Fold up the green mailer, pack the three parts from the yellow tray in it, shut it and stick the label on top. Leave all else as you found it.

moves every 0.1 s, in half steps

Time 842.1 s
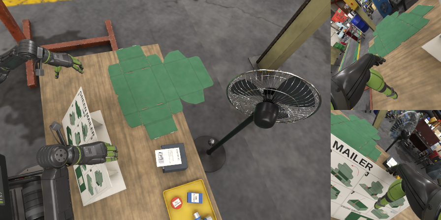C564 R462717298500600499593501537096t515488623i521606624m504606625r487607622l472604602e447694217 L411739402501600500407501462096t515512623i521394624m504394625r487393622l472396602e329738396

R499498497 L499496497
R499496497 L499494497
R499488497e499490502 L499488497e498490499
R499476497e500478500 L499478497e498480499
R499468497e500468500 L499466497e498468499
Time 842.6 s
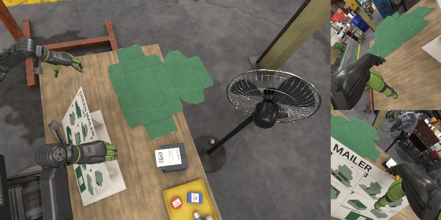C564 R462713299500600499593501537096t515488623i521606624m504606625r487607622l472604602e447692217 L410736402501600500407501462096t515512623i521394624m504394625r487393622l472396602e329736396

R499462497e500462500 L499460497e500462500
R499452497e499458502 L501452498e502458501
R499444497e497454503 L501444498e508456500
R499450497e497456501 L499448497e506460500
R499458496e500460500 L499458497e500462500
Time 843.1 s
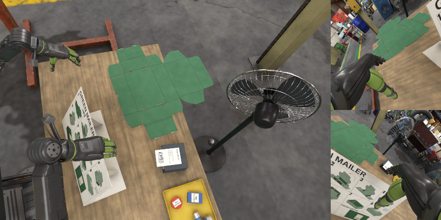C564 R462700299500600499593501537096t515488623i521606624m504606625r487607622l472604602e447680217 L410723402501600500407501462096t515512623i521394624m504394625r487393622l472396602e331725396

R499460496e502462501 L499460497e498460499
R499458497e502460501 L499456496e498458499
R499456497e500456500 L499454496e498456499
R499456497e500456500 L499454497e498456499
R497454497e500456500 L499454497e498456499
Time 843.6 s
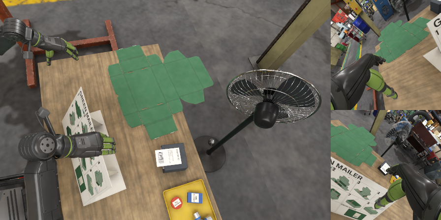C564 R462689299500600499593501537096t515488623i521606624m504606625r487607622l472604602e447668217 L411711402501600500407501462096t515512623i521394624m504394625r487393622l472396602e330713396

R497454497e499456502 L499454497e498456499
R499454497e499458502 L499454497e500458500
R499458496e499460502 L499456497e500460500
R499458496e500460500 L499458497e500462500
R499458497e499460502 L499456497e500460500
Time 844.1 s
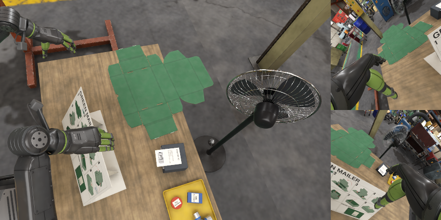C564 R462677298500600499593501537096t515488623i521606624m504606625r487607622l472604602e447657217 L411699402501600500407501462096t515512623i521394624m504394625r487393622l472396602e330701396

R499460497e501462503 L499460496e498462499
R499458497e501460503 L497458497e498460499
R499454497e500456500 L499454497e500458500
R497454495e499456502 L499452497e502458501
R497456495e500460500 L499456496e500460500
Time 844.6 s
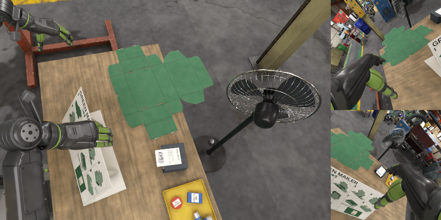C564 R462666298500600499593501537096t515488623i521606624m504606625r487607622l472604602e447645217 L411688402501600500407501462096t515512623i521394624m504394625r487393622l472396602e330690396

R499460497e501462503 L499460496e498462499
R499464497e502464501 L499464497e496462499
R499472497e503466499 L499468497e492464500
R499480496e503478499 L497478497e494476500
L497488497e500488500
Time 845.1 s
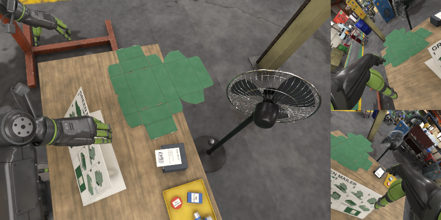C564 R462658298500600499593501537096t515488623i521606624m504606625r487607622l472604602e447636217 L411681402501600500407501462096t515512623i521394624m504394625r487393622l472396602e329680396

Le502500501
hold
hold
hold
hold
L502498494500502500500
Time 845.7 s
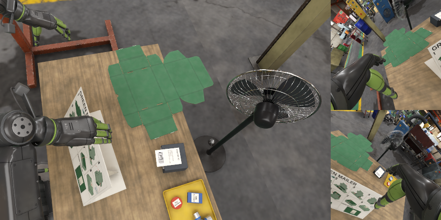C564 R462658298500600499593501537096t515488623i521606624m504606625r487607622l472604602e447636217 L411681402501600500407501462096t515512623i521394624m504394625r487393622l472396602e329680396

L505500489500506500500
L513502479499514502500e508498500
L521504467499522502500e516496501
L528506456497528501500e523496501
L534508446497536503500e531492501
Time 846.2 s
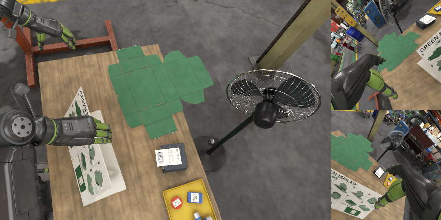C564 R462658298500600499593501537096t515488623i521606624m504606625r487607622l472604602e447636217 L416683395499600499402498481096t515512623i521394624m504394625r487393622l472396602e332680396

L536506438497542503500e535490501
L539506428497548501500e535486501
L539506422497550501500e538486499
L538504418496552499500e542478499
L534502416496554499500e540472498
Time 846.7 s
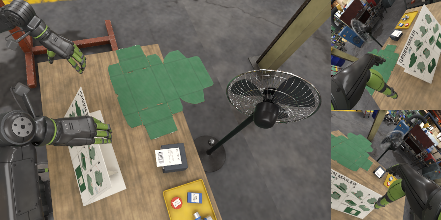C564 R462659298500600499593501537096t515488623i521606624m504606625r487607622l472604602e447636217 L427685375496600498404497528096t515512623i521394624m504394625r487393622l472396602e343675396

L530500417498552499500e541470496
L527498420499550497500e539464495
L521498425499548497500e537460495
Re501504503 L517496432499544497500e536458492
L515492440499538497500e530458491
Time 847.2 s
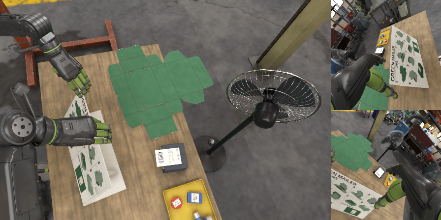C564 R462658298500600499593501537096t515488623i521606624m504606625r487607622l472604602e447636217 L434685355496600499426498568096t515512623i521394624m504394625r487393622l472396602e353665395

L514494450499532496500e528458490
L511496459499528496500e522460490
L508496467501524498500e516458490
L506496475501518498500e516466490
L506494481501514496500e511470491
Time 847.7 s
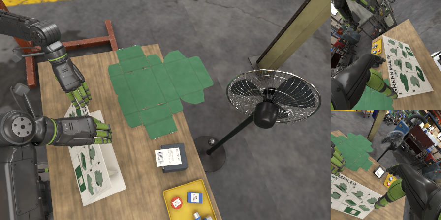C564 R462658298500600499593501537096t515488623i521606624m504606625r487607622l472604602e447636217 L438684346499600500444500583096t515512623i521394624m504394625r487393622l472396602e358654392

L504496487501510498500e509476492
L501496490501506498500e506486495
L500496494e505494497
hold
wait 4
L497496495
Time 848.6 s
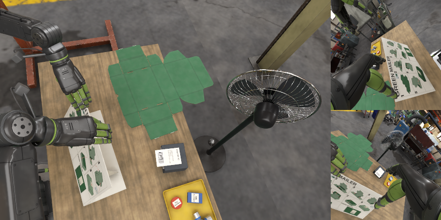C564 R462658298500600499593501537096t515488623i521606624m504606625r487607622l472604602e447636217 L438684345500600500447500585096t515512623i521394624m504394625r487393622l472396602e359650391

hold
L497496495
hold
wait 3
R496500499501500503500
R493504502505500506500e499498497
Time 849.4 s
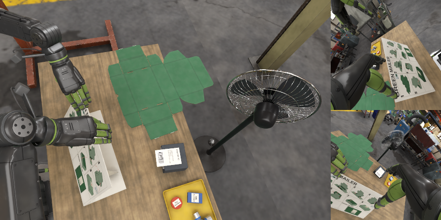C564 R462659299498600500593502537096t515488623i521606624m504606625r487607622l472604602e447636217 L438684344500600500447500585096t515512623i521394624m504394625r487393622l472396602e359650391

R488508505508500509500e499500496
R483510507508500513500e502504494
R480514510511500518500e502504494
R477516512514500521500e503506490
R472516514517502526500e502506488
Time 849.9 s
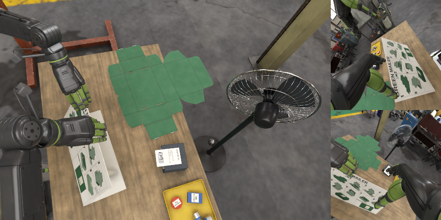C564 R456663303482598510592513538096t515488623i521606624m504606625r487607622l472604602e448636215 L438684344500600500447500585096t515512623i521394624m504394625r487393622l472396602e359650391

R467514517519504533500e502506488
R463514518520506538500e502508486
R459510518523508541500e503510484
R456506520526510546500e502510480
R454500521526514552500e502510482
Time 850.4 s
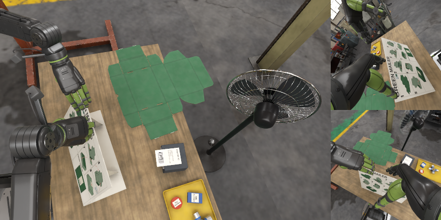C564 R444665310448579532584540536096t515488623i521606624m504606625r487607622l472604602e448638211 L438684344500600500447500585096t515512623i521394624m504394625r487393622l472396602e359650391

R455490522526518558500e502510482
R459482523526522563500e502512480
R466470523525526567500e502512480
R473462521525528573500e500510479
R483454520524532577500e500510479
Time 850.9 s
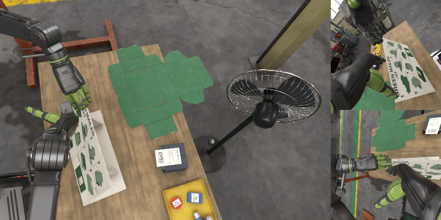C564 R434657318425526561554578533096t515488623i521606624m504606625r487607622l472604602e448640205 L438684344500600500447500585096t515512623i521394624m504394625r487393622l472396602e359650391

R495446517521534580500e500510479
R508440515521536582500e500510481
R521440515518536583500e498506485
R530440511516536584500e497504482
R537444508514534584500e497500484
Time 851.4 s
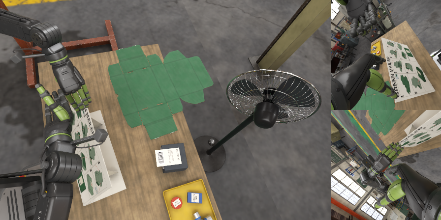C564 R440638323457464583495592538096t515488623i521606624m504606625r487607622l472604602e447642199 L438684344500600500447500585096t515512623i521394624m504394625r487393622l472396602e359650391

R545448504513534586500e497500489
R549456503510532583500e497498491
R552468500507530584500e496494492
R553478498505530583500e495492494
R554490496502530582500e495492494
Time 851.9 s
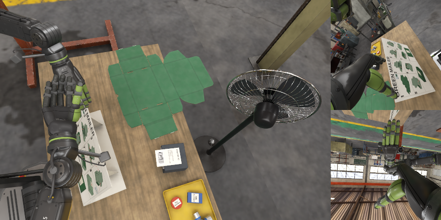C564 R458629324522450583444563553096t515488623i521606624m504606625r487607622l472604602e446640196 L438684344500600500447500585096t515512623i521394624m504394625r487393622l472396602e359650391

R553506491500530582500e497492497
R552518489498530581500e495488496
R548532486495530582500
R541546482491530581500
R532556477490530581500
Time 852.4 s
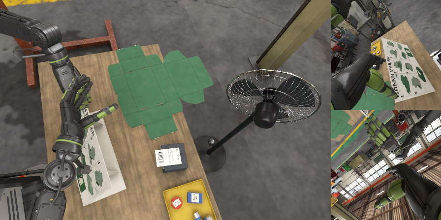C564 R473640320570492571431516571096t515488623i521606624m504606625r487607622l472604602e445637195 L438684344500600500447500585096t515512623i521394624m504394625r487393622l472396602e359650391

R523564474488530578500e495490496
R511570472486528577500e497494497
R497574468482528576500e494490498
R486574464482526572500e494488498
R476572463480526569500e494490498
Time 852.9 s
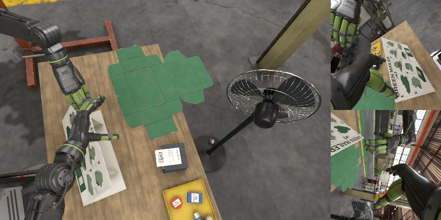C564 R474663311570555546453485587096t515488623i521606624m504606625r487607622l472604602e443635193 L438684344500600500447500585096t515512623i521394624m504394625r487393622l472396602e359650391

R471564459479524567500e494490498
R468562456478524562500e495494494
R466552454478522556500e497496495
R469548451478518552500e497498495
R474538448477516547500e496498492
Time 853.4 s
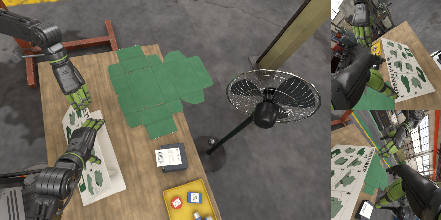C564 R465680298536592519481487597096t515488623i521606624m504606625r487607622l472604602e441633191 L438684344500600500447500585096t515512623i521394624m504394625r487393622l472396602e359650391

R481528448479512540500e497500491
R489520446481508534500e497504489
R498512445483504528500e498506487
R507506444487498523500e497508484
R513502443490494518500e497508484
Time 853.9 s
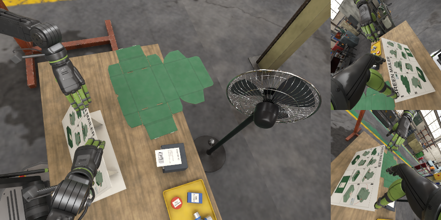C564 R463685282509600502487499599096t515488623i521606624m504606625r487607622l472604602e440633187 L438684344500600500447500585096t515512623i521394624m504394625r487393622l472396602e359650391

R516500448493494515500e498510487
R516498457495494509500e499508489
R513498464498492506500e499506491
R511496472498494506500e500506494
R509496478499496504500e501506496
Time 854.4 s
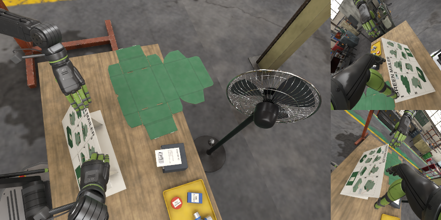C564 R467684272501600499481501598096t515488623i521606624m504606625r487607622l472604602e439636183 L438684344500600500447500585096t515512623i521394624m504394625r487393622l472396602e359650391

R505496485501496503500e501504498
R501496490
R499496496
hold
hold
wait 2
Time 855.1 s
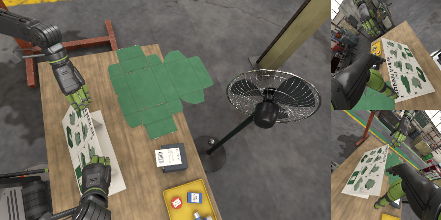C564 R468684270500600500480500598096t515488623i521606624m504606625r487607622l472604602e439636182 L438684344500600500447500585096t515512623i521394624m504394625r487393622l472396602e359650391

R496498499
hold
R496496499
hold
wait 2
B502501501
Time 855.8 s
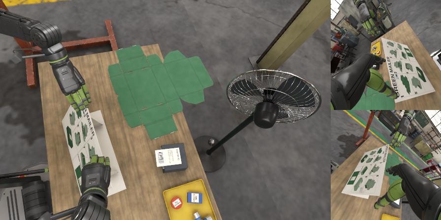C564 R468684270500600500480500598096t515488623i521606624m504606625r487607622l472604602e439636182 L438684344500600500447500585096t515512623i521394624m504394625r487393622l472396602e359650391

B509504503
B517507507
B526511511
B534514514
B540517515
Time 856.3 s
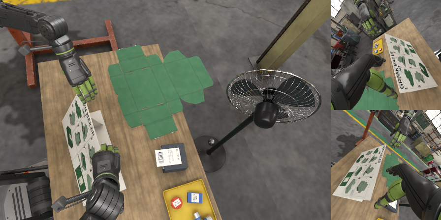C564 R476684282500600500477500597096t515488623i521606624m504606625r487607622l472604602e450636193 L444684354500600501444500583096t515512623i521394624m504394625r487393622l472396602e364650400

B545520518
B549522520
B551522521
B552523520
B551523520
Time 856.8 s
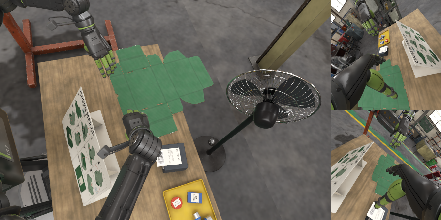C564 R495684313500600500469500595096t515488623i521606624m504606625r487607622l472604602e475636222 L457684384500600500438500579096t515512623i521394624m504394625r487393622l472396602e374650422

B550522520
B546520519
B542518517
B536515514
B529512512
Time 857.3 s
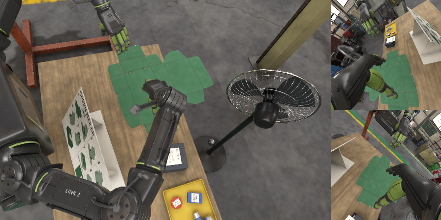C564 R509684343500600500463500593096t515488623i521606624m504606625r487607622l472604602e495636250 L467684411500600500433500574096t515512623i521394624m504394625r487393622l472396602e381650443

B521509509
B513506505
hold
hold
R498498493
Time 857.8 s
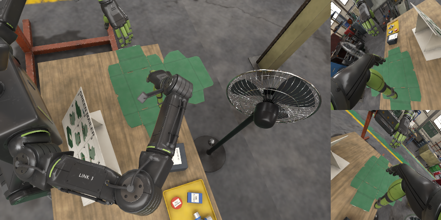C564 R512684351500600500461500592096t515488623i521606624m504606625r487607622l472604602e500636257 L469684418500600500432500573096t515512623i521394624m504394625r487393622l472396602e382650449

hold
hold
hold
hold
hold
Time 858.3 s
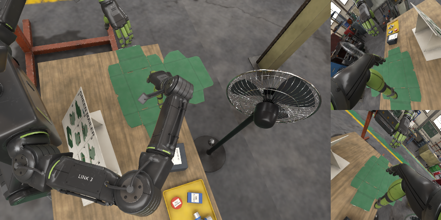C564 R513684351500600500461500592096t515488623i521606624m504606625r487607622l472604602e500636258 L469684418500600500432500573096t515512623i521394624m504394625r487393622l472396602e383650449

hold
hold
hold
Li499500500m500508500r500502501
Li497500500m500530494r500525500l501510505
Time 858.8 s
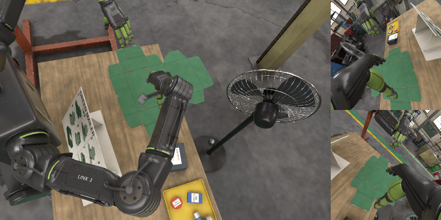C564 R512684350500600500461500592096t515488623i521606624m504606625r487607622l472604602e500636258 L469684417500600500432500573096t515512623i521394624m504396625r488393622l472396602e383650449

Li495500500m501553474r501555484l504540505
Li495500500m502551454r502559458l507562483
Lm502529458r502537446l506551456
Lm501509476r501512463l503523457
Lm500501492r501501485l500502474
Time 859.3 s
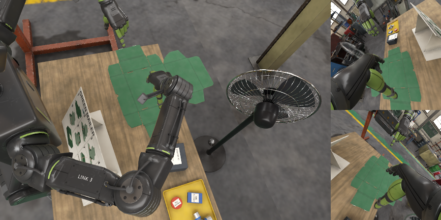C564 R512684350500600500461500592096t515488623i521606624m504606625r487607622l472604602e500636258 L469684417500600500432500573072t515512623i515395624m506456577r490460570l479462569e383650449

Lr500499497l500500494
Lm500500499r500500498l501500498
Lr500500499l501500498
Rm500498500 Ll501500498
Ri498500500m500481499r500489501l500498501 Ll500500499
Ri496500500m500456485r500458494l502476507 Ll500499499
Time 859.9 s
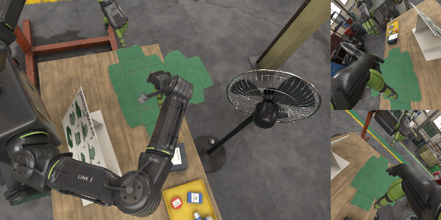C564 R512684350500600500461500592096t515488623i520606624m504593625r487599622l472602603e500636258 L469684417500600500432500573072t515512623i515395624m506456575r490460566l479462560e383650449

Ri495500500m502445462r502437467l506446496
Rm502460457r503450448l507439468
Ri498500500m502483469l505462455
Rl501489465
Rm500499494l500500486
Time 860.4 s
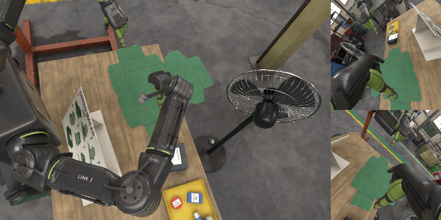C564 R512684350500600500461500592072t515488623i515605624m506544578r490540571l478538564e500636258 L469684417500600500432500573072t515512623i515395624m506456575r490460566l479461559e383650449

Rm500500496r500501495l501500495
Rl501501497
Rl500501497
Rr500500499l500501499
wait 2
R500538513500512500500 L510540507500494500500
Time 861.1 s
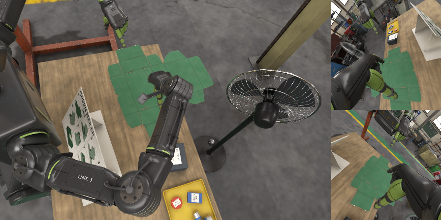C564 R512684350500600500461500592072t515488623i515606624m506544575r490540566l479539560e500636258 L469684417500600500432500573072t515512623i515395624m506456575r490460566l479461559e383650449

R502580526500524500500 L522580517500486500500
R504598533500530500500e512514523 L526596523500484500500
R504594533500530500500e510508528 L528594525501484498500
R503592530500528500500e512510535 L526594523501486498500
R503592530501528498500e516524536 L523592520500486500500
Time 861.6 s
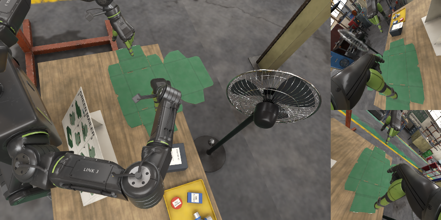C564 R514709359499600499486501599072t515488623i515606624m506544575r490540566l479539560e503640264 L477709423500600500423500563072t515512623i515395624m506456575r490460566l479461559e386660450

R503592530503530499500e519538539 L523590520500484500500
R503594530503530499500e519546539 L527592521501484498500
R505592531501530498500e518552543 L527592521503484499500
R505592531500530500500e517562547 L525592520503484499500
R505592531502530501500e512558548 L525592520501484498500
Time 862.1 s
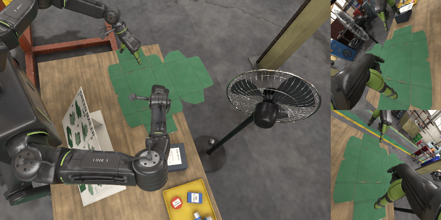C564 R515735368499600499514501599072t515488623i515606624m506544575r490540566l479539560e508652275 L484735430499600500414500551072t515512623i515395624m506456575r490460566l479461559e392670448

R505592531501530498500e509564553 L527592521501486498500
R506594529501530498500e506578548 L525592520501486498500
R506594527501528498500 L524590518501486498500
R505586516501520498500 L515584511502490501500
R503576509501510498500 L509576505502494501500
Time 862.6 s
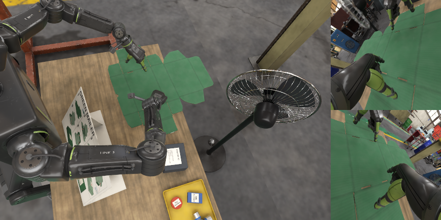C564 R516761375499600500537501593072t515488623i515606624m506544575r490540566l479539560e509672287 L491760435499600500408499540072t515512623i515395624m506456575r490460566l479461559e401684443

R501560503 L504558501e519536481
R501542498 L499542497e515526486
R501522498 L496524499
R501510498 L494524498501500503500
Lt500498501
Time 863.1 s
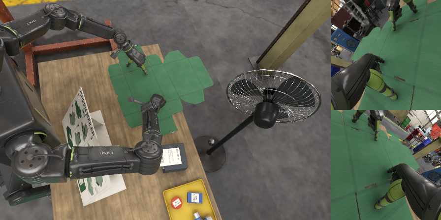C564 R516769376500600500538500592073t514487623i515606624m506544575r490540566l479539560e507680289 L492768436502600500408501538074t515514622i515395624m506456575r490460566l479461559e403689440

Lt500497501
hold
Rt501502501 Lt500496502
hold
Rt502502501 Lt500495502i500499500
Li500498499
Rt502502501 Lt500494502
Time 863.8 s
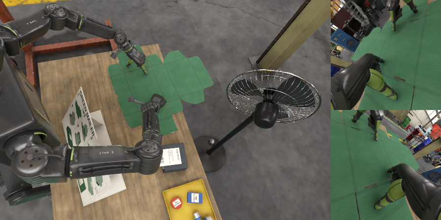C564 R516769376500600500538500592073t515487623i515606624m506544575r490540566l479539560e507680290 L492768436502600500408501538073t515514622i515396624m506456575r490460566l479461559e403689440

R499508497t502503501 L490522499
R490510499500498500500 L476516497501498504500t500493502
R479510500500494500500 L459512496501494504500
R467510498500492500500e499502502 L443510495499492502500
R458508500500490500500i502499501e499506497 L431512493497492501500t506500501
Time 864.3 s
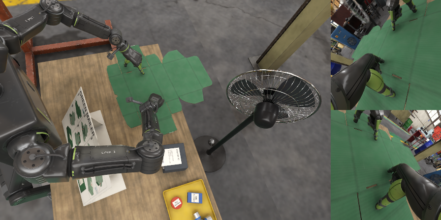C564 R512769376500600500534500594073t512487622i514607623m506544575r490540566l479539560e508679290 L486767435500600501406500534067t511507624i515395624m506456575r490460566l479461559e398685444

R454508500500490500500t506503501e497514501 L427512492497490501500t507501500
R456510501502490501500t507503501i502498501 L427512492497490501500t507502500i501498499
R458510501502490501500 L430512491497490501500t507502500
R458510501500490500500t507504502 L432512491497490501500t507503500e458476514
R458510501500490500500t507505502 L433512492499490502500e457480512
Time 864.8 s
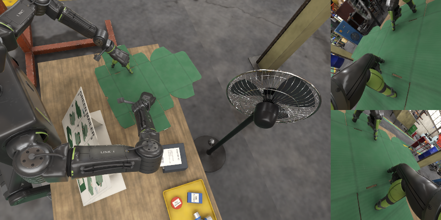C564 R502769378501600500525500597074t514486622i515606624m506544575r490540566l479539560e507680290 L470767434500600501403500526069t515510624i515394624m506456575r490460566l479461559e385679449

R460510500499492502500t507505502 L436512490499490502500t506503500e453492508
R462510501499492502500t507505502 L442510490497490501500e458498506
R468510501500494500500t507505502i501498501 L452510491497492501500i500499500
R480510498502496501500 L468510494t503502500
Rt507506502
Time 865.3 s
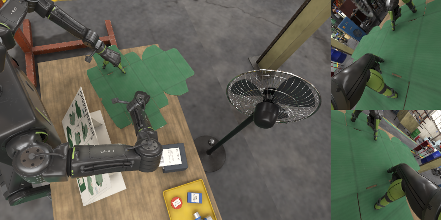C564 R496769378500600500519500598074t515486623i515606624m506544575r490540566l479539560e507681291 L460767432501600500402501520072t517512623i515392623m506456575r490460566l479461559e376677450

hold
Li500502500
R495504496t506507502 L490504497t500493501i500508502
R493484496 L490482497t499487501i500513502
R494466500500500500500 L491462495502502501500t499486501i500512501
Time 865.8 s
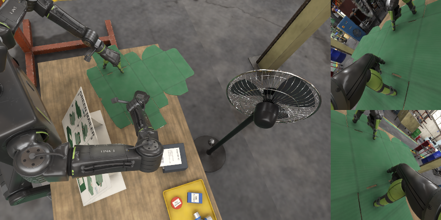C564 R495767378500600500519500598067t520492624i516605624m506544575r490540566l479539560e507680291 L459765432500600500402500520058t516503624i515404626m506456575r490460566l479461559e374676450

R496468511501494503500t500501500 L491462489506516502500t499490499i500510499
R494484519501490504500t496496499i499501500 L488472477509528505500t499493495i500509492
R494496525501488504500t495495499 L486480472509534505500t499494493
R494498525501486504500e493470548 L485482474511534505500t500489499i500509501m500500499r500500499
R494494525501486504500e491462550 L485484474511534505500t502476495i502521498m500500497r500500497l500500498
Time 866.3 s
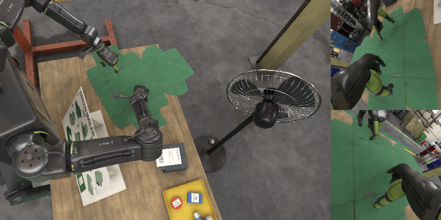C564 R493764385496600500508501600071t516488623i515603625m506544575r490540566l479539560e507673298 L456759427497599510411493545036t515488621i515418622m506456574r490460566l479461559e374671451

R492494525499486504500e490476547 L487484475511534505500t500501498i500499498m501500500r500500501l500501500
R492496525498486506500e489492541 L487482473511536505500m500500501r500500501l500500501
R493498523500488506500e492508527 L484484472511534505500
R494490527503488505500e494522513 L485480474509534505500
R490496524501486504500 L485484474511534505500
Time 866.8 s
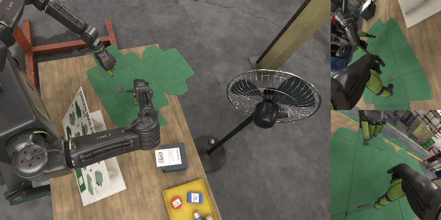C564 R492764393491600498496501600071t516488623i515603625m506544575r490540566l479539560e504672306 L452755421497598521431483571040t515491618i515415618m506456574r490460566l479461560e376668451

R490498524499486504500 L487484475511534505500t499501500
R492496525500486506500 L485486474511534505500t500501500
R492496525500486506500 L485486474509534505500e520486498
R491496522501486504500 L487490475511534505500
R492496525501486504500 L485492474511534505500
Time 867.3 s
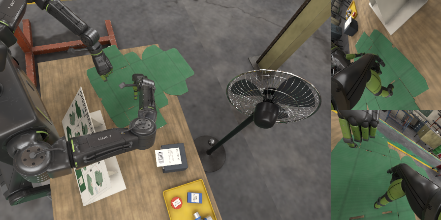C564 R489763400486599496483501598071t516488623i515603625m506544575r490540566l479539560e502682309 L448752415501595531459472587041t515492618i515415618m506456574r490460566l479461560e380665451

R495496524501486504500 L486494472511534505500
R492496525501488504500 L487498473511534505500
R494496525499488504500 L487500473511534505500
R495498524499486504500 L487502473511534505500
R493500521501486504500 L487504473511534505500e536492492
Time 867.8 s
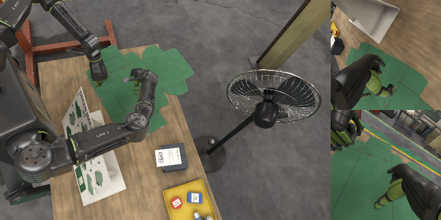C564 R488763407482598494470501595071t516488623i515603625m506544575r490540566l479539560e496688317 L445752409508592539490461592041t515492618i515415618m506456574r490460566l479461560e387663450

R492506518499490504500 L489508474509534505500e539496489
R495512515497492503500 L490510472511534505500e538496491
R495520509494496500500 L488512471511534505500
R496520505495500496500 L489512474511534505500
R496524499495500496500 L487514473511534505500
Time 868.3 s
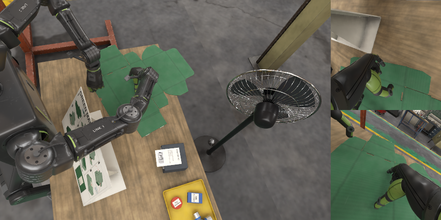C564 R487768411482598489466505594071t516488623i515603625m506544575r490540566l479539560e488693326 L443756402517588544522453585041t515492618i515415618m506456574r490460566l479461560e398663446

R499518497494500498500 L489512474509534505500
R499516496i500502499 L489520476509530505500
R497522495495500496500i499503499 L491530481508522502500e527526487
R497530495493500496500 L497538491504512501500e510540495
R497536495490500497500 L501538498e503540497
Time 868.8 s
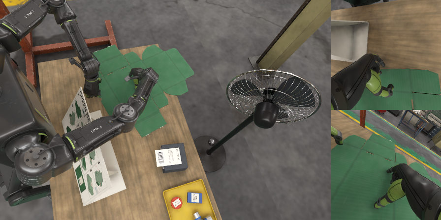C564 R487769411482598489466504594071t515488623i518605624m506544575r490540566l479539560e485694329 L441763397524586546540448576041t515492618i515415618m506456574r490460566l479461560e406669443

R495536494489500496500i497503499 L501522503
R493534496
Li500497501
Ri495503499
R493534496485500495500t499500500 L500502506i500496501
Ri494503498
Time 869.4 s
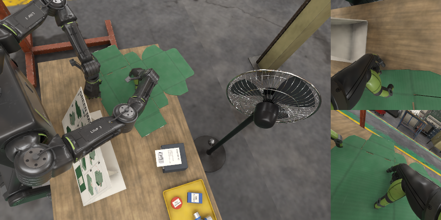C564 R487769411482598491466502594072t515488623i518605624m506544575r490540566l479539560e484695329 L441765396524586546540448576040t515492618i515417618m506456574r490460566l479461560e406671443

R493534496 L503502509i499495501
Ri494501499 L506498514
R492530491i494498500 L513498519i499495501
R490532491i495498500 L521502521
Rt501500500i496497501 L520502517503500497500
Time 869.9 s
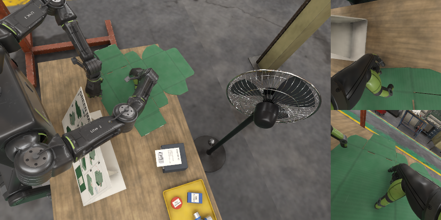C564 R487769411482598490465503594074t514488623i514609622m506544575r490540566l479539560e485695329 L443764399524586545540449576042t515492618i515414618m506456574r490460566l479461560e406671443

Rt502500500i497496501 L510500509505500491500
R494530492i498495501 L498498506511500485500
Ri498495502 L495496503516500476500
Ri499495502 L494494500520500469500i500499501
Ri499494502 L492492500521500467500
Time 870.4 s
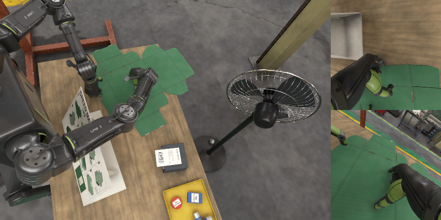C564 R486769411482598490465503594074t515487623i513609622m506544575r490540566l479539560e485695329 L443763399538575554531435569043t515492618i515412618m506456574r490460566l479461560e404671444

Rt501501500i500493502 L492492498519500466500i500501501
Ri500492503 L494492498519498466500i500502500e483546501
L494492498519498466500i500503500e482556497
Ri500490503 L495492496519500466500i500504499e488556492
Ri500490503 L497488497517500472500i499506499e487550494
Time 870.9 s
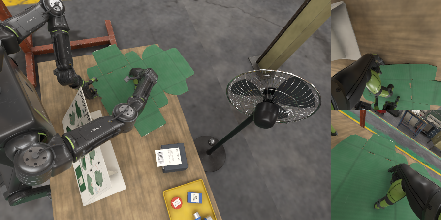C564 R486769412482598490466503594074t516488623i514609622m506544575r490540566l479539560e485695329 L441760398556550566509417556044t515492618i516410619m506456574r490460566l479461560e401683443

Ri500490503 L502482501513498479500i499507500e486536498
Rt500501500i501489504 L510476507i499507500e491508501
Ri501488504 L515478511500500500500i500501500e494486506
Rt499502500 L521478515492500512500i500498500e496462511
Rt499504501i500487504 L525476520485498522500
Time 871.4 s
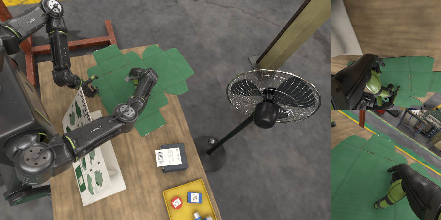C564 R487769412482598491466503594073t516489623i515608623m506544575r490540566l479539560e485695329 L444754400558545568504415553041t515492618i515416618m506456574r490460566l479461560e398683444

L531474522481496528500
Ri500487504 L532474525478492529500
L534478525476490530500
Rt499503500i500486504 L536482526476488530500
Ri500486504 L534486525479484527500
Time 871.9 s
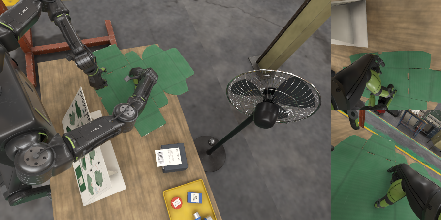C564 R487769412482598490466503594071t516490623i515607623m506544575r490540566l479539560e485695329 L452749406538571559520431570042t515492618i515415618m506456574r490460566l479461560e398669446

Ri500486504 L530488524480478523500
Ri500485504 L529492522483472520500
L525496520486468517500
L518498522490470513500
Ri500485504 L515500526493472510500
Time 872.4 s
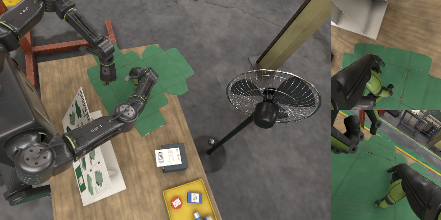C564 R487769412482598491466503594070t516491623i515607623m506544575r490540566l479539560e485695329 L458747412511584553511446584042t515492618i515415618m506456574r490460566l479461560e402668445

L511506539491470508500
Ri500485504 L507512557487468502500
Ri500484504 L504520566484468499500
L502526561485470500500
L502526547490476499500
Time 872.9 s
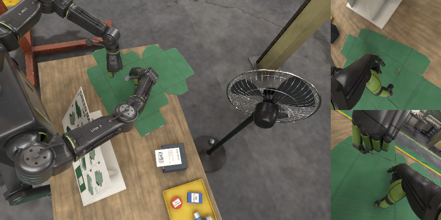C564 R487769412482598491466503594069t515491623i515606624m506544575r490540566l479539560e485695329 L460752426494590542487457590042t515492618i515415618m506456574r490460566l479461560e396673447

L505520531e496506501
L497500518498496499500
L477470507494498498500
L466452508490498497500
R493534483 L474450515487498496500
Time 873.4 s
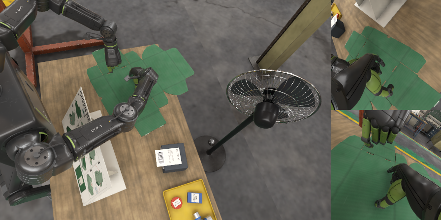C564 R487769412482598491466503594069t515492623i515606624m506544575r490540566l479539560e485695329 L456749431493593536480463591042t515492618i515415618m506456574r490460566l479461560e389671449

Ri500484504 L483450522480500496500
L488446526476500497500
L492456520480500498500
L497478510490500499500
Rt500501500i500485503
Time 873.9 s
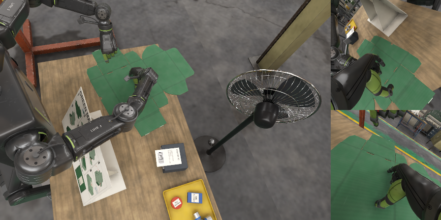C564 R486769412482598491466503594069t515491623i515606624m506544575r490540566l479539560e485695329 L453737435496598520479479596042t515492618i515415618m506456574r490460566l479461560e381670450

Rt501501500
hold
Ri500485504
hold
L501502503
hold
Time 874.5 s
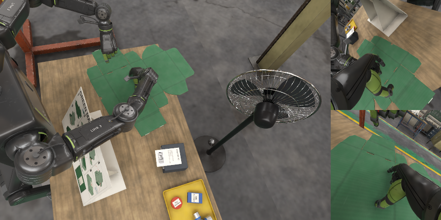C564 R487769412482598491466503594069t515492623i515606623m506544575r490540566l479539560e485695329 L453738435496598520479479596042t515492618i515415618m506456574r490460566l479461560e382670450

hold
L502500501
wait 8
Rt501500501
Ri501485504
hold
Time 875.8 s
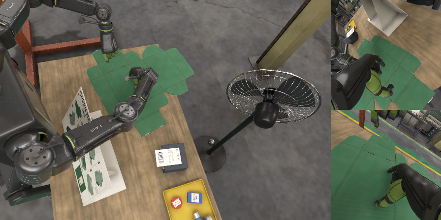C564 R487769412482598491466503594068t516492623i515606624m506544575r490540566l479539560e485695329 L453738435496598520479479596042t515492618i515415618m506456574r490460566l479461560e382670450

hold
Rt501500500
hold
hold
hold
Ri500485503
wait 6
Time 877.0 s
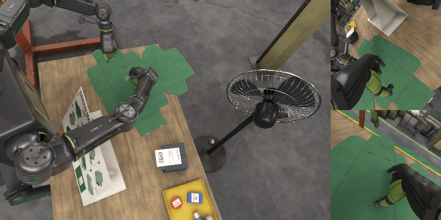C564 R487769413482598491466502594069t516491623i516606623m506544575r490540566l479539560e485695329 L453738435496598520479479596042t515492618i515415618m506456574r490460566l479461560e382670450

L489510474506514500500
Ri499485504 L477522447513526498500e497492501
Rt500501500 L474528437516532497500
L474526437515532498500
L475526438513532498500
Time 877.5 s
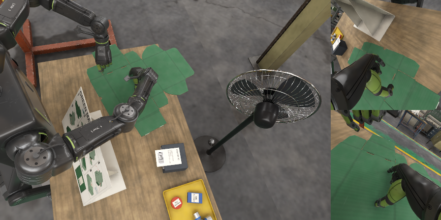C564 R486769412482598491466503594068t515492623i515606623m506544575r490540566l479539560e485695329 L448743423503595532500468595042t515492618i515415618m506456574r490460566l479461560e382670450

L475528440513532498500
Ri500485504 L475530440515532498500
L477532440515532498500
L480536443513532498500
Ri501485504 L483540447513532498500
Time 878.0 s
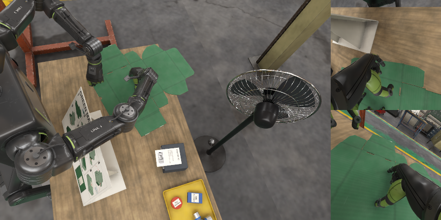C564 R486769412482598490466503594068t515492623i515606623m506544575r490540566l479539560e485695329 L442752407516589542528455585042t515492618i515415618m506456574r490460566l479461560e390673449

L485546453513528498500
L490548465509522499500
L494548479504512499500
L500540494e513518492
L507520504e508504496
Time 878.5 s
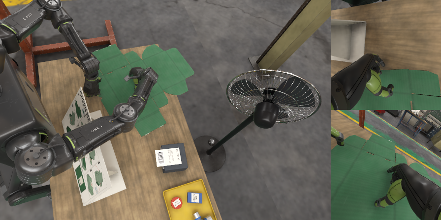C564 R487769412482598490466503594068t516492623i515606623m506544575r490540566l479539560e485695329 L440765399524586546540448576041t515492618i515415618m506456574r490460566l479461560e398680445

L515502511
L517500514
L515502513
L510502509i500497501
hold
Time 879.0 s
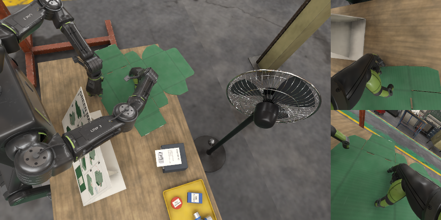C564 R487769412482598490466503594068t516492623i515606623m506544575r490540566l479539560e485695329 L443765401524586545541449576041t515492618i515416618m506456574r490460566l479461560e399679445

hold
Li499497501
hold
Rt501500499
Li499496501
hold
Rt500501501
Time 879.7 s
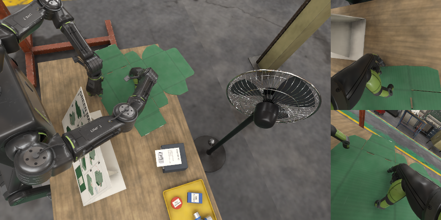C564 R487769412482598491466503594069t516492622i515607623m506544575r490540566l479539560e485695329 L443765401524586545541449576041t515492618i515415618m506456574r490460566l479461560e399679445

Rt500501501
Rt501501501 Li498496500
hold
Li498495500
hold
hold
Rt501500500
hold
Li499495501
hold
hold
hold
hold
hold
hold
hold
hold
Li498494501
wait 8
Li499494500
hold
hold
hold
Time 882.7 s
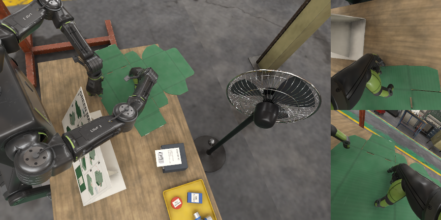C564 R487769412482598491466503594068t516492623i515606623m506544575r490540566l479539560e485695329 L443764401524586545541449576042t515492618i515415618m506456574r490460566l479461560e399679445

Rt502500500 L508506507
L512506510
L510504509507500492500
L506502506512500483500
L503500505516498476500i498497502
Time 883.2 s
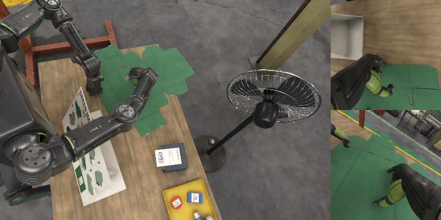C564 R486769412482598491466503594069t517492623i515607623m506544575r490540566l479539560e485695329 L443764401530582548538443573043t515492618i516412617m506456574r490460566l479461560e398679445

L501498503518498468500i497497502
L499498502521500465500i497498502
Ri502485504 L501498503521498467500i497499501
Rt500501500 L507498504513498477500i497499501
L510502507505498489500i497500501
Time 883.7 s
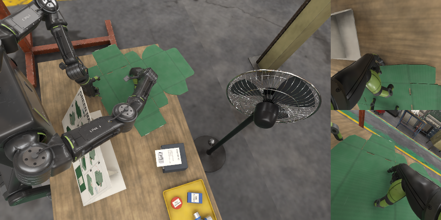C564 R486769412482598491467503594069t518492623i515607623m506544575r490540566l479539560e485695329 L441762400547567558524427564043t515492618i515412619m506456574r490460566l479461560e395682446

L514502509
Rt499501500 Li497501500
Li497501500
Li497502500
Li497502500
Li497503500
Rt499501500
Li497504500
hold
Rt498501500 Li498504499
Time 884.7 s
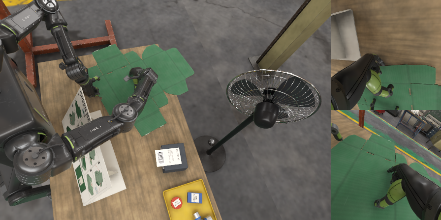C564 R486769412482598491467503594069t517492623i515607623m506544575r490540566l479539560e485695329 L441762400546567558524427564043t515492618i514413618m506456574r490460566l479461560e395682446

hold
Li498505500
hold
hold
Li499506500
Rt498501500
Li499507500
hold
hold
Ri502484504 Li499507501
hold
Li499508501
Rt498501500
Li500508500
hold
hold
hold
Li499508500
hold
Li499509500
hold
hold
hold
Li500509499
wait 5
Rt498501500 Li500510500
L513498512504498493500
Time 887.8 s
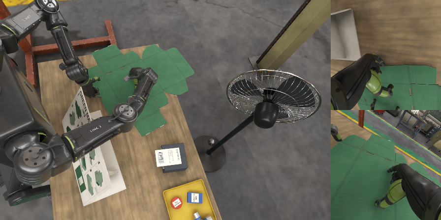C564 R487769412482598491467503594068t516492623i515607623m506544575r490540566l479539560e485695329 L442762400547567558524427565042t515492618i515414618m506456574r490460566l479461560e395683446

L509496511512498483500
L506494508517498474500i499510500
L506494508518496470500e498524493
L506492508518496470500
L508492509519498472500
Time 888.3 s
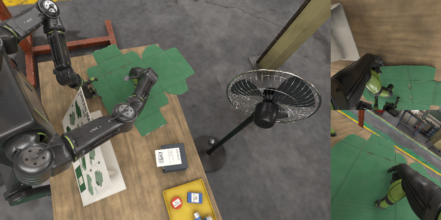C564 R487769412482598491467503594068t515492623i515607623m506544575r490540566l479539560e485695329 L440761399557550565509418556042t515492618i515414618m506456574r490460566l479461560e394688444

L508492509516498476500i500510500
L512494510509496484500
Ri503484504 L513496512505496491500
hold
L514496515i500506501
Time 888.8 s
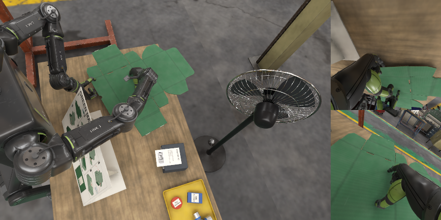C564 R487769412482598491467503594068t515493623i515607623m506544575r490540566l479539560e485695329 L439760398562541567501414551040t515492618i515417618m506456574r490460566l479461560e393692443

hold
Li500505501
hold
Li500505501
Li499504501
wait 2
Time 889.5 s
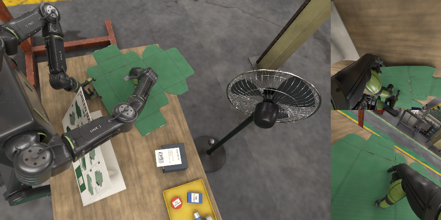C564 R487769412482598491467503594068t515492623i515607623m506544575r490540566l479539560e485695329 L439760398562541567501414551041t515492618i515416619m506456574r490460566l479461560e393692443

hold
Ri502484504 Li500504500
hold
hold
Rt499501500 Li499504501
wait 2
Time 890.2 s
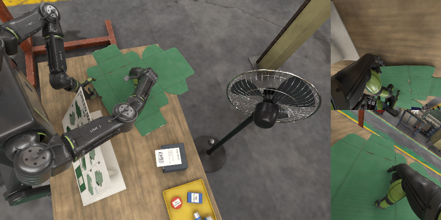C564 R487769412482598491467503594068t515492622i515607623m506544575r490540566l479539560e485695329 L439760399562541567501414551042t515492618i515414619m506456574r490460566l479461560e393692443

Rt500501501
Li499505500
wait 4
Li499506500
hold
hold
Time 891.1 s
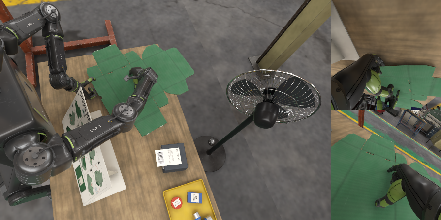C564 R487769412482598491467503594068t516493623i515607623m506544575r490540566l479539560e485695329 L439760399562541567501414551042t515492618i515414618m506456574r490460566l479461560e393692443

Rt500500499
hold
Rt500501500
Rt500501501
Li499506501
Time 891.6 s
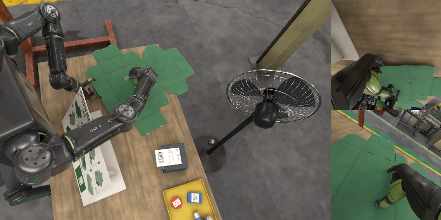C564 R487769412482598491467503594068t516492623i515607623m506544575r490540566l479539560e485695329 L439760399562541567501414551042t515492618i515414618m506456574r490460566l479461560e393692443

hold
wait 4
Rt501500499
hold
Rt501499499
hold
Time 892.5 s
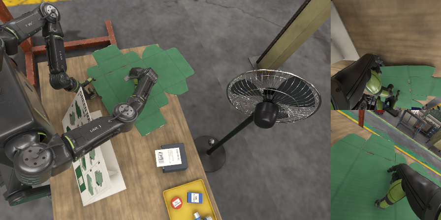C564 R487769412482598491467503594069t516492622i515607623m506544575r490540566l479539560e485695329 L439760399562541567501414551042t515492618i515414618m506456574r490460566l479461560e393692443

hold
L517494514
L519490512506496494500
L521484513
L522482515503496497500i500507500
L525478520499496502500
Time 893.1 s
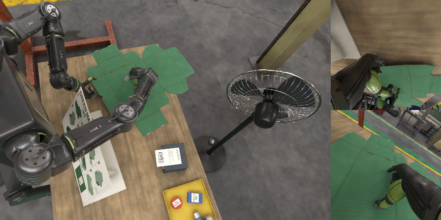C564 R487769412483598491467503594069t516492622i515608623m506544575r490540566l479539560e485695329 L440757399561541568501414551042t515492618i515414618m506456574r490460566l479461560e394691443

L530476524496496505500
L537474530493496510500
L542474534488494519500i499508501
Rt500500501 L539480531491494516500
Rt500501501 L530490524
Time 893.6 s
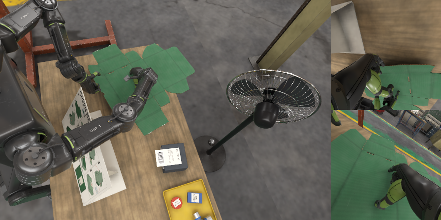C564 R487769412483598491468503595070t516491622i513609622m506544575r490540566l479539560e485695329 L445752401553557563514421560042t515492618i515415618m506456574r490460566l479461560e394680446

hold
hold
Ri505482506
hold
hold
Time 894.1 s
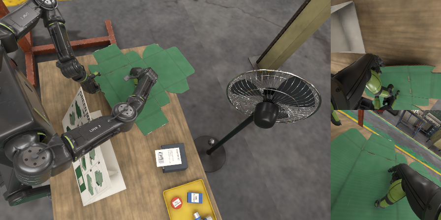C564 R487769412483598490468504595069t516492623i514609622m506544575r490540566l479539560e484695329 L445752401553557563513421560040t515492618i515417618m506456574r490460566l479461560e394680446

Ri505482505 Li500503502
Ri506482505
Li500502502
hold
Li500501502
Li500500502
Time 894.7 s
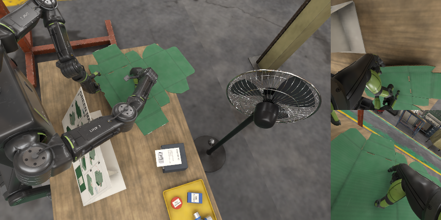C564 R487769412483598490468504595070t516492623i515609622m506544575r490540566l479539560e485695329 L445752401553557563513421560040t515492618i515417618m506456574r490460566l479461560e394680446

Rt499500500
Li500500502
hold
Ri506482505
Li499502501
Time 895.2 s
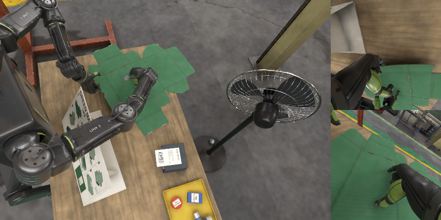C564 R487769412483598491468504595070t516492623i515609622m506544575r490540566l479539560e485695329 L445752401553557562514422561042t515492618i516414619m506456574r490460566l479461560e394680446

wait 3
Li498504501
hold
Li498505501
hold
hold
Li498505501
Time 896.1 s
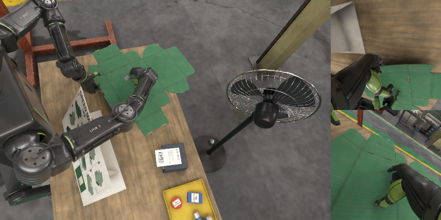C564 R487769412483598491468504595070t516492623i515609622m506544575r490540566l479539560e485695329 L445752401553557563514422560042t515492618i515413618m506456574r490460566l479461560e394680447

hold
Li499506501
L526496523502494501500
L544488533493488510500
Ri506482505 L560482544487484521500
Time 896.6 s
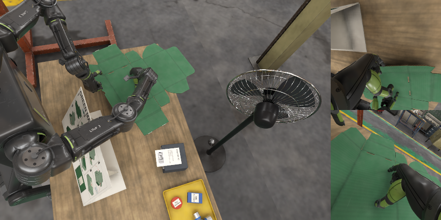C564 R487769412483598490468504595070t515492623i515609622m506544575r490540566l479539560e485695329 L447750403546565560518427566041t515492618i515417617m506456574r490460566l479461560e394677447

Rt499500500 L566484550484482524500
L562492551485480522500
L550500549485474521500i499495505
L539506548488470519500i499490505
L529508541490468518500i498485505
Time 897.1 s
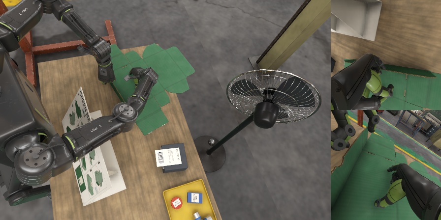C564 R487769412483598490468504595069t517492623i517609622m506544575r490540566l479539560e485695329 L459746411519583553516444581035t515492618i515428617m506456574r490460566l479461560e399671446

L520510536491466514500i498481504
L514514536495468511500i499479503
Ri503483505 L508518547495470509500i499478502e503504499
L506522563490468505500i500484500
L508518569487468500500i500496499
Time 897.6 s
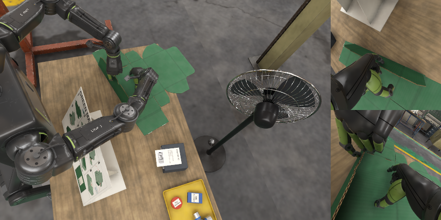C564 R487769412482598491468503595070t517491623i517608623m506544575r490540566l479539560e485695329 L461749422497589546496454588049t515492618i515399619m506456574r490460566l479461560e400673445

Rt497501500i502483505 L504526568486466498500i500504500
L503526558490470497500i499510500
L504522541497484497500i499512500
Ri502484504 L500506527499494497500i498514500
L483482522499494497500t499500500i498518501
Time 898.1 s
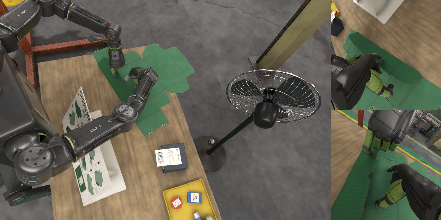C564 R487769412482598490468504595070t515492623i516608623m506544575r490540566l479539560e485695329 L460753431492592537481462590046t515492618i516406618m506456574r490460566l479461560e395677447

L473462521495494496500i498518500
Ri502483505 L475452519489496496500i499512499
Rt498501500 L480448523482498497500
L484444524478500495500t501500499i499500500e466484508
L489448522478500495500i500495501e473482506
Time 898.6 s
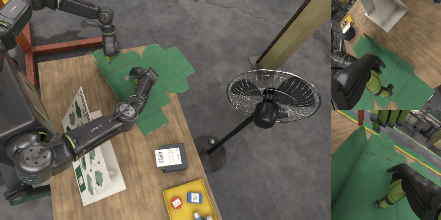C564 R487769413482598491467503594070t516491623i516607623m506544575r490540566l479539560e485695329 L455740437495597523478476595039t514492617i514420618m506456574r490460566l479461560e384673450

L495470511t501500500i501494501
L497492501
Ri501484504
Li500499500
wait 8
Rt499501500
hold
hold
hold
hold
hold
hold
hold
Rt500501500
hold
hold
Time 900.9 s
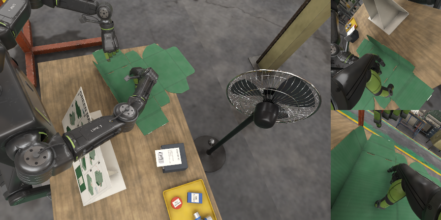C564 R487769413482598491467503594070t515491622i515607623m506544575r490540566l479539560e485695329 L454738437495598520478479595041t515492618i515415618m506456574r490460566l479461560e383671450

hold
hold
R493532477 L502498494 B501502500
R492532470 L504498489 B502504501
R494532465 L503500482 B504507502
R496532459 L503500476 B505509502
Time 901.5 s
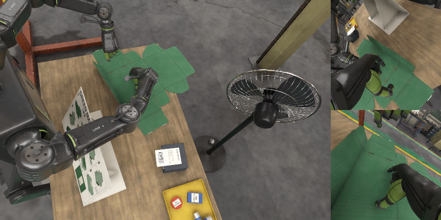C564 R487769412482598490467503594070t515491622i515608623m506544575r490540566l479539560e487694328 L454738437495598521478479595041t515492618i515415618m506456574r490460566l479461560e382671452

R497532455 L504500474 B506511502
R497532455 L504498474 B506512502
R497532457486498498500 L505498476500502500500 B506511502
R495532461 L505500478 B505509502
R494532467484498497500i502484504 L503500482 B503506502
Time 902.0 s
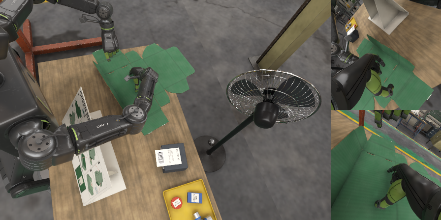C564 R487769413482598491467503594069t516491622i515607623m506544575r490540566l479539560e493694327 L454738438495598521478479595041t515492618i515415618m506456574r490460566l479461560e383672458

R493532475 B502503501
R492534479t500499501 L500498494
Rt500497501 L501498496
Rt500496500
hold
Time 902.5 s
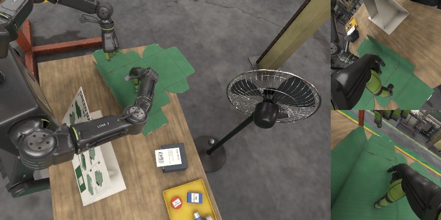C564 R487769412482598491467503594072t515489623i515608623m506544575r490540566l479539560e494694327 L454738437495598521478479595041t515492618i515415618m506456574r490460566l479461560e383672459

hold
R500498500500500500500
hold
R499502497
hold
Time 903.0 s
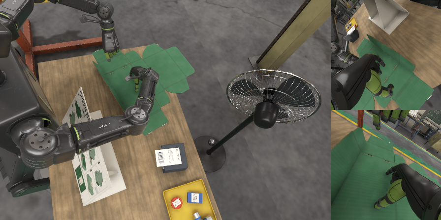C564 R487768414481598493467500595067t515488623i517595626m506544575r490540566l479539560e494694326 L454738438495598520478479595041t515492618i515415618m506456574r490460566l479461560e383672459

L496496492498500499500t500502504i500495506
Ri500496501 L490492484485496495500t496513507i500488508
L483490474471492491500t499513506
Ri500496501 L480490471468490490500t500509502i500493500
L480490469466490489500t502503500
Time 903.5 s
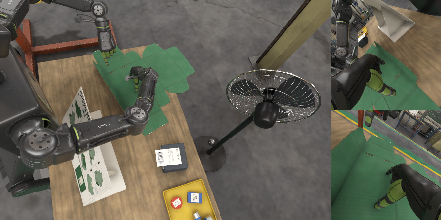C564 R487768413482598493467501594068t515487623i516596626m506544575r490540566l479539560e494694326 L451736432501600500472500596061t514505624i515403626m506456574r490460566l479461560e376674460

L480490469466490489500
Ri500497500 L480490469466490489500i500497499
Ri500498500 L480492469466490489500
L476496469468490490500
L469502465471490491500
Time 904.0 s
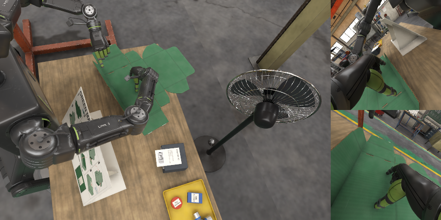C564 R487768413482598492467501594068t515487623i516596626m506544575r490540566l479539560e494694326 L446735422513594470465533588061t515506624i515404627m506456574r490460566l479461560e364680459

L458514462477494493500e454508494
Ri499498500 L447538461487498496500e458506493
L446562464e469512492
L465584477500500500500
Ri500497501 L493586496
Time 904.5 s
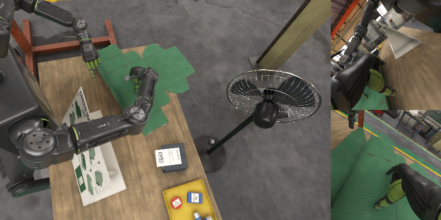C564 R487768413482598492467501594068t515487623i515597625m506544575r490540566l479539560e494694326 L435750414516591462464541584061t515506624i515404627m506456574r490460566l479461560e355683457

Ri500496501 L521542526
L544494547
Ri500496501 L561478546
L570482532e564504503
L575490507
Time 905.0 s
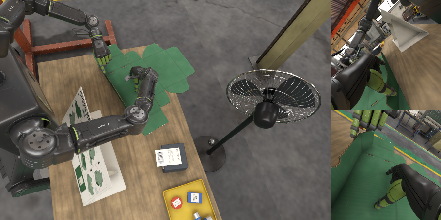C564 R487768413482598492467501594068t515487623i515596626m506544575r490540566l479539560e494694326 L449751424516591462464541584061t516506624i515404627m506456574r490460566l479461560e366688457

L575494482
L562500455t498499500
Ri500497500 L547506435
Ri500498500 L526514424t498498501e528512492
L506516427t498497501
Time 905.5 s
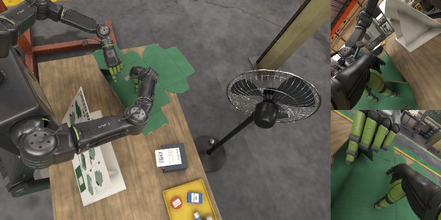C564 R487768413481598492467501594068t515487623i516596626m506544575r490540566l479539560e494694326 L462753410516591462464541584063t514508624i515404627m506456574r490460566l479461560e380692455

L498508451
L497500489t500496501
L499490531
Ri500496501 L496480560t501498500
L488470565
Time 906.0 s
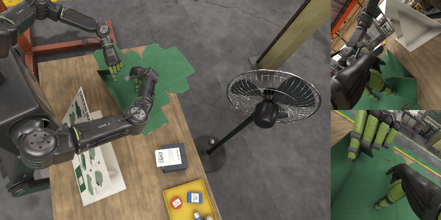C564 R487768413481598492467501594068t515487623i516596626m506544575r490540566l479539560e494694326 L461751415516591462464541584059t514504625i515404627m506456574r490460566l479461560e379692455

L483466555t501501500e482478509
L488476532t501502500e489480507
hold
hold
hold
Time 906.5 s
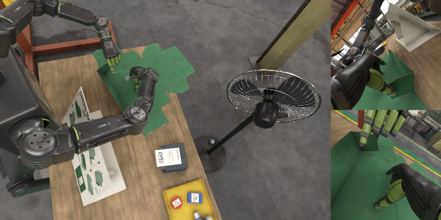C564 R487768413481598492467501594068t515487623i516596626m506544575r490540566l479539560e494694326 L459747421516591462464541584061t515507625i515404627m506456574r490460566l479461560e377688457

hold
hold
L499496496
hold
hold
Ri500497500 L499498497
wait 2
Ri500497501
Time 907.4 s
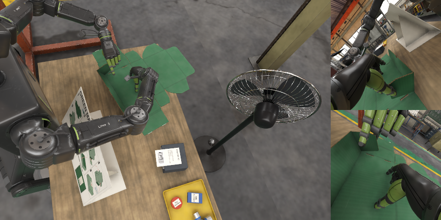C564 R487768413481598492467501594068t515487623i516596625m506544575r490540566l479539560e494694326 L459747421516591462464541584061t515507625i515404627m506456574r490460566l479461560e376688457

Li500495499
Ri500496501 L499478504t500490500i500506499
L495450515t500490499
L499452531503490503500t500491498i500508497
L508484542505478506500t500493493i500508488
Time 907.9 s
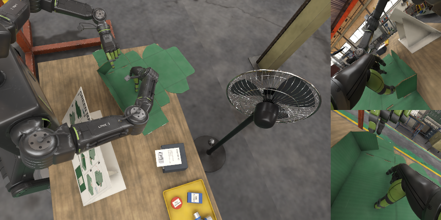C564 R487768413482598492467501594068t515487623i516596626m506544575r490540566l479539560e494694326 L459739426517592465459539582046t515496624i515412624m506456574r490460566l479461560e374685458

L514506548506470506500t501489486i501511482
L514512550508468507500t501490484
L514512550508466507500t500494497i500503499r500500499l500500499
L516512551508466507500t499488497i501511496m500500497r500500497l500500497e495490503
L516512551508468507500t499497499i500504498m500500499r500500499l500500499e495486503
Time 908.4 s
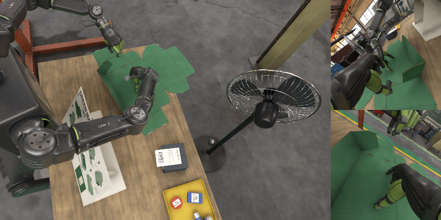C564 R487768413482598492467501594068t515487623i516596626m506544575r490540566l479539560e494694326 L463743441520595476433531568022t515479611i517428608m506456573r490460564l478461558e370683458

L516510551508468507500t500491495i501508494m500500498r500500498l501500499
L517514547508466507500t500506497i499493501m500500502r500500502l501500501
L517516545511466505500t501506498i499494501l500500501
L522524545509472505500
L530534545507478504500l500500501
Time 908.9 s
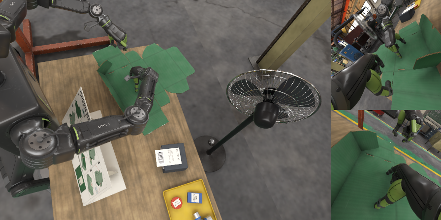C564 R487768413482598492467501594068t515487623i515596626m506544575r490540566l479539560e494694326 L468749455519598489415522547029t516484607i516423608m506456574r490460566l478461559e371681459

L541548542503486503500i500499500
L548562540
L545568531e580550473
L535566521e573546466
Ri499496501 L524556512e556540467
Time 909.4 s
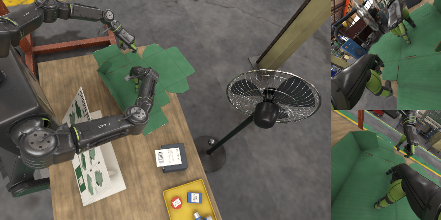C564 R487768413481598492467501594068t515487623i516596626m506544575r490540566l479539560e494694326 L480767465518598490413521544030t516484607i516422608m506456574r490460566l479461560e389693453

L508546502e534536473
L499528497
Lt499500500
L497514497
Ri501496500 L499514497
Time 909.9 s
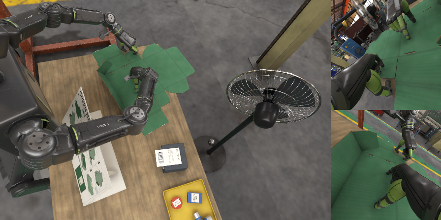C564 R487768413482598492467501594068t515487623i515597626m506544575r490540566l479539560e494694326 L480770465518598491412521544028t516483606i516422608m506456574r490460566l479461560e393697450

Ri501497500
Lt499502501
Ri501497501
Ri501496501
Lt498502501
Ri501495501
Lt498502501
Ri501494501
Lt497503501
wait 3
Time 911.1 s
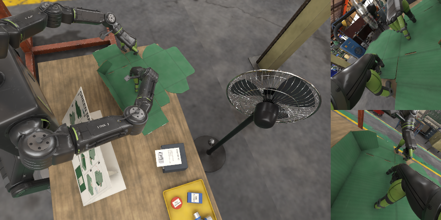C564 R487768413482598492467501594068t515487623i515597625m506544575r490540566l479539560e494694326 L480770465518598491412520543030t516484607i516422608m506456574r490460566l479461560e394696450

hold
Ri500494501
Lt497501500
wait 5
Lt497501500
hold
hold
L500510492
L510500482
L514498475
L515498473
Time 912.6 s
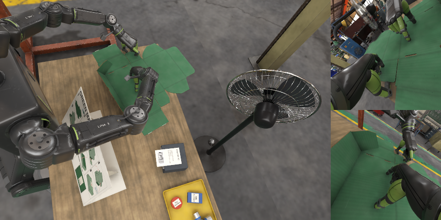C564 R487768414481598492467501594067t515487623i516595626m506544575r490540566l479539560e494694326 L482770463518598491412520543031t513485607i516422608m506456574r490460566l479461560e393696450

Ri500496501 L509498478t501500500
L506498481t503499500
Lt504498500
Lt505498500
Ri501501500 Lt506498499
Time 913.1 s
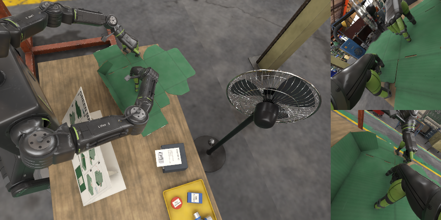C564 R487768413482598493467501594065t515487623i516591627m506544575r490540566l479539560e495694326 L483770462518598491412520544031t512486608i516422608m506456574r490460566l479461560e393696450

Lt507498499
Ri500503500 Lt507497499
Lt507498499
Ri500505499
Ri500506498 L502496486
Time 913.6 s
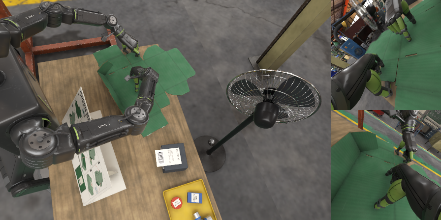C564 R487768413481598493467501594065t515487623i516590627m506544575r490540566l479539560e495694325 L483770462518598491413520544030t514484607i516422608m506456574r490460566l479461560e393696450

Ri500507498 L502492488t506498499
Ri499507499 L501484490
L503476490
L504468487499500497500
L507458483497500495500t503499499
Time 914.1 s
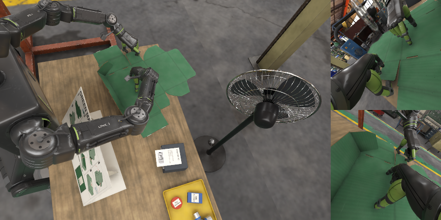C564 R487768413481598492467501594067t515487623i516596626m506544575r490540566l479539560e495694326 L483766461519598491413521544029t517483607i516422608m506456574r490460566l479461560e392694451

L512452476494500492500
Ri499504499 L516448467493500487500t502499499
L521450458490500484500
L526456450491500482500t501500499e491498503
Ri500505498 L530466444491500482500
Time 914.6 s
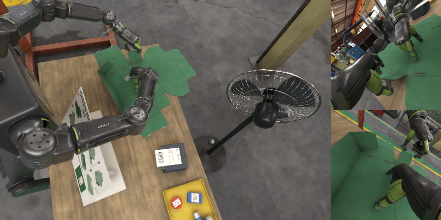C564 R487768413482598492467501594068t515487623i515596626m506544575r490540566l479539560e494694326 L488753454530594485416534542028t519482606i516422608m506456574r490460566l479461560e387692454

L532478443491500482500t499501500
L529494448492500487500t499502500
L520514462496500492500t498502500e509534484
Ri500502500 L515530471t498503501
Ri499501500 L522530463t498503500
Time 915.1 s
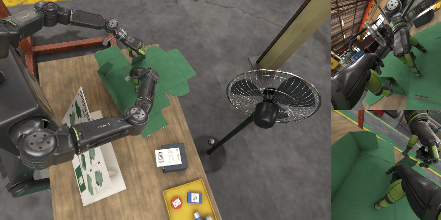C564 R487769413481598492467501594068t515487623i516597625m506544575r490540566l479539560e494694326 L495753443539590480420543541029t517483607i516422608m506456574r490460566l479461560e389698451

Ri499500500 L526530458
Ri499500500 L521536458t499501500
L512518474
Ri500499500 L498474499
Ri500499500 L485440522
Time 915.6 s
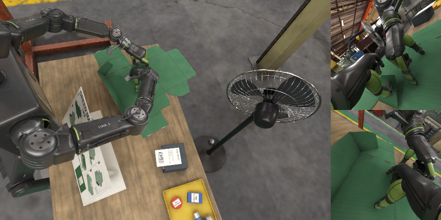C564 R487768413481598492467501594068t515488623i516596625m506544575r490540566l479539560e494694326 L500757436539590480420544541030t516485607i516422608m506456574r490460566l479461560e392701448

Ri500498501 L477432533e476456528
L475436534e475458526
Ri499497501 L476438537t500499500e477466520
L467456540501506503500e479474514
L450484539505520506500
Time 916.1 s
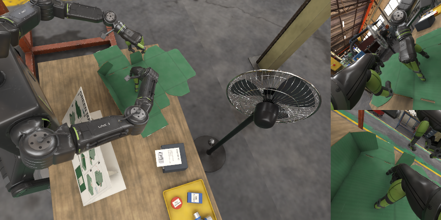C564 R487768413481598492467501594067t515488623i515595626m506544575r490540566l479539560e494694326 L492741446538590480420543542030t516484607i516422608m506456574r490460566l479461560e385691455

Ri500498500 L436508539507530511500
L432516537507532511500
Ri500499500 L434518538507532511500
L433524534507532511500
L431530533507528511500e508496500
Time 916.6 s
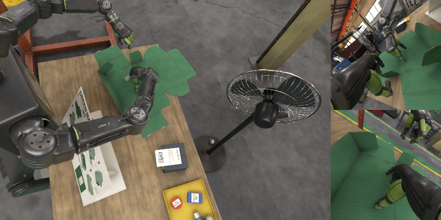C564 R487768413481598492467501594067t515488623i515595626m506544575r490540566l479539560e494694326 L473746457524594478433533566030t516484607i516422608m506456574r490460566l479461560e383690455

L424540535508522509500e496500501
L420546536508518507500e487506500
L420552534508516507500
L425554531506514506500
L438552525506512506500
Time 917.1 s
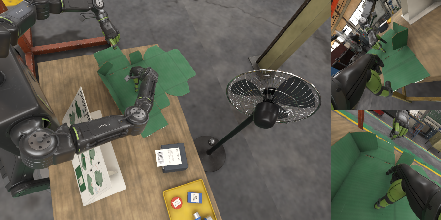C564 R487768413482598492467501594067t515488623i515595626m506544575r490540566l479539560e495694326 L452760467514597481443524579030t516484607i516422608m506456574r490460566l479461560e380692455

L457550516505510504500
Ri500498501 L479544506
L494532498
L501514496
hold
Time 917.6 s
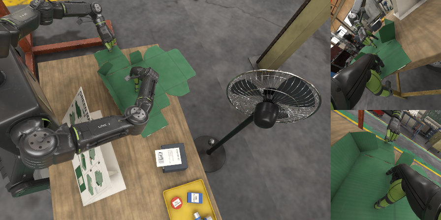C564 R487768413481598492467501594067t515488623i516595627m506544575r490540566l479539560e495694326 L446770469512598482446521582030t516484607i516422608m506456574r490460566l479461560e383697453

Ri500499500
Ri500500499
Ri500501499
hold
L499496497
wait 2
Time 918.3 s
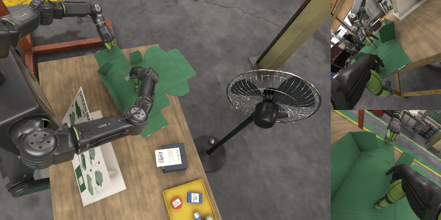C564 R487768413482598492467501594068t515488623i516596626m506544575r490540566l479539560e494694326 L446770469512598482446521582030t516484607i516422608m506456574r490460566l479461560e383697453

Ri500499501
Ri500498501
hold
hold
hold
Ri500499500
hold
Ri499500500
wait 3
Ri500501499
hold
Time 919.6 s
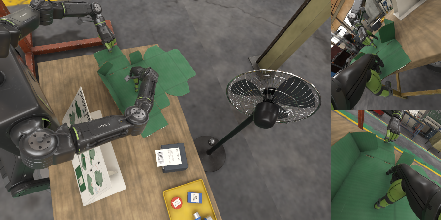C564 R487768413481598492467501594067t515488623i515596626m506544575r490540566l479539560e494694326 L446770469512598482446521582030t516484607i516422608m506456574r490460566l479461560e383697453

Ri500501500
hold
hold
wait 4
Ri500501499
Ri500502499
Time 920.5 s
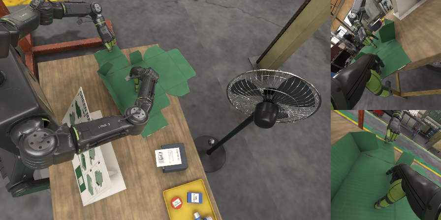C564 R487768413481598492467501594068t515488623i516596626m506544575r490540566l479539560e495694326 L446770469512598482446521582030t516484607i516422608m506456574r490460566l479461560e383697453

L501484498
L501456498
L501450496
Ri499500500 L505488489500504500500
L511524485
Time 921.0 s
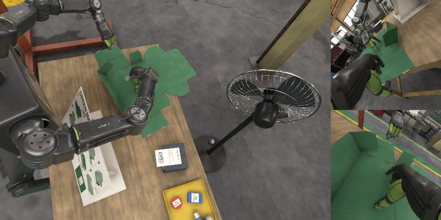C564 R487768413482598492467501594068t515488623i515596625m506544575r490540566l479539560e494694326 L447764468512598483447521582030t516484607i516422608m506456574r490460566l479461560e380694454

Ri500499500 L508534488499502502500
Ri500499501 L502526494
Ri500498501 L499512497
hold
hold
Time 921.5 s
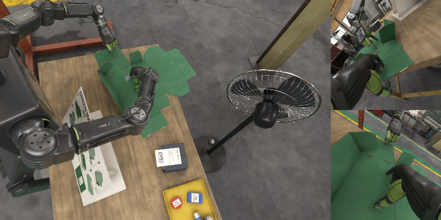C564 R487768413481598492467501594067t515488623i515595626m506544575r490540566l479539560e495694326 L448770467511598482448521583030t516484607i516422608m506456574r490460566l479461560e384697452

hold
Ri500499500
Ri499500500
hold
hold
Ri500501500
hold
hold
Ri500502499
Ri500503499
hold
Ri500503499
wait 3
Ri500502500
Ri500501500
hold
Ri499500500
hold
hold
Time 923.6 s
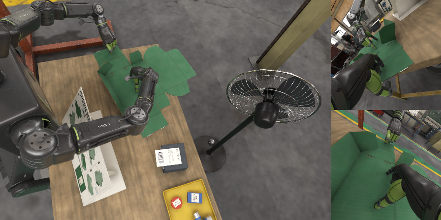C564 R487768413481598492467501594068t515488623i515596626m506544575r490540566l479539560e495694326 L448770467511598482448521583030t516484607i516422608m506456574r490460566l479461560e384697452

hold
L504498489e504494501
Ri500499500 L508498480
R496506501 L512496476
R492506504 L512496476
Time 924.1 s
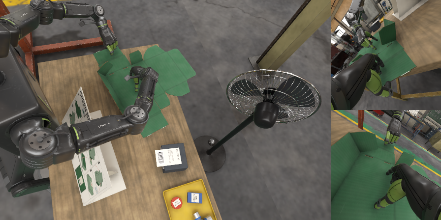C564 R487768414482598492467501594066t515488623i515593626m506544575r490540566l479539560e494694326 L449770464511598483448520583031t516486608i516422608m506456574r490460566l479461560e383696453

Ri500501500 L510484480
L509470486t500498499
R497508495 L509460486t499497498
L512458483
Ri500503500 L515454478497502497500t498496498
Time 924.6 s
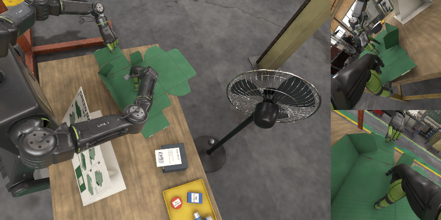C564 R486768414482598493467501594066t515488623i515593626m506544575r490540566l479539560e494694327 L451762462511598483448520583031t517485607i516422608m506456574r490460566l479461560e379693455

L518450470494502494500
R498508493i501504499 L524452463491500495500
R501508490i501505499 L528458456489500495500t498497499e501488504
R502508488i501505499 L530466451489500495500
R501506490 L526474456493500496500t498498499
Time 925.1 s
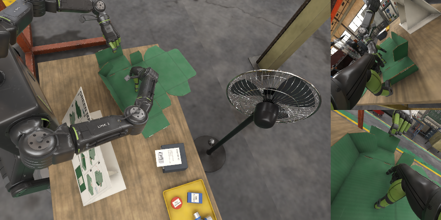C564 R487769413482598492467501594068t515487623i516597626m506544575r490540566l479539560e494694326 L457751452515596475449529581028t516482606i516422608m506456574r490460566l479461560e377689456

L509478486502500501500
L485484521509500505500t499500500
Ri500499500 L469506547507500504500t500501500
Ri499499500 L463532560
L464560554t500501500
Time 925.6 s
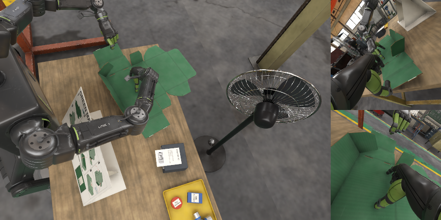C564 R487769413482598492467501594069t515488623i516598625m506544575r490540566l479539560e494694326 L451754462513597479448525582028t515482606i516422608m506456574r490460566l479461560e376689457

Ri500498500 L473572540t501502501
L485546521
Ri500498501
Ri500497501 L499498497
Ri499496501
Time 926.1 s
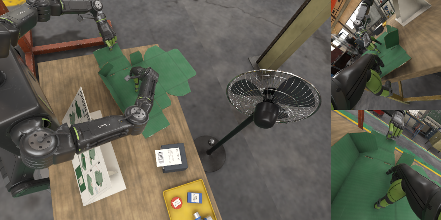C564 R487768413482598492467501594068t515488623i516597626m506544575r490540566l479539560e494694326 L448763466513597479448525582030t516484607i516422608m506456574r490460566l479461560e380694454

hold
hold
hold
hold
Ri500496501
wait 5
Ri500497500
hold
hold
Ri500497501
Ri500496501
hold
hold
hold
Ri500496501
hold
Ri500495501
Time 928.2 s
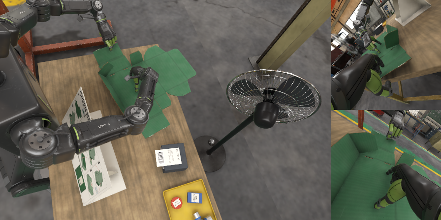C564 R487768413482598492467501594068t515488623i515597626m506544575r490540566l479539560e494694326 L449763466513597479448525582030t516484607i516422608m506456574r490460566l479461560e380694454

L502498492t500497499i500505500
Ri500496501 L511500472495498496500t501496499e502502501
L521500454488496492500t501494499i501505500
L518484464481498488500i501505500
L512470481479500485500t500502500i501505500
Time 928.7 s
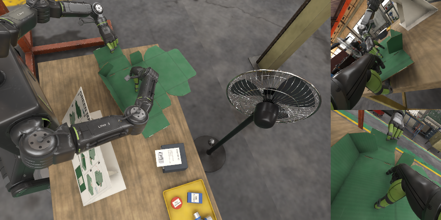C564 R487768413482598492467501594068t515488623i516597626m506544575r490540566l479539560e494694326 L452761459520593469449537578021t517479606i517429608m506456574r490460566l479461560e380695454

Ri500497500 L507472490487500490500i500505500
L508484488493500496500i500505500e504512495
Ri500498500 L505492491i500505500
Li500505500
L499496497500500500500i501505500
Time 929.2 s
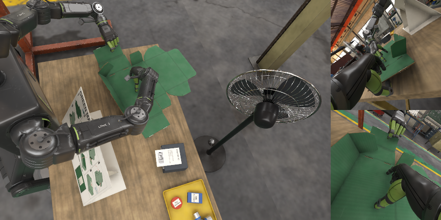C564 R487768413482598492467501594068t515488623i516597626m506544575r490540566l479539560e494694326 L454758457523591465451542576021t517482606i518437608m506456574r490460566l479461560e380697453

Ri500497501 Li501505500
Li501505500
Li500505500
Li500505500
Li500505500
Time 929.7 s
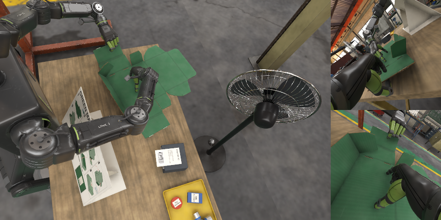C564 R487768413482598492467501594068t515488623i516597626m506544575r490540566l479539560e494694326 L454758457523591464451542576017t517482606i519444608m506456574r490460566l479461560e380697453

Li501505499
Lt499499500i500501499
Lt500495499i501503497m500500498r500500498l500500499
Ri500498500 L501496496t500491498i501506496m500500497r500500497l501500497
L502486492504500501500t501490498i502508495m500500497r500500497
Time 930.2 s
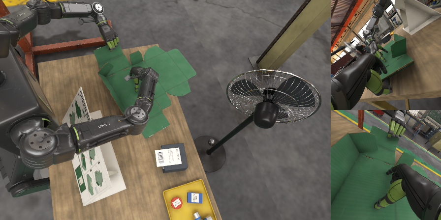C564 R487768413482598492467501594068t515488623i516597626m506544575r490540566l479539560e494694326 L454758457523591465451542576007t516476605i520450605m506457572r490460564l479461558e380697453

L506474487507500504500i501505497m500500497r500500497l501499497
L510462480510500507500t501491498i501507498m500500497r500500497l501500498
L515452471516500509500t501491498i500507498m500500497r500500497l500500498
L523442461521500513500t501491498i501507498m500500497r500500497l500500498
L530438451524500516500t502491496i502509495m500500497l500500498
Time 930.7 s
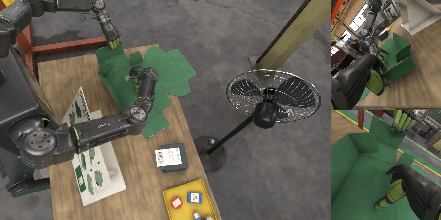C564 R487768413482598492467501594068t515488623i516597626m506544575r490540566l479539560e494694326 L458746451514597478447526581000t517468607i520454606m506456567r490460560l479460554e375690456

Ri500497501 L537444440528500517500i502510493m500500497r500499497l500499498
L542454433530500518500i502510491m500500497l500499498e536456507
Ri500496501 L543466430528500517500t501493494m500500497l500499498e552462502
L544476428526500517500e564470495
L540490433524500516500m500499499r499499499l500499499e573476489
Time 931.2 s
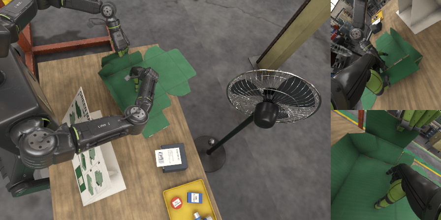C564 R487768413481598492467501594068t515488623i516597626m506544575r490540566l479539560e494694326 L469737434497600505446494584000t517467607i520452607m506456563r490459557l478459551e385679458

L535498442522500515500
Ri500497500 L520502462514500509500
L507500485r500498499
L499500497
Ri499496501
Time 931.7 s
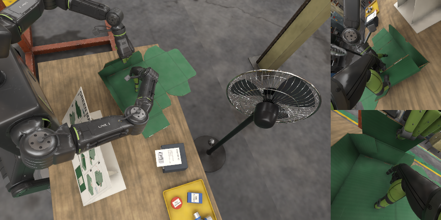C564 R487768413482598492467501594068t515488623i516597625m506544575r490540566l479539560e494694326 L473737428492599514446484583000t517467607i520452607m506455563r490457556l478458551e394676456

Ri499496501 L499500497498500499500
Ri500496501 L499500497
Ri500495501
Lt500495495
hold
hold
hold
hold
Li503512490
hold
hold
hold
hold
hold
hold
hold
Lt499495496i503513489
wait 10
Lt499496497i503513488
hold
hold
hold
hold
Ri500495501
hold
hold
hold
hold
hold
hold
Re498492508
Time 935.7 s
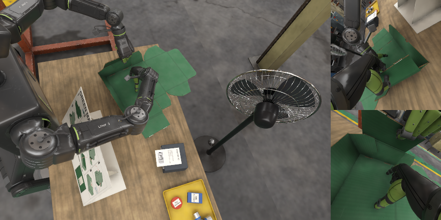C564 R487768413481598492467501594068t515488623i515596626m506544575r490540566l479539560e494694326 L473737428492599514446484583000t517467607i520452607m506455563r490457556l478458551e394676456

Re500482513
Re501474517
Re499476516
Re497478516
hold
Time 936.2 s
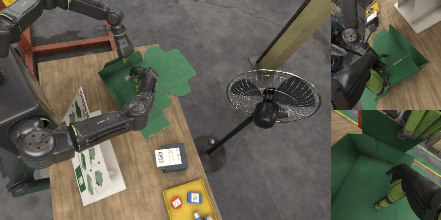C564 R487768413482598492467501594068t515488623i515596626m506544575r490540566l479539560e495688329 L473737428492599514446484583000t517467607i520452607m506455563r490457556l478458551e394676456

Ri501496501
Ri500496501
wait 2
Ri500497500
hold
Ri500498500
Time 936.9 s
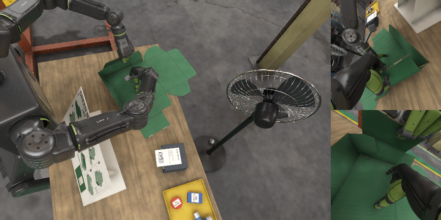C564 R487769413482598492467501594068t515488623i516597626m506544575r490540566l479539560e495687329 L473737428492599514446484583000t517467607i520452607m506455563r490457556l478458551e394676456

hold
Rt500506502i500491503 Lt499498499i501507494
L499496497t500499500i500501500
Ri499490502 L499490497t500502500i500498501
Ri499492501 L501484498t500505500i499496501
R499488491i499493501e503484503 L501470496t500510499i498484500m500501503r500501502l500501501
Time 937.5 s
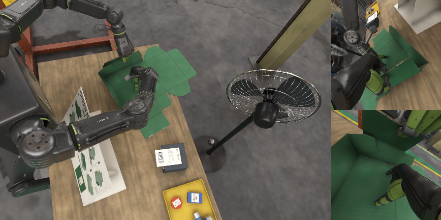C564 R487768413482598492467501594061t515493625i515594627m506544575r490540566l479539560e495687329 L473735428492599513446484583004t517471608i520449608m506455563r490457556l478458551e394676456

R499458491i499495501e513460500 L501456498t498522502i496474500m500501507r500503503l501503503
R496436474504496499500i500502500e530448470 L499458497t498526511i496469510m500502507r500501505l500501504
R491438436516486501500i500508498 Lt498533514i497467517m500500506r500501503l500501503
R484444409524482503500i500508498 Lt501526510i499470512m500500504r500499505l500499504
R485446401526480504500i500507498 L499498496t502514504i501482504m500500503r500501505l501501504
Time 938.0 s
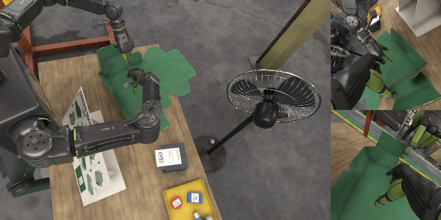C564 R485754399481598502458490590061t515493625i515594627m506544575r490540566l479539560e505677313 L473729428492599513446485583070t516512622i515398624m506457572r490459562l478460556e393673456

R484448403528478505500 L517504486495500496500t500503501i501492500m500500502l501501504
R482450402528478505500e512510376 L547518469484500491500r500500502
R484450403526478504500 L564536455478500491500r500500501
R484450405526478504500 L561552452480498498500
R477460405526480504500 L547568452484498505500
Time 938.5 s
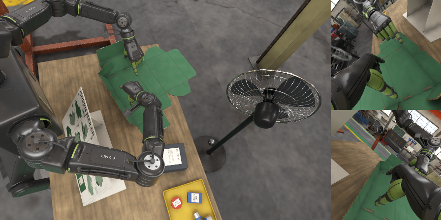C564 R480740374476594523442467574061t515493625i515595627m506544575r490540566l479539560e507679279 L486738418495600498445499584071t515512623i515396624m506457574r490460566l479461559e403681451

R468476408522482503500 L529578455488500511500
R455506421516488503500e475516425 L519586458489500515500e555544450
R447542442e480520456 L516588461491500516500
R456574465e486534485 L513590471498500514500
R479592487e490550512 L505594485508500513500
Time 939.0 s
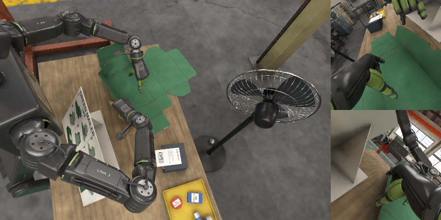C564 R470750358472591530438459567061t515494625i515595627m506544575r490540566l479539560e501685261 L491763408481598491445497584071t515512623i515396624m506457574r490460566l479461560e418693438

R512570502 L502572494512500508500
R545514512 L498532499508500502500
R563478526 L492524500i497498499
R568474542 Li497498499
R554482557e518498558 Li497499499
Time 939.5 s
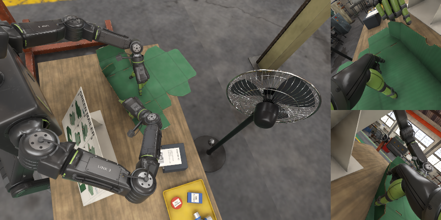C564 R482752365472591530438459567061t516493625i515595627m506544575r490540566l479539560e502690268 L492767408481598492446496584071t515512623i517395624m506457574r490460566l479461560e421696433

R533486569t498500499e516500568 Li496499499
R506494575e511506571
R479502573t497501499e506510567
R456510562e502512555 Li495499499
R440518546e499512544
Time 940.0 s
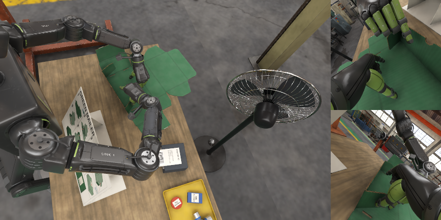C564 R478753384472591530438460567063t514492623i515595627m506544575r490540566l479539560e505691285 L492767408481598491446497584072t515512623i517394624m506457574r490460566l479461560e421697433

R445516527t499503501e497512529
R472508510 Li494500499
R506496494
R541484477
R559474464t501501501
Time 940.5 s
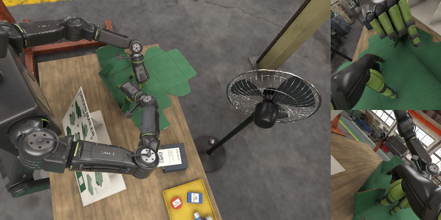C564 R478753384473591530438460567060t513495624i515596627m506544575r490540566l479539560e505692287 L491767408481598491446497584072t515512623i516394623m506457574r490460566l479461560e420697433

R555464457
R537468463t501500500
R517484480 Li494500499
Rt501499500 Li494501499
L498522499i494502499
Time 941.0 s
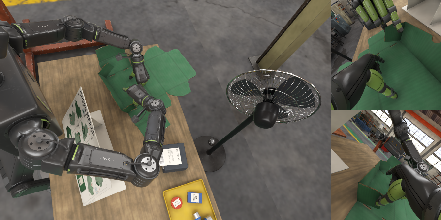C564 R485748378473591530438459567061t515494625i515596627m506544575r490540566l479539560e505689280 L491767408481598491446497584072t515512623i515394623m506457574r490460566l479461560e420697433

Li495503500
Li495505501
Li495507502
Li495508502
R504500501e503494505 Li495509502
Li495509501
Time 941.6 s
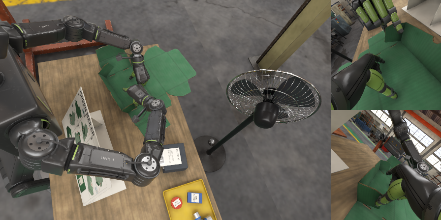C564 R485748378472591530438459567061t515494625i515596627m506544575r490540566l479539560e505689281 L492767407481598491446497584070t515512623i515397624m506457574r490460566l479461560e421697433

Li495509501
Li496509501
Li496510502
Li496511502
Li496511502
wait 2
R509468492t500509500i500495499
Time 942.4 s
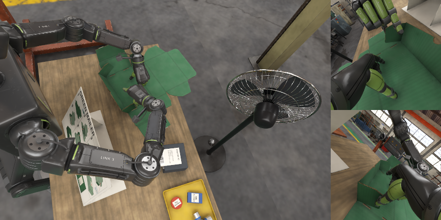C564 R485747378472591530438459567061t515494625i515596627m506544575r490540566l479539560e505688281 L492767407481598491446498584070t515512623i515399625m506457574r490460566l479461560e421697433

R523444486500502500500t500510499
R548466486494514498500t500509498i500495498
R570502490489528495500t500507493i500493489e503476484
R584518493487534494500t500510486i500489483e503480490
R585520495487536494500t501510484i501490484e502484494
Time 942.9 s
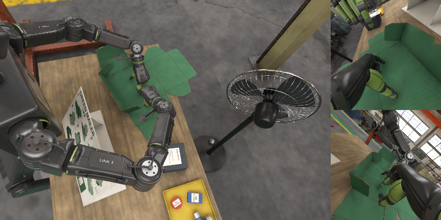C564 R502744375482594527452467581035t516512615i515580612m506544575r490540566l479539560e506682276 L492767407481598491446497584069t515512623i515399625m506457574r490460566l479461560e421697433

R583522495487536494500t501510496i501494499m500500499r500500499l500500499e503486499
R581522494488534492500t500501497i501499498r499500500
R578528499488534492500t499504499i500495498r500500499
R575536509489530495500t500512495i502487493m500500497r500500497l500500498
R573554521493518496500t500499497i500502498m500500501r500500501l500500501
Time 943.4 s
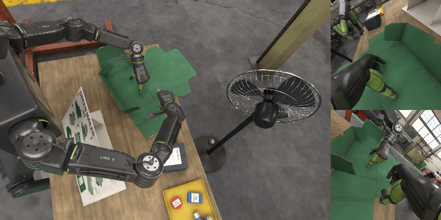C564 R525752375494598521477479595018t516523608i517569607m506544572r490540564l479539558e507680279 L492767407481598491446497584069t515512623i515399625m506457574r490460566l479461560e421697433

R568572530i499506500m500500501r500500501l500500501
R557578532
R542574528 Li497510502
R522564515
R505550504
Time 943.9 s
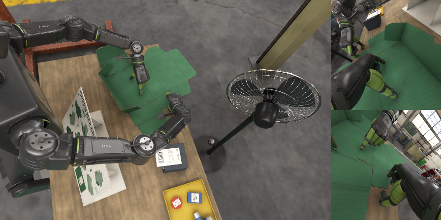C564 R536772381495598520478479595030t516516607i516577608m506544574r490540566l478539560e502696299 L492767407481598491446498584070t515512623i516399625m506457574r490460566l479461560e421697433

R501526498
R499514497
R498514499
hold
Rt500498501
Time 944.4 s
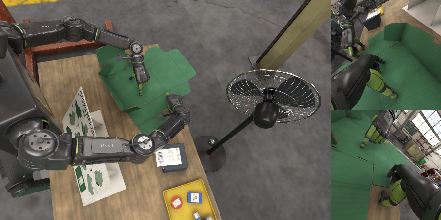C564 R536772381496598519478480596029t516517606i516577608m506544574r490540566l478539560e501698301 L492767407481598491446497584069t515512623i515399625m506457574r490460566l479461560e421697433

hold
hold
hold
Rt499498501
hold
hold
Rt499498501
hold
hold
Rt499498500
hold
hold
Li498511502
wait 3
Rt500497501
Li498510502
hold
hold
R494508505
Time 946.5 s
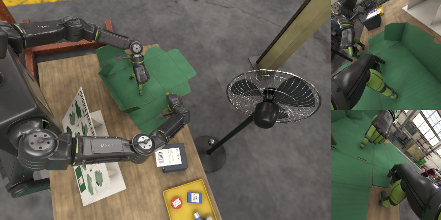C564 R536772382496598519478480596030t516516607i516577608m506544574r490540566l478539560e502697301 L492767407481598491446497584070t515512623i515398625m506457574r490460566l479461560e421697433

R490502512
R486502517503498503500t500499500
R484502518t500501500
R488504513
Rt501501499
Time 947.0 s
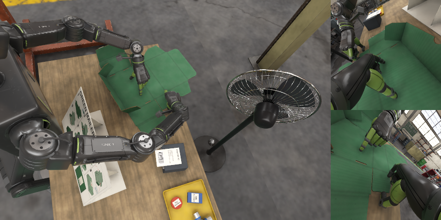C564 R534772385495598520478480595032t515514608i516577608m506544574r490540566l478539560e501698302 L492767407481598491446497584069t515512623i516399625m506457574r490460566l479461560e421697433

Rt501502499
hold
Rt501502499
R494502505 Li496509501
hold
Rt502501500
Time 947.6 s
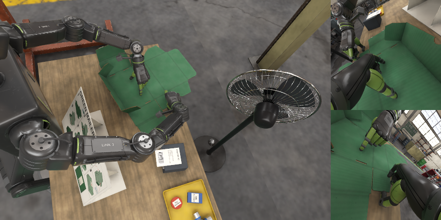C564 R534772384496598520478480595030t515516607i516577608m506544574r490540566l478539560e501698302 L492767407481598491446497584069t515512623i516399625m506457574r490460566l479461560e421697433

hold
R494500506
R494496506t502501499 Li496510502
R494490506
R493480508
R491470510502500501500t502502499
R488460513506500502500
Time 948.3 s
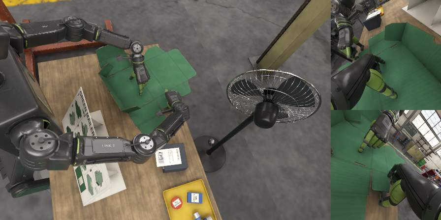C564 R534769385496598520477479595030t516516607i516577608m506544574r490540566l478539560e502696300 L492767407481598491446497584069t515512623i516399625m506457574r490460566l479461560e421697433

R483454520510500503500 Li496509501
R478450529513500504500
R472450537517500505500e505490489 Li496508501
R465456546519498506500t501502499e499502496
R461468551519498506500e492516500
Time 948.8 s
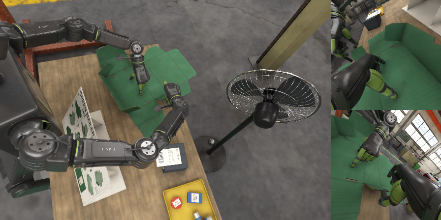C564 R530755391493594532478467592028t517518606i516577608m506544574r490540566l478539560e504693296 L492767407481598491446497584069t515512623i515399625m506457574r490460566l479461560e421697433

R460480555520500504500e489526507 Li496509501
R466494550516500503500t500498500
R474512536510500503500t500497501
R482528526 Li497511502
R480534531t500497501
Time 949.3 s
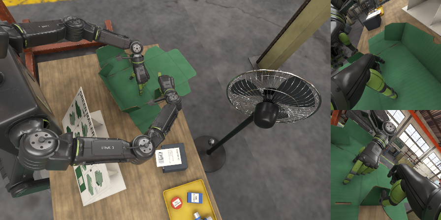C564 R522755403490590542479457588029t517517607i516577608m506544574r490540566l478539560e501699300 L492767407481598491446497584070t515512623i515398625m506457574r490460566l479461560e421697433

R473532540
R473536540
R481528528t499499500
R497486501
R512446481t499500500
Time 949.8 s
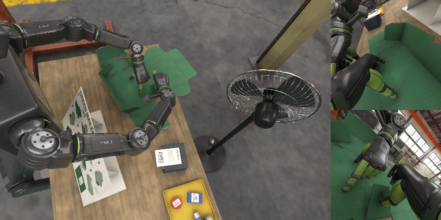C564 R517760410490590543479456587031t516515607i516577608m506544574r490540566l478539560e498703307 L492767407481598491446498584070t515512623i515398625m506457574r490460566l479461560e421697433

R521432467e531456455
R522436463 Li496511502
R525440462t500501500
R523452453498498499500
R517480432492490498500
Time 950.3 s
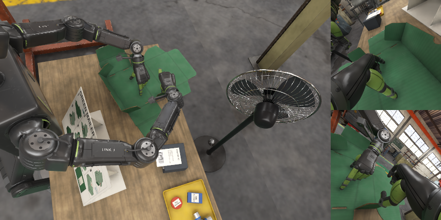C564 R523744400490590542479457588030t515516607i516577608m506544574r490540566l478539560e504693294 L492767407481598491446497584070t515512623i515398625m506457574r490460566l479461560e421697433

R510506415489484496500e509482452
R506520408487480496500
R505524409487480496500
R504532413487482496500
R502538413487484496500
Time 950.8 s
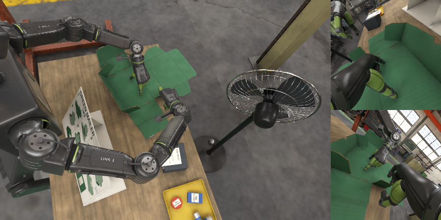C564 R525749375488595530462468587030t516516607i516577608m506544574r490540566l478539560e505690281 L492767407481598491446497584069t515512623i515399625m506457574r490460566l479461560e421697433

R501544416489484496500e496500467
R502548419490484497500e492504470
R502550421492486498500e492508472
R500552425493486496500
R500552441493488496500
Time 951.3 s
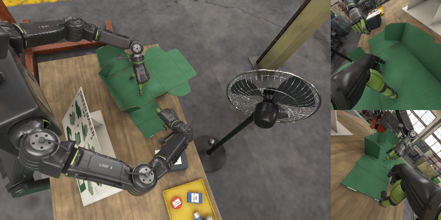C564 R526763352488597520449477583030t516516607i516577608m506544574r490540566l478539560e503692272 L492767407481598491446497584069t515512623i515399625m506457574r490460566l479461560e421697433

R500552460494492498500
R499546483
R499536497
R499518502
hold
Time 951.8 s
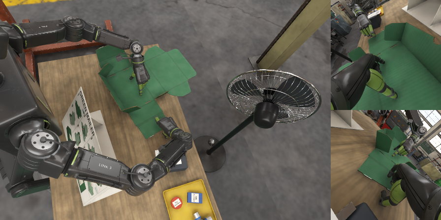C564 R526772346489598518446479582029t516517607i516577608m506544574r490540566l478539560e501696274 L492767407481598491446497584069t515512623i515399625m506457574r490460566l479461560e421697433

hold
Li498510502
Rt500498500
hold
hold
hold
Rt500497501
hold
hold
Li498510502
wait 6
Rt500497500
hold
hold
Li498510502
hold
hold
hold
hold
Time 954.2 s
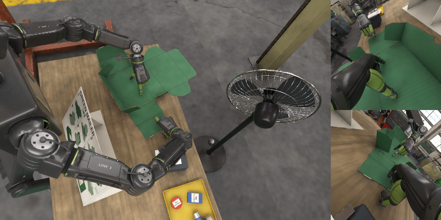C564 R526772347489598517446480582030t516516607i516577608m506544574r490540566l478539560e501696274 L492767407481598491446497584070t515512623i515398625m506457574r490460566l479461560e421697433

R494506506
R489502515 L494524505
R485502521 L496524501
R485500522 L499524497
R488490517 Li498508501
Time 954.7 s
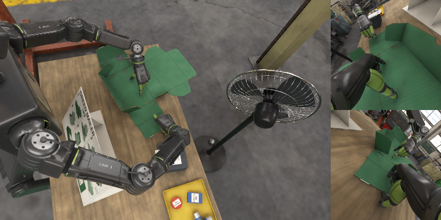C564 R523772350489598517446480582032t516514607i516577608m506544574r490540566l478539560e501696274 L493767406481598491446497584068t515512623i516403626m506457574r490460566l479461560e421697432

R495478509t500500499 L496526501i497505500
R498466508t500502499e507478492
R493460510 Li497503500
R488454519503500503500
R481452528507500504500t499503499 L490528505
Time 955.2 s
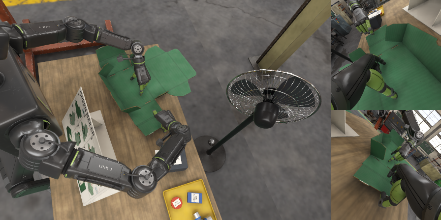C564 R522762352488598519447478582032t516514608i516577608m506544574r490540566l478539560e503692272 L493766406481598491446497584067t515512623i516404626m506457574r490460566l479461560e422697432

R475452538508498507500 L489528509
R472456544508498507500t499504498 L488528511i496503500
R467466551508498507500 L488528511
R469478547507500504500t499503499e505498512 L488528513
R488484517500500500500e504486501 Li497507501
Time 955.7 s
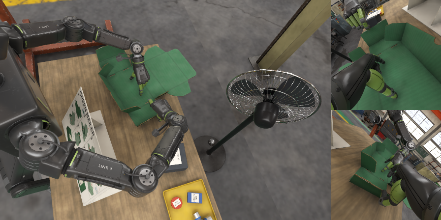C564 R515752362484596524447471580028t516518606i516577608m506544574r490540566l478539560e504689272 L492767407481598491446497584069t515512623i515399624m506457574r490460566l479461560e421697433

R512490481491500495500
R533508454t500499500 Li497511502
R538536439t501498501
R536562444 L492524506
R530572459
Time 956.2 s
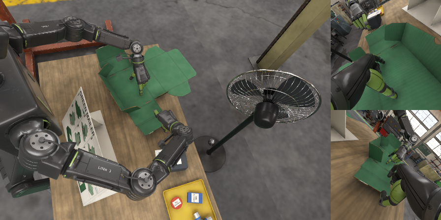C564 R524761349486597521447475581030t516516607i516577608m506544574r490540566l478539560e502690270 L492767407481598491446497584069t515512623i515399625m506457574r490460566l479461560e421697433

R515548479
R504514495498500499500
Li497510502
hold
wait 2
R499500502
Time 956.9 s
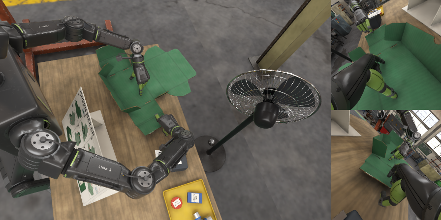C564 R525765348487597520447476581030t516516607i516577608m506544574r490540566l478539560e502693271 L492767407481598491446497584069t515512623i515399625m506457574r490460566l479461560e421697433

hold
hold
hold
R499498502
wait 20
R488502517507500504500t501507499i501495500e502504507
R477502533514500509500
R482486530517500512500i500495500
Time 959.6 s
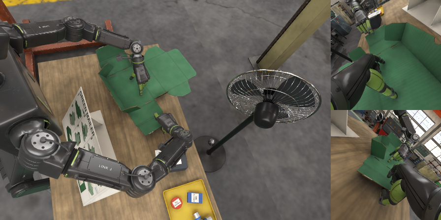C564 R523765351484595525448470580023t517521606i517574608m506544574r490540566l478539560e502695272 L492767407481598491446497584069t515512623i515399625m506457574r490460566l479461560e421697433

R492470518519500512500t499498500i500495500
R496474511516500509500t499496500i501495500
R495486509509500505500i501495500e494514500
R496494507i501495500e494512500
Ri500495500
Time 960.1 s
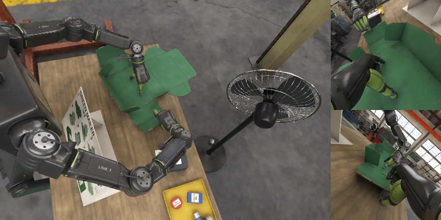C564 R521760355477591536450458576022t516518606i518567608m506544574r490540566l478539560e500698272 L492767407481598491446497584069t515512623i515399625m506457574r490460566l479461560e421697433

Ri500495500
Ri501495500
Ri501495500
Ri501495500
Ri500495500
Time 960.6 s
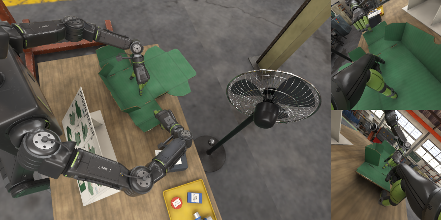C564 R521760355477591536450458576019t516518606i519559608m506544574r490540566l478539560e500698272 L492767407481598491446497584069t515512623i515399625m506457574r490460566l479461560e421697433

Ri500495500
Ri500495500
Ri501495499
Rt500502500i500498499
R499498502t500506499i501496497m500500498r500500498l501500498
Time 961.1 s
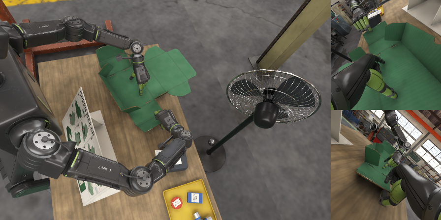C564 R521760355477591536450458576015t516518606i519552608m506544574r490540566l478539560e500698272 L492767407481598491446497584069t515512623i515399625m506457574r490460566l479461560e421697433

R496488505496500499500t500510498i501494495m500500497r500500497l501500497
R492476512493500496500t501510498i502493495m500500497r500500497
R486462519490500493500t501510498i501492497m500500497r500500497l501500497
R482454526484500491500t502508498i501493498m500500497r500500497
R476446537479500487500t502509497i501492497m500500497r500500497l500500498
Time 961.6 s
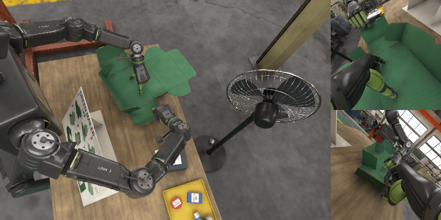C564 R518753359482594528448466579000t517531606i521546604m506544569r490540561l479539555e502693271 L492767407481598491446497584069t515512623i515399625m506457574r490460566l479461560e421697433

R469442547476500484500t501509496i501492495m500500497r500500497l500500498
R461444559472500481500i502491493m500500497l500500498e525438535
R456454566471500480500i503490492m500500497r500501497l500501498
R453466569470500482500m500500497
R453478571472500483500
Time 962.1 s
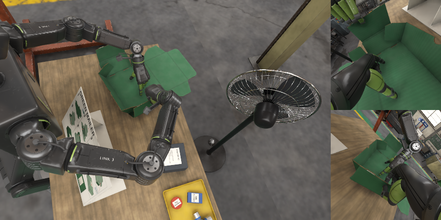C564 R509740373499600502445497583000t517533607i520548607m506544564r490541557l479540552e508678283 L492767407481598491446497584069t515512623i515399625m506457574r490460566l479461560e421697433

R456492568476500484500i503489491m500501498r499501499l500501499
R461500559479500487500e500470582
R477504535487500494500
R490504512496500499500t500505496i503487490r500502499l500501499
hold
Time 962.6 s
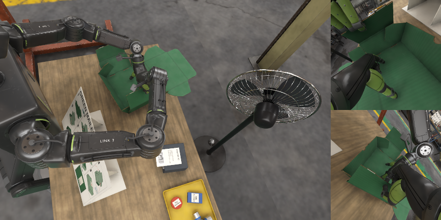C564 R502739384510599487446516582000t517534607i519550608m506545562r490542556l478541551e508671300 L492767407481598491446498584070t515512623i515398625m506457574r490460566l479461560e421697433

hold
R501504498
Ri503486488
hold
hold
hold
hold
hold
hold
Rt499504497
hold
hold
hold
R501504498i503485487
hold
hold
hold
hold
hold
hold
Rt498503498
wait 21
Rt499503499
R501500498t499502499i501493494
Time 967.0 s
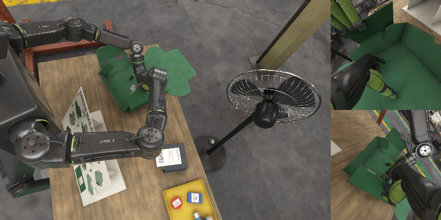C564 R502739384510599487446516583000t517533607i520549608m506545562r490543556l478542551e508671300 L492767407481598491446497584070t515512623i515398625m506457574r490460566l479461560e421697433

R501496498t500499500i500500501
R500492500t500498500i499502501
R500484500t500495501i499504501
R501466498t499489499i498518499m500499503r500498502l500499502
R505458497502500501500t497482500i497523499m500499507r500499504l500499503
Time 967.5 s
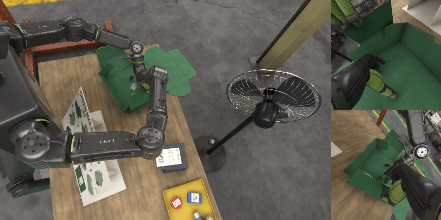C564 R502735384509599487446516582008t517527608i519556609m506544563r490543556l478542551e508669299 L492767407481598491446498584070t515512623i515398625m506457574r490460566l479461560e421697433

R536478505515500498500t497482500m500499509r500497504l501498506
R570506509528500498500t500494499r500499506l501499504 L492518506
R586524508532500497500t502504499m500500505r500500504l500500503e499540477 L492492504
R585528510533500496500t502507499r500500504l500500502 L490466505511498505500
R577536514528500496500 L475460505511498493500
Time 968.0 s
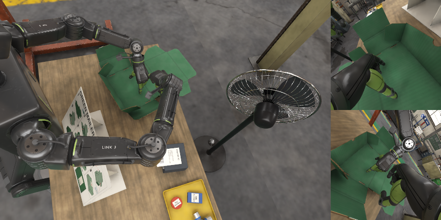C564 R519736388510599510446497584026t516517607i516574608m506543574r490541564l478540557e508676293 L492764408479598494446494584065t515512623i513407626m506457574r490460566l479461560e419695435

R566548518522500496500r500500502 L454470500508500480500i502492499
R553560525l501500501 L442482499506500473500i502487498e420486561
R544566528r500500501 L447484496505500472500i502489497
R525544520 L468490496503500484500i501494498
Rl500499501
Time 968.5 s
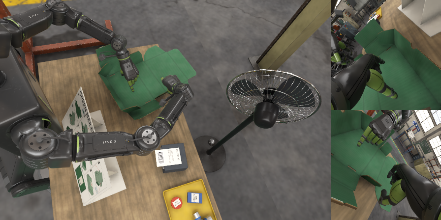C564 R533751394511597519445490583025t517519607i516574608m506543574r490540566l479540559e504689305 L481759408500600500445500583070t515512623i515398625m506457574r490460566l479461560e401691449

L499498497
R499498496
hold
hold
hold
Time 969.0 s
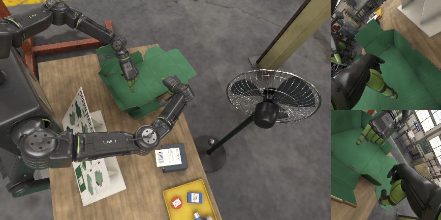C564 R534751394512597519446490583025t517519607i516574608m506543574r490540566l478539559e504689305 L481759408499600500445500583070t515512623i515397625m506457574r490460566l479461560e401691449

R496496499
R495496496 L498500499
R495496496
hold
hold
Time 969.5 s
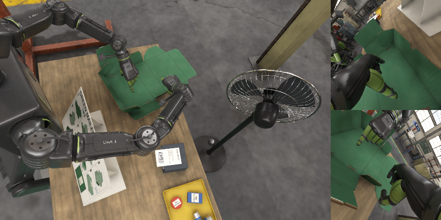C564 R533751394512597519446490583025t517519607i516574608m506543574r490540566l478539559e504689305 L481760408499600500445500583070t515512623i515397625m506457574r490460566l479461560e401691449

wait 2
Li501497499m500500501
Li503497499m499499510
Li505497500m498489532
Li507497500m499460547
Lm500447539
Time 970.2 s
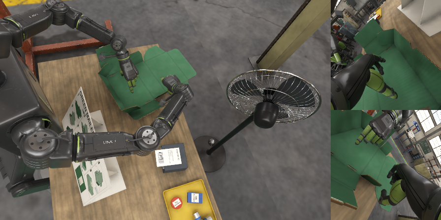C564 R533751394512597519446490583025t517519607i516574608m506543574r490540566l478539559e504689305 L481760408499600500445500583083t515512623i521394624m504433618r490460566l479461560e401691449

Lm502457518
Lm502473502
Lm501486499
Li501498499m500492499
R498504499t501504500i501495500 L498514499
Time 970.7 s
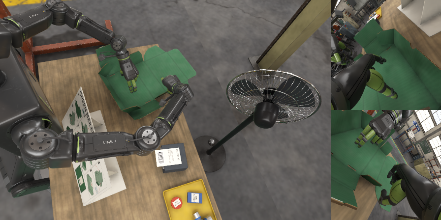C564 R533751394512597519446490583024t517519607i516574608m506543574r490540566l478539559e504689305 L481760408500600500445500583096t515512623i523397625m506394625r490460566l479461560e401691449

R498520499 L497548501506502502500
R498534499t500504500i500495500 L497560501507502504500
R498540499502500501500t500503500i500495500 L498532499i500496499
R497532501i501495500 L493520502
R500516500t500502500i501495500 L496518501i500496499
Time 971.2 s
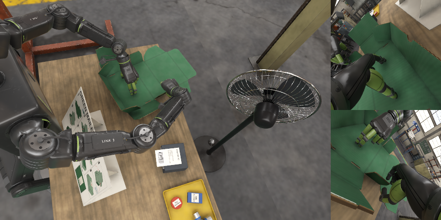C564 R533760394511597520445489583015t517525607i518565608m506543574r490540566l478539559e502694308 L481767408500600501446499584096t515512623i524395624m507395624r490460566l479461560e402695447

R502502501t500503500i500495500
Rt500504500i500495500 Lm498498502
Rt501504500i501495500
Rt501504500i501495500 Li500499500m497497503
Rt500504500i500495500
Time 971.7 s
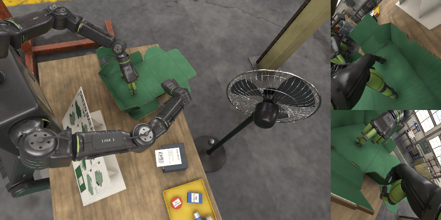C564 R533760394512597520445489583005t518531607i519558608m506543574r490540566l478539559e501694309 L481766408501600501446500584096t515512623i523395624m507395625r490460566l479461560e402695447

Rt500504500i500495500
Rt500504499i501495499
Rt500504499i501495499 Lm497496501
R498496499499500497500t500504500 Lm496496501
R492490500495500494500t500501500i499500500e507484490 Lm496495501
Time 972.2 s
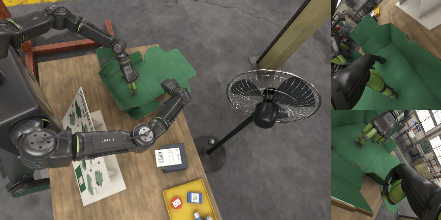C564 R533759395513597519445491583000t517536607i519553608m506543574r490540566l478539559e502694309 L481766408501600500446500584096t515512623i524394624m507395626r490460566l479461560e402695447

R484484499494500494500t501505496i501494496m500500499r500500499l500500499e510474480
R474478496494500492500t502512492i503488492m500500497r500500497l501500498
R466476489495500490500t502517488i504483487l501501497 Lm496495500
R455476484497500489500t502517489i504484488m500500497r500500497 Lm496495500
R446480479500500487500t502518489i504483487m500500497r500500497l501500497
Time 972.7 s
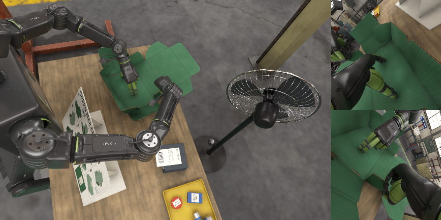C564 R525754392523596515445500584000t518537606i519551608m507543570r490540562l479540556e506686300 L481767408501600500446500584096t515512623i524394624m506389624r490460566l479461560e402695447

R439488473503500490500m500500497r500500497l500500498 Lm496500501
R438498470504500493500i504482486m500500497r500500497l500500498 Lm497503502
R441510469504500493500m500500497r500500497l500500498e504486461 Lm497504502
R452516472504500493500e502492473 Lm498505502
R465518479m500500497r500501498l500501498e500500481 Lm498506502
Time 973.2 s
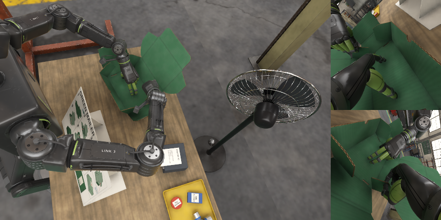C564 R512753386531593520446500584000t518537606i519551608m507543566r490540558l479540553e508681288 L481767408501600500446500584096t515512623i524394624m505388624r490460566l479461560e402695447

R478516485501498498500e499502489 Lm499507503
Lm499508503
Rm500501498r499501499l500501499 Lm500509503
Lm500510503
Lm500511503
Rm500501500r500501499 Lm500512503
Lm500512503
Lm500513503
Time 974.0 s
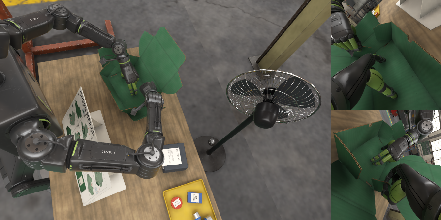C564 R510754384531593520445500584000t518537606i519551608m507545563r490542556l478541551e508681286 L482767408501600500446500584096t515512623i524394624m506390625r490460566l479461560e402695447

Lm500513503
Lm500514503
Lm500515503
hold
Lm500516503
hold
Lm500516503
Lm500517503
hold
Lm500517502
Lm500518502
hold
Lm500514503
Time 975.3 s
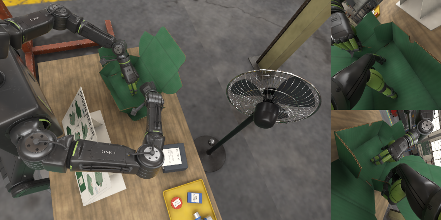C564 R510754384531593520445500584000t518537606i519551608m507545563r490542556l478541551e508681286 L482767407501600500446500584096t515512623i524394624m506398625r490460566l479461560e402695447

hold
Lm500507503
Lm500505502
Lm500503502
Lm499501502
Lm499500502
Lm499498502
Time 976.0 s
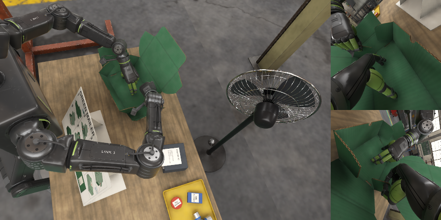C564 R510754385531593520445500584000t518537606i519551608m507545563r490542556l478541551e508681286 L482766408501600501446500584096t515512623i524394624m507401626r490460566l479461560e402695447

Lm499497502
Lm499496502
R497510497 Lm499495501
R492512493 Lm499494501
R488516490 Lm499493501
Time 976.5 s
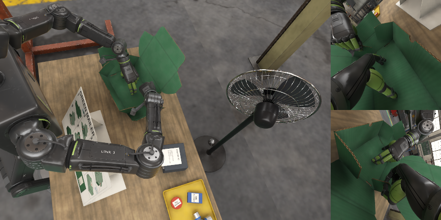C564 R509755384531593520445500584000t518537606i519551608m507545563r490542556l478541551e508681286 L481766408501600501445500584096t515512623i524394624m507399626r490460566l479461560e402695447

R488516492 Lm499493501
R490516493 Lm498492500
Lm498491500
Rt501518490i504482485r500501500 Lm498490500
Lm499493500
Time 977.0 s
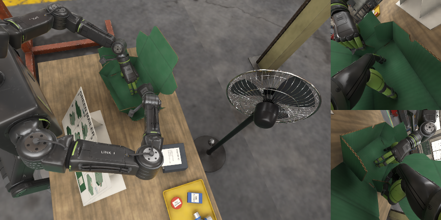C564 R507756383531593520445500584000t518537606i519551608m507545563r490543556l478541551e507681285 L482767408501600501445500584096t515512623i524394624m505390625r490460566l479461560e402695447

hold
Lm501503501
R499504497500500500500 Lm501507502
Lm502510503
Lm502512503
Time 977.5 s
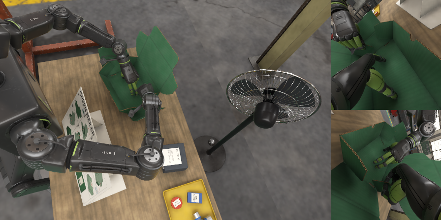C564 R507756383531593520446500584000t518537606i519551607m507545563r490543556l478541551e507681285 L482767408500600501445500584096t515512623i523394624m505383623r490460566l479461560e402695447

Lm502514503
L491484503m502516503
L489442509505504506500m502517504
L495406511502506501500m501508501e493448523
L498394508498504499500m500497499e495444522
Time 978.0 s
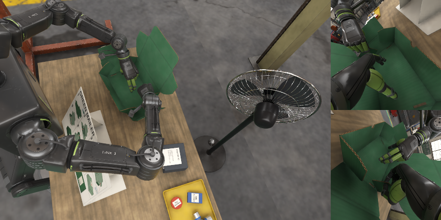C564 R507756383531593520445499584000t518537606i519551607m507545563r490543556l478541551e507681285 L481756409499600502447498585096t515512623i523394624m507400627r490460566l479461560e401689450

L496396507498504499500m500494499
L495398509498504499500
L478420529496498499500
L455448555496488499500
L440466571496482499500e416482528
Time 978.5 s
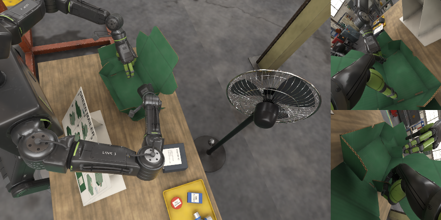C564 R507756383530593521445499584000t518537606i519551607m507545563r490543556l478541551e507681285 L476733416501600499445501584096t515512623i523394624m507394626r490460566l479461560e392679456

L434470576496480499500e415478524
L437470575497480497500
L437470573497480497500
L437470573498482499500
L437470573498482499500
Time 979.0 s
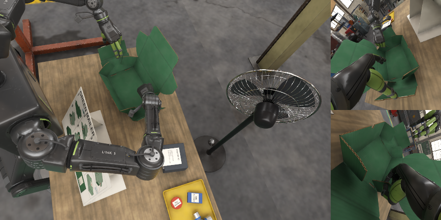C564 R507756383531593520446500584000t518537606i519551608m507545563r490543556l478541551e507681285 L458725437504600497431505572096t515512623i523394624m507394626r490460566l479461560e368674460

L438476571496480499500
L436482572496478499500
L434496571498474499500
L432510571501472498500
L437528560499470497500
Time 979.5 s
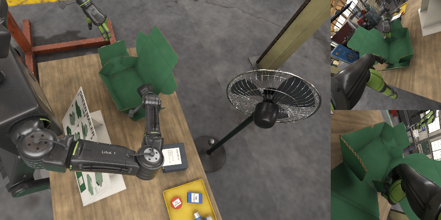C564 R507756383531593520446500584000t518537606i519551608m507545563r490543556l478541551e507682285 L440723457507600496417508555096t515512623i523394624m507394626r490460566l479461560e347671457

L444544545499470497500
L463566518500474500500
L488582486501480498500
L509578452499484497500
L521558431499486496500e511504505
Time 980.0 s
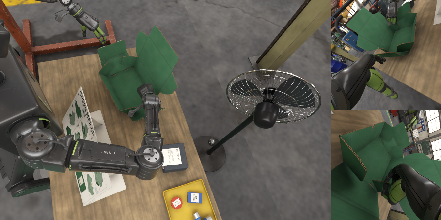C564 R507756383531593520446500584000t518537606i519551608m507545563r490543556l478541551e507682285 L433741459510599496407510534096t515512623i523394624m507394626r490460566l479461560e339672454

L527530427499484496500e511502504
L525502432501480496500
L520492435501478498500
L520488435499476497500
R497508497 L523488432500476500500
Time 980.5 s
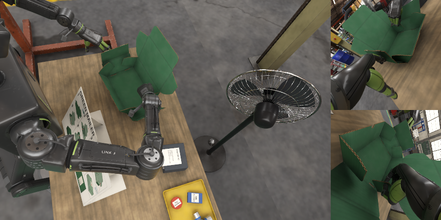C564 R507756383531593520446500584000t518537606i519551608m507545563r490543556l478541551e507681285 L440744441513599498402513516096t515512623i523394624m507394626r490460566l479461560e340673455

R495514496 L528486429501474503500i501500500
R494518494 L532488432501472504500
R494522492 L533492435500472506500
R494524494 L534500439500474506500
R494524494 L530506444502476507500
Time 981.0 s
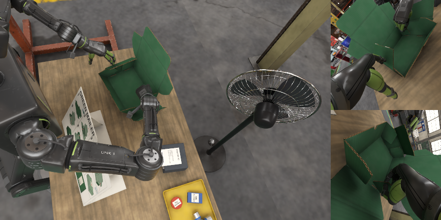C564 R505759382531593520446500584000t518537606i519551607m507545563r490543556l478541551e507683285 L448742423509600501401509492096t515512623i523395625m507394626r490460566l479461560e354682457

R492522493 L526510451505480506500i502498499
R492524491 L519512458505484504500
R492524493 L512514468504488501500
L505512483i504499500
Li505500500m500499500
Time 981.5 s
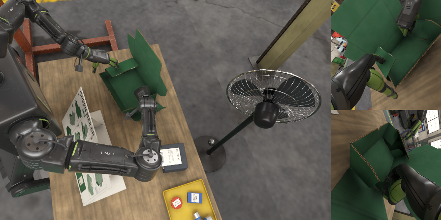C564 R504761382531593521446499584000t517536606i519551607m507545563r490543556l478541551e507684284 L453744415509599505403510477096t515512623i521393623m506394626r490460566l479461560e366691456

hold
Li506502500
Li506503501m501498499
L500514494501502504500i506505502
L500522487504500493500i506508503
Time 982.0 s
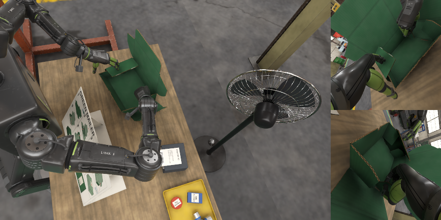C564 R504761382531593521446499584000t517537606i519551607m507545563r490543556l478541551e507684284 L453744415510599506403511477096t515512623i522393623m506393625r490460566l479461560e366691456

L499530483509498484500i506508503m500500501
L499536483512500483500i506509503m500501501
L501538484512502483500i507510502
L502540486511502485500i507510503
L500538485508504488500i508510503
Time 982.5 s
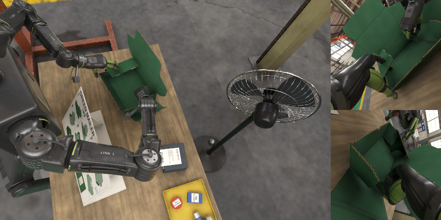C564 R504761382531593521446499584000t517536606i519551607m507545563r490543556l478541551e507684284 L454748414533593518411537475096t515512623i521395624m506394626r490460566l479461560e362701452

L500532487i508511503
Li508513503
Li509514503
hold
Li509515504
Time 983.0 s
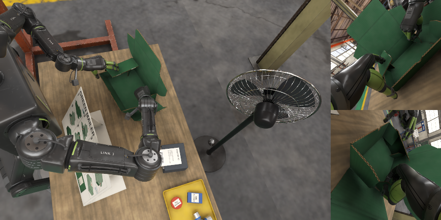C564 R504761382531593521446499584000t517536606i519551607m507545563r490543556l478541551e507684284 L454749414538590520413542475096t515512623i521395624m506394626r490460566l479461560e361703451

Lt500499500i509517504
Lt502490502i506509503
Lt503480503
Lt504467503
Lt503467501
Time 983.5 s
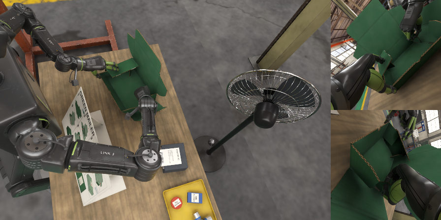C564 R504761382531593521446499584000t517536606i519551607m507545563r490543556l478541551e507684284 L454749413538590520413542475091t518498626i521392623m506393625r490460566l479461560e360703451

Lt500467499
L503512499501504509500t500467495
Lt501468491i502506502
Lt502470489
Lt502474489i501505501
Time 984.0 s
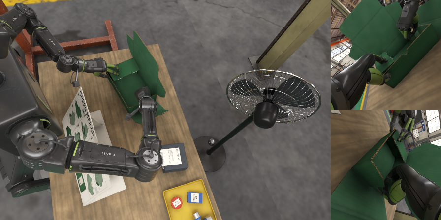C564 R504762381531593520446499584000t517536606i519550607m507545563r490543556l478541551e507685284 L455752412534592519410538477040t519452621i528401627m506394626r490460566l479461560e362703451

Lt501487495i500504501
hold
hold
hold
Rt503519488i504483486 L500502500499500502500
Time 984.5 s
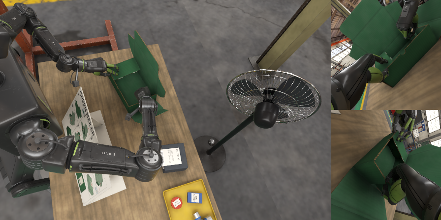C564 R504762381531593520446499584000t517536606i519550607m507545563r490543556l478541551e507685284 L454752413534592519410538478029t520442618i528404627m506394626r490460566l479461560e361703451

R498504499 L496502499501504511500
R500500500 L494502498500506519500
L497504497499502525500
L502508492499500529500
L505510491500498527500
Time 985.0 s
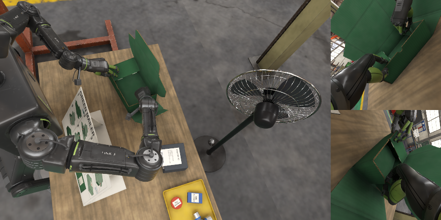C564 R504762381531593520446500584000t518536607i519550607m507545563r490543556l478541551e507684284 L454753412518597518405522479026t520440616i528405627m506393625r490460566l479461560e367701452

L504510493499496525500t500501500
L501506496
L499502497501500504500m500502501
Lt500499500
L498500499
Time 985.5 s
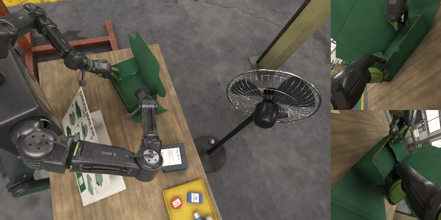C564 R504762381531593520446500584000t518536607i519550607m507545563r490543556l478541551e507684284 L454754411507598518403511478027t520441617i528406628m506392625r490460566l479461560e373702451

L498500499499498502500
R499502502 L497504501501494509500
R499500502 L495508503503492516500
L495510503503488518500
L496510505502482513500
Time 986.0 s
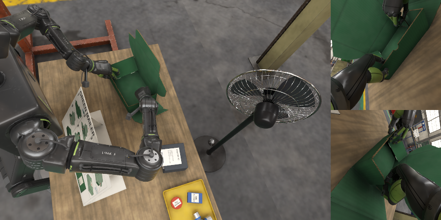C564 R504762382531593520446500584000t518536607i519550607m507545563r490543556l478541551e507684284 L453756411497598520404503472027t520440617i528406628m507391626r490460566l479461560e377703450

L494506506501480511500
L493504508501482511500
L493502508500484508500e520498498
L496500507498486506500e515498498
hold
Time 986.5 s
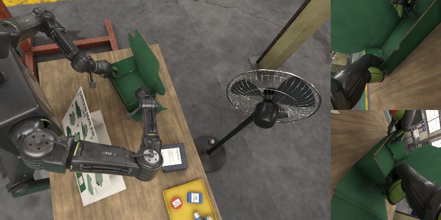C564 R504762382530593520445500584000t517536607i520550607m507545563r490543556l478541551e507684284 L452757413486597518410495458027t520440617i528406628m508391626r490460566l479461560e382704449

L497500501499496502500
hold
hold
Ri504484488 Lm499502501
Lm500501500
Li500501500m500500499
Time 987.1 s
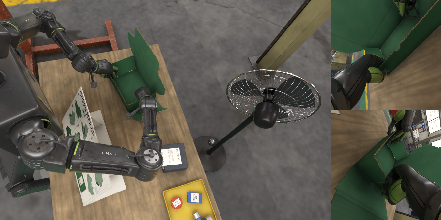C564 R504762382530593520445500584000t517536607i519550607m507545563r490543556l478541551e507684284 L451757413485597518410495456027t520440617i528406628m508391626r490460566l479461560e383705449

Li500504500m500500499
Li500505500m500500501
L499498502501500498500i500505499m499501501
L503500505501502498500i500505498
L505500506501502498500
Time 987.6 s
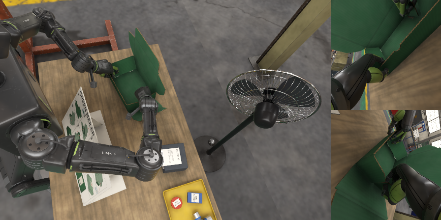C564 R504762382530593520445500584000t517536607i519550607m507545563r490543556l478541551e507684284 L452757414487597518410495457022t520441617i527417628m508391625r490460566l479461560e382705449

L506500506503502499500t500500499i499508498
L507500504503504499500t500500499i499509499
L505500504501504498500i499510499
L505498504501502498500t501499500
L505498504501502498500t501498500i499506499
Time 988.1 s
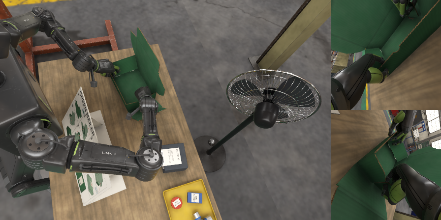C564 R504762382530593520445500584000t517536607i519550607m507545563r490543556l478541551e507684284 L454757415489597520409498460019t519443617i526426626m508392626r490460566l479461560e382704449

L505500504501502498500t501497499
L505500504501502498500t501496498i499506498
L505500504501504498500t501495498
L505500504501504498500t501494497i500506499
Lt502494497m499500500
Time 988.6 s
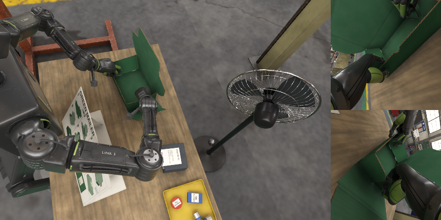C564 R504762382531593520445500584000t517536607i519550607m507545563r490543556l478541551e507684284 L455757416491597521407500463018t519444619i526429625m508392626r490460566l479461560e381703450

Lt502493496
Li499506499
Lt502492496
Lt502492495i499507499m499499500
Rt504520487 Lt502491495
Lt502491494
Lt502490494m498499500
Li499508498
Lt502490494
Lt502489493
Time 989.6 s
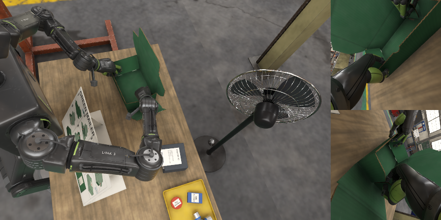C564 R504762382531593520445500584000t517536607i519550607m507545563r490543556l478541551e507684284 L455758416492597521407500463018t519443618i526429626m507391625r490460566l479461560e381703450

Li499509498
Lt503489493
Lt503488493m499500501
Li498510498
Lt503488492m499501500
hold
Lt503488492i499511498
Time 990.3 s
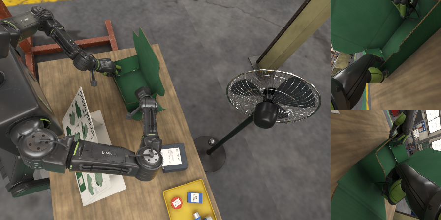C564 R504762382531593520445500584000t517536607i519550607m507545563r490543556l478541551e507684284 L455758416492597521407500463018t520442618i525429626m507391626r490460566l479461560e381703450

hold
Lt503487492
Li498512497
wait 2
Li498512497
Lt503486491i498513497
L501498498500500500500
Lm500502500
hold
Lt503485491
Li498514497
Lm499501501
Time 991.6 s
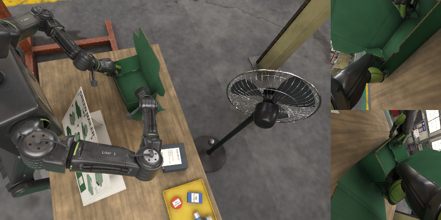C564 R504762382531593520445500584000t517536607i519550607m507545563r490543556l478541551e507684284 L456757416492597521407500463017t519442618i526429626m508391625r490460566l479461560e381704450

hold
hold
Lt503484490i498515496
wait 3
Li497516496
hold
Li497516495
Rt504520486i504484489
Lm499501500
Li498517495
Lt504484489
hold
hold
Lt503483489
Li497518495
hold
L499498497500496500500
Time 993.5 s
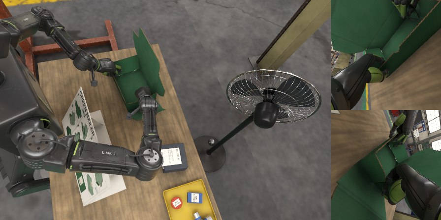C564 R504762382531593520445500584000t518537607i519550608m507545563r490543556l478541551e507684284 L456757417492597521407500463017t520442618i526429625m508391626r490460566l479461560e381704450

R501504498 L499498497500486500500
R501508498 L499498496499476502500
R503512499 L501498496499472502500t503483488i496519495
R503514499 L501498496500476500500i496519495
L500498500500486500500
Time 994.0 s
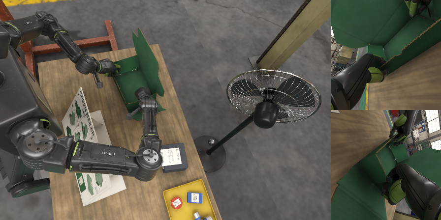C564 R504762382531593521445499584000t518536606i519550607m507545563r490543556l478541551e507685285 L456757415489598519416501446016t519442618i526429626m508391625r490460566l479461560e385707446

hold
hold
Lt504484489
Lt505484489i497520494m498501500
hold
Li496520494
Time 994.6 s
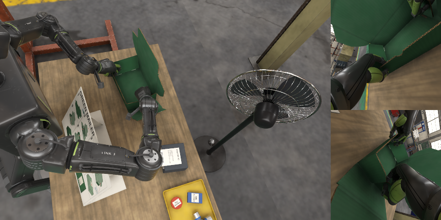C564 R504762382531593521445499584000t518536606i519550607m507545563r490543556l478541551e507685285 L456757416488598519417501444016t520442618i527429625m508391625r490460566l479461560e386708446

hold
hold
hold
Li496521494
Lm498501501
hold
hold
Li496521493m498501500
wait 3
Li496521493
hold
Li496522493
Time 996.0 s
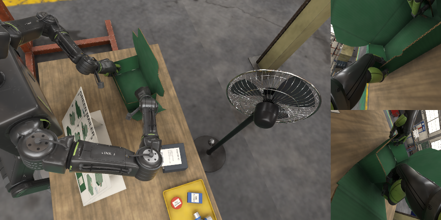C564 R504762382531593521445499584000t518536606i519550607m507545563r490543556l478541551e507685285 L456757416488598519417501444016t519442618i526430625m507392626r490460566l479461560e386708446

hold
Lm499500500
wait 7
Li495523493
hold
hold
Ri503485490 Li496523492
hold
Li497523492
hold
hold
Lt505484488i496523492m499499499
Lm499499500
hold
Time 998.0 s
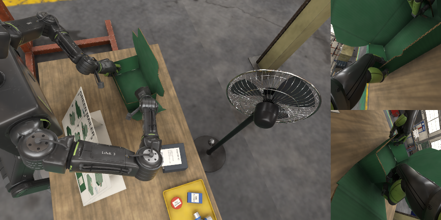C564 R504762382531593521445499584000t518537606i520551607m507545563r490543556l478541551e507685285 L456757416488598519417501444016t520442618i526430625m508392625r490460566l479461560e386708446

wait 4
Li495523492m499498500
hold
Lt505483489
Lt505483488
hold
hold
Lt505482488
Lm500499499
hold
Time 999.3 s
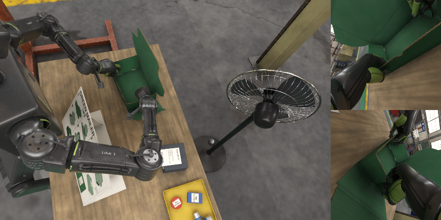C564 R504762382531593521445499584000t518537606i520551607m507545563r490543556l478541551e507685285 L456757416488598519417501444017t519442618i525430625m508391625r490460566l479461560e386708446

hold
hold
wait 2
Lm499500501
hold
hold
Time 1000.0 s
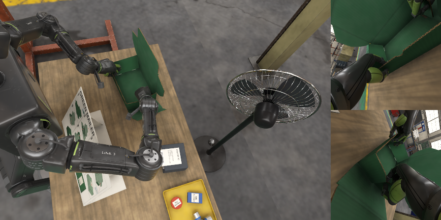C564 R504762382531593521445499584000t518537606i520551607m507545563r490543556l478541551e507685285 L456757416488598519417501444017t519442618i525430625m508391626r490460566l479461560e386708446

Lt505481488m498500500
hold
L500498500497498510500
L504496501495494524500
L506496502493488529500t505481487m499501500e547490492
L506496502492484531500
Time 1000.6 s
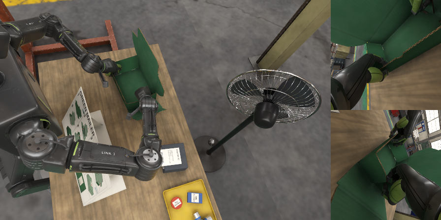C564 R504762382531593521445499584000t518537606i520551607m507545563r490543556l478541551e507685285 L456757415475596514420488441018t519443619i525430625m508390625r490460566l479461560e391707445

L504496499495480528500i496524492
L503498499498474520500t506480485m498502501
L501498498500470513500m497503502e535502482
L500498500504466508500m495504502e533494487
L499498502503474505500t508478484m494505502
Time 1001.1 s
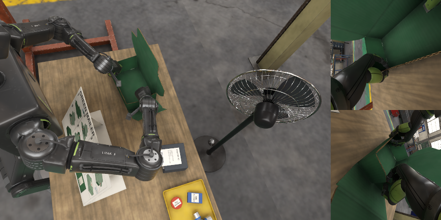C564 R504762382531593521445499584000t518537606i520551607m507545563r490543556l478541551e507685285 L457756414459591505438477425020t517445620i525432625m512388625r490460566l479461560e401707441

L497498503501486504500i497522492m493506502
Lt509477483
Lt510476482i496521492m492505501
Lm491503501
Lt509475482
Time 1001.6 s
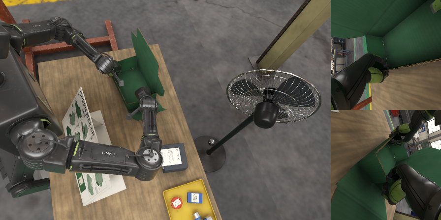C564 R504762382531593521445499584000t518537606i520551607m507545563r490543556l478541551e507685285 L457756414458591503442476422017t518445620i526432625m512393626r490460566l479461560e402707440

Lt509475481i495520493m490501501
Lt510475481
Li496520493m489501501
Lm489501500
Lt511475480m488501500
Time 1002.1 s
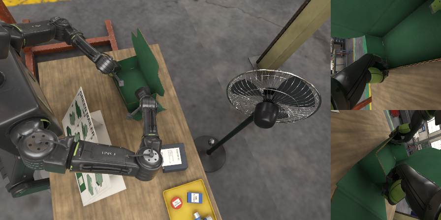C564 R504762382531593521445499584000t518537606i520551607m507545563r490543556l478541551e507685285 L457756414458591503441476423017t518445619i526431625m510393626r490460566l479461560e402707440

hold
Lt511475480i496520494m489499500
Lm488499500
hold
Li496520494m488498500
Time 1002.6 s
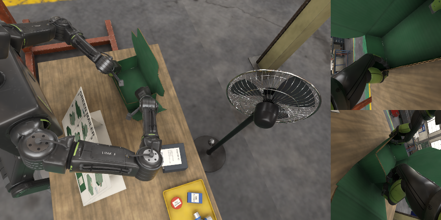C564 R504762382531593521445499584000t518537606i520551607m507545563r490543556l478541551e507685285 L457756414458591503441476423017t518444619i526431625m509393626r490460566l479461560e402707441

hold
Lt512475480
Lm488498499
Lm488497499
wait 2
Lm487496499
Lt513475480
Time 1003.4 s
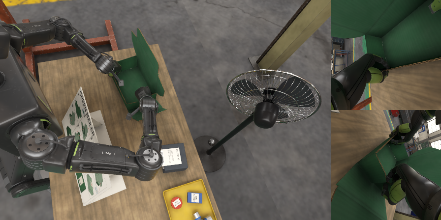C564 R504762382531593521445499584000t518537606i520551607m507545563r490543556l478541551e507685285 L457756414458591503441475423017t518444619i525431625m508393626r490460566l479461560e402707441

hold
Li497519494
Li497519495m487495498
hold
hold
L499500504m488494498
hold
hold
Lt513476480m488493498
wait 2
Lm488492498
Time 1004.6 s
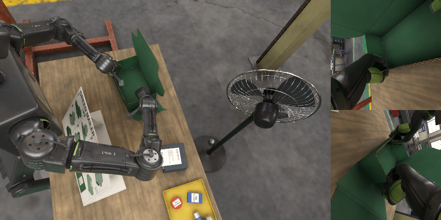C564 R504762382531593521445499584000t518537606i520551607m507545563r490543556l478541551e507685285 L457756414458591502441475423017t519444619i526430625m507393626r490460566l479461560e402707441

Lt513476481i495520495
hold
Lm488492498
Li496521494m488491498
Lm489491498
hold
Lm489491497
Lt513477482
Li497522494m490491497
hold
Li497522493m490490497
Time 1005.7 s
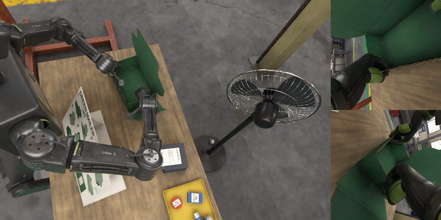C564 R504762382531593521445499584000t518537606i520551607m507545563r490543556l478541551e507685285 L457756414458591502442475423018t519444619i526430626m507392626r490460566l479461560e402707441

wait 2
Li495522493
hold
Lm490489496
hold
Lt512477482
Lt512477483m491489497
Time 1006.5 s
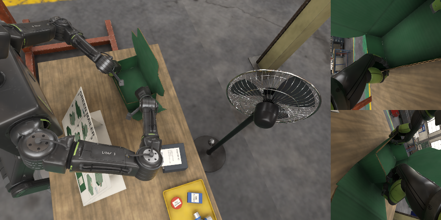C564 R504762382531593521445499584000t518537606i520551607m507545563r490543556l478541551e507685285 L457756414458591503442475422018t520444619i526430625m507391625r490460566l479461560e402707441

hold
Lt511477483
hold
Li495523493
Lm492489497
Le506494500
L499500502505488497500e508490502
L497500501507480492500e511486504
Re501498504 L497500501509474492500e514486502
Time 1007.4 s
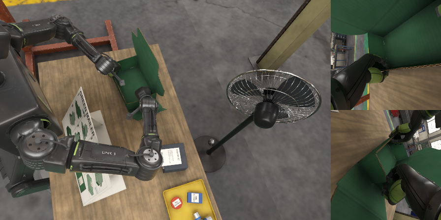C564 R504762382531593521445499584000t518537606i520551607m507545563r490543556l478541551e507685285 L457756413462592501447480417019t519444619i525430625m508390625r490460566l479461560e403705441

L497500501508472494500e517486499
L497500503508472494500m490491498e518486497
L497500503506472495500i496523493m488492498e518486497
L498498506504478499500m487493499
Lt514478483i497523493
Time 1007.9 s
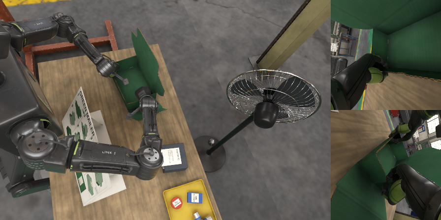C564 R504762382531593521445499584000t518537606i520551607m507545563r490543556l478541551e507684286 L457757413466594498461484409019t517443619i524430625m513388625r490460566l479461560e407701441

Lm485495499
Lt515477482m483496498
Lm481497498
Lm481497498
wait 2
Lt515477482m481496499
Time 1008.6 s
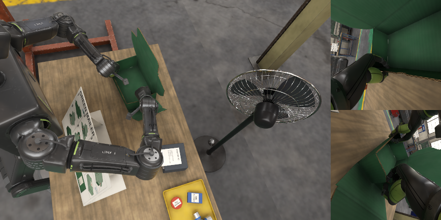C564 R504762382531593521445499584000t518537606i520551607m507545563r490543556l478541551e507684286 L457757413466594499461484409018t518444619i526431625m512391625r490460566l479461560e407701441

hold
Lm480496499
Lt515477481i495521493m479496498
hold
Lm478497498
Lm478497498
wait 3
Lt516476481m478497499
Li496521493
hold
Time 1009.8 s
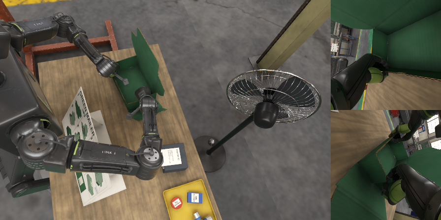C564 R504762382531593521445499584000t518537606i520551607m507545563r490543556l478541551e507684286 L457757413466594499460484410018t518444619i525431625m511391626r490460566l479461560e407701441

Lt516476480
hold
Lm478498498
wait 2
Li496521493
Lm481494497
Lm481493497
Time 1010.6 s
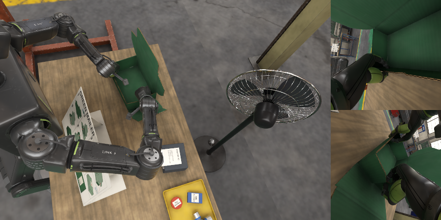C564 R504762382531593521445499584000t518537606i520551607m507545563r490543556l478541551e507684286 L457757413466594499460485410016t518443619i525430625m507395626r490460566l479461560e407701441

Li497521493
Lm481492497
Lm481491496
hold
Lm480490496
hold
Lt516477480
Lm480489495
hold
Li495521494m480488495
hold
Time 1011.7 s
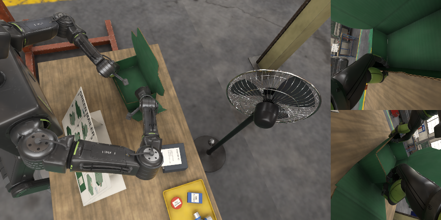C564 R504762382531593521445499584000t518537606i520551607m507545563r490543556l478541551e507684286 L457757413465594499460484410016t518443618i526430625m508394626r490460566l479461560e407701441

Ri503484489 L500498508501490504500t517477481m480488495e508490500
L501496509498490514500e521478498
L501496509496492520500i496522493m480487494e528472496
L501496509493494523500t517477481e528470496
L501498509493496523500i495524493m481487494e526470496
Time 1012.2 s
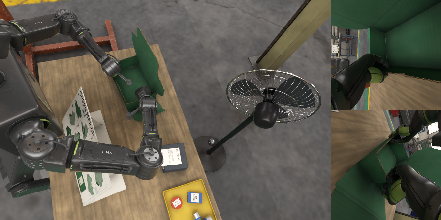C564 R504762383531593521445499584000t518537606i520551607m507545563r490543556l478541551e507684286 L457756413454589496462476411018t519443619i526428626m505392626r490460566l479461560e412695441

L501498509493498521500e525470495
L499500510495496517500i495526492e518476497
Li495527492
L498502508t515476480i495528491
Lt514476480m485487495
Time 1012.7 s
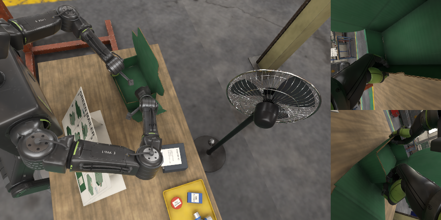C564 R504762383531593521445499584000t518537606i520551607m507545563r490543556l478541551e507684286 L458756413447585495460470413020t521444619i527426626m503392625r490460566l479461560e415690441

Lt513475480i494529491m485486495
Li494530491m486486495
Li494530490
Lt513475480i494531490m487485495
hold
Lt512475480m488485495
hold
Li494531489m489484494
hold
Lt511474479m490484494
Lm491484495
Lm491483495
L498502506498492508500m492483495
Li493532489
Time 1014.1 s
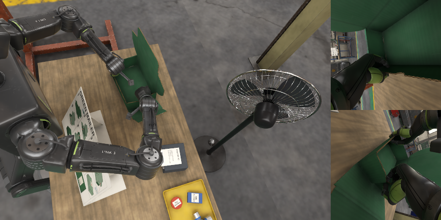C564 R504762383531593521445499584000t518537606i520551607m507545563r490543556l478541551e507684286 L458756413447585496460471413020t520444619i527427626m504392626r490460566l479461560e415690441

Lm493483494
Lt511474480
Li496532488
Lm495485494
Lt512474479m495485494
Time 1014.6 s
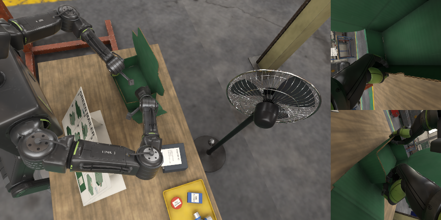C564 R504762383531593521445499584000t518537606i520551607m507545563r490543556l478541551e507684286 L458756413447585495460471413021t520445619i526427626m506390625r490460566l479461560e415690441

Lm496485495
hold
Lt509474479m495486495
Lm495486496
hold
Lm495487496
Lt508474480i493532489m496487496
hold
hold
Lm496488496
Lt508474480i493531489
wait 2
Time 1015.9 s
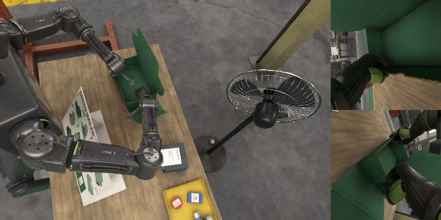C564 R504762383531593521445499584000t518537606i520551607m507545563r490543556l478541551e507684286 L458756413447585495461471412021t519444618i526427625m506389625r490460566l479461560e416691440

L496500505t508475481m497489497
hold
Lm498490497
L494502505497502501500e501488504
L491502503500514494500m498491497e493474515
L489500503500524487500i494531490m498492498e483478520
L489500503500526485500m498495499e476486522
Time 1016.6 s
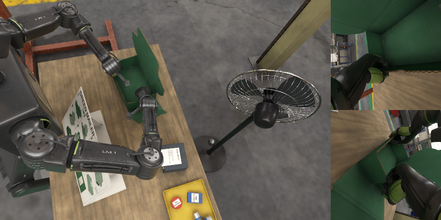C564 R504762383530593521445499584000t518537606i520551607m507545563r490543556l478541551e507684286 L457756414453588502449475418022t520444618i525428625m506385624r490460566l479461560e414687443

L489500503501528484500i495529490m499497499
Rt503519488i504483488 L489500503501528484500t506476482m499500500
L489502503502530482500t506476482m500501500
L488502505502530482500m501503500
L491500503502522488500m501503501
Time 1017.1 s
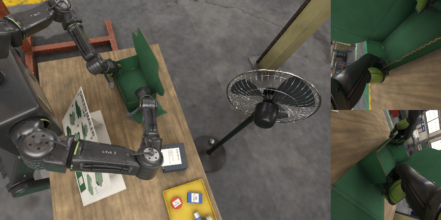C564 R504762383531593521445499584000t518537606i519551608m507545563r490543556l478541551e507684286 L456757415472595514424488436020t521442618i522429625m506386624r490460566l479461560e405685449

Lt505478483m501504501
hold
Lt504478484m500504501
hold
Lt504479484m500503501
Lt503479485
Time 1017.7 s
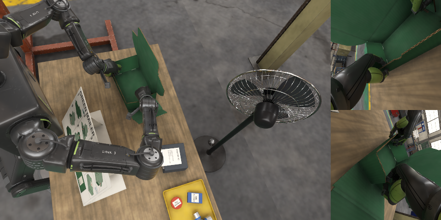C564 R504762383531593521445499584000t518537606i519551608m507545563r490543556l478541551e507684286 L456757415475596516422490439017t521442617i522428625m508391625r490460566l479461560e404685450

hold
hold
Lt503479485i499529490
Lm499501500
hold
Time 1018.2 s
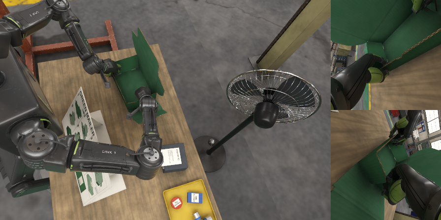C564 R504762383531593521445499584000t518537606i519551608m507545563r490543556l478541551e507684286 L456757415475595516422490439017t522442618i527429625m508392626r490460566l479461560e404685450

L498498499498500499500t501479485
Lt500479486
Lt499479486
hold
Lm498499500
Lt498480485
hold
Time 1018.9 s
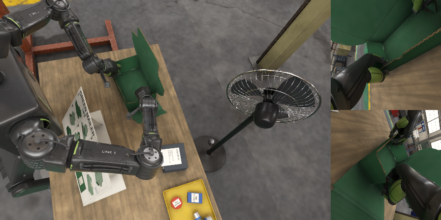C564 R504762383531593521445499584000t518537606i519551608m507545563r490543556l478541551e507684286 L456757415475596516422490439016t522442618i527429625m507392626r490460566l479461560e403685450

Lm499499500
Lt498480485
Lt498480486m499498500
Lt497480486
Lm500498500
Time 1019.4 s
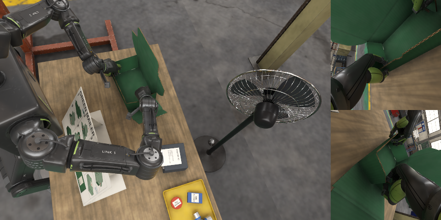C564 R504762383531593521445499584000t518537606i519551608m507545563r490543556l478541551e507684285 L456757415475596516422490439017t520442618i527430625m507391626r490460566l479461560e403685450

hold
Li494527491
Lt498480486
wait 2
Li495528490
hold
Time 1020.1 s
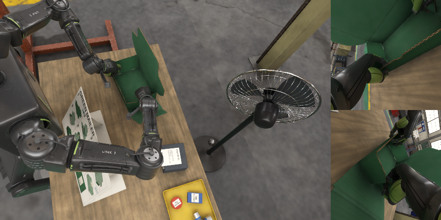C564 R504762382531593521445499584000t518537606i519551608m507545563r490543556l478541551e507684285 L456757415476596516422490439017t519442618i525430626m507391626r490460566l479461560e404685450

Lt499480487m500500499
hold
Lt499481487
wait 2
Lt500480486
hold
Lt498505503i500504499m496509501
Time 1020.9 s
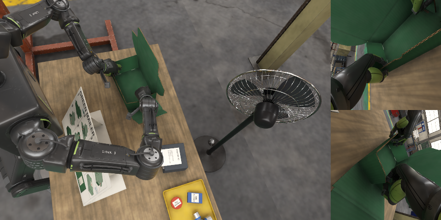C564 R504762382531593521445499584000t518537606i519551608m507545563r490543556l478541551e507684285 L456757415476596516422490439017t518443618i524430626m508391625r490460566l479461560e404685450

Lt496523507i501488501m496514502
Lt496525507i500488501
Lt497526505i499487501
Lt497525502i500492499
Lt497523500i501498499
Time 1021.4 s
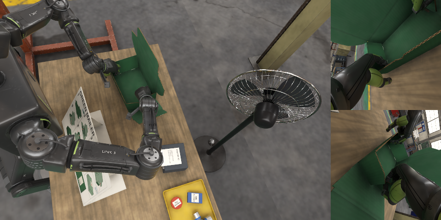C564 R504762382531593521445499584000t518537606i519551608m507545563r490543556l478541551e507684285 L456757415475596515422489439049t513474626i524416626m504404627r490460566l479461560e403685450

Lt497520499
Li501502500
hold
Li500501500
hold
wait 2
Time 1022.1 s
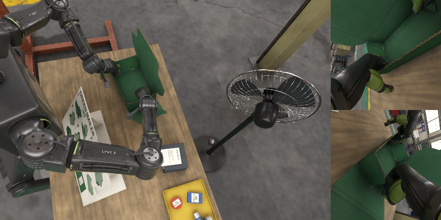C564 R504762382531593521445499584000t518537606i519551608m507545563r490543556l478541551e507684285 L456757415475596515422489439068t510494625i526417626m504404627r490460566l479461560e403685450

L499500497e488526498
Le476550495
Le471558493
Le470558489
Le471558485
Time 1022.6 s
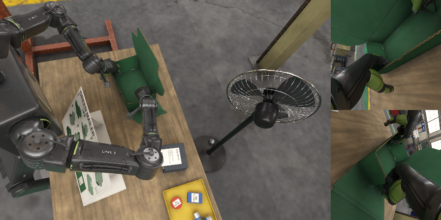C564 R504762382531593521445499584000t518537606i519551608m507545563r490543556l478541551e507684285 L456757415475596515422489439068t510494625i526417626m504405627r490460566l479461560e397696449

L501498498e474554482
Le475554480
Le479546481
hold
hold
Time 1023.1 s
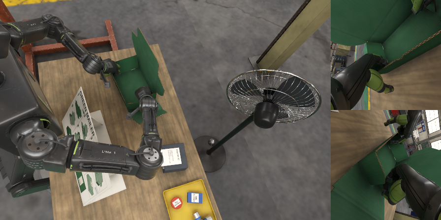C564 R504762382531593521445499584000t518537606i519551607m507545563r490543556l478541551e507684286 L456757415475596515422489439068t510494625i526417626m504405627r490460566l479461560e392708444

hold
L492498506499514496500
L486496512498528493500
L483496516498534493500
L487498515497536495500
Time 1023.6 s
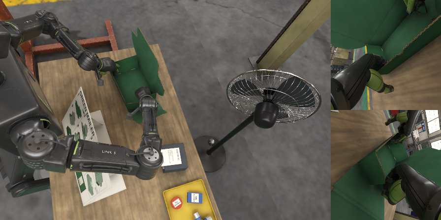C564 R504762382531593521445499584000t518537606i519551607m507545563r490543556l478541551e507684286 L454756417482597518412492453068t510494625i526417626m504405627r490460566l479461560e384705448

L490498513497536495500
L491498514498536493500
L491498514496536492500
Rt503518489i504482487 L493500515495536494500
L493500515495536496500
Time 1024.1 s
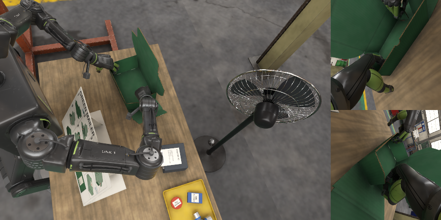C564 R504762382531593521445499584000t518537606i519551607m507545563r490543556l478541551e507684286 L452756421494598520401496486068t510494625i526417626m504405627r490460566l479461560e370698454

L495498517495534496500
L497498518495534496500
L498500518493536496500
L498500518493536496500
L500500521492536498500
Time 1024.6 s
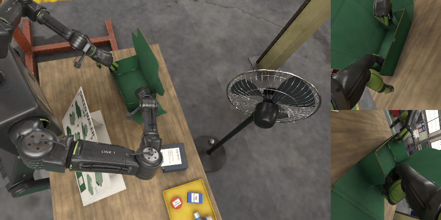C564 R504762382531593521445499584000t518537606i519551607m507545563r490543556l478541551e507684286 L452756426504599516402501520068t510494625i526417626m504404627r490460566l479461560e361689456

L500502521492536498500
L502502520494534498500
L505502518494534500500
L505500516492534500500m500501500
L508500513492536500500
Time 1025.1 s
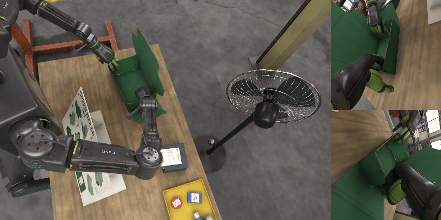C564 R504762383531593521445499584000t518537606i519551607m507545563r490543556l478541551e507684286 L453756430510599507414505551069t510494625i526417626m504404627r490460566l479461560e361683458

L512500510494536500500
L512498508494536500500m499503500
L511498505494536500500i499502500
L513498504494538500500i499504500e540512498
L516498503493538502500i499505500
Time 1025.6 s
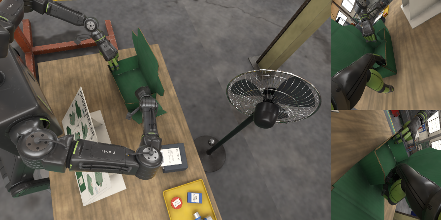C564 R504762382531593521445500584000t518537606i519551607m507545563r490543556l478541551e507684285 L456756433511599497436510576068t510494625i526416626m504407627r490460565l479461560e368685458

L516500501493538502500i499506500
L514500502495534503500i499505500
L508500502497522503500i500503500
Li500501500
Li501498500
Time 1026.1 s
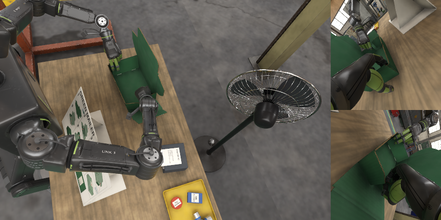C564 R504762382531593521445499584000t518537606i519551607m507545563r490543556l478541551e507684285 L459756434509599490456513589066t510494625i525419626m503407627r490460565l479461560e377688457

Li501496500
Li501496500
hold
Li499500500
Li499504500
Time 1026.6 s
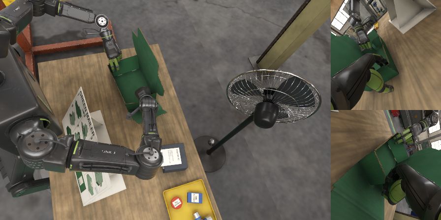C564 R504762382531593521445499584000t518537606i519551607m507545563r490543556l478541551e507684285 L459756434509599490456513589069t510494625i526414626m503407627r490460565l479461560e377688457

Lt505503499i498499500m503502499
hold
Lt504501499m502503499
Lt501497500i499499500m500504500
Lt500495500i499499500m500505500
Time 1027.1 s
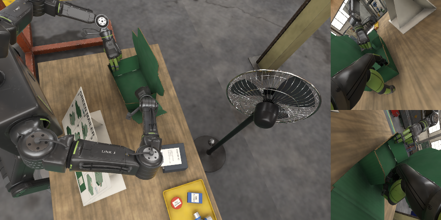C564 R504762382531593521445499584000t518537606i519551607m507545563r490543556l478541551e507684285 L459756434509599490456513589068t515495624i524412626m506412626r490460565l479461560e377688457

Lt500495500m500505500
Lt500496500i500499500m500500499
Lt500496500
Lt500496500i500498500
Lt500496500
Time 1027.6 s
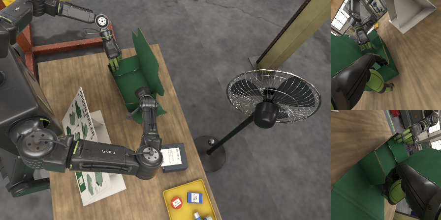C564 R504762382531593521445499584000t518537606i519551607m507545563r490543556l478541551e507684285 L459756434509599490456513589063t515488624i524410626m506411625r490460565l479461560e377688457

Lt500496500
Li500498500
Lt500497500
Lt500497500
Li500498500
Lt499497500
hold
Lt500498500i500498500
Lt500498500
Lt500498500
Lt500498500i500498500
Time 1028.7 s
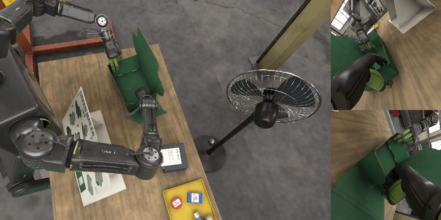C564 R504762382531593521445499584000t518537606i519551607m507545563r490543556l478541551e507684285 L459756434509599490456513589057t515480625i524403626m506411625r490460565l479461560e377688457

Lt500498500
Lt500498500
Lt500498500i500499500
Lt500498500
Lt500498500i500499500
Lt500498500i500499500
Lt500498500
Lt500498500i500499500
hold
Lt500498500i500499500
hold
Lt500498500
Lt499498500i500499500
hold
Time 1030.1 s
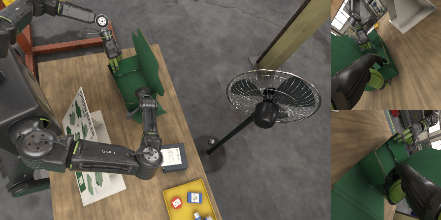C564 R504762382531593521445499584000t518537606i519551607m507545563r490543556l478541551e507684285 L459756434509599490456513589052t515472625i524399626m506411625r490460565l479461560e377688457

Lt500498500
Lt500498500i500499500
Lt500498500
Lt500498500
Lt500498500i499499500
Lt500498500
hold
Lt500501500
Lt500497498i500502500m500504500l500500499
Lr500500499l500499498
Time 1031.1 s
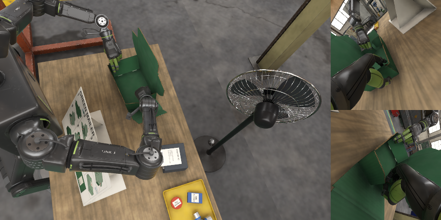C564 R504762382531593521445499584000t518537606i519551607m507545563r490543556l478541551e507684285 L459756434509599490456513589045t515467624i523401626m506412625r490460565l479461559e377688457

Lr500500498
hold
hold
Lr500500499l501500499
hold
hold
hold
Rt503518490i504482486
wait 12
L501502498
L503502497
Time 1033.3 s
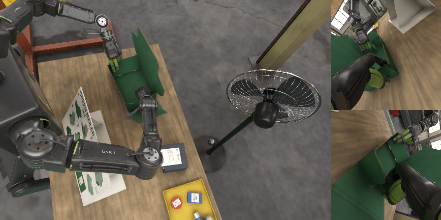C564 R504762382531593521445499584000t518537606i519551607m507545563r490543556l478541551e507684285 L459756433509599490456513589041t515465623i523404627m506413625r490460563l479460557e377688457

L503504497
L504504495
L506506495
L506506495
L504506495
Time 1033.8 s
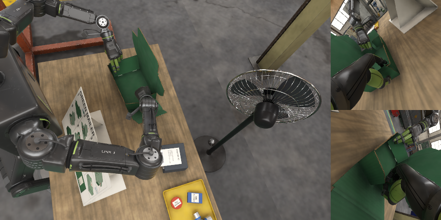C564 R504762382531593521445499584000t518537606i519551607m507545563r490543556l478541551e507684286 L460756433509599490456513589041t515465623i523404627m506414625r490460562l479460557e378689456

L502506492
hold
hold
hold
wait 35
L501504496499500502500
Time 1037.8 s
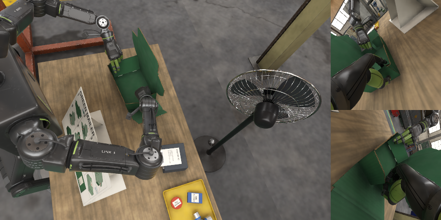C564 R504762382531593521445499584000t518537606i519551607m507545563r490543556l478541551e507684286 L460756433509599490456513589041t515465623i523404627m506414625r490460562l479460557e378689456

L501504498492502498500
L500502500485502493500
L498502499489500496500
hold
hold
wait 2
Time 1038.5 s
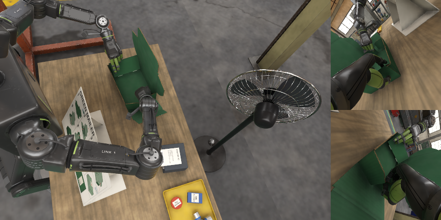C564 R504762382531593521445499584000t518537606i519551607m507545563r490543556l478541551e507684285 L460756433513598483457521588041t515465623i523403627m506414625r490460562l479460557e377691456

Li499493498m498510501
Li499506501
Li500516502m498508500
Lm499504500
Li500516501
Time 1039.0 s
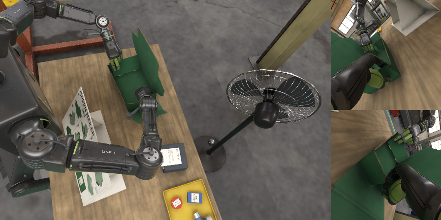C564 R504762382531593521445499584000t518537606i519551607m507545563r490543556l478541551e507684286 L460756432513598483457521588031t515465623i522419629m504420626r490460562l479460557e377691456

Li500515500
Li500516499m500501500
Li500516499
L497502501i499516498m500504499
hold
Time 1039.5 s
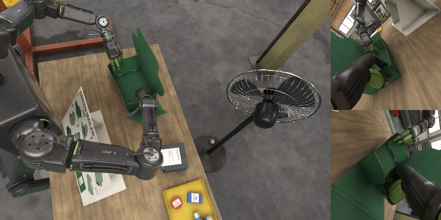C564 R504762382531593521445499584000t518537606i519551607m507545563r490543556l478541551e507684286 L461756432513598482457521588026t515465623i523424629m504423626r490460562l479460557e378691456

hold
hold
L497502501m499504500
L498502499m499506500
L499502497
L499502496t500498500
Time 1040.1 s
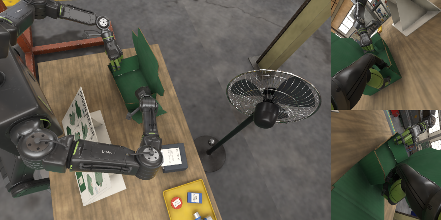C564 R504762382531593521445499584000t518537606i519551607m507545563r490543556l478541551e507684286 L461756431513598482457521588024t515467623i523427629m503428626r490460562l479460557e378691456

L499502496
Ri504482485 L500502494t501496499i499512499
L502502494t501495499m500501500
L502502494i499511498
hold
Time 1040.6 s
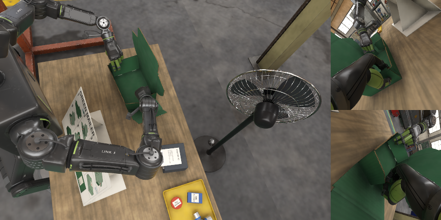C564 R504762382531593521445499584000t518537606i519551607m507545563r490543556l478541551e507684286 L461756430512598483457521588025t515469624i523430629m503429626r490460563l479460557e378691456

L499504496
Li499511498
L499502496500502500500i499512498
Li499513498
hold
Lt500503500i501516496m504506499r500500503l500501503
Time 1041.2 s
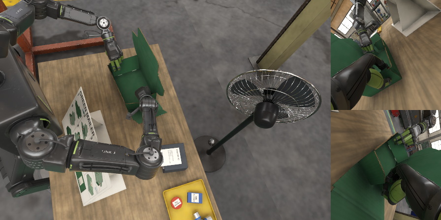C564 R504762382531593521445499584000t518537606i519551607m507545563r490543556l478541551e507684285 L461756430512598483457521588025t515470624i523431629m503429626r490460563l479460557e378691456

L499502497499500502500
L498500499499500504500m502506499
L497498503501502504500m500501500
L497498503503502503500t501484496i497518495m500505498r500499500l500500499
L495498503507500504500t503471490i495525492m500512495r500500497l501500497
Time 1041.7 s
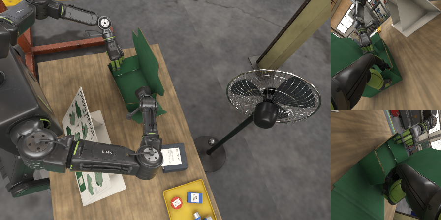C564 R504762382531593521445499584000t518537606i519551607m507545563r490543556l478541551e507684286 L462756430510598483457520588022t515472624i525435628m506435625r490459565l479461559e380691455

L495498503509500505500t504463484i494530488m499516492
L495498503509500505500r500500497l501499497
L497498503510500503500i494531488m499516493r500500497l501500497
L497498503510500503500t506465484
Lr500500497l500500498
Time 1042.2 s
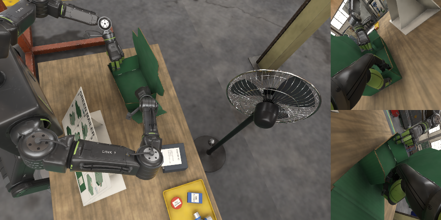C564 R504762383531593521445499584000t518537606i519551607m507545563r490543556l478541551e507684286 L462755430507599490456512589019t516471624i528437628m506437624r491460560l480461554e380689456

L492500504506502502500l500500498e503490503
hold
Li491529488m499514494r499499498l500499498
Rt502517491
L494500505
Lr500499499l500499499
Rt502515492i504483486r500500499 L494500505499502502500t504467486i493528489m499512495
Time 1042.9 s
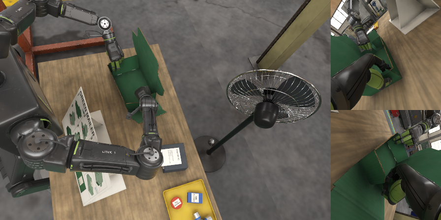C564 R504762383531593521445499584000t518537606i519551607m507545563r490543556l478541551e507684286 L462756430507599490456512589019t516471624i526437628m506437624r490459557l479460552e380688456

R502508492t501512495i503486489 L495498503490502499500t503474491i494524491m499508497r500499499l500499499
R502506492t501509496i503488491 L497496503479502493500t502479493i495522492m500506498r500498499
Rt501507497i502489492 L497496503470500489500t503483494i497521493m500504498l500499500
Rt501506498i502490493 L497498503471500487500t502485496i496519494m500503499
Rt501505499i502491494 L498498499482500490500t502487496i497517494
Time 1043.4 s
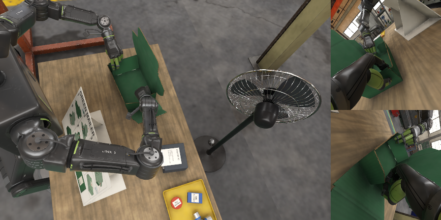C564 R504762383531593521445500584000t518537606i520551607m507545563r490543556l478541551e507684285 L461755431514594471458533585019t516471624i526437628m506437625r490457556l478458551e379694455

Ri501492495 Lt502489497i496516495m500502499
Rt500504499 L499498496498502499500t502489497i497515495
Ri501493495 Lt502489498i497514496m500501500
R502504494 Lt502490498m501500500
Ri500493496
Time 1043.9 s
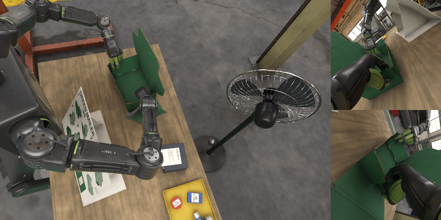C564 R504762382531593520445500584000t518536606i521551607m507545563r490543556l478541551e507684285 L462755430516593468460536584020t516473624i525438628m506437625r490457556l478458551e379695454

Rt501504499 L499500497t502489497
Ri500494496 L499506497t502488497m499503499
L499512497
L499518497502500501500
L499522496505500504500m500502499
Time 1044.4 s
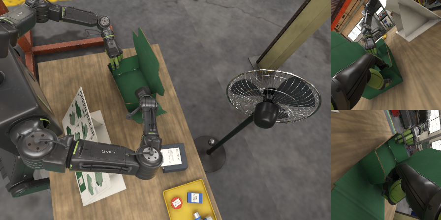C564 R504762382531593520445500584000t517536607i519551607m507545563r490543556l478541551e507684285 L461756431516593468459536584019t516471624i525438628m506437624r490457556l478458551e379695454

L500526494513500506500i497515495
L500528492520500510500t500490498e512490502
L500526492524500512500e513484504
L500526492526500512500e513482504
L498526493524502512500
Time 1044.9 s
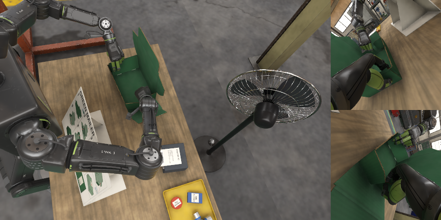C564 R504762382531593520445500584000t517536607i519551607m507545563r490543556l478541551e507684286 L462757430508599485457517589021t516474624i525438627m506437624r490456556l478458551e381691455

L497524495520502510500
hold
hold
hold
L493518502t501476493i496519494m500506498r500501501l501501501
L493514502500502500500t503464486i494525490m499512495
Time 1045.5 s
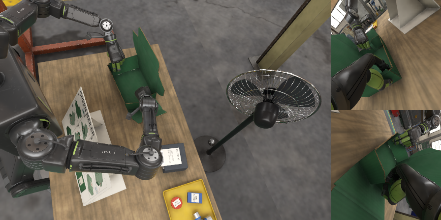C564 R504762382531593520445500584000t518536607i519551607m507545563r490543556l478541551e507684286 L462757429505599491457511589020t516474624i525439627m506439624r490457556l478459551e383689456

Rt501504498i501495497 L492512504498502499500t504459481i494528488m499515493
L491510503498500499500t503459481
L489508503i488527488m500512494l500499499
L492508504m500514493r500499499
hold
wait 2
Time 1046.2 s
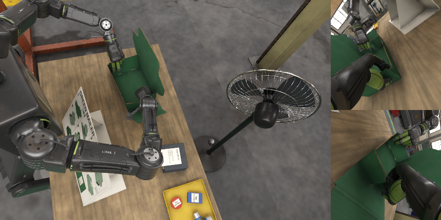C564 R504762382530593520445500584000t518536606i519551607m507545563r490543556l478541551e507684286 L462757430506599488457513589018t516472624i526438628m506439624r490457556l478458551e382689456

L494502505489502495500t503468487i493526489m500511495
L494496505476502488500t502476492i494522492m500507497
L492494506473500487500t502480494i494520493m500505498
L494498505473500487500t501483496i494518494m500503499
L497508503480500492500t502486496i497516494m500502499
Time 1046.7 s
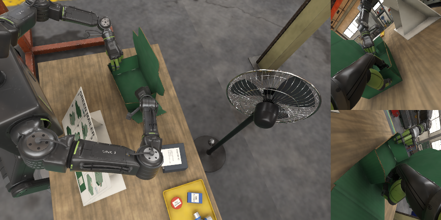C564 R504762382531593520445500584000t518536606i519551607m507545563r490543556l478541551e507684285 L462757430515594470459533585019t515474624i525440627m506439624r490456556l478458551e379694454

L497518501t502486497i497514496m500501500
R501504496 L496528499496500499500t502487497i497513496
L496536499t500488497i497512496m501500500
L497540497t500489498i498512496
L497542497
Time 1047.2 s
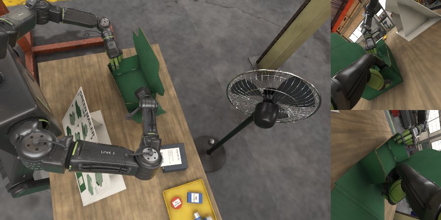C564 R504762382531593521445500584000t517536606i519551607m507545563r490543556l478541551e507684286 L462757430519593467461538584020t516475624i525440627m507439624r490456556l478458551e380697453

L497542497t500489498m499500500
Lt500489498i497511496m499499500
Li497511497r500501501l500500501
Lt499489498
Lt500486497i497512496m500501500r500502502l501501501
L497542497497500510500t501474492i495518493m500507497l501501502
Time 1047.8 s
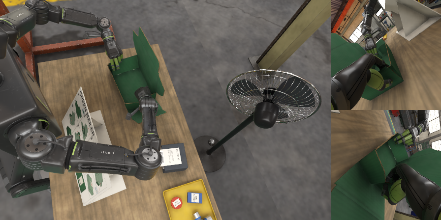C564 R504762382531593521445500584000t517536606i519551607m507545563r490543556l478541551e507684286 L462757430519593468461538584020t516475624i526440627m506438624r490456556l478459552e380697453

L497542497501500511500t503461484i494525489m499513494l501501501
L497540497505500512500t504459482i493526488m499513493r500501501
L497538497507498513500l500499499e513496500
L497534497512498514500r500501500e512492502
L497532497516500517500m500511495
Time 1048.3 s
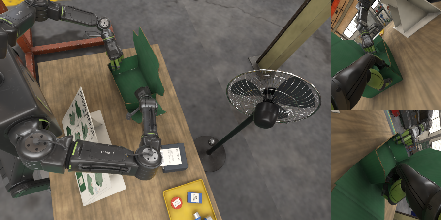C564 R504762382531593521445500584000t517536606i519551607m507545563r490543556l478541551e507684286 L462757430515596478459526587015t517472624i526442627m505442622r490457554l478458551e380693455

L497528495517500518500t503461482
L495524494520502517500
Ri501495498 L495520496521502515500
L494516498521502515500
L494514498517500512500
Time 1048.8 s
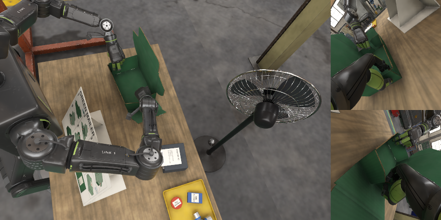C564 R504762382530593520445500584000t517537606i520551607m507545563r490543556l478541551e507684286 L463757430503600494456507590015t517474624i526444626m505444621r490457556l478458551e383688456

L494510500516500509500
L491508501511502505500t503459481i493521490m500508497
L491506501
hold
hold
R501506496 L493502502500502500500t502465486i494518492m500505498r499499500l500500499
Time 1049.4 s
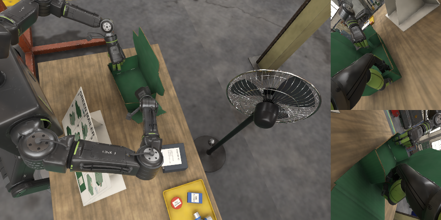C564 R504762382530593520445500584000t518537606i520551607m507545563r490543556l478541551e507684285 L463757429501600498456502590015t517474624i525444626m505444621r490457556l478458551e384687456

R501510496 L493498502498502499500t501473491i495515495m500502500
L495496503498502499500t501477493i498513495m501500500
L497496501498500499500t503482495i501513496
Lt502486496i499513495m500501499
Lt501487497i498512496
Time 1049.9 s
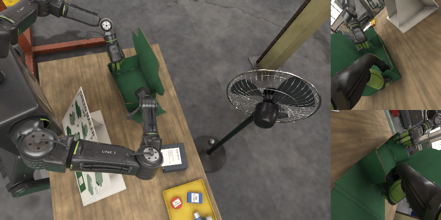C564 R504763382531593521445499584000t518536606i520551607m507546562r490543556l478541551e507684285 L462757430502600495456506590016t516473624i525442627m506441622r489457556l478458550e383687456

Lt500488497i497511496m499500500
L498498499t500488497i497510497m500499501
Lt500489497
L498498499i498510497
Lt499506500i500501500m500498500l501500500
Lt499508501i500501500
Lt499508501i500501500m501498500
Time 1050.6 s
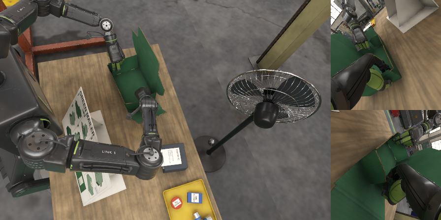C564 R504763382531593521445500584000t518537606i520551607m507546562r490543556l478541551e507684285 L462756429502600495457505590024t515479625i525440628m506439623r489457556l478458550e383687456

Rt502505498i501496498 Lt499508500m501496501
Lt499508500m501496502
Lt499508500m500496502
Lt499508499i499502499m500496501
Lt499508499m500496501
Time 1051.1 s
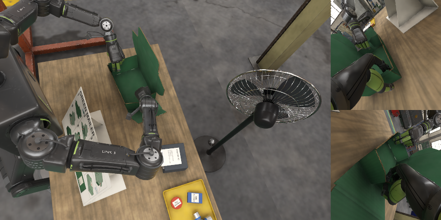C564 R504763382531593521445500584000t518537606i521551607m507546562r490543556l478541551e507684285 L462757430502600495457505590039t514491625i525439628m507433625r489457556l478458550e383687456

Lt499508499m500496501
Lt499505500m501496501
Lt500503500i500502500m501496501
Lm500497501
Lm500497500
Lm499498499
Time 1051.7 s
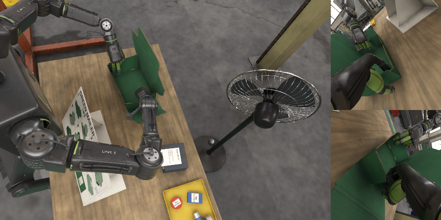C564 R504763382531593521445500584000t518537606i521551607m507546562r490543556l478541551e507684285 L462757430502600495457505590050t513497624i525439628m507426627r489457556l478458550e383687456

Lm499497500
Lm499496501
Lm499496501
Lm499496501
Lm499495501
Lm499495501
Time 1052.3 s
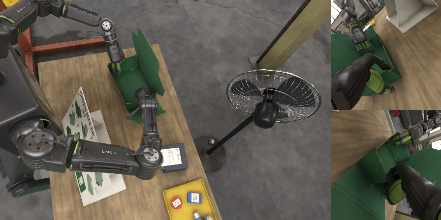C564 R504763382531593521445500584000t518537606i521551607m507546562r490543556l478541551e507684285 L462757430502600495457505590053t513497624i525439628m505420628r489457556l478458550e383687456

Lm499495500
Lm499495500
Lm499495500
Lm500495500
Lm500495500
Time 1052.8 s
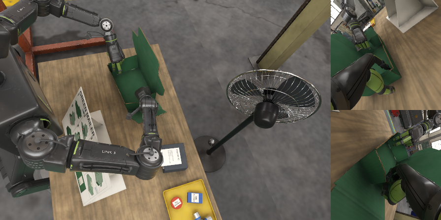C564 R504763382531593521445500584000t518537606i521551607m507546562r490543556l478541551e507684285 L462757430502600495457505590057t513497624i525439628m504412628r489457556l478458550e383687456

Lm500495500
L498500499501498498500m500487498
L496498499501484496500m500488498
L492498500503470497500m500488497e468486509
L490498497505464497500
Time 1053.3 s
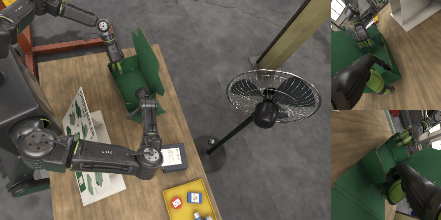C564 R504763382531593521445500584000t518537606i521551607m507546562r490543556l478541551e507684285 L461756430504600497447505584065t513497624i525438628m504397626r489457556l478458550e379686457

L491498495505464497500m500497499
L491500495505464497500
L493500496505464497500
L492500493505464497500
L492500493505464497500
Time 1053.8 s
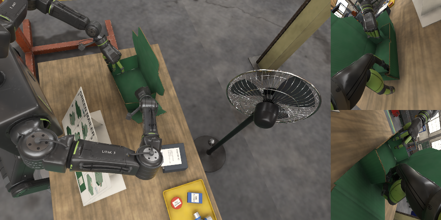C564 R504763382531593521445500584000t518537606i521551607m507546562r490543556l478541551e507684285 L459757429506600503421503562066t513497624i525438628m504394625r489457556l478458550e371682459

L492500491505464497500
L492500491506464500500
L490500491506464500500e492502500
L492500491504464499500e490514497
L492500491504464499500
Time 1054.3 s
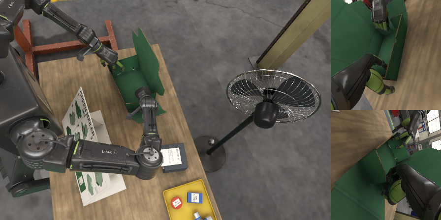C564 R504763382531593521445500584000t518537606i521551607m507546562r490543556l478541551e507684286 L458756427506599510405502533066t513497624i525439628m504394625r489456556l478458551e368682459

L492502491506464502500
L493502487506464502500
L495502482506464502500
L498502480506464502500
L500500481506466502500
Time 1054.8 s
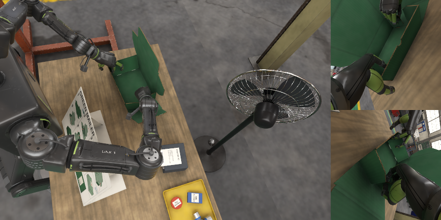C564 R504763382531593521445500584000t518537606i521551607m507546562r490543556l478541551e507684286 L456757424500599516400500499065t513497624i525440628m504394625r489456556l478458550e369690456

L500498487504478501500
hold
R501508496 Li500501499
hold
hold
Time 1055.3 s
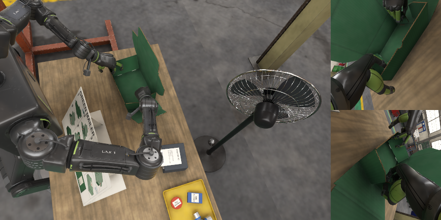C564 R504763382531593521445500584000t518537606i521551607m507546562r490543556l478541551e507684286 L456757422498598517401500490065t513497624i525440627m504394625r489456556l478458550e372693456

hold
hold
L501498496
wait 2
Li499501499
hold
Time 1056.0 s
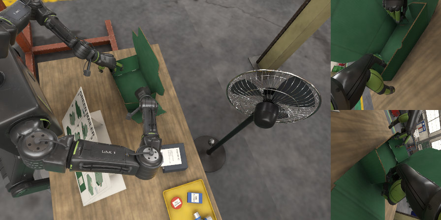C564 R504763382531593521445500584000t518537606i521551607m507546562r490543556l478541551e507684286 L456757422498598517401500490065t513497624i525441626m504394625r489456556l478458550e372693455

L500500500500494500500
L503500503500482500500
L503500503500480500500i500501500
hold
Lm498500501
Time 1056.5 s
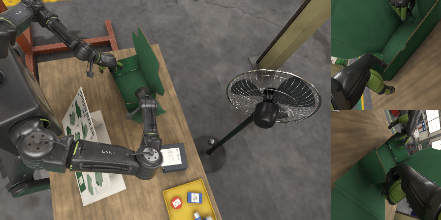C564 R504763382531593521445500584000t518537606i521551607m507546562r490543556l478541551e507684286 L457757423496599517402500480065t513497624i524442626m505394625r489456556l478458550e374695455

Lm497500501
Lm497500501
hold
Lt501492500
Lt503476500m500501499
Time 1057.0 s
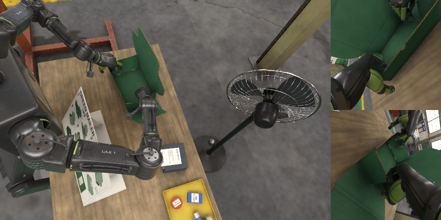C564 R504763382531593521445500584000t518537606i521551607m507546562r490543556l478541551e507684286 L457757423497599517402500480060t514493624i524442626m503393626r489456556l478458550e374695455

Lt502476501m501501498
Lt502475499m502501498
Lt503476497m502501499
Lt503477495m501501500
Lt503483496m500501502
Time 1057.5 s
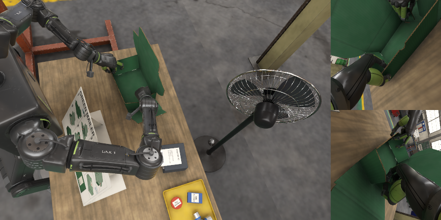C564 R504763382531593521445500584000t518537606i521551607m507546562r490543556l478541551e507684286 L457757423496599517402500480026t518458623i524441626m506393624r489456556l478458550e374695455

Lt503478491m498502503
Lt503475489m497504504
Lt503474488m496504503
Lt503476488m496504501
Lt502479489m497503499
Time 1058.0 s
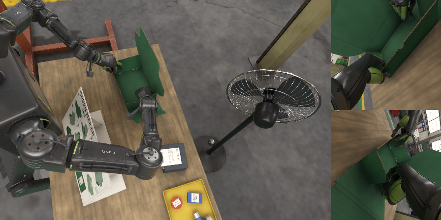C564 R505763382531593521445500584000t518536606i521551607m507546562r490543556l478541551e507684286 L456757423496598517402500480020t518451622i525435627m502395627r489456556l478458550e374695455

Lt500484492i499507499m499497497
hold
hold
Lt498497496m504501500
Lt497502498m506503501
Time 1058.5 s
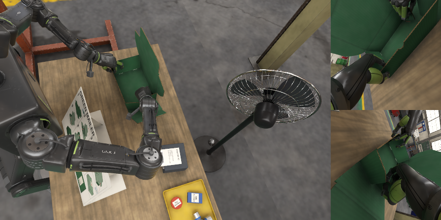C564 R505763382531593520445500584000t518536606i521551607m507546562r490543556l478541551e507684286 L457757423497598517402500480023t516452622i525436628m504392625r489456556l478458550e374695455

L501498496500500500500t496504498m506504501
Lt497500498m503504501
Lt499492496m498503501
Lt502482492m493501500
hold
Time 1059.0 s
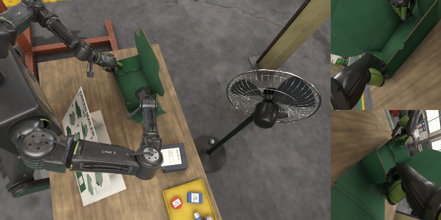C564 R505763382531593521445500584000t518536606i521551607m507546562r490543556l478541551e507684286 L457757423497598517402500479022t515454620i525437628m505395626r489456556l478458550e374695455

Lt501489498m495497499
Lt502485496m497495498
Lt503483495
Lt505479491m500496499
Lm502500500
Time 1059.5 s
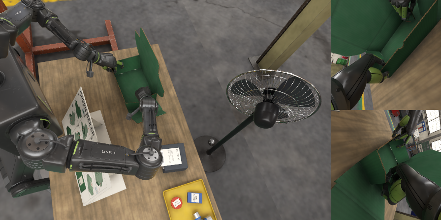C564 R505763382531593520445500584000t518536606i521551607m507546562r490543556l478541551e507684286 L457757423497598517402500479022t516449621i525433628m502389624r489456556l478458550e374695455

L501502498499508502500t503489494m504504502e503490503
L503502499499520504500
L503504499498526506500
R499506496 L501506498498524506500
L501510496498518508500t500499498m497501500
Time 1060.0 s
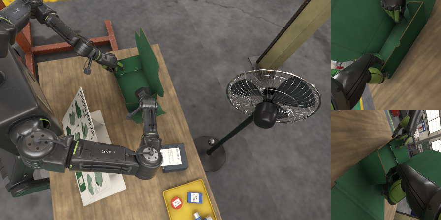C564 R505763382531593521445500584000t518536606i521551607m507546562r490543556l478541551e507684286 L457757424497598517400497496022t517450622i525433628m506393626r489456556l478458550e373691456

L501514496497508510500t499501498m495501499
L499514496t498503499m494501499
L495512496498502506500t499500498
L493508496t500493496m498500500
Lt501486493m502499500
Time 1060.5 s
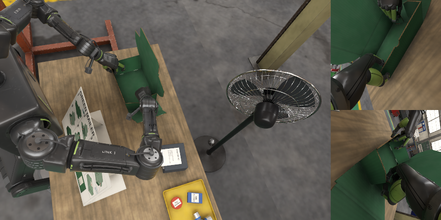C564 R505763382531593521445500584000t518536606i521551607m507546562r490543556l478541551e507684286 L458758423494599516400494499025t516455620i525435628m500394625r489456556l478458550e374691456

Lt501488495i500501500m504499501
Lt496524504i500501500m507500501
Lt496528505m508501501
Lt496530505i500502500
Lt499511501m499501500
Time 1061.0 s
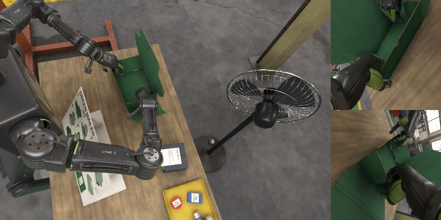C564 R505763382531593521445500584000t518536606i521551607m507546562r490543556l478541551e507684286 L457759423494599516400494499053t512481625i525433629m510394626r489456556l478458550e374691456

Lt500496500m495500500
Lt501491499
Lt501492499m497499500
Li500503499m497500499
Lm496500499
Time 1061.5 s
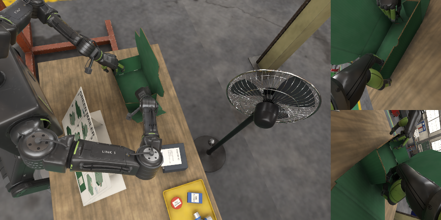C564 R505763382531593521445500584000t518536606i521551607m507546562r490543556l478541551e507684286 L457759423493599516400494499045t513473624i525433628m504393625r489456556l478458550e374691456

Lm496500499
hold
Lm500501501
Lm502501501
L501492498501498511500m505502502
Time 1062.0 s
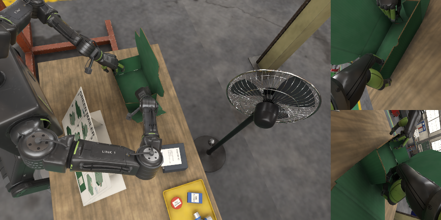C564 R505763382531593521445500584000t518536606i521551607m507546562r490543556l478541551e507684286 L457759423492598516400493499045t513473624i525433628m503393625r489456556l478458550e374691456

L504480499499498523500m506502502
L509470499499498531500m505502501
L509468497500500534500m501501500
L506476495501500523500m496500498
Lm492499497
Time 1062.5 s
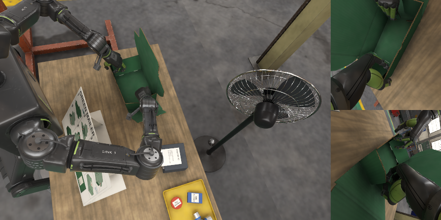C564 R505763382531593521445500584000t518536606i521551607m507546562r490543556l478541551e507684286 L458752422469594515405469498043t513473624i525435628m506395625r489456556l478458550e386686456

L498496499m491498496
L497496501500500500500m491498497
L499498502m494498500
Lm500501503
Lm508506505
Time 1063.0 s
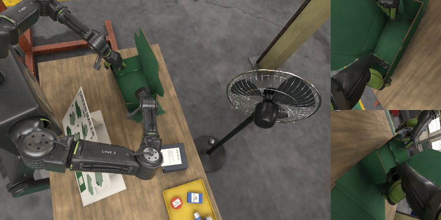C564 R505763382531593521445500584000t518536606i521551607m507546562r490543556l478541551e507684286 L458752423469594515405469498044t513473624i525435628m498392624r489456556l478458550e386686456

Lt501488500i496508498m508501503
L499498497t505470491m504499500
Lt506468489m501498498
Lt507466483i499506498m500499498
Lt506467481i499509497m500501498
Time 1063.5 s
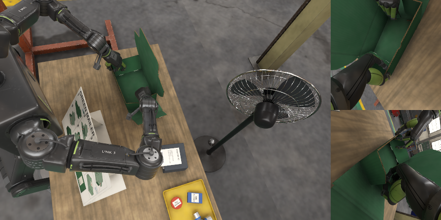C564 R505763382531593520445500584000t518536606i521551607m507546562r490543556l478541551e507684285 L458752423469594515405469498024t519453621i521436627m505392624r489456556l478458550e386686456

Lt504467479m499502499
Lt503468477m498503500
Lt502468476m497503503
Lt501469474m497504504
hold
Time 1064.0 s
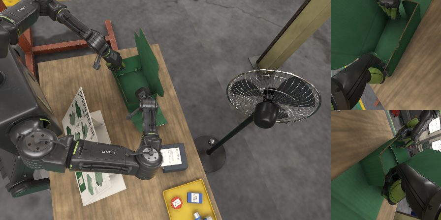C564 R505763382531593520445500584000t518536606i521551607m507546562r490543556l478541551e507684285 L458752423470594515405470498018t521445618i519430628m503394626r489456556l478458550e386686456

hold
hold
hold
L502502494499484502500
L502502494499468502500
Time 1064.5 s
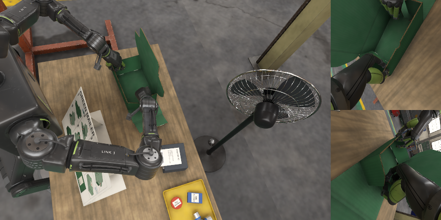C564 R505763382531593520445500584000t518536606i521551607m507546562r490543556l478541551e507684285 L458752423469594513405470490017t520444618i519429628m503395627r489456556l478458550e386686456

L502504494499464502500e519506493
L502504494499464504500
L502504494497464503500
L501506496495466503500m501498498
L501506498492472504500m502497496
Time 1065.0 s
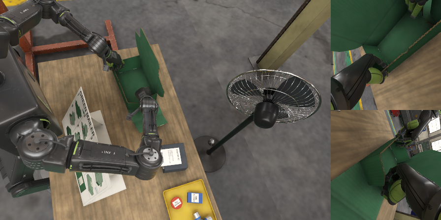C564 R505763382531593520445500584000t518536606i521551607m507546562r490543556l478541551e507684285 L458752421467594500413470462018t517444617i519428628m504394626r489456556l478458550e389688455

L501506498492478504500m502494495
L501506498495488503500i501516497m501497496
Lm498499499
Li500518497m496501503
hold
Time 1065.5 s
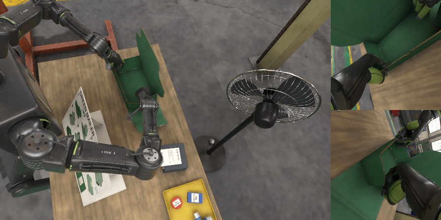C564 R505763382531593520445500584000t518536606i521551607m507546562r490543556l478541551e507684286 L458752421467594495415469457019t516442616i520426628m505390624r489456556l478458550e389689454

hold
hold
hold
L501506498498488506500
L503506499498480508500
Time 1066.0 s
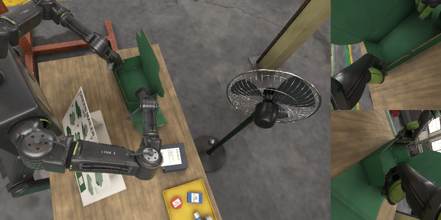C564 R505763382531593520445500584000t518536606i521551607m507546562r490543556l478541551e507684286 L458752421467594493418468453019t516442616i519426628m504391625r489456556l478458550e390689454

L503506499496478507500
L502508501496480507500m499504501
L500508500498488506500m498507501
Lm497509501
Lm495509501
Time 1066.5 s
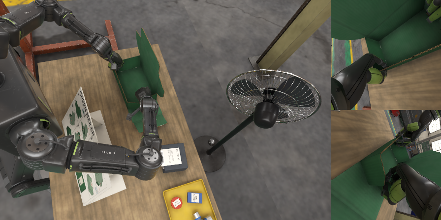C564 R505763382531593520445500584000t518536606i521551607m507546562r490543556l478541551e507684286 L459752420466593489424466445015t514442616i519425628m505397625r489456556l478458550e391690453

Lm494506501
Lm493501501r500503504
Lm493495500r500501507
Lm494491499r500501507
Lt509474477m495487497r500502506
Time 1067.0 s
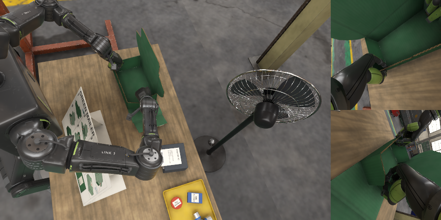C564 R505763382531593520445500584000t518536606i521551607m507546562r490543556l478541551e507684286 L459752420466593489424466445015t514441615i519425629m503397626r490458563l478458551e392690453

Lm497485495
Lt509475478i500522496m498486495r500503503
Li500519497m499487495r500503504
hold
hold
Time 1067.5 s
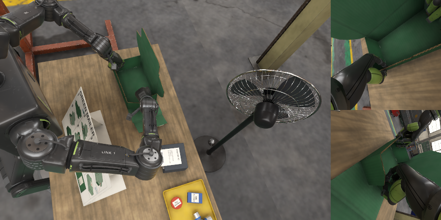C564 R505763382531593520445500584000t518536606i521551607m507546562r490543556l478541551e507684286 L459752420466593489424466445020t514441615i519424629m505386623r490463568l478458551e392690453

hold
L499508504501494504500
L499512504503490505500
R498504499 L496514505502488507500
R498502499 L496516507501488509500e514500496
R498500499 L495516509
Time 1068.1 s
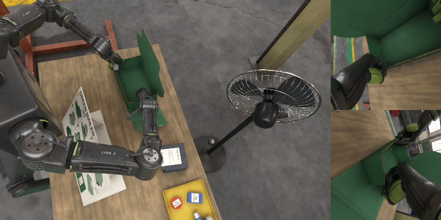C564 R505763382531593520445500584000t518536606i521551607m507546562r490543556l478541551e507684286 L459753420465593489428466440021t514440615i519424629m507385622r490463569l478458551e393690453

hold
hold
hold
R497504501 L494512506498504506500
L495508503499514502500
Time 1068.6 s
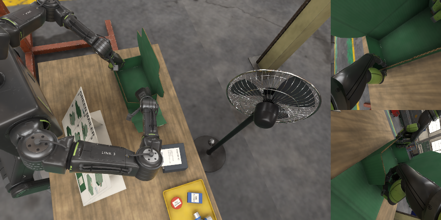C564 R505763382531593520445500584000t518536606i521551607m507546562r490543556l478541551e507685285 L459753421465593491426467442021t514440615i520423629m506384622r490463569l478458551e393690453

R497504501 L497504501500518500500
L498500499502520501500r501503504
L498500499502526501500m498500501
L498502499502534501500t507480483i500521497m499504502r501502504
L498502499501538503500t505484487m500506502r500502504
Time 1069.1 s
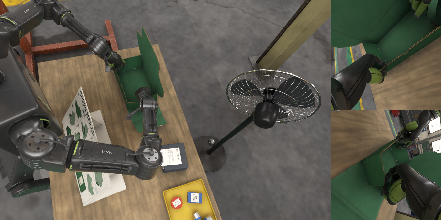C564 R505763382531593520445500584000t519536606i521551607m507546562r490543556l478541551e507685286 L458753422467594502413470462021t515439614i519423629m503385623r491466573l479458550e390689454

L498502499499536502500t503486489r500502505
L499502497499522502500t502488490m500502501r500502504
L499502496499508502500t502488491i500520497r500502505
L499502496
hold
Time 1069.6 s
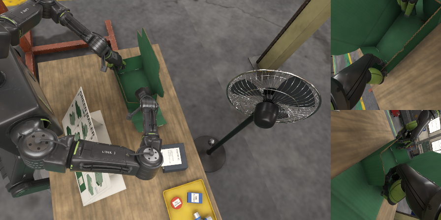C564 R505763382531593520445500584000t519536606i521551607m507546562r490543556l478541551e507685285 L459753422467594507408470473020t515442615i519424629m503388624r491469581l479458550e389688455

Lt497511505i502501499m500498499r500501492
Lt494530509i504493499m500496499r501503489
Lt493535509m500495499r500502490
Lt494532505m500496500r500500493
Lt499508501m499498500r500498495
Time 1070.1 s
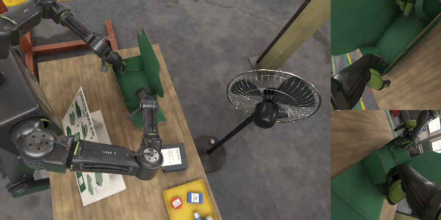C564 R505763382531593520445500584000t519536606i521551607m507546562r490543556l478541551e507685285 L458753422466594507408469474063t507479625i523417628m504383623r491471568l479458550e389688455

Lt501493499m499502501r500497496
Lt502488499m498506501r500497496
Lt501491499m498509501r499497496
Lt501496499m499509501r499497497
Lm499507501r499497497
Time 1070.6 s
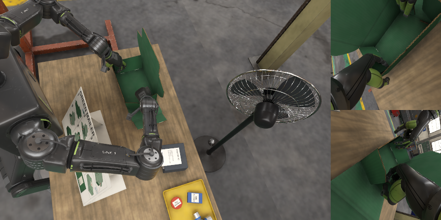C564 R505763382531593520445500584000t519536606i521551607m507546562r490543556l478541551e507684285 L459753422466594507408469474047t509467623i523417628m503391624r490466562l479458550e389688455

Lm500502501r500496497
Lm500496500
Lm501490498
Lm501487497
Lm501487496
Lm500493497
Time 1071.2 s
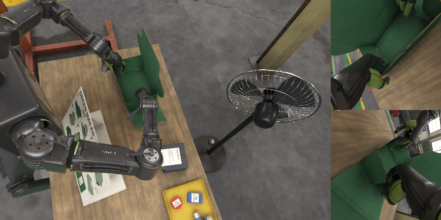C564 R505763382531593520445500584000t519536606i521551607m507546562r490543556l478541551e507684285 L458753422466594507409469474053t509467623i523417628m504379622r491463559l478458550e389688455

L498498499m499502500
Lm498512503
hold
hold
hold
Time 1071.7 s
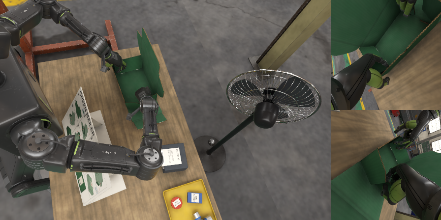C564 R505763382531593520445500584000t519536606i521551607m507546562r490543556l478541551e507684285 L458753422467594507408469474050t509467623i523417628m504387623r491463559l478458550e389688455

L497500501
L499500504500506500500
L500500508500520500500
L498498512500528500500
L500498513500530500500
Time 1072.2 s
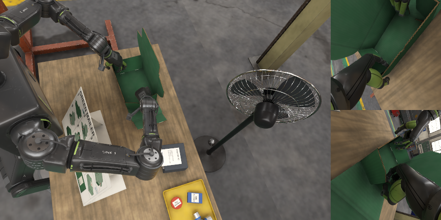C564 R505763382531593520445500584000t519536606i521551607m507546562r490543556l478541551e507684285 L458753424468594511406469486049t509467623i523417628m503389624r491463559l478458550e387687455

L500498513500530500500m499500500e492484506
L500498513500530500500
L501500511500524500500
hold
hold
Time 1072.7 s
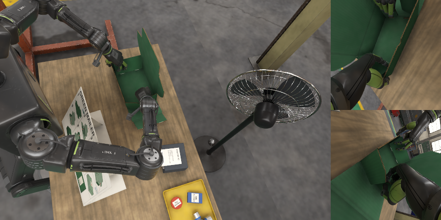C564 R505763382531593520445500584000t519536606i521551607m507546562r490543556l478541551e507684285 L459754427471594518405469507049t509467623i523417628m503389624r491463559l478458550e385684457

hold
Lt505482496i499509499
Lt508472490i499515499
Lt509468486
Lt509469482i500511500
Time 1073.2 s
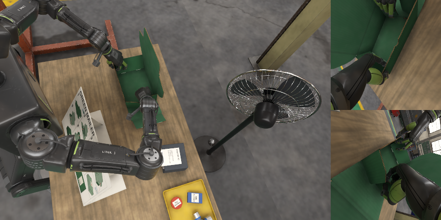C564 R505763382531593520445500584000t519536606i521551607m507546562r490543556l478541551e507684285 L459753427471594518405469507024t517446618i521425627m503389624r491463559l478458550e385684457

Lt508471481
Lt508473481i501512500
Li501515499
Lt503481485i501517498
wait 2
Lt496503498i500490499
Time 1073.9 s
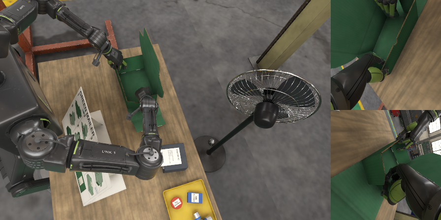C564 R505763382531593520445500584000t519536606i521551607m507546562r490543556l478541551e507684285 L459753427472594518405470507018t523437615i522421629m503388624r491463559l478458550e384684457

Lt495506498i499485498
Lt494510499i499484498
Lt496506499i500492499
Lt498499498i500504501
Lt501489496i501508501
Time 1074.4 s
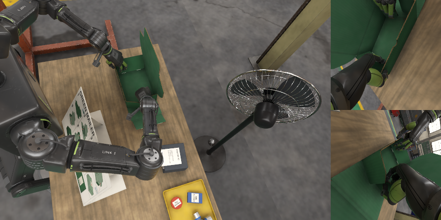C564 R505763382531593520445500584000t519536606i521551607m507546562r490543556l478541551e507684285 L459754427471594518405469507033t516446613i522407627m502388624r491463559l478458550e385684456

Lt502483495i500507501
Lt502487498
Lt503488498i500502500
Lt504490498i500504500
Lt504494498i501506501
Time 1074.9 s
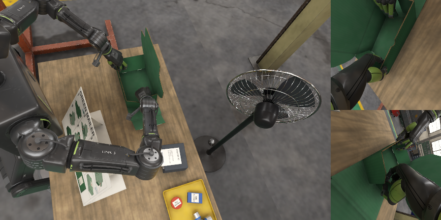C564 R505763382531593520445500584000t519536606i521551607m507546562r490543556l478541551e507684285 L459753427471594518405469507018t519433614i522412628m503388624r491463559l478458550e385684457

hold
L500498500
L497498503t499506499i500502500
L495498509t498510500i500502500
L494498513t497510499i499501499
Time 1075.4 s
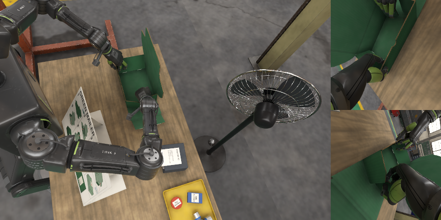C564 R505763382531593520445500584000t519536606i521551607m507546562r490543556l478541551e507684285 L459753428471594518405469508022t521438614i522413628m503388624r491463559l478458550e384684457

L494498513t496511500i499501499
L495498509t499503500i500501500
Lt501497500
Lt502493500
L498498499
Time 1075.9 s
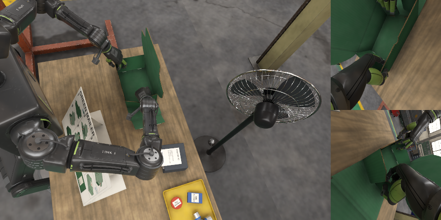C564 R505763382531593520445500584000t519536606i521551607m507546562r490543556l478541551e507684285 L458753429471594518405469508026t519442614i522414628m503388624r491463559l478458550e383684457

Lt500500502
Lt496524510
Lt495527510
Li500501501
hold
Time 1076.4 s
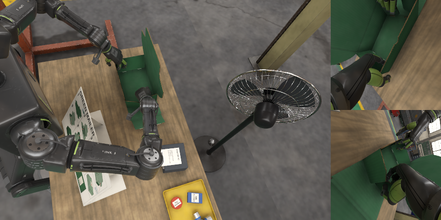C564 R505763382531593520445500584000t519536606i521551607m507546562r490543556l478541551e507684285 L458753429471594518405469507049t515464624i522414628m503388624r491463559l478458550e383684457

hold
Li501500499
Li501492498
hold
Li500497499
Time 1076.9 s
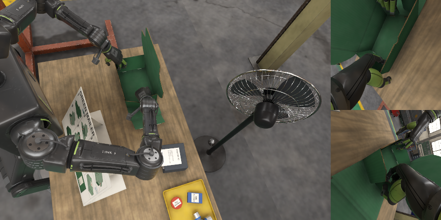C564 R505763382531593520445500584000t519536606i521551607m507546562r490543556l478541551e507684285 L458753429471594518405469507054t515467625i523408627m503388623r491463559l478458550e383684457

Li499505501
Li499506501
Li499505501
L502498501
L515500505i500501500
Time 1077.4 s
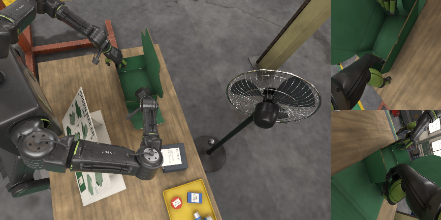C564 R505763382531593520445500584000t519536606i521551607m507546562r490543556l478541551e507684285 L458753429471594518405469507051t515467625i522414628m503388624r491463559l478458550e383684457

L529500507
L524500505500500500500
hold
hold
hold
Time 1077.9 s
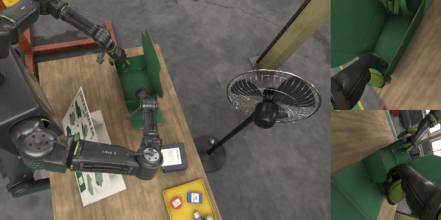C564 R505763382531593520445500584000t519536606i521551607m507546562r490543556l478541551e507684285 L462753431471594518405469508051t515467625i522414628m503389624r491463559l478458550e387684456

Li499504499
Li499509500
Li500509499
Li500509499
hold
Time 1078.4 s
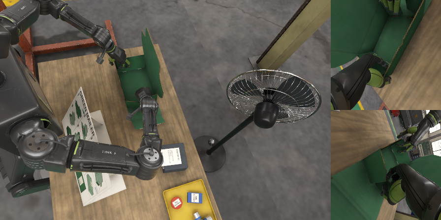C564 R505763382531593520445500584000t519536606i521551607m507546562r490543556l478541551e507684285 L462753431471594518405469508045t515467625i521426627m503388624r491463559l478458550e386684456

Li500505498
hold
Li500502499
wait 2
Lt504478494i500508501
Lt504476492
Lt503481493i500508500
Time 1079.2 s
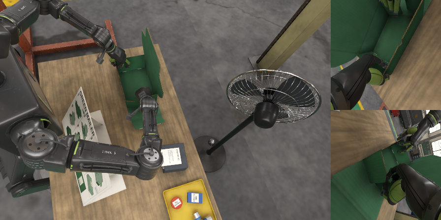C564 R505763382531593520445500584000t519536606i521551607m507546562r490543556l478541551e507684285 L462753431471594518405469508028t517454621i521434627m503388624r491463559l478458550e386684456

Lt504480490i500508500
Lt504476487i501508500
hold
Lt502480488i501513498
Lt502481489
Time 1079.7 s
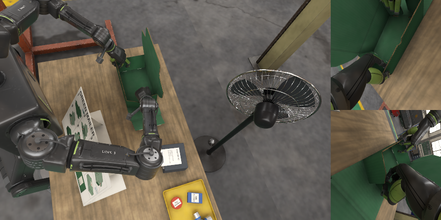C564 R505763382531593520445500584000t519536606i521551607m507546562r490543556l478541551e507684285 L462753431471594518405470507024t519449620i523431629m503388624r491463559l478458550e386684456

Lt501482489
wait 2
L497502495499486502500
L498502493499470502500
L498502493503466503500
L498502493503468503500
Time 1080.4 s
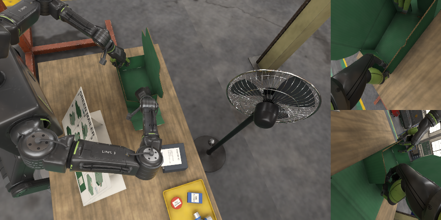C564 R505763382531593520445500584000t519536606i521551607m507546562r490543556l478541551e507684285 L462753431469594513405470491024t519449620i523432629m504387623r491463559l478458550e387685456

L500504494503470503500
L499504496501476503500
L497504497499486502500m496503501
Lt504481489i499512498m495504501
hold
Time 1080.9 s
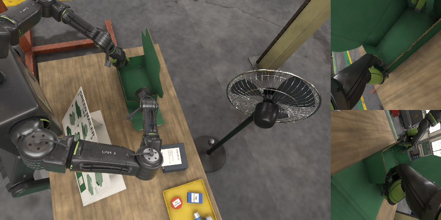C564 R505763382531593520445500584000t519536606i521551607m507546562r490543556l478541551e507684285 L462753430467594508408470475025t517449620i523433629m507386623r491463559l478458550e389687455

hold
Lm495505501r500500509
hold
Lt505481488m495506501r500500509
Lr500501506
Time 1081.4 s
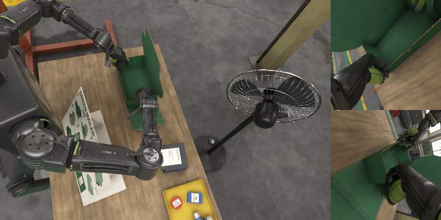C564 R505763382531593520445500584000t519536606i521551607m507546562r490543556l478541551e507684285 L462753430467594508408470476025t517449620i523433629m507386623r491463568l478458550e389687455

Lr500502505
Lr500502504
Lt506481489m495507502r500502504
hold
hold
L499504497501488504500
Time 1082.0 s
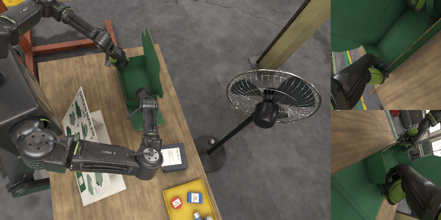C564 R505763382531593520445500584000t519536606i521551607m507546562r490543556l478541551e507684285 L462753430467594508408470476025t517449620i523433629m507386623r491467576l479458550e389687455

L499504497500482506500
L498506499500480508500e521500494
R499502497 L496510499500478508500
L496512499498482508500r500502505
R498500499 L496514501498488508500
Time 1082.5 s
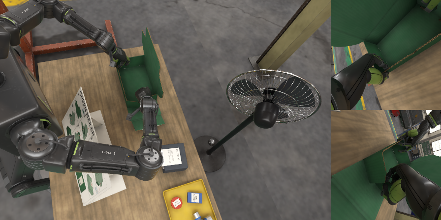C564 R505763382531593520445500584000t519536606i521551607m507546562r490543556l478541551e507684285 L463754429464593502413467464025t516450621i523434629m510386623r491467577l479458550e392687454

L496512501500492508500r500502505
Lt508480489i499510498m492505502r500501505
L495512503
hold
hold
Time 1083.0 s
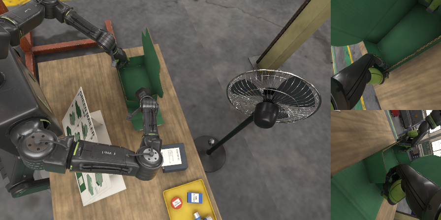C564 R505763382531593520445500584000t519536606i521551607m507545562r490543556l478541551e507684285 L463754429462593501414466463024t516451621i523435629m509388623r491469585l479458550e392687454

L493514502500496508500
L495518503499496510500
L495522503498494512500
L495524503498496512500
L493524502r500498503
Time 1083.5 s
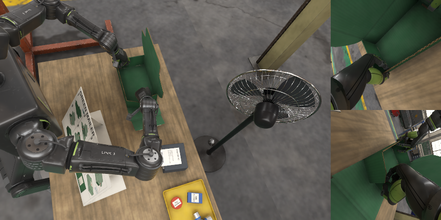C564 R505763381531593520445500584000t519536606i521551607m507545562r490543556l478541551e507684285 L463754429459591501415462463024t517451621i523435629m508389624r491471583l479458550e394687453

L493524502497496510500r500497504
Lr499495506
Lr499494507
Lr498493508
hold
L493522502
L493518502500500508500r500499501
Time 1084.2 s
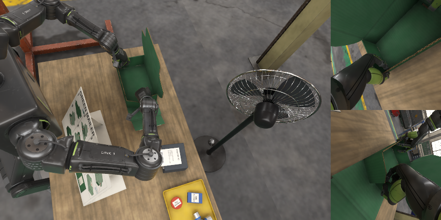C564 R505763381531593520445500584000t518536606i521551607m507545563r490543556l478541551e507685286 L463754429459591500416462462024t517451621i523435629m509389624r491470584l479458550e394687453

L494512500503502509500
L494508498510504514500r501499501
L496506499516506516500
L496512499511504512500
L496518501505500510500r499499501
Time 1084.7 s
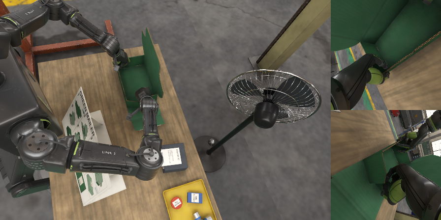C564 R505763382531593520445500584000t519536606i521551607m507545562r490543556l478541551e507684285 L463754429454588510416460464024t517451621i524434629m508389624r492469585l479458550e399687452

L496522501501500511500
L493526502
L493530502499498510500r498499501
L493534502498498512500r497498503
Lr497497504
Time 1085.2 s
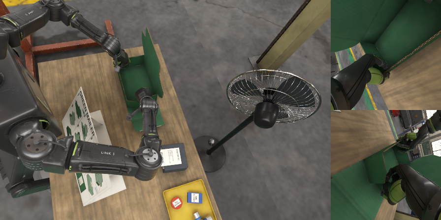C564 R505763381531593520445500584000t518536606i521551608m507545563r490543556l478541551e507685286 L464754430453587511416459463024t518452622i524435629m509391624r492471583l479458550e400687451

Lr497494507
Lr497493507
Li499510498r498493507
hold
L492534498
hold
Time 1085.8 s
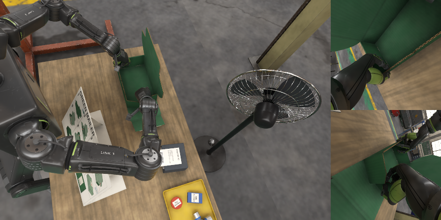C564 R505763381531593520445500584000t518536606i521551608m507545563r490543556l478541551e507685286 L463754430453588510416460463024t519452622i524435629m511390624r490471584l479458550e399687451

L492534500498506514500
R499498502 L490534499498512514500
R499496502 L490534499496514511500
L488532498494514513500
L488532498494514513500
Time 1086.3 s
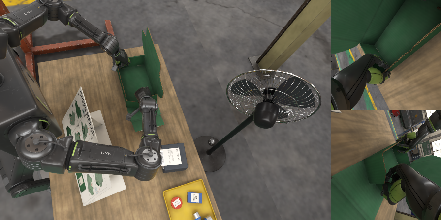C564 R504763381531593520445500584000t518536607i520551608m507545563r490543556l478541551e507684285 L463754430455588514413460470023t521450621i525433629m509390625r490471584l479458550e398687452

L488532498494512513500
Lr501497502
L490532497496506513500r502496503
Lr502495505
Lr500493508
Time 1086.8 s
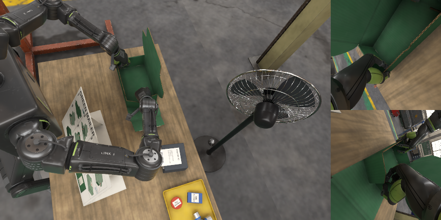C564 R504763381531593520445500584000t519536606i521551608m507545563r490543556l478541551e507684285 L463754430455588515412459476023t520450621i524433629m504391625r493471582l479458550e397687452

Lr497494508
Lr496494508
hold
hold
L492528498496494511500r497498500
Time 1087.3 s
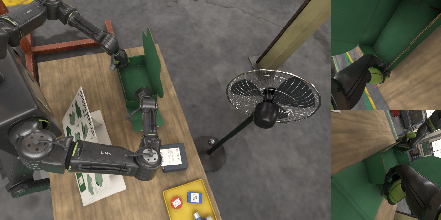C564 R504762381531593520445500584000t519536607i521551608m507545563r490543556l478541551e507684285 L463754430456588515412460476023t521450621i524432629m506391625r492470585l479458550e397686452

L493526496496490511500e518506491
L493528496496490513500r497497501
L493530496496490513500r497496503
L491534495r497495505
L489540495497498516500i499511498r498494507
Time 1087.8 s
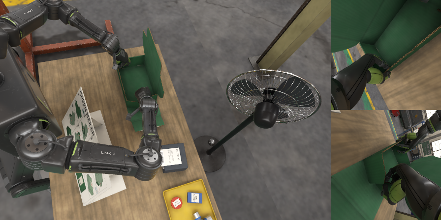C564 R504762381531593520445500584000t519536607i521551608m507545563r490543556l478541551e507684285 L463754430454588510414459469024t521451622i524434629m509391624r490470582l479458550e398686452

L487544494495500517500
L488546492495500517500
hold
R503502503 L503502503500500500500
Lr502498503
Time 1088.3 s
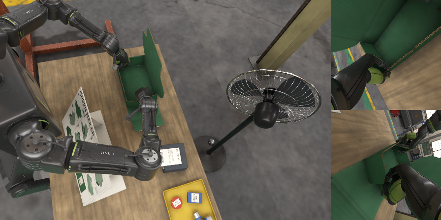C564 R504763381531593520445500584000t519536606i521551608m507545563r490543556l478541551e507684285 L463754430456589511413461468023t521450621i525433629m509390624r489468586l479458550e397686452

Li498513498
Li499513498
Lr501499502
Li499512498
Lt504480488r501499502
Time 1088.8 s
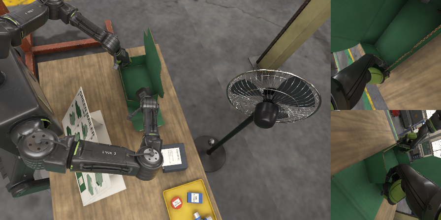C564 R505763382531593520445500584000t519536606i521551608m507545563r490543556l478541551e507684285 L465754431456589511413461469023t520450621i525433629m508390624r492468587l479458550e398686452

L496502499499506502500
L496502499501516498500
L496500499502524494500
L496500499501526490500
L497500497500518492500m498500500r501499501
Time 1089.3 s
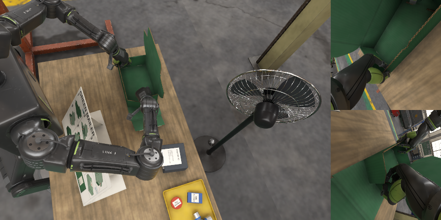C564 R505763382531593520445500584000t519536606i521551608m507545563r490543556l478541551e507684285 L464754432463591519408466483022t521449621i526433629m503392625r493468588l479458550e394686454

Lm499499500
L499500497500502500500t501481489r501499502
Li498513498
hold
hold
Lt497518506i500499500r499504490
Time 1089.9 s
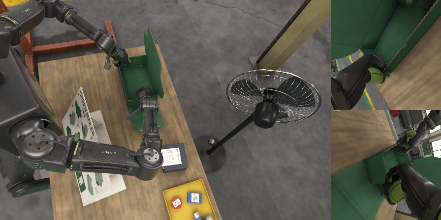C564 R505763382531593520445500584000t519536606i521551608m507545563r490543556l478541551e507684285 L464754432465591521406467486022t521449621i526432629m503392625r495468588l479458550e393686454

Lt497528505i501500500r499506488
Lt497531505i501500500
Lt496532501i500499500m500501500
Lt496531498i499500500
hold
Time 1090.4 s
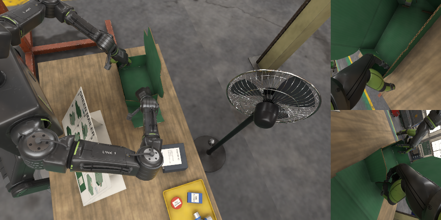C564 R505763382531593520445500584000t519536606i521551607m507545563r490543556l478541551e507684285 L464754431465591521407467487069t515496626i526432629m503391625r494473576l479458550e393686454

Lt498512498
hold
L498498499
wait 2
L498496499496508499500
L499492502490518497500
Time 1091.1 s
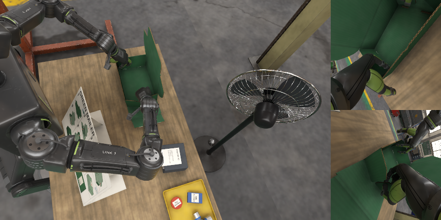C564 R505763382531593520445500584000t519536606i521551607m507545563r490543556l478541551e507684285 L464754431465592520406467489076t514503624i525432629m503392625r494473576l479458550e392686454

L499490502489522496500
L499492502489520496500
hold
hold
L501498498500500500500
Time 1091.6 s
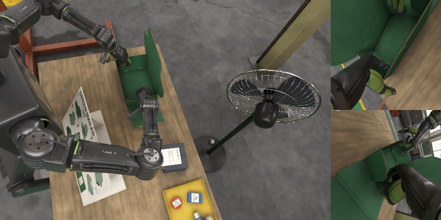C564 R505763382531593520445500584000t519536606i521551607m507545563r490543556l478541551e507684285 L465753432470594518405469504076t514503624i525432629m503392625r494473576l479458550e388685456

hold
L498498499
Lt500491500i496492500m500499500
Lt502476500i496507498
L498498499t502467501i497510498
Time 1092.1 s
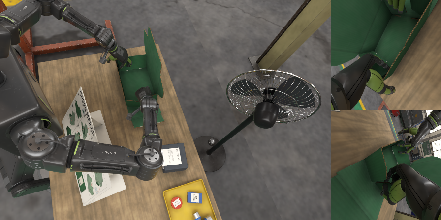C564 R505763382531593520445500584000t519536606i521551607m507545563r490543556l478541551e507684285 L465753432470594518405469504068t515494625i522430629m504392625r494473576l479458550e388685456

Lt503466497i499514497
Lt504469494i499509497
Lt504473492
Lt504475491i500507497
Lt504471487i500511496
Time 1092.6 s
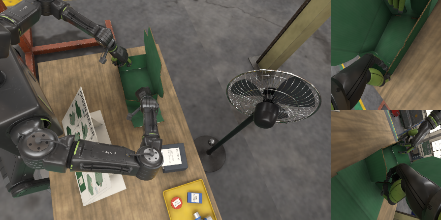C564 R505763382531593520445500584000t519536606i521551607m507545563r490543556l478541551e507684285 L465753432470594518405469504027t519457622i521440627m504391625r494473576l479458550e388685456

Lt503469484
Lt502470483i499515495
Lt501470483
Lt501470483
hold
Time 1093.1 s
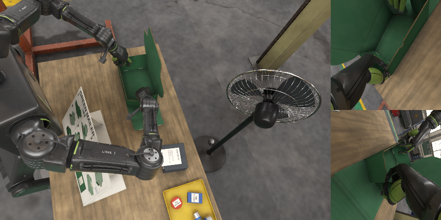C564 R505763382531593520445500584000t519536606i521551607m507545563r490543556l478541551e507684285 L465752432471594518405470504023t519451622i521436627m504391625r494473576l479458550e388684456

hold
R495498496500494500500 L488502486499496502500
R491498495500488500500 L474502475499490502500
R490498493500486500500 L462504467499486502500
R488500492500484500500 L456504465499484502500
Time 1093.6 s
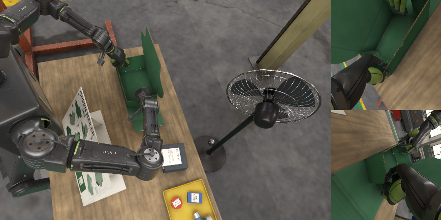C564 R504763381529593522440500580000t519536606i521551608m507545563r490543556l478541551e507684285 L461752429470594516405470497022t519448621i521433628m504390625r494473576l479458550e386685456

R485500493500482500500 L453504462499482504500e491502501
R485498495500480500500 L453504462499482504500
R487498496501482498500 L455504463499482504500
R488500498501482498500 L458502466499482504500
R488500498500484500500 L461502469501484504500
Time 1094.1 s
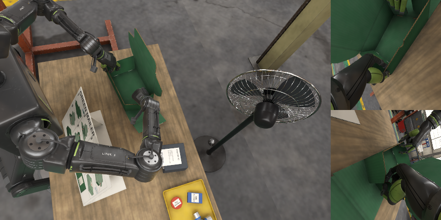C564 R501763380525593527427500568000t519536606i521551608m507545563r490543556l478541551e506686284 L450752419468594510406471481021t519448621i521432628m504390625r494473576l479458550e382687456

R488500498499488502500 L469504473501488504500
R492498498500492500500 L479504481499494504500
hold
R498500499
hold
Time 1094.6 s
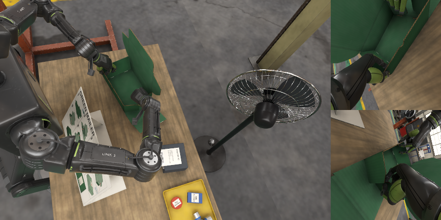C564 R499763380523593529423500563000t519536606i521551608m507545563r490543556l478541551e506688284 L446752416468594508408470476021t519448621i521432628m504390625r494473576l479458550e382688456

L495504496499498504500
R498502499 L495504496499484504500
L495504496499472504500
R500504500 L495504496501466504500
L495506494501464504500
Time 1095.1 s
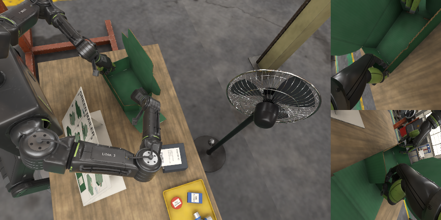C564 R499763380523593529423500563000t519536606i521551608m507545563r490543556l478541551e506688284 L446752415466594501415470457021t518447621i522432628m505390625r494473576l479458550e384690455

L497510497501464504500e524510491
L497514497503466505500
L495518496502474507500t500495494
L494520498501482509500t500497495
L492522500t501498495i499518495m495503501
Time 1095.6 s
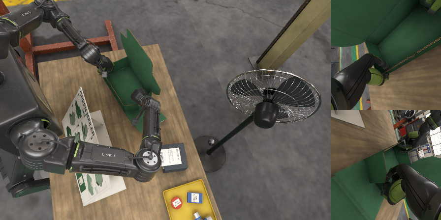C564 R499763380523593529423500563000t519536606i521551607m507545563r490543556l478541551e506688284 L447754415465594495428470438023t514455621i521440626m507392625r494473576l479458550e389692453

L490518499t504489492i499513496m495499500
Lt505483491m495496500
Lt506482491m495496499
hold
hold
R498500499 L491516501495498511500
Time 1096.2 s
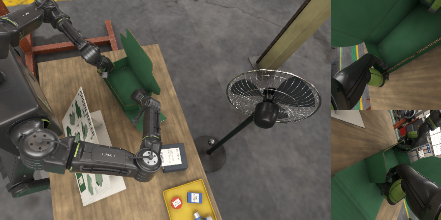C564 R499763380523593529423500563000t519536606i521551607m507545563r490543556l478541551e506688284 L447754414465594495428470438024t514454620i521440626m506392625r494473576l479458550e389692453

L493518502490498518500
L493520502490498520500
L491520501490498520500
L491524501489498522500
L491526501489498522500
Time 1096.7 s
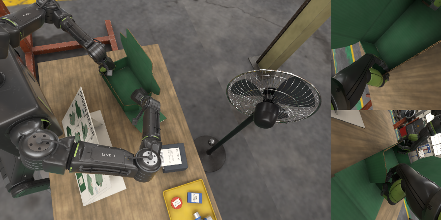C564 R499763380523593529423500564000t519536606i521551607m507545563r490543556l478541551e506688284 L448755415454588488432456441026t515456621i521440626m507390624r495475574l479458550e392692452

L489526501491498516500i500508498
hold
hold
hold
hold
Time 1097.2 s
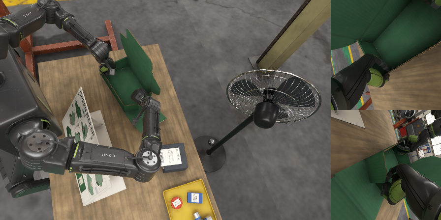C564 R499763380523593529423500564000t519536606i521551607m507545563r490543556l478541551e506688285 L448755415451586486434453442027t515457621i521440626m507389624r495476572l479458550e393692452

hold
hold
hold
hold
L487526500494498513500
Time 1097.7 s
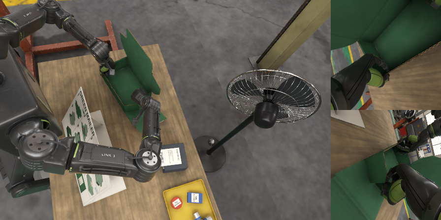C564 R499763380523593529423500564000t519536606i521551607m507545563r490543556l478541551e506688284 L448755415451586486434453442027t515457621i521440626m507389624r495476572l479458550e393692452

L487528500491498516500
L487530500490498518500
L487532500490498518500
hold
L486530498
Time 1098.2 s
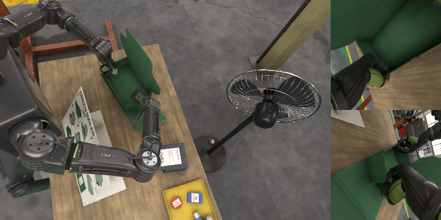C564 R499763380523593529423500564000t519536606i521551607m507545563r490543556l478541551e506688285 L448755415446583483437447443027t516457621i521440626m508389624r496477570l479458550e395692451

Lr499498504
Rt501506497i500496499
Li500506498
L486532498492498512500i500506499
L486534498491496514500
L484534497491494516500
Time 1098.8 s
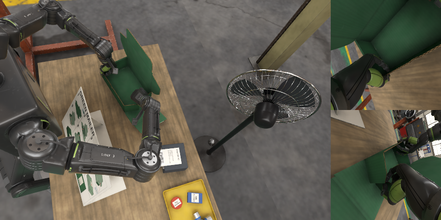C564 R499763380523593529423500564000t519536606i520551608m507545563r490543556l478541551e506688285 L448755415446582482438446443028t516458621i522440627m508390624r496478568l479458550e395692451

L484536497491496516500
hold
hold
L484530497495498509500
L482524497496498505500
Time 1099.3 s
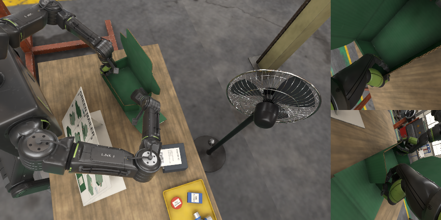C564 R499763380523593529423500564000t519536606i520551608m507545563r490543556l478541551e506688285 L448755415446582481438446443028t516458621i522440627m508390624r496478568l479458550e395693451

L484516497497502501500
L484510497498506499500
L486508498497514497500
L488506498496522499500
L490504499497522501500e497492503
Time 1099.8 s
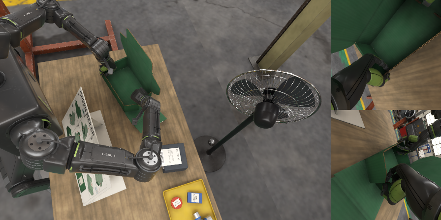C564 R499763380523593528423500564000t519536606i520551608m507545563r490543556l478541551e506688284 L447755415448585488429450451027t518455621i522437628m503389624r495477571l479458550e392692452

L492504498497520503500t502483491m499500500
Lm499500500
Ri500495497 Lt501484492
L492506500499502504500
hold
L492506498499502502500
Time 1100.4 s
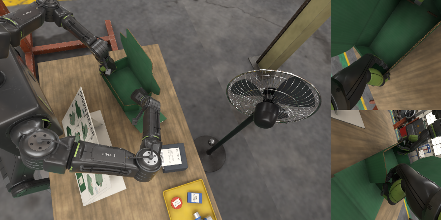C564 R499763380523593528423500564000t519536606i520551608m507545563r490543556l478541551e506688284 L447754415448585491425450456027t518455621i522436628m502389624r495476572l479458550e392691453

L492504498504510495500
L490500497509516486500
L489500496513518479500
L490500497511518478500
L494500498506512487500
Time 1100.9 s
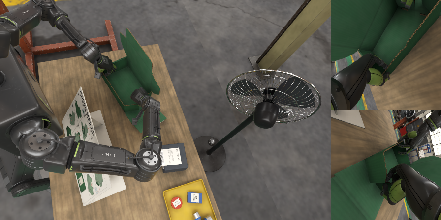C564 R499763380523593528423500564000t519536606i520551608m507545563r490543556l478541551e506688284 L447755415462592506413467463025t518453620i522436628m502389624r495475573l479458550e387691454

L496500499
Lt500487493i499509498
hold
Rt500504498i500497498 L498500499499498502500
Rt500501499i500499499 L500502500496492507500
Rt500499500i500501500 L499504502491486514500
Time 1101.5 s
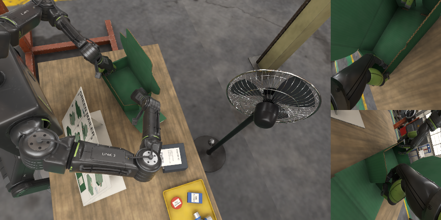C564 R499763380523593528423500563000t519536606i520551608m507545563r490543556l478541551e506688284 L447755415460591503415464461026t518453620i522436628m502389624r495475573l479458550e387691454

Rt500497501i500503501 L501508503489484515500
R500500500t501494502i500505501 L499512502489482515500
Rt498483501i498520500m500498504r500498504l500500503 L497512501492486512500
Rt498488499i498519499m500499505r500499504l500499503 L496514501493492508500i500508498r500499502
R499496502t498492500m499499511r500498507l501498506 Li500506498
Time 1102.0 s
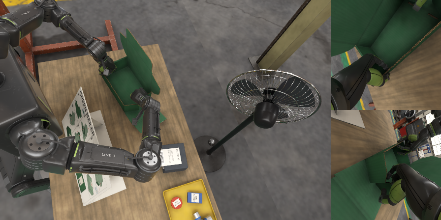C564 R499763380523593529423500563021t517521607i518570608m507544565r490542559l478541554e506688284 L447755415452588492424454455027t517455621i522437628m502389624r495477572l479458550e390691453

R500492500t499499499i498505499l500499503 Li500507498
R502488501i499501500r500500504l500500503e504488501
R501484503m500500510r500500502l500500502
R499468504m500501509r500500502 Li500506499r499498503
R497450501m500501503
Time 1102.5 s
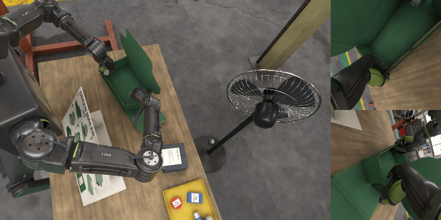C564 R499757380523593529423500564022t517521606i517573608m506544580r490541565l478540558e507685284 L447755415452588492424454454027t517455621i522437627m502389624r495477572l479458550e390692453

R498428499m500500496r500500501l501500501
R498414499m500499498r500500501e508452488
R497410501m500499497e507450490
R497420501e504462493
R498450499e502478494
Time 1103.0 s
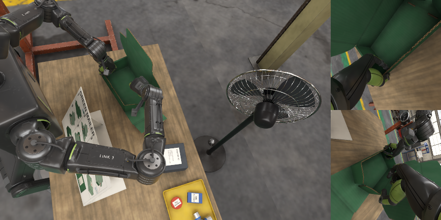C564 R499736380524593529423500564022t516521606i517573608m506543575r490541566l479540559e508674281 L447755415452588492424454454027t517455621i522437628m502389624r495476572l479458550e390692453

Rl500499501
hold
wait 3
R499498502
R501500504
hold
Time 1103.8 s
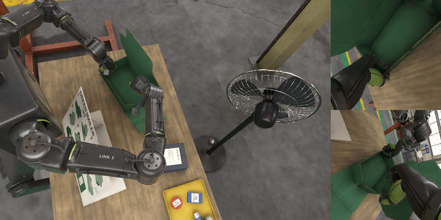C564 R499735380523593529423500564022t516521606i517573608m506543575r490540566l479539560e508673281 L447755415452588492424454454027t517455621i522437628m502389624r495476572l479458550e390692453

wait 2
Rt500499501i500501502
Rt501495509i500508511m500501511
Rt501484516i501520516m499515534
Rt500474515i504527513m499537546
Rt501474508i507522505m501557536
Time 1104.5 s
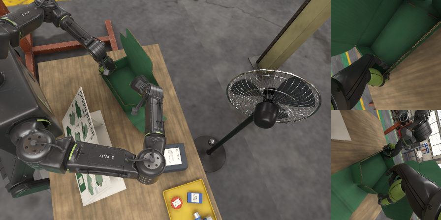C564 R499735380523593529423500564055t517505622i518594624m505557610r490540566l479539560e508673281 L447755415452588492424454454027t517455621i522437628m502389624r495476572l479458550e390692453

Rt498483501m501542517
Ri503504499m501526502
Rt498497499m501512499
hold
Rm500503500
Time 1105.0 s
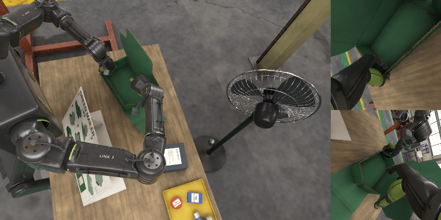C564 R499735380523593529423500564096t516488623i523606624m507606625r490540566l479539560e508673281 L447755415452588492424454454027t517455621i522437628m502389624r495476572l479458550e390692453

hold
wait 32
R499500497501516504500t500515502i500486502m500491500 L494512500494500505500
R500500494501530509500t500517502i500484502m500488500 L494512500493500508500
R500502494501536509500t500514501i500487501m500489500 L492510500493500510500
R500502494500536508500t499510500i500491500m500488500 L492510500491500508500
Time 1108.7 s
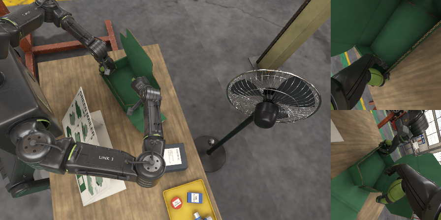C564 R500736379524594525436496577075t516503625i523591626m506595625r490540566l479539560e508671278 L447755415450586491425451455027t517455621i522436628m502389624r495477572l479458550e391692453

R500502494501536509500t499503500i500498500m500489500
R500500494501536509500t500504500i500498500m500495500 L492510498494498505500
R500502494501536509500i500498500m500497500
R500502494501536509500
R500502492501536511500
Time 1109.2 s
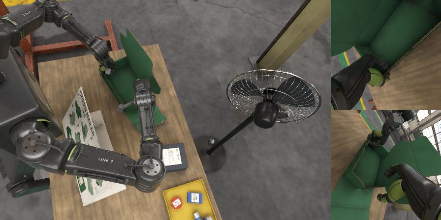C564 R500737377523596518465491593062t515509625i523586626m506585626r490540566l479539560e507671274 L447755415449585490426450455027t517454621i522435628m502389624r495477571l479458550e391692453

R502502492501536511500i500502500m500499500
R500504494501536509500t500505499i500499499m500497499r500500498l500501498
R500502494501536509500t500499500i500502500m500499500r500499500l500501500
R502502492501538509500t500504500i500498500m500497500r500500499l500500499
R502502494501536509500t500497500m500501500r500500501l500500501
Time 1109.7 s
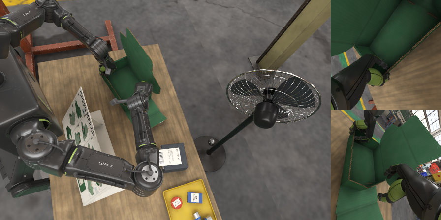C564 R501738375519597511500488599059t515511625i523587626m506583625r490540565l478539559e506678272 L447755415449585490426450455027t517454621i522435628m502389624r495477571l479458550e391692453

R502502494501536509500e498512506
R500502494501536509500
R500502494500536508500t500499500
R499504496499536510500
R499504496501536509500
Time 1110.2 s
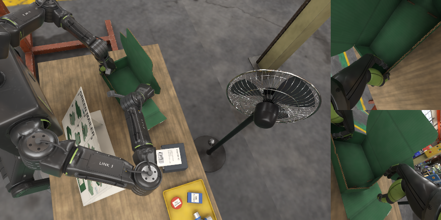C564 R502739373513599506535490593060t515509624i523584626m506584625r490540566l478539560e506683273 L447755415449585490426450455027t517454621i522435628m502389624r495477571l479458550e391691453

R502504494501536509500
R502504494501536509500
R499504496501534509500
R499504497501534509500
R501508496500534508500
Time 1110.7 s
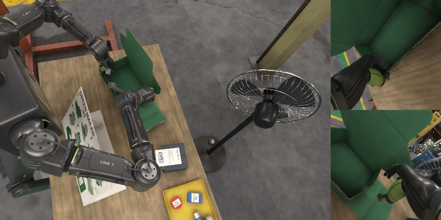C564 R502741371507600504565493576060t515509624i523584626m506584625r490540566l478539560e505688276 L447755415449585490426450455027t517454621i522435628m502389624r495477571l479458550e391691453

R502534492500526506500
R500562492499514504500e491530503
R489576507500506500500e490536518
R479570527e489540536
R474544536500500500500
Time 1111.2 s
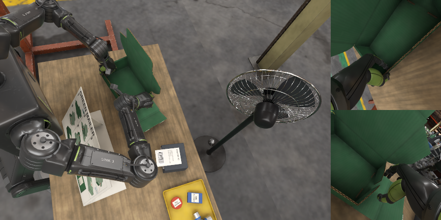C564 R500756372504600504575495566060t515509625i523584626m506584625r490540566l478539560e502696281 L447755415449585490426450455027t517454621i522435628m502389624r495477572l479458550e391691453

R474512538
R474498538
R474498536i501500499
R482498524
hold
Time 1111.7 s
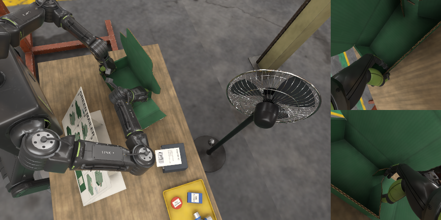C564 R494758381504600503574495567060t514509624i523584625m506584625r490540566l478539560e501700291 L447755415449585490426450455027t517454621i522435628m502389624r495477571l479458550e391691453

hold
hold
Re508482507
Re516462516
Rt501500500i500501501e519452521
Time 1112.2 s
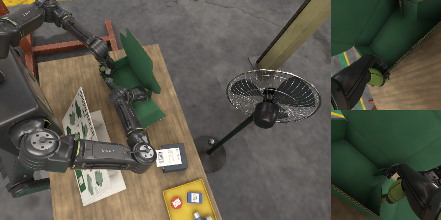C564 R494758381504600504574495567060t515509624i524584625m506584625r490540566l478539560e503697293 L447755415449585490426450455027t517454621i522435628m502389624r495477571l479458550e391691453

R497498501e518448524
Re517444526
Re514442529
Re510446528
hold
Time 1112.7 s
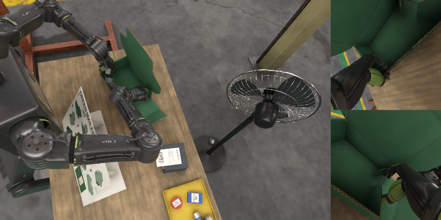C564 R494758381504600504574495567060t515509624i524584626m506584625r490540566l478539560e507682300 L447755415449585490426450455027t517454620i522435628m502389624r495477571l479458550e391691453

hold
Ri501501499
hold
Rt502500499
Ri500501500
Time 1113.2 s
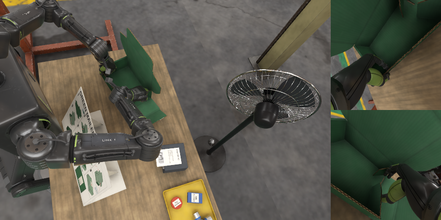C564 R494758381504600503574495567060t515510624i524584625m506584625r490540566l478539560e507681300 L447755415449585490426450455027t517454620i522435628m502389624r495477571l479458550e391691453

Rt501500500
hold
R499498502502500501500t500494500i500505500m500505500
R497498501513498504500t500481499i500519499m500517500
R495498503527498508500t501477498i499524498m500521500e500516458
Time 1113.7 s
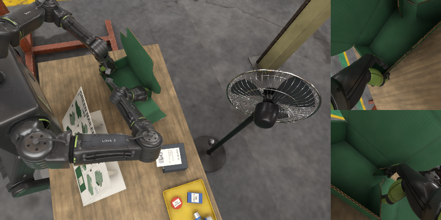C564 R494758382502600508574493567073t515503624i524591626m506591625r490540566l478539560e507682298 L447755415449585490426450455027t517454621i522435628m502389624r495477571l479458550e391691453

R492500504532498510500t501476495i499520496
R489500507532496510500t502484494i499511496
R488500511526496510500t502491496i500506497
R484500512518496508500t504496498
R484498512511498505500t502501500i501506497
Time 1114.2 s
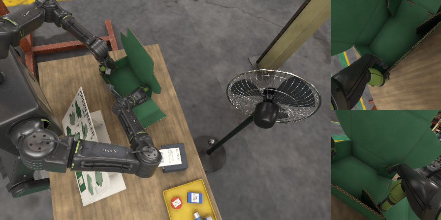C564 R491758385493594532573483566096t514481619i522608624m506606625r490540566l478539560e506689288 L447755415449585490426450455027t517454621i522435628m502389624r495477571l479458550e391691453

R484498512t501504501
R484498510t504505502i502504498e499504516
R485498508t500505502e501498517
R487498507t505503502
R492500506t503502501i501504498
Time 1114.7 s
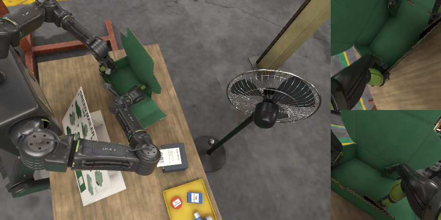C564 R488758387491594534573483566096t515489622i524607624m506606625r490540566l478539560e505690290 L447755415449585490426450455027t517454621i522435628m502389624r495477571l479458550e391691453

R495500503t501501500i501503498
Rt501499499
R506498502t502498499
R513498504
R515498507t501497499i500502499
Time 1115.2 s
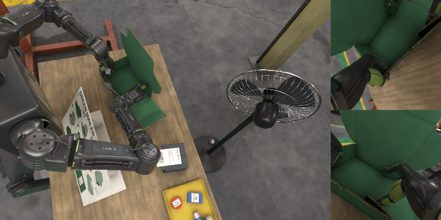C564 R489758388491594534573483566096t518490622i524606624m506605625r490540566l478539560e505690291 L447755415449585490426450455027t517454620i522435628m502389624r495477572l479458550e391691453

R513498506t498498499i499500500
Rt501498499m500502500
R503494499t500498500
R501480490t499498500
R502462482t496498499
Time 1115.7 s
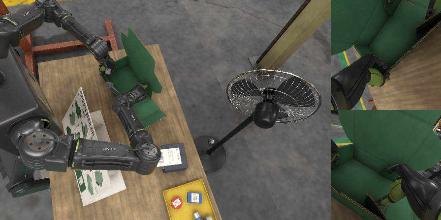C564 R490756388492594534573483566096t517489622i523604625m506606626r490540566l478539560e506688290 L447755415449585490426450455027t517454620i522435628m502389624r495477571l479458550e391691453

R504440480497490497500t498498499m500502500e514446475
R508424482494478494500t502498499e516420476
R510430480490472491500
R510450480491474489500t500500501m500499500
R505474489494484492500t498501502
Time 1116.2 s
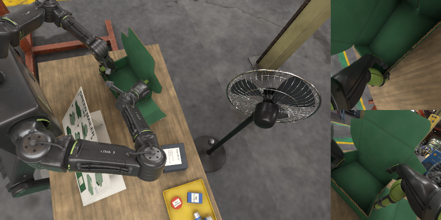C564 R493741382493596527559482579096t517487622i523604625m506607626r490540566l478539560e509671283 L447755415449585490426450455027t517454620i522435628m502389624r495477571l479458550e391691453

Rt499501501
hold
R500500500
hold
hold
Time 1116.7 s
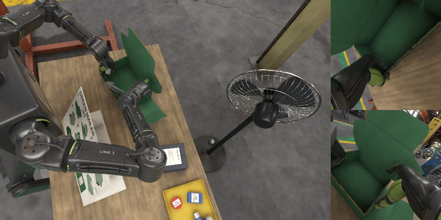C564 R494740382493596526557482580096t516488623i523604625m506607626r490540566l478539560e509670282 L447755415449585490426450455027t517454620i522435628m502389624r495477571l479458550e391691453

hold
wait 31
Re497526491
Re493546481
Re491550481
Re489552482
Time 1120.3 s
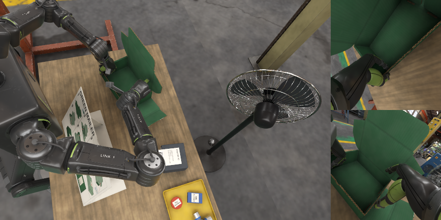C564 R494739382493596526557482580096t516488623i523604625m506607626r490540566l478539560e508677279 L447755415449585490426450455027t517454621i522435628m502389624r495477571l479458550e391691453

Re486554483
Re485552487
Re485550489
Re486542491
hold
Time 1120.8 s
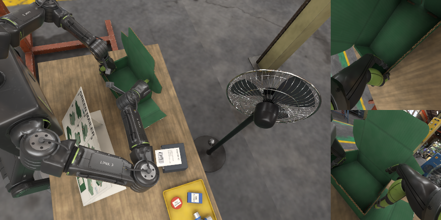C564 R494740382493596526557482580096t516488623i523604625m506607626r490540566l478539560e504691275 L447755415449585490426450455027t517454620i522435628m502389624r495477571l479458550e391692453

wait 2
R498498499
hold
R498498499498500499500
Rt499504502i501498501m500497500
R507498492499488497500t499518502i501488501m500488500
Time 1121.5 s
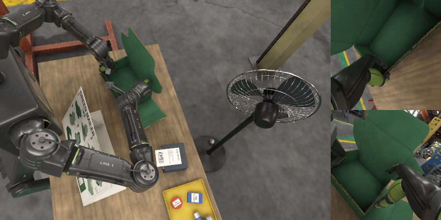C564 R494740382493596525556483581096t515490623i524603625m506605626r490540566l478539560e504691276 L447755415449585490426450455027t517454620i522435628m502389624r495477571l479458550e391691453

R520498477499474496500
R530496465500468494500i500490499m500489500
R530496463500466494500t500509499i500491499m500488499
R530496465500464494500t500509500i500490500m500488500
R529494467500464494500t500506500i500495500m500489500
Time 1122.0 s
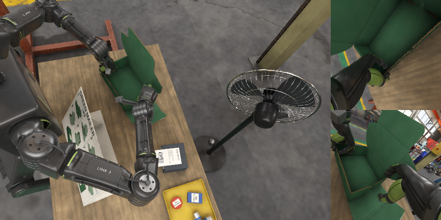C564 R502739372491597523527481594058t515512625i524584625m506584625r490540566l478539560e504681265 L447755415449585490426450455027t517454620i522435628m502389624r495477571l479458550e391691453

R527494469500466494500t500504500i500495500m500495500
R527496469500468494500t500500499i500499500m500500499
R529496469500468494500t500505500i500496500m500499500r500500499l501500499
R529494469498466493500t500501500i500499500r499500500l501500500
R527494469498464493500t500505500i500497500m500496500r500500499l500500499
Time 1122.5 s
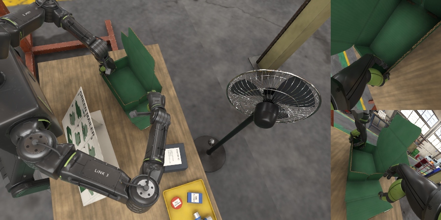C564 R510738364490598519496480598050t515516624i524580625m506580625r490540566l479539559e503674261 L447755415449585490426450455027t517454620i522435628m502389624r495477571l479458550e391691453

R525496466500464494500t500499500i500499500m500499500r500500501l500499500
R525496466500464492500e497512497
R527494467500464492500l500500501e501506504
R527494469500464494500e505504512
R527500469500464494500t500499500
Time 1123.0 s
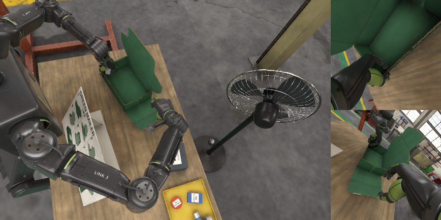C564 R518738354490598516462481591050t515515624i524579625m506579625r490540567l478539560e503677260 L447755415449585490426450455027t517454620i522435628m502389624r495477571l479458550e391691453

R534502465500464494500
R540510458501466496500
R548524452506468500500
R556542448509468505500
R546562460510474507500
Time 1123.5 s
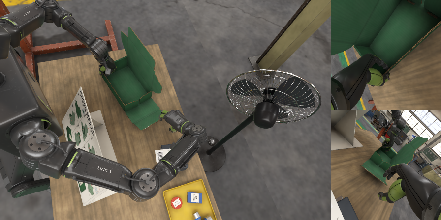C564 R532745342484597519437475573050t515514624i524579625m506579625r490540567l478539560e504683268 L447755415449585490426450455027t517454620i522435628m502389624r495477572l479458550e391692453

R521584486513484510500
R501586503511492512500
R493566508508496509500
R492538512505498504500
R489516515503500503500
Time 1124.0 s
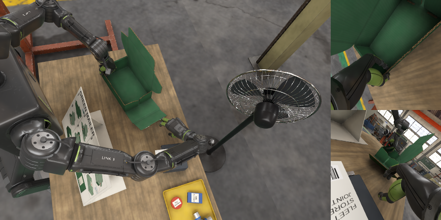C564 R532762343475593526435463567050t515514624i524579625m506579625r490540567l478539560e503696285 L447755415449585490426450455027t517454620i522435628m502389624r495477572l479458550e391692453

R484496518503502503500
R478482518
R468470515503500503500
R458464514505500504500
R447464515505500504500
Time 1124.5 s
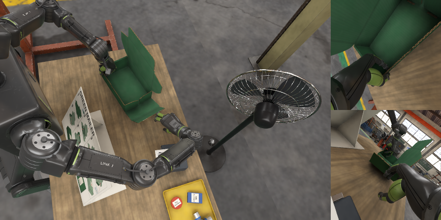C564 R523756347472591530437459566050t515514624i524579625m506579625r490540567l478539560e502695277 L447755415449585490426450455027t517454621i522435628m502389624r495477572l479458550e391692453

R438466518505500506500
R445476516
R472488508
R493494502502500501500
hold
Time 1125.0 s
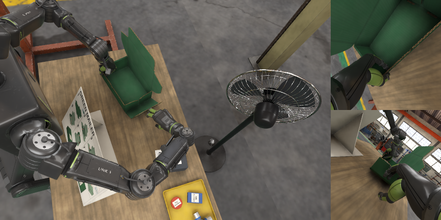C564 R515752350470590532438456565050t515514624i524579625m506579625r490540567l478539560e501694269 L447755415449585490426450455027t517454621i522435628m502389624r495477572l479458550e391692453

hold
Re505492506
Re510480507
R499498502e512474508
Re512474508
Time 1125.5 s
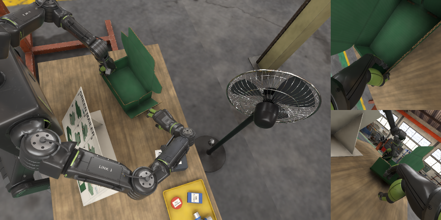C564 R515752350470590532438456565050t515514624i524579625m506579625r490540567l478539560e503691270 L447755415449585490426450455027t517454621i522435628m502389624r495477572l479458550e391691453

Re510472507
Re510474509
R497498503e509476511
Re507480511
hold
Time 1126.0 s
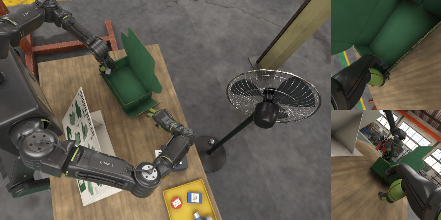C564 R515752350470590532438456565050t515514624i524579625m506579625r490540567l478539560e505684272 L447755415449585490426450455027t517454621i522435628m502389624r495477572l479458550e391691453

hold
hold
R478496523502500501500t500495500i500505500m500506500
R460494546501500503500m500507500e494524505
R454488561501500503500m500507500e495530511
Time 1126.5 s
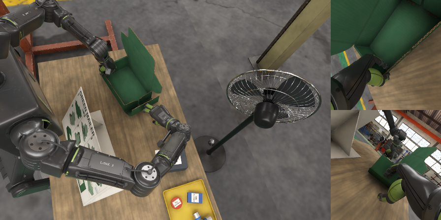C564 R510751356468589533438455564059t515510624i524583625m506584625r490540567l478539560e505686273 L447755415449585490426450455027t517454621i522435628m502389624r495477572l479458550e391691453

R455482563503500503500e495528515
R457484564503500503500e494528519
R458490560503500503500e493532523
R459498558503500503500m500501501e491538529
R461504557504500501500m500500501e489540530
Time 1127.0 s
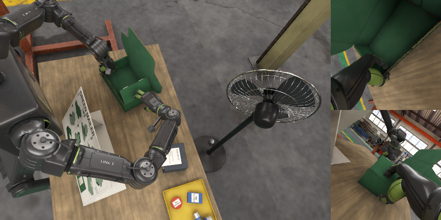C564 R498749373466587535440451563060t515510624i524584625m506585625r490540567l478539560e503694278 L447755415449585490426450455027t517454620i522435628m502389624r495477572l479458550e391691453

R465508552502502501500
R467512546500504500500
R475512534497504497500
R483510520495504494500
R491504510
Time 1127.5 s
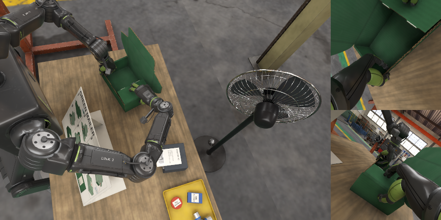C564 R492751382468588536441452565061t515509624i524584625m506586626r490540567l478539560e502699284 L447755415449585490426450455027t517454620i522435628m502389624r495477572l479458550e391691453

hold
Rm500499500
hold
Lt499507503i500501500r500500501
Lt498513504i500501500r501500500
Ri500501500m500498500 Lt497517505i500501500r500500501
Lt498508502i500499500r499499501
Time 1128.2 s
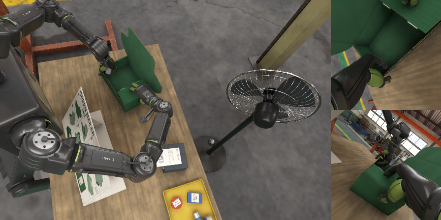C564 R492751382468588536441452565061t515509624i524584625m506586626r490540567l478539560e502699284 L447755415449585489426450455041t515468625i522435628m502389624r496478570l479458550e391692453

L490508497t500497499r499499502
Rm500497500 Lt501492498
Lt501493498i500501500
Lt501496499
Rm500497500
hold
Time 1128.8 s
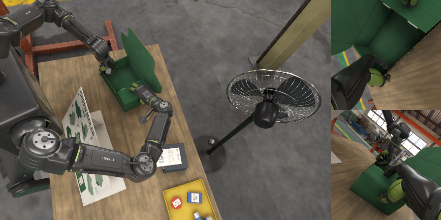C564 R492751382468588536441452565061t515509624i524585625m506585626r490540567l478539560e502699284 L447755415448585489426449456034t516460623i522434628m502389624r495478570l479458550e391691453

Rm500497499
Rm500497499
hold
Rm500497500
R498500499498502499500t500505500i500495500m500494500
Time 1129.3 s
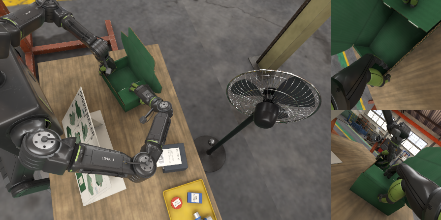C564 R492751382468588536441452565060t515509624i524585625m507584625r490540567l478539560e502699284 L447755415448585489426449456033t516460623i522434628m502389624r495478570l479458550e391691453

R497504501495504496500m500495500
R497510501494508494500t501500500i500495500m500495500
R496510501492510493500t500499500i500495500m500501500
R498510499490510493500t500507500i499497500m500497500r500500499l501500499
R498508499487508490500r500500498l501500498
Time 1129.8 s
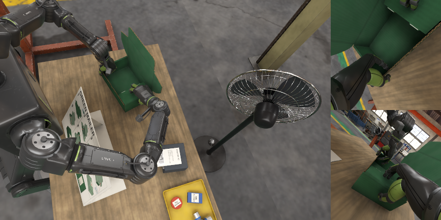C564 R492754382476592531444461573051t515514624i524579626m507580625r490540566l479539560e502697283 L447755415448585489426449456033t516460623i522434628m502389624r495478570l479458550e391691453

R498506499485508489500t500508500i499497500m500496500r500500497
R498504499485510489500t501506499i500495499m499495499l500500498
R498504499487510490500t501505499i500494499m499495499e512468508
R498504499487506490500t501505499i500494499m500495499
R498506499488502492500m500496500
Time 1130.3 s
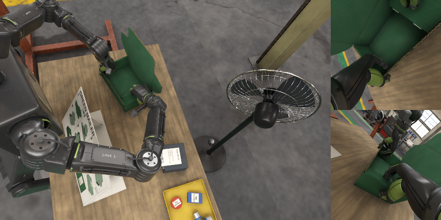C564 R493756381488597519446477581040t515520624i524574625m506575624r490540564l479539557e505689284 L447755415448585489426449456033t516460623i522434628m502389624r495478570l479458550e391691453

R499506497488500492500t501504500r500501499
R499504497488500492500t501505500m500498500
R499502497490500493500t500504500i500497500m500498500
R499502496493500496500i500496500m500497500
R501500496495500496500t500503500m500496500
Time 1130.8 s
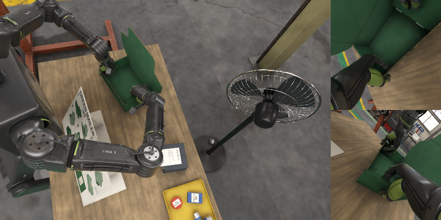C564 R493757380493599511445487583034t515524624i524573625m506574625r490541563l479539557e507685287 L447755415448585489426449456033t516460623i522434628m502389624r495478570l479458550e391691453

R502502494495498496500t500503500
hold
R502500492
R503498490
hold
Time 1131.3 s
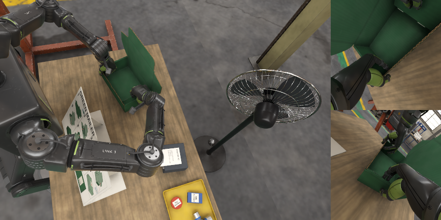C564 R494757379494599509444489582032t515527624i524573625m506573625r490541563l479539557e507684287 L447755415448585489426449456033t516460623i522434628m502389624r495478570l479458550e391691453

R502500494
hold
hold
hold
hold
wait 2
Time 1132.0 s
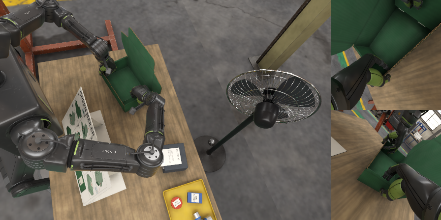C564 R494757379494599509444489582031t515527624i524573625m506573625r490541563l479539557e507684287 L447755415448585489426449456033t516460623i522434628m502389624r495478570l479458550e391691453

R500500500495500496500
R497502501492500493500
R497500501493500496500t500503499i499494499m500495499
Ri499495500
hold
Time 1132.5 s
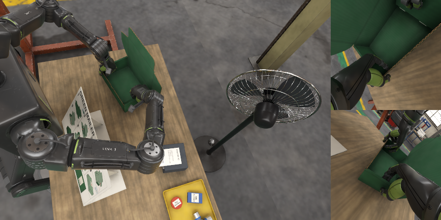C564 R494758379497600504444494583026t515529623i524570625m506570625r490541563l479539557e507682290 L447755415448585489426449456033t516460623i522434628m502389624r495478570l479458550e391691453

Ri500496500
Rt500501500m500497499
Rt500501500i500496499m500497499
Rm500496499
R498498499t500501500i499496499 L498498499500500500500
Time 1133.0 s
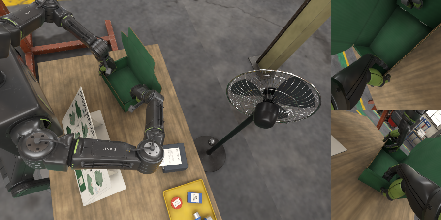C564 R494758379497600504444495583024t516530623i524569625m506569624r490541563l479539557e507682290 L447755415448585489426449456033t516460623i522434628m502389624r495478570l479458550e391691453

Rm500497500
Rt500502500
Rt500504500i500496500m500497500
Rt500505499m500496499l500501499
Rt500507498i500494499m500495498r500500499
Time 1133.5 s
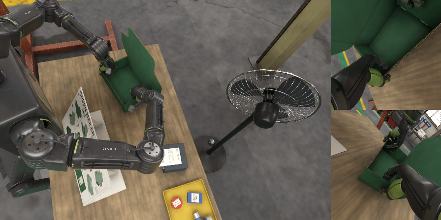C564 R494758379497600504444495583021t515531623i524567625m507567625r490541563l479540557e507682290 L447755415448585490426450456033t516460623i522434628m502389624r495477571l479458550e391691453

Rt501509498i499493499m499494499
Rt501509498m499494499r500500499l500500499
Rt501510497i499493498r500500499
Rt501513497i499492498m500493498 L494504498497502501500
Rt501514496i499492498r500500499l501500499 L490510497
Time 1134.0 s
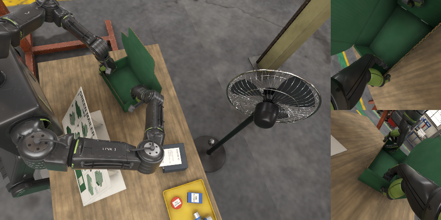C564 R494758379497600504444495583018t515532623i523565625m506565625r490541561l478540555e507682290 L447755415448585490426449456033t516460623i522434628m502389624r495478570l479458550e391691453

R500498500500506500500t501515496i499491498m500492497
R500498500500510500500t501516495i499490498m500491497r500501499 L491510495497500503500
R500498500500508500500t502517494i499490497m500490496
Rt502519494i499489497m499489496r499501499l500501499
Rt503520493i498489496m499488495
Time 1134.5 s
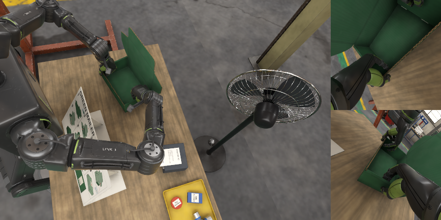C564 R494758379497600505448494585016t515533623i524564626m506564625r490542560l479541554e508681289 L447755415448585490426449456033t516460623i522435628m502389624r495478570l479458550e391691453

hold
Rt503522492i498488496m499488495r500500499l500500499
hold
Rt504524491i498487496m499487495r500500499
R499498497
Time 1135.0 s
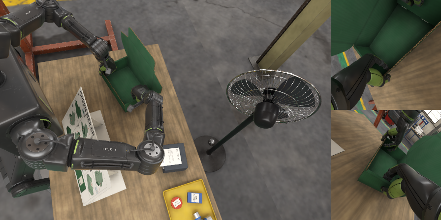C564 R494758379497600505448494585015t515534623i523563625m506564625r490542559l478541553e508681289 L447755415448585490426449456033t516460623i522435628m502389624r495478570l479458550e391691453

Rt504525489i498486495m500486493r500501499
Rt504526489i498485495m499485493l500500499
hold
R498498499t505527488m499484493r500500499
Rt505528487i498484494l501501499
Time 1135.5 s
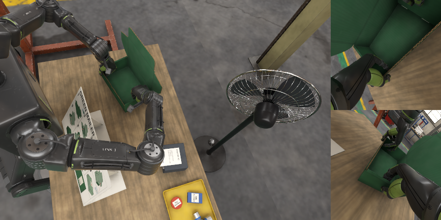C564 R494758379497600505448494585014t515535623i523563626m506564625r490542558l478541552e507681289 L447755415448585490426449456033t516460623i522435628m502389624r495478570l479458550e391691453

R498500499504502501500t505525490i498486495m500485494r500500498
R501500498512500508500t503517494i499489497m499489496r500501498l500501499
R501500496519500512500t503512496i499492498m499491497
R501502496521500513500t502509497i499494498m499493497
R501504498522500515500t502506498i499495498m500494497
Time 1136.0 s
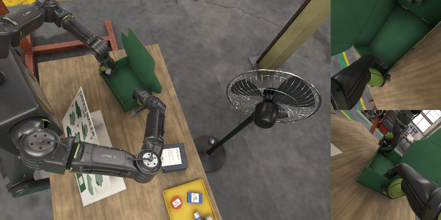C564 R494758379488598518449478583015t515534623i524563626m506564626r490543556l478542551e506688283 L447755415448585490426449456033t516460623i522435628m502389624r495478570l479458550e391692453

R501504498524500516500t502505499
R501504496521500513500t502504499i499497499m500495498
R499504497512500508500t501503499m499496498
Ri500497499r500499501l501499501
Rt501503500i500498500r500499502
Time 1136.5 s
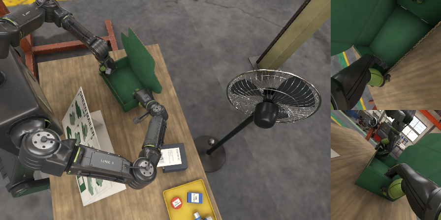C564 R494758379480593530452464580017t516533623i524564626m506564625r490543557l478541552e502697279 L447755415448585490426449456033t516460623i522435628m502389624r495478570l479458550e391692453

Rt501503500l501499502
R498506499t501510497i499494498m500493497r500499503
R498510499t503522492i498488496m500487495
R497514501498500499500t504533484i497482493m499481491r500500501
R497518501496500499500t504533484i497482493r500501499l500501499
R496522501492500498500r500501498
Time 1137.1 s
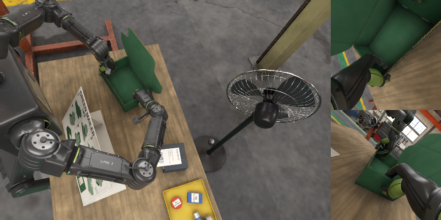C564 R495758379482593530451464580012t516535623i523561625m505562625r490543558l478541553e502697279 L447755415448585490426449456033t516460623i522434628m502389624r495478570l479458550e391692453

R495524503487500496500i498483493l500501498e509486519
R494526505481502494500
R494526505476502490500r500499499
R492526504474502488500 Li500502500
R492526506474500488500
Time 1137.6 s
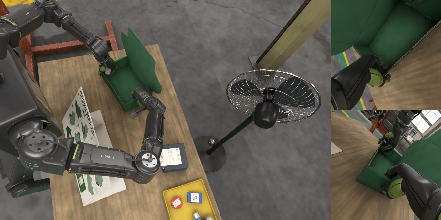C564 R495759379492598516449482584007t517536622i524557624m505558623r490544555l478542551e506687284 L447755415448585490426449456034t516460623i522434628m502389624r495478570l479458550e391692453

R492522504476500490500
R492516504481502494500
R492514504
R493512502495500503500
Li500501499
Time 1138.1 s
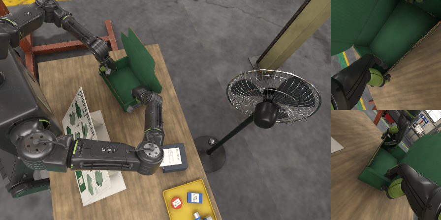C564 R495759379499600504449496586004t516537622i524555623m505556622r490543554l478542551e508681289 L447755415448585490426449456033t516460623i522434628m502389624r495478569l479458550e391692453

hold
R495512503497500501500
Li500501500
hold
R495514503t502524490i498492497m501493497
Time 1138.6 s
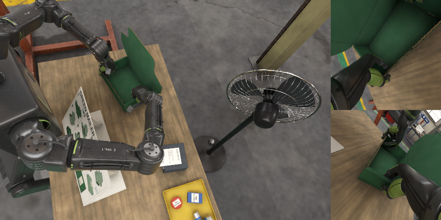C564 R495759379499600504448496586004t516537622i524555623m505556622r490543554l478542551e508681290 L447755415448585490426449456033t516460623i522434628m502389624r495478569l479458550e391692453

R493520502t501518493i498495498m501495498
R493526502t501515495i498497499m500497499
R493532502t501513495i499498499m500498499 Li500502500
R493536502t500512496m500499499
R494538500t500511497i500499500
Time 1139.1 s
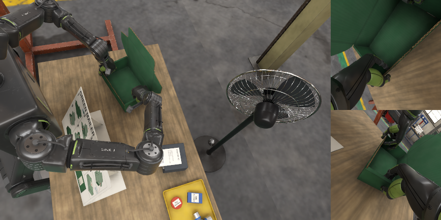C564 R495760380500600505448495586006t516534623i523555623m506556622r490543554l478542551e507682290 L447755415448585490426450456034t516460623i522434628m502389624r495478570l479458550e391692453

R494538498t500511497i500500501m500500501 Lr500499501
Rm500501501
Rt500511497i500501500
hold
hold
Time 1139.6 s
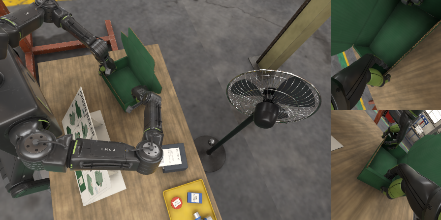C564 R495760380501600506448496585008t516533624i523555623m506557623r490543553l478542551e507682290 L447755415448585490425449456034t516460623i522434628m502389624r495478570l479458550e391692453

hold
hold
Rt501511497
hold
hold
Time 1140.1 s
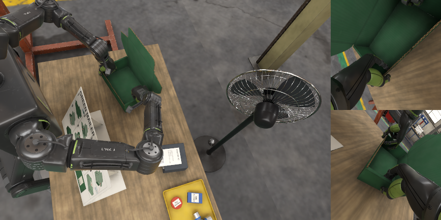C564 R495760380501600506448496585009t516533624i523556623m506557623r490543553l478542551e507682290 L447755415448585490425449457034t516460623i522434628m502389624r495478570l479458550e391692453

hold
Ri500501500
hold
Li500503499
hold
hold
Lr499499502
Li500502500
hold
hold
hold
Li500503499
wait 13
R497534497t500509497m500501500
R497536497t500507498i500501501m500502501 Li499503500
R497538495t500506499i500502501m500503501
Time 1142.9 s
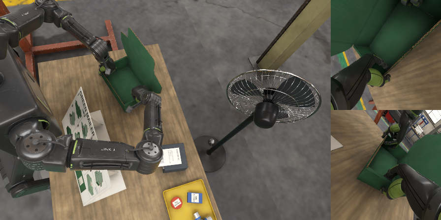C564 R495760380501600506448496585011t515532624i523557624m506558623r490543553l478542551e507683290 L447755415448585490425450456034t516460623i522434628m502389624r495478570l479458550e391692453

R497536495t500506499 L494510500497500503500r500499501
R498522493497500510500t500505499i500502501r499500504l501499501e497514503
R497506491500500513500r500500505l501499502
R499496491506500514500t500505499m500501500r500499505 L492508498i500502499
R498488493508500513500t501505499i500499500m500500501r500499504l501500502
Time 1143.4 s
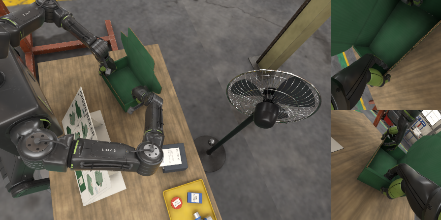C564 R495760380496600509448491585013t515532624i523560625m506560624r490543556l478541552e507684288 L447755415448585490426449457033t516460623i522435628m502389624r495478568l479458550e391692453

R497488497508502509500r500499503 Li500501500
Rm500499500l500500501 Li500501500r499498504
R496496501
Rr500500501l500499501
Lr500499503
L492508498
hold
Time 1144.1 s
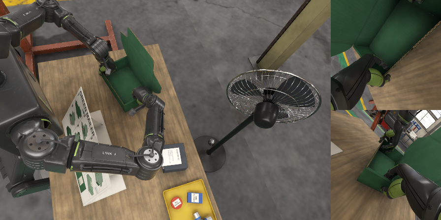C564 R494758379492599512449486585011t515533624i523559625m506559624r490542560l478540555e506685285 L447755415448585490426449456033t516460623i522435628m502389624r496478569l479458550e391692453

hold
hold
hold
hold
hold
hold
Lr499499503
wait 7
Rt500502500i501501500m500501501r500500501 L491502495498502493500i500501500r500499502
Rt500490502i502513503m500513503r500500502l501500501 L489494495499504483500r500500501
R496494501t500470503i501534503m500533504r500499504l500500503 L489488495498506479500t500501500i500499500r500500499
R496484499t501460500i500541499m500538501r500499505l500500503 L492482493499506477500t500504500i499496499
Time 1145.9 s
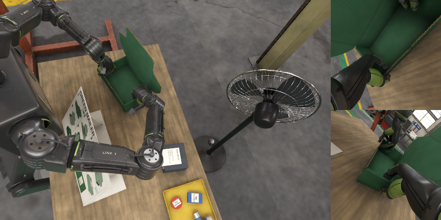C564 R494758380492599512449486585037t515522627i525574629m506574628r490541562l479540556e507685285 L446754415457590492420457458033t516460623i522434628m502389624r495478570l479458550e386691454

R499452497t500466496i499531496m500530498r500498503 L497472491500510473500t500508500i499493499r500499499
R501428498t500481496i499516496m500517497r500500502l500500502 L502462488501514471500t499523502i500482498m502502501r497492499l500502504
R499446497m500508498r500500501 L511456491498518472500t499522502m503503501r496488497l500502506
R499480497 L521458494498520474500t499517501i502491499m504503501r497490499l500502507
Rl501499501e502494507 L525466495497524476500t500508500m503503500r498493500
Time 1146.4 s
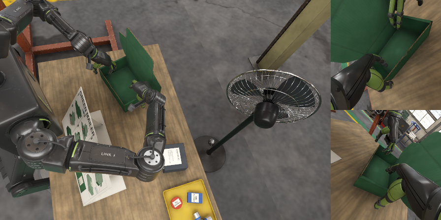C564 R494747379492599512449486585096t515488623i524606624m506606625r490540566l478540559e508679283 L449745413480598496407480471065t515484625i522417626m505392625r492467566l479460556e376688457

L523476495498528480500i502501499m502505500r499495501l500501503
R498498499 L518486495497530484500m501507500r499496500
L514492494498532487500t500501500m500509501r499496499
L513496493497532489500m500509500
L513496493497532489500m500509500
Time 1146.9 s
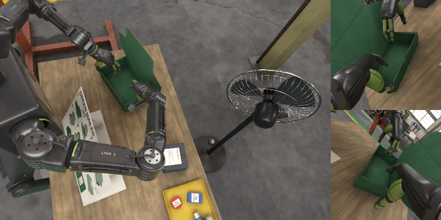C564 R494747380492599512449486585096t515488623i524606624m506606625r490540566l479539560e508678284 L455742412493600497400493500062t515487625i524418625m506403626r490460566l479461559e372686458

L514496494497534489500t500501500m500509500e492488504
L514498494497534489500m500509500e497486503
L514498494497532489500m500510500
L514498494497532489500
L513498493497534489500
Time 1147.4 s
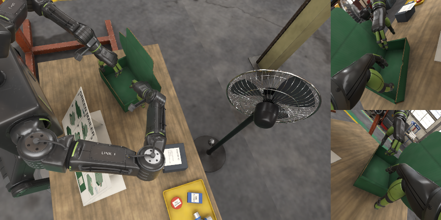C564 R494747379492599512449486585096t515488623i524606624m506606625r490540566l479539560e508678284 L460741410503600496405504531056t515488625i524418625m506417625r490460566l479461559e371684458

L513498493497534489500
L514498494497532489500
L514498494497530489500
L508498496500520492500
hold
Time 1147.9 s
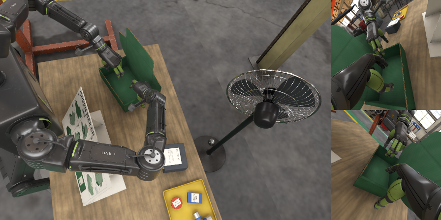C564 R494747380492599512449486585096t515488623i524606624m506606625r490540566l479539560e508678284 L464741409511599492418513555055t515488625i524418625m506418625r490460566l479461559e372683458

L499498497
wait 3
L499498497
hold
hold
R527484467509508505500 L513508479
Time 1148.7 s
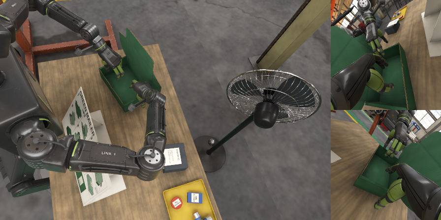C564 R495747379492599513450485585096t515488623i524606624m506606625r490540566l479539560e508678284 L464741409511599492418513556055t515488625i524418625m506418625r490460566l479461559e373683458

R554472433520518510500 L528520458
R568468416526522512500 L534524450500502500500
R568468416526522510500 L536524453
R566468424526522510500e467508418 L532528458e551522484
R566470435524522512500 L526534462
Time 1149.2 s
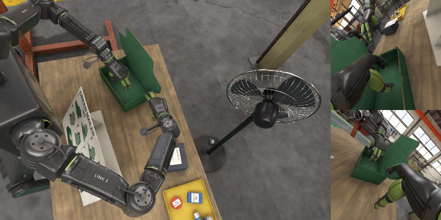C564 R513738359487592538471460587096t515488623i524606624m506606625r490540566l479539560e500682257 L474749397511599492419513556055t515488625i524418625m506418625r490460566l479461559e386690455

R575474463518516510500 L523540467
R580478493511510505500 L518546470
R582484526 L514552475
R572490552500502500500e525530581 L512554483
R527494573e517532574 L505556491
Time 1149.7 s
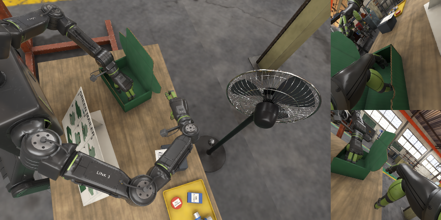C564 R534734364486588545479453586096t515488623i523606624m506606625r490540566l479539560e502687264 L479763390511599492418513556055t515488625i524418625m506418625r490460566l479461559e394698449

R477498574e508518547 L499554496
R444496526e497502491 L495532496
R434500471e484494445 L489532501500502500500t500497500
R437508455e479494435 Lt500497500
R438512470e480496450 L494530500
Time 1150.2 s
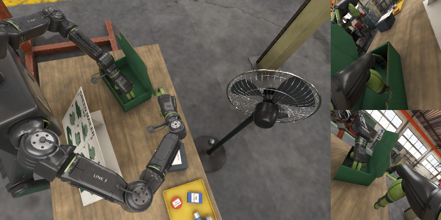C564 R519735364487588545479453586096t515488623i523606624m506606625r490540566l479539560e500688260 L479766389510599493419512557057t514490623i524418625m506418625r490460566l479461559e396700447

R440510492e487498469
R443506507i502499500e493498483 Lt501497501
R449500524e501500503 Lt501496502
R457494537i503501500e509498518 Lt501495502
R467494544e513500527
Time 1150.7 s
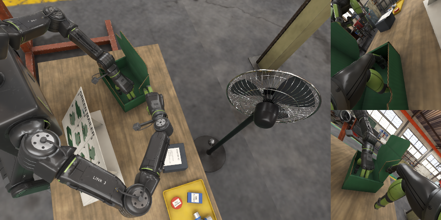C564 R506735368487588545479453586096t515488623i523604625m506606625r490540566l479539560e499688257 L480765389510599493419512557057t515490624i524418625m506418625r490460566l479461559e396700447

R475494538i503503499e511498524 Lt501495501
R476494497e497492489 Lt501495501
R472498449i502504498e480488450
R461504431i501504499e470486434 Lt500494501
R456508440e470488442 Lt500494500
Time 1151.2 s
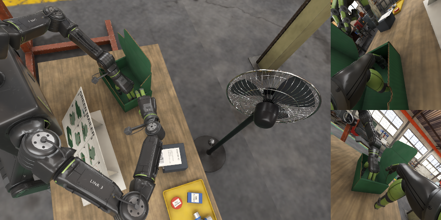C564 R497735361487588545479453586096t515488623i525608623m506606625r490540566l479539560e496686251 L479765390509599493419511557056t515489625i524418625m506418625r490460566l479461559e396700448

R470506468i499500500e481492467
R490502491i498498501
hold
hold
hold
hold
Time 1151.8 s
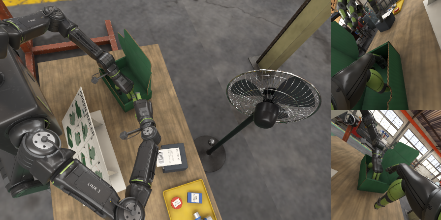C564 R495736358487588545479453586096t515488623i524606624m506606625r490540566l479539560e494685246 L479765390509599493419512557056t515489624i524418625m506418625r490460566l479461559e396700447

R501500503 Lt501494500
R503500503
hold
hold
hold
Rt500511501i500488501m500488500 L494500500t501507501i500488500m500488500
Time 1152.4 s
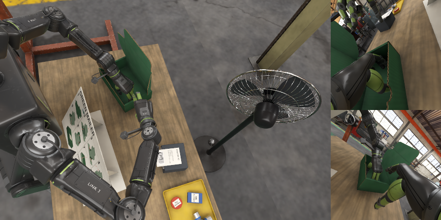C564 R495736358487588545479453586096t515488623i524606624m506606625r490540566l479539560e494685247 L479766390509599493419512557056t515489624i524418625m506418625r490460566l479461559e396700447

Rt500512501 L492470500t502517501i500480501m500476500
Rt500513501i500487500m500488500 L488430505t501527498i499482500
Ri500489500m500488500 L476404516496500492500t500518497
Ri500489500m500488500 L463404526496500492500t499508498i500496499
R492498504t500501499i500495500m500495500 L456418539495500494500m500499500
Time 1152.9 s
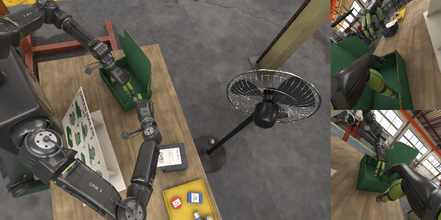C564 R496736358486588545479453586067t515504626i523586625m506586625r490540566l479539560e494685246 L475748393513599491419516557096t516512623i523397625m506394625r490460566l479461559e388692453

R476502528492502498500t500504499i500496500m500496500 L457444551495500496500t499500500
R459504556484502497500t500505500i500499500m500499500 L456468560495500496500
R452502567481502494500t500502500i500497500m500496500r500500499l500500499 L458482560495500494500e433470515
R454500561483504495500t500502500i500499500m500499500r499500500l500500499 L461488557
R458500554485504495500t500502499l500501500 L462492553497500497500
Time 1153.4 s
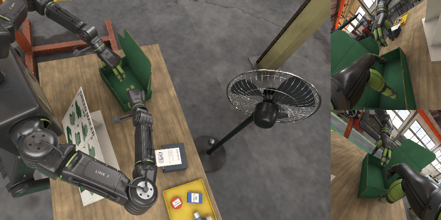C564 R486738371490594534479465591059t515507625i523581625m506581625r490540566l479539559e503677262 L463739408517598488420521556096t515512623i524396625m506394626r490460566l479461559e370683458

R458502554485502495500l500500501e522506576 L462492553497500497500
R453506569485502495500t500503500e517532587 L457492564497500497500
R450510585486504498500t500504500i500498500m500498500r500500499l500500499e512536609 L450490579497500495500
R450510593489504496500t500502500i501500500m501500500r501500500l501500500 L455490589494502492500
R449512595489502496500i500501500m500501500 L463490597491502489500
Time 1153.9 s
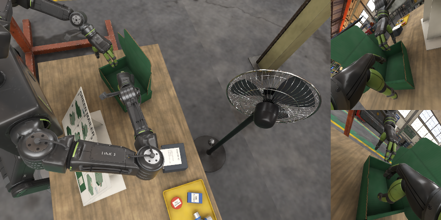C564 R474740391494598521479479596054t515512624i524581625m506581625r490540566l479539559e507683288 L452737427522596484421527555096t515512623i524396625m506394626r490460566l479461559e352679457

R453526590489500496500i500501500m500501500 L470490597490504486500
R458540581490500497500 L472488596490504484500
R468566557 L474488597490502486500
R482586532e472550544 L479488594490502486500
R492592512 L503488591493502489500e539518508
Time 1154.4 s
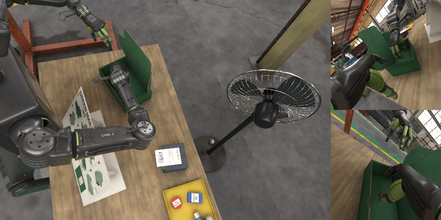C564 R464755410496599513479486597055t515512624i524582625m506582625r491540566l479539560e501693312 L444734455535590474427543553096t515512623i524396625m506394626r490460566l479461559e346681455

R497586501 L532490585496502492500e570524511
R501570498 L561490572e597532511
R501548498 L576494551e604534503
R500536494 L577496501e574524498
R500536492t499503501 L569498459e539512497
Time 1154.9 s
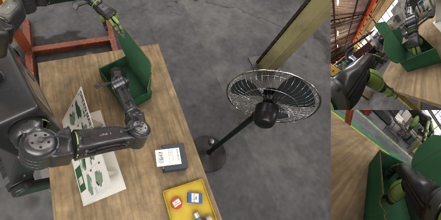C564 R463767411496599513479486597058t515509623i524582625m506582625r491540566l479539560e497699315 L460732470538588471430547553096t515512623i524396625m506394626r490460566l479461559e368688457

Rt499504501 L541500463e515504500
hold
Rt500504502 L503498499
Rt500504502
Rt500505502
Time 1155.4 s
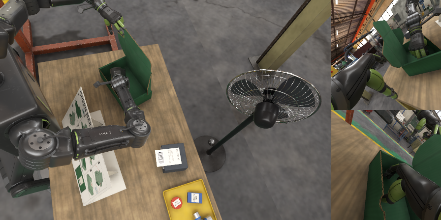C564 R463767411497599512479488597057t515510624i524582625m506582625r491540566l479539560e497698316 L465732465537588472429547553096t515512623i524396625m506394626r490460566l479461559e370688457

hold
Rt500506501 L503500499
Rt500506500 L504502501
hold
Rt500506500
hold
Rt500507500
hold
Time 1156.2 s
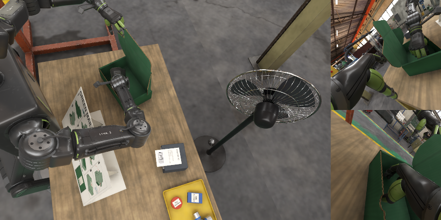C564 R463767411497599511479488597056t515511624i524582625m506582625r491540566l479539560e497698316 L465732465537588472429547553096t515512623i524396625m506394626r490460566l479461559e370689457

L503498499
L485498489
Rt501507501 L452500472
L435504461
L440508452i500498499
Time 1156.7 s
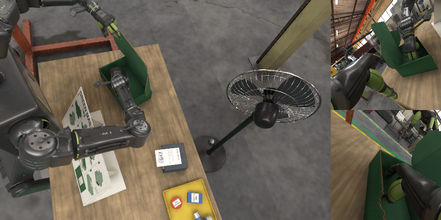C564 R463767411497599511479488597056t515511624i524582625m506582625r491540566l479539560e497698316 L455733459537589472429546553096t515512623i523396625m506394626r490460566l479461559e359687457

Rt500508501 L458510447
L477508445i502497499
L498502445e484490499
L515496446i504494498e501492503
Rt501509500 L527492454
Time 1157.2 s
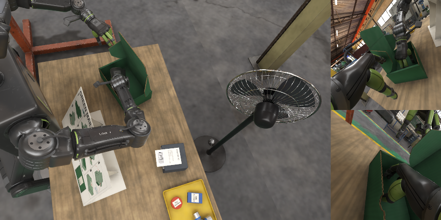C564 R463767411497599511479488597056t515511625i524582625m506582625r491540566l479539560e497698316 L453734445537589472429547553096t515512623i523395624m506394626r490460566l479461559e350684456

L533494460i504496499
L530496472
L517498486
Rt501509500
hold
Li500499499m500498499
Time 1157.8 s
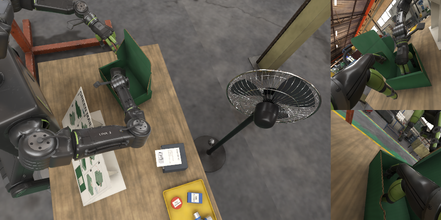C564 R463767411497599511479488597056t515511624i524582625m506582625r491540566l479539560e497698315 L457733440537588472429547553096t515512623i526393624m506395626r490460566l479461559e353686456

L483500501t500488502i498516502m500511500
Rt501509500 L449500501
L426502496t500488501i499508501m500512500
L423506484t500497500i500504500m500504500
L454488486492504498500t500498500i500502500m500503500
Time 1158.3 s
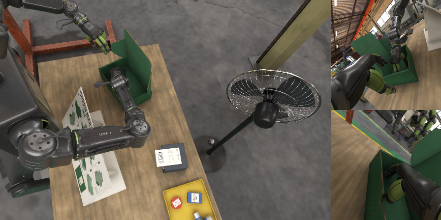C564 R463767411497599511479488597055t515512624i524582625m506582625r491540566l479539560e497698315 L443733438537588472429547553076t515499625i524407626m506407625r490460566l479461559e341680454

L507452504478508495500t500498500i500501500
L544426520468510494500t501484500i499506500m500508499r500500498l500499499
L556418522467510492500t500497500i500502500m500502500r500500499l501500500
L556418522467510492500t501486499i499509500m500508499r500500498l501500499e560536508
L555420524467510492500t500507499i500497500m500496500r500500501l500500501e568548503
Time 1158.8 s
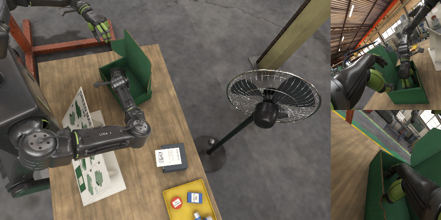C564 R463767411497599511479488597055t515512624i524582625m506582625r491540566l479539560e497698315 L451714440540575447438564545062t515490625i523413626m506413625r490460565l479461559e350685456

L558428531473508494500m500496500l500500501e578552499
L563438541484506497500e591544497
L572452531492502498500e597536492
L579466508e589522490
L577480474
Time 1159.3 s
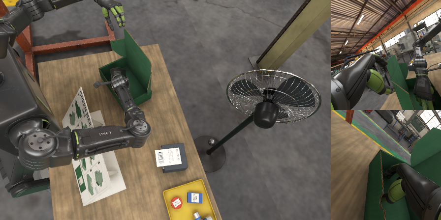C564 R463767411497599511479488597056t515512624i524582625m506582625r491540566l479539560e497698315 L469699447540565435442573537072t515497624i523410626m506409625r490460566l479461559e374696454

L568490442
L556510427
L548534433
L535538454500500500500
L517522480
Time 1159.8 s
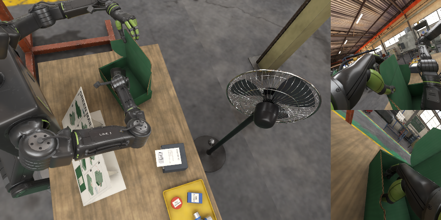C564 R463767411497599511479488597055t515512624i524582625m506582625r491540566l479539560e497698315 L484703431539565435442572538073t516497624i523409626m506409625r490460566l479461559e384701451

Lt499500500i501500500
hold
Lt498500500
hold
hold
Rt500508501 L499500504
Lt498500500
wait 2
Lt498500500
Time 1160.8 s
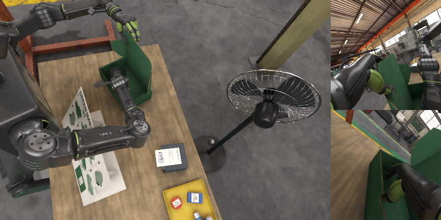C564 R463767411497599511479488597055t515512625i524582625m506582625r491540566l479539560e497698315 L484703431540565435442572537073t515497624i524409625m506409625r490460566l479461559e384701450

Li501501499
L496500499507500490500
L493500496513500479500t497500500i501502500e483504501
Rt500508500 L491498495516500476500
L491498495516502476500
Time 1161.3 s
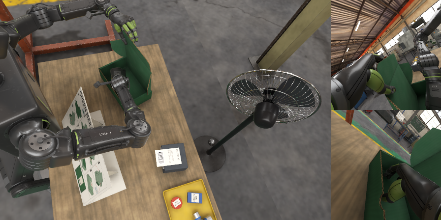C564 R463767411497599511479488597055t515512625i524582625m506582625r491540566l479539560e497698315 L483703430549565442452576544073t516498624i524409625m506409625r490460566l479461559e381702450

L491498495516502476500
L491498495518502474500
L489500495518502474500
L489502495517502472500t494498500
L491502495519502472500t492498500
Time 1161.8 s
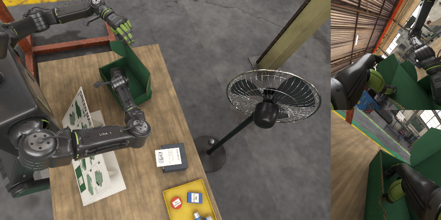C564 R463767411497599511479488597055t515512625i524582625m506582625r491540566l479539560e497698315 L480703428564560453470577557074t520498625i523410625m506409625r490460566l479461559e376707449

L491504495519502472500t490497500
L491504495520502471500t489497500i502500501e485514493
L491504495520502471500t487497499
L493508496519502472500t486497499
L495510496518502474500t492496500i501502500m500502500
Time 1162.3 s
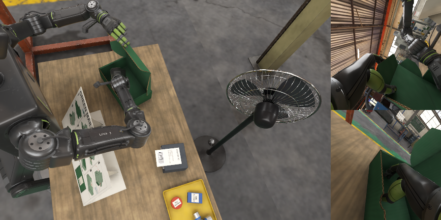C564 R463767411497599511479488597055t515512624i524582625m506582625r491540566l479539560e497698315 L478705427578551463487571570072t519497625i523410626m506409625r490460566l479461559e371711446

Rt501507500 L495512496518504476500t495490501i500505500m500505500r500500498l500500498
L495514496516504476500t496486500i500507500m500507500r500500497l501500497
L497516495516502476500t496490500i501505500m500504500
L497518497518502476500t496497499i501503500m500501500r500500497l501499497
L495528496518502474500t497504500i502502500m500497500r500500497e495518484
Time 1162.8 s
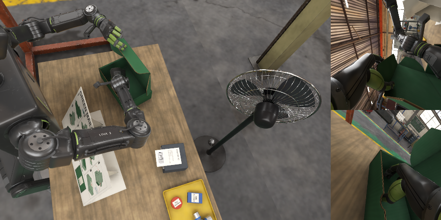C564 R463767411497599512479488597055t515512624i524582625m506582625r491540566l479539560e497698315 L477707426587538469502560580056t518484625i522411626m506415625r490460562l479460556e368716442

L497536497518502474500t497507500i502501500l500500498
L499536497518502476500t497508500i502501500m500497500r500499498l500499498
L499532497514502481500t498508500m500498500l500499500
L504516501503500497500t498508500i502501500m500498500r500499501l500500501
L507498504494500513500t498508500i502500500l500501502
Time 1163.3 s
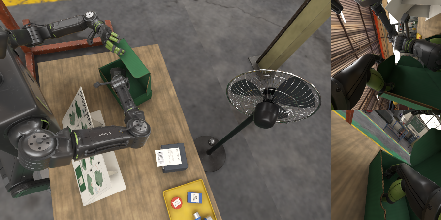C564 R463767411497599512479488597055t515512624i524582625m506582625r491540566l479539560e497698315 L476712425592528472510552585061t517487625i522411625m506411625r490459561l479460555e367720438

L508490507490502520500t498507499i502501500m500503500r500500502l500501502
L508486507487502521500t498507499i501499500m500499500r500500502
L508480507483500526500l500500502
L508474507480500529500t497505500r500500502e507470525
L508474507480500529500
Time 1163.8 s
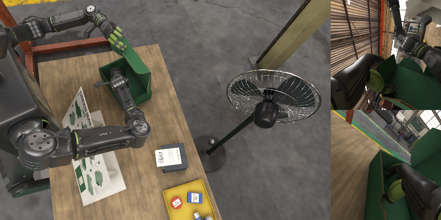C564 R463767411497599511479488597055t515512624i524582625m506582625r491540566l479539560e497698315 L477707426583544466497565576069t517495624i523410625m506410625r490459564l478460558e369715443

L505474510480500529500
L488476524484500524500i501500500
Rt501506501 L470478541488500517500
L451482562493500508500t500501500i501500500m500499500r500500502l500500501
L436490576t500501500e457474516
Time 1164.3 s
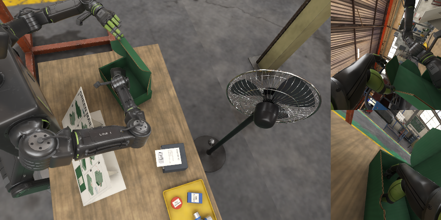C564 R463767411497599512479488597056t515511624i524582625m506582625r491540566l479539560e497698315 L469701437575553460485572568071t515496624i524410625m506410625r490459565l478460558e366708448

L432496584e460472515
L439498581r500501501l501500501e475484507
L466500550e491496501
Rt501508500
Ll500501500
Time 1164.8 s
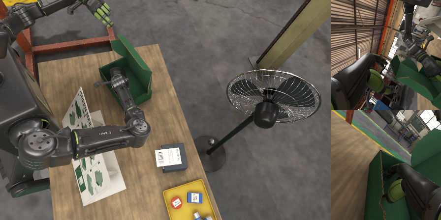C564 R463767411497599511479488597056t515511624i524582625m506582625r491540566l479539560e497698315 L458701450575552460486572568072t515497624i524410625m506409625r490460567l479460559e360704450

L504500499
R502532494
R502514494
R500488494
R497448484511496504500
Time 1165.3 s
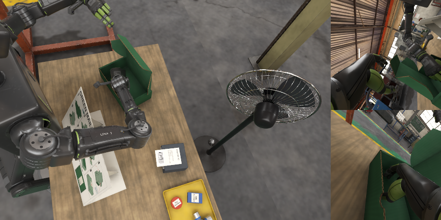C564 R463765410496599512479487597049t516518624i524582625m506582625r491540566l479539560e498698314 L459701451575552460485572568072t515497624i524410625m506409625r491460566l479461559e360704450

R495408469518490503500t500498500
R501398450518488503500t499494500
R509408438515488505500
R527432427509490505500e530432424
R545456416503492503500t500498500e524428415
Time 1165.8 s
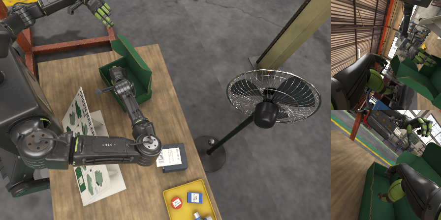C564 R467743395491597524470475592054t515513624i524582625m506582625r491540566l479539560e506685296 L459701450575552460485572568072t515497624i524410625m506409625r491460566l479461559e359704450

R553470410502494501500e514434408
R556476408502496501500e505436409
R556478407501496503500e494452404
R552480414501496503500
R531486447
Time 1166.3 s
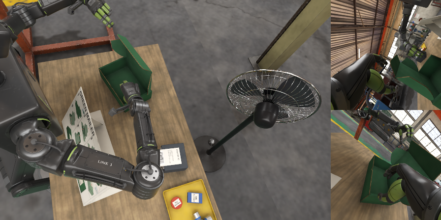C564 R482737373489596526467472590055t515512625i524582625m506582625r491540566l479539560e506673270 L459701450575552460486572568072t515497624i524410625m506409625r491460566l479461559e360704450

R508496480500498500500
hold
hold
hold
hold
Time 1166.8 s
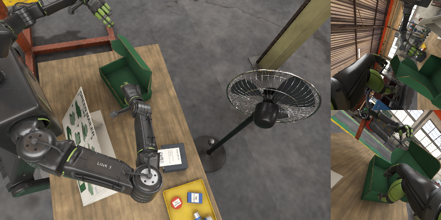C564 R482737372489596525467472590055t515512625i524582625m506582625r491540566l479539560e506673267 L459701450575552460485572568072t515497624i524410625m506409625r491460566l479461559e360704450

hold
R497498495
hold
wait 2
R498500499 L498498499
R496500505 L497498503 B499498500
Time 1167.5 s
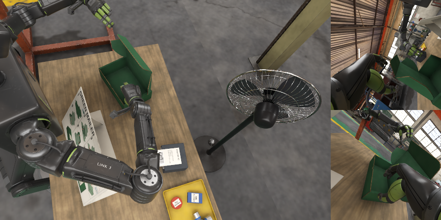C564 R482737372489596525467472590055t515512625i524582625m506582625r491540566l479539560e506673267 L459701450575552460485572568072t515497624i524410625m506409625r491460566l479461559e360704450

R495498509 L495498509 B498495500
R496496513 L494496513 B497492499
R495498517 L493496515 B497490499
R492498520 L492498518 B496488499
R490498524 L491498522 B496487499
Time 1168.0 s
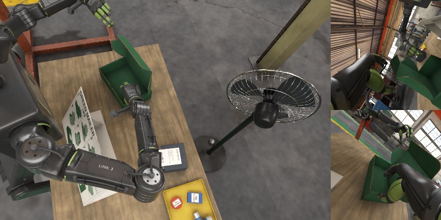C564 R482737372489596525467472590055t515512625i524582625m506582625r491540566l479539560e508673268 L459701450575552460486572568072t515497624i524410625m506409625r491460566l479461559e362703446

R492498527e508494536 L490498526 B496486499
R492498527e507492538 L490498526 B496486499
R492498527 L490498524 B495487499
R490498524 L490496524 B495488498
R491498522500498500500 L491498522500498500500 B496488499
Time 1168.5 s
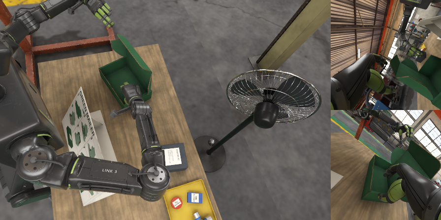C564 R482737372489596525467473590055t515512625i524582625m506582625r491540566l479539560e511672269 L459701450575552460486572568072t515497624i524410625m506409625r491460566l479461559e367702440

R492498518 L493498517 B497490499
R496498513 L496498511 B498492499
R495498509 L497498510 B498495499
hold
hold
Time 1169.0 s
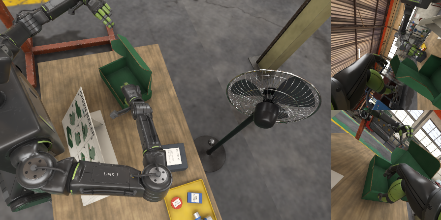C564 R482737371489596525467473590055t515512625i524582625m506582625r491540566l479539560e512672268 L459701450575552460486572568072t515497624i524410625m506409625r491460566l479461559e370701436

hold
hold
hold
hold
R520502456498504499500t500493500i500507500m500507500
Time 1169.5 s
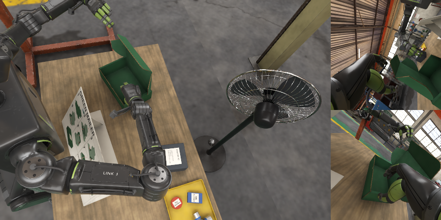C564 R482737371489596525467473590055t515512625i524582625m506582625r491540566l479539560e512672268 L459701450575552460486572568072t515497624i524410625m506409625r491460566l479461559e370701436

R543504417494510498500i500508500
R550506400494512500500t500494500m500506500
R549506402494512500500e476496409
R551506405494512498500e471496418
R550506407492510498500e467496418
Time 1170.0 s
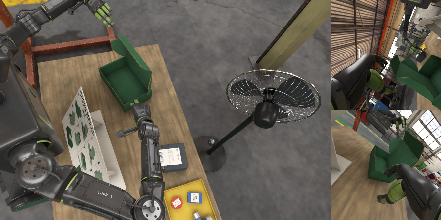C564 R495739347493597521476478595070t515505625i524589625m506589625r491540566l479539560e507671244 L459701450575552460486572568072t515497624i524410625m506409625r491460566l479461559e370701436

R549508404492510500500e463500425
R551506405494510500500e459498429
R551506405494512500500
R551508405492512500500
R551506405492512498500
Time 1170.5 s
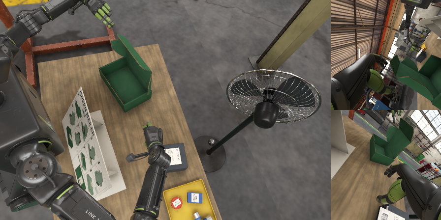C564 R510741321495599515487484598070t515504625i524589625m506589625r491540566l479539560e495671224 L459701450575552460486572568072t515497624i524410625m506409625r491460566l479461559e370701436

R550506407492510498500
R551506405492510498500
R550508407494512500500
R550506407494512500500
R551506405492512500500
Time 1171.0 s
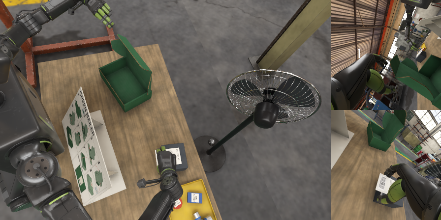C564 R524743295497600510497490599070t515504625i524589625m506589625r491540566l479539560e485669213 L459701450575552460486572568072t515497624i524410625m506409625r491460566l479461559e370701436

R550506407492512498500
R550508407492510498500
R550506407492510498500
R550506407494512500500
R549506404494512500500
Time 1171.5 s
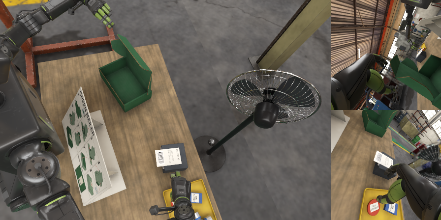C564 R539745269499600503508497600070t515504625i524589625m506589625r491540566l479539560e481668210 L459701450575552460486572568072t515497624i524410625m506409625r491460566l479461559e370701436

R546506412494510498500
R527502448494506498500
R507500483
hold
hold
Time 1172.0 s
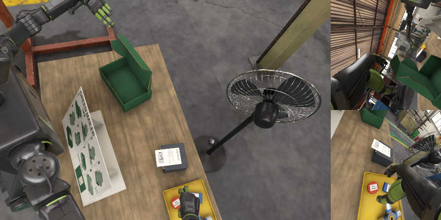C564 R546747257500600500513500599070t515504625i524589625m506589625r491540566l479539560e481668210 L459701450575552460486572568072t515497624i524410625m506409625r491460566l479461559e370701436

hold
hold
R497496501
hold
hold
R497498501
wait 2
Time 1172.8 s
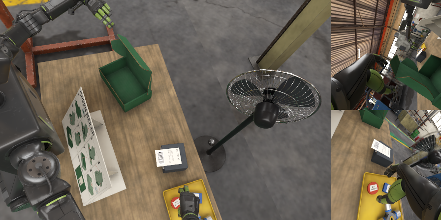C564 R545746257500600500513500599070t515504625i524589625m506589625r491540566l479539560e481668210 L459701450575552460486572568072t515497624i524410625m506409625r491460566l479461559e370701436

R496538501
R496574501
R496578499e529514522
R498564499e526510523
R500548500e523514522
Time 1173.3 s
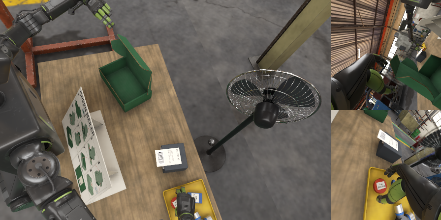C564 R545764257500600500513500599070t515504625i524589625m506589625r491540566l479539560e487671215 L459701450575552460486572568072t515497624i524410625m506409625r491460566l479461559e370701436

R496538499
R496520499
R498504499
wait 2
Rt500504500i500495500m500495500
hold
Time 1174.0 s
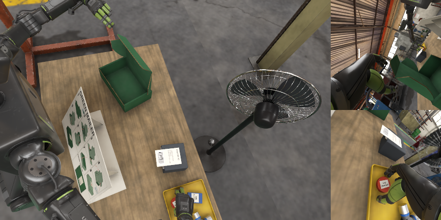C564 R545768257500600500513500599069t515505625i524588625m506588625r491540566l479539560e488673217 L459701450575552460486572568072t515497624i524410625m506409625r491460566l479461559e370701436

Rt500504500i500495500m500495500
Rt500504500i500495500m500495500
Rt500504500i500495500m500495500
Rt500504500i500495500m500495500
Rt500504500i500495500m500495500
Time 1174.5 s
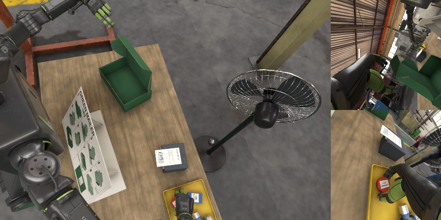C564 R545768257500600500513500599054t515511625i524580625m506580626r491540566l479539560e488673217 L459701450575552460486572568072t515497624i524410625m506409625r491460566l479461559e370701436

Rt500504500i500495500m500495500
Rt500504500i500495500m500495500
Rt500499500i500499500m500498500
Rt500506499i500498500m500498499r499500499l500500499
Rt501514498i499495499m500495498r499500497l500500497
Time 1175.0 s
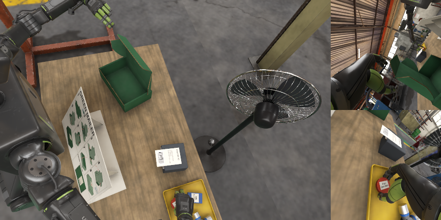C564 R545768257500600500513500599048t515514624i524576626m506576625r490540566l479539559e488673217 L459701450575552460486572568072t515497624i524410625m506409625r491460566l479461559e370701436

Rt501519497i499492499m500492498r500500497
Rr500500497l501500497
Rt501518497i499490498m500490497r500500497l501500497
Rr500500497
Rr500500497l500500498
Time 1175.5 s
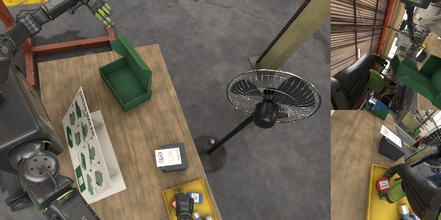C564 R545768257500600500513500599045t515515624i524575625m506575625r490540561l479539555e488673217 L459701450575552460486572568072t515497624i524410625m506409625r491460566l479461559e370701436

Rm500491498r500501497l500500498
hold
Rr500501498l500501498
R497486501
R497466501
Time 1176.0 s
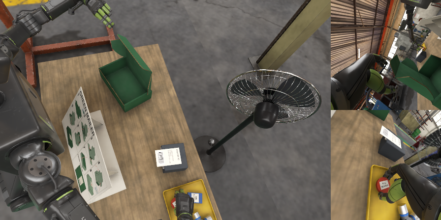C564 R545766257500600500513500599045t515515624i524575625m507575625r490541557l479540552e488673216 L459701450575552460486572568072t515497624i524410625m506409625r491460566l479461559e370701436

R497440503r499501499l500501499
R491420510
R480416529
R468428557500498500500r500502499l500501499
R458448579500496500500
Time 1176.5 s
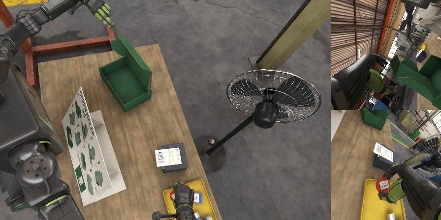C564 R540747266500600500512500599045t515515624i524575625m507575625r490543556l478542551e481668210 L459701450575552460486572568072t515497624i524410625m506409625r491460566l479461559e370701436

R452470592502494501500
R449486597502494501500
R448492599500496500500
R449490597500496500500
R447490597502496501500
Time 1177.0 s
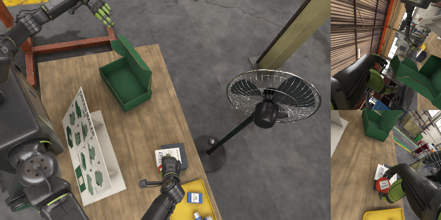C564 R526744293501600500507500600045t515515624i524575625m507575625r490543556l478542550e484669212 L459701450575552460486572568072t515497624i524410625m506409625r491460566l479461559e370701436

R447490597501496503500
R449490597500496500500e546502542
R449490597500496500500e549498551
R449490597502496501500
R447492595502496501500
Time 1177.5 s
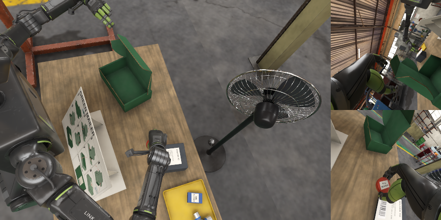C564 R512742320500600500502500600045t515515624i524575625m507575625r490543556l478542550e496669224 L459701450575552460486572568072t515497624i524410625m506409625r491460566l479461559e370701436

R449490597500496500500
R449490597500496500500
R449490597500496500500
R447490595502496501500e539504596
R449490595502496501500
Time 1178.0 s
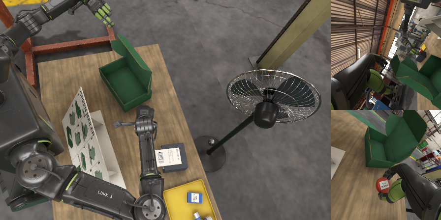C564 R498739347500600500498500600045t515515624i524575625m507575625r490543556l478542550e508672247 L459701450575552460486572568072t515497624i524410625m506409625r491460566l479461559e370701436

R449490595502494501500
R448492593
R447496595500492500500
R447502595500484500500e503508610
R446506592502476501500e495502610
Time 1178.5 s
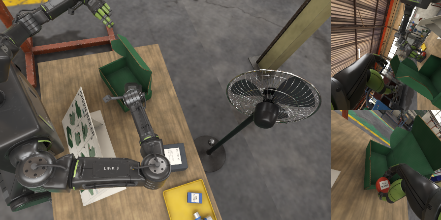C564 R484739374500600499487501599045t515515624i524575625m507575625r490543556l478542550e512674277 L459701450575552460486572568072t515497624i524410625m506409625r491460566l479461559e370701436

R447510590503474499500
R447512590501474498500t502518497m499491498
R445512590500472500500
R455508570502478501500
R480502531
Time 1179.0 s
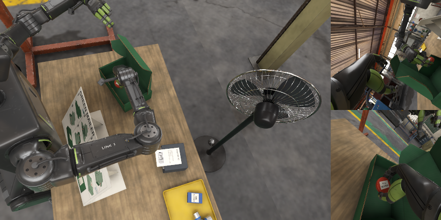C564 R471743397500600499465501594045t515515624i523575625m506575625r490543556l478542550e506678303 L459701451575552460486572567072t515497624i524410625m506409625r491460566l479461559e370701436

hold
hold
hold
hold
hold
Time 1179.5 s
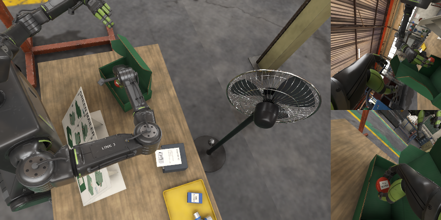C564 R471743396500600500466500594045t515515624i523575625m506575625r490543556l478542550e506678304 L459701450575552460486572568072t515497624i524410625m506409625r491460566l479461559e370701436

R499500496
hold
hold
hold
hold
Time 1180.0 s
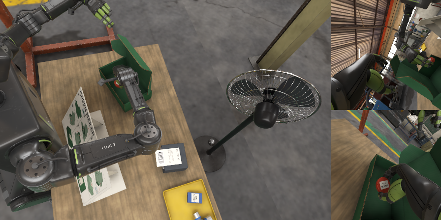C564 R471743396500600500466500594045t515515624i523575625m506575625r490543556l478542550e506678304 L459701450575552460486572568072t515497624i524410625m506409625r491460566l479461559e370701436

R501542498
R503586499e486546510
R501594496e483548514
R501578498
R499560497
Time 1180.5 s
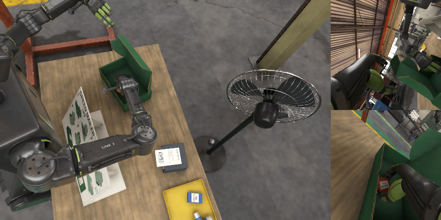C564 R472763396500600500466500594045t516515624i523575625m506575625r490543556l478542550e503688305 L459701450575552460486572568072t515497624i524410625m506409625r491460566l479461559e370701436

R499544496
R499522497t500518497
R499506497
hold
hold
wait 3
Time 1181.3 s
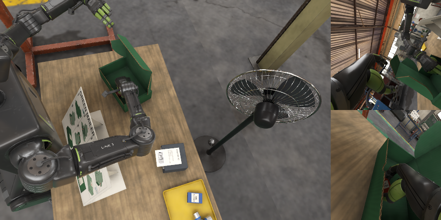C564 R471768396500600500466500594045t515515624i523575625m506575625r490543556l478542550e501692306 L459701450575552460486572568072t515497624i524410625m506409625r491460566l479461559e370701436

R499496497
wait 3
Rt500509499i500495499m500496499
Rt501500500i500499500m500499500
Rt500498500i500502500m500502500
Rt500496500i500505500m500504500
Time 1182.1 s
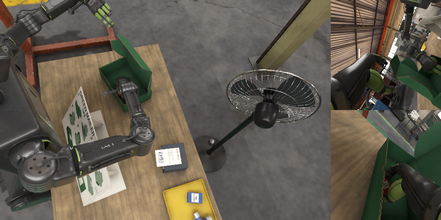C564 R471768396500600500466500594049t515512624i524577625m506576625r490543556l478542550e501692306 L459701450575552460486572568072t515497624i524410625m506409625r491460566l479461559e370701436

Rt500495500i500507500m500508500r500499502l500499501
Rt500497500i500506500r500500504l501498505
Rt500499500r500499505l500499504
Rt500501500i500501500r500497505l501499506
Rr500497504
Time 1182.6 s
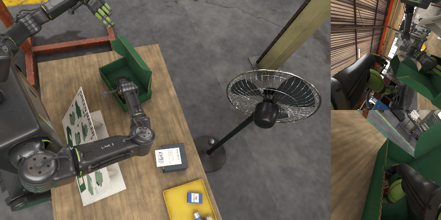C564 R471768396500600500466500594059t515509624i524583625m506583625r490541562l478540556e501692306 L459701450575552460486572568072t515497624i524410625m506409625r491460566l479461559e370701436

Rm501500500r500498503l501499504
R499484496r500500502
R499462496r500500502
R499458497
R499476497r500501501
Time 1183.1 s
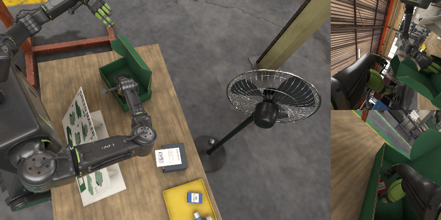C564 R471762396500600500466500594059t515510624i524583625m507583625r490540565l479539559e502689305 L459701450575552460486572568072t515497624i524410625m506409625r491460566l479461559e370701436

hold
hold
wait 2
R499458497t500497500i500503500m500503500
R499416496e516450497
R504402489t500498500e520436490
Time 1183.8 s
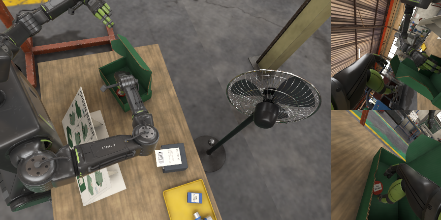C564 R472753396500600500466500594063t515508624i524585625m507585625r490540566l479539559e504683304 L459701450575552460486572567072t515497624i524410625m506409625r491460566l479461559e370701436

R509412478500504500500e519446479
R524438451500514500500
R540468427500522500500
R548486414500524500500
R548490414500524500500
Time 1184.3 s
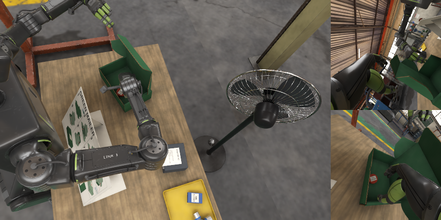C564 R480739382500600501479500598064t515508624i524586625m507586625r490540566l479539559e511674288 L459701450575552460486572568072t515497624i524410625m506409625r491460566l479461559e370701436

R545492416499524502500
R546494414499522502500e504488413
R552498414498514499500
R561502412498508499500
R563506413500504500500
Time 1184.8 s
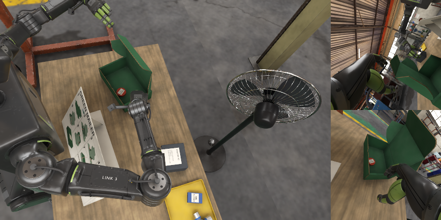C564 R494738359500600500496500600064t515507624i524586625m507586625r490540566l479539559e512672262 L459701450575552460486572567072t515497624i524410625m506409625r491460566l479461559e370701436

R563506413500504500500
R563506413
R563506411500504500500e473488425
R563506413500504500500
R563504413500504500500
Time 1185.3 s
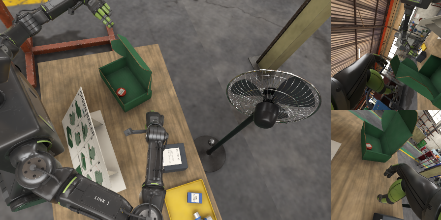C564 R512740335500600501500499600064t515508624i524586625m507586625r490540566l479539559e505670239 L459701450575552460486572568072t515497624i524410625m506409625r491460566l479461559e370701436

R563506413498504499500
R563506413
R563506413500502500500
R563506413500504500500
R562506415500504500500
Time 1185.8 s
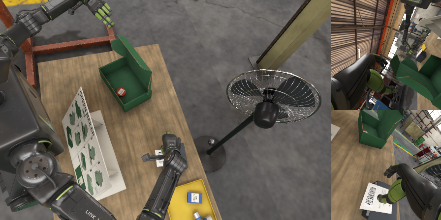C564 R530742312500600500503500600064t515508624i524586625m507586625r490540566l479539559e496671225 L459701450575552460486572568072t515497624i524410625m506409625r491460566l479461559e370701436

R562504415500504500500
R563504413
R562506415499502497500e494496492
R563506413499504497500
R562504415500504500500
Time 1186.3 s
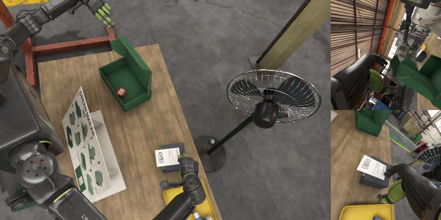C564 R548744288500600500507500600064t515508624i524586625m507586625r490540566l479539559e493671221 L459701450575552460486572568072t515497624i524410625m506409625r491460566l479461559e370701436

R560506414500504500500
R562506417498504499500
R562506415498504499500
R558504422
R534502450
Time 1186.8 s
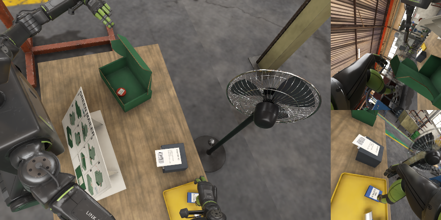C564 R565746265499600501510500600064t515508624i524586625m507586625r490540566l479539559e497675227 L459701450575552460486572568072t515497624i524410625m506409625r491460566l479461559e370701436

R510498482499502497500
R499496497
hold
R498498499
hold
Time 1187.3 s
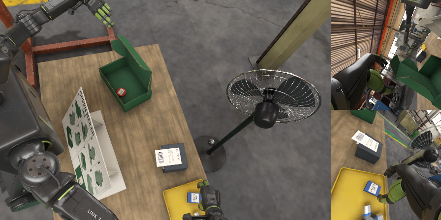C564 R567746263500600500511500599064t515507624i524586625m507586625r490540566l479539559e497675227 L459701450575552460486572568072t515497624i524410625m506409625r491460566l479461559e370701436

R499520502500498500500
R498558506500496500500e518524531
R498576508500494500500e520538542
R498570506e515548538
R497556501500498500500
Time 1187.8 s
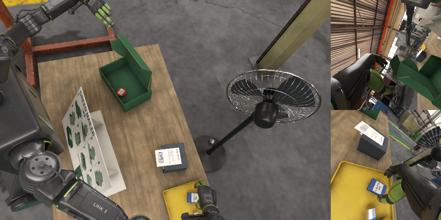C564 R567761264500600500507500600064t515507624i524586625m507586625r490540566l479539559e501683235 L459701450575552460486572568072t515497624i524410625m506409625r491460566l479461559e370701436

R498544499
R498528499
hold
hold
R497496501
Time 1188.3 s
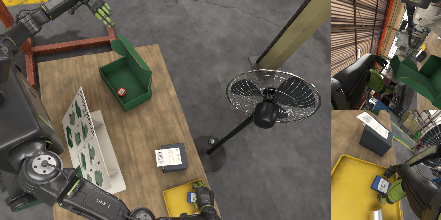C564 R567768264500600500507500600064t515507624i524586625m507586625r490540566l479539559e501688239 L459701450575552460486572568072t515497624i524410625m506409625r491460566l479461559e370701436

hold
Rt500506500i500495500m500495500
R498498499
Ri500495500m500495500
Rt500504500i500495500m500495500
Rt500504500i500495500m500495500
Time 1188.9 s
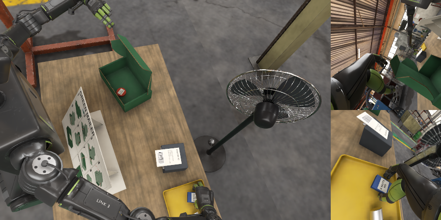C564 R567768264500600500507500600052t515513624i524580625m507580625r490540566l479539559e502688239 L459701450575552460486572568072t515497624i524410625m506409625r491460566l479461559e370701436

Rt500504500i500495500m500495500
Rt500504500i500495500m500495500
Rt500504500i500495500m500495500
Rt500504500i500495500m500495500
Rt500502500i500499500m500499500
Rt501508499i500498500m500497499r500500499l500500499
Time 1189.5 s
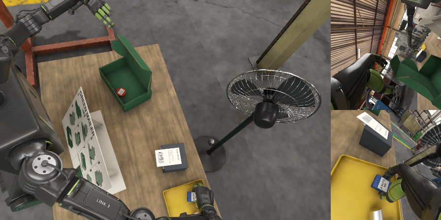C564 R567768264500600500507500600042t515517625i524573625m507573626r490540566l479539559e502688239 L459701450575552460486572568072t515497624i524410625m506409625r491460566l479461559e370701436

Rt501514498i499496499m499495498r500500497l500500497
Rt501515498i499494499m499493498
Rt501515497i499492498m500491497r500500497
Rr500500497l501501498
Rm500492498l501501498
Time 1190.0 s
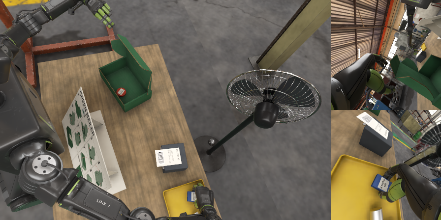C564 R567768264500600500507500600039t515519624i524572625m507573625r490540561l479540556e502688239 L459701450575552460486572568072t515497624i524410625m506409625r491460566l479461559e370701436

Rr500500497l501501498
Rt501515497l500500498
Rr500501497l500500498
hold
R498486499t500515497r500501498l500501498
R498466499
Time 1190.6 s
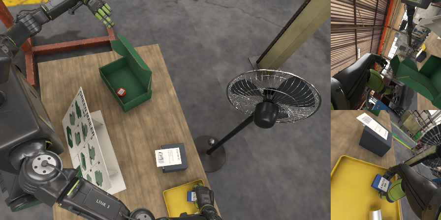C564 R567766264500600500507500600039t515519624i524572625m506573625r490541557l479541552e501687238 L459701450575552460486572568072t515497624i524410625m506409625r491460566l479461559e370701436

R495442503
R489422507r499501499l500501499
R478418523
R462426547500498500500
R448446567
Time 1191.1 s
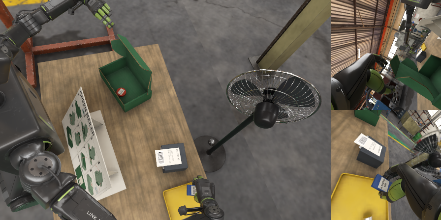C564 R561747272500600500506500600039t514519624i524572625m506573625r490542556l478542551e496676226 L459701450575552460486572568072t515497624i524410625m506409625r491460566l479461559e370701436

R438468579500496500500
R434484584
R434490584502496501500
R434490584
R433490586502498501500
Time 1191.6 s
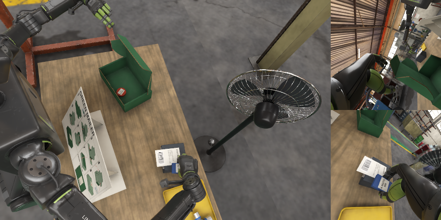C564 R544744295501600500504500600039t514519624i524572625m506573625r490542556l478542551e493673221 L459701450575552460486572568072t515497624i524410625m506409625r491460566l479461559e370701436

R433490586500496500500
R434492584e517498520
R434492584501498503500e521496526
R434490584501498503500
R434490584500496500500
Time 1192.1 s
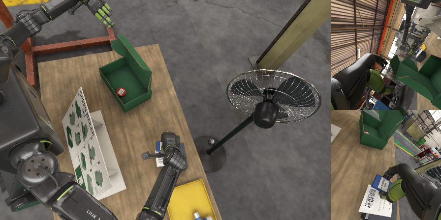C564 R526742318500600500501500600039t514519624i524572625m506573625r490542556l478542551e497673227 L459701450575552460486572568072t515497624i524410625m506409625r491460566l479461559e370701436

R435490582
R435492582502498501500
R434492584502498501500
R434490584500498500500e534502567
R435490582500496500500
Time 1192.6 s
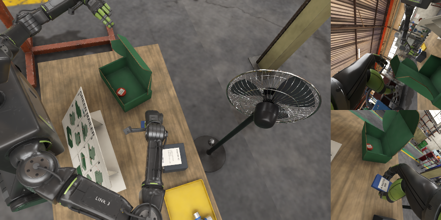C564 R508740341500600500498500600039t514519624i524572625m506573625r490542556l478542551e506675241 L459701450575552460486572568072t515497624i524410625m506409625r491460566l479461559e370701436

R436490583
R435492582502498501500
R436494583500498500500
R440496586500498500500e515510599
R447500590502504501500
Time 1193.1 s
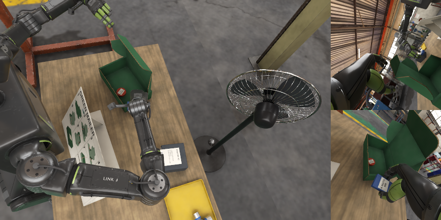C564 R491739365500600500496500600039t514519624i524572625m506573625r490542556l478542551e511678265 L459701450575552460486572568072t515497624i524410625m506409625r491460566l479461559e370701436

R456506593502518501500
R462514595502530501500
R470516595500532500500
R479514573500526500500
R490506532
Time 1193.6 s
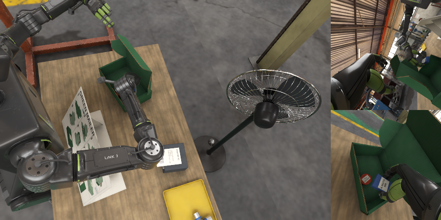C564 R482743389500600499518501598039t514519624i524572625m506573625r490542556l478542551e508686293 L459701451575552460486572567072t515497624i524410625m506409625r491460566l479461559e370701436

hold
hold
hold
hold
hold
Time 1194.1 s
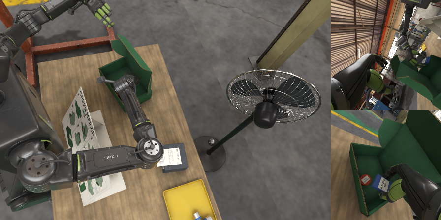C564 R483743389500600500519500598039t514519624i524572625m506573625r490542556l478542551e507686293 L459701450575552460486572568072t515497624i524410625m506409625r491460566l479461559e370701436

R500500500
hold
hold
hold
hold
R518538510e495512511
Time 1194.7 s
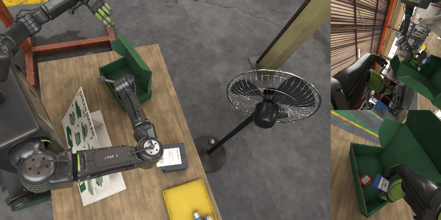C564 R483744389500600500519500598039t514519624i524572625m506573625r490542556l478542551e507686293 L459701450575552460486572568072t515497624i524410625m506409625r491460566l479461559e370701436

R533578521e486532519
R528590517e480544517
R514582509e479544512
R504566501e482536509
R499548496e487526507
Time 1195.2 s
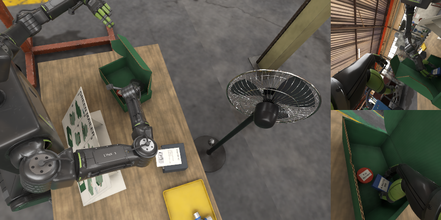C564 R488766393500600500518501598039t514519624i524572625m506573625r490542556l478542551e503696297 L459701450575552460486572568072t515497624i524410625m506409625r491460566l479461559e370701436

R499524496
R499506497
hold
Rt502515497r500501500
Rt501512498i500495499m500494498
Rt500504500i500498500m500498500
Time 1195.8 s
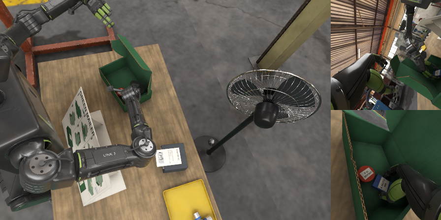C564 R488768393500600500519500598039t515519624i524572625m507573625r490543556l478542551e502698297 L459701450575552460486572568072t515497624i524410625m506409625r491460566l479461559e370701436

Rt500499500i500501500m500501500r500499500
Rt500497500i500503500m500503500
Rt500495500i500505500m500505500
Rt500495500i500506500m500507500r500500503l500498504
Rt500498500m500505500r500499504l500499503
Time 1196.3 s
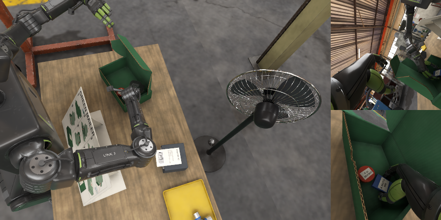C564 R488768393500600500519500598052t515513624i524579625m507579626r490542558l478541553e502698297 L459701450575552460486572568072t515497624i524410625m506409625r491460566l479461559e370701436

Rm500502500r500499507l501498506
Rl500500503
Rr500499504l500500503
R499494497r500500502l500500502
R499474497r500500502
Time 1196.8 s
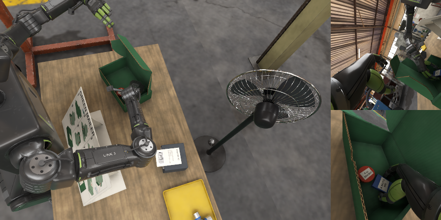C564 R488767393500600500518500598052t515513624i524580625m507580626r490540565l478540558e502697297 L459701450575552460486572568072t515497624i524410625m506409625r491460566l479461559e370701436

R501456498
R501466496l501500501
hold
R499498497l500499501
Rl500499501
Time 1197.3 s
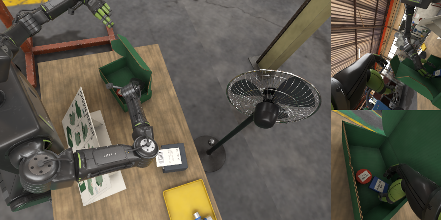C564 R488762393500600500519500598052t515513624i524580625m507580626r490540566l478539559e504695296 L459701450575552460486572568072t515497624i524410625m506409625r491460566l479461559e370701436

R497492497t500494500i500506500m500506500
R494456494t500487500i500514500m500513500
R487418488i500512500e517458493
R475408473e519454485
R468418456500498500500e519462472
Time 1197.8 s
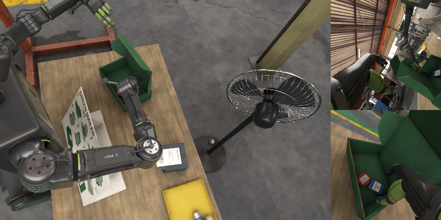C564 R484746389500600500518500598078t514501624i524593625m507593626r490540566l478539560e507688294 L459701450575552460486572568072t515497624i524410625m506409625r491460566l479461559e370701436

R483442434500488500500e521466446
R507464416500474500500e523462421
R525478407500468500500
R534486404499472502500
R544494407499496502500
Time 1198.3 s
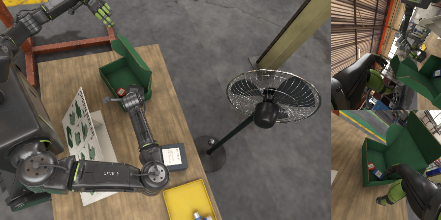C564 R489738366500600501498499600078t515500624i524593625m507593626r490540566l478539560e512679272 L459701450575552460486572568072t515497624i524410625m506409625r491460566l479461559e370701436

R551500411500522500500
R553504412500534500500
R555504412499536502500
R555506412497536501500e477490419
R555504412498536499500e473486420
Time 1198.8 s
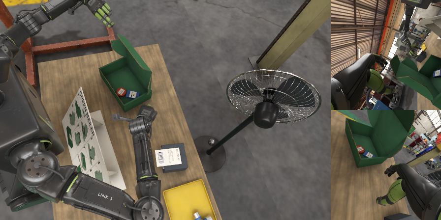C564 R504739343500600500530500596078t514500624i524593625m507593626r490540566l478539560e507678246 L459701450575552460486572568072t515497624i524410625m506409625r491460566l479461559e370701436

R553504412500536500500e466492427
R553504412500536500500e463492430
R553504412500536500500e462486434
R552502414500536500500
R552504414500536500500
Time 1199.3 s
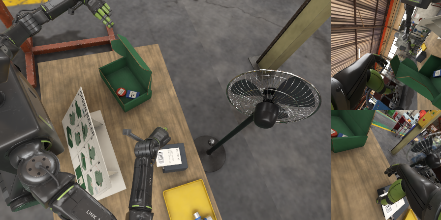C564 R519741319500600500560500580078t514500624i524593625m507593626r490540566l478539560e497674226 L459701450575552460486572568072t515497624i524410625m506409625r491460566l479461559e370701436

R554504414500536500500
R554502414500536500500
R552502414498536499500
R552502414498536499500
R552504414500536500500
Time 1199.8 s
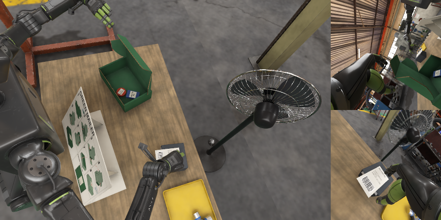C564 R534742295500600500584500555078t514500624i524593625m507593626r490540566l478539560e487670215 L459701450575552460486572568072t515497624i524410625m506409625r491460566l479461559e370701436

R552504414500536500500
R552502414500536500500
R552502414500536500500
R552502414499536497500
R552502416499536497500
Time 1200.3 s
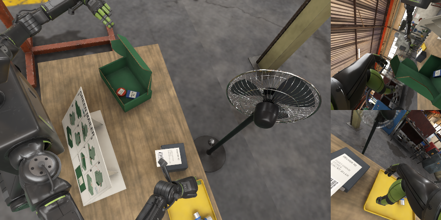C564 R549743272500600500597500523078t514500624i524593625m507593626r490540566l478539560e481668210 L459701450575552460486572568072t515497624i524410625m506409625r491460566l479461559e370701436

R552504416500536500500
R552504414500536500500
R552502414500536500500
R552502416500534500500
R552502416500536500500
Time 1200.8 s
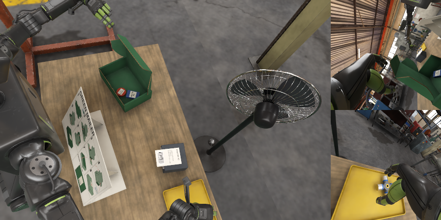C564 R564745248499600501599501489078t514500624i524593625m507593626r490540566l478539560e481668209 L459701450575552460486572568072t515497624i524410625m506409625r491460566l479461559e370701436

R552502416498536499500
R548502421498534499500
R528500452501520498500
R507498483
R498496499498502499500
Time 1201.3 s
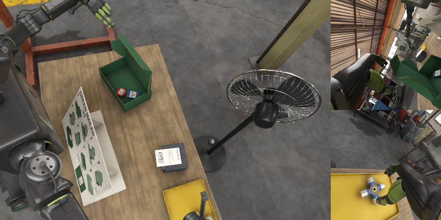C564 R573746235500600500595500470078t514500624i524593625m507593626r490540566l478539560e483669212 L459701450575552460486572568072t515497624i524410625m506409625r491460566l479461559e370701436

hold
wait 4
R497496501
hold
hold
hold
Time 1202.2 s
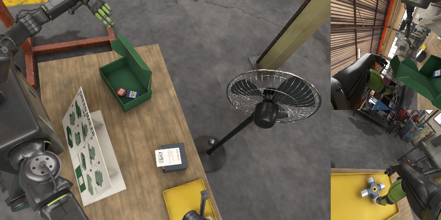C564 R573745235500600500595500469078t514500624i524593625m507593626r490540566l478539560e484670212 L459701450575552460486572568072t515497624i524410625m506409625r491460566l479461559e370701436

R497538497500498500500
R497574497500496500500
R497580497
R497564497
R499548497501500498500
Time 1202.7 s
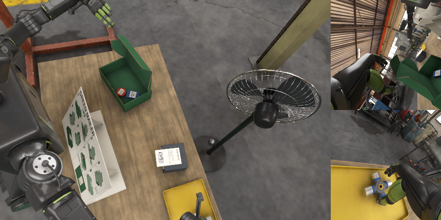C564 R572761235499600500596501471078t514500624i524593625m507593626r490540566l478539560e487674216 L459701450575552460486572568072t515497624i524410625m506409625r491460566l479461559e370701436

R498536499
R496520501
R496504499
hold
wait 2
Rt501505500i500494500m500495500
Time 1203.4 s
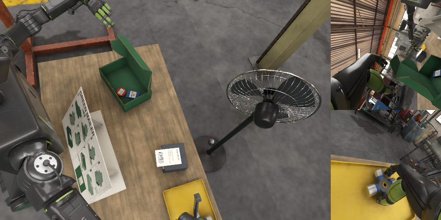C564 R572767234500600500596500471078t514500624i524593625m507593626r490540566l478539560e488677217 L459701450575552460486572568072t515497624i524410625m506409625r491460566l479461559e370701436

hold
Rt500505500i500494500m500495500
Rt500505500i500494500m500495500
Rt500505500i500494500m500495500
Rt500505500i500494500m500495500
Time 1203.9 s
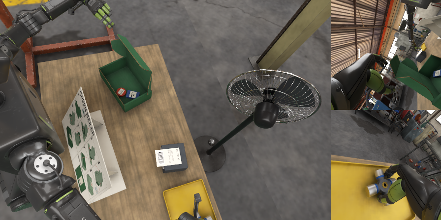C564 R572767235500600500596500471062t515508624i524583625m507585626r490540566l478539560e488677217 L459701450575552460486572568072t515497624i524410625m506409625r491460566l479461559e370701436

Rt500505500i500495500m500495500
Rt500505500i500495500m500495500
Rt500504500i500495500m500495500
Rt500499500i500495500m499500500
Rt500507500i500498500m500497499
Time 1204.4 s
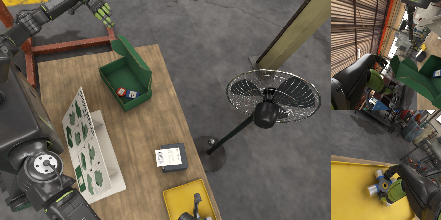C564 R572767235500600500596500471051t516512624i524576625m507580626r490540566l478539560e488677217 L459701450575552460486572568072t515497624i524410625m506409625r491460566l479461559e370701436

Rt500520497i499493499m500491497r500500498l501501498
Rt502532493i499487497m500485496r500500497
Rt502532492i499485497m499484496l501500497
Rt502533491i499484497m498480495r500500497l500500497
Ri499483496m498481495r500500497
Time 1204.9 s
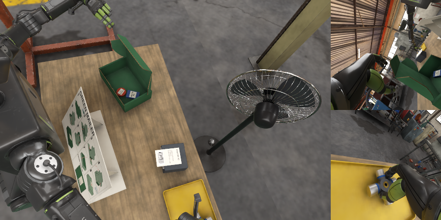C564 R572767235500600500596500471040t515519624i522573625m508574625r490540563l479539556e489677217 L459701450575552460486572568072t515497624i524410625m506409625r491460566l479461559e370701436

Rt503533490i500480495r500500497l500500498
Rt503530492i500482496m498486496r500500497l501501498
Rt502523495i501486497m498489497l501501498
Rr500501497l500501498
Rl500500498
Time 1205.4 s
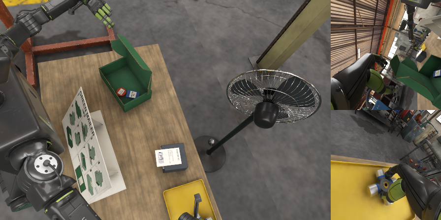C564 R572767234500600500596500471040t515518624i522573625m508574625r490541558l479541553e489677217 L459701450575552460486572568072t515497624i524410625m506409625r491460566l479461559e370701436

Rl500501498
hold
Rr499501499l500501499
R497492501
R497474501
R497452501
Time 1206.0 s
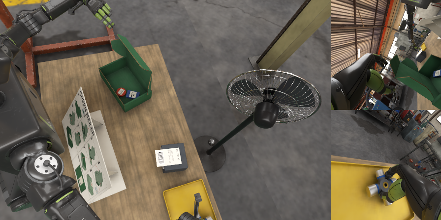C564 R572764235500600500596500471040t515518624i522572625m508573625r490542556l478542551e488676217 L459701450575552460485572568072t515497624i524410625m506409625r491460566l479461559e370701436

R494424505t503528493i500485497m498488496r500501499
R487408515500498500500t503531491i500484496m497486495
R477412535500488500500t504534489i500482495m497484494
R464432554500476500500m497484495r500501500
R455458570500468500500
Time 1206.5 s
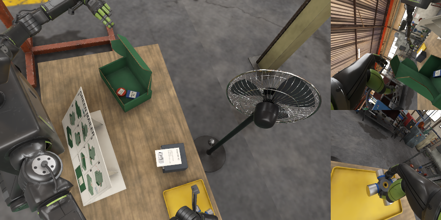C564 R567746243500600500598500483040t517518624i522572625m507573625r490543556l478542551e482669210 L459701450575552460486572568072t515497624i524410625m506409625r491460566l479461559e370701436

R450476579500464500500t502534490m498485495
R443486587500462500500
R442488591500462500500
R443488589500464500500
R441488588500464500500
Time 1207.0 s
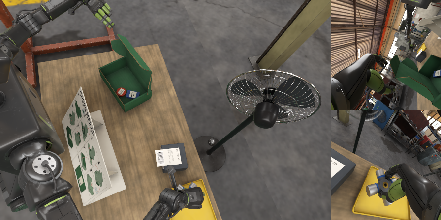C564 R552743267500600499598500518040t516518624i522572625m507573625r490543556l478542551e480667209 L459701450575552460486572568072t515497624i524410625m506409625r491460566l479461559e370701436

R441490588500462500500
R442490591502462501500
R442488591502464501500
R440488590500464500500
R441490588500462500500
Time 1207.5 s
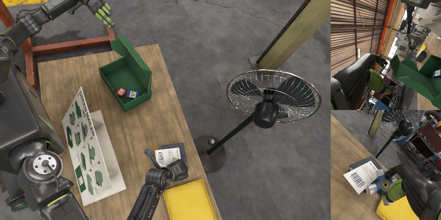C564 R536742292501600500586500551040t516518624i522572625m507573625r490543556l478542551e483670212 L459701450575552460486572568072t515497624i524410625m506409625r491460566l479461559e370701436

R443490589500462500500e533516529
R443490589500464500500e537512535
R442488591500464500500e539518542
R441490588499462502500
R442490587501462503500
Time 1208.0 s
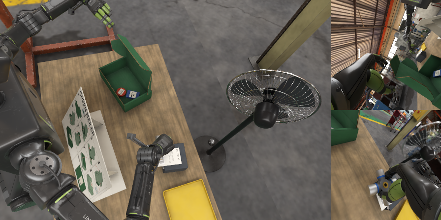C564 R521741316500600499562500578040t516518624i522572625m507573625r490543556l478542551e493675222 L459701450575552460486572568072t515497624i524410625m506409625r491460566l479461559e370701436

R443488589502464501500
R441488588500464500500
R441488588500462500500t501534490e542516574
R443488589502464501500e539514577
R443488587502464501500e535512582
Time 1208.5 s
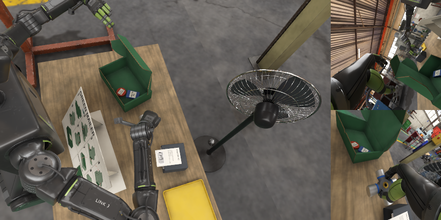C564 R505739341500600500532500595040t515518624i522572625m507573625r490543556l478542551e504681240 L459701450575552460486572568072t515497624i524410625m506409625r491460566l479461559e370701436

R442490587500464500500e532512585
R443490587500462500500e528510592
R443490587502464501500e521508594
R445490590503470499500e515506599
R445494590500478500500e508510601
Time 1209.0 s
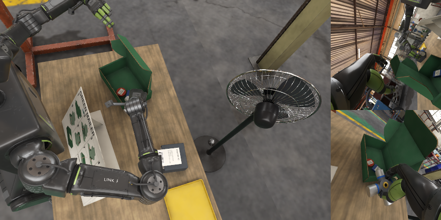C564 R489739366500600500500500600040t515518624i522572625m507573625r490543556l478542551e510684265 L459701450575552460486572568072t515497624i524410625m506409625r491460566l479461559e370701436

R449498591500492500500e498516606
R452500594502506501500e490518606
R454502593502514501500e481516607
R454502593502516501500e473514607
R454504593503516499500
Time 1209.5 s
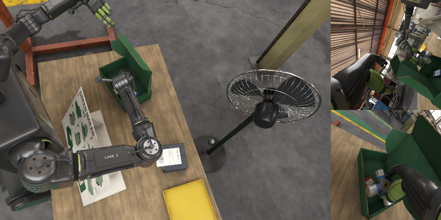C564 R476741393499600500507500600040t515518624i522572625m507573625r490543556l478542551e507688295 L459701450575552460486572568072t515497624i524410625m506409625r491460566l479461559e370701436

R454506593501514498500
R454504594500514500500
R456502587502514501500i501483496
R474498550
R493494515
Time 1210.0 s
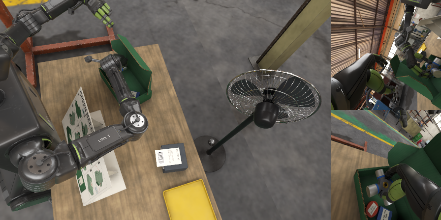C564 R466743414500600500517500599040t515518624i523572625m508573625r490543556l478542551e494691318 L459701451575552460486572567072t515497624i524410625m506409625r491460566l479461559e370701436

hold
R502494492
Re501492504
Re503474509
R498492499e507458513
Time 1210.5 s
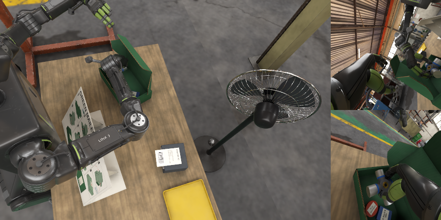C564 R467743413500600500517500599040t515518624i523572625m508573625r490543556l478542551e495689318 L459701450575552460486572568072t515497624i524410625m506409625r491460566l479461559e370701436

Re506452514
Rt503534489m497484494e505458512
hold
hold
hold
hold
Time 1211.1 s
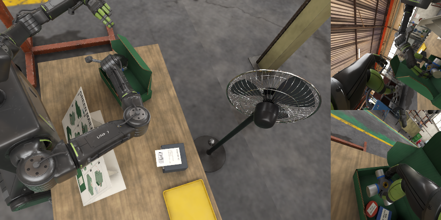C564 R467743413500600500517500599040t515518624i523572625m508573625r490543556l478542551e496681320 L459701450575552460486572567072t515497624i524410625m506409625r491460566l479461559e370701436

R516534509
R531574520e472564508
R527586515e465584504
R511574504e466574500
R501556498e471556499
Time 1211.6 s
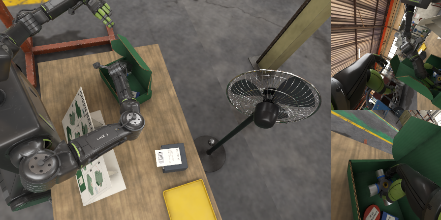C564 R472760417500600500517500599040t516518624i523572625m508573625r490543556l478542551e490696320 L459702450575552460486572567072t515497624i524410625m506409625r491460566l479461559e370701436

R499540497e475542500
R499520497
hold
hold
R499494497500502500500
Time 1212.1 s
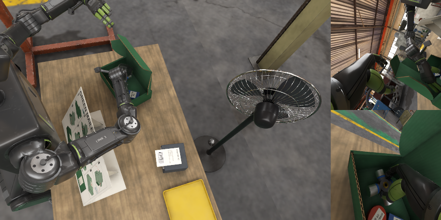C564 R472767417500600500517500599040t515518624i523572625m508573625r490543556l478542551e487702319 L459701450575552460486572568072t515497624i524410625m506409625r491460566l479461559e370701436

Re503484509
Re508468515
Re509460518
Re507460519
Re503470516
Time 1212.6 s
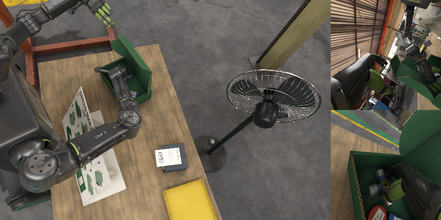C564 R471767417500600500518500598040t515518624i523572625m508573625r490543556l478542551e489694322 L459701450575552460486572568072t515497624i524410625m506409625r491460566l479461559e370701436

hold
hold
R499498496t503528493i500486497m498487496
Rt501511498i501495499m499495499
Rt500499500i500501500m500501500
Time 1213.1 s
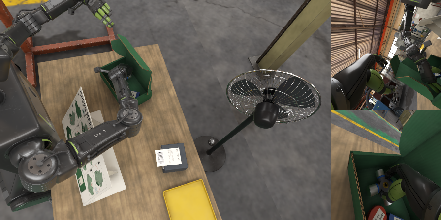C564 R471767417500600500518500598040t515518624i522573626m508574625r490543556l478542551e489693323 L459701450575552460486572568072t515497624i524410625m506409625r491460566l479461559e370701436

Rt500497500i500503500m500503500
R501496498t500495500i500504500m499504500
Rt500493500i501508500m499508500r500499502l500499501
Rt499495500i502509500m498509500r500498506l501498505
Rt500499500r500499504l500498504
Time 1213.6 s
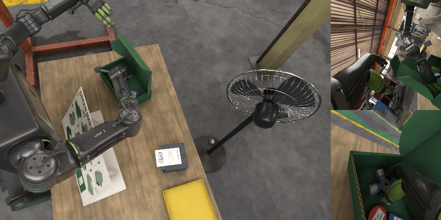C564 R472767417500600500518500598056t515511624i522581626m508582626r490542558l478541553e489693323 L459701450575552460486572568072t515497624i524410625m506409625r491460566l479461559e370701436

Ri502504499m498504499r500497504l501498504
Rt500502500i501498500m499498500r500498504l500499504
R497496495i500497500m500496500
R497480495l500500503
R499464496r500500502e506498495
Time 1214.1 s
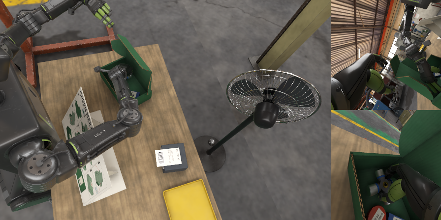C564 R471765417500600500518500598055t515513624i524582625m506582625r490539564l478539559e490692323 L459701450575552460486572567072t515497624i524410625m506409625r491460566l479461559e370701436

R501470496i500498500m500498500r500501502e504502495
R499488496e500500500
R499496497e497502503
hold
hold
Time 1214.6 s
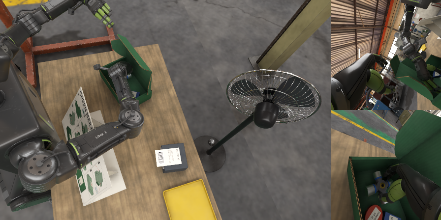C564 R472762417500600500518500598053t515513624i524581625m506580625r490540566l478539560e491692322 L459701450575552460486572567072t515497624i524410625m506409625r491460566l479461559e370701436

hold
hold
R499496496
R500496494
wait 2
R499498497
hold
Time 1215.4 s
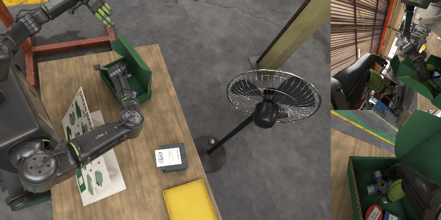C564 R472762416500600500518500598053t515513624i524581625m506580625r490540566l478539560e491692321 L459701450575552460486572568072t515497624i524410625m506409625r491460566l479461559e370701436

R495478494t500489500i500511500m500511500e501500498 L493504496496498505500t500511500i500489500m500489500
R490436491t500478499i500522500m500523500e511490491 L482516492488496517500t500516498i499487499m500484500
R484408478t500477499i500520500m500524500 L474524490483496526500t500513498i499490499
R473406460500498500500 L473528487482496530500i500494499e481508494
R484426438500494500500t500494499i500505498 L478526489482496530500e487508494
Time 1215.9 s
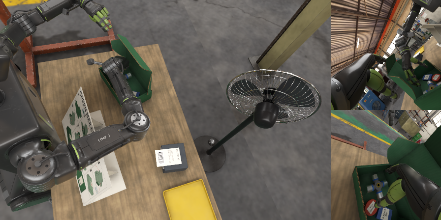C564 R467743410500600501516499599096t515489623i524602626m506606626r490540566l478539560e496687317 L453708449565561455469576557096t515513623i524395624m506394625r491460566l479461559e364702435

R514456416500490500500 L485522493482496530500e492502498
R539480403498486499500i500504499 L504516499483496526500
R548490400498486499500 L534508506488496519500
R552494401499486502500 L561500506494498513500
R552494401499486502500 L582492500
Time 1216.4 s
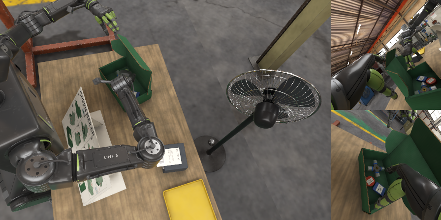C564 R479739385500600501504499600096t515488623i524606624m506607626r490540566l478539560e508683293 L461711450555566449453575547096t515513623i524394624m506394625r491460566l479461559e371702436

R550494400500486500500e522476396 L584490478
R547494402498486499500 L572498445
R553492416504484501500 L549502438
R563490444517482505500 L520502462
R575488467525480506500
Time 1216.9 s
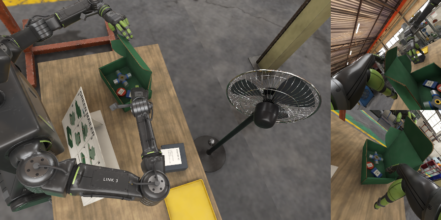C564 R495737365497600509489491599096t515488623i524606624m506607626r490540566l478539560e511678265 L475711440555567449453575547096t515513623i524394624m506394625r491460566l479461559e381705434

R581488475530480505500
R581488477530480505500e483536453
R581488475530480505500e479558466
R577488474530480505500e481556481
R572488476532480506500
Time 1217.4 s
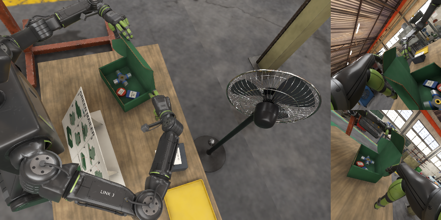C564 R517734360488593535473463589096t515488623i524606624m507607626r490540566l478539560e507688252 L475711440555567449453575547096t515513623i524394624m506394625r491460566l479461559e381705434

R550490501528482505500 L499498497
R510494541516490503500
R485494556506496502500
R483496534503498499500
hold
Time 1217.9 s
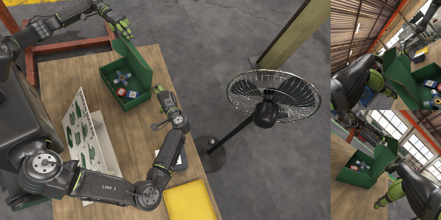C564 R519733368483588544468453582096t515488623i524606624m506607626r490540566l478539560e506695260 L476712441555566449453575547096t515513623i524394624m506394625r491460566l479461559e381705434

hold
hold
hold
hold
R500498500 L499496497
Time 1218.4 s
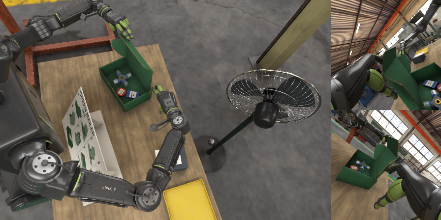C564 R519733368483588544468453582096t515488623i524606624m506607626r490540566l478539560e506695260 L476711440555567449453575547096t515513623i524394624m506394625r491460566l479461559e381705434

L497496495
R498498499
hold
hold
R499498497
Re508480502
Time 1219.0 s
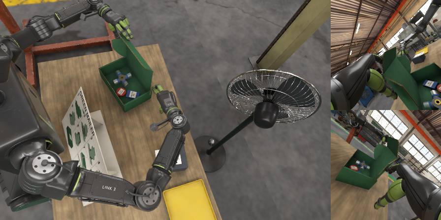C564 R519733368483588544468453582096t515488623i524606624m506607626r490540566l478539560e506695261 L475711440555567449453575547096t515513623i524394624m506394625r491460566l479461559e381705434

Re514462502
Re515458505
Re515458507
Re512462508
Re510466509
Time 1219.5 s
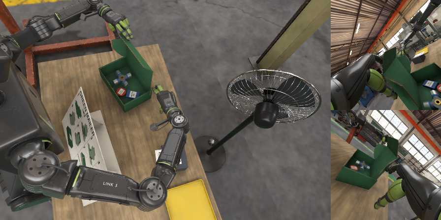C564 R519733368483588544468453582096t515488623i524606624m506607626r490540566l478539560e510684261 L475711440555566449453575547096t515513623i524394624m506394625r491460566l479461559e381705434

R498496499e510464514
Re510464516
Re508466515
hold
hold
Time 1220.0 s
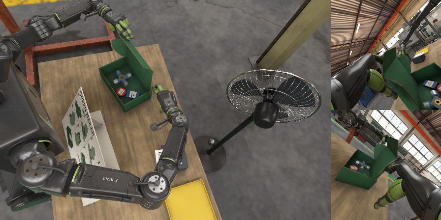C564 R519733368483588544468453582096t515488623i524606624m506607626r490540566l478539560e511675263 L475711440555566449453575547096t515513623i524394624m506394625r491460566l479461559e381705434

hold
R484498497 L494498486501486503500e460504500
R469500499 L492500472505472506500e425506500
R464498501e497512491 L490500463506472506500
R467496504e497514495 L497498463505478506500
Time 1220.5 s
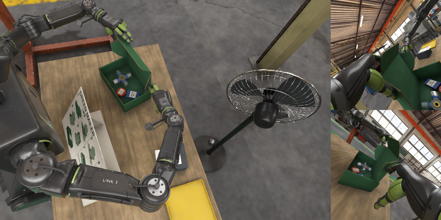C564 R513733369484588544468453582096t515488623i524605625m506607626r490540566l478539560e511676261 L474712435560570462442571541096t514513622i524394624m506394625r491460566l479461559e369706434

R470500509e499514504 L503500465505488506500
R471502514e498514506 L505502464506496506500t502498501
R472502514e498516506 L504504466505502504500
R474504511i500502499e498518506 L500504466504506501500t504497501
R475508500i500503499e496520499 L487508467506514495500
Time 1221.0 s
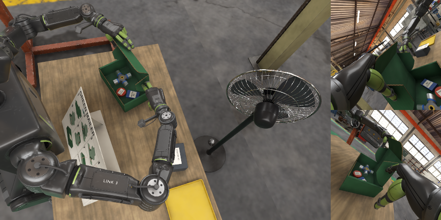C564 R506734372483588544468453582096t515488623i523604625m506607626r490540566l478539560e511680261 L475713427557574466440567544096t514515622i524394624m506394625r490460566l479461559e365705434

R476514490e493524489 L474512471507518490500t504495502
R476520484i501503499e491526482 L467516473506520487500r499499500
R476522484i501503499e490528484 L465520472505520485500t503494502
R478524485e490528486 L465524472505522485500
R479526485i501503499 L466526475507522485500
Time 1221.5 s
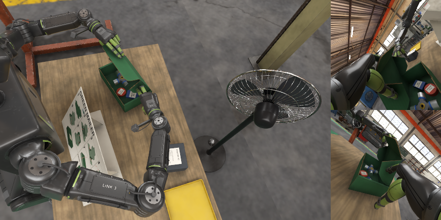C564 R500740368483588544468453582096t515488623i523606624m506607626r490540566l478539560e508687257 L467719420559570460458569558096t516512623i523393624m506394625r490459566l479461559e361709431

R487516490 L478518485505514491500
R495504496500500500500
hold
Ri501502499 Lt500496501i501502501r501501500
hold
hold
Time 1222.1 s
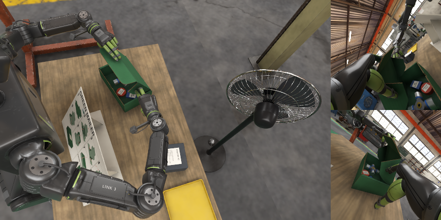C564 R499742368483588544468453582096t515488623i524605625m506607626r490540566l478539560e508688256 L465720419559569458462570561096t516512623i523393624m506394625r490460566l479461559e360710430

Lr500500499
Lt499497501i501503501
hold
Ri500505498
hold
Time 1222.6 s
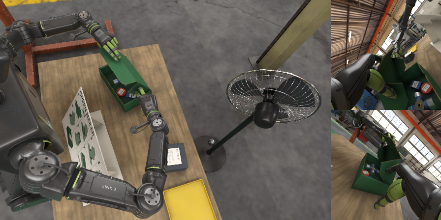C564 R499742367483588544468453582096t515488623i524604625m506607626r490540566l478539560e508688256 L465720419559569458462570561096t516512623i524394624m506394625r490460566l479461559e361710430

Ri500506498 L499498497
Lt499497500r499500500
Ri500506498
hold
Lt498496501
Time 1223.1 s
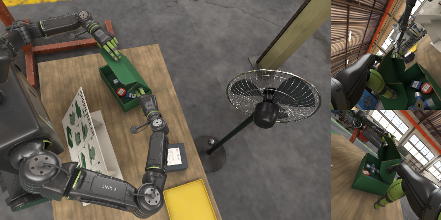C564 R499742367483588544468453582096t515488623i524607624m506607626r490540566l478539560e508688256 L465720419559569458462570561096t515512623i524394624m506394625r489460566l479461559e360710430

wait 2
Ri500503499
Lr501500501
Lt499496500i500503501
Ri500502499
hold
Lt499497501
Lt499498501
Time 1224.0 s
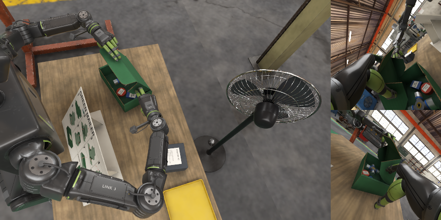C564 R499742368483588544468453582096t515488623i524606624m506607626r490540566l478539560e508688256 L465720419559569458462570561096t515510623i524394624m506394625r490460566l479461559e360710430

hold
Ri500502499
Ri500500499
Ri499499500 Lr499500500
Ri499497501 Li501502500
Ri499494503 Li501503500
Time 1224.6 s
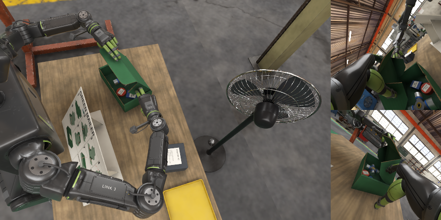C564 R499742368483588544468453582096t515488623i523603624m506607626r490540566l478539560e508688256 L465720419559569458462570561096t515510623i524395624m506394625r490460566l479461559e360710430

Ri500494502 Li501503501
Ri500496501 Li500505501
Ri500503499 Li500506502
Ri501507498 Li500507502
Rm500501499 Li500508502
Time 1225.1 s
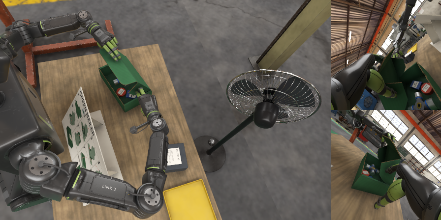C564 R499742367483588544468453582096t515488623i523602625m506606626r490540566l478539560e508688256 L465720419559569458462570561096t515510623i524397625m506394625r490460566l479461559e360710430

Ri501505498 Li500508502
Ri501505499 Li500509502
Ri501505498 L499500497i499509502
Ri501505498 Lt500498500i499509502
Li499510502
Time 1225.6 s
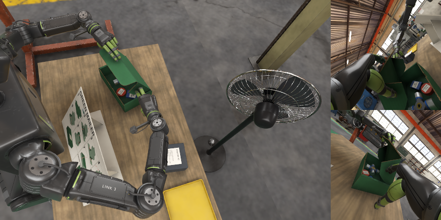C564 R499742367483588544468453582096t515488623i524604624m506606625r490540566l478539560e508688256 L465720419559569458462570561096t515509623i523400626m506394625r490460566l479461559e360710430

hold
Ri500502499 Li500509502
Ri500501500
Ri500498501 Li500508502
Ri500497502 Lt501499500
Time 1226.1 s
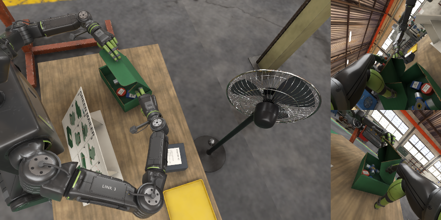C564 R499741368483588544468453582096t515488623i524603625m506606625r490540566l478539560e508688256 L465720419559569458462570561096t515509623i523401626m506394625r490460566l479461559e360710430

Li500507501
Ri500498500 Lt501498500
Li500506501
Ri500501499m500500501
Ri500505499m500501501
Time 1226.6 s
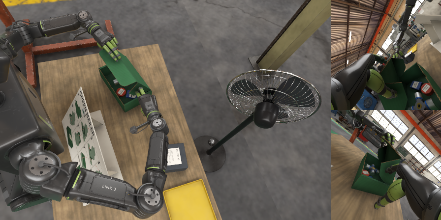C564 R499742367483588544468453582096t515488623i524600625m506605625r490540566l478539560e508688256 L465720419559569458462570561096t516509623i524402626m506394625r490460566l479461559e360710430

Ri500504500
Ri500505499
Ri500505498
Ri500506498 Lt499499500i499507501
Ri501506498
Ri501507497
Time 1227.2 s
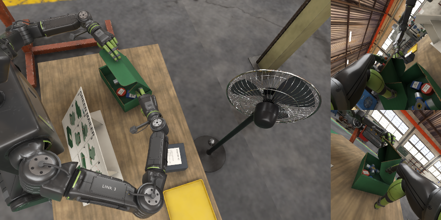C564 R499742367483588544468453582096t515488623i523604625m506606626r490540566l478539560e508688256 L465720419559569458462570561096t516509622i523402626m506394625r490460566l479461559e360710430

Ri501506498 Li500508502
hold
Ri501506498 Li500507502
hold
Li500506501
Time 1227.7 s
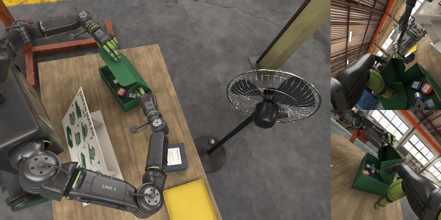C564 R499742367483588544468453582096t515488623i524607624m506606626r490540566l478539560e508688256 L465720419559568458462570561096t515509622i523402627m506394625r490460566l479461559e360710430

Ri500504498 Li500505501
hold
Ri500503499 Li500504501
hold
Ri500502499 Li500503500r501500500
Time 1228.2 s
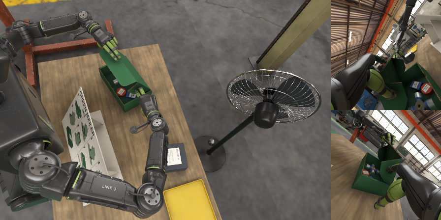C564 R499742367483588544468453582096t515488623i524607624m506606626r490540566l478539560e508688256 L465720419559568458462570561096t515509622i523401626m506394625r490460566l479461559e360710430

hold
R493508496 L490512491506508495500i501502500
R487524490i500501499 L478526483509516490500i501503501r500500499
R485534489i500499500 L471536480512522489500i501504501
R487536490i499496501 L472540481516524490500
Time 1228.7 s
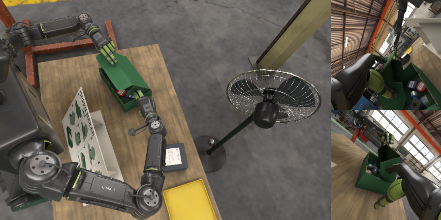C564 R497746366483588544468453582096t515488623i524607623m506606626r490540566l478539560e506691255 L461725416559568456473568568096t516509622i524400626m506394625r490460566l479461559e360712428

R492528487i499493503 L484524484521520498500
R495514482i499493503 L495498488527514508500
R499514483500492500500i500494502 L500482492533510515500i500505501
R499526491500480500500i500499500 L503480490534510517500
R499532496500482500500i501505499 L503480490533510516500i500505501
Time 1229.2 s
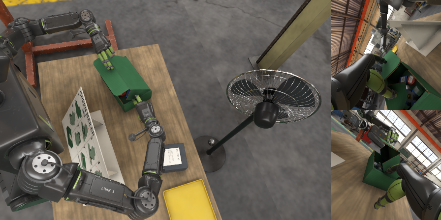C564 R496753363480588543463453580096t515488623i523597626m506606626r490540566l478539560e504696255 L459726414547582468478546586096t518510622i523403626m506394625r490460566l479461559e363707433

R501532498i501508498 L503482490533510516500t497498501i500503501
R499522497e499508510 L504482489533512515500t496498501
R497514497i500502499m500499500 L504484489532516510500t495496501i501503501
Rm500497500 L504486489531518508500t494493501i501502500
Rm500496500 L504486489531518508500t492493501i502501500
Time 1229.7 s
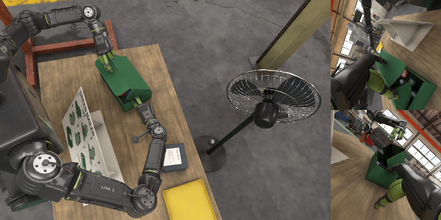C564 R496756363478587544460451578096t515488623i523606624m506609625r490540566l478539560e503699257 L459723413534593489485517597096t520514622i522403627m506394625r490460566l479461559e371700437

Ri501501500 L504484487531518508500t491494501
Rm500496501 L505484485531518508500t490494500e543478509
L513492471527524506500t489493501e553484504
L521504452521530507500t499499501
L526510443517534505500t504503501
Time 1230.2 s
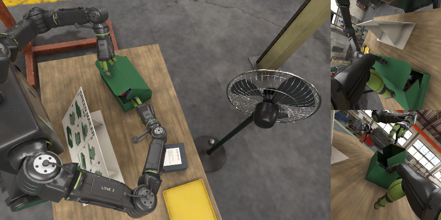C564 R496757363478587544461451578096t515488623i524607624m506609625r490540566l478539560e503699257 L462722408527596507505492600094t510508623i524405627m506394625r490460566l479461559e385696438

Rm500494501 L526510443518534503500t505504500
Ri501498501 L514514461516520501500i499499500
Rm500493502 L498520480514500496500
L490522493513488492500i499499500
L489522496514484490500i499498499
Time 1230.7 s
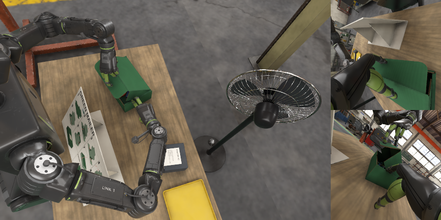C564 R496757363478587544461451578096t515488623i524607624m506608625r490540566l478539560e503699257 L464726399528594518516477596096t515512623i524404627m507393625r490460566l479461559e392698436

Rm500492502 L492520500513482492500
Ri501498501 L497516501513482493500i500495499m499502501
L501516503513482493500i500492499
Rm501492502 L501514503513482493500
L503512505510480495500i500497499m498504501
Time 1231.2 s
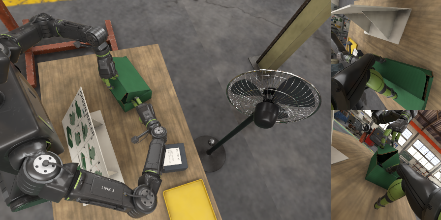C564 R496756363478587544461451578096t515488623i524606624m506608625r490540566l478539560e503699257 L464731399530589533499466594096t515512623i523396625m507391625r490460566l479461559e388700436

Ri500498501m501491501 L505510506508478494500
L505508506508478496500
Rm500491501 L505508506508478496500m498505501
L499516502507480492500m498505501
L492526498505486489500
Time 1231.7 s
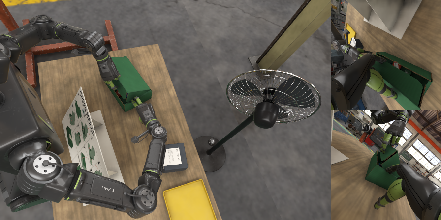C564 R496756363478587544461451578096t515488623i524606624m506607625r490540566l478539560e503699257 L464733400527586544480461590096t515512623i523396625m507393625r490460566l479461559e387702435

Rm500491502 L490522499505492491500m498504501
Lm498504501r500500501
Rm501490502
L499500504t503499500m498504501
Lr499500500
Ri501497501 Lt504499500
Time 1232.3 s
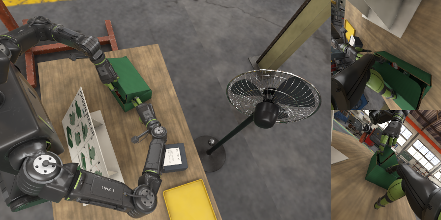C564 R496756363478587544461451578096t515488623i524606624m507607625r490540566l478539560e503699257 L463736400529584546476460588096t514513622i523396625m507393625r490460566l479461559e384703435

Lt504499501
hold
Rm500490501 Lr500499500
Lt504498500
Rm500489501 Lm498505501
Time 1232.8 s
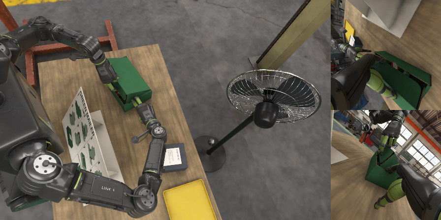C564 R496756363478587544461450577096t515488623i524605624m506607625r490540566l478539560e503699257 L463736400529584546476460588096t514513623i523396625m506393625r490460566l479461559e384703435

Ri500498501 L496510501501498496500t504498500
L490524497502498494500t506498501
L490522497497496501500t506497501r501500500
L498512499490490513500t507496501m498505501
Ri501499500m500490502 L502504501485486522500t507496501
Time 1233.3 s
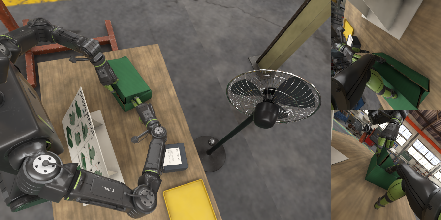C564 R496756363478587544461450578096t515488623i523605625m506606625r490540566l478539560e503699257 L462740399523587544475462589096t516511623i523396625m507394626r491459566l479461559e383705434

L502502501482488524500
L503502499480488523500t506498500
L503500499480486523500m497503500r499500500
Ri501501500 L501500498482486524500t504498500m497502500
L501502498483488522500
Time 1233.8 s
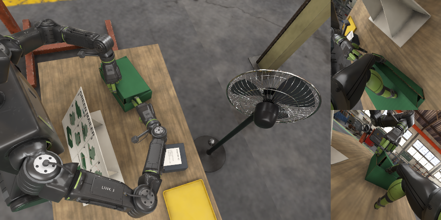C564 R496756363478587544461450577096t515488623i524605625m506606625r490540566l478539560e503699257 L461741398498596529474471592096t516511622i523396625m506396626r490460566l479461559e391705433

Ri501502499m500491501 L501506498476488511500t502497500
L498514499469488499500t500497500m498500499
L495518503466488489500t498496500
L497516503464488487500t502496501
L499514504470492489500t503496502m498500500
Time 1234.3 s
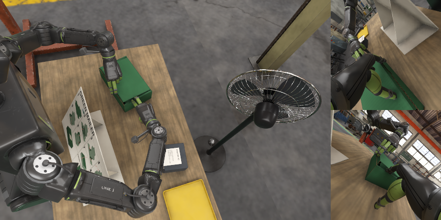C564 R496756363478587544461450577096t515488623i524604625m506606625r490540566l478539560e503699257 L461745397499600501466498594096t514513621i523396625m507394625r490460566l479461559e386708431

Ri501502499 L501514504480494490500t505496502
L499510502487496494500
Lt502497501
Ri501503499m500491502 Lt499497501m501499500
Lt502497501m502499500
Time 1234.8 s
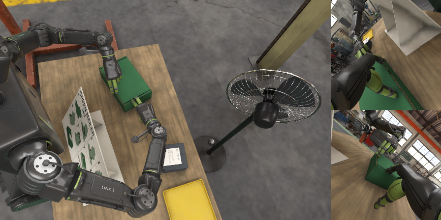C564 R496756363478587544461450577096t515488623i524606624m506607625r490540566l478539560e503699257 L461746397502600494464506593096t517511622i523396625m505394625r490460566l479461559e382710431

Lt501497501
Lt500497501
Lt502497501
hold
Lt500497501
Ri500500499 Lt502498501
hold
Ri500500499 Lt500497500
Lt501497500
Ri500501499m501490501 Lt502497500
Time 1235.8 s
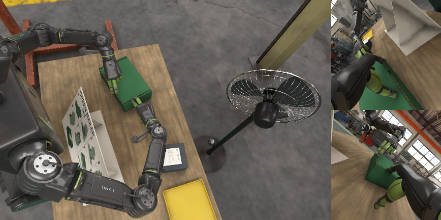C564 R496756363478587544461450577096t515488623i524605624m506607625r490540566l478539560e503699257 L461746397502600494464506593096t517510622i523396625m506394625r490460566l479461559e382710431

Ri500501499 Lt502498501
Ri500501499 Lt500498501
Ri500501499 L498500499
Ri500502499 Lt497498500
Lt501498500
Ri500503498 Lt501498501
Lt501498501
Ri501504498 Lt498498501
Lt502498500
Ri501504498
Ri500505498m500490502 Lt500498500
Ri500505497m500489502 Lt497498501
Lt502499501
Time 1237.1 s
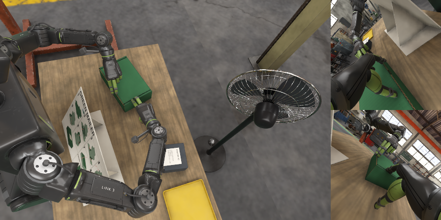C564 R496756363478587544461451577096t515488623i524608623m506607625r490540566l478539560e503699257 L461746397502600494464506593096t516510622i523396625m506394625r490460566l479461559e382710431

Ri500501499 Lt502498501
Ri500499500 Lt501498500
Ri500499500 Lt499498500
Lt502499500
Lt502499501
Lt501499501
hold
Lt497498500
Rm501490502 Lt501498500
hold
Lt500498501
Lt497498500
Lt502499501
Lt502499500
Lt501499500
Lt499498500
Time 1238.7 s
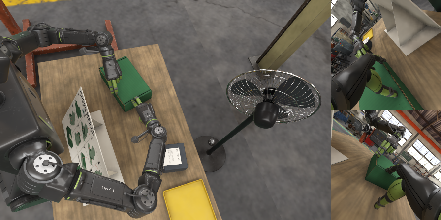C564 R496756363478587544461450577096t515488623i524605624m506606625r490540566l478539560e503699257 L461746397502600494464506593096t517510622i523396625m506394625r490460566l479461559e382710431

Lt502499501
Lt502499501
Lt501499501
Ri500502499
hold
Ri501503498 Lt497498500
Rm501491502 Lt501499500
Ri501504498 Lt497498500
Lt498498500
Ri500504498 Lt502499500
Ri500504498m500490502 L500504500t502499501
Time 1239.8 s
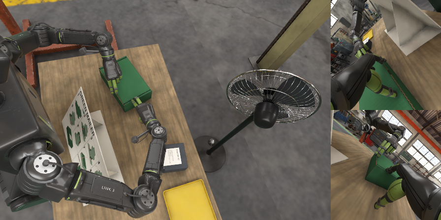C564 R496756363478587544461450577096t515488623i524607624m507607625r490540566l478539560e503699257 L461746397502600494464507593096t517510622i523396625m506394625r490460566l479461559e382710431

Ri500504498 L498508499
Ri500504498 Lt499499500
Ri500504498 L498502499t502499500
Rm500489501 Lt502499500
Ri500504498 Lt500499500
Lt497498500
Lt502499500
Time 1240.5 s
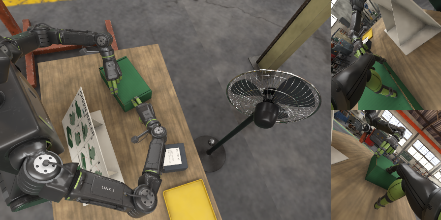C564 R496756363478587544461451577096t515488623i524608624m506607625r490540566l478539560e503699257 L461748397502600494464506593096t516509622i523396625m506394625r490460566l479461559e382711431

Ri501504498 Lt502499500
Lt501499501
Ri501505497 Lt501499501
Rm501489502 Lt500499501
Lt502499500
Ri500499500 Lt501499500
Ri500498501m501488502 Lt500499500
Ri500498501 Lt502499500
Lt501499500
Lt500499500
Ri499498501
Lt497498500
Lt502499501
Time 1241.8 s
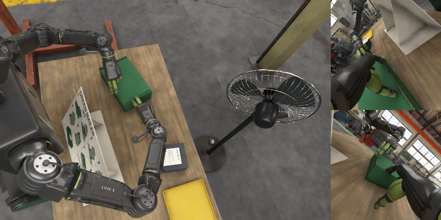C564 R496756363478587544461451577096t515488623i524607624m506607625r490540566l478539560e503699257 L461748397502600494464506593096t516509622i523396625m506394625r490460566l479461559e382711431

Lt502499501
Ri500498501
Ri500497501m500488503 Lt501499500
Lt497498500
Lt501499500
Rm500489502 Lt501499500
Lt500499500
Rm500489501 Lt498499500
Lt502499501
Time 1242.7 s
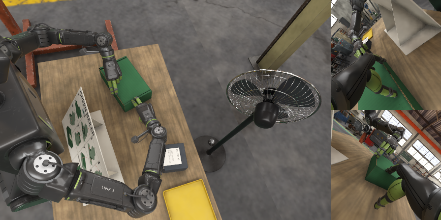C564 R496756363478587545461450577096t515488623i523605625m506606626r490540566l478539560e503699257 L461748397502600494464506593096t517509622i523396625m506394625r490460566l479461559e382711431

Ri501500500 Lt502499501
Rm501490501
Ri500501500 Lt501499500
Lt497498500
Lt501499500
Lt500499500
hold
Lt498498500
Lt502499501
Lt502499501
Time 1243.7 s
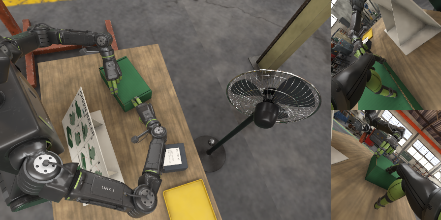C564 R496756363478587544461450577096t515488623i524606624m506606625r490540566l478539560e503699257 L461748397502600494464506593096t517509622i523396625m506394625r490460566l479461559e382711431

Lt502499501
Lt501499500
Rm500490502 Lt497498500
Ri500498501 Lt501499500
Lt501499500
Lt500499500
Lt497498500
Lt502499501
Lt502499501
Rm500489501
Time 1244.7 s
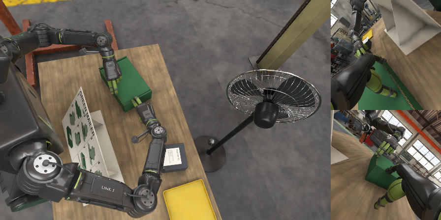C564 R496756363478587544461450577096t515488623i524606624m506607625r490540566l478539560e503699257 L461747397502600494464506593096t517509623i523396625m506394625r490460566l479461559e382711431

Lt501499500
Lt497498500
Lt501499500
Rm501490502 Lt500499500
hold
Ri501499501 Lt498499500
Lt502499501
Lt502499501
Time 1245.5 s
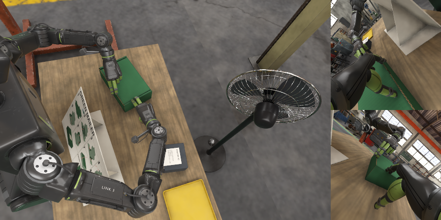C564 R496756363478587544461450577096t515488623i524606624m506606625r490540566l478539560e503699257 L461748397502600494464506593096t517509622i523396625m506394625r490460566l479461559e382711431

hold
Lt500499500
Lt497498500
Lt501499500
R497502497 L498492499t499492503i501504500m500505500
R497480497i500498501 L500468500t499493502i501504500
R500454485 L506452514502498501500i500503500m500505500
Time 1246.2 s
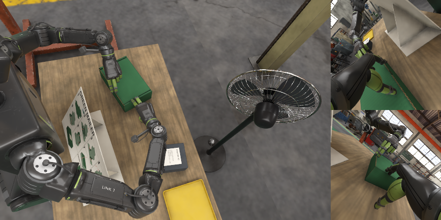C564 R496754363478588543460452578096t515488623i524605625m507598627r490540566l478539560e504698256 L461743398502600494464507593087t516503625i524403627m506398625r490460566l479461559e382710431

R509432459i499500500m500498500 L516454549506490502500i500499499m500505500
R515424438i499501500m499507499 L526462579509484505500t499499500i500497498m500505500
R518424430m499509499e494446437 L530464591511482505500t499497500i500495498m500505500
R515436440 L531466594511482504500t500496500i500491497m500505500
R508466469m500503499 L531466594513482504500t500496500m500505500
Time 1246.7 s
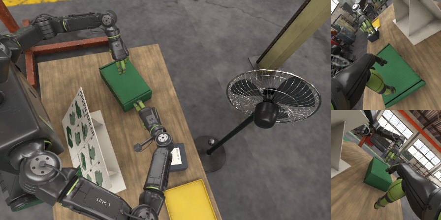C564 R500736347479588542460453579096t515488623i523605624m506605626r490540566l478539560e503685241 L469733421498600502450497587079t515498625i523403627m506406625r490460566l479461559e388702435

R500490494 L526470579511484505500t500496500m500505500
R497498501 L514484542t500496500m500505500
Lt500496500m500505500
Lt500496500m500505500
Lt500496500m500505500
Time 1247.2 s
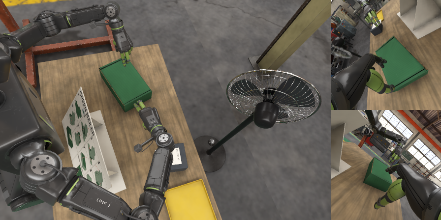C564 R500735348479588542460453579096t515488623i523606624m506606625r490540566l478539560e503684240 L471731429496600506446493584071t515493625i523401626m506414625r490460566l479461559e392698436

Lt500496500m500505500
Lt500496500m500505500
Lt500497500m500505500
Lt500497500m500505500
Lt500497500m500505500
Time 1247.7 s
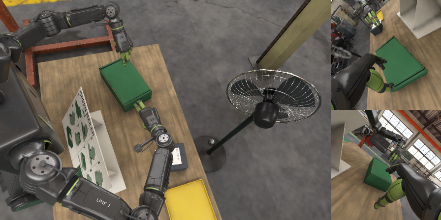C564 R500735348479588542460453579096t515488623i523606624m506606625r490540566l478539560e503684240 L472731429496600506446493584062t515488625i523401626m506422625r490460566l479461559e392698436

Lt500497500m500505500
Lt500497500m500505500
Lt500497500m500505500
Lt500497500m500505500
Lt500497500m500505500
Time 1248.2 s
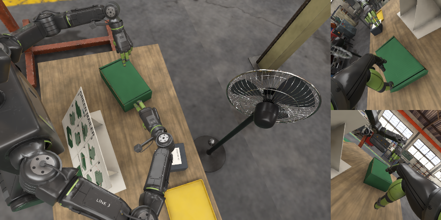C564 R500735348479588542460453579096t515488623i523606624m506606625r490540566l478539560e503684240 L472731429496600506446493584053t515483625i523401626m506430625r490460566l479461559e392698436

Lt500497500m500505500
Lt500497500m500505500
Lt500497500m500505500
Lt500497500m500505500
Lt500497500m500505500
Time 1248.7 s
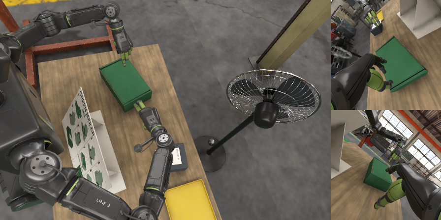C564 R500735348479588542460453579096t515488623i523606624m506606625r490540566l478539560e503684240 L471731429496600506446493584045t515479625i523401626m506437625r490460566l479461559e392698436

Lt500497500m500505500
Lt500497500m500505500
Lt500497500i501496499m500505500
Lt500496500m500505500
Lm500505500
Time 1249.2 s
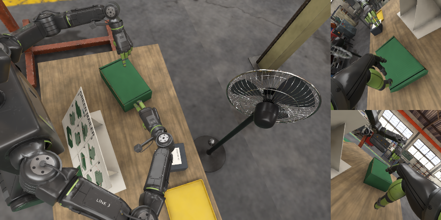C564 R500735348479588542460453579096t515488623i523606624m506606625r490540566l478539560e503684240 L472731429496600506446493584038t516474625i524397625m506445625r490460566l479461559e392698436

Lt500496500m500505500
Lt499496500
R497498503 L497498503t499496500 B500499500
R496498507 L496498507t500496500 B499497500
R497498510 L497496510t500496500 B498494500
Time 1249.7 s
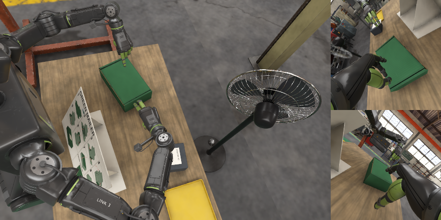C564 R500735348479588542460453579096t515488623i523606624m506606625r490540566l478539560e503685240 L471731430496600505446493584031t515469625i524397625m506449625r490460566l479461559e392697435

R495498511 L495496511t500496500 B498492501
R494498513 L494496513t500496500 B497491501
R492498518 L494498519t500496500 B497490501
R491498522 L491498522t500496500 B497488500
R490498524 L490498524t500496500 B496487500
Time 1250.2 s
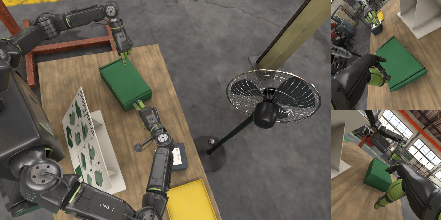C564 R500735348479588542460453579096t515488623i523606624m506606625r490540566l478539560e507685239 L471731429496600505446493584025t515463625i524397625m506449625r490460566l479461559e393696431

R492498525 L492498525t500496500 B496486501
R490496526 L492498525t500496500 B496485501
R489496528 L491498529 B496485501
R492498527e510496528 L491498529t501491497i500505502m500504498r500500499 B495485501
R489498528 L489498528t500498500i500501501m500501500r501500500 B496485501
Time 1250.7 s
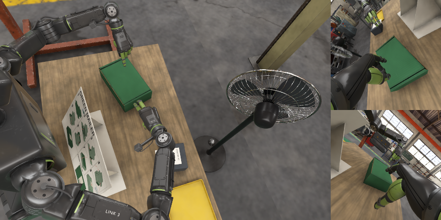C564 R500735348478588542460453578096t515488623i523606624m506606625r490540566l478539560e511686238 L471731429496600505445493584017t516457624i524399626m506450625r490460566l479461559e395695423

R489498528 L490498526i500503500 B496485501
R490498526 L492498525502502501500t499500500i500502499 B496486501
R491498522 L493498523i500501499 B496487500
R492498520500502500500 L491496522i500497498r499500500 B497488500
R492498518 L492496520i500496498 B497490501
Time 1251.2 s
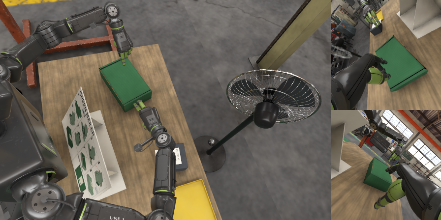C564 R500735348479588542460453579096t515488623i523606624m506606625r490540566l478539560e515686238 L471730429496600506446493584016t516458625i523405627m506449626r490460566l479461559e398693416

R493498517 L493498517t499500500i500496498 B497491501
R494498513 L494498513t500497499i500494499m500502499 B498493500
R495496509 L495498509t502481492i500501501m499509495r500500498l500499499 B499494500
R496498505 L498498506t504467482i499512502m499516490r500500497l501500497 B499496500
R497498503 Lt503472484i499513502r500500497l501499497
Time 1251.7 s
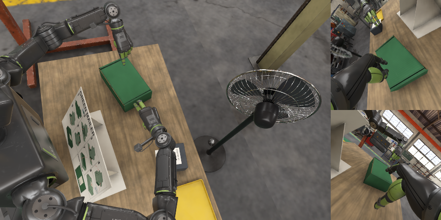C564 R500736348479588542460453579096t515488623i523606624m506606625r490540566l478539560e517686237 L471731429496600506446493584000t519436615i523411629m505460620r490460564l479461557e400692413

R498498499 Lt500493496i500503500m500505497r500500497
Lt497513508i501491499m501495504r500500497l501499498
Lt496520511i501485497m501490506r500500497l500500498
Lt496520509i501485497m501490505r500500497l500500498
Lt496517507i501492497m501490505r500500505l500501505
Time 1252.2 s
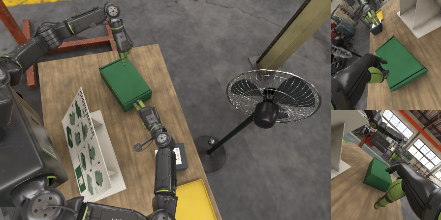C564 R500735348479588542460453579096t515488623i523606624m506606625r490540566l478539560e517686237 L471731430496600506446493584004t518448621i523402627m506456622r490460560l479460554e400692413

hold
Li500501499
Li500504500
Li500505500
Li500504500
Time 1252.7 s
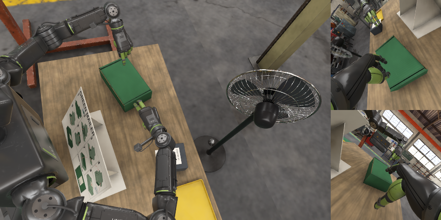C564 R500735348479588542460453579096t515488623i523606624m506606625r490540566l478539560e517686237 L471731429496600506446493584008t518453623i524406626m506453624r490460566l479461560e400692413

Li500504500
Li500504500
Li500504500
R500498492500502500500 Lt497506502i500504500
R507498464504514499500 Li500504500
R515496433510526501500 Li500504500
R518496416513532500500 Lt498505501i500504500m500496502
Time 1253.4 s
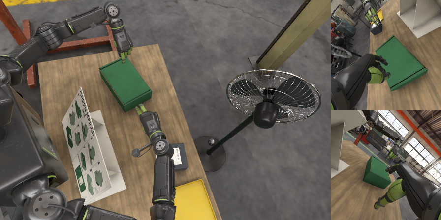C564 R502735341483587547469450581096t515488623i523606624m506606625r490540566l478539560e515687227 L471731430496600506446493584005t518454624i524414626m506453624r490460566l479461560e400692413

R518498416511532499500 Li500504500
R519498420510532501500 Li500505500
R518498424510532501500 Li500505500
R515498433510528501500 Li500505500
R511498445508522500500 Lt498501500i500505500
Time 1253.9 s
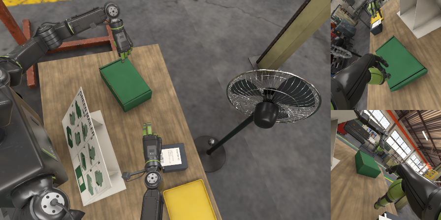C564 R508734320499581558493442581096t515488623i523606624m506606625r490540566l478539560e501688202 L471731429496600506446493584007t517458624i523421626m506450625r490460566l479461560e400692413

R512500449506520500500 Li500505500
R510500453506518500500 Li500505500
R507500456506518500500 Li500505500
R507498458506518500500 Li500506500
R509498459506516500500 Li500506500
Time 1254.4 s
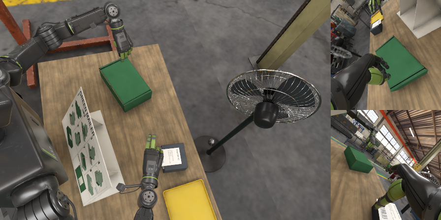C564 R512734308510578562508437577096t515488623i523606624m506606625r490540566l478539560e488691190 L471731429496600506446493584004t516458624i523429626m506450625r490460566l479461560e400692413

R509498457506518500500 Li500506500
R509500452506520500500 Li500506500
R509500450506520500500 Li500506500
R511498445508522500500 Li500506500
R515498433508528500500 Li500506500
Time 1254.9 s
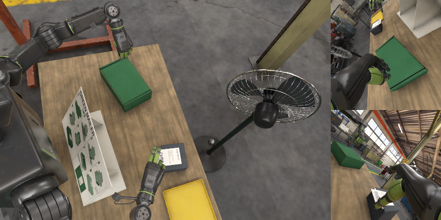C564 R515734295521574564522432570096t515488623i523606624m506606625r490540566l478539560e469697182 L471731429496600506446493584000t516458624i524439626m506450625r490460566l479461560e400692413

R513498445506522500500 Li500506500
R506498475503510499500 Li500506500
Lt499501500i500506500
Lt499498499i500502499m500501499
Lt501481493i498509496m499509495r500500498l500500498
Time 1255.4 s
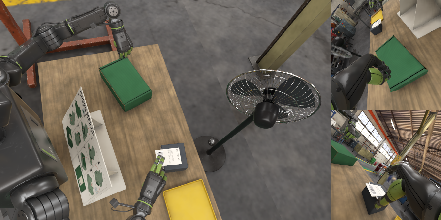C564 R518734288528572564528430566096t515488623i523606624m506606625r490540566l478539560e459700180 L471731429496600506446493584000t516458624i524447626m506450625r490460566l479461560e400692413

R496498499 Lt503469484i496514492m499515491r500500497l501500497
Lt502479491i498510496m500510495r500500497
Ri499500500m499490500 Lt501490496i499506498m501504498r500500497l501499497
Ri496500500m498466493 Lt499500499i501502499m500499500r500500497
Ri493500500m499446471 Lt498501500i500501500m498498501r500500497l500500498
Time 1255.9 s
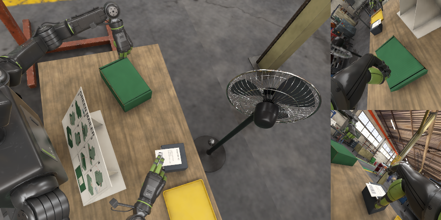C564 R517734288528572564528430566096t515488623i522606624m505592624r490540566l478539560e459700179 L471731429496600506446493584000t517454623i524446626m507453624r490460561l479460555e400692413

Ri493500499m501452457 Lr500500497l500500498
Rm501474462 Lm499499501r500499498l500499499
Rm501492481 Lr500499500
Rm501498493
Rm500500495 Li499502499l500500501
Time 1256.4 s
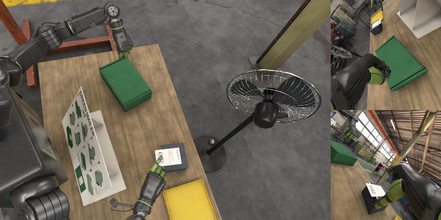C564 R517734288528572564528430566072t515488623i515606623m506543579r490540566l478539560e459700180 L471731429496600506446493584000t517455623i524445626m505452625r490459560l479459554e400692413

hold
hold
hold
hold
hold
hold
hold
hold
hold
hold
hold
Li500502499
hold
hold
hold
hold
hold
Li499503499
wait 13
R499508497503500499500t500509501i500483502
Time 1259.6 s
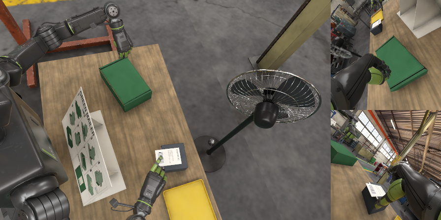C564 R517734288528572564528430566072t515488623i515605623m506544575r490540566l478539560e459700180 L471731429496600506446493584000t516455623i524446625m505452625r490459560l478460554e400692413

R497520497507500498500t500512501i500481502e467544517
R497524497507500498500t500514501i500484501e459554523
R497524497507500498500t500512500i500487500e461548524
R497524497508502496500t500513500i500487500
R497524497508502496500t500513500i500488500
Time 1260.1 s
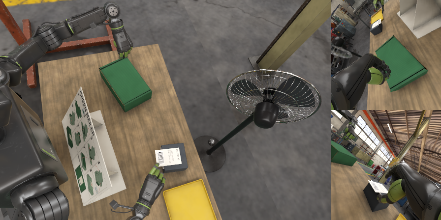C564 R517741288530566568527425561037t515509624i515577625m506544575r490540566l478539560e449712185 L471731429496600506446493584000t516455623i524446625m505452625r490459560l478460554e400692413

R499524497508500496500t500512500i500495500
R497524497508500496500t500501500i500499500e469540532
R497524497507500498500t500506499i501491498m500500499r500500499l501500499e469536532
R497522497505500497500t500502500i500498500m501500500r500500499l501500500
R498522499506500495500t500504500r500500501
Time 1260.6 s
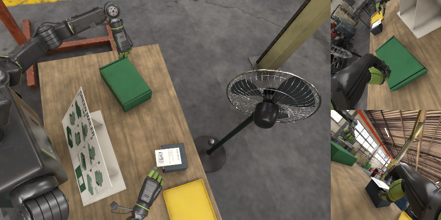C564 R517747288532561573524421556024t515519624i516571625m506543574r490540565l479539559e441722193 L471731429496600506446493584000t516455623i524446625m505452625r490459560l478460554e400692413

R499522502508500496500t500505500i500497500r500500501
R501520504507500498500t501517497i502483496m500500497r500500498l500501498
R502516507507500498500t500504499i500496499m499500500r500500499l500501500
R505512512t500496500i499507501l500500501
R507508517t499492502r500500501
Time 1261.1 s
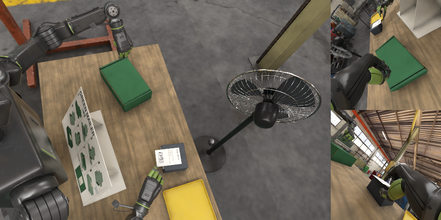C564 R518752290534556576523417551017t515524623i516569625m506543574r490540565l479539560e438729201 L471731429496600506446493584000t516455623i524446625m505452625r490459560l478460554e400692413

R509504519
R509502519
R509500519
R509498519
R508498521
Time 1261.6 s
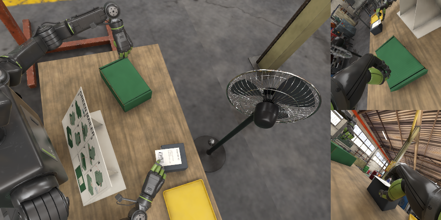C564 R520753296533556576523417551022t515521625i515572625m506543574r490540566l479539560e442731204 L471731429496600506446493584000t516455623i524446625m505452625r490459560l478460554e400692413

R508498521
R509498519
R509498518e517506507
R505498512e511502504
Re504500501
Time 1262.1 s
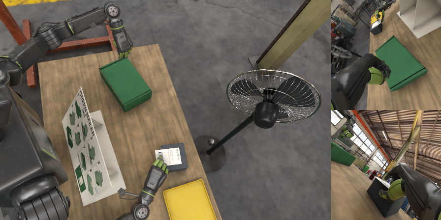C564 R523753301533556576523417551022t515521625i515572625m506543574r490540566l479539560e446733207 L471731429496600506446493584000t516455623i524446625m505452625r490459560l478460554e400692413

hold
hold
Re506496494
Re516488482
Re524484476
Re524482478
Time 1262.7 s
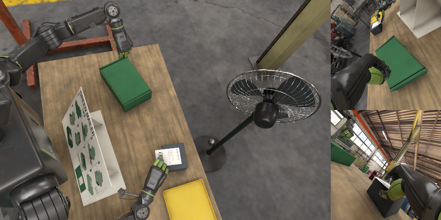C564 R523753301533556576523417551022t515521625i515572625m506543574r490540566l479539560e449731204 L471731429496600506446493584000t516455623i524446625m505452625r490459560l478460554e400692413

Re523482480
Re522482482
hold
hold
hold
Rt500508499i500496500
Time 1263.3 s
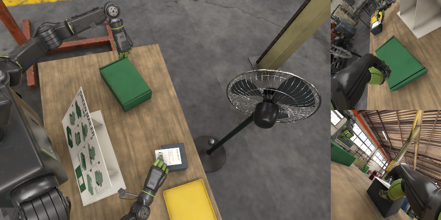C564 R522753301533556576523417551022t515521625i515572625m506543574r490540566l479539560e453727200 L471731429496600506446493584000t516455623i524446625m505452625r490459560l478460554e400692413

hold
Rt500506500i500496500
Rt500503500i500496500
Rt500503500i500496500
Rt500503500i500496500
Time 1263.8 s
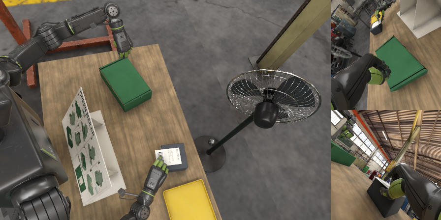C564 R522753301533556576523417551011t515530624i516567625m506543574r490540566l479539560e453727200 L471731429496600506446493584000t516455623i524446625m505452625r490459560l478460554e400692413

Rt500503500i500496500
Rt500503500i500496500
Rt500504500i500496500
Rt500504500i500495500
Rt500504500i500495500
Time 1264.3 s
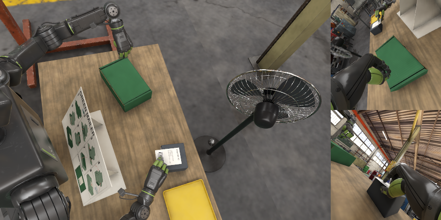C564 R522753301533556576523417551002t515535624i516561625m506543574r490540566l479539560e453727200 L471731429496600506446493584000t516455623i524446625m505452625r490459560l478460554e400692413

Rt500504500i501495500
Rt500504500i501495500
Rt500504500i500499500
Rt500504500
Rt500501500i500497499
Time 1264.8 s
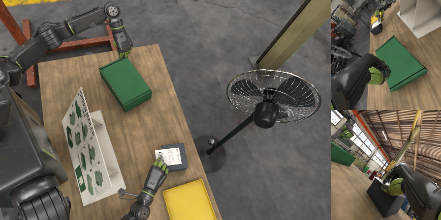C564 R522753301533556576523417551000t515540625i516557626m506544574r490540566l479539560e453727200 L471731429496600506446493584000t516455623i524446625m505452625r490459560l478460554e400692413

Rt500504498i501492498m500500499r500500499l500500499
Rt501508497i502488496m500500497r500500497l500500497
Rt501510496i502487495l501500497
Rm500500497r500500497
Rt501510496m500500497r500500497l501501497
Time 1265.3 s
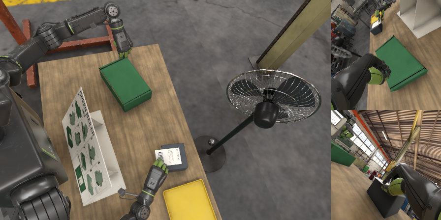C564 R523753301534556576523417551000t515541624i516555625m506544571r490540562l479539557e453727200 L471731429496600506446493584000t516455623i524446625m505452625r490459560l478460554e400692413

Ri502489496m500500497
Rm500500497r500500497l500500498
Rm500500497r500500497l500500498
hold
Rm500500497r500501498l500501498
hold
Rm500500497r500501499l500501498
hold
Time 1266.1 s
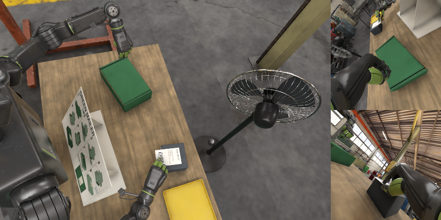C564 R523753301534556576523417551000t515541624i516555625m506544564r491541557l478541551e453728201 L471731429496600506446493584000t516455623i524446625m505452625r490459560l478460554e400692413

Rm500501498r499501499l500501499
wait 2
R497490495r500502499
R496478492
R493468489e493492487
R493462487e489492488
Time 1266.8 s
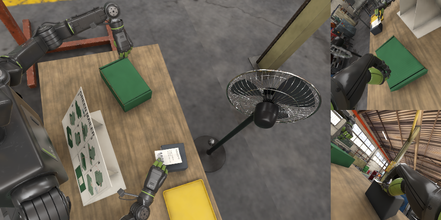C564 R522749300533556576523417551000t515542623i517553625m506545563r490543556l478542551e452726199 L471731429496600506446493584000t516455623i524446625m505452625r490459560l478460554e400692413

R495462490e493492489
R496462492e495492490
R493456508e506494494
R492442537500496500500e530494499 Lm501500500
R482446564501490498500
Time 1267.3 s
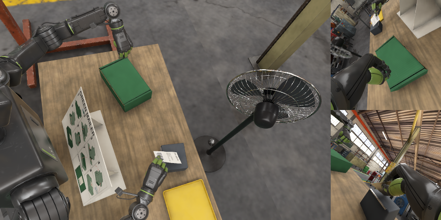C564 R521737302532557576522418552000t515542623i517553625m506545563r490543556l478542551e453724196 L471731429496600506446493584000t516455623i524446625m505452625r490459560l478460554e400692413

R465470577503484499500
R455488584502480501500
R452494588500480500500 Lt499499499
R452494588500482500500
R452496586500482500500 Lm499499500
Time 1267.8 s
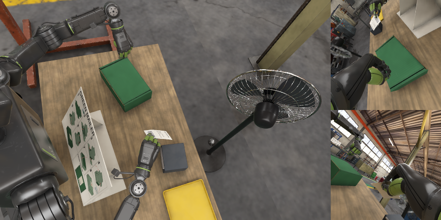C564 R509733326520556581513417554000t515542623i517553625m506545563r490543556l478542551e469726205 L471731429496600506446493584000t517455623i524446625m506452625r490459560l478460554e400692413

R452496588500480500500
R452494588500480500500
R452494588500480500500
R452494588500480500500
R452494586500480500500
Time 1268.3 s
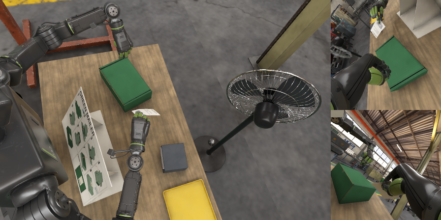C564 R495732351505556583503417556000t515542623i517553625m506545563r490543556l478542551e485726223 L471731429496600506446493584000t516455623i524446625m505452624r490459560l478460554e400692413

R452496586500480500500
R463496566500486500500
R480496529
R494496505500498500500
Lt500499500
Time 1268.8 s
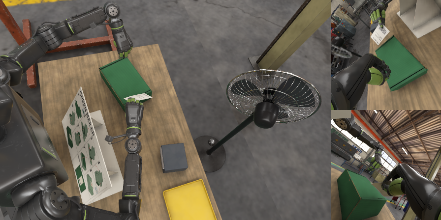C564 R487732365496556583497417556000t515542623i517553625m506545563r490543556l478542551e491726236 L471731430496600506446493584000t516455623i524446625m505452624r490459560l478460554e400692413

hold
hold
hold
R501498496 Lm501500500
hold
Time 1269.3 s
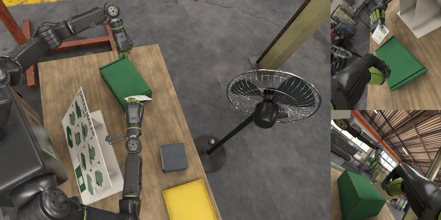C564 R488732365496556583497417556000t515542623i517553625m506545563r490543556l478542551e491726236 L471731430496600506446493584000t517455623i524446625m505451624r490459560l478460554e400692413

hold
hold
hold
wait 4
R496476499500512500500
R496460499500522500500
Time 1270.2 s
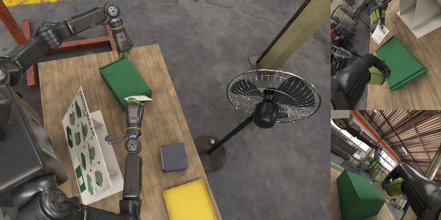C564 R487730365499556583499417556000t515542623i517553625m506545563r490543556l478542551e494724236 L471731429496600506446493584000t517455623i524446625m506452624r490459560l478460554e400692413

R499472496500516500500
R499492496500506500500 Lm499499500
hold
hold
hold
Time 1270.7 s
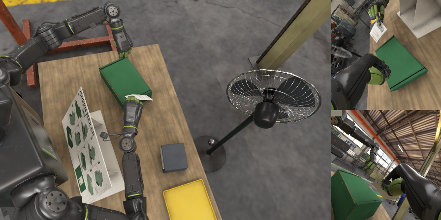C564 R488727364505556583503417556000t515542623i517553625m506545563r490543556l478542551e499719236 L471731429496600506446493584000t517455623i524446625m505451624r490459560l478460554e400692413

hold
R498496499
hold
Lm501500500
Rt502508498
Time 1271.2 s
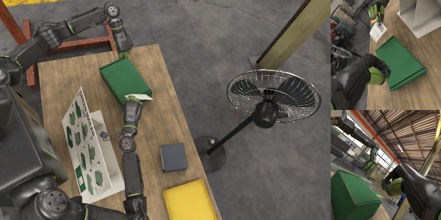C564 R488727365505556583503417556000t515542623i517553625m506545563r490543556l478542551e499719236 L471731430496600506446493584000t517455623i524446625m505451624r490459560l478460554e400692413

hold
hold
Re502498501
Re516482503
R499498497e531466508
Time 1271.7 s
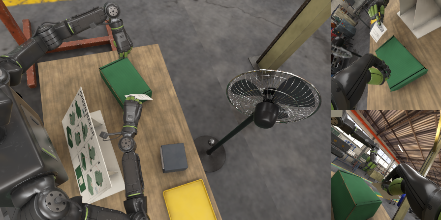C564 R487727364505556583503417556000t516542624i517553625m506545563r490543556l478542551e501717237 L471731429496600506446493584000t517455623i524446625m506451624r490459560l478460554e400692413

Re538456512
Re537452516
Re536448518
Re537446522
Re535442528
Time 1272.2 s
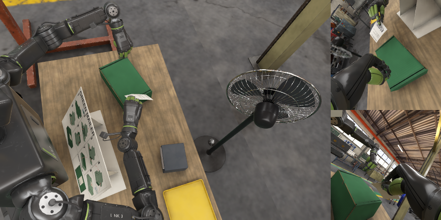C564 R488727364505556583503417556000t516542624i517553625m506545563r490543556l478542551e511704241 L471731429496600506446493584000t517455623i524446625m506451624r490459560l478460554e400692413

Re532440533 Lt500500499
R498496499e527442536
Re524440537
Re520438542 Li499502500m500500501
R497496497e517434545 Lt500499500
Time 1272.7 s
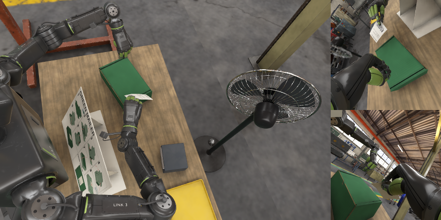C564 R488727364505556583503417556000t516542624i517553625m506545563r490543556l478542551e518687251 L471731430496600506446493584000t517456622i524447625m506451624r490459560l478460554e400692413

Re512436550
R499498497e505458537
Re501484517
hold
hold
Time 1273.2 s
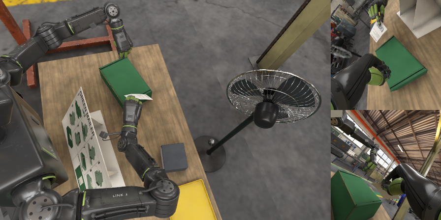C564 R487727364505556583503417556000t516542624i517553625m506545563r490543556l478542551e519678258 L471731430496600506446493584000t517456623i524447626m506452625r490459560l478460554e400692413

hold
R489498536502494501500
R476500576502488501500e486508571
R469500591500488500500e480508584 Lt500498500
R468500590500490500500e477506579
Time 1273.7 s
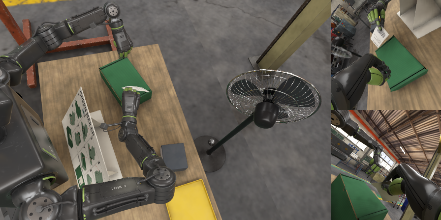C564 R483727378499556583500417556000t516542624i517553625m506545563r490543556l478542551e517679270 L471731430496600506446493584000t517456623i524447626m506452625r490459560l478460554e400692413

R467502586500492500500e469518578
R467508580e467540559
R469528559t502509497i501491497e463570537
R475552534500500500500e464574522 L502498492
R482556509 L517504478
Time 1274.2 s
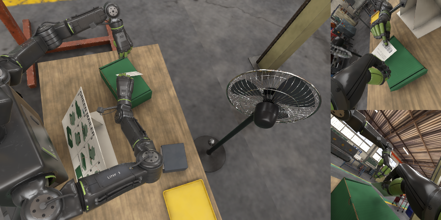C564 R475734397496556583497417556000t516543624i516553625m506545562r490543556l478542551e508692284 L471731429496600506446493584000t517456623i524446626m506452625r490459560l478460554e400692413

R485552493 L530514463
R487542488 L539516456
R487532488 L537514457
R492518493 L521508473
L505502489
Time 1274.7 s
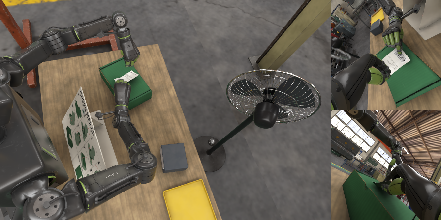C564 R471745396496556583497417556000t516543624i516553625m506545562r490543556l478542551e504700284 L480735420496600506446492584000t517456623i524446626m506451625r490459560l478460554e405695410

R499498497 Lm500500499
hold
hold
hold
R501496496
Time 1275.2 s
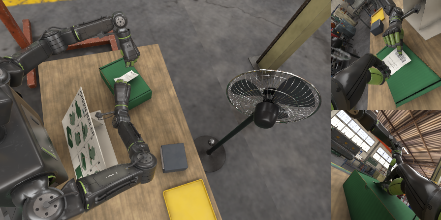C564 R471745396496556583497417556000t516543624i516553625m506545562r490543556l478542551e504700284 L480735420496600506446493584000t517456623i524446626m506451624r490459560l478460554e405695410

L499496496
hold
hold
hold
L518514468
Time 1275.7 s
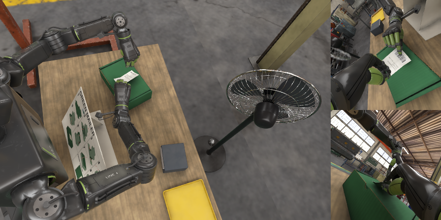C564 R471745396496556583497417556000t516543624i516553625m506545562r490543556l478542551e504700284 L480735420496600506446493584000t517456623i524446626m506451624r490459560l478460554e405695410

L534532444
L530544451
L515548473
L504546487
L502536492
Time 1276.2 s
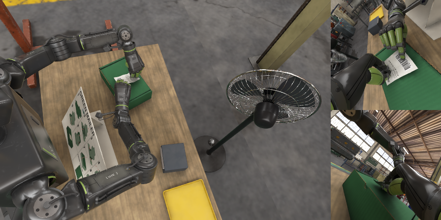C564 R472745395496556583497417556000t516542624i516553625m506545562r490543556l478542551e504700284 L486746411496600506446493584000t517457624i523448625m506451624r490459560l478460554e408701406

L500526494t500498499
L498522499t501490496i500502499m500503499r500500501
Lt503474488i498508496m499510495
Lt505461477i496515492m498516490r500499499l500500499
Rt501509497i501493498 Lt505461476i496516491m498516489r500499497l500499498
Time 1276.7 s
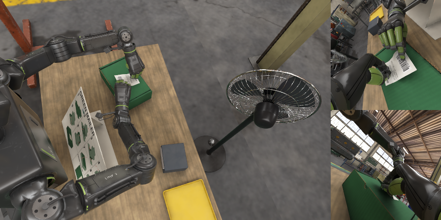C564 R472745395496556583498417556000t516540624i516553625m506545562r490543556l478542551e504700284 L487747410496600506446493584000t516456623i523450624m507455623r490459560l478460554e409701405

Rt500503499i500498499 Lm497514490
Rt500499500i500501500 Lr499499497l500499498
Rt500497500i500503500 Lt506462477
R498498499t500495500i499505500
Rt501489500i499511500m500499505r500498503l500498504 Ll500500499
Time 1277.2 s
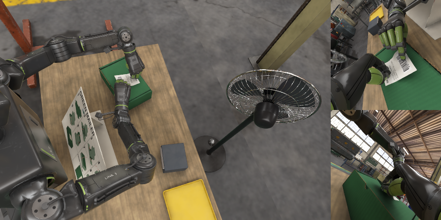C564 R471745395496556583497417556000t515537625i516556625m506545563r490543556l478542551e504700284 L487747410496600506446493584000t515455623i522450624m506455623r490457557l478458552e409701405

Rt501489499i499509500m500499504r500496505l500499503
Rt500490499m500499507r500499505l501498506
Rm500500504r500500503l501499504
Rt499500500m500501504r500500502l500500503
Rt500503500m500500502r500500502l500500502
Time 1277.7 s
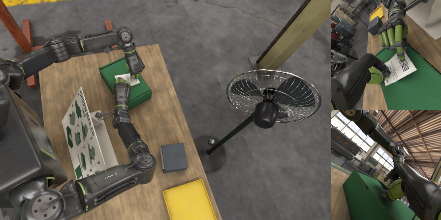C564 R471745395496556583497417556015t515525624i515565625m506544570r490541562l478539557e504700284 L487747410496600506446493584000t515455623i522450624m506455623r490457556l478458551e409701405

Rm500500502r500500502 L497520501500500500500
Rm500500502r500500502
Rm500500502r500500502l501500501
R501498498m500500502r500500502
R495496494500494500500
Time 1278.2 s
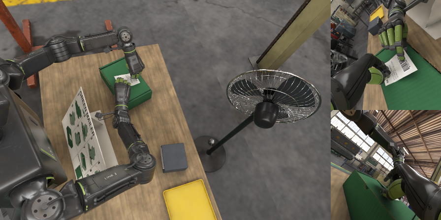C564 R471745395496556583497417556012t515528624i515565625m506544573r490541565l479539559e504700284 L487747411497600505446494584000t515455623i522450624m506455623r490457556l478458551e409701405

R490494491500486500500m500500501
R487492490500482500500e509496490
R485492487500482500500e508498488
R485494487500484500500
R490492484500484500500
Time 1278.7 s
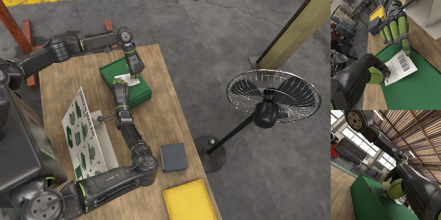C564 R467743392484556582489417555012t515528624i515565625m506544574r490541566l479539559e506698282 L487747411497600506446494584000t515455623i522450624m506455623r490457556l478458551e409701405

R514486462500488500500e522490463
R539476441500494500500
R554470435499496502500
R556464440 L496520499
R561460446 L492516498
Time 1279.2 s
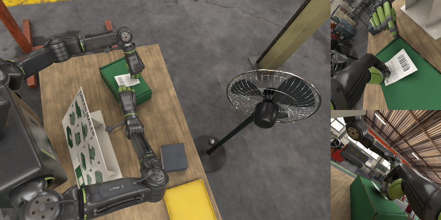C564 R477737378479556580486417554012t515528624i515565625m506544574r490541566l479539559e514691268 L487747410497600506446493584000t515455623i522450624m506455623r490457556l478458551e409701405

R562458450e527446448 L487512494
R560456450e523442455 L474512483
R553458452 L460512475
R530472470 L453512471i497517491
L453512471t506462476
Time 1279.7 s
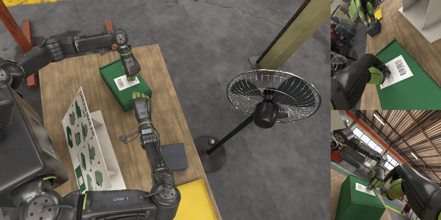C564 R492727366479556580486417554012t515528624i515565625m506544574r490541566l479539559e520678255 L481747407497600506446493584000t515455623i522450624m506455623r490457556l478458551e401704407

L456512472t505465479i497515492m499513491e458508506
L458512474l501500500e458504506
R500500500 L456510474t506464478
L458510474t506463477i495515493m499514491
L472510483i495515492
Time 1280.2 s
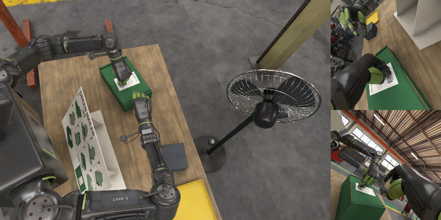C564 R492727367478556580486417554012t515528624i515565625m506544574r490541566l479539559e520678255 L471747400497600506446493584000t515454623i524451623m505454623r490457556l478458551e389705409

hold
hold
hold
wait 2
R497498501
hold
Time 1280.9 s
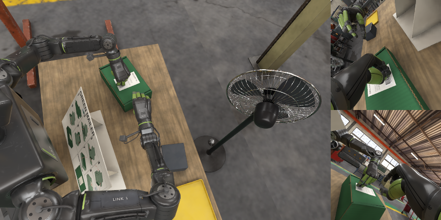C564 R492727367478556580486417554012t515528624i515565625m506544574r490541566l479539559e520678256 L470747399497600506446493584000t515454623i523451624m505454623r490457556l478458551e388705409

hold
hold
L486508517
L485508533
L503508539
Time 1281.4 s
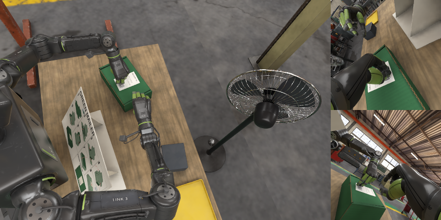C564 R492727367478556580486417554012t515528624i515565625m506544574r490541566l479539559e520678256 L469747403497600506446493584000t515454623i524451624m505454623r490457556l478458551e388705409

L527508534
L541508530
R500500500 L544508526
L543508524
L543508524
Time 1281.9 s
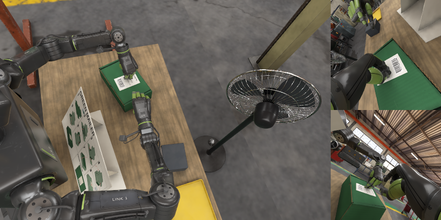C564 R491727367478556580486417554012t515528624i515565625m506544574r490541566l479539559e520678256 L480747410496600505446494584000t515454623i524451624m505454623r490457556l478458551e400703408

L543508516
L541508504
L533510483
L526510464
L521510452
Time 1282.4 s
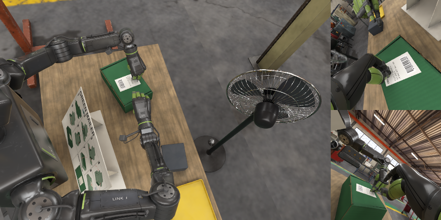C564 R491727367478556580486417554012t515528624i515565625m506544574r490541566l479539559e520678256 L489747408496600506446493584000t515454623i523451623m505454623r490457556l478458551e410701405

L516510448t505467481i496513494m499514492
L494510452t504472485i497510495m499511494
L471510459t503476488i497508496m499509495r500500501l500500501
L456512467t502481492i498505498m500506497l501501502
L450512472t501487495i498503499m500504499r500501502
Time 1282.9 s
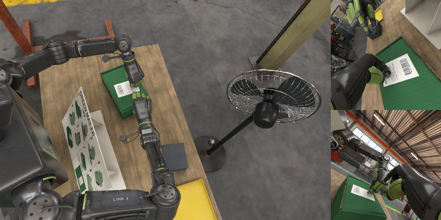C564 R492727367478556580486417554012t515528624i515565625m506544574r490541566l479539559e520678255 L486747398497600506446493584000t516456624i523450624m507455623r490457557l478459552e405705405

L447512475t500490497i499502500m499500500r500501503l501501502e451510510
L447512475t500492497i500502500m499501500l500501502e453508510
L450514474t500494498i500501500m499500500r500501503l500501503e454508507
L453514477t500495498m500498500
L465512485t500494498r500501502l501500502
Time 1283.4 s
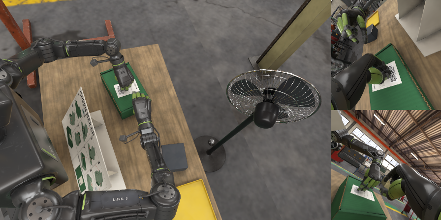C564 R492727367478556580486417554012t515528624i515565625m506544574r490541566l479539559e520678255 L475747392498600506446493584000t515456624i523450625m506454623r490459562l478460556e393707407

Lt500491497i500502499m500499500
Lt501489496i499503499m500501499
Lt501488495m500502499
L494508498t501487495i499504498r500499499l500500499
L494492498t501486495m500503499
L501476496t501486494i499505498m500503498
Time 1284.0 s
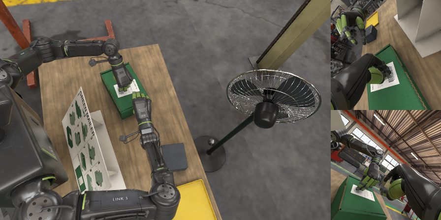C564 R492727367478556580486417554012t515528624i515565625m506544574r490541566l479539559e520678256 L473747391496600506446493584000t516454624i524448625m506453623r490459562l478460556e391707407

L542472480t501485494i498507497m500504498r500500499
L575484463t501484493i498508497l501500499
L558506470m499505497
L520522490i497508497r500500499
L499524497t501483492i497509496m499506497
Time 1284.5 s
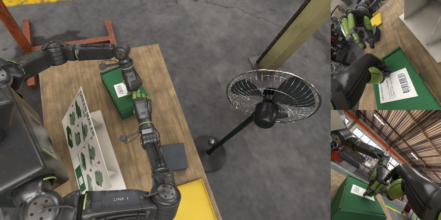C564 R492727367478556580486417554012t515528624i515565625m506544574r490541566l479539559e520678255 L485746386496600506446493584000t516453623i524448625m506454623r490459561l479460555e403707404

L494516500t500490496i498506498m500502499r500499497l500499498
L496512501t499499499i500501500m500498502
Lt498501499i500499500m499497502l500499498
Lr499500500l501500500
Lm499497501r500500501l500500501
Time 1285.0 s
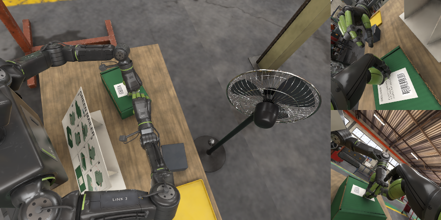C564 R492727367478556580486417554012t515528624i515565625m506544574r490541566l479539559e520678256 L485747386497600505446494584000t516455623i524448624m505453624r490458558l479459553e403708404

R501496496t500493501i500507500 L493506502t498500499i500498501m499496501r500500502
R519484472t500481501i500519500 L492472504t498514503i503486504m500483505l501500502
R538470447t500470500i500530500 L491434510t498539504i503463504m499458507r500500502l500500503
R546462435t500470499i500530499 L480426531t499554499i503455499m500449502r500503504l501502505
R543466436t500477498i500520498e500470439 L461446557500504500500t500543496i499463496m501464498r500503504
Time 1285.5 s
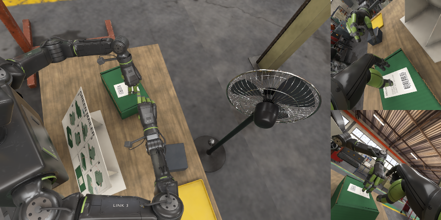C564 R499722358479556580486417554055t515500625i515595626m506544574r490541566l479539559e521672246 L483737390496600506446493584061t514490627i527414629m504414630r490459562l478460557e402704407

R525478462i500511498 L454462574i497479495m501478495r500502503
L452472579500504500500t500508498m501491497r500500502l500500501
R497498501 L451476583500504500500
L451476583499504502500t501500500r500499501
L452476579501504503500i499501500m501500499r500499501
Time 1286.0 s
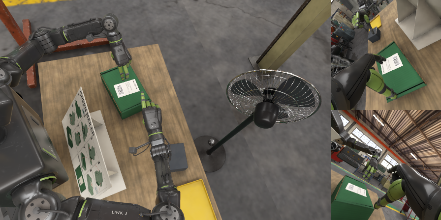C564 R502719353478556580486417554073t515488623i515606624m506544574r490541566l479539559e520670241 L470729411497600506449493586096t514513623i525393624m505393626r490461565l479461559e393697412

L453474577502504501500m501500500
L453474577500504500500
L452474579500504500500
L452476579502504501500
L456476572502504501500
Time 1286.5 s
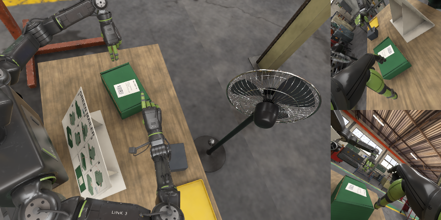C564 R502719353478556580486417554073t515488623i515606624m506544574r490541566l479539559e520670241 L457723434497600506453493588096t515513623i524395624m506393625r490460566l479461559e389690415

L472484544
hold
hold
hold
hold
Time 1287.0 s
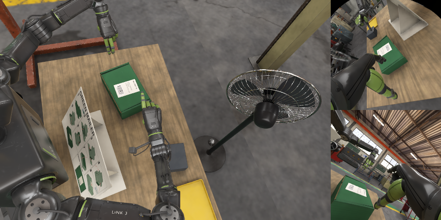C564 R502719353478556580486417554073t515488623i515606624m506544574r490541566l479539559e520670241 L453721439497600506454493588096t515513623i524395624m506393625r490460566l479461559e390688416

hold
hold
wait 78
L497498497498498499500
L490498499494488494500e480498502
L482498498487476490500
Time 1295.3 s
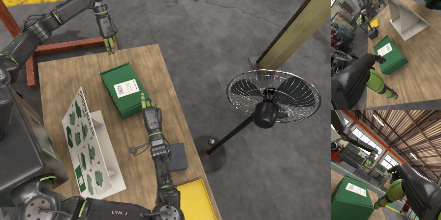C564 R502719353478556580486417554073t515488623i515606624m506544574r490541566l479539559e520670241 L453721439498600504450496587096t515513623i524395624m506393625r490460566l479461559e388688416

L477498499485472487500
L475498499485470487500
L477498499483470486500
L478498497483470486500
L478498497485472487500
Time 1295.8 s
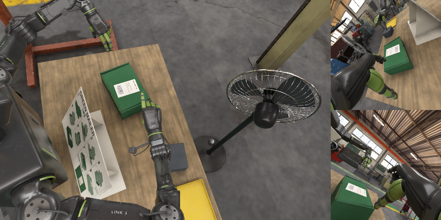C564 R502719353478556580486417554073t515488623i515606624m506544574r490541566l479539559e520670241 L447721439512599490429515569096t515513623i524395624m506393625r490460566l479461559e372690415

L480498498487474488500
L489498496490482491500
hold
L499496497
hold
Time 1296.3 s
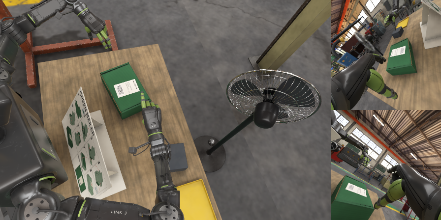C564 R502719353478556580486417554073t515488623i515606624m506544574r490541566l479539559e520670241 L445721439520597485422525557096t515513623i524395624m506393625r490460566l479461559e364691414

L499498497
R499498497
hold
hold
L499498497
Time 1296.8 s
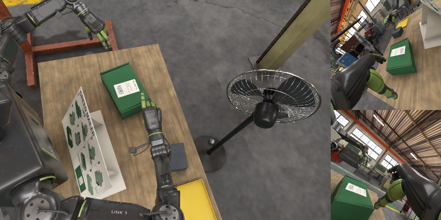C564 R502719353478556580486417554073t515488623i515606624m506544574r490541566l479539559e520670241 L445721439520597486422524557096t515513623i524395624m506393625r490460566l479461559e364691414

hold
hold
hold
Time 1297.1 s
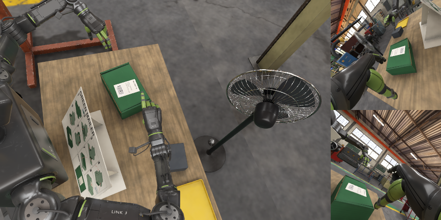C564 R502719353478556580486417554073t515488623i515606624m506544574r490541566l479539559e520670241 L445721439520597486422524557096t515513623i524395624m506393625r490460566l479461559e364691414

hold
hold
hold
hold
hold
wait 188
done
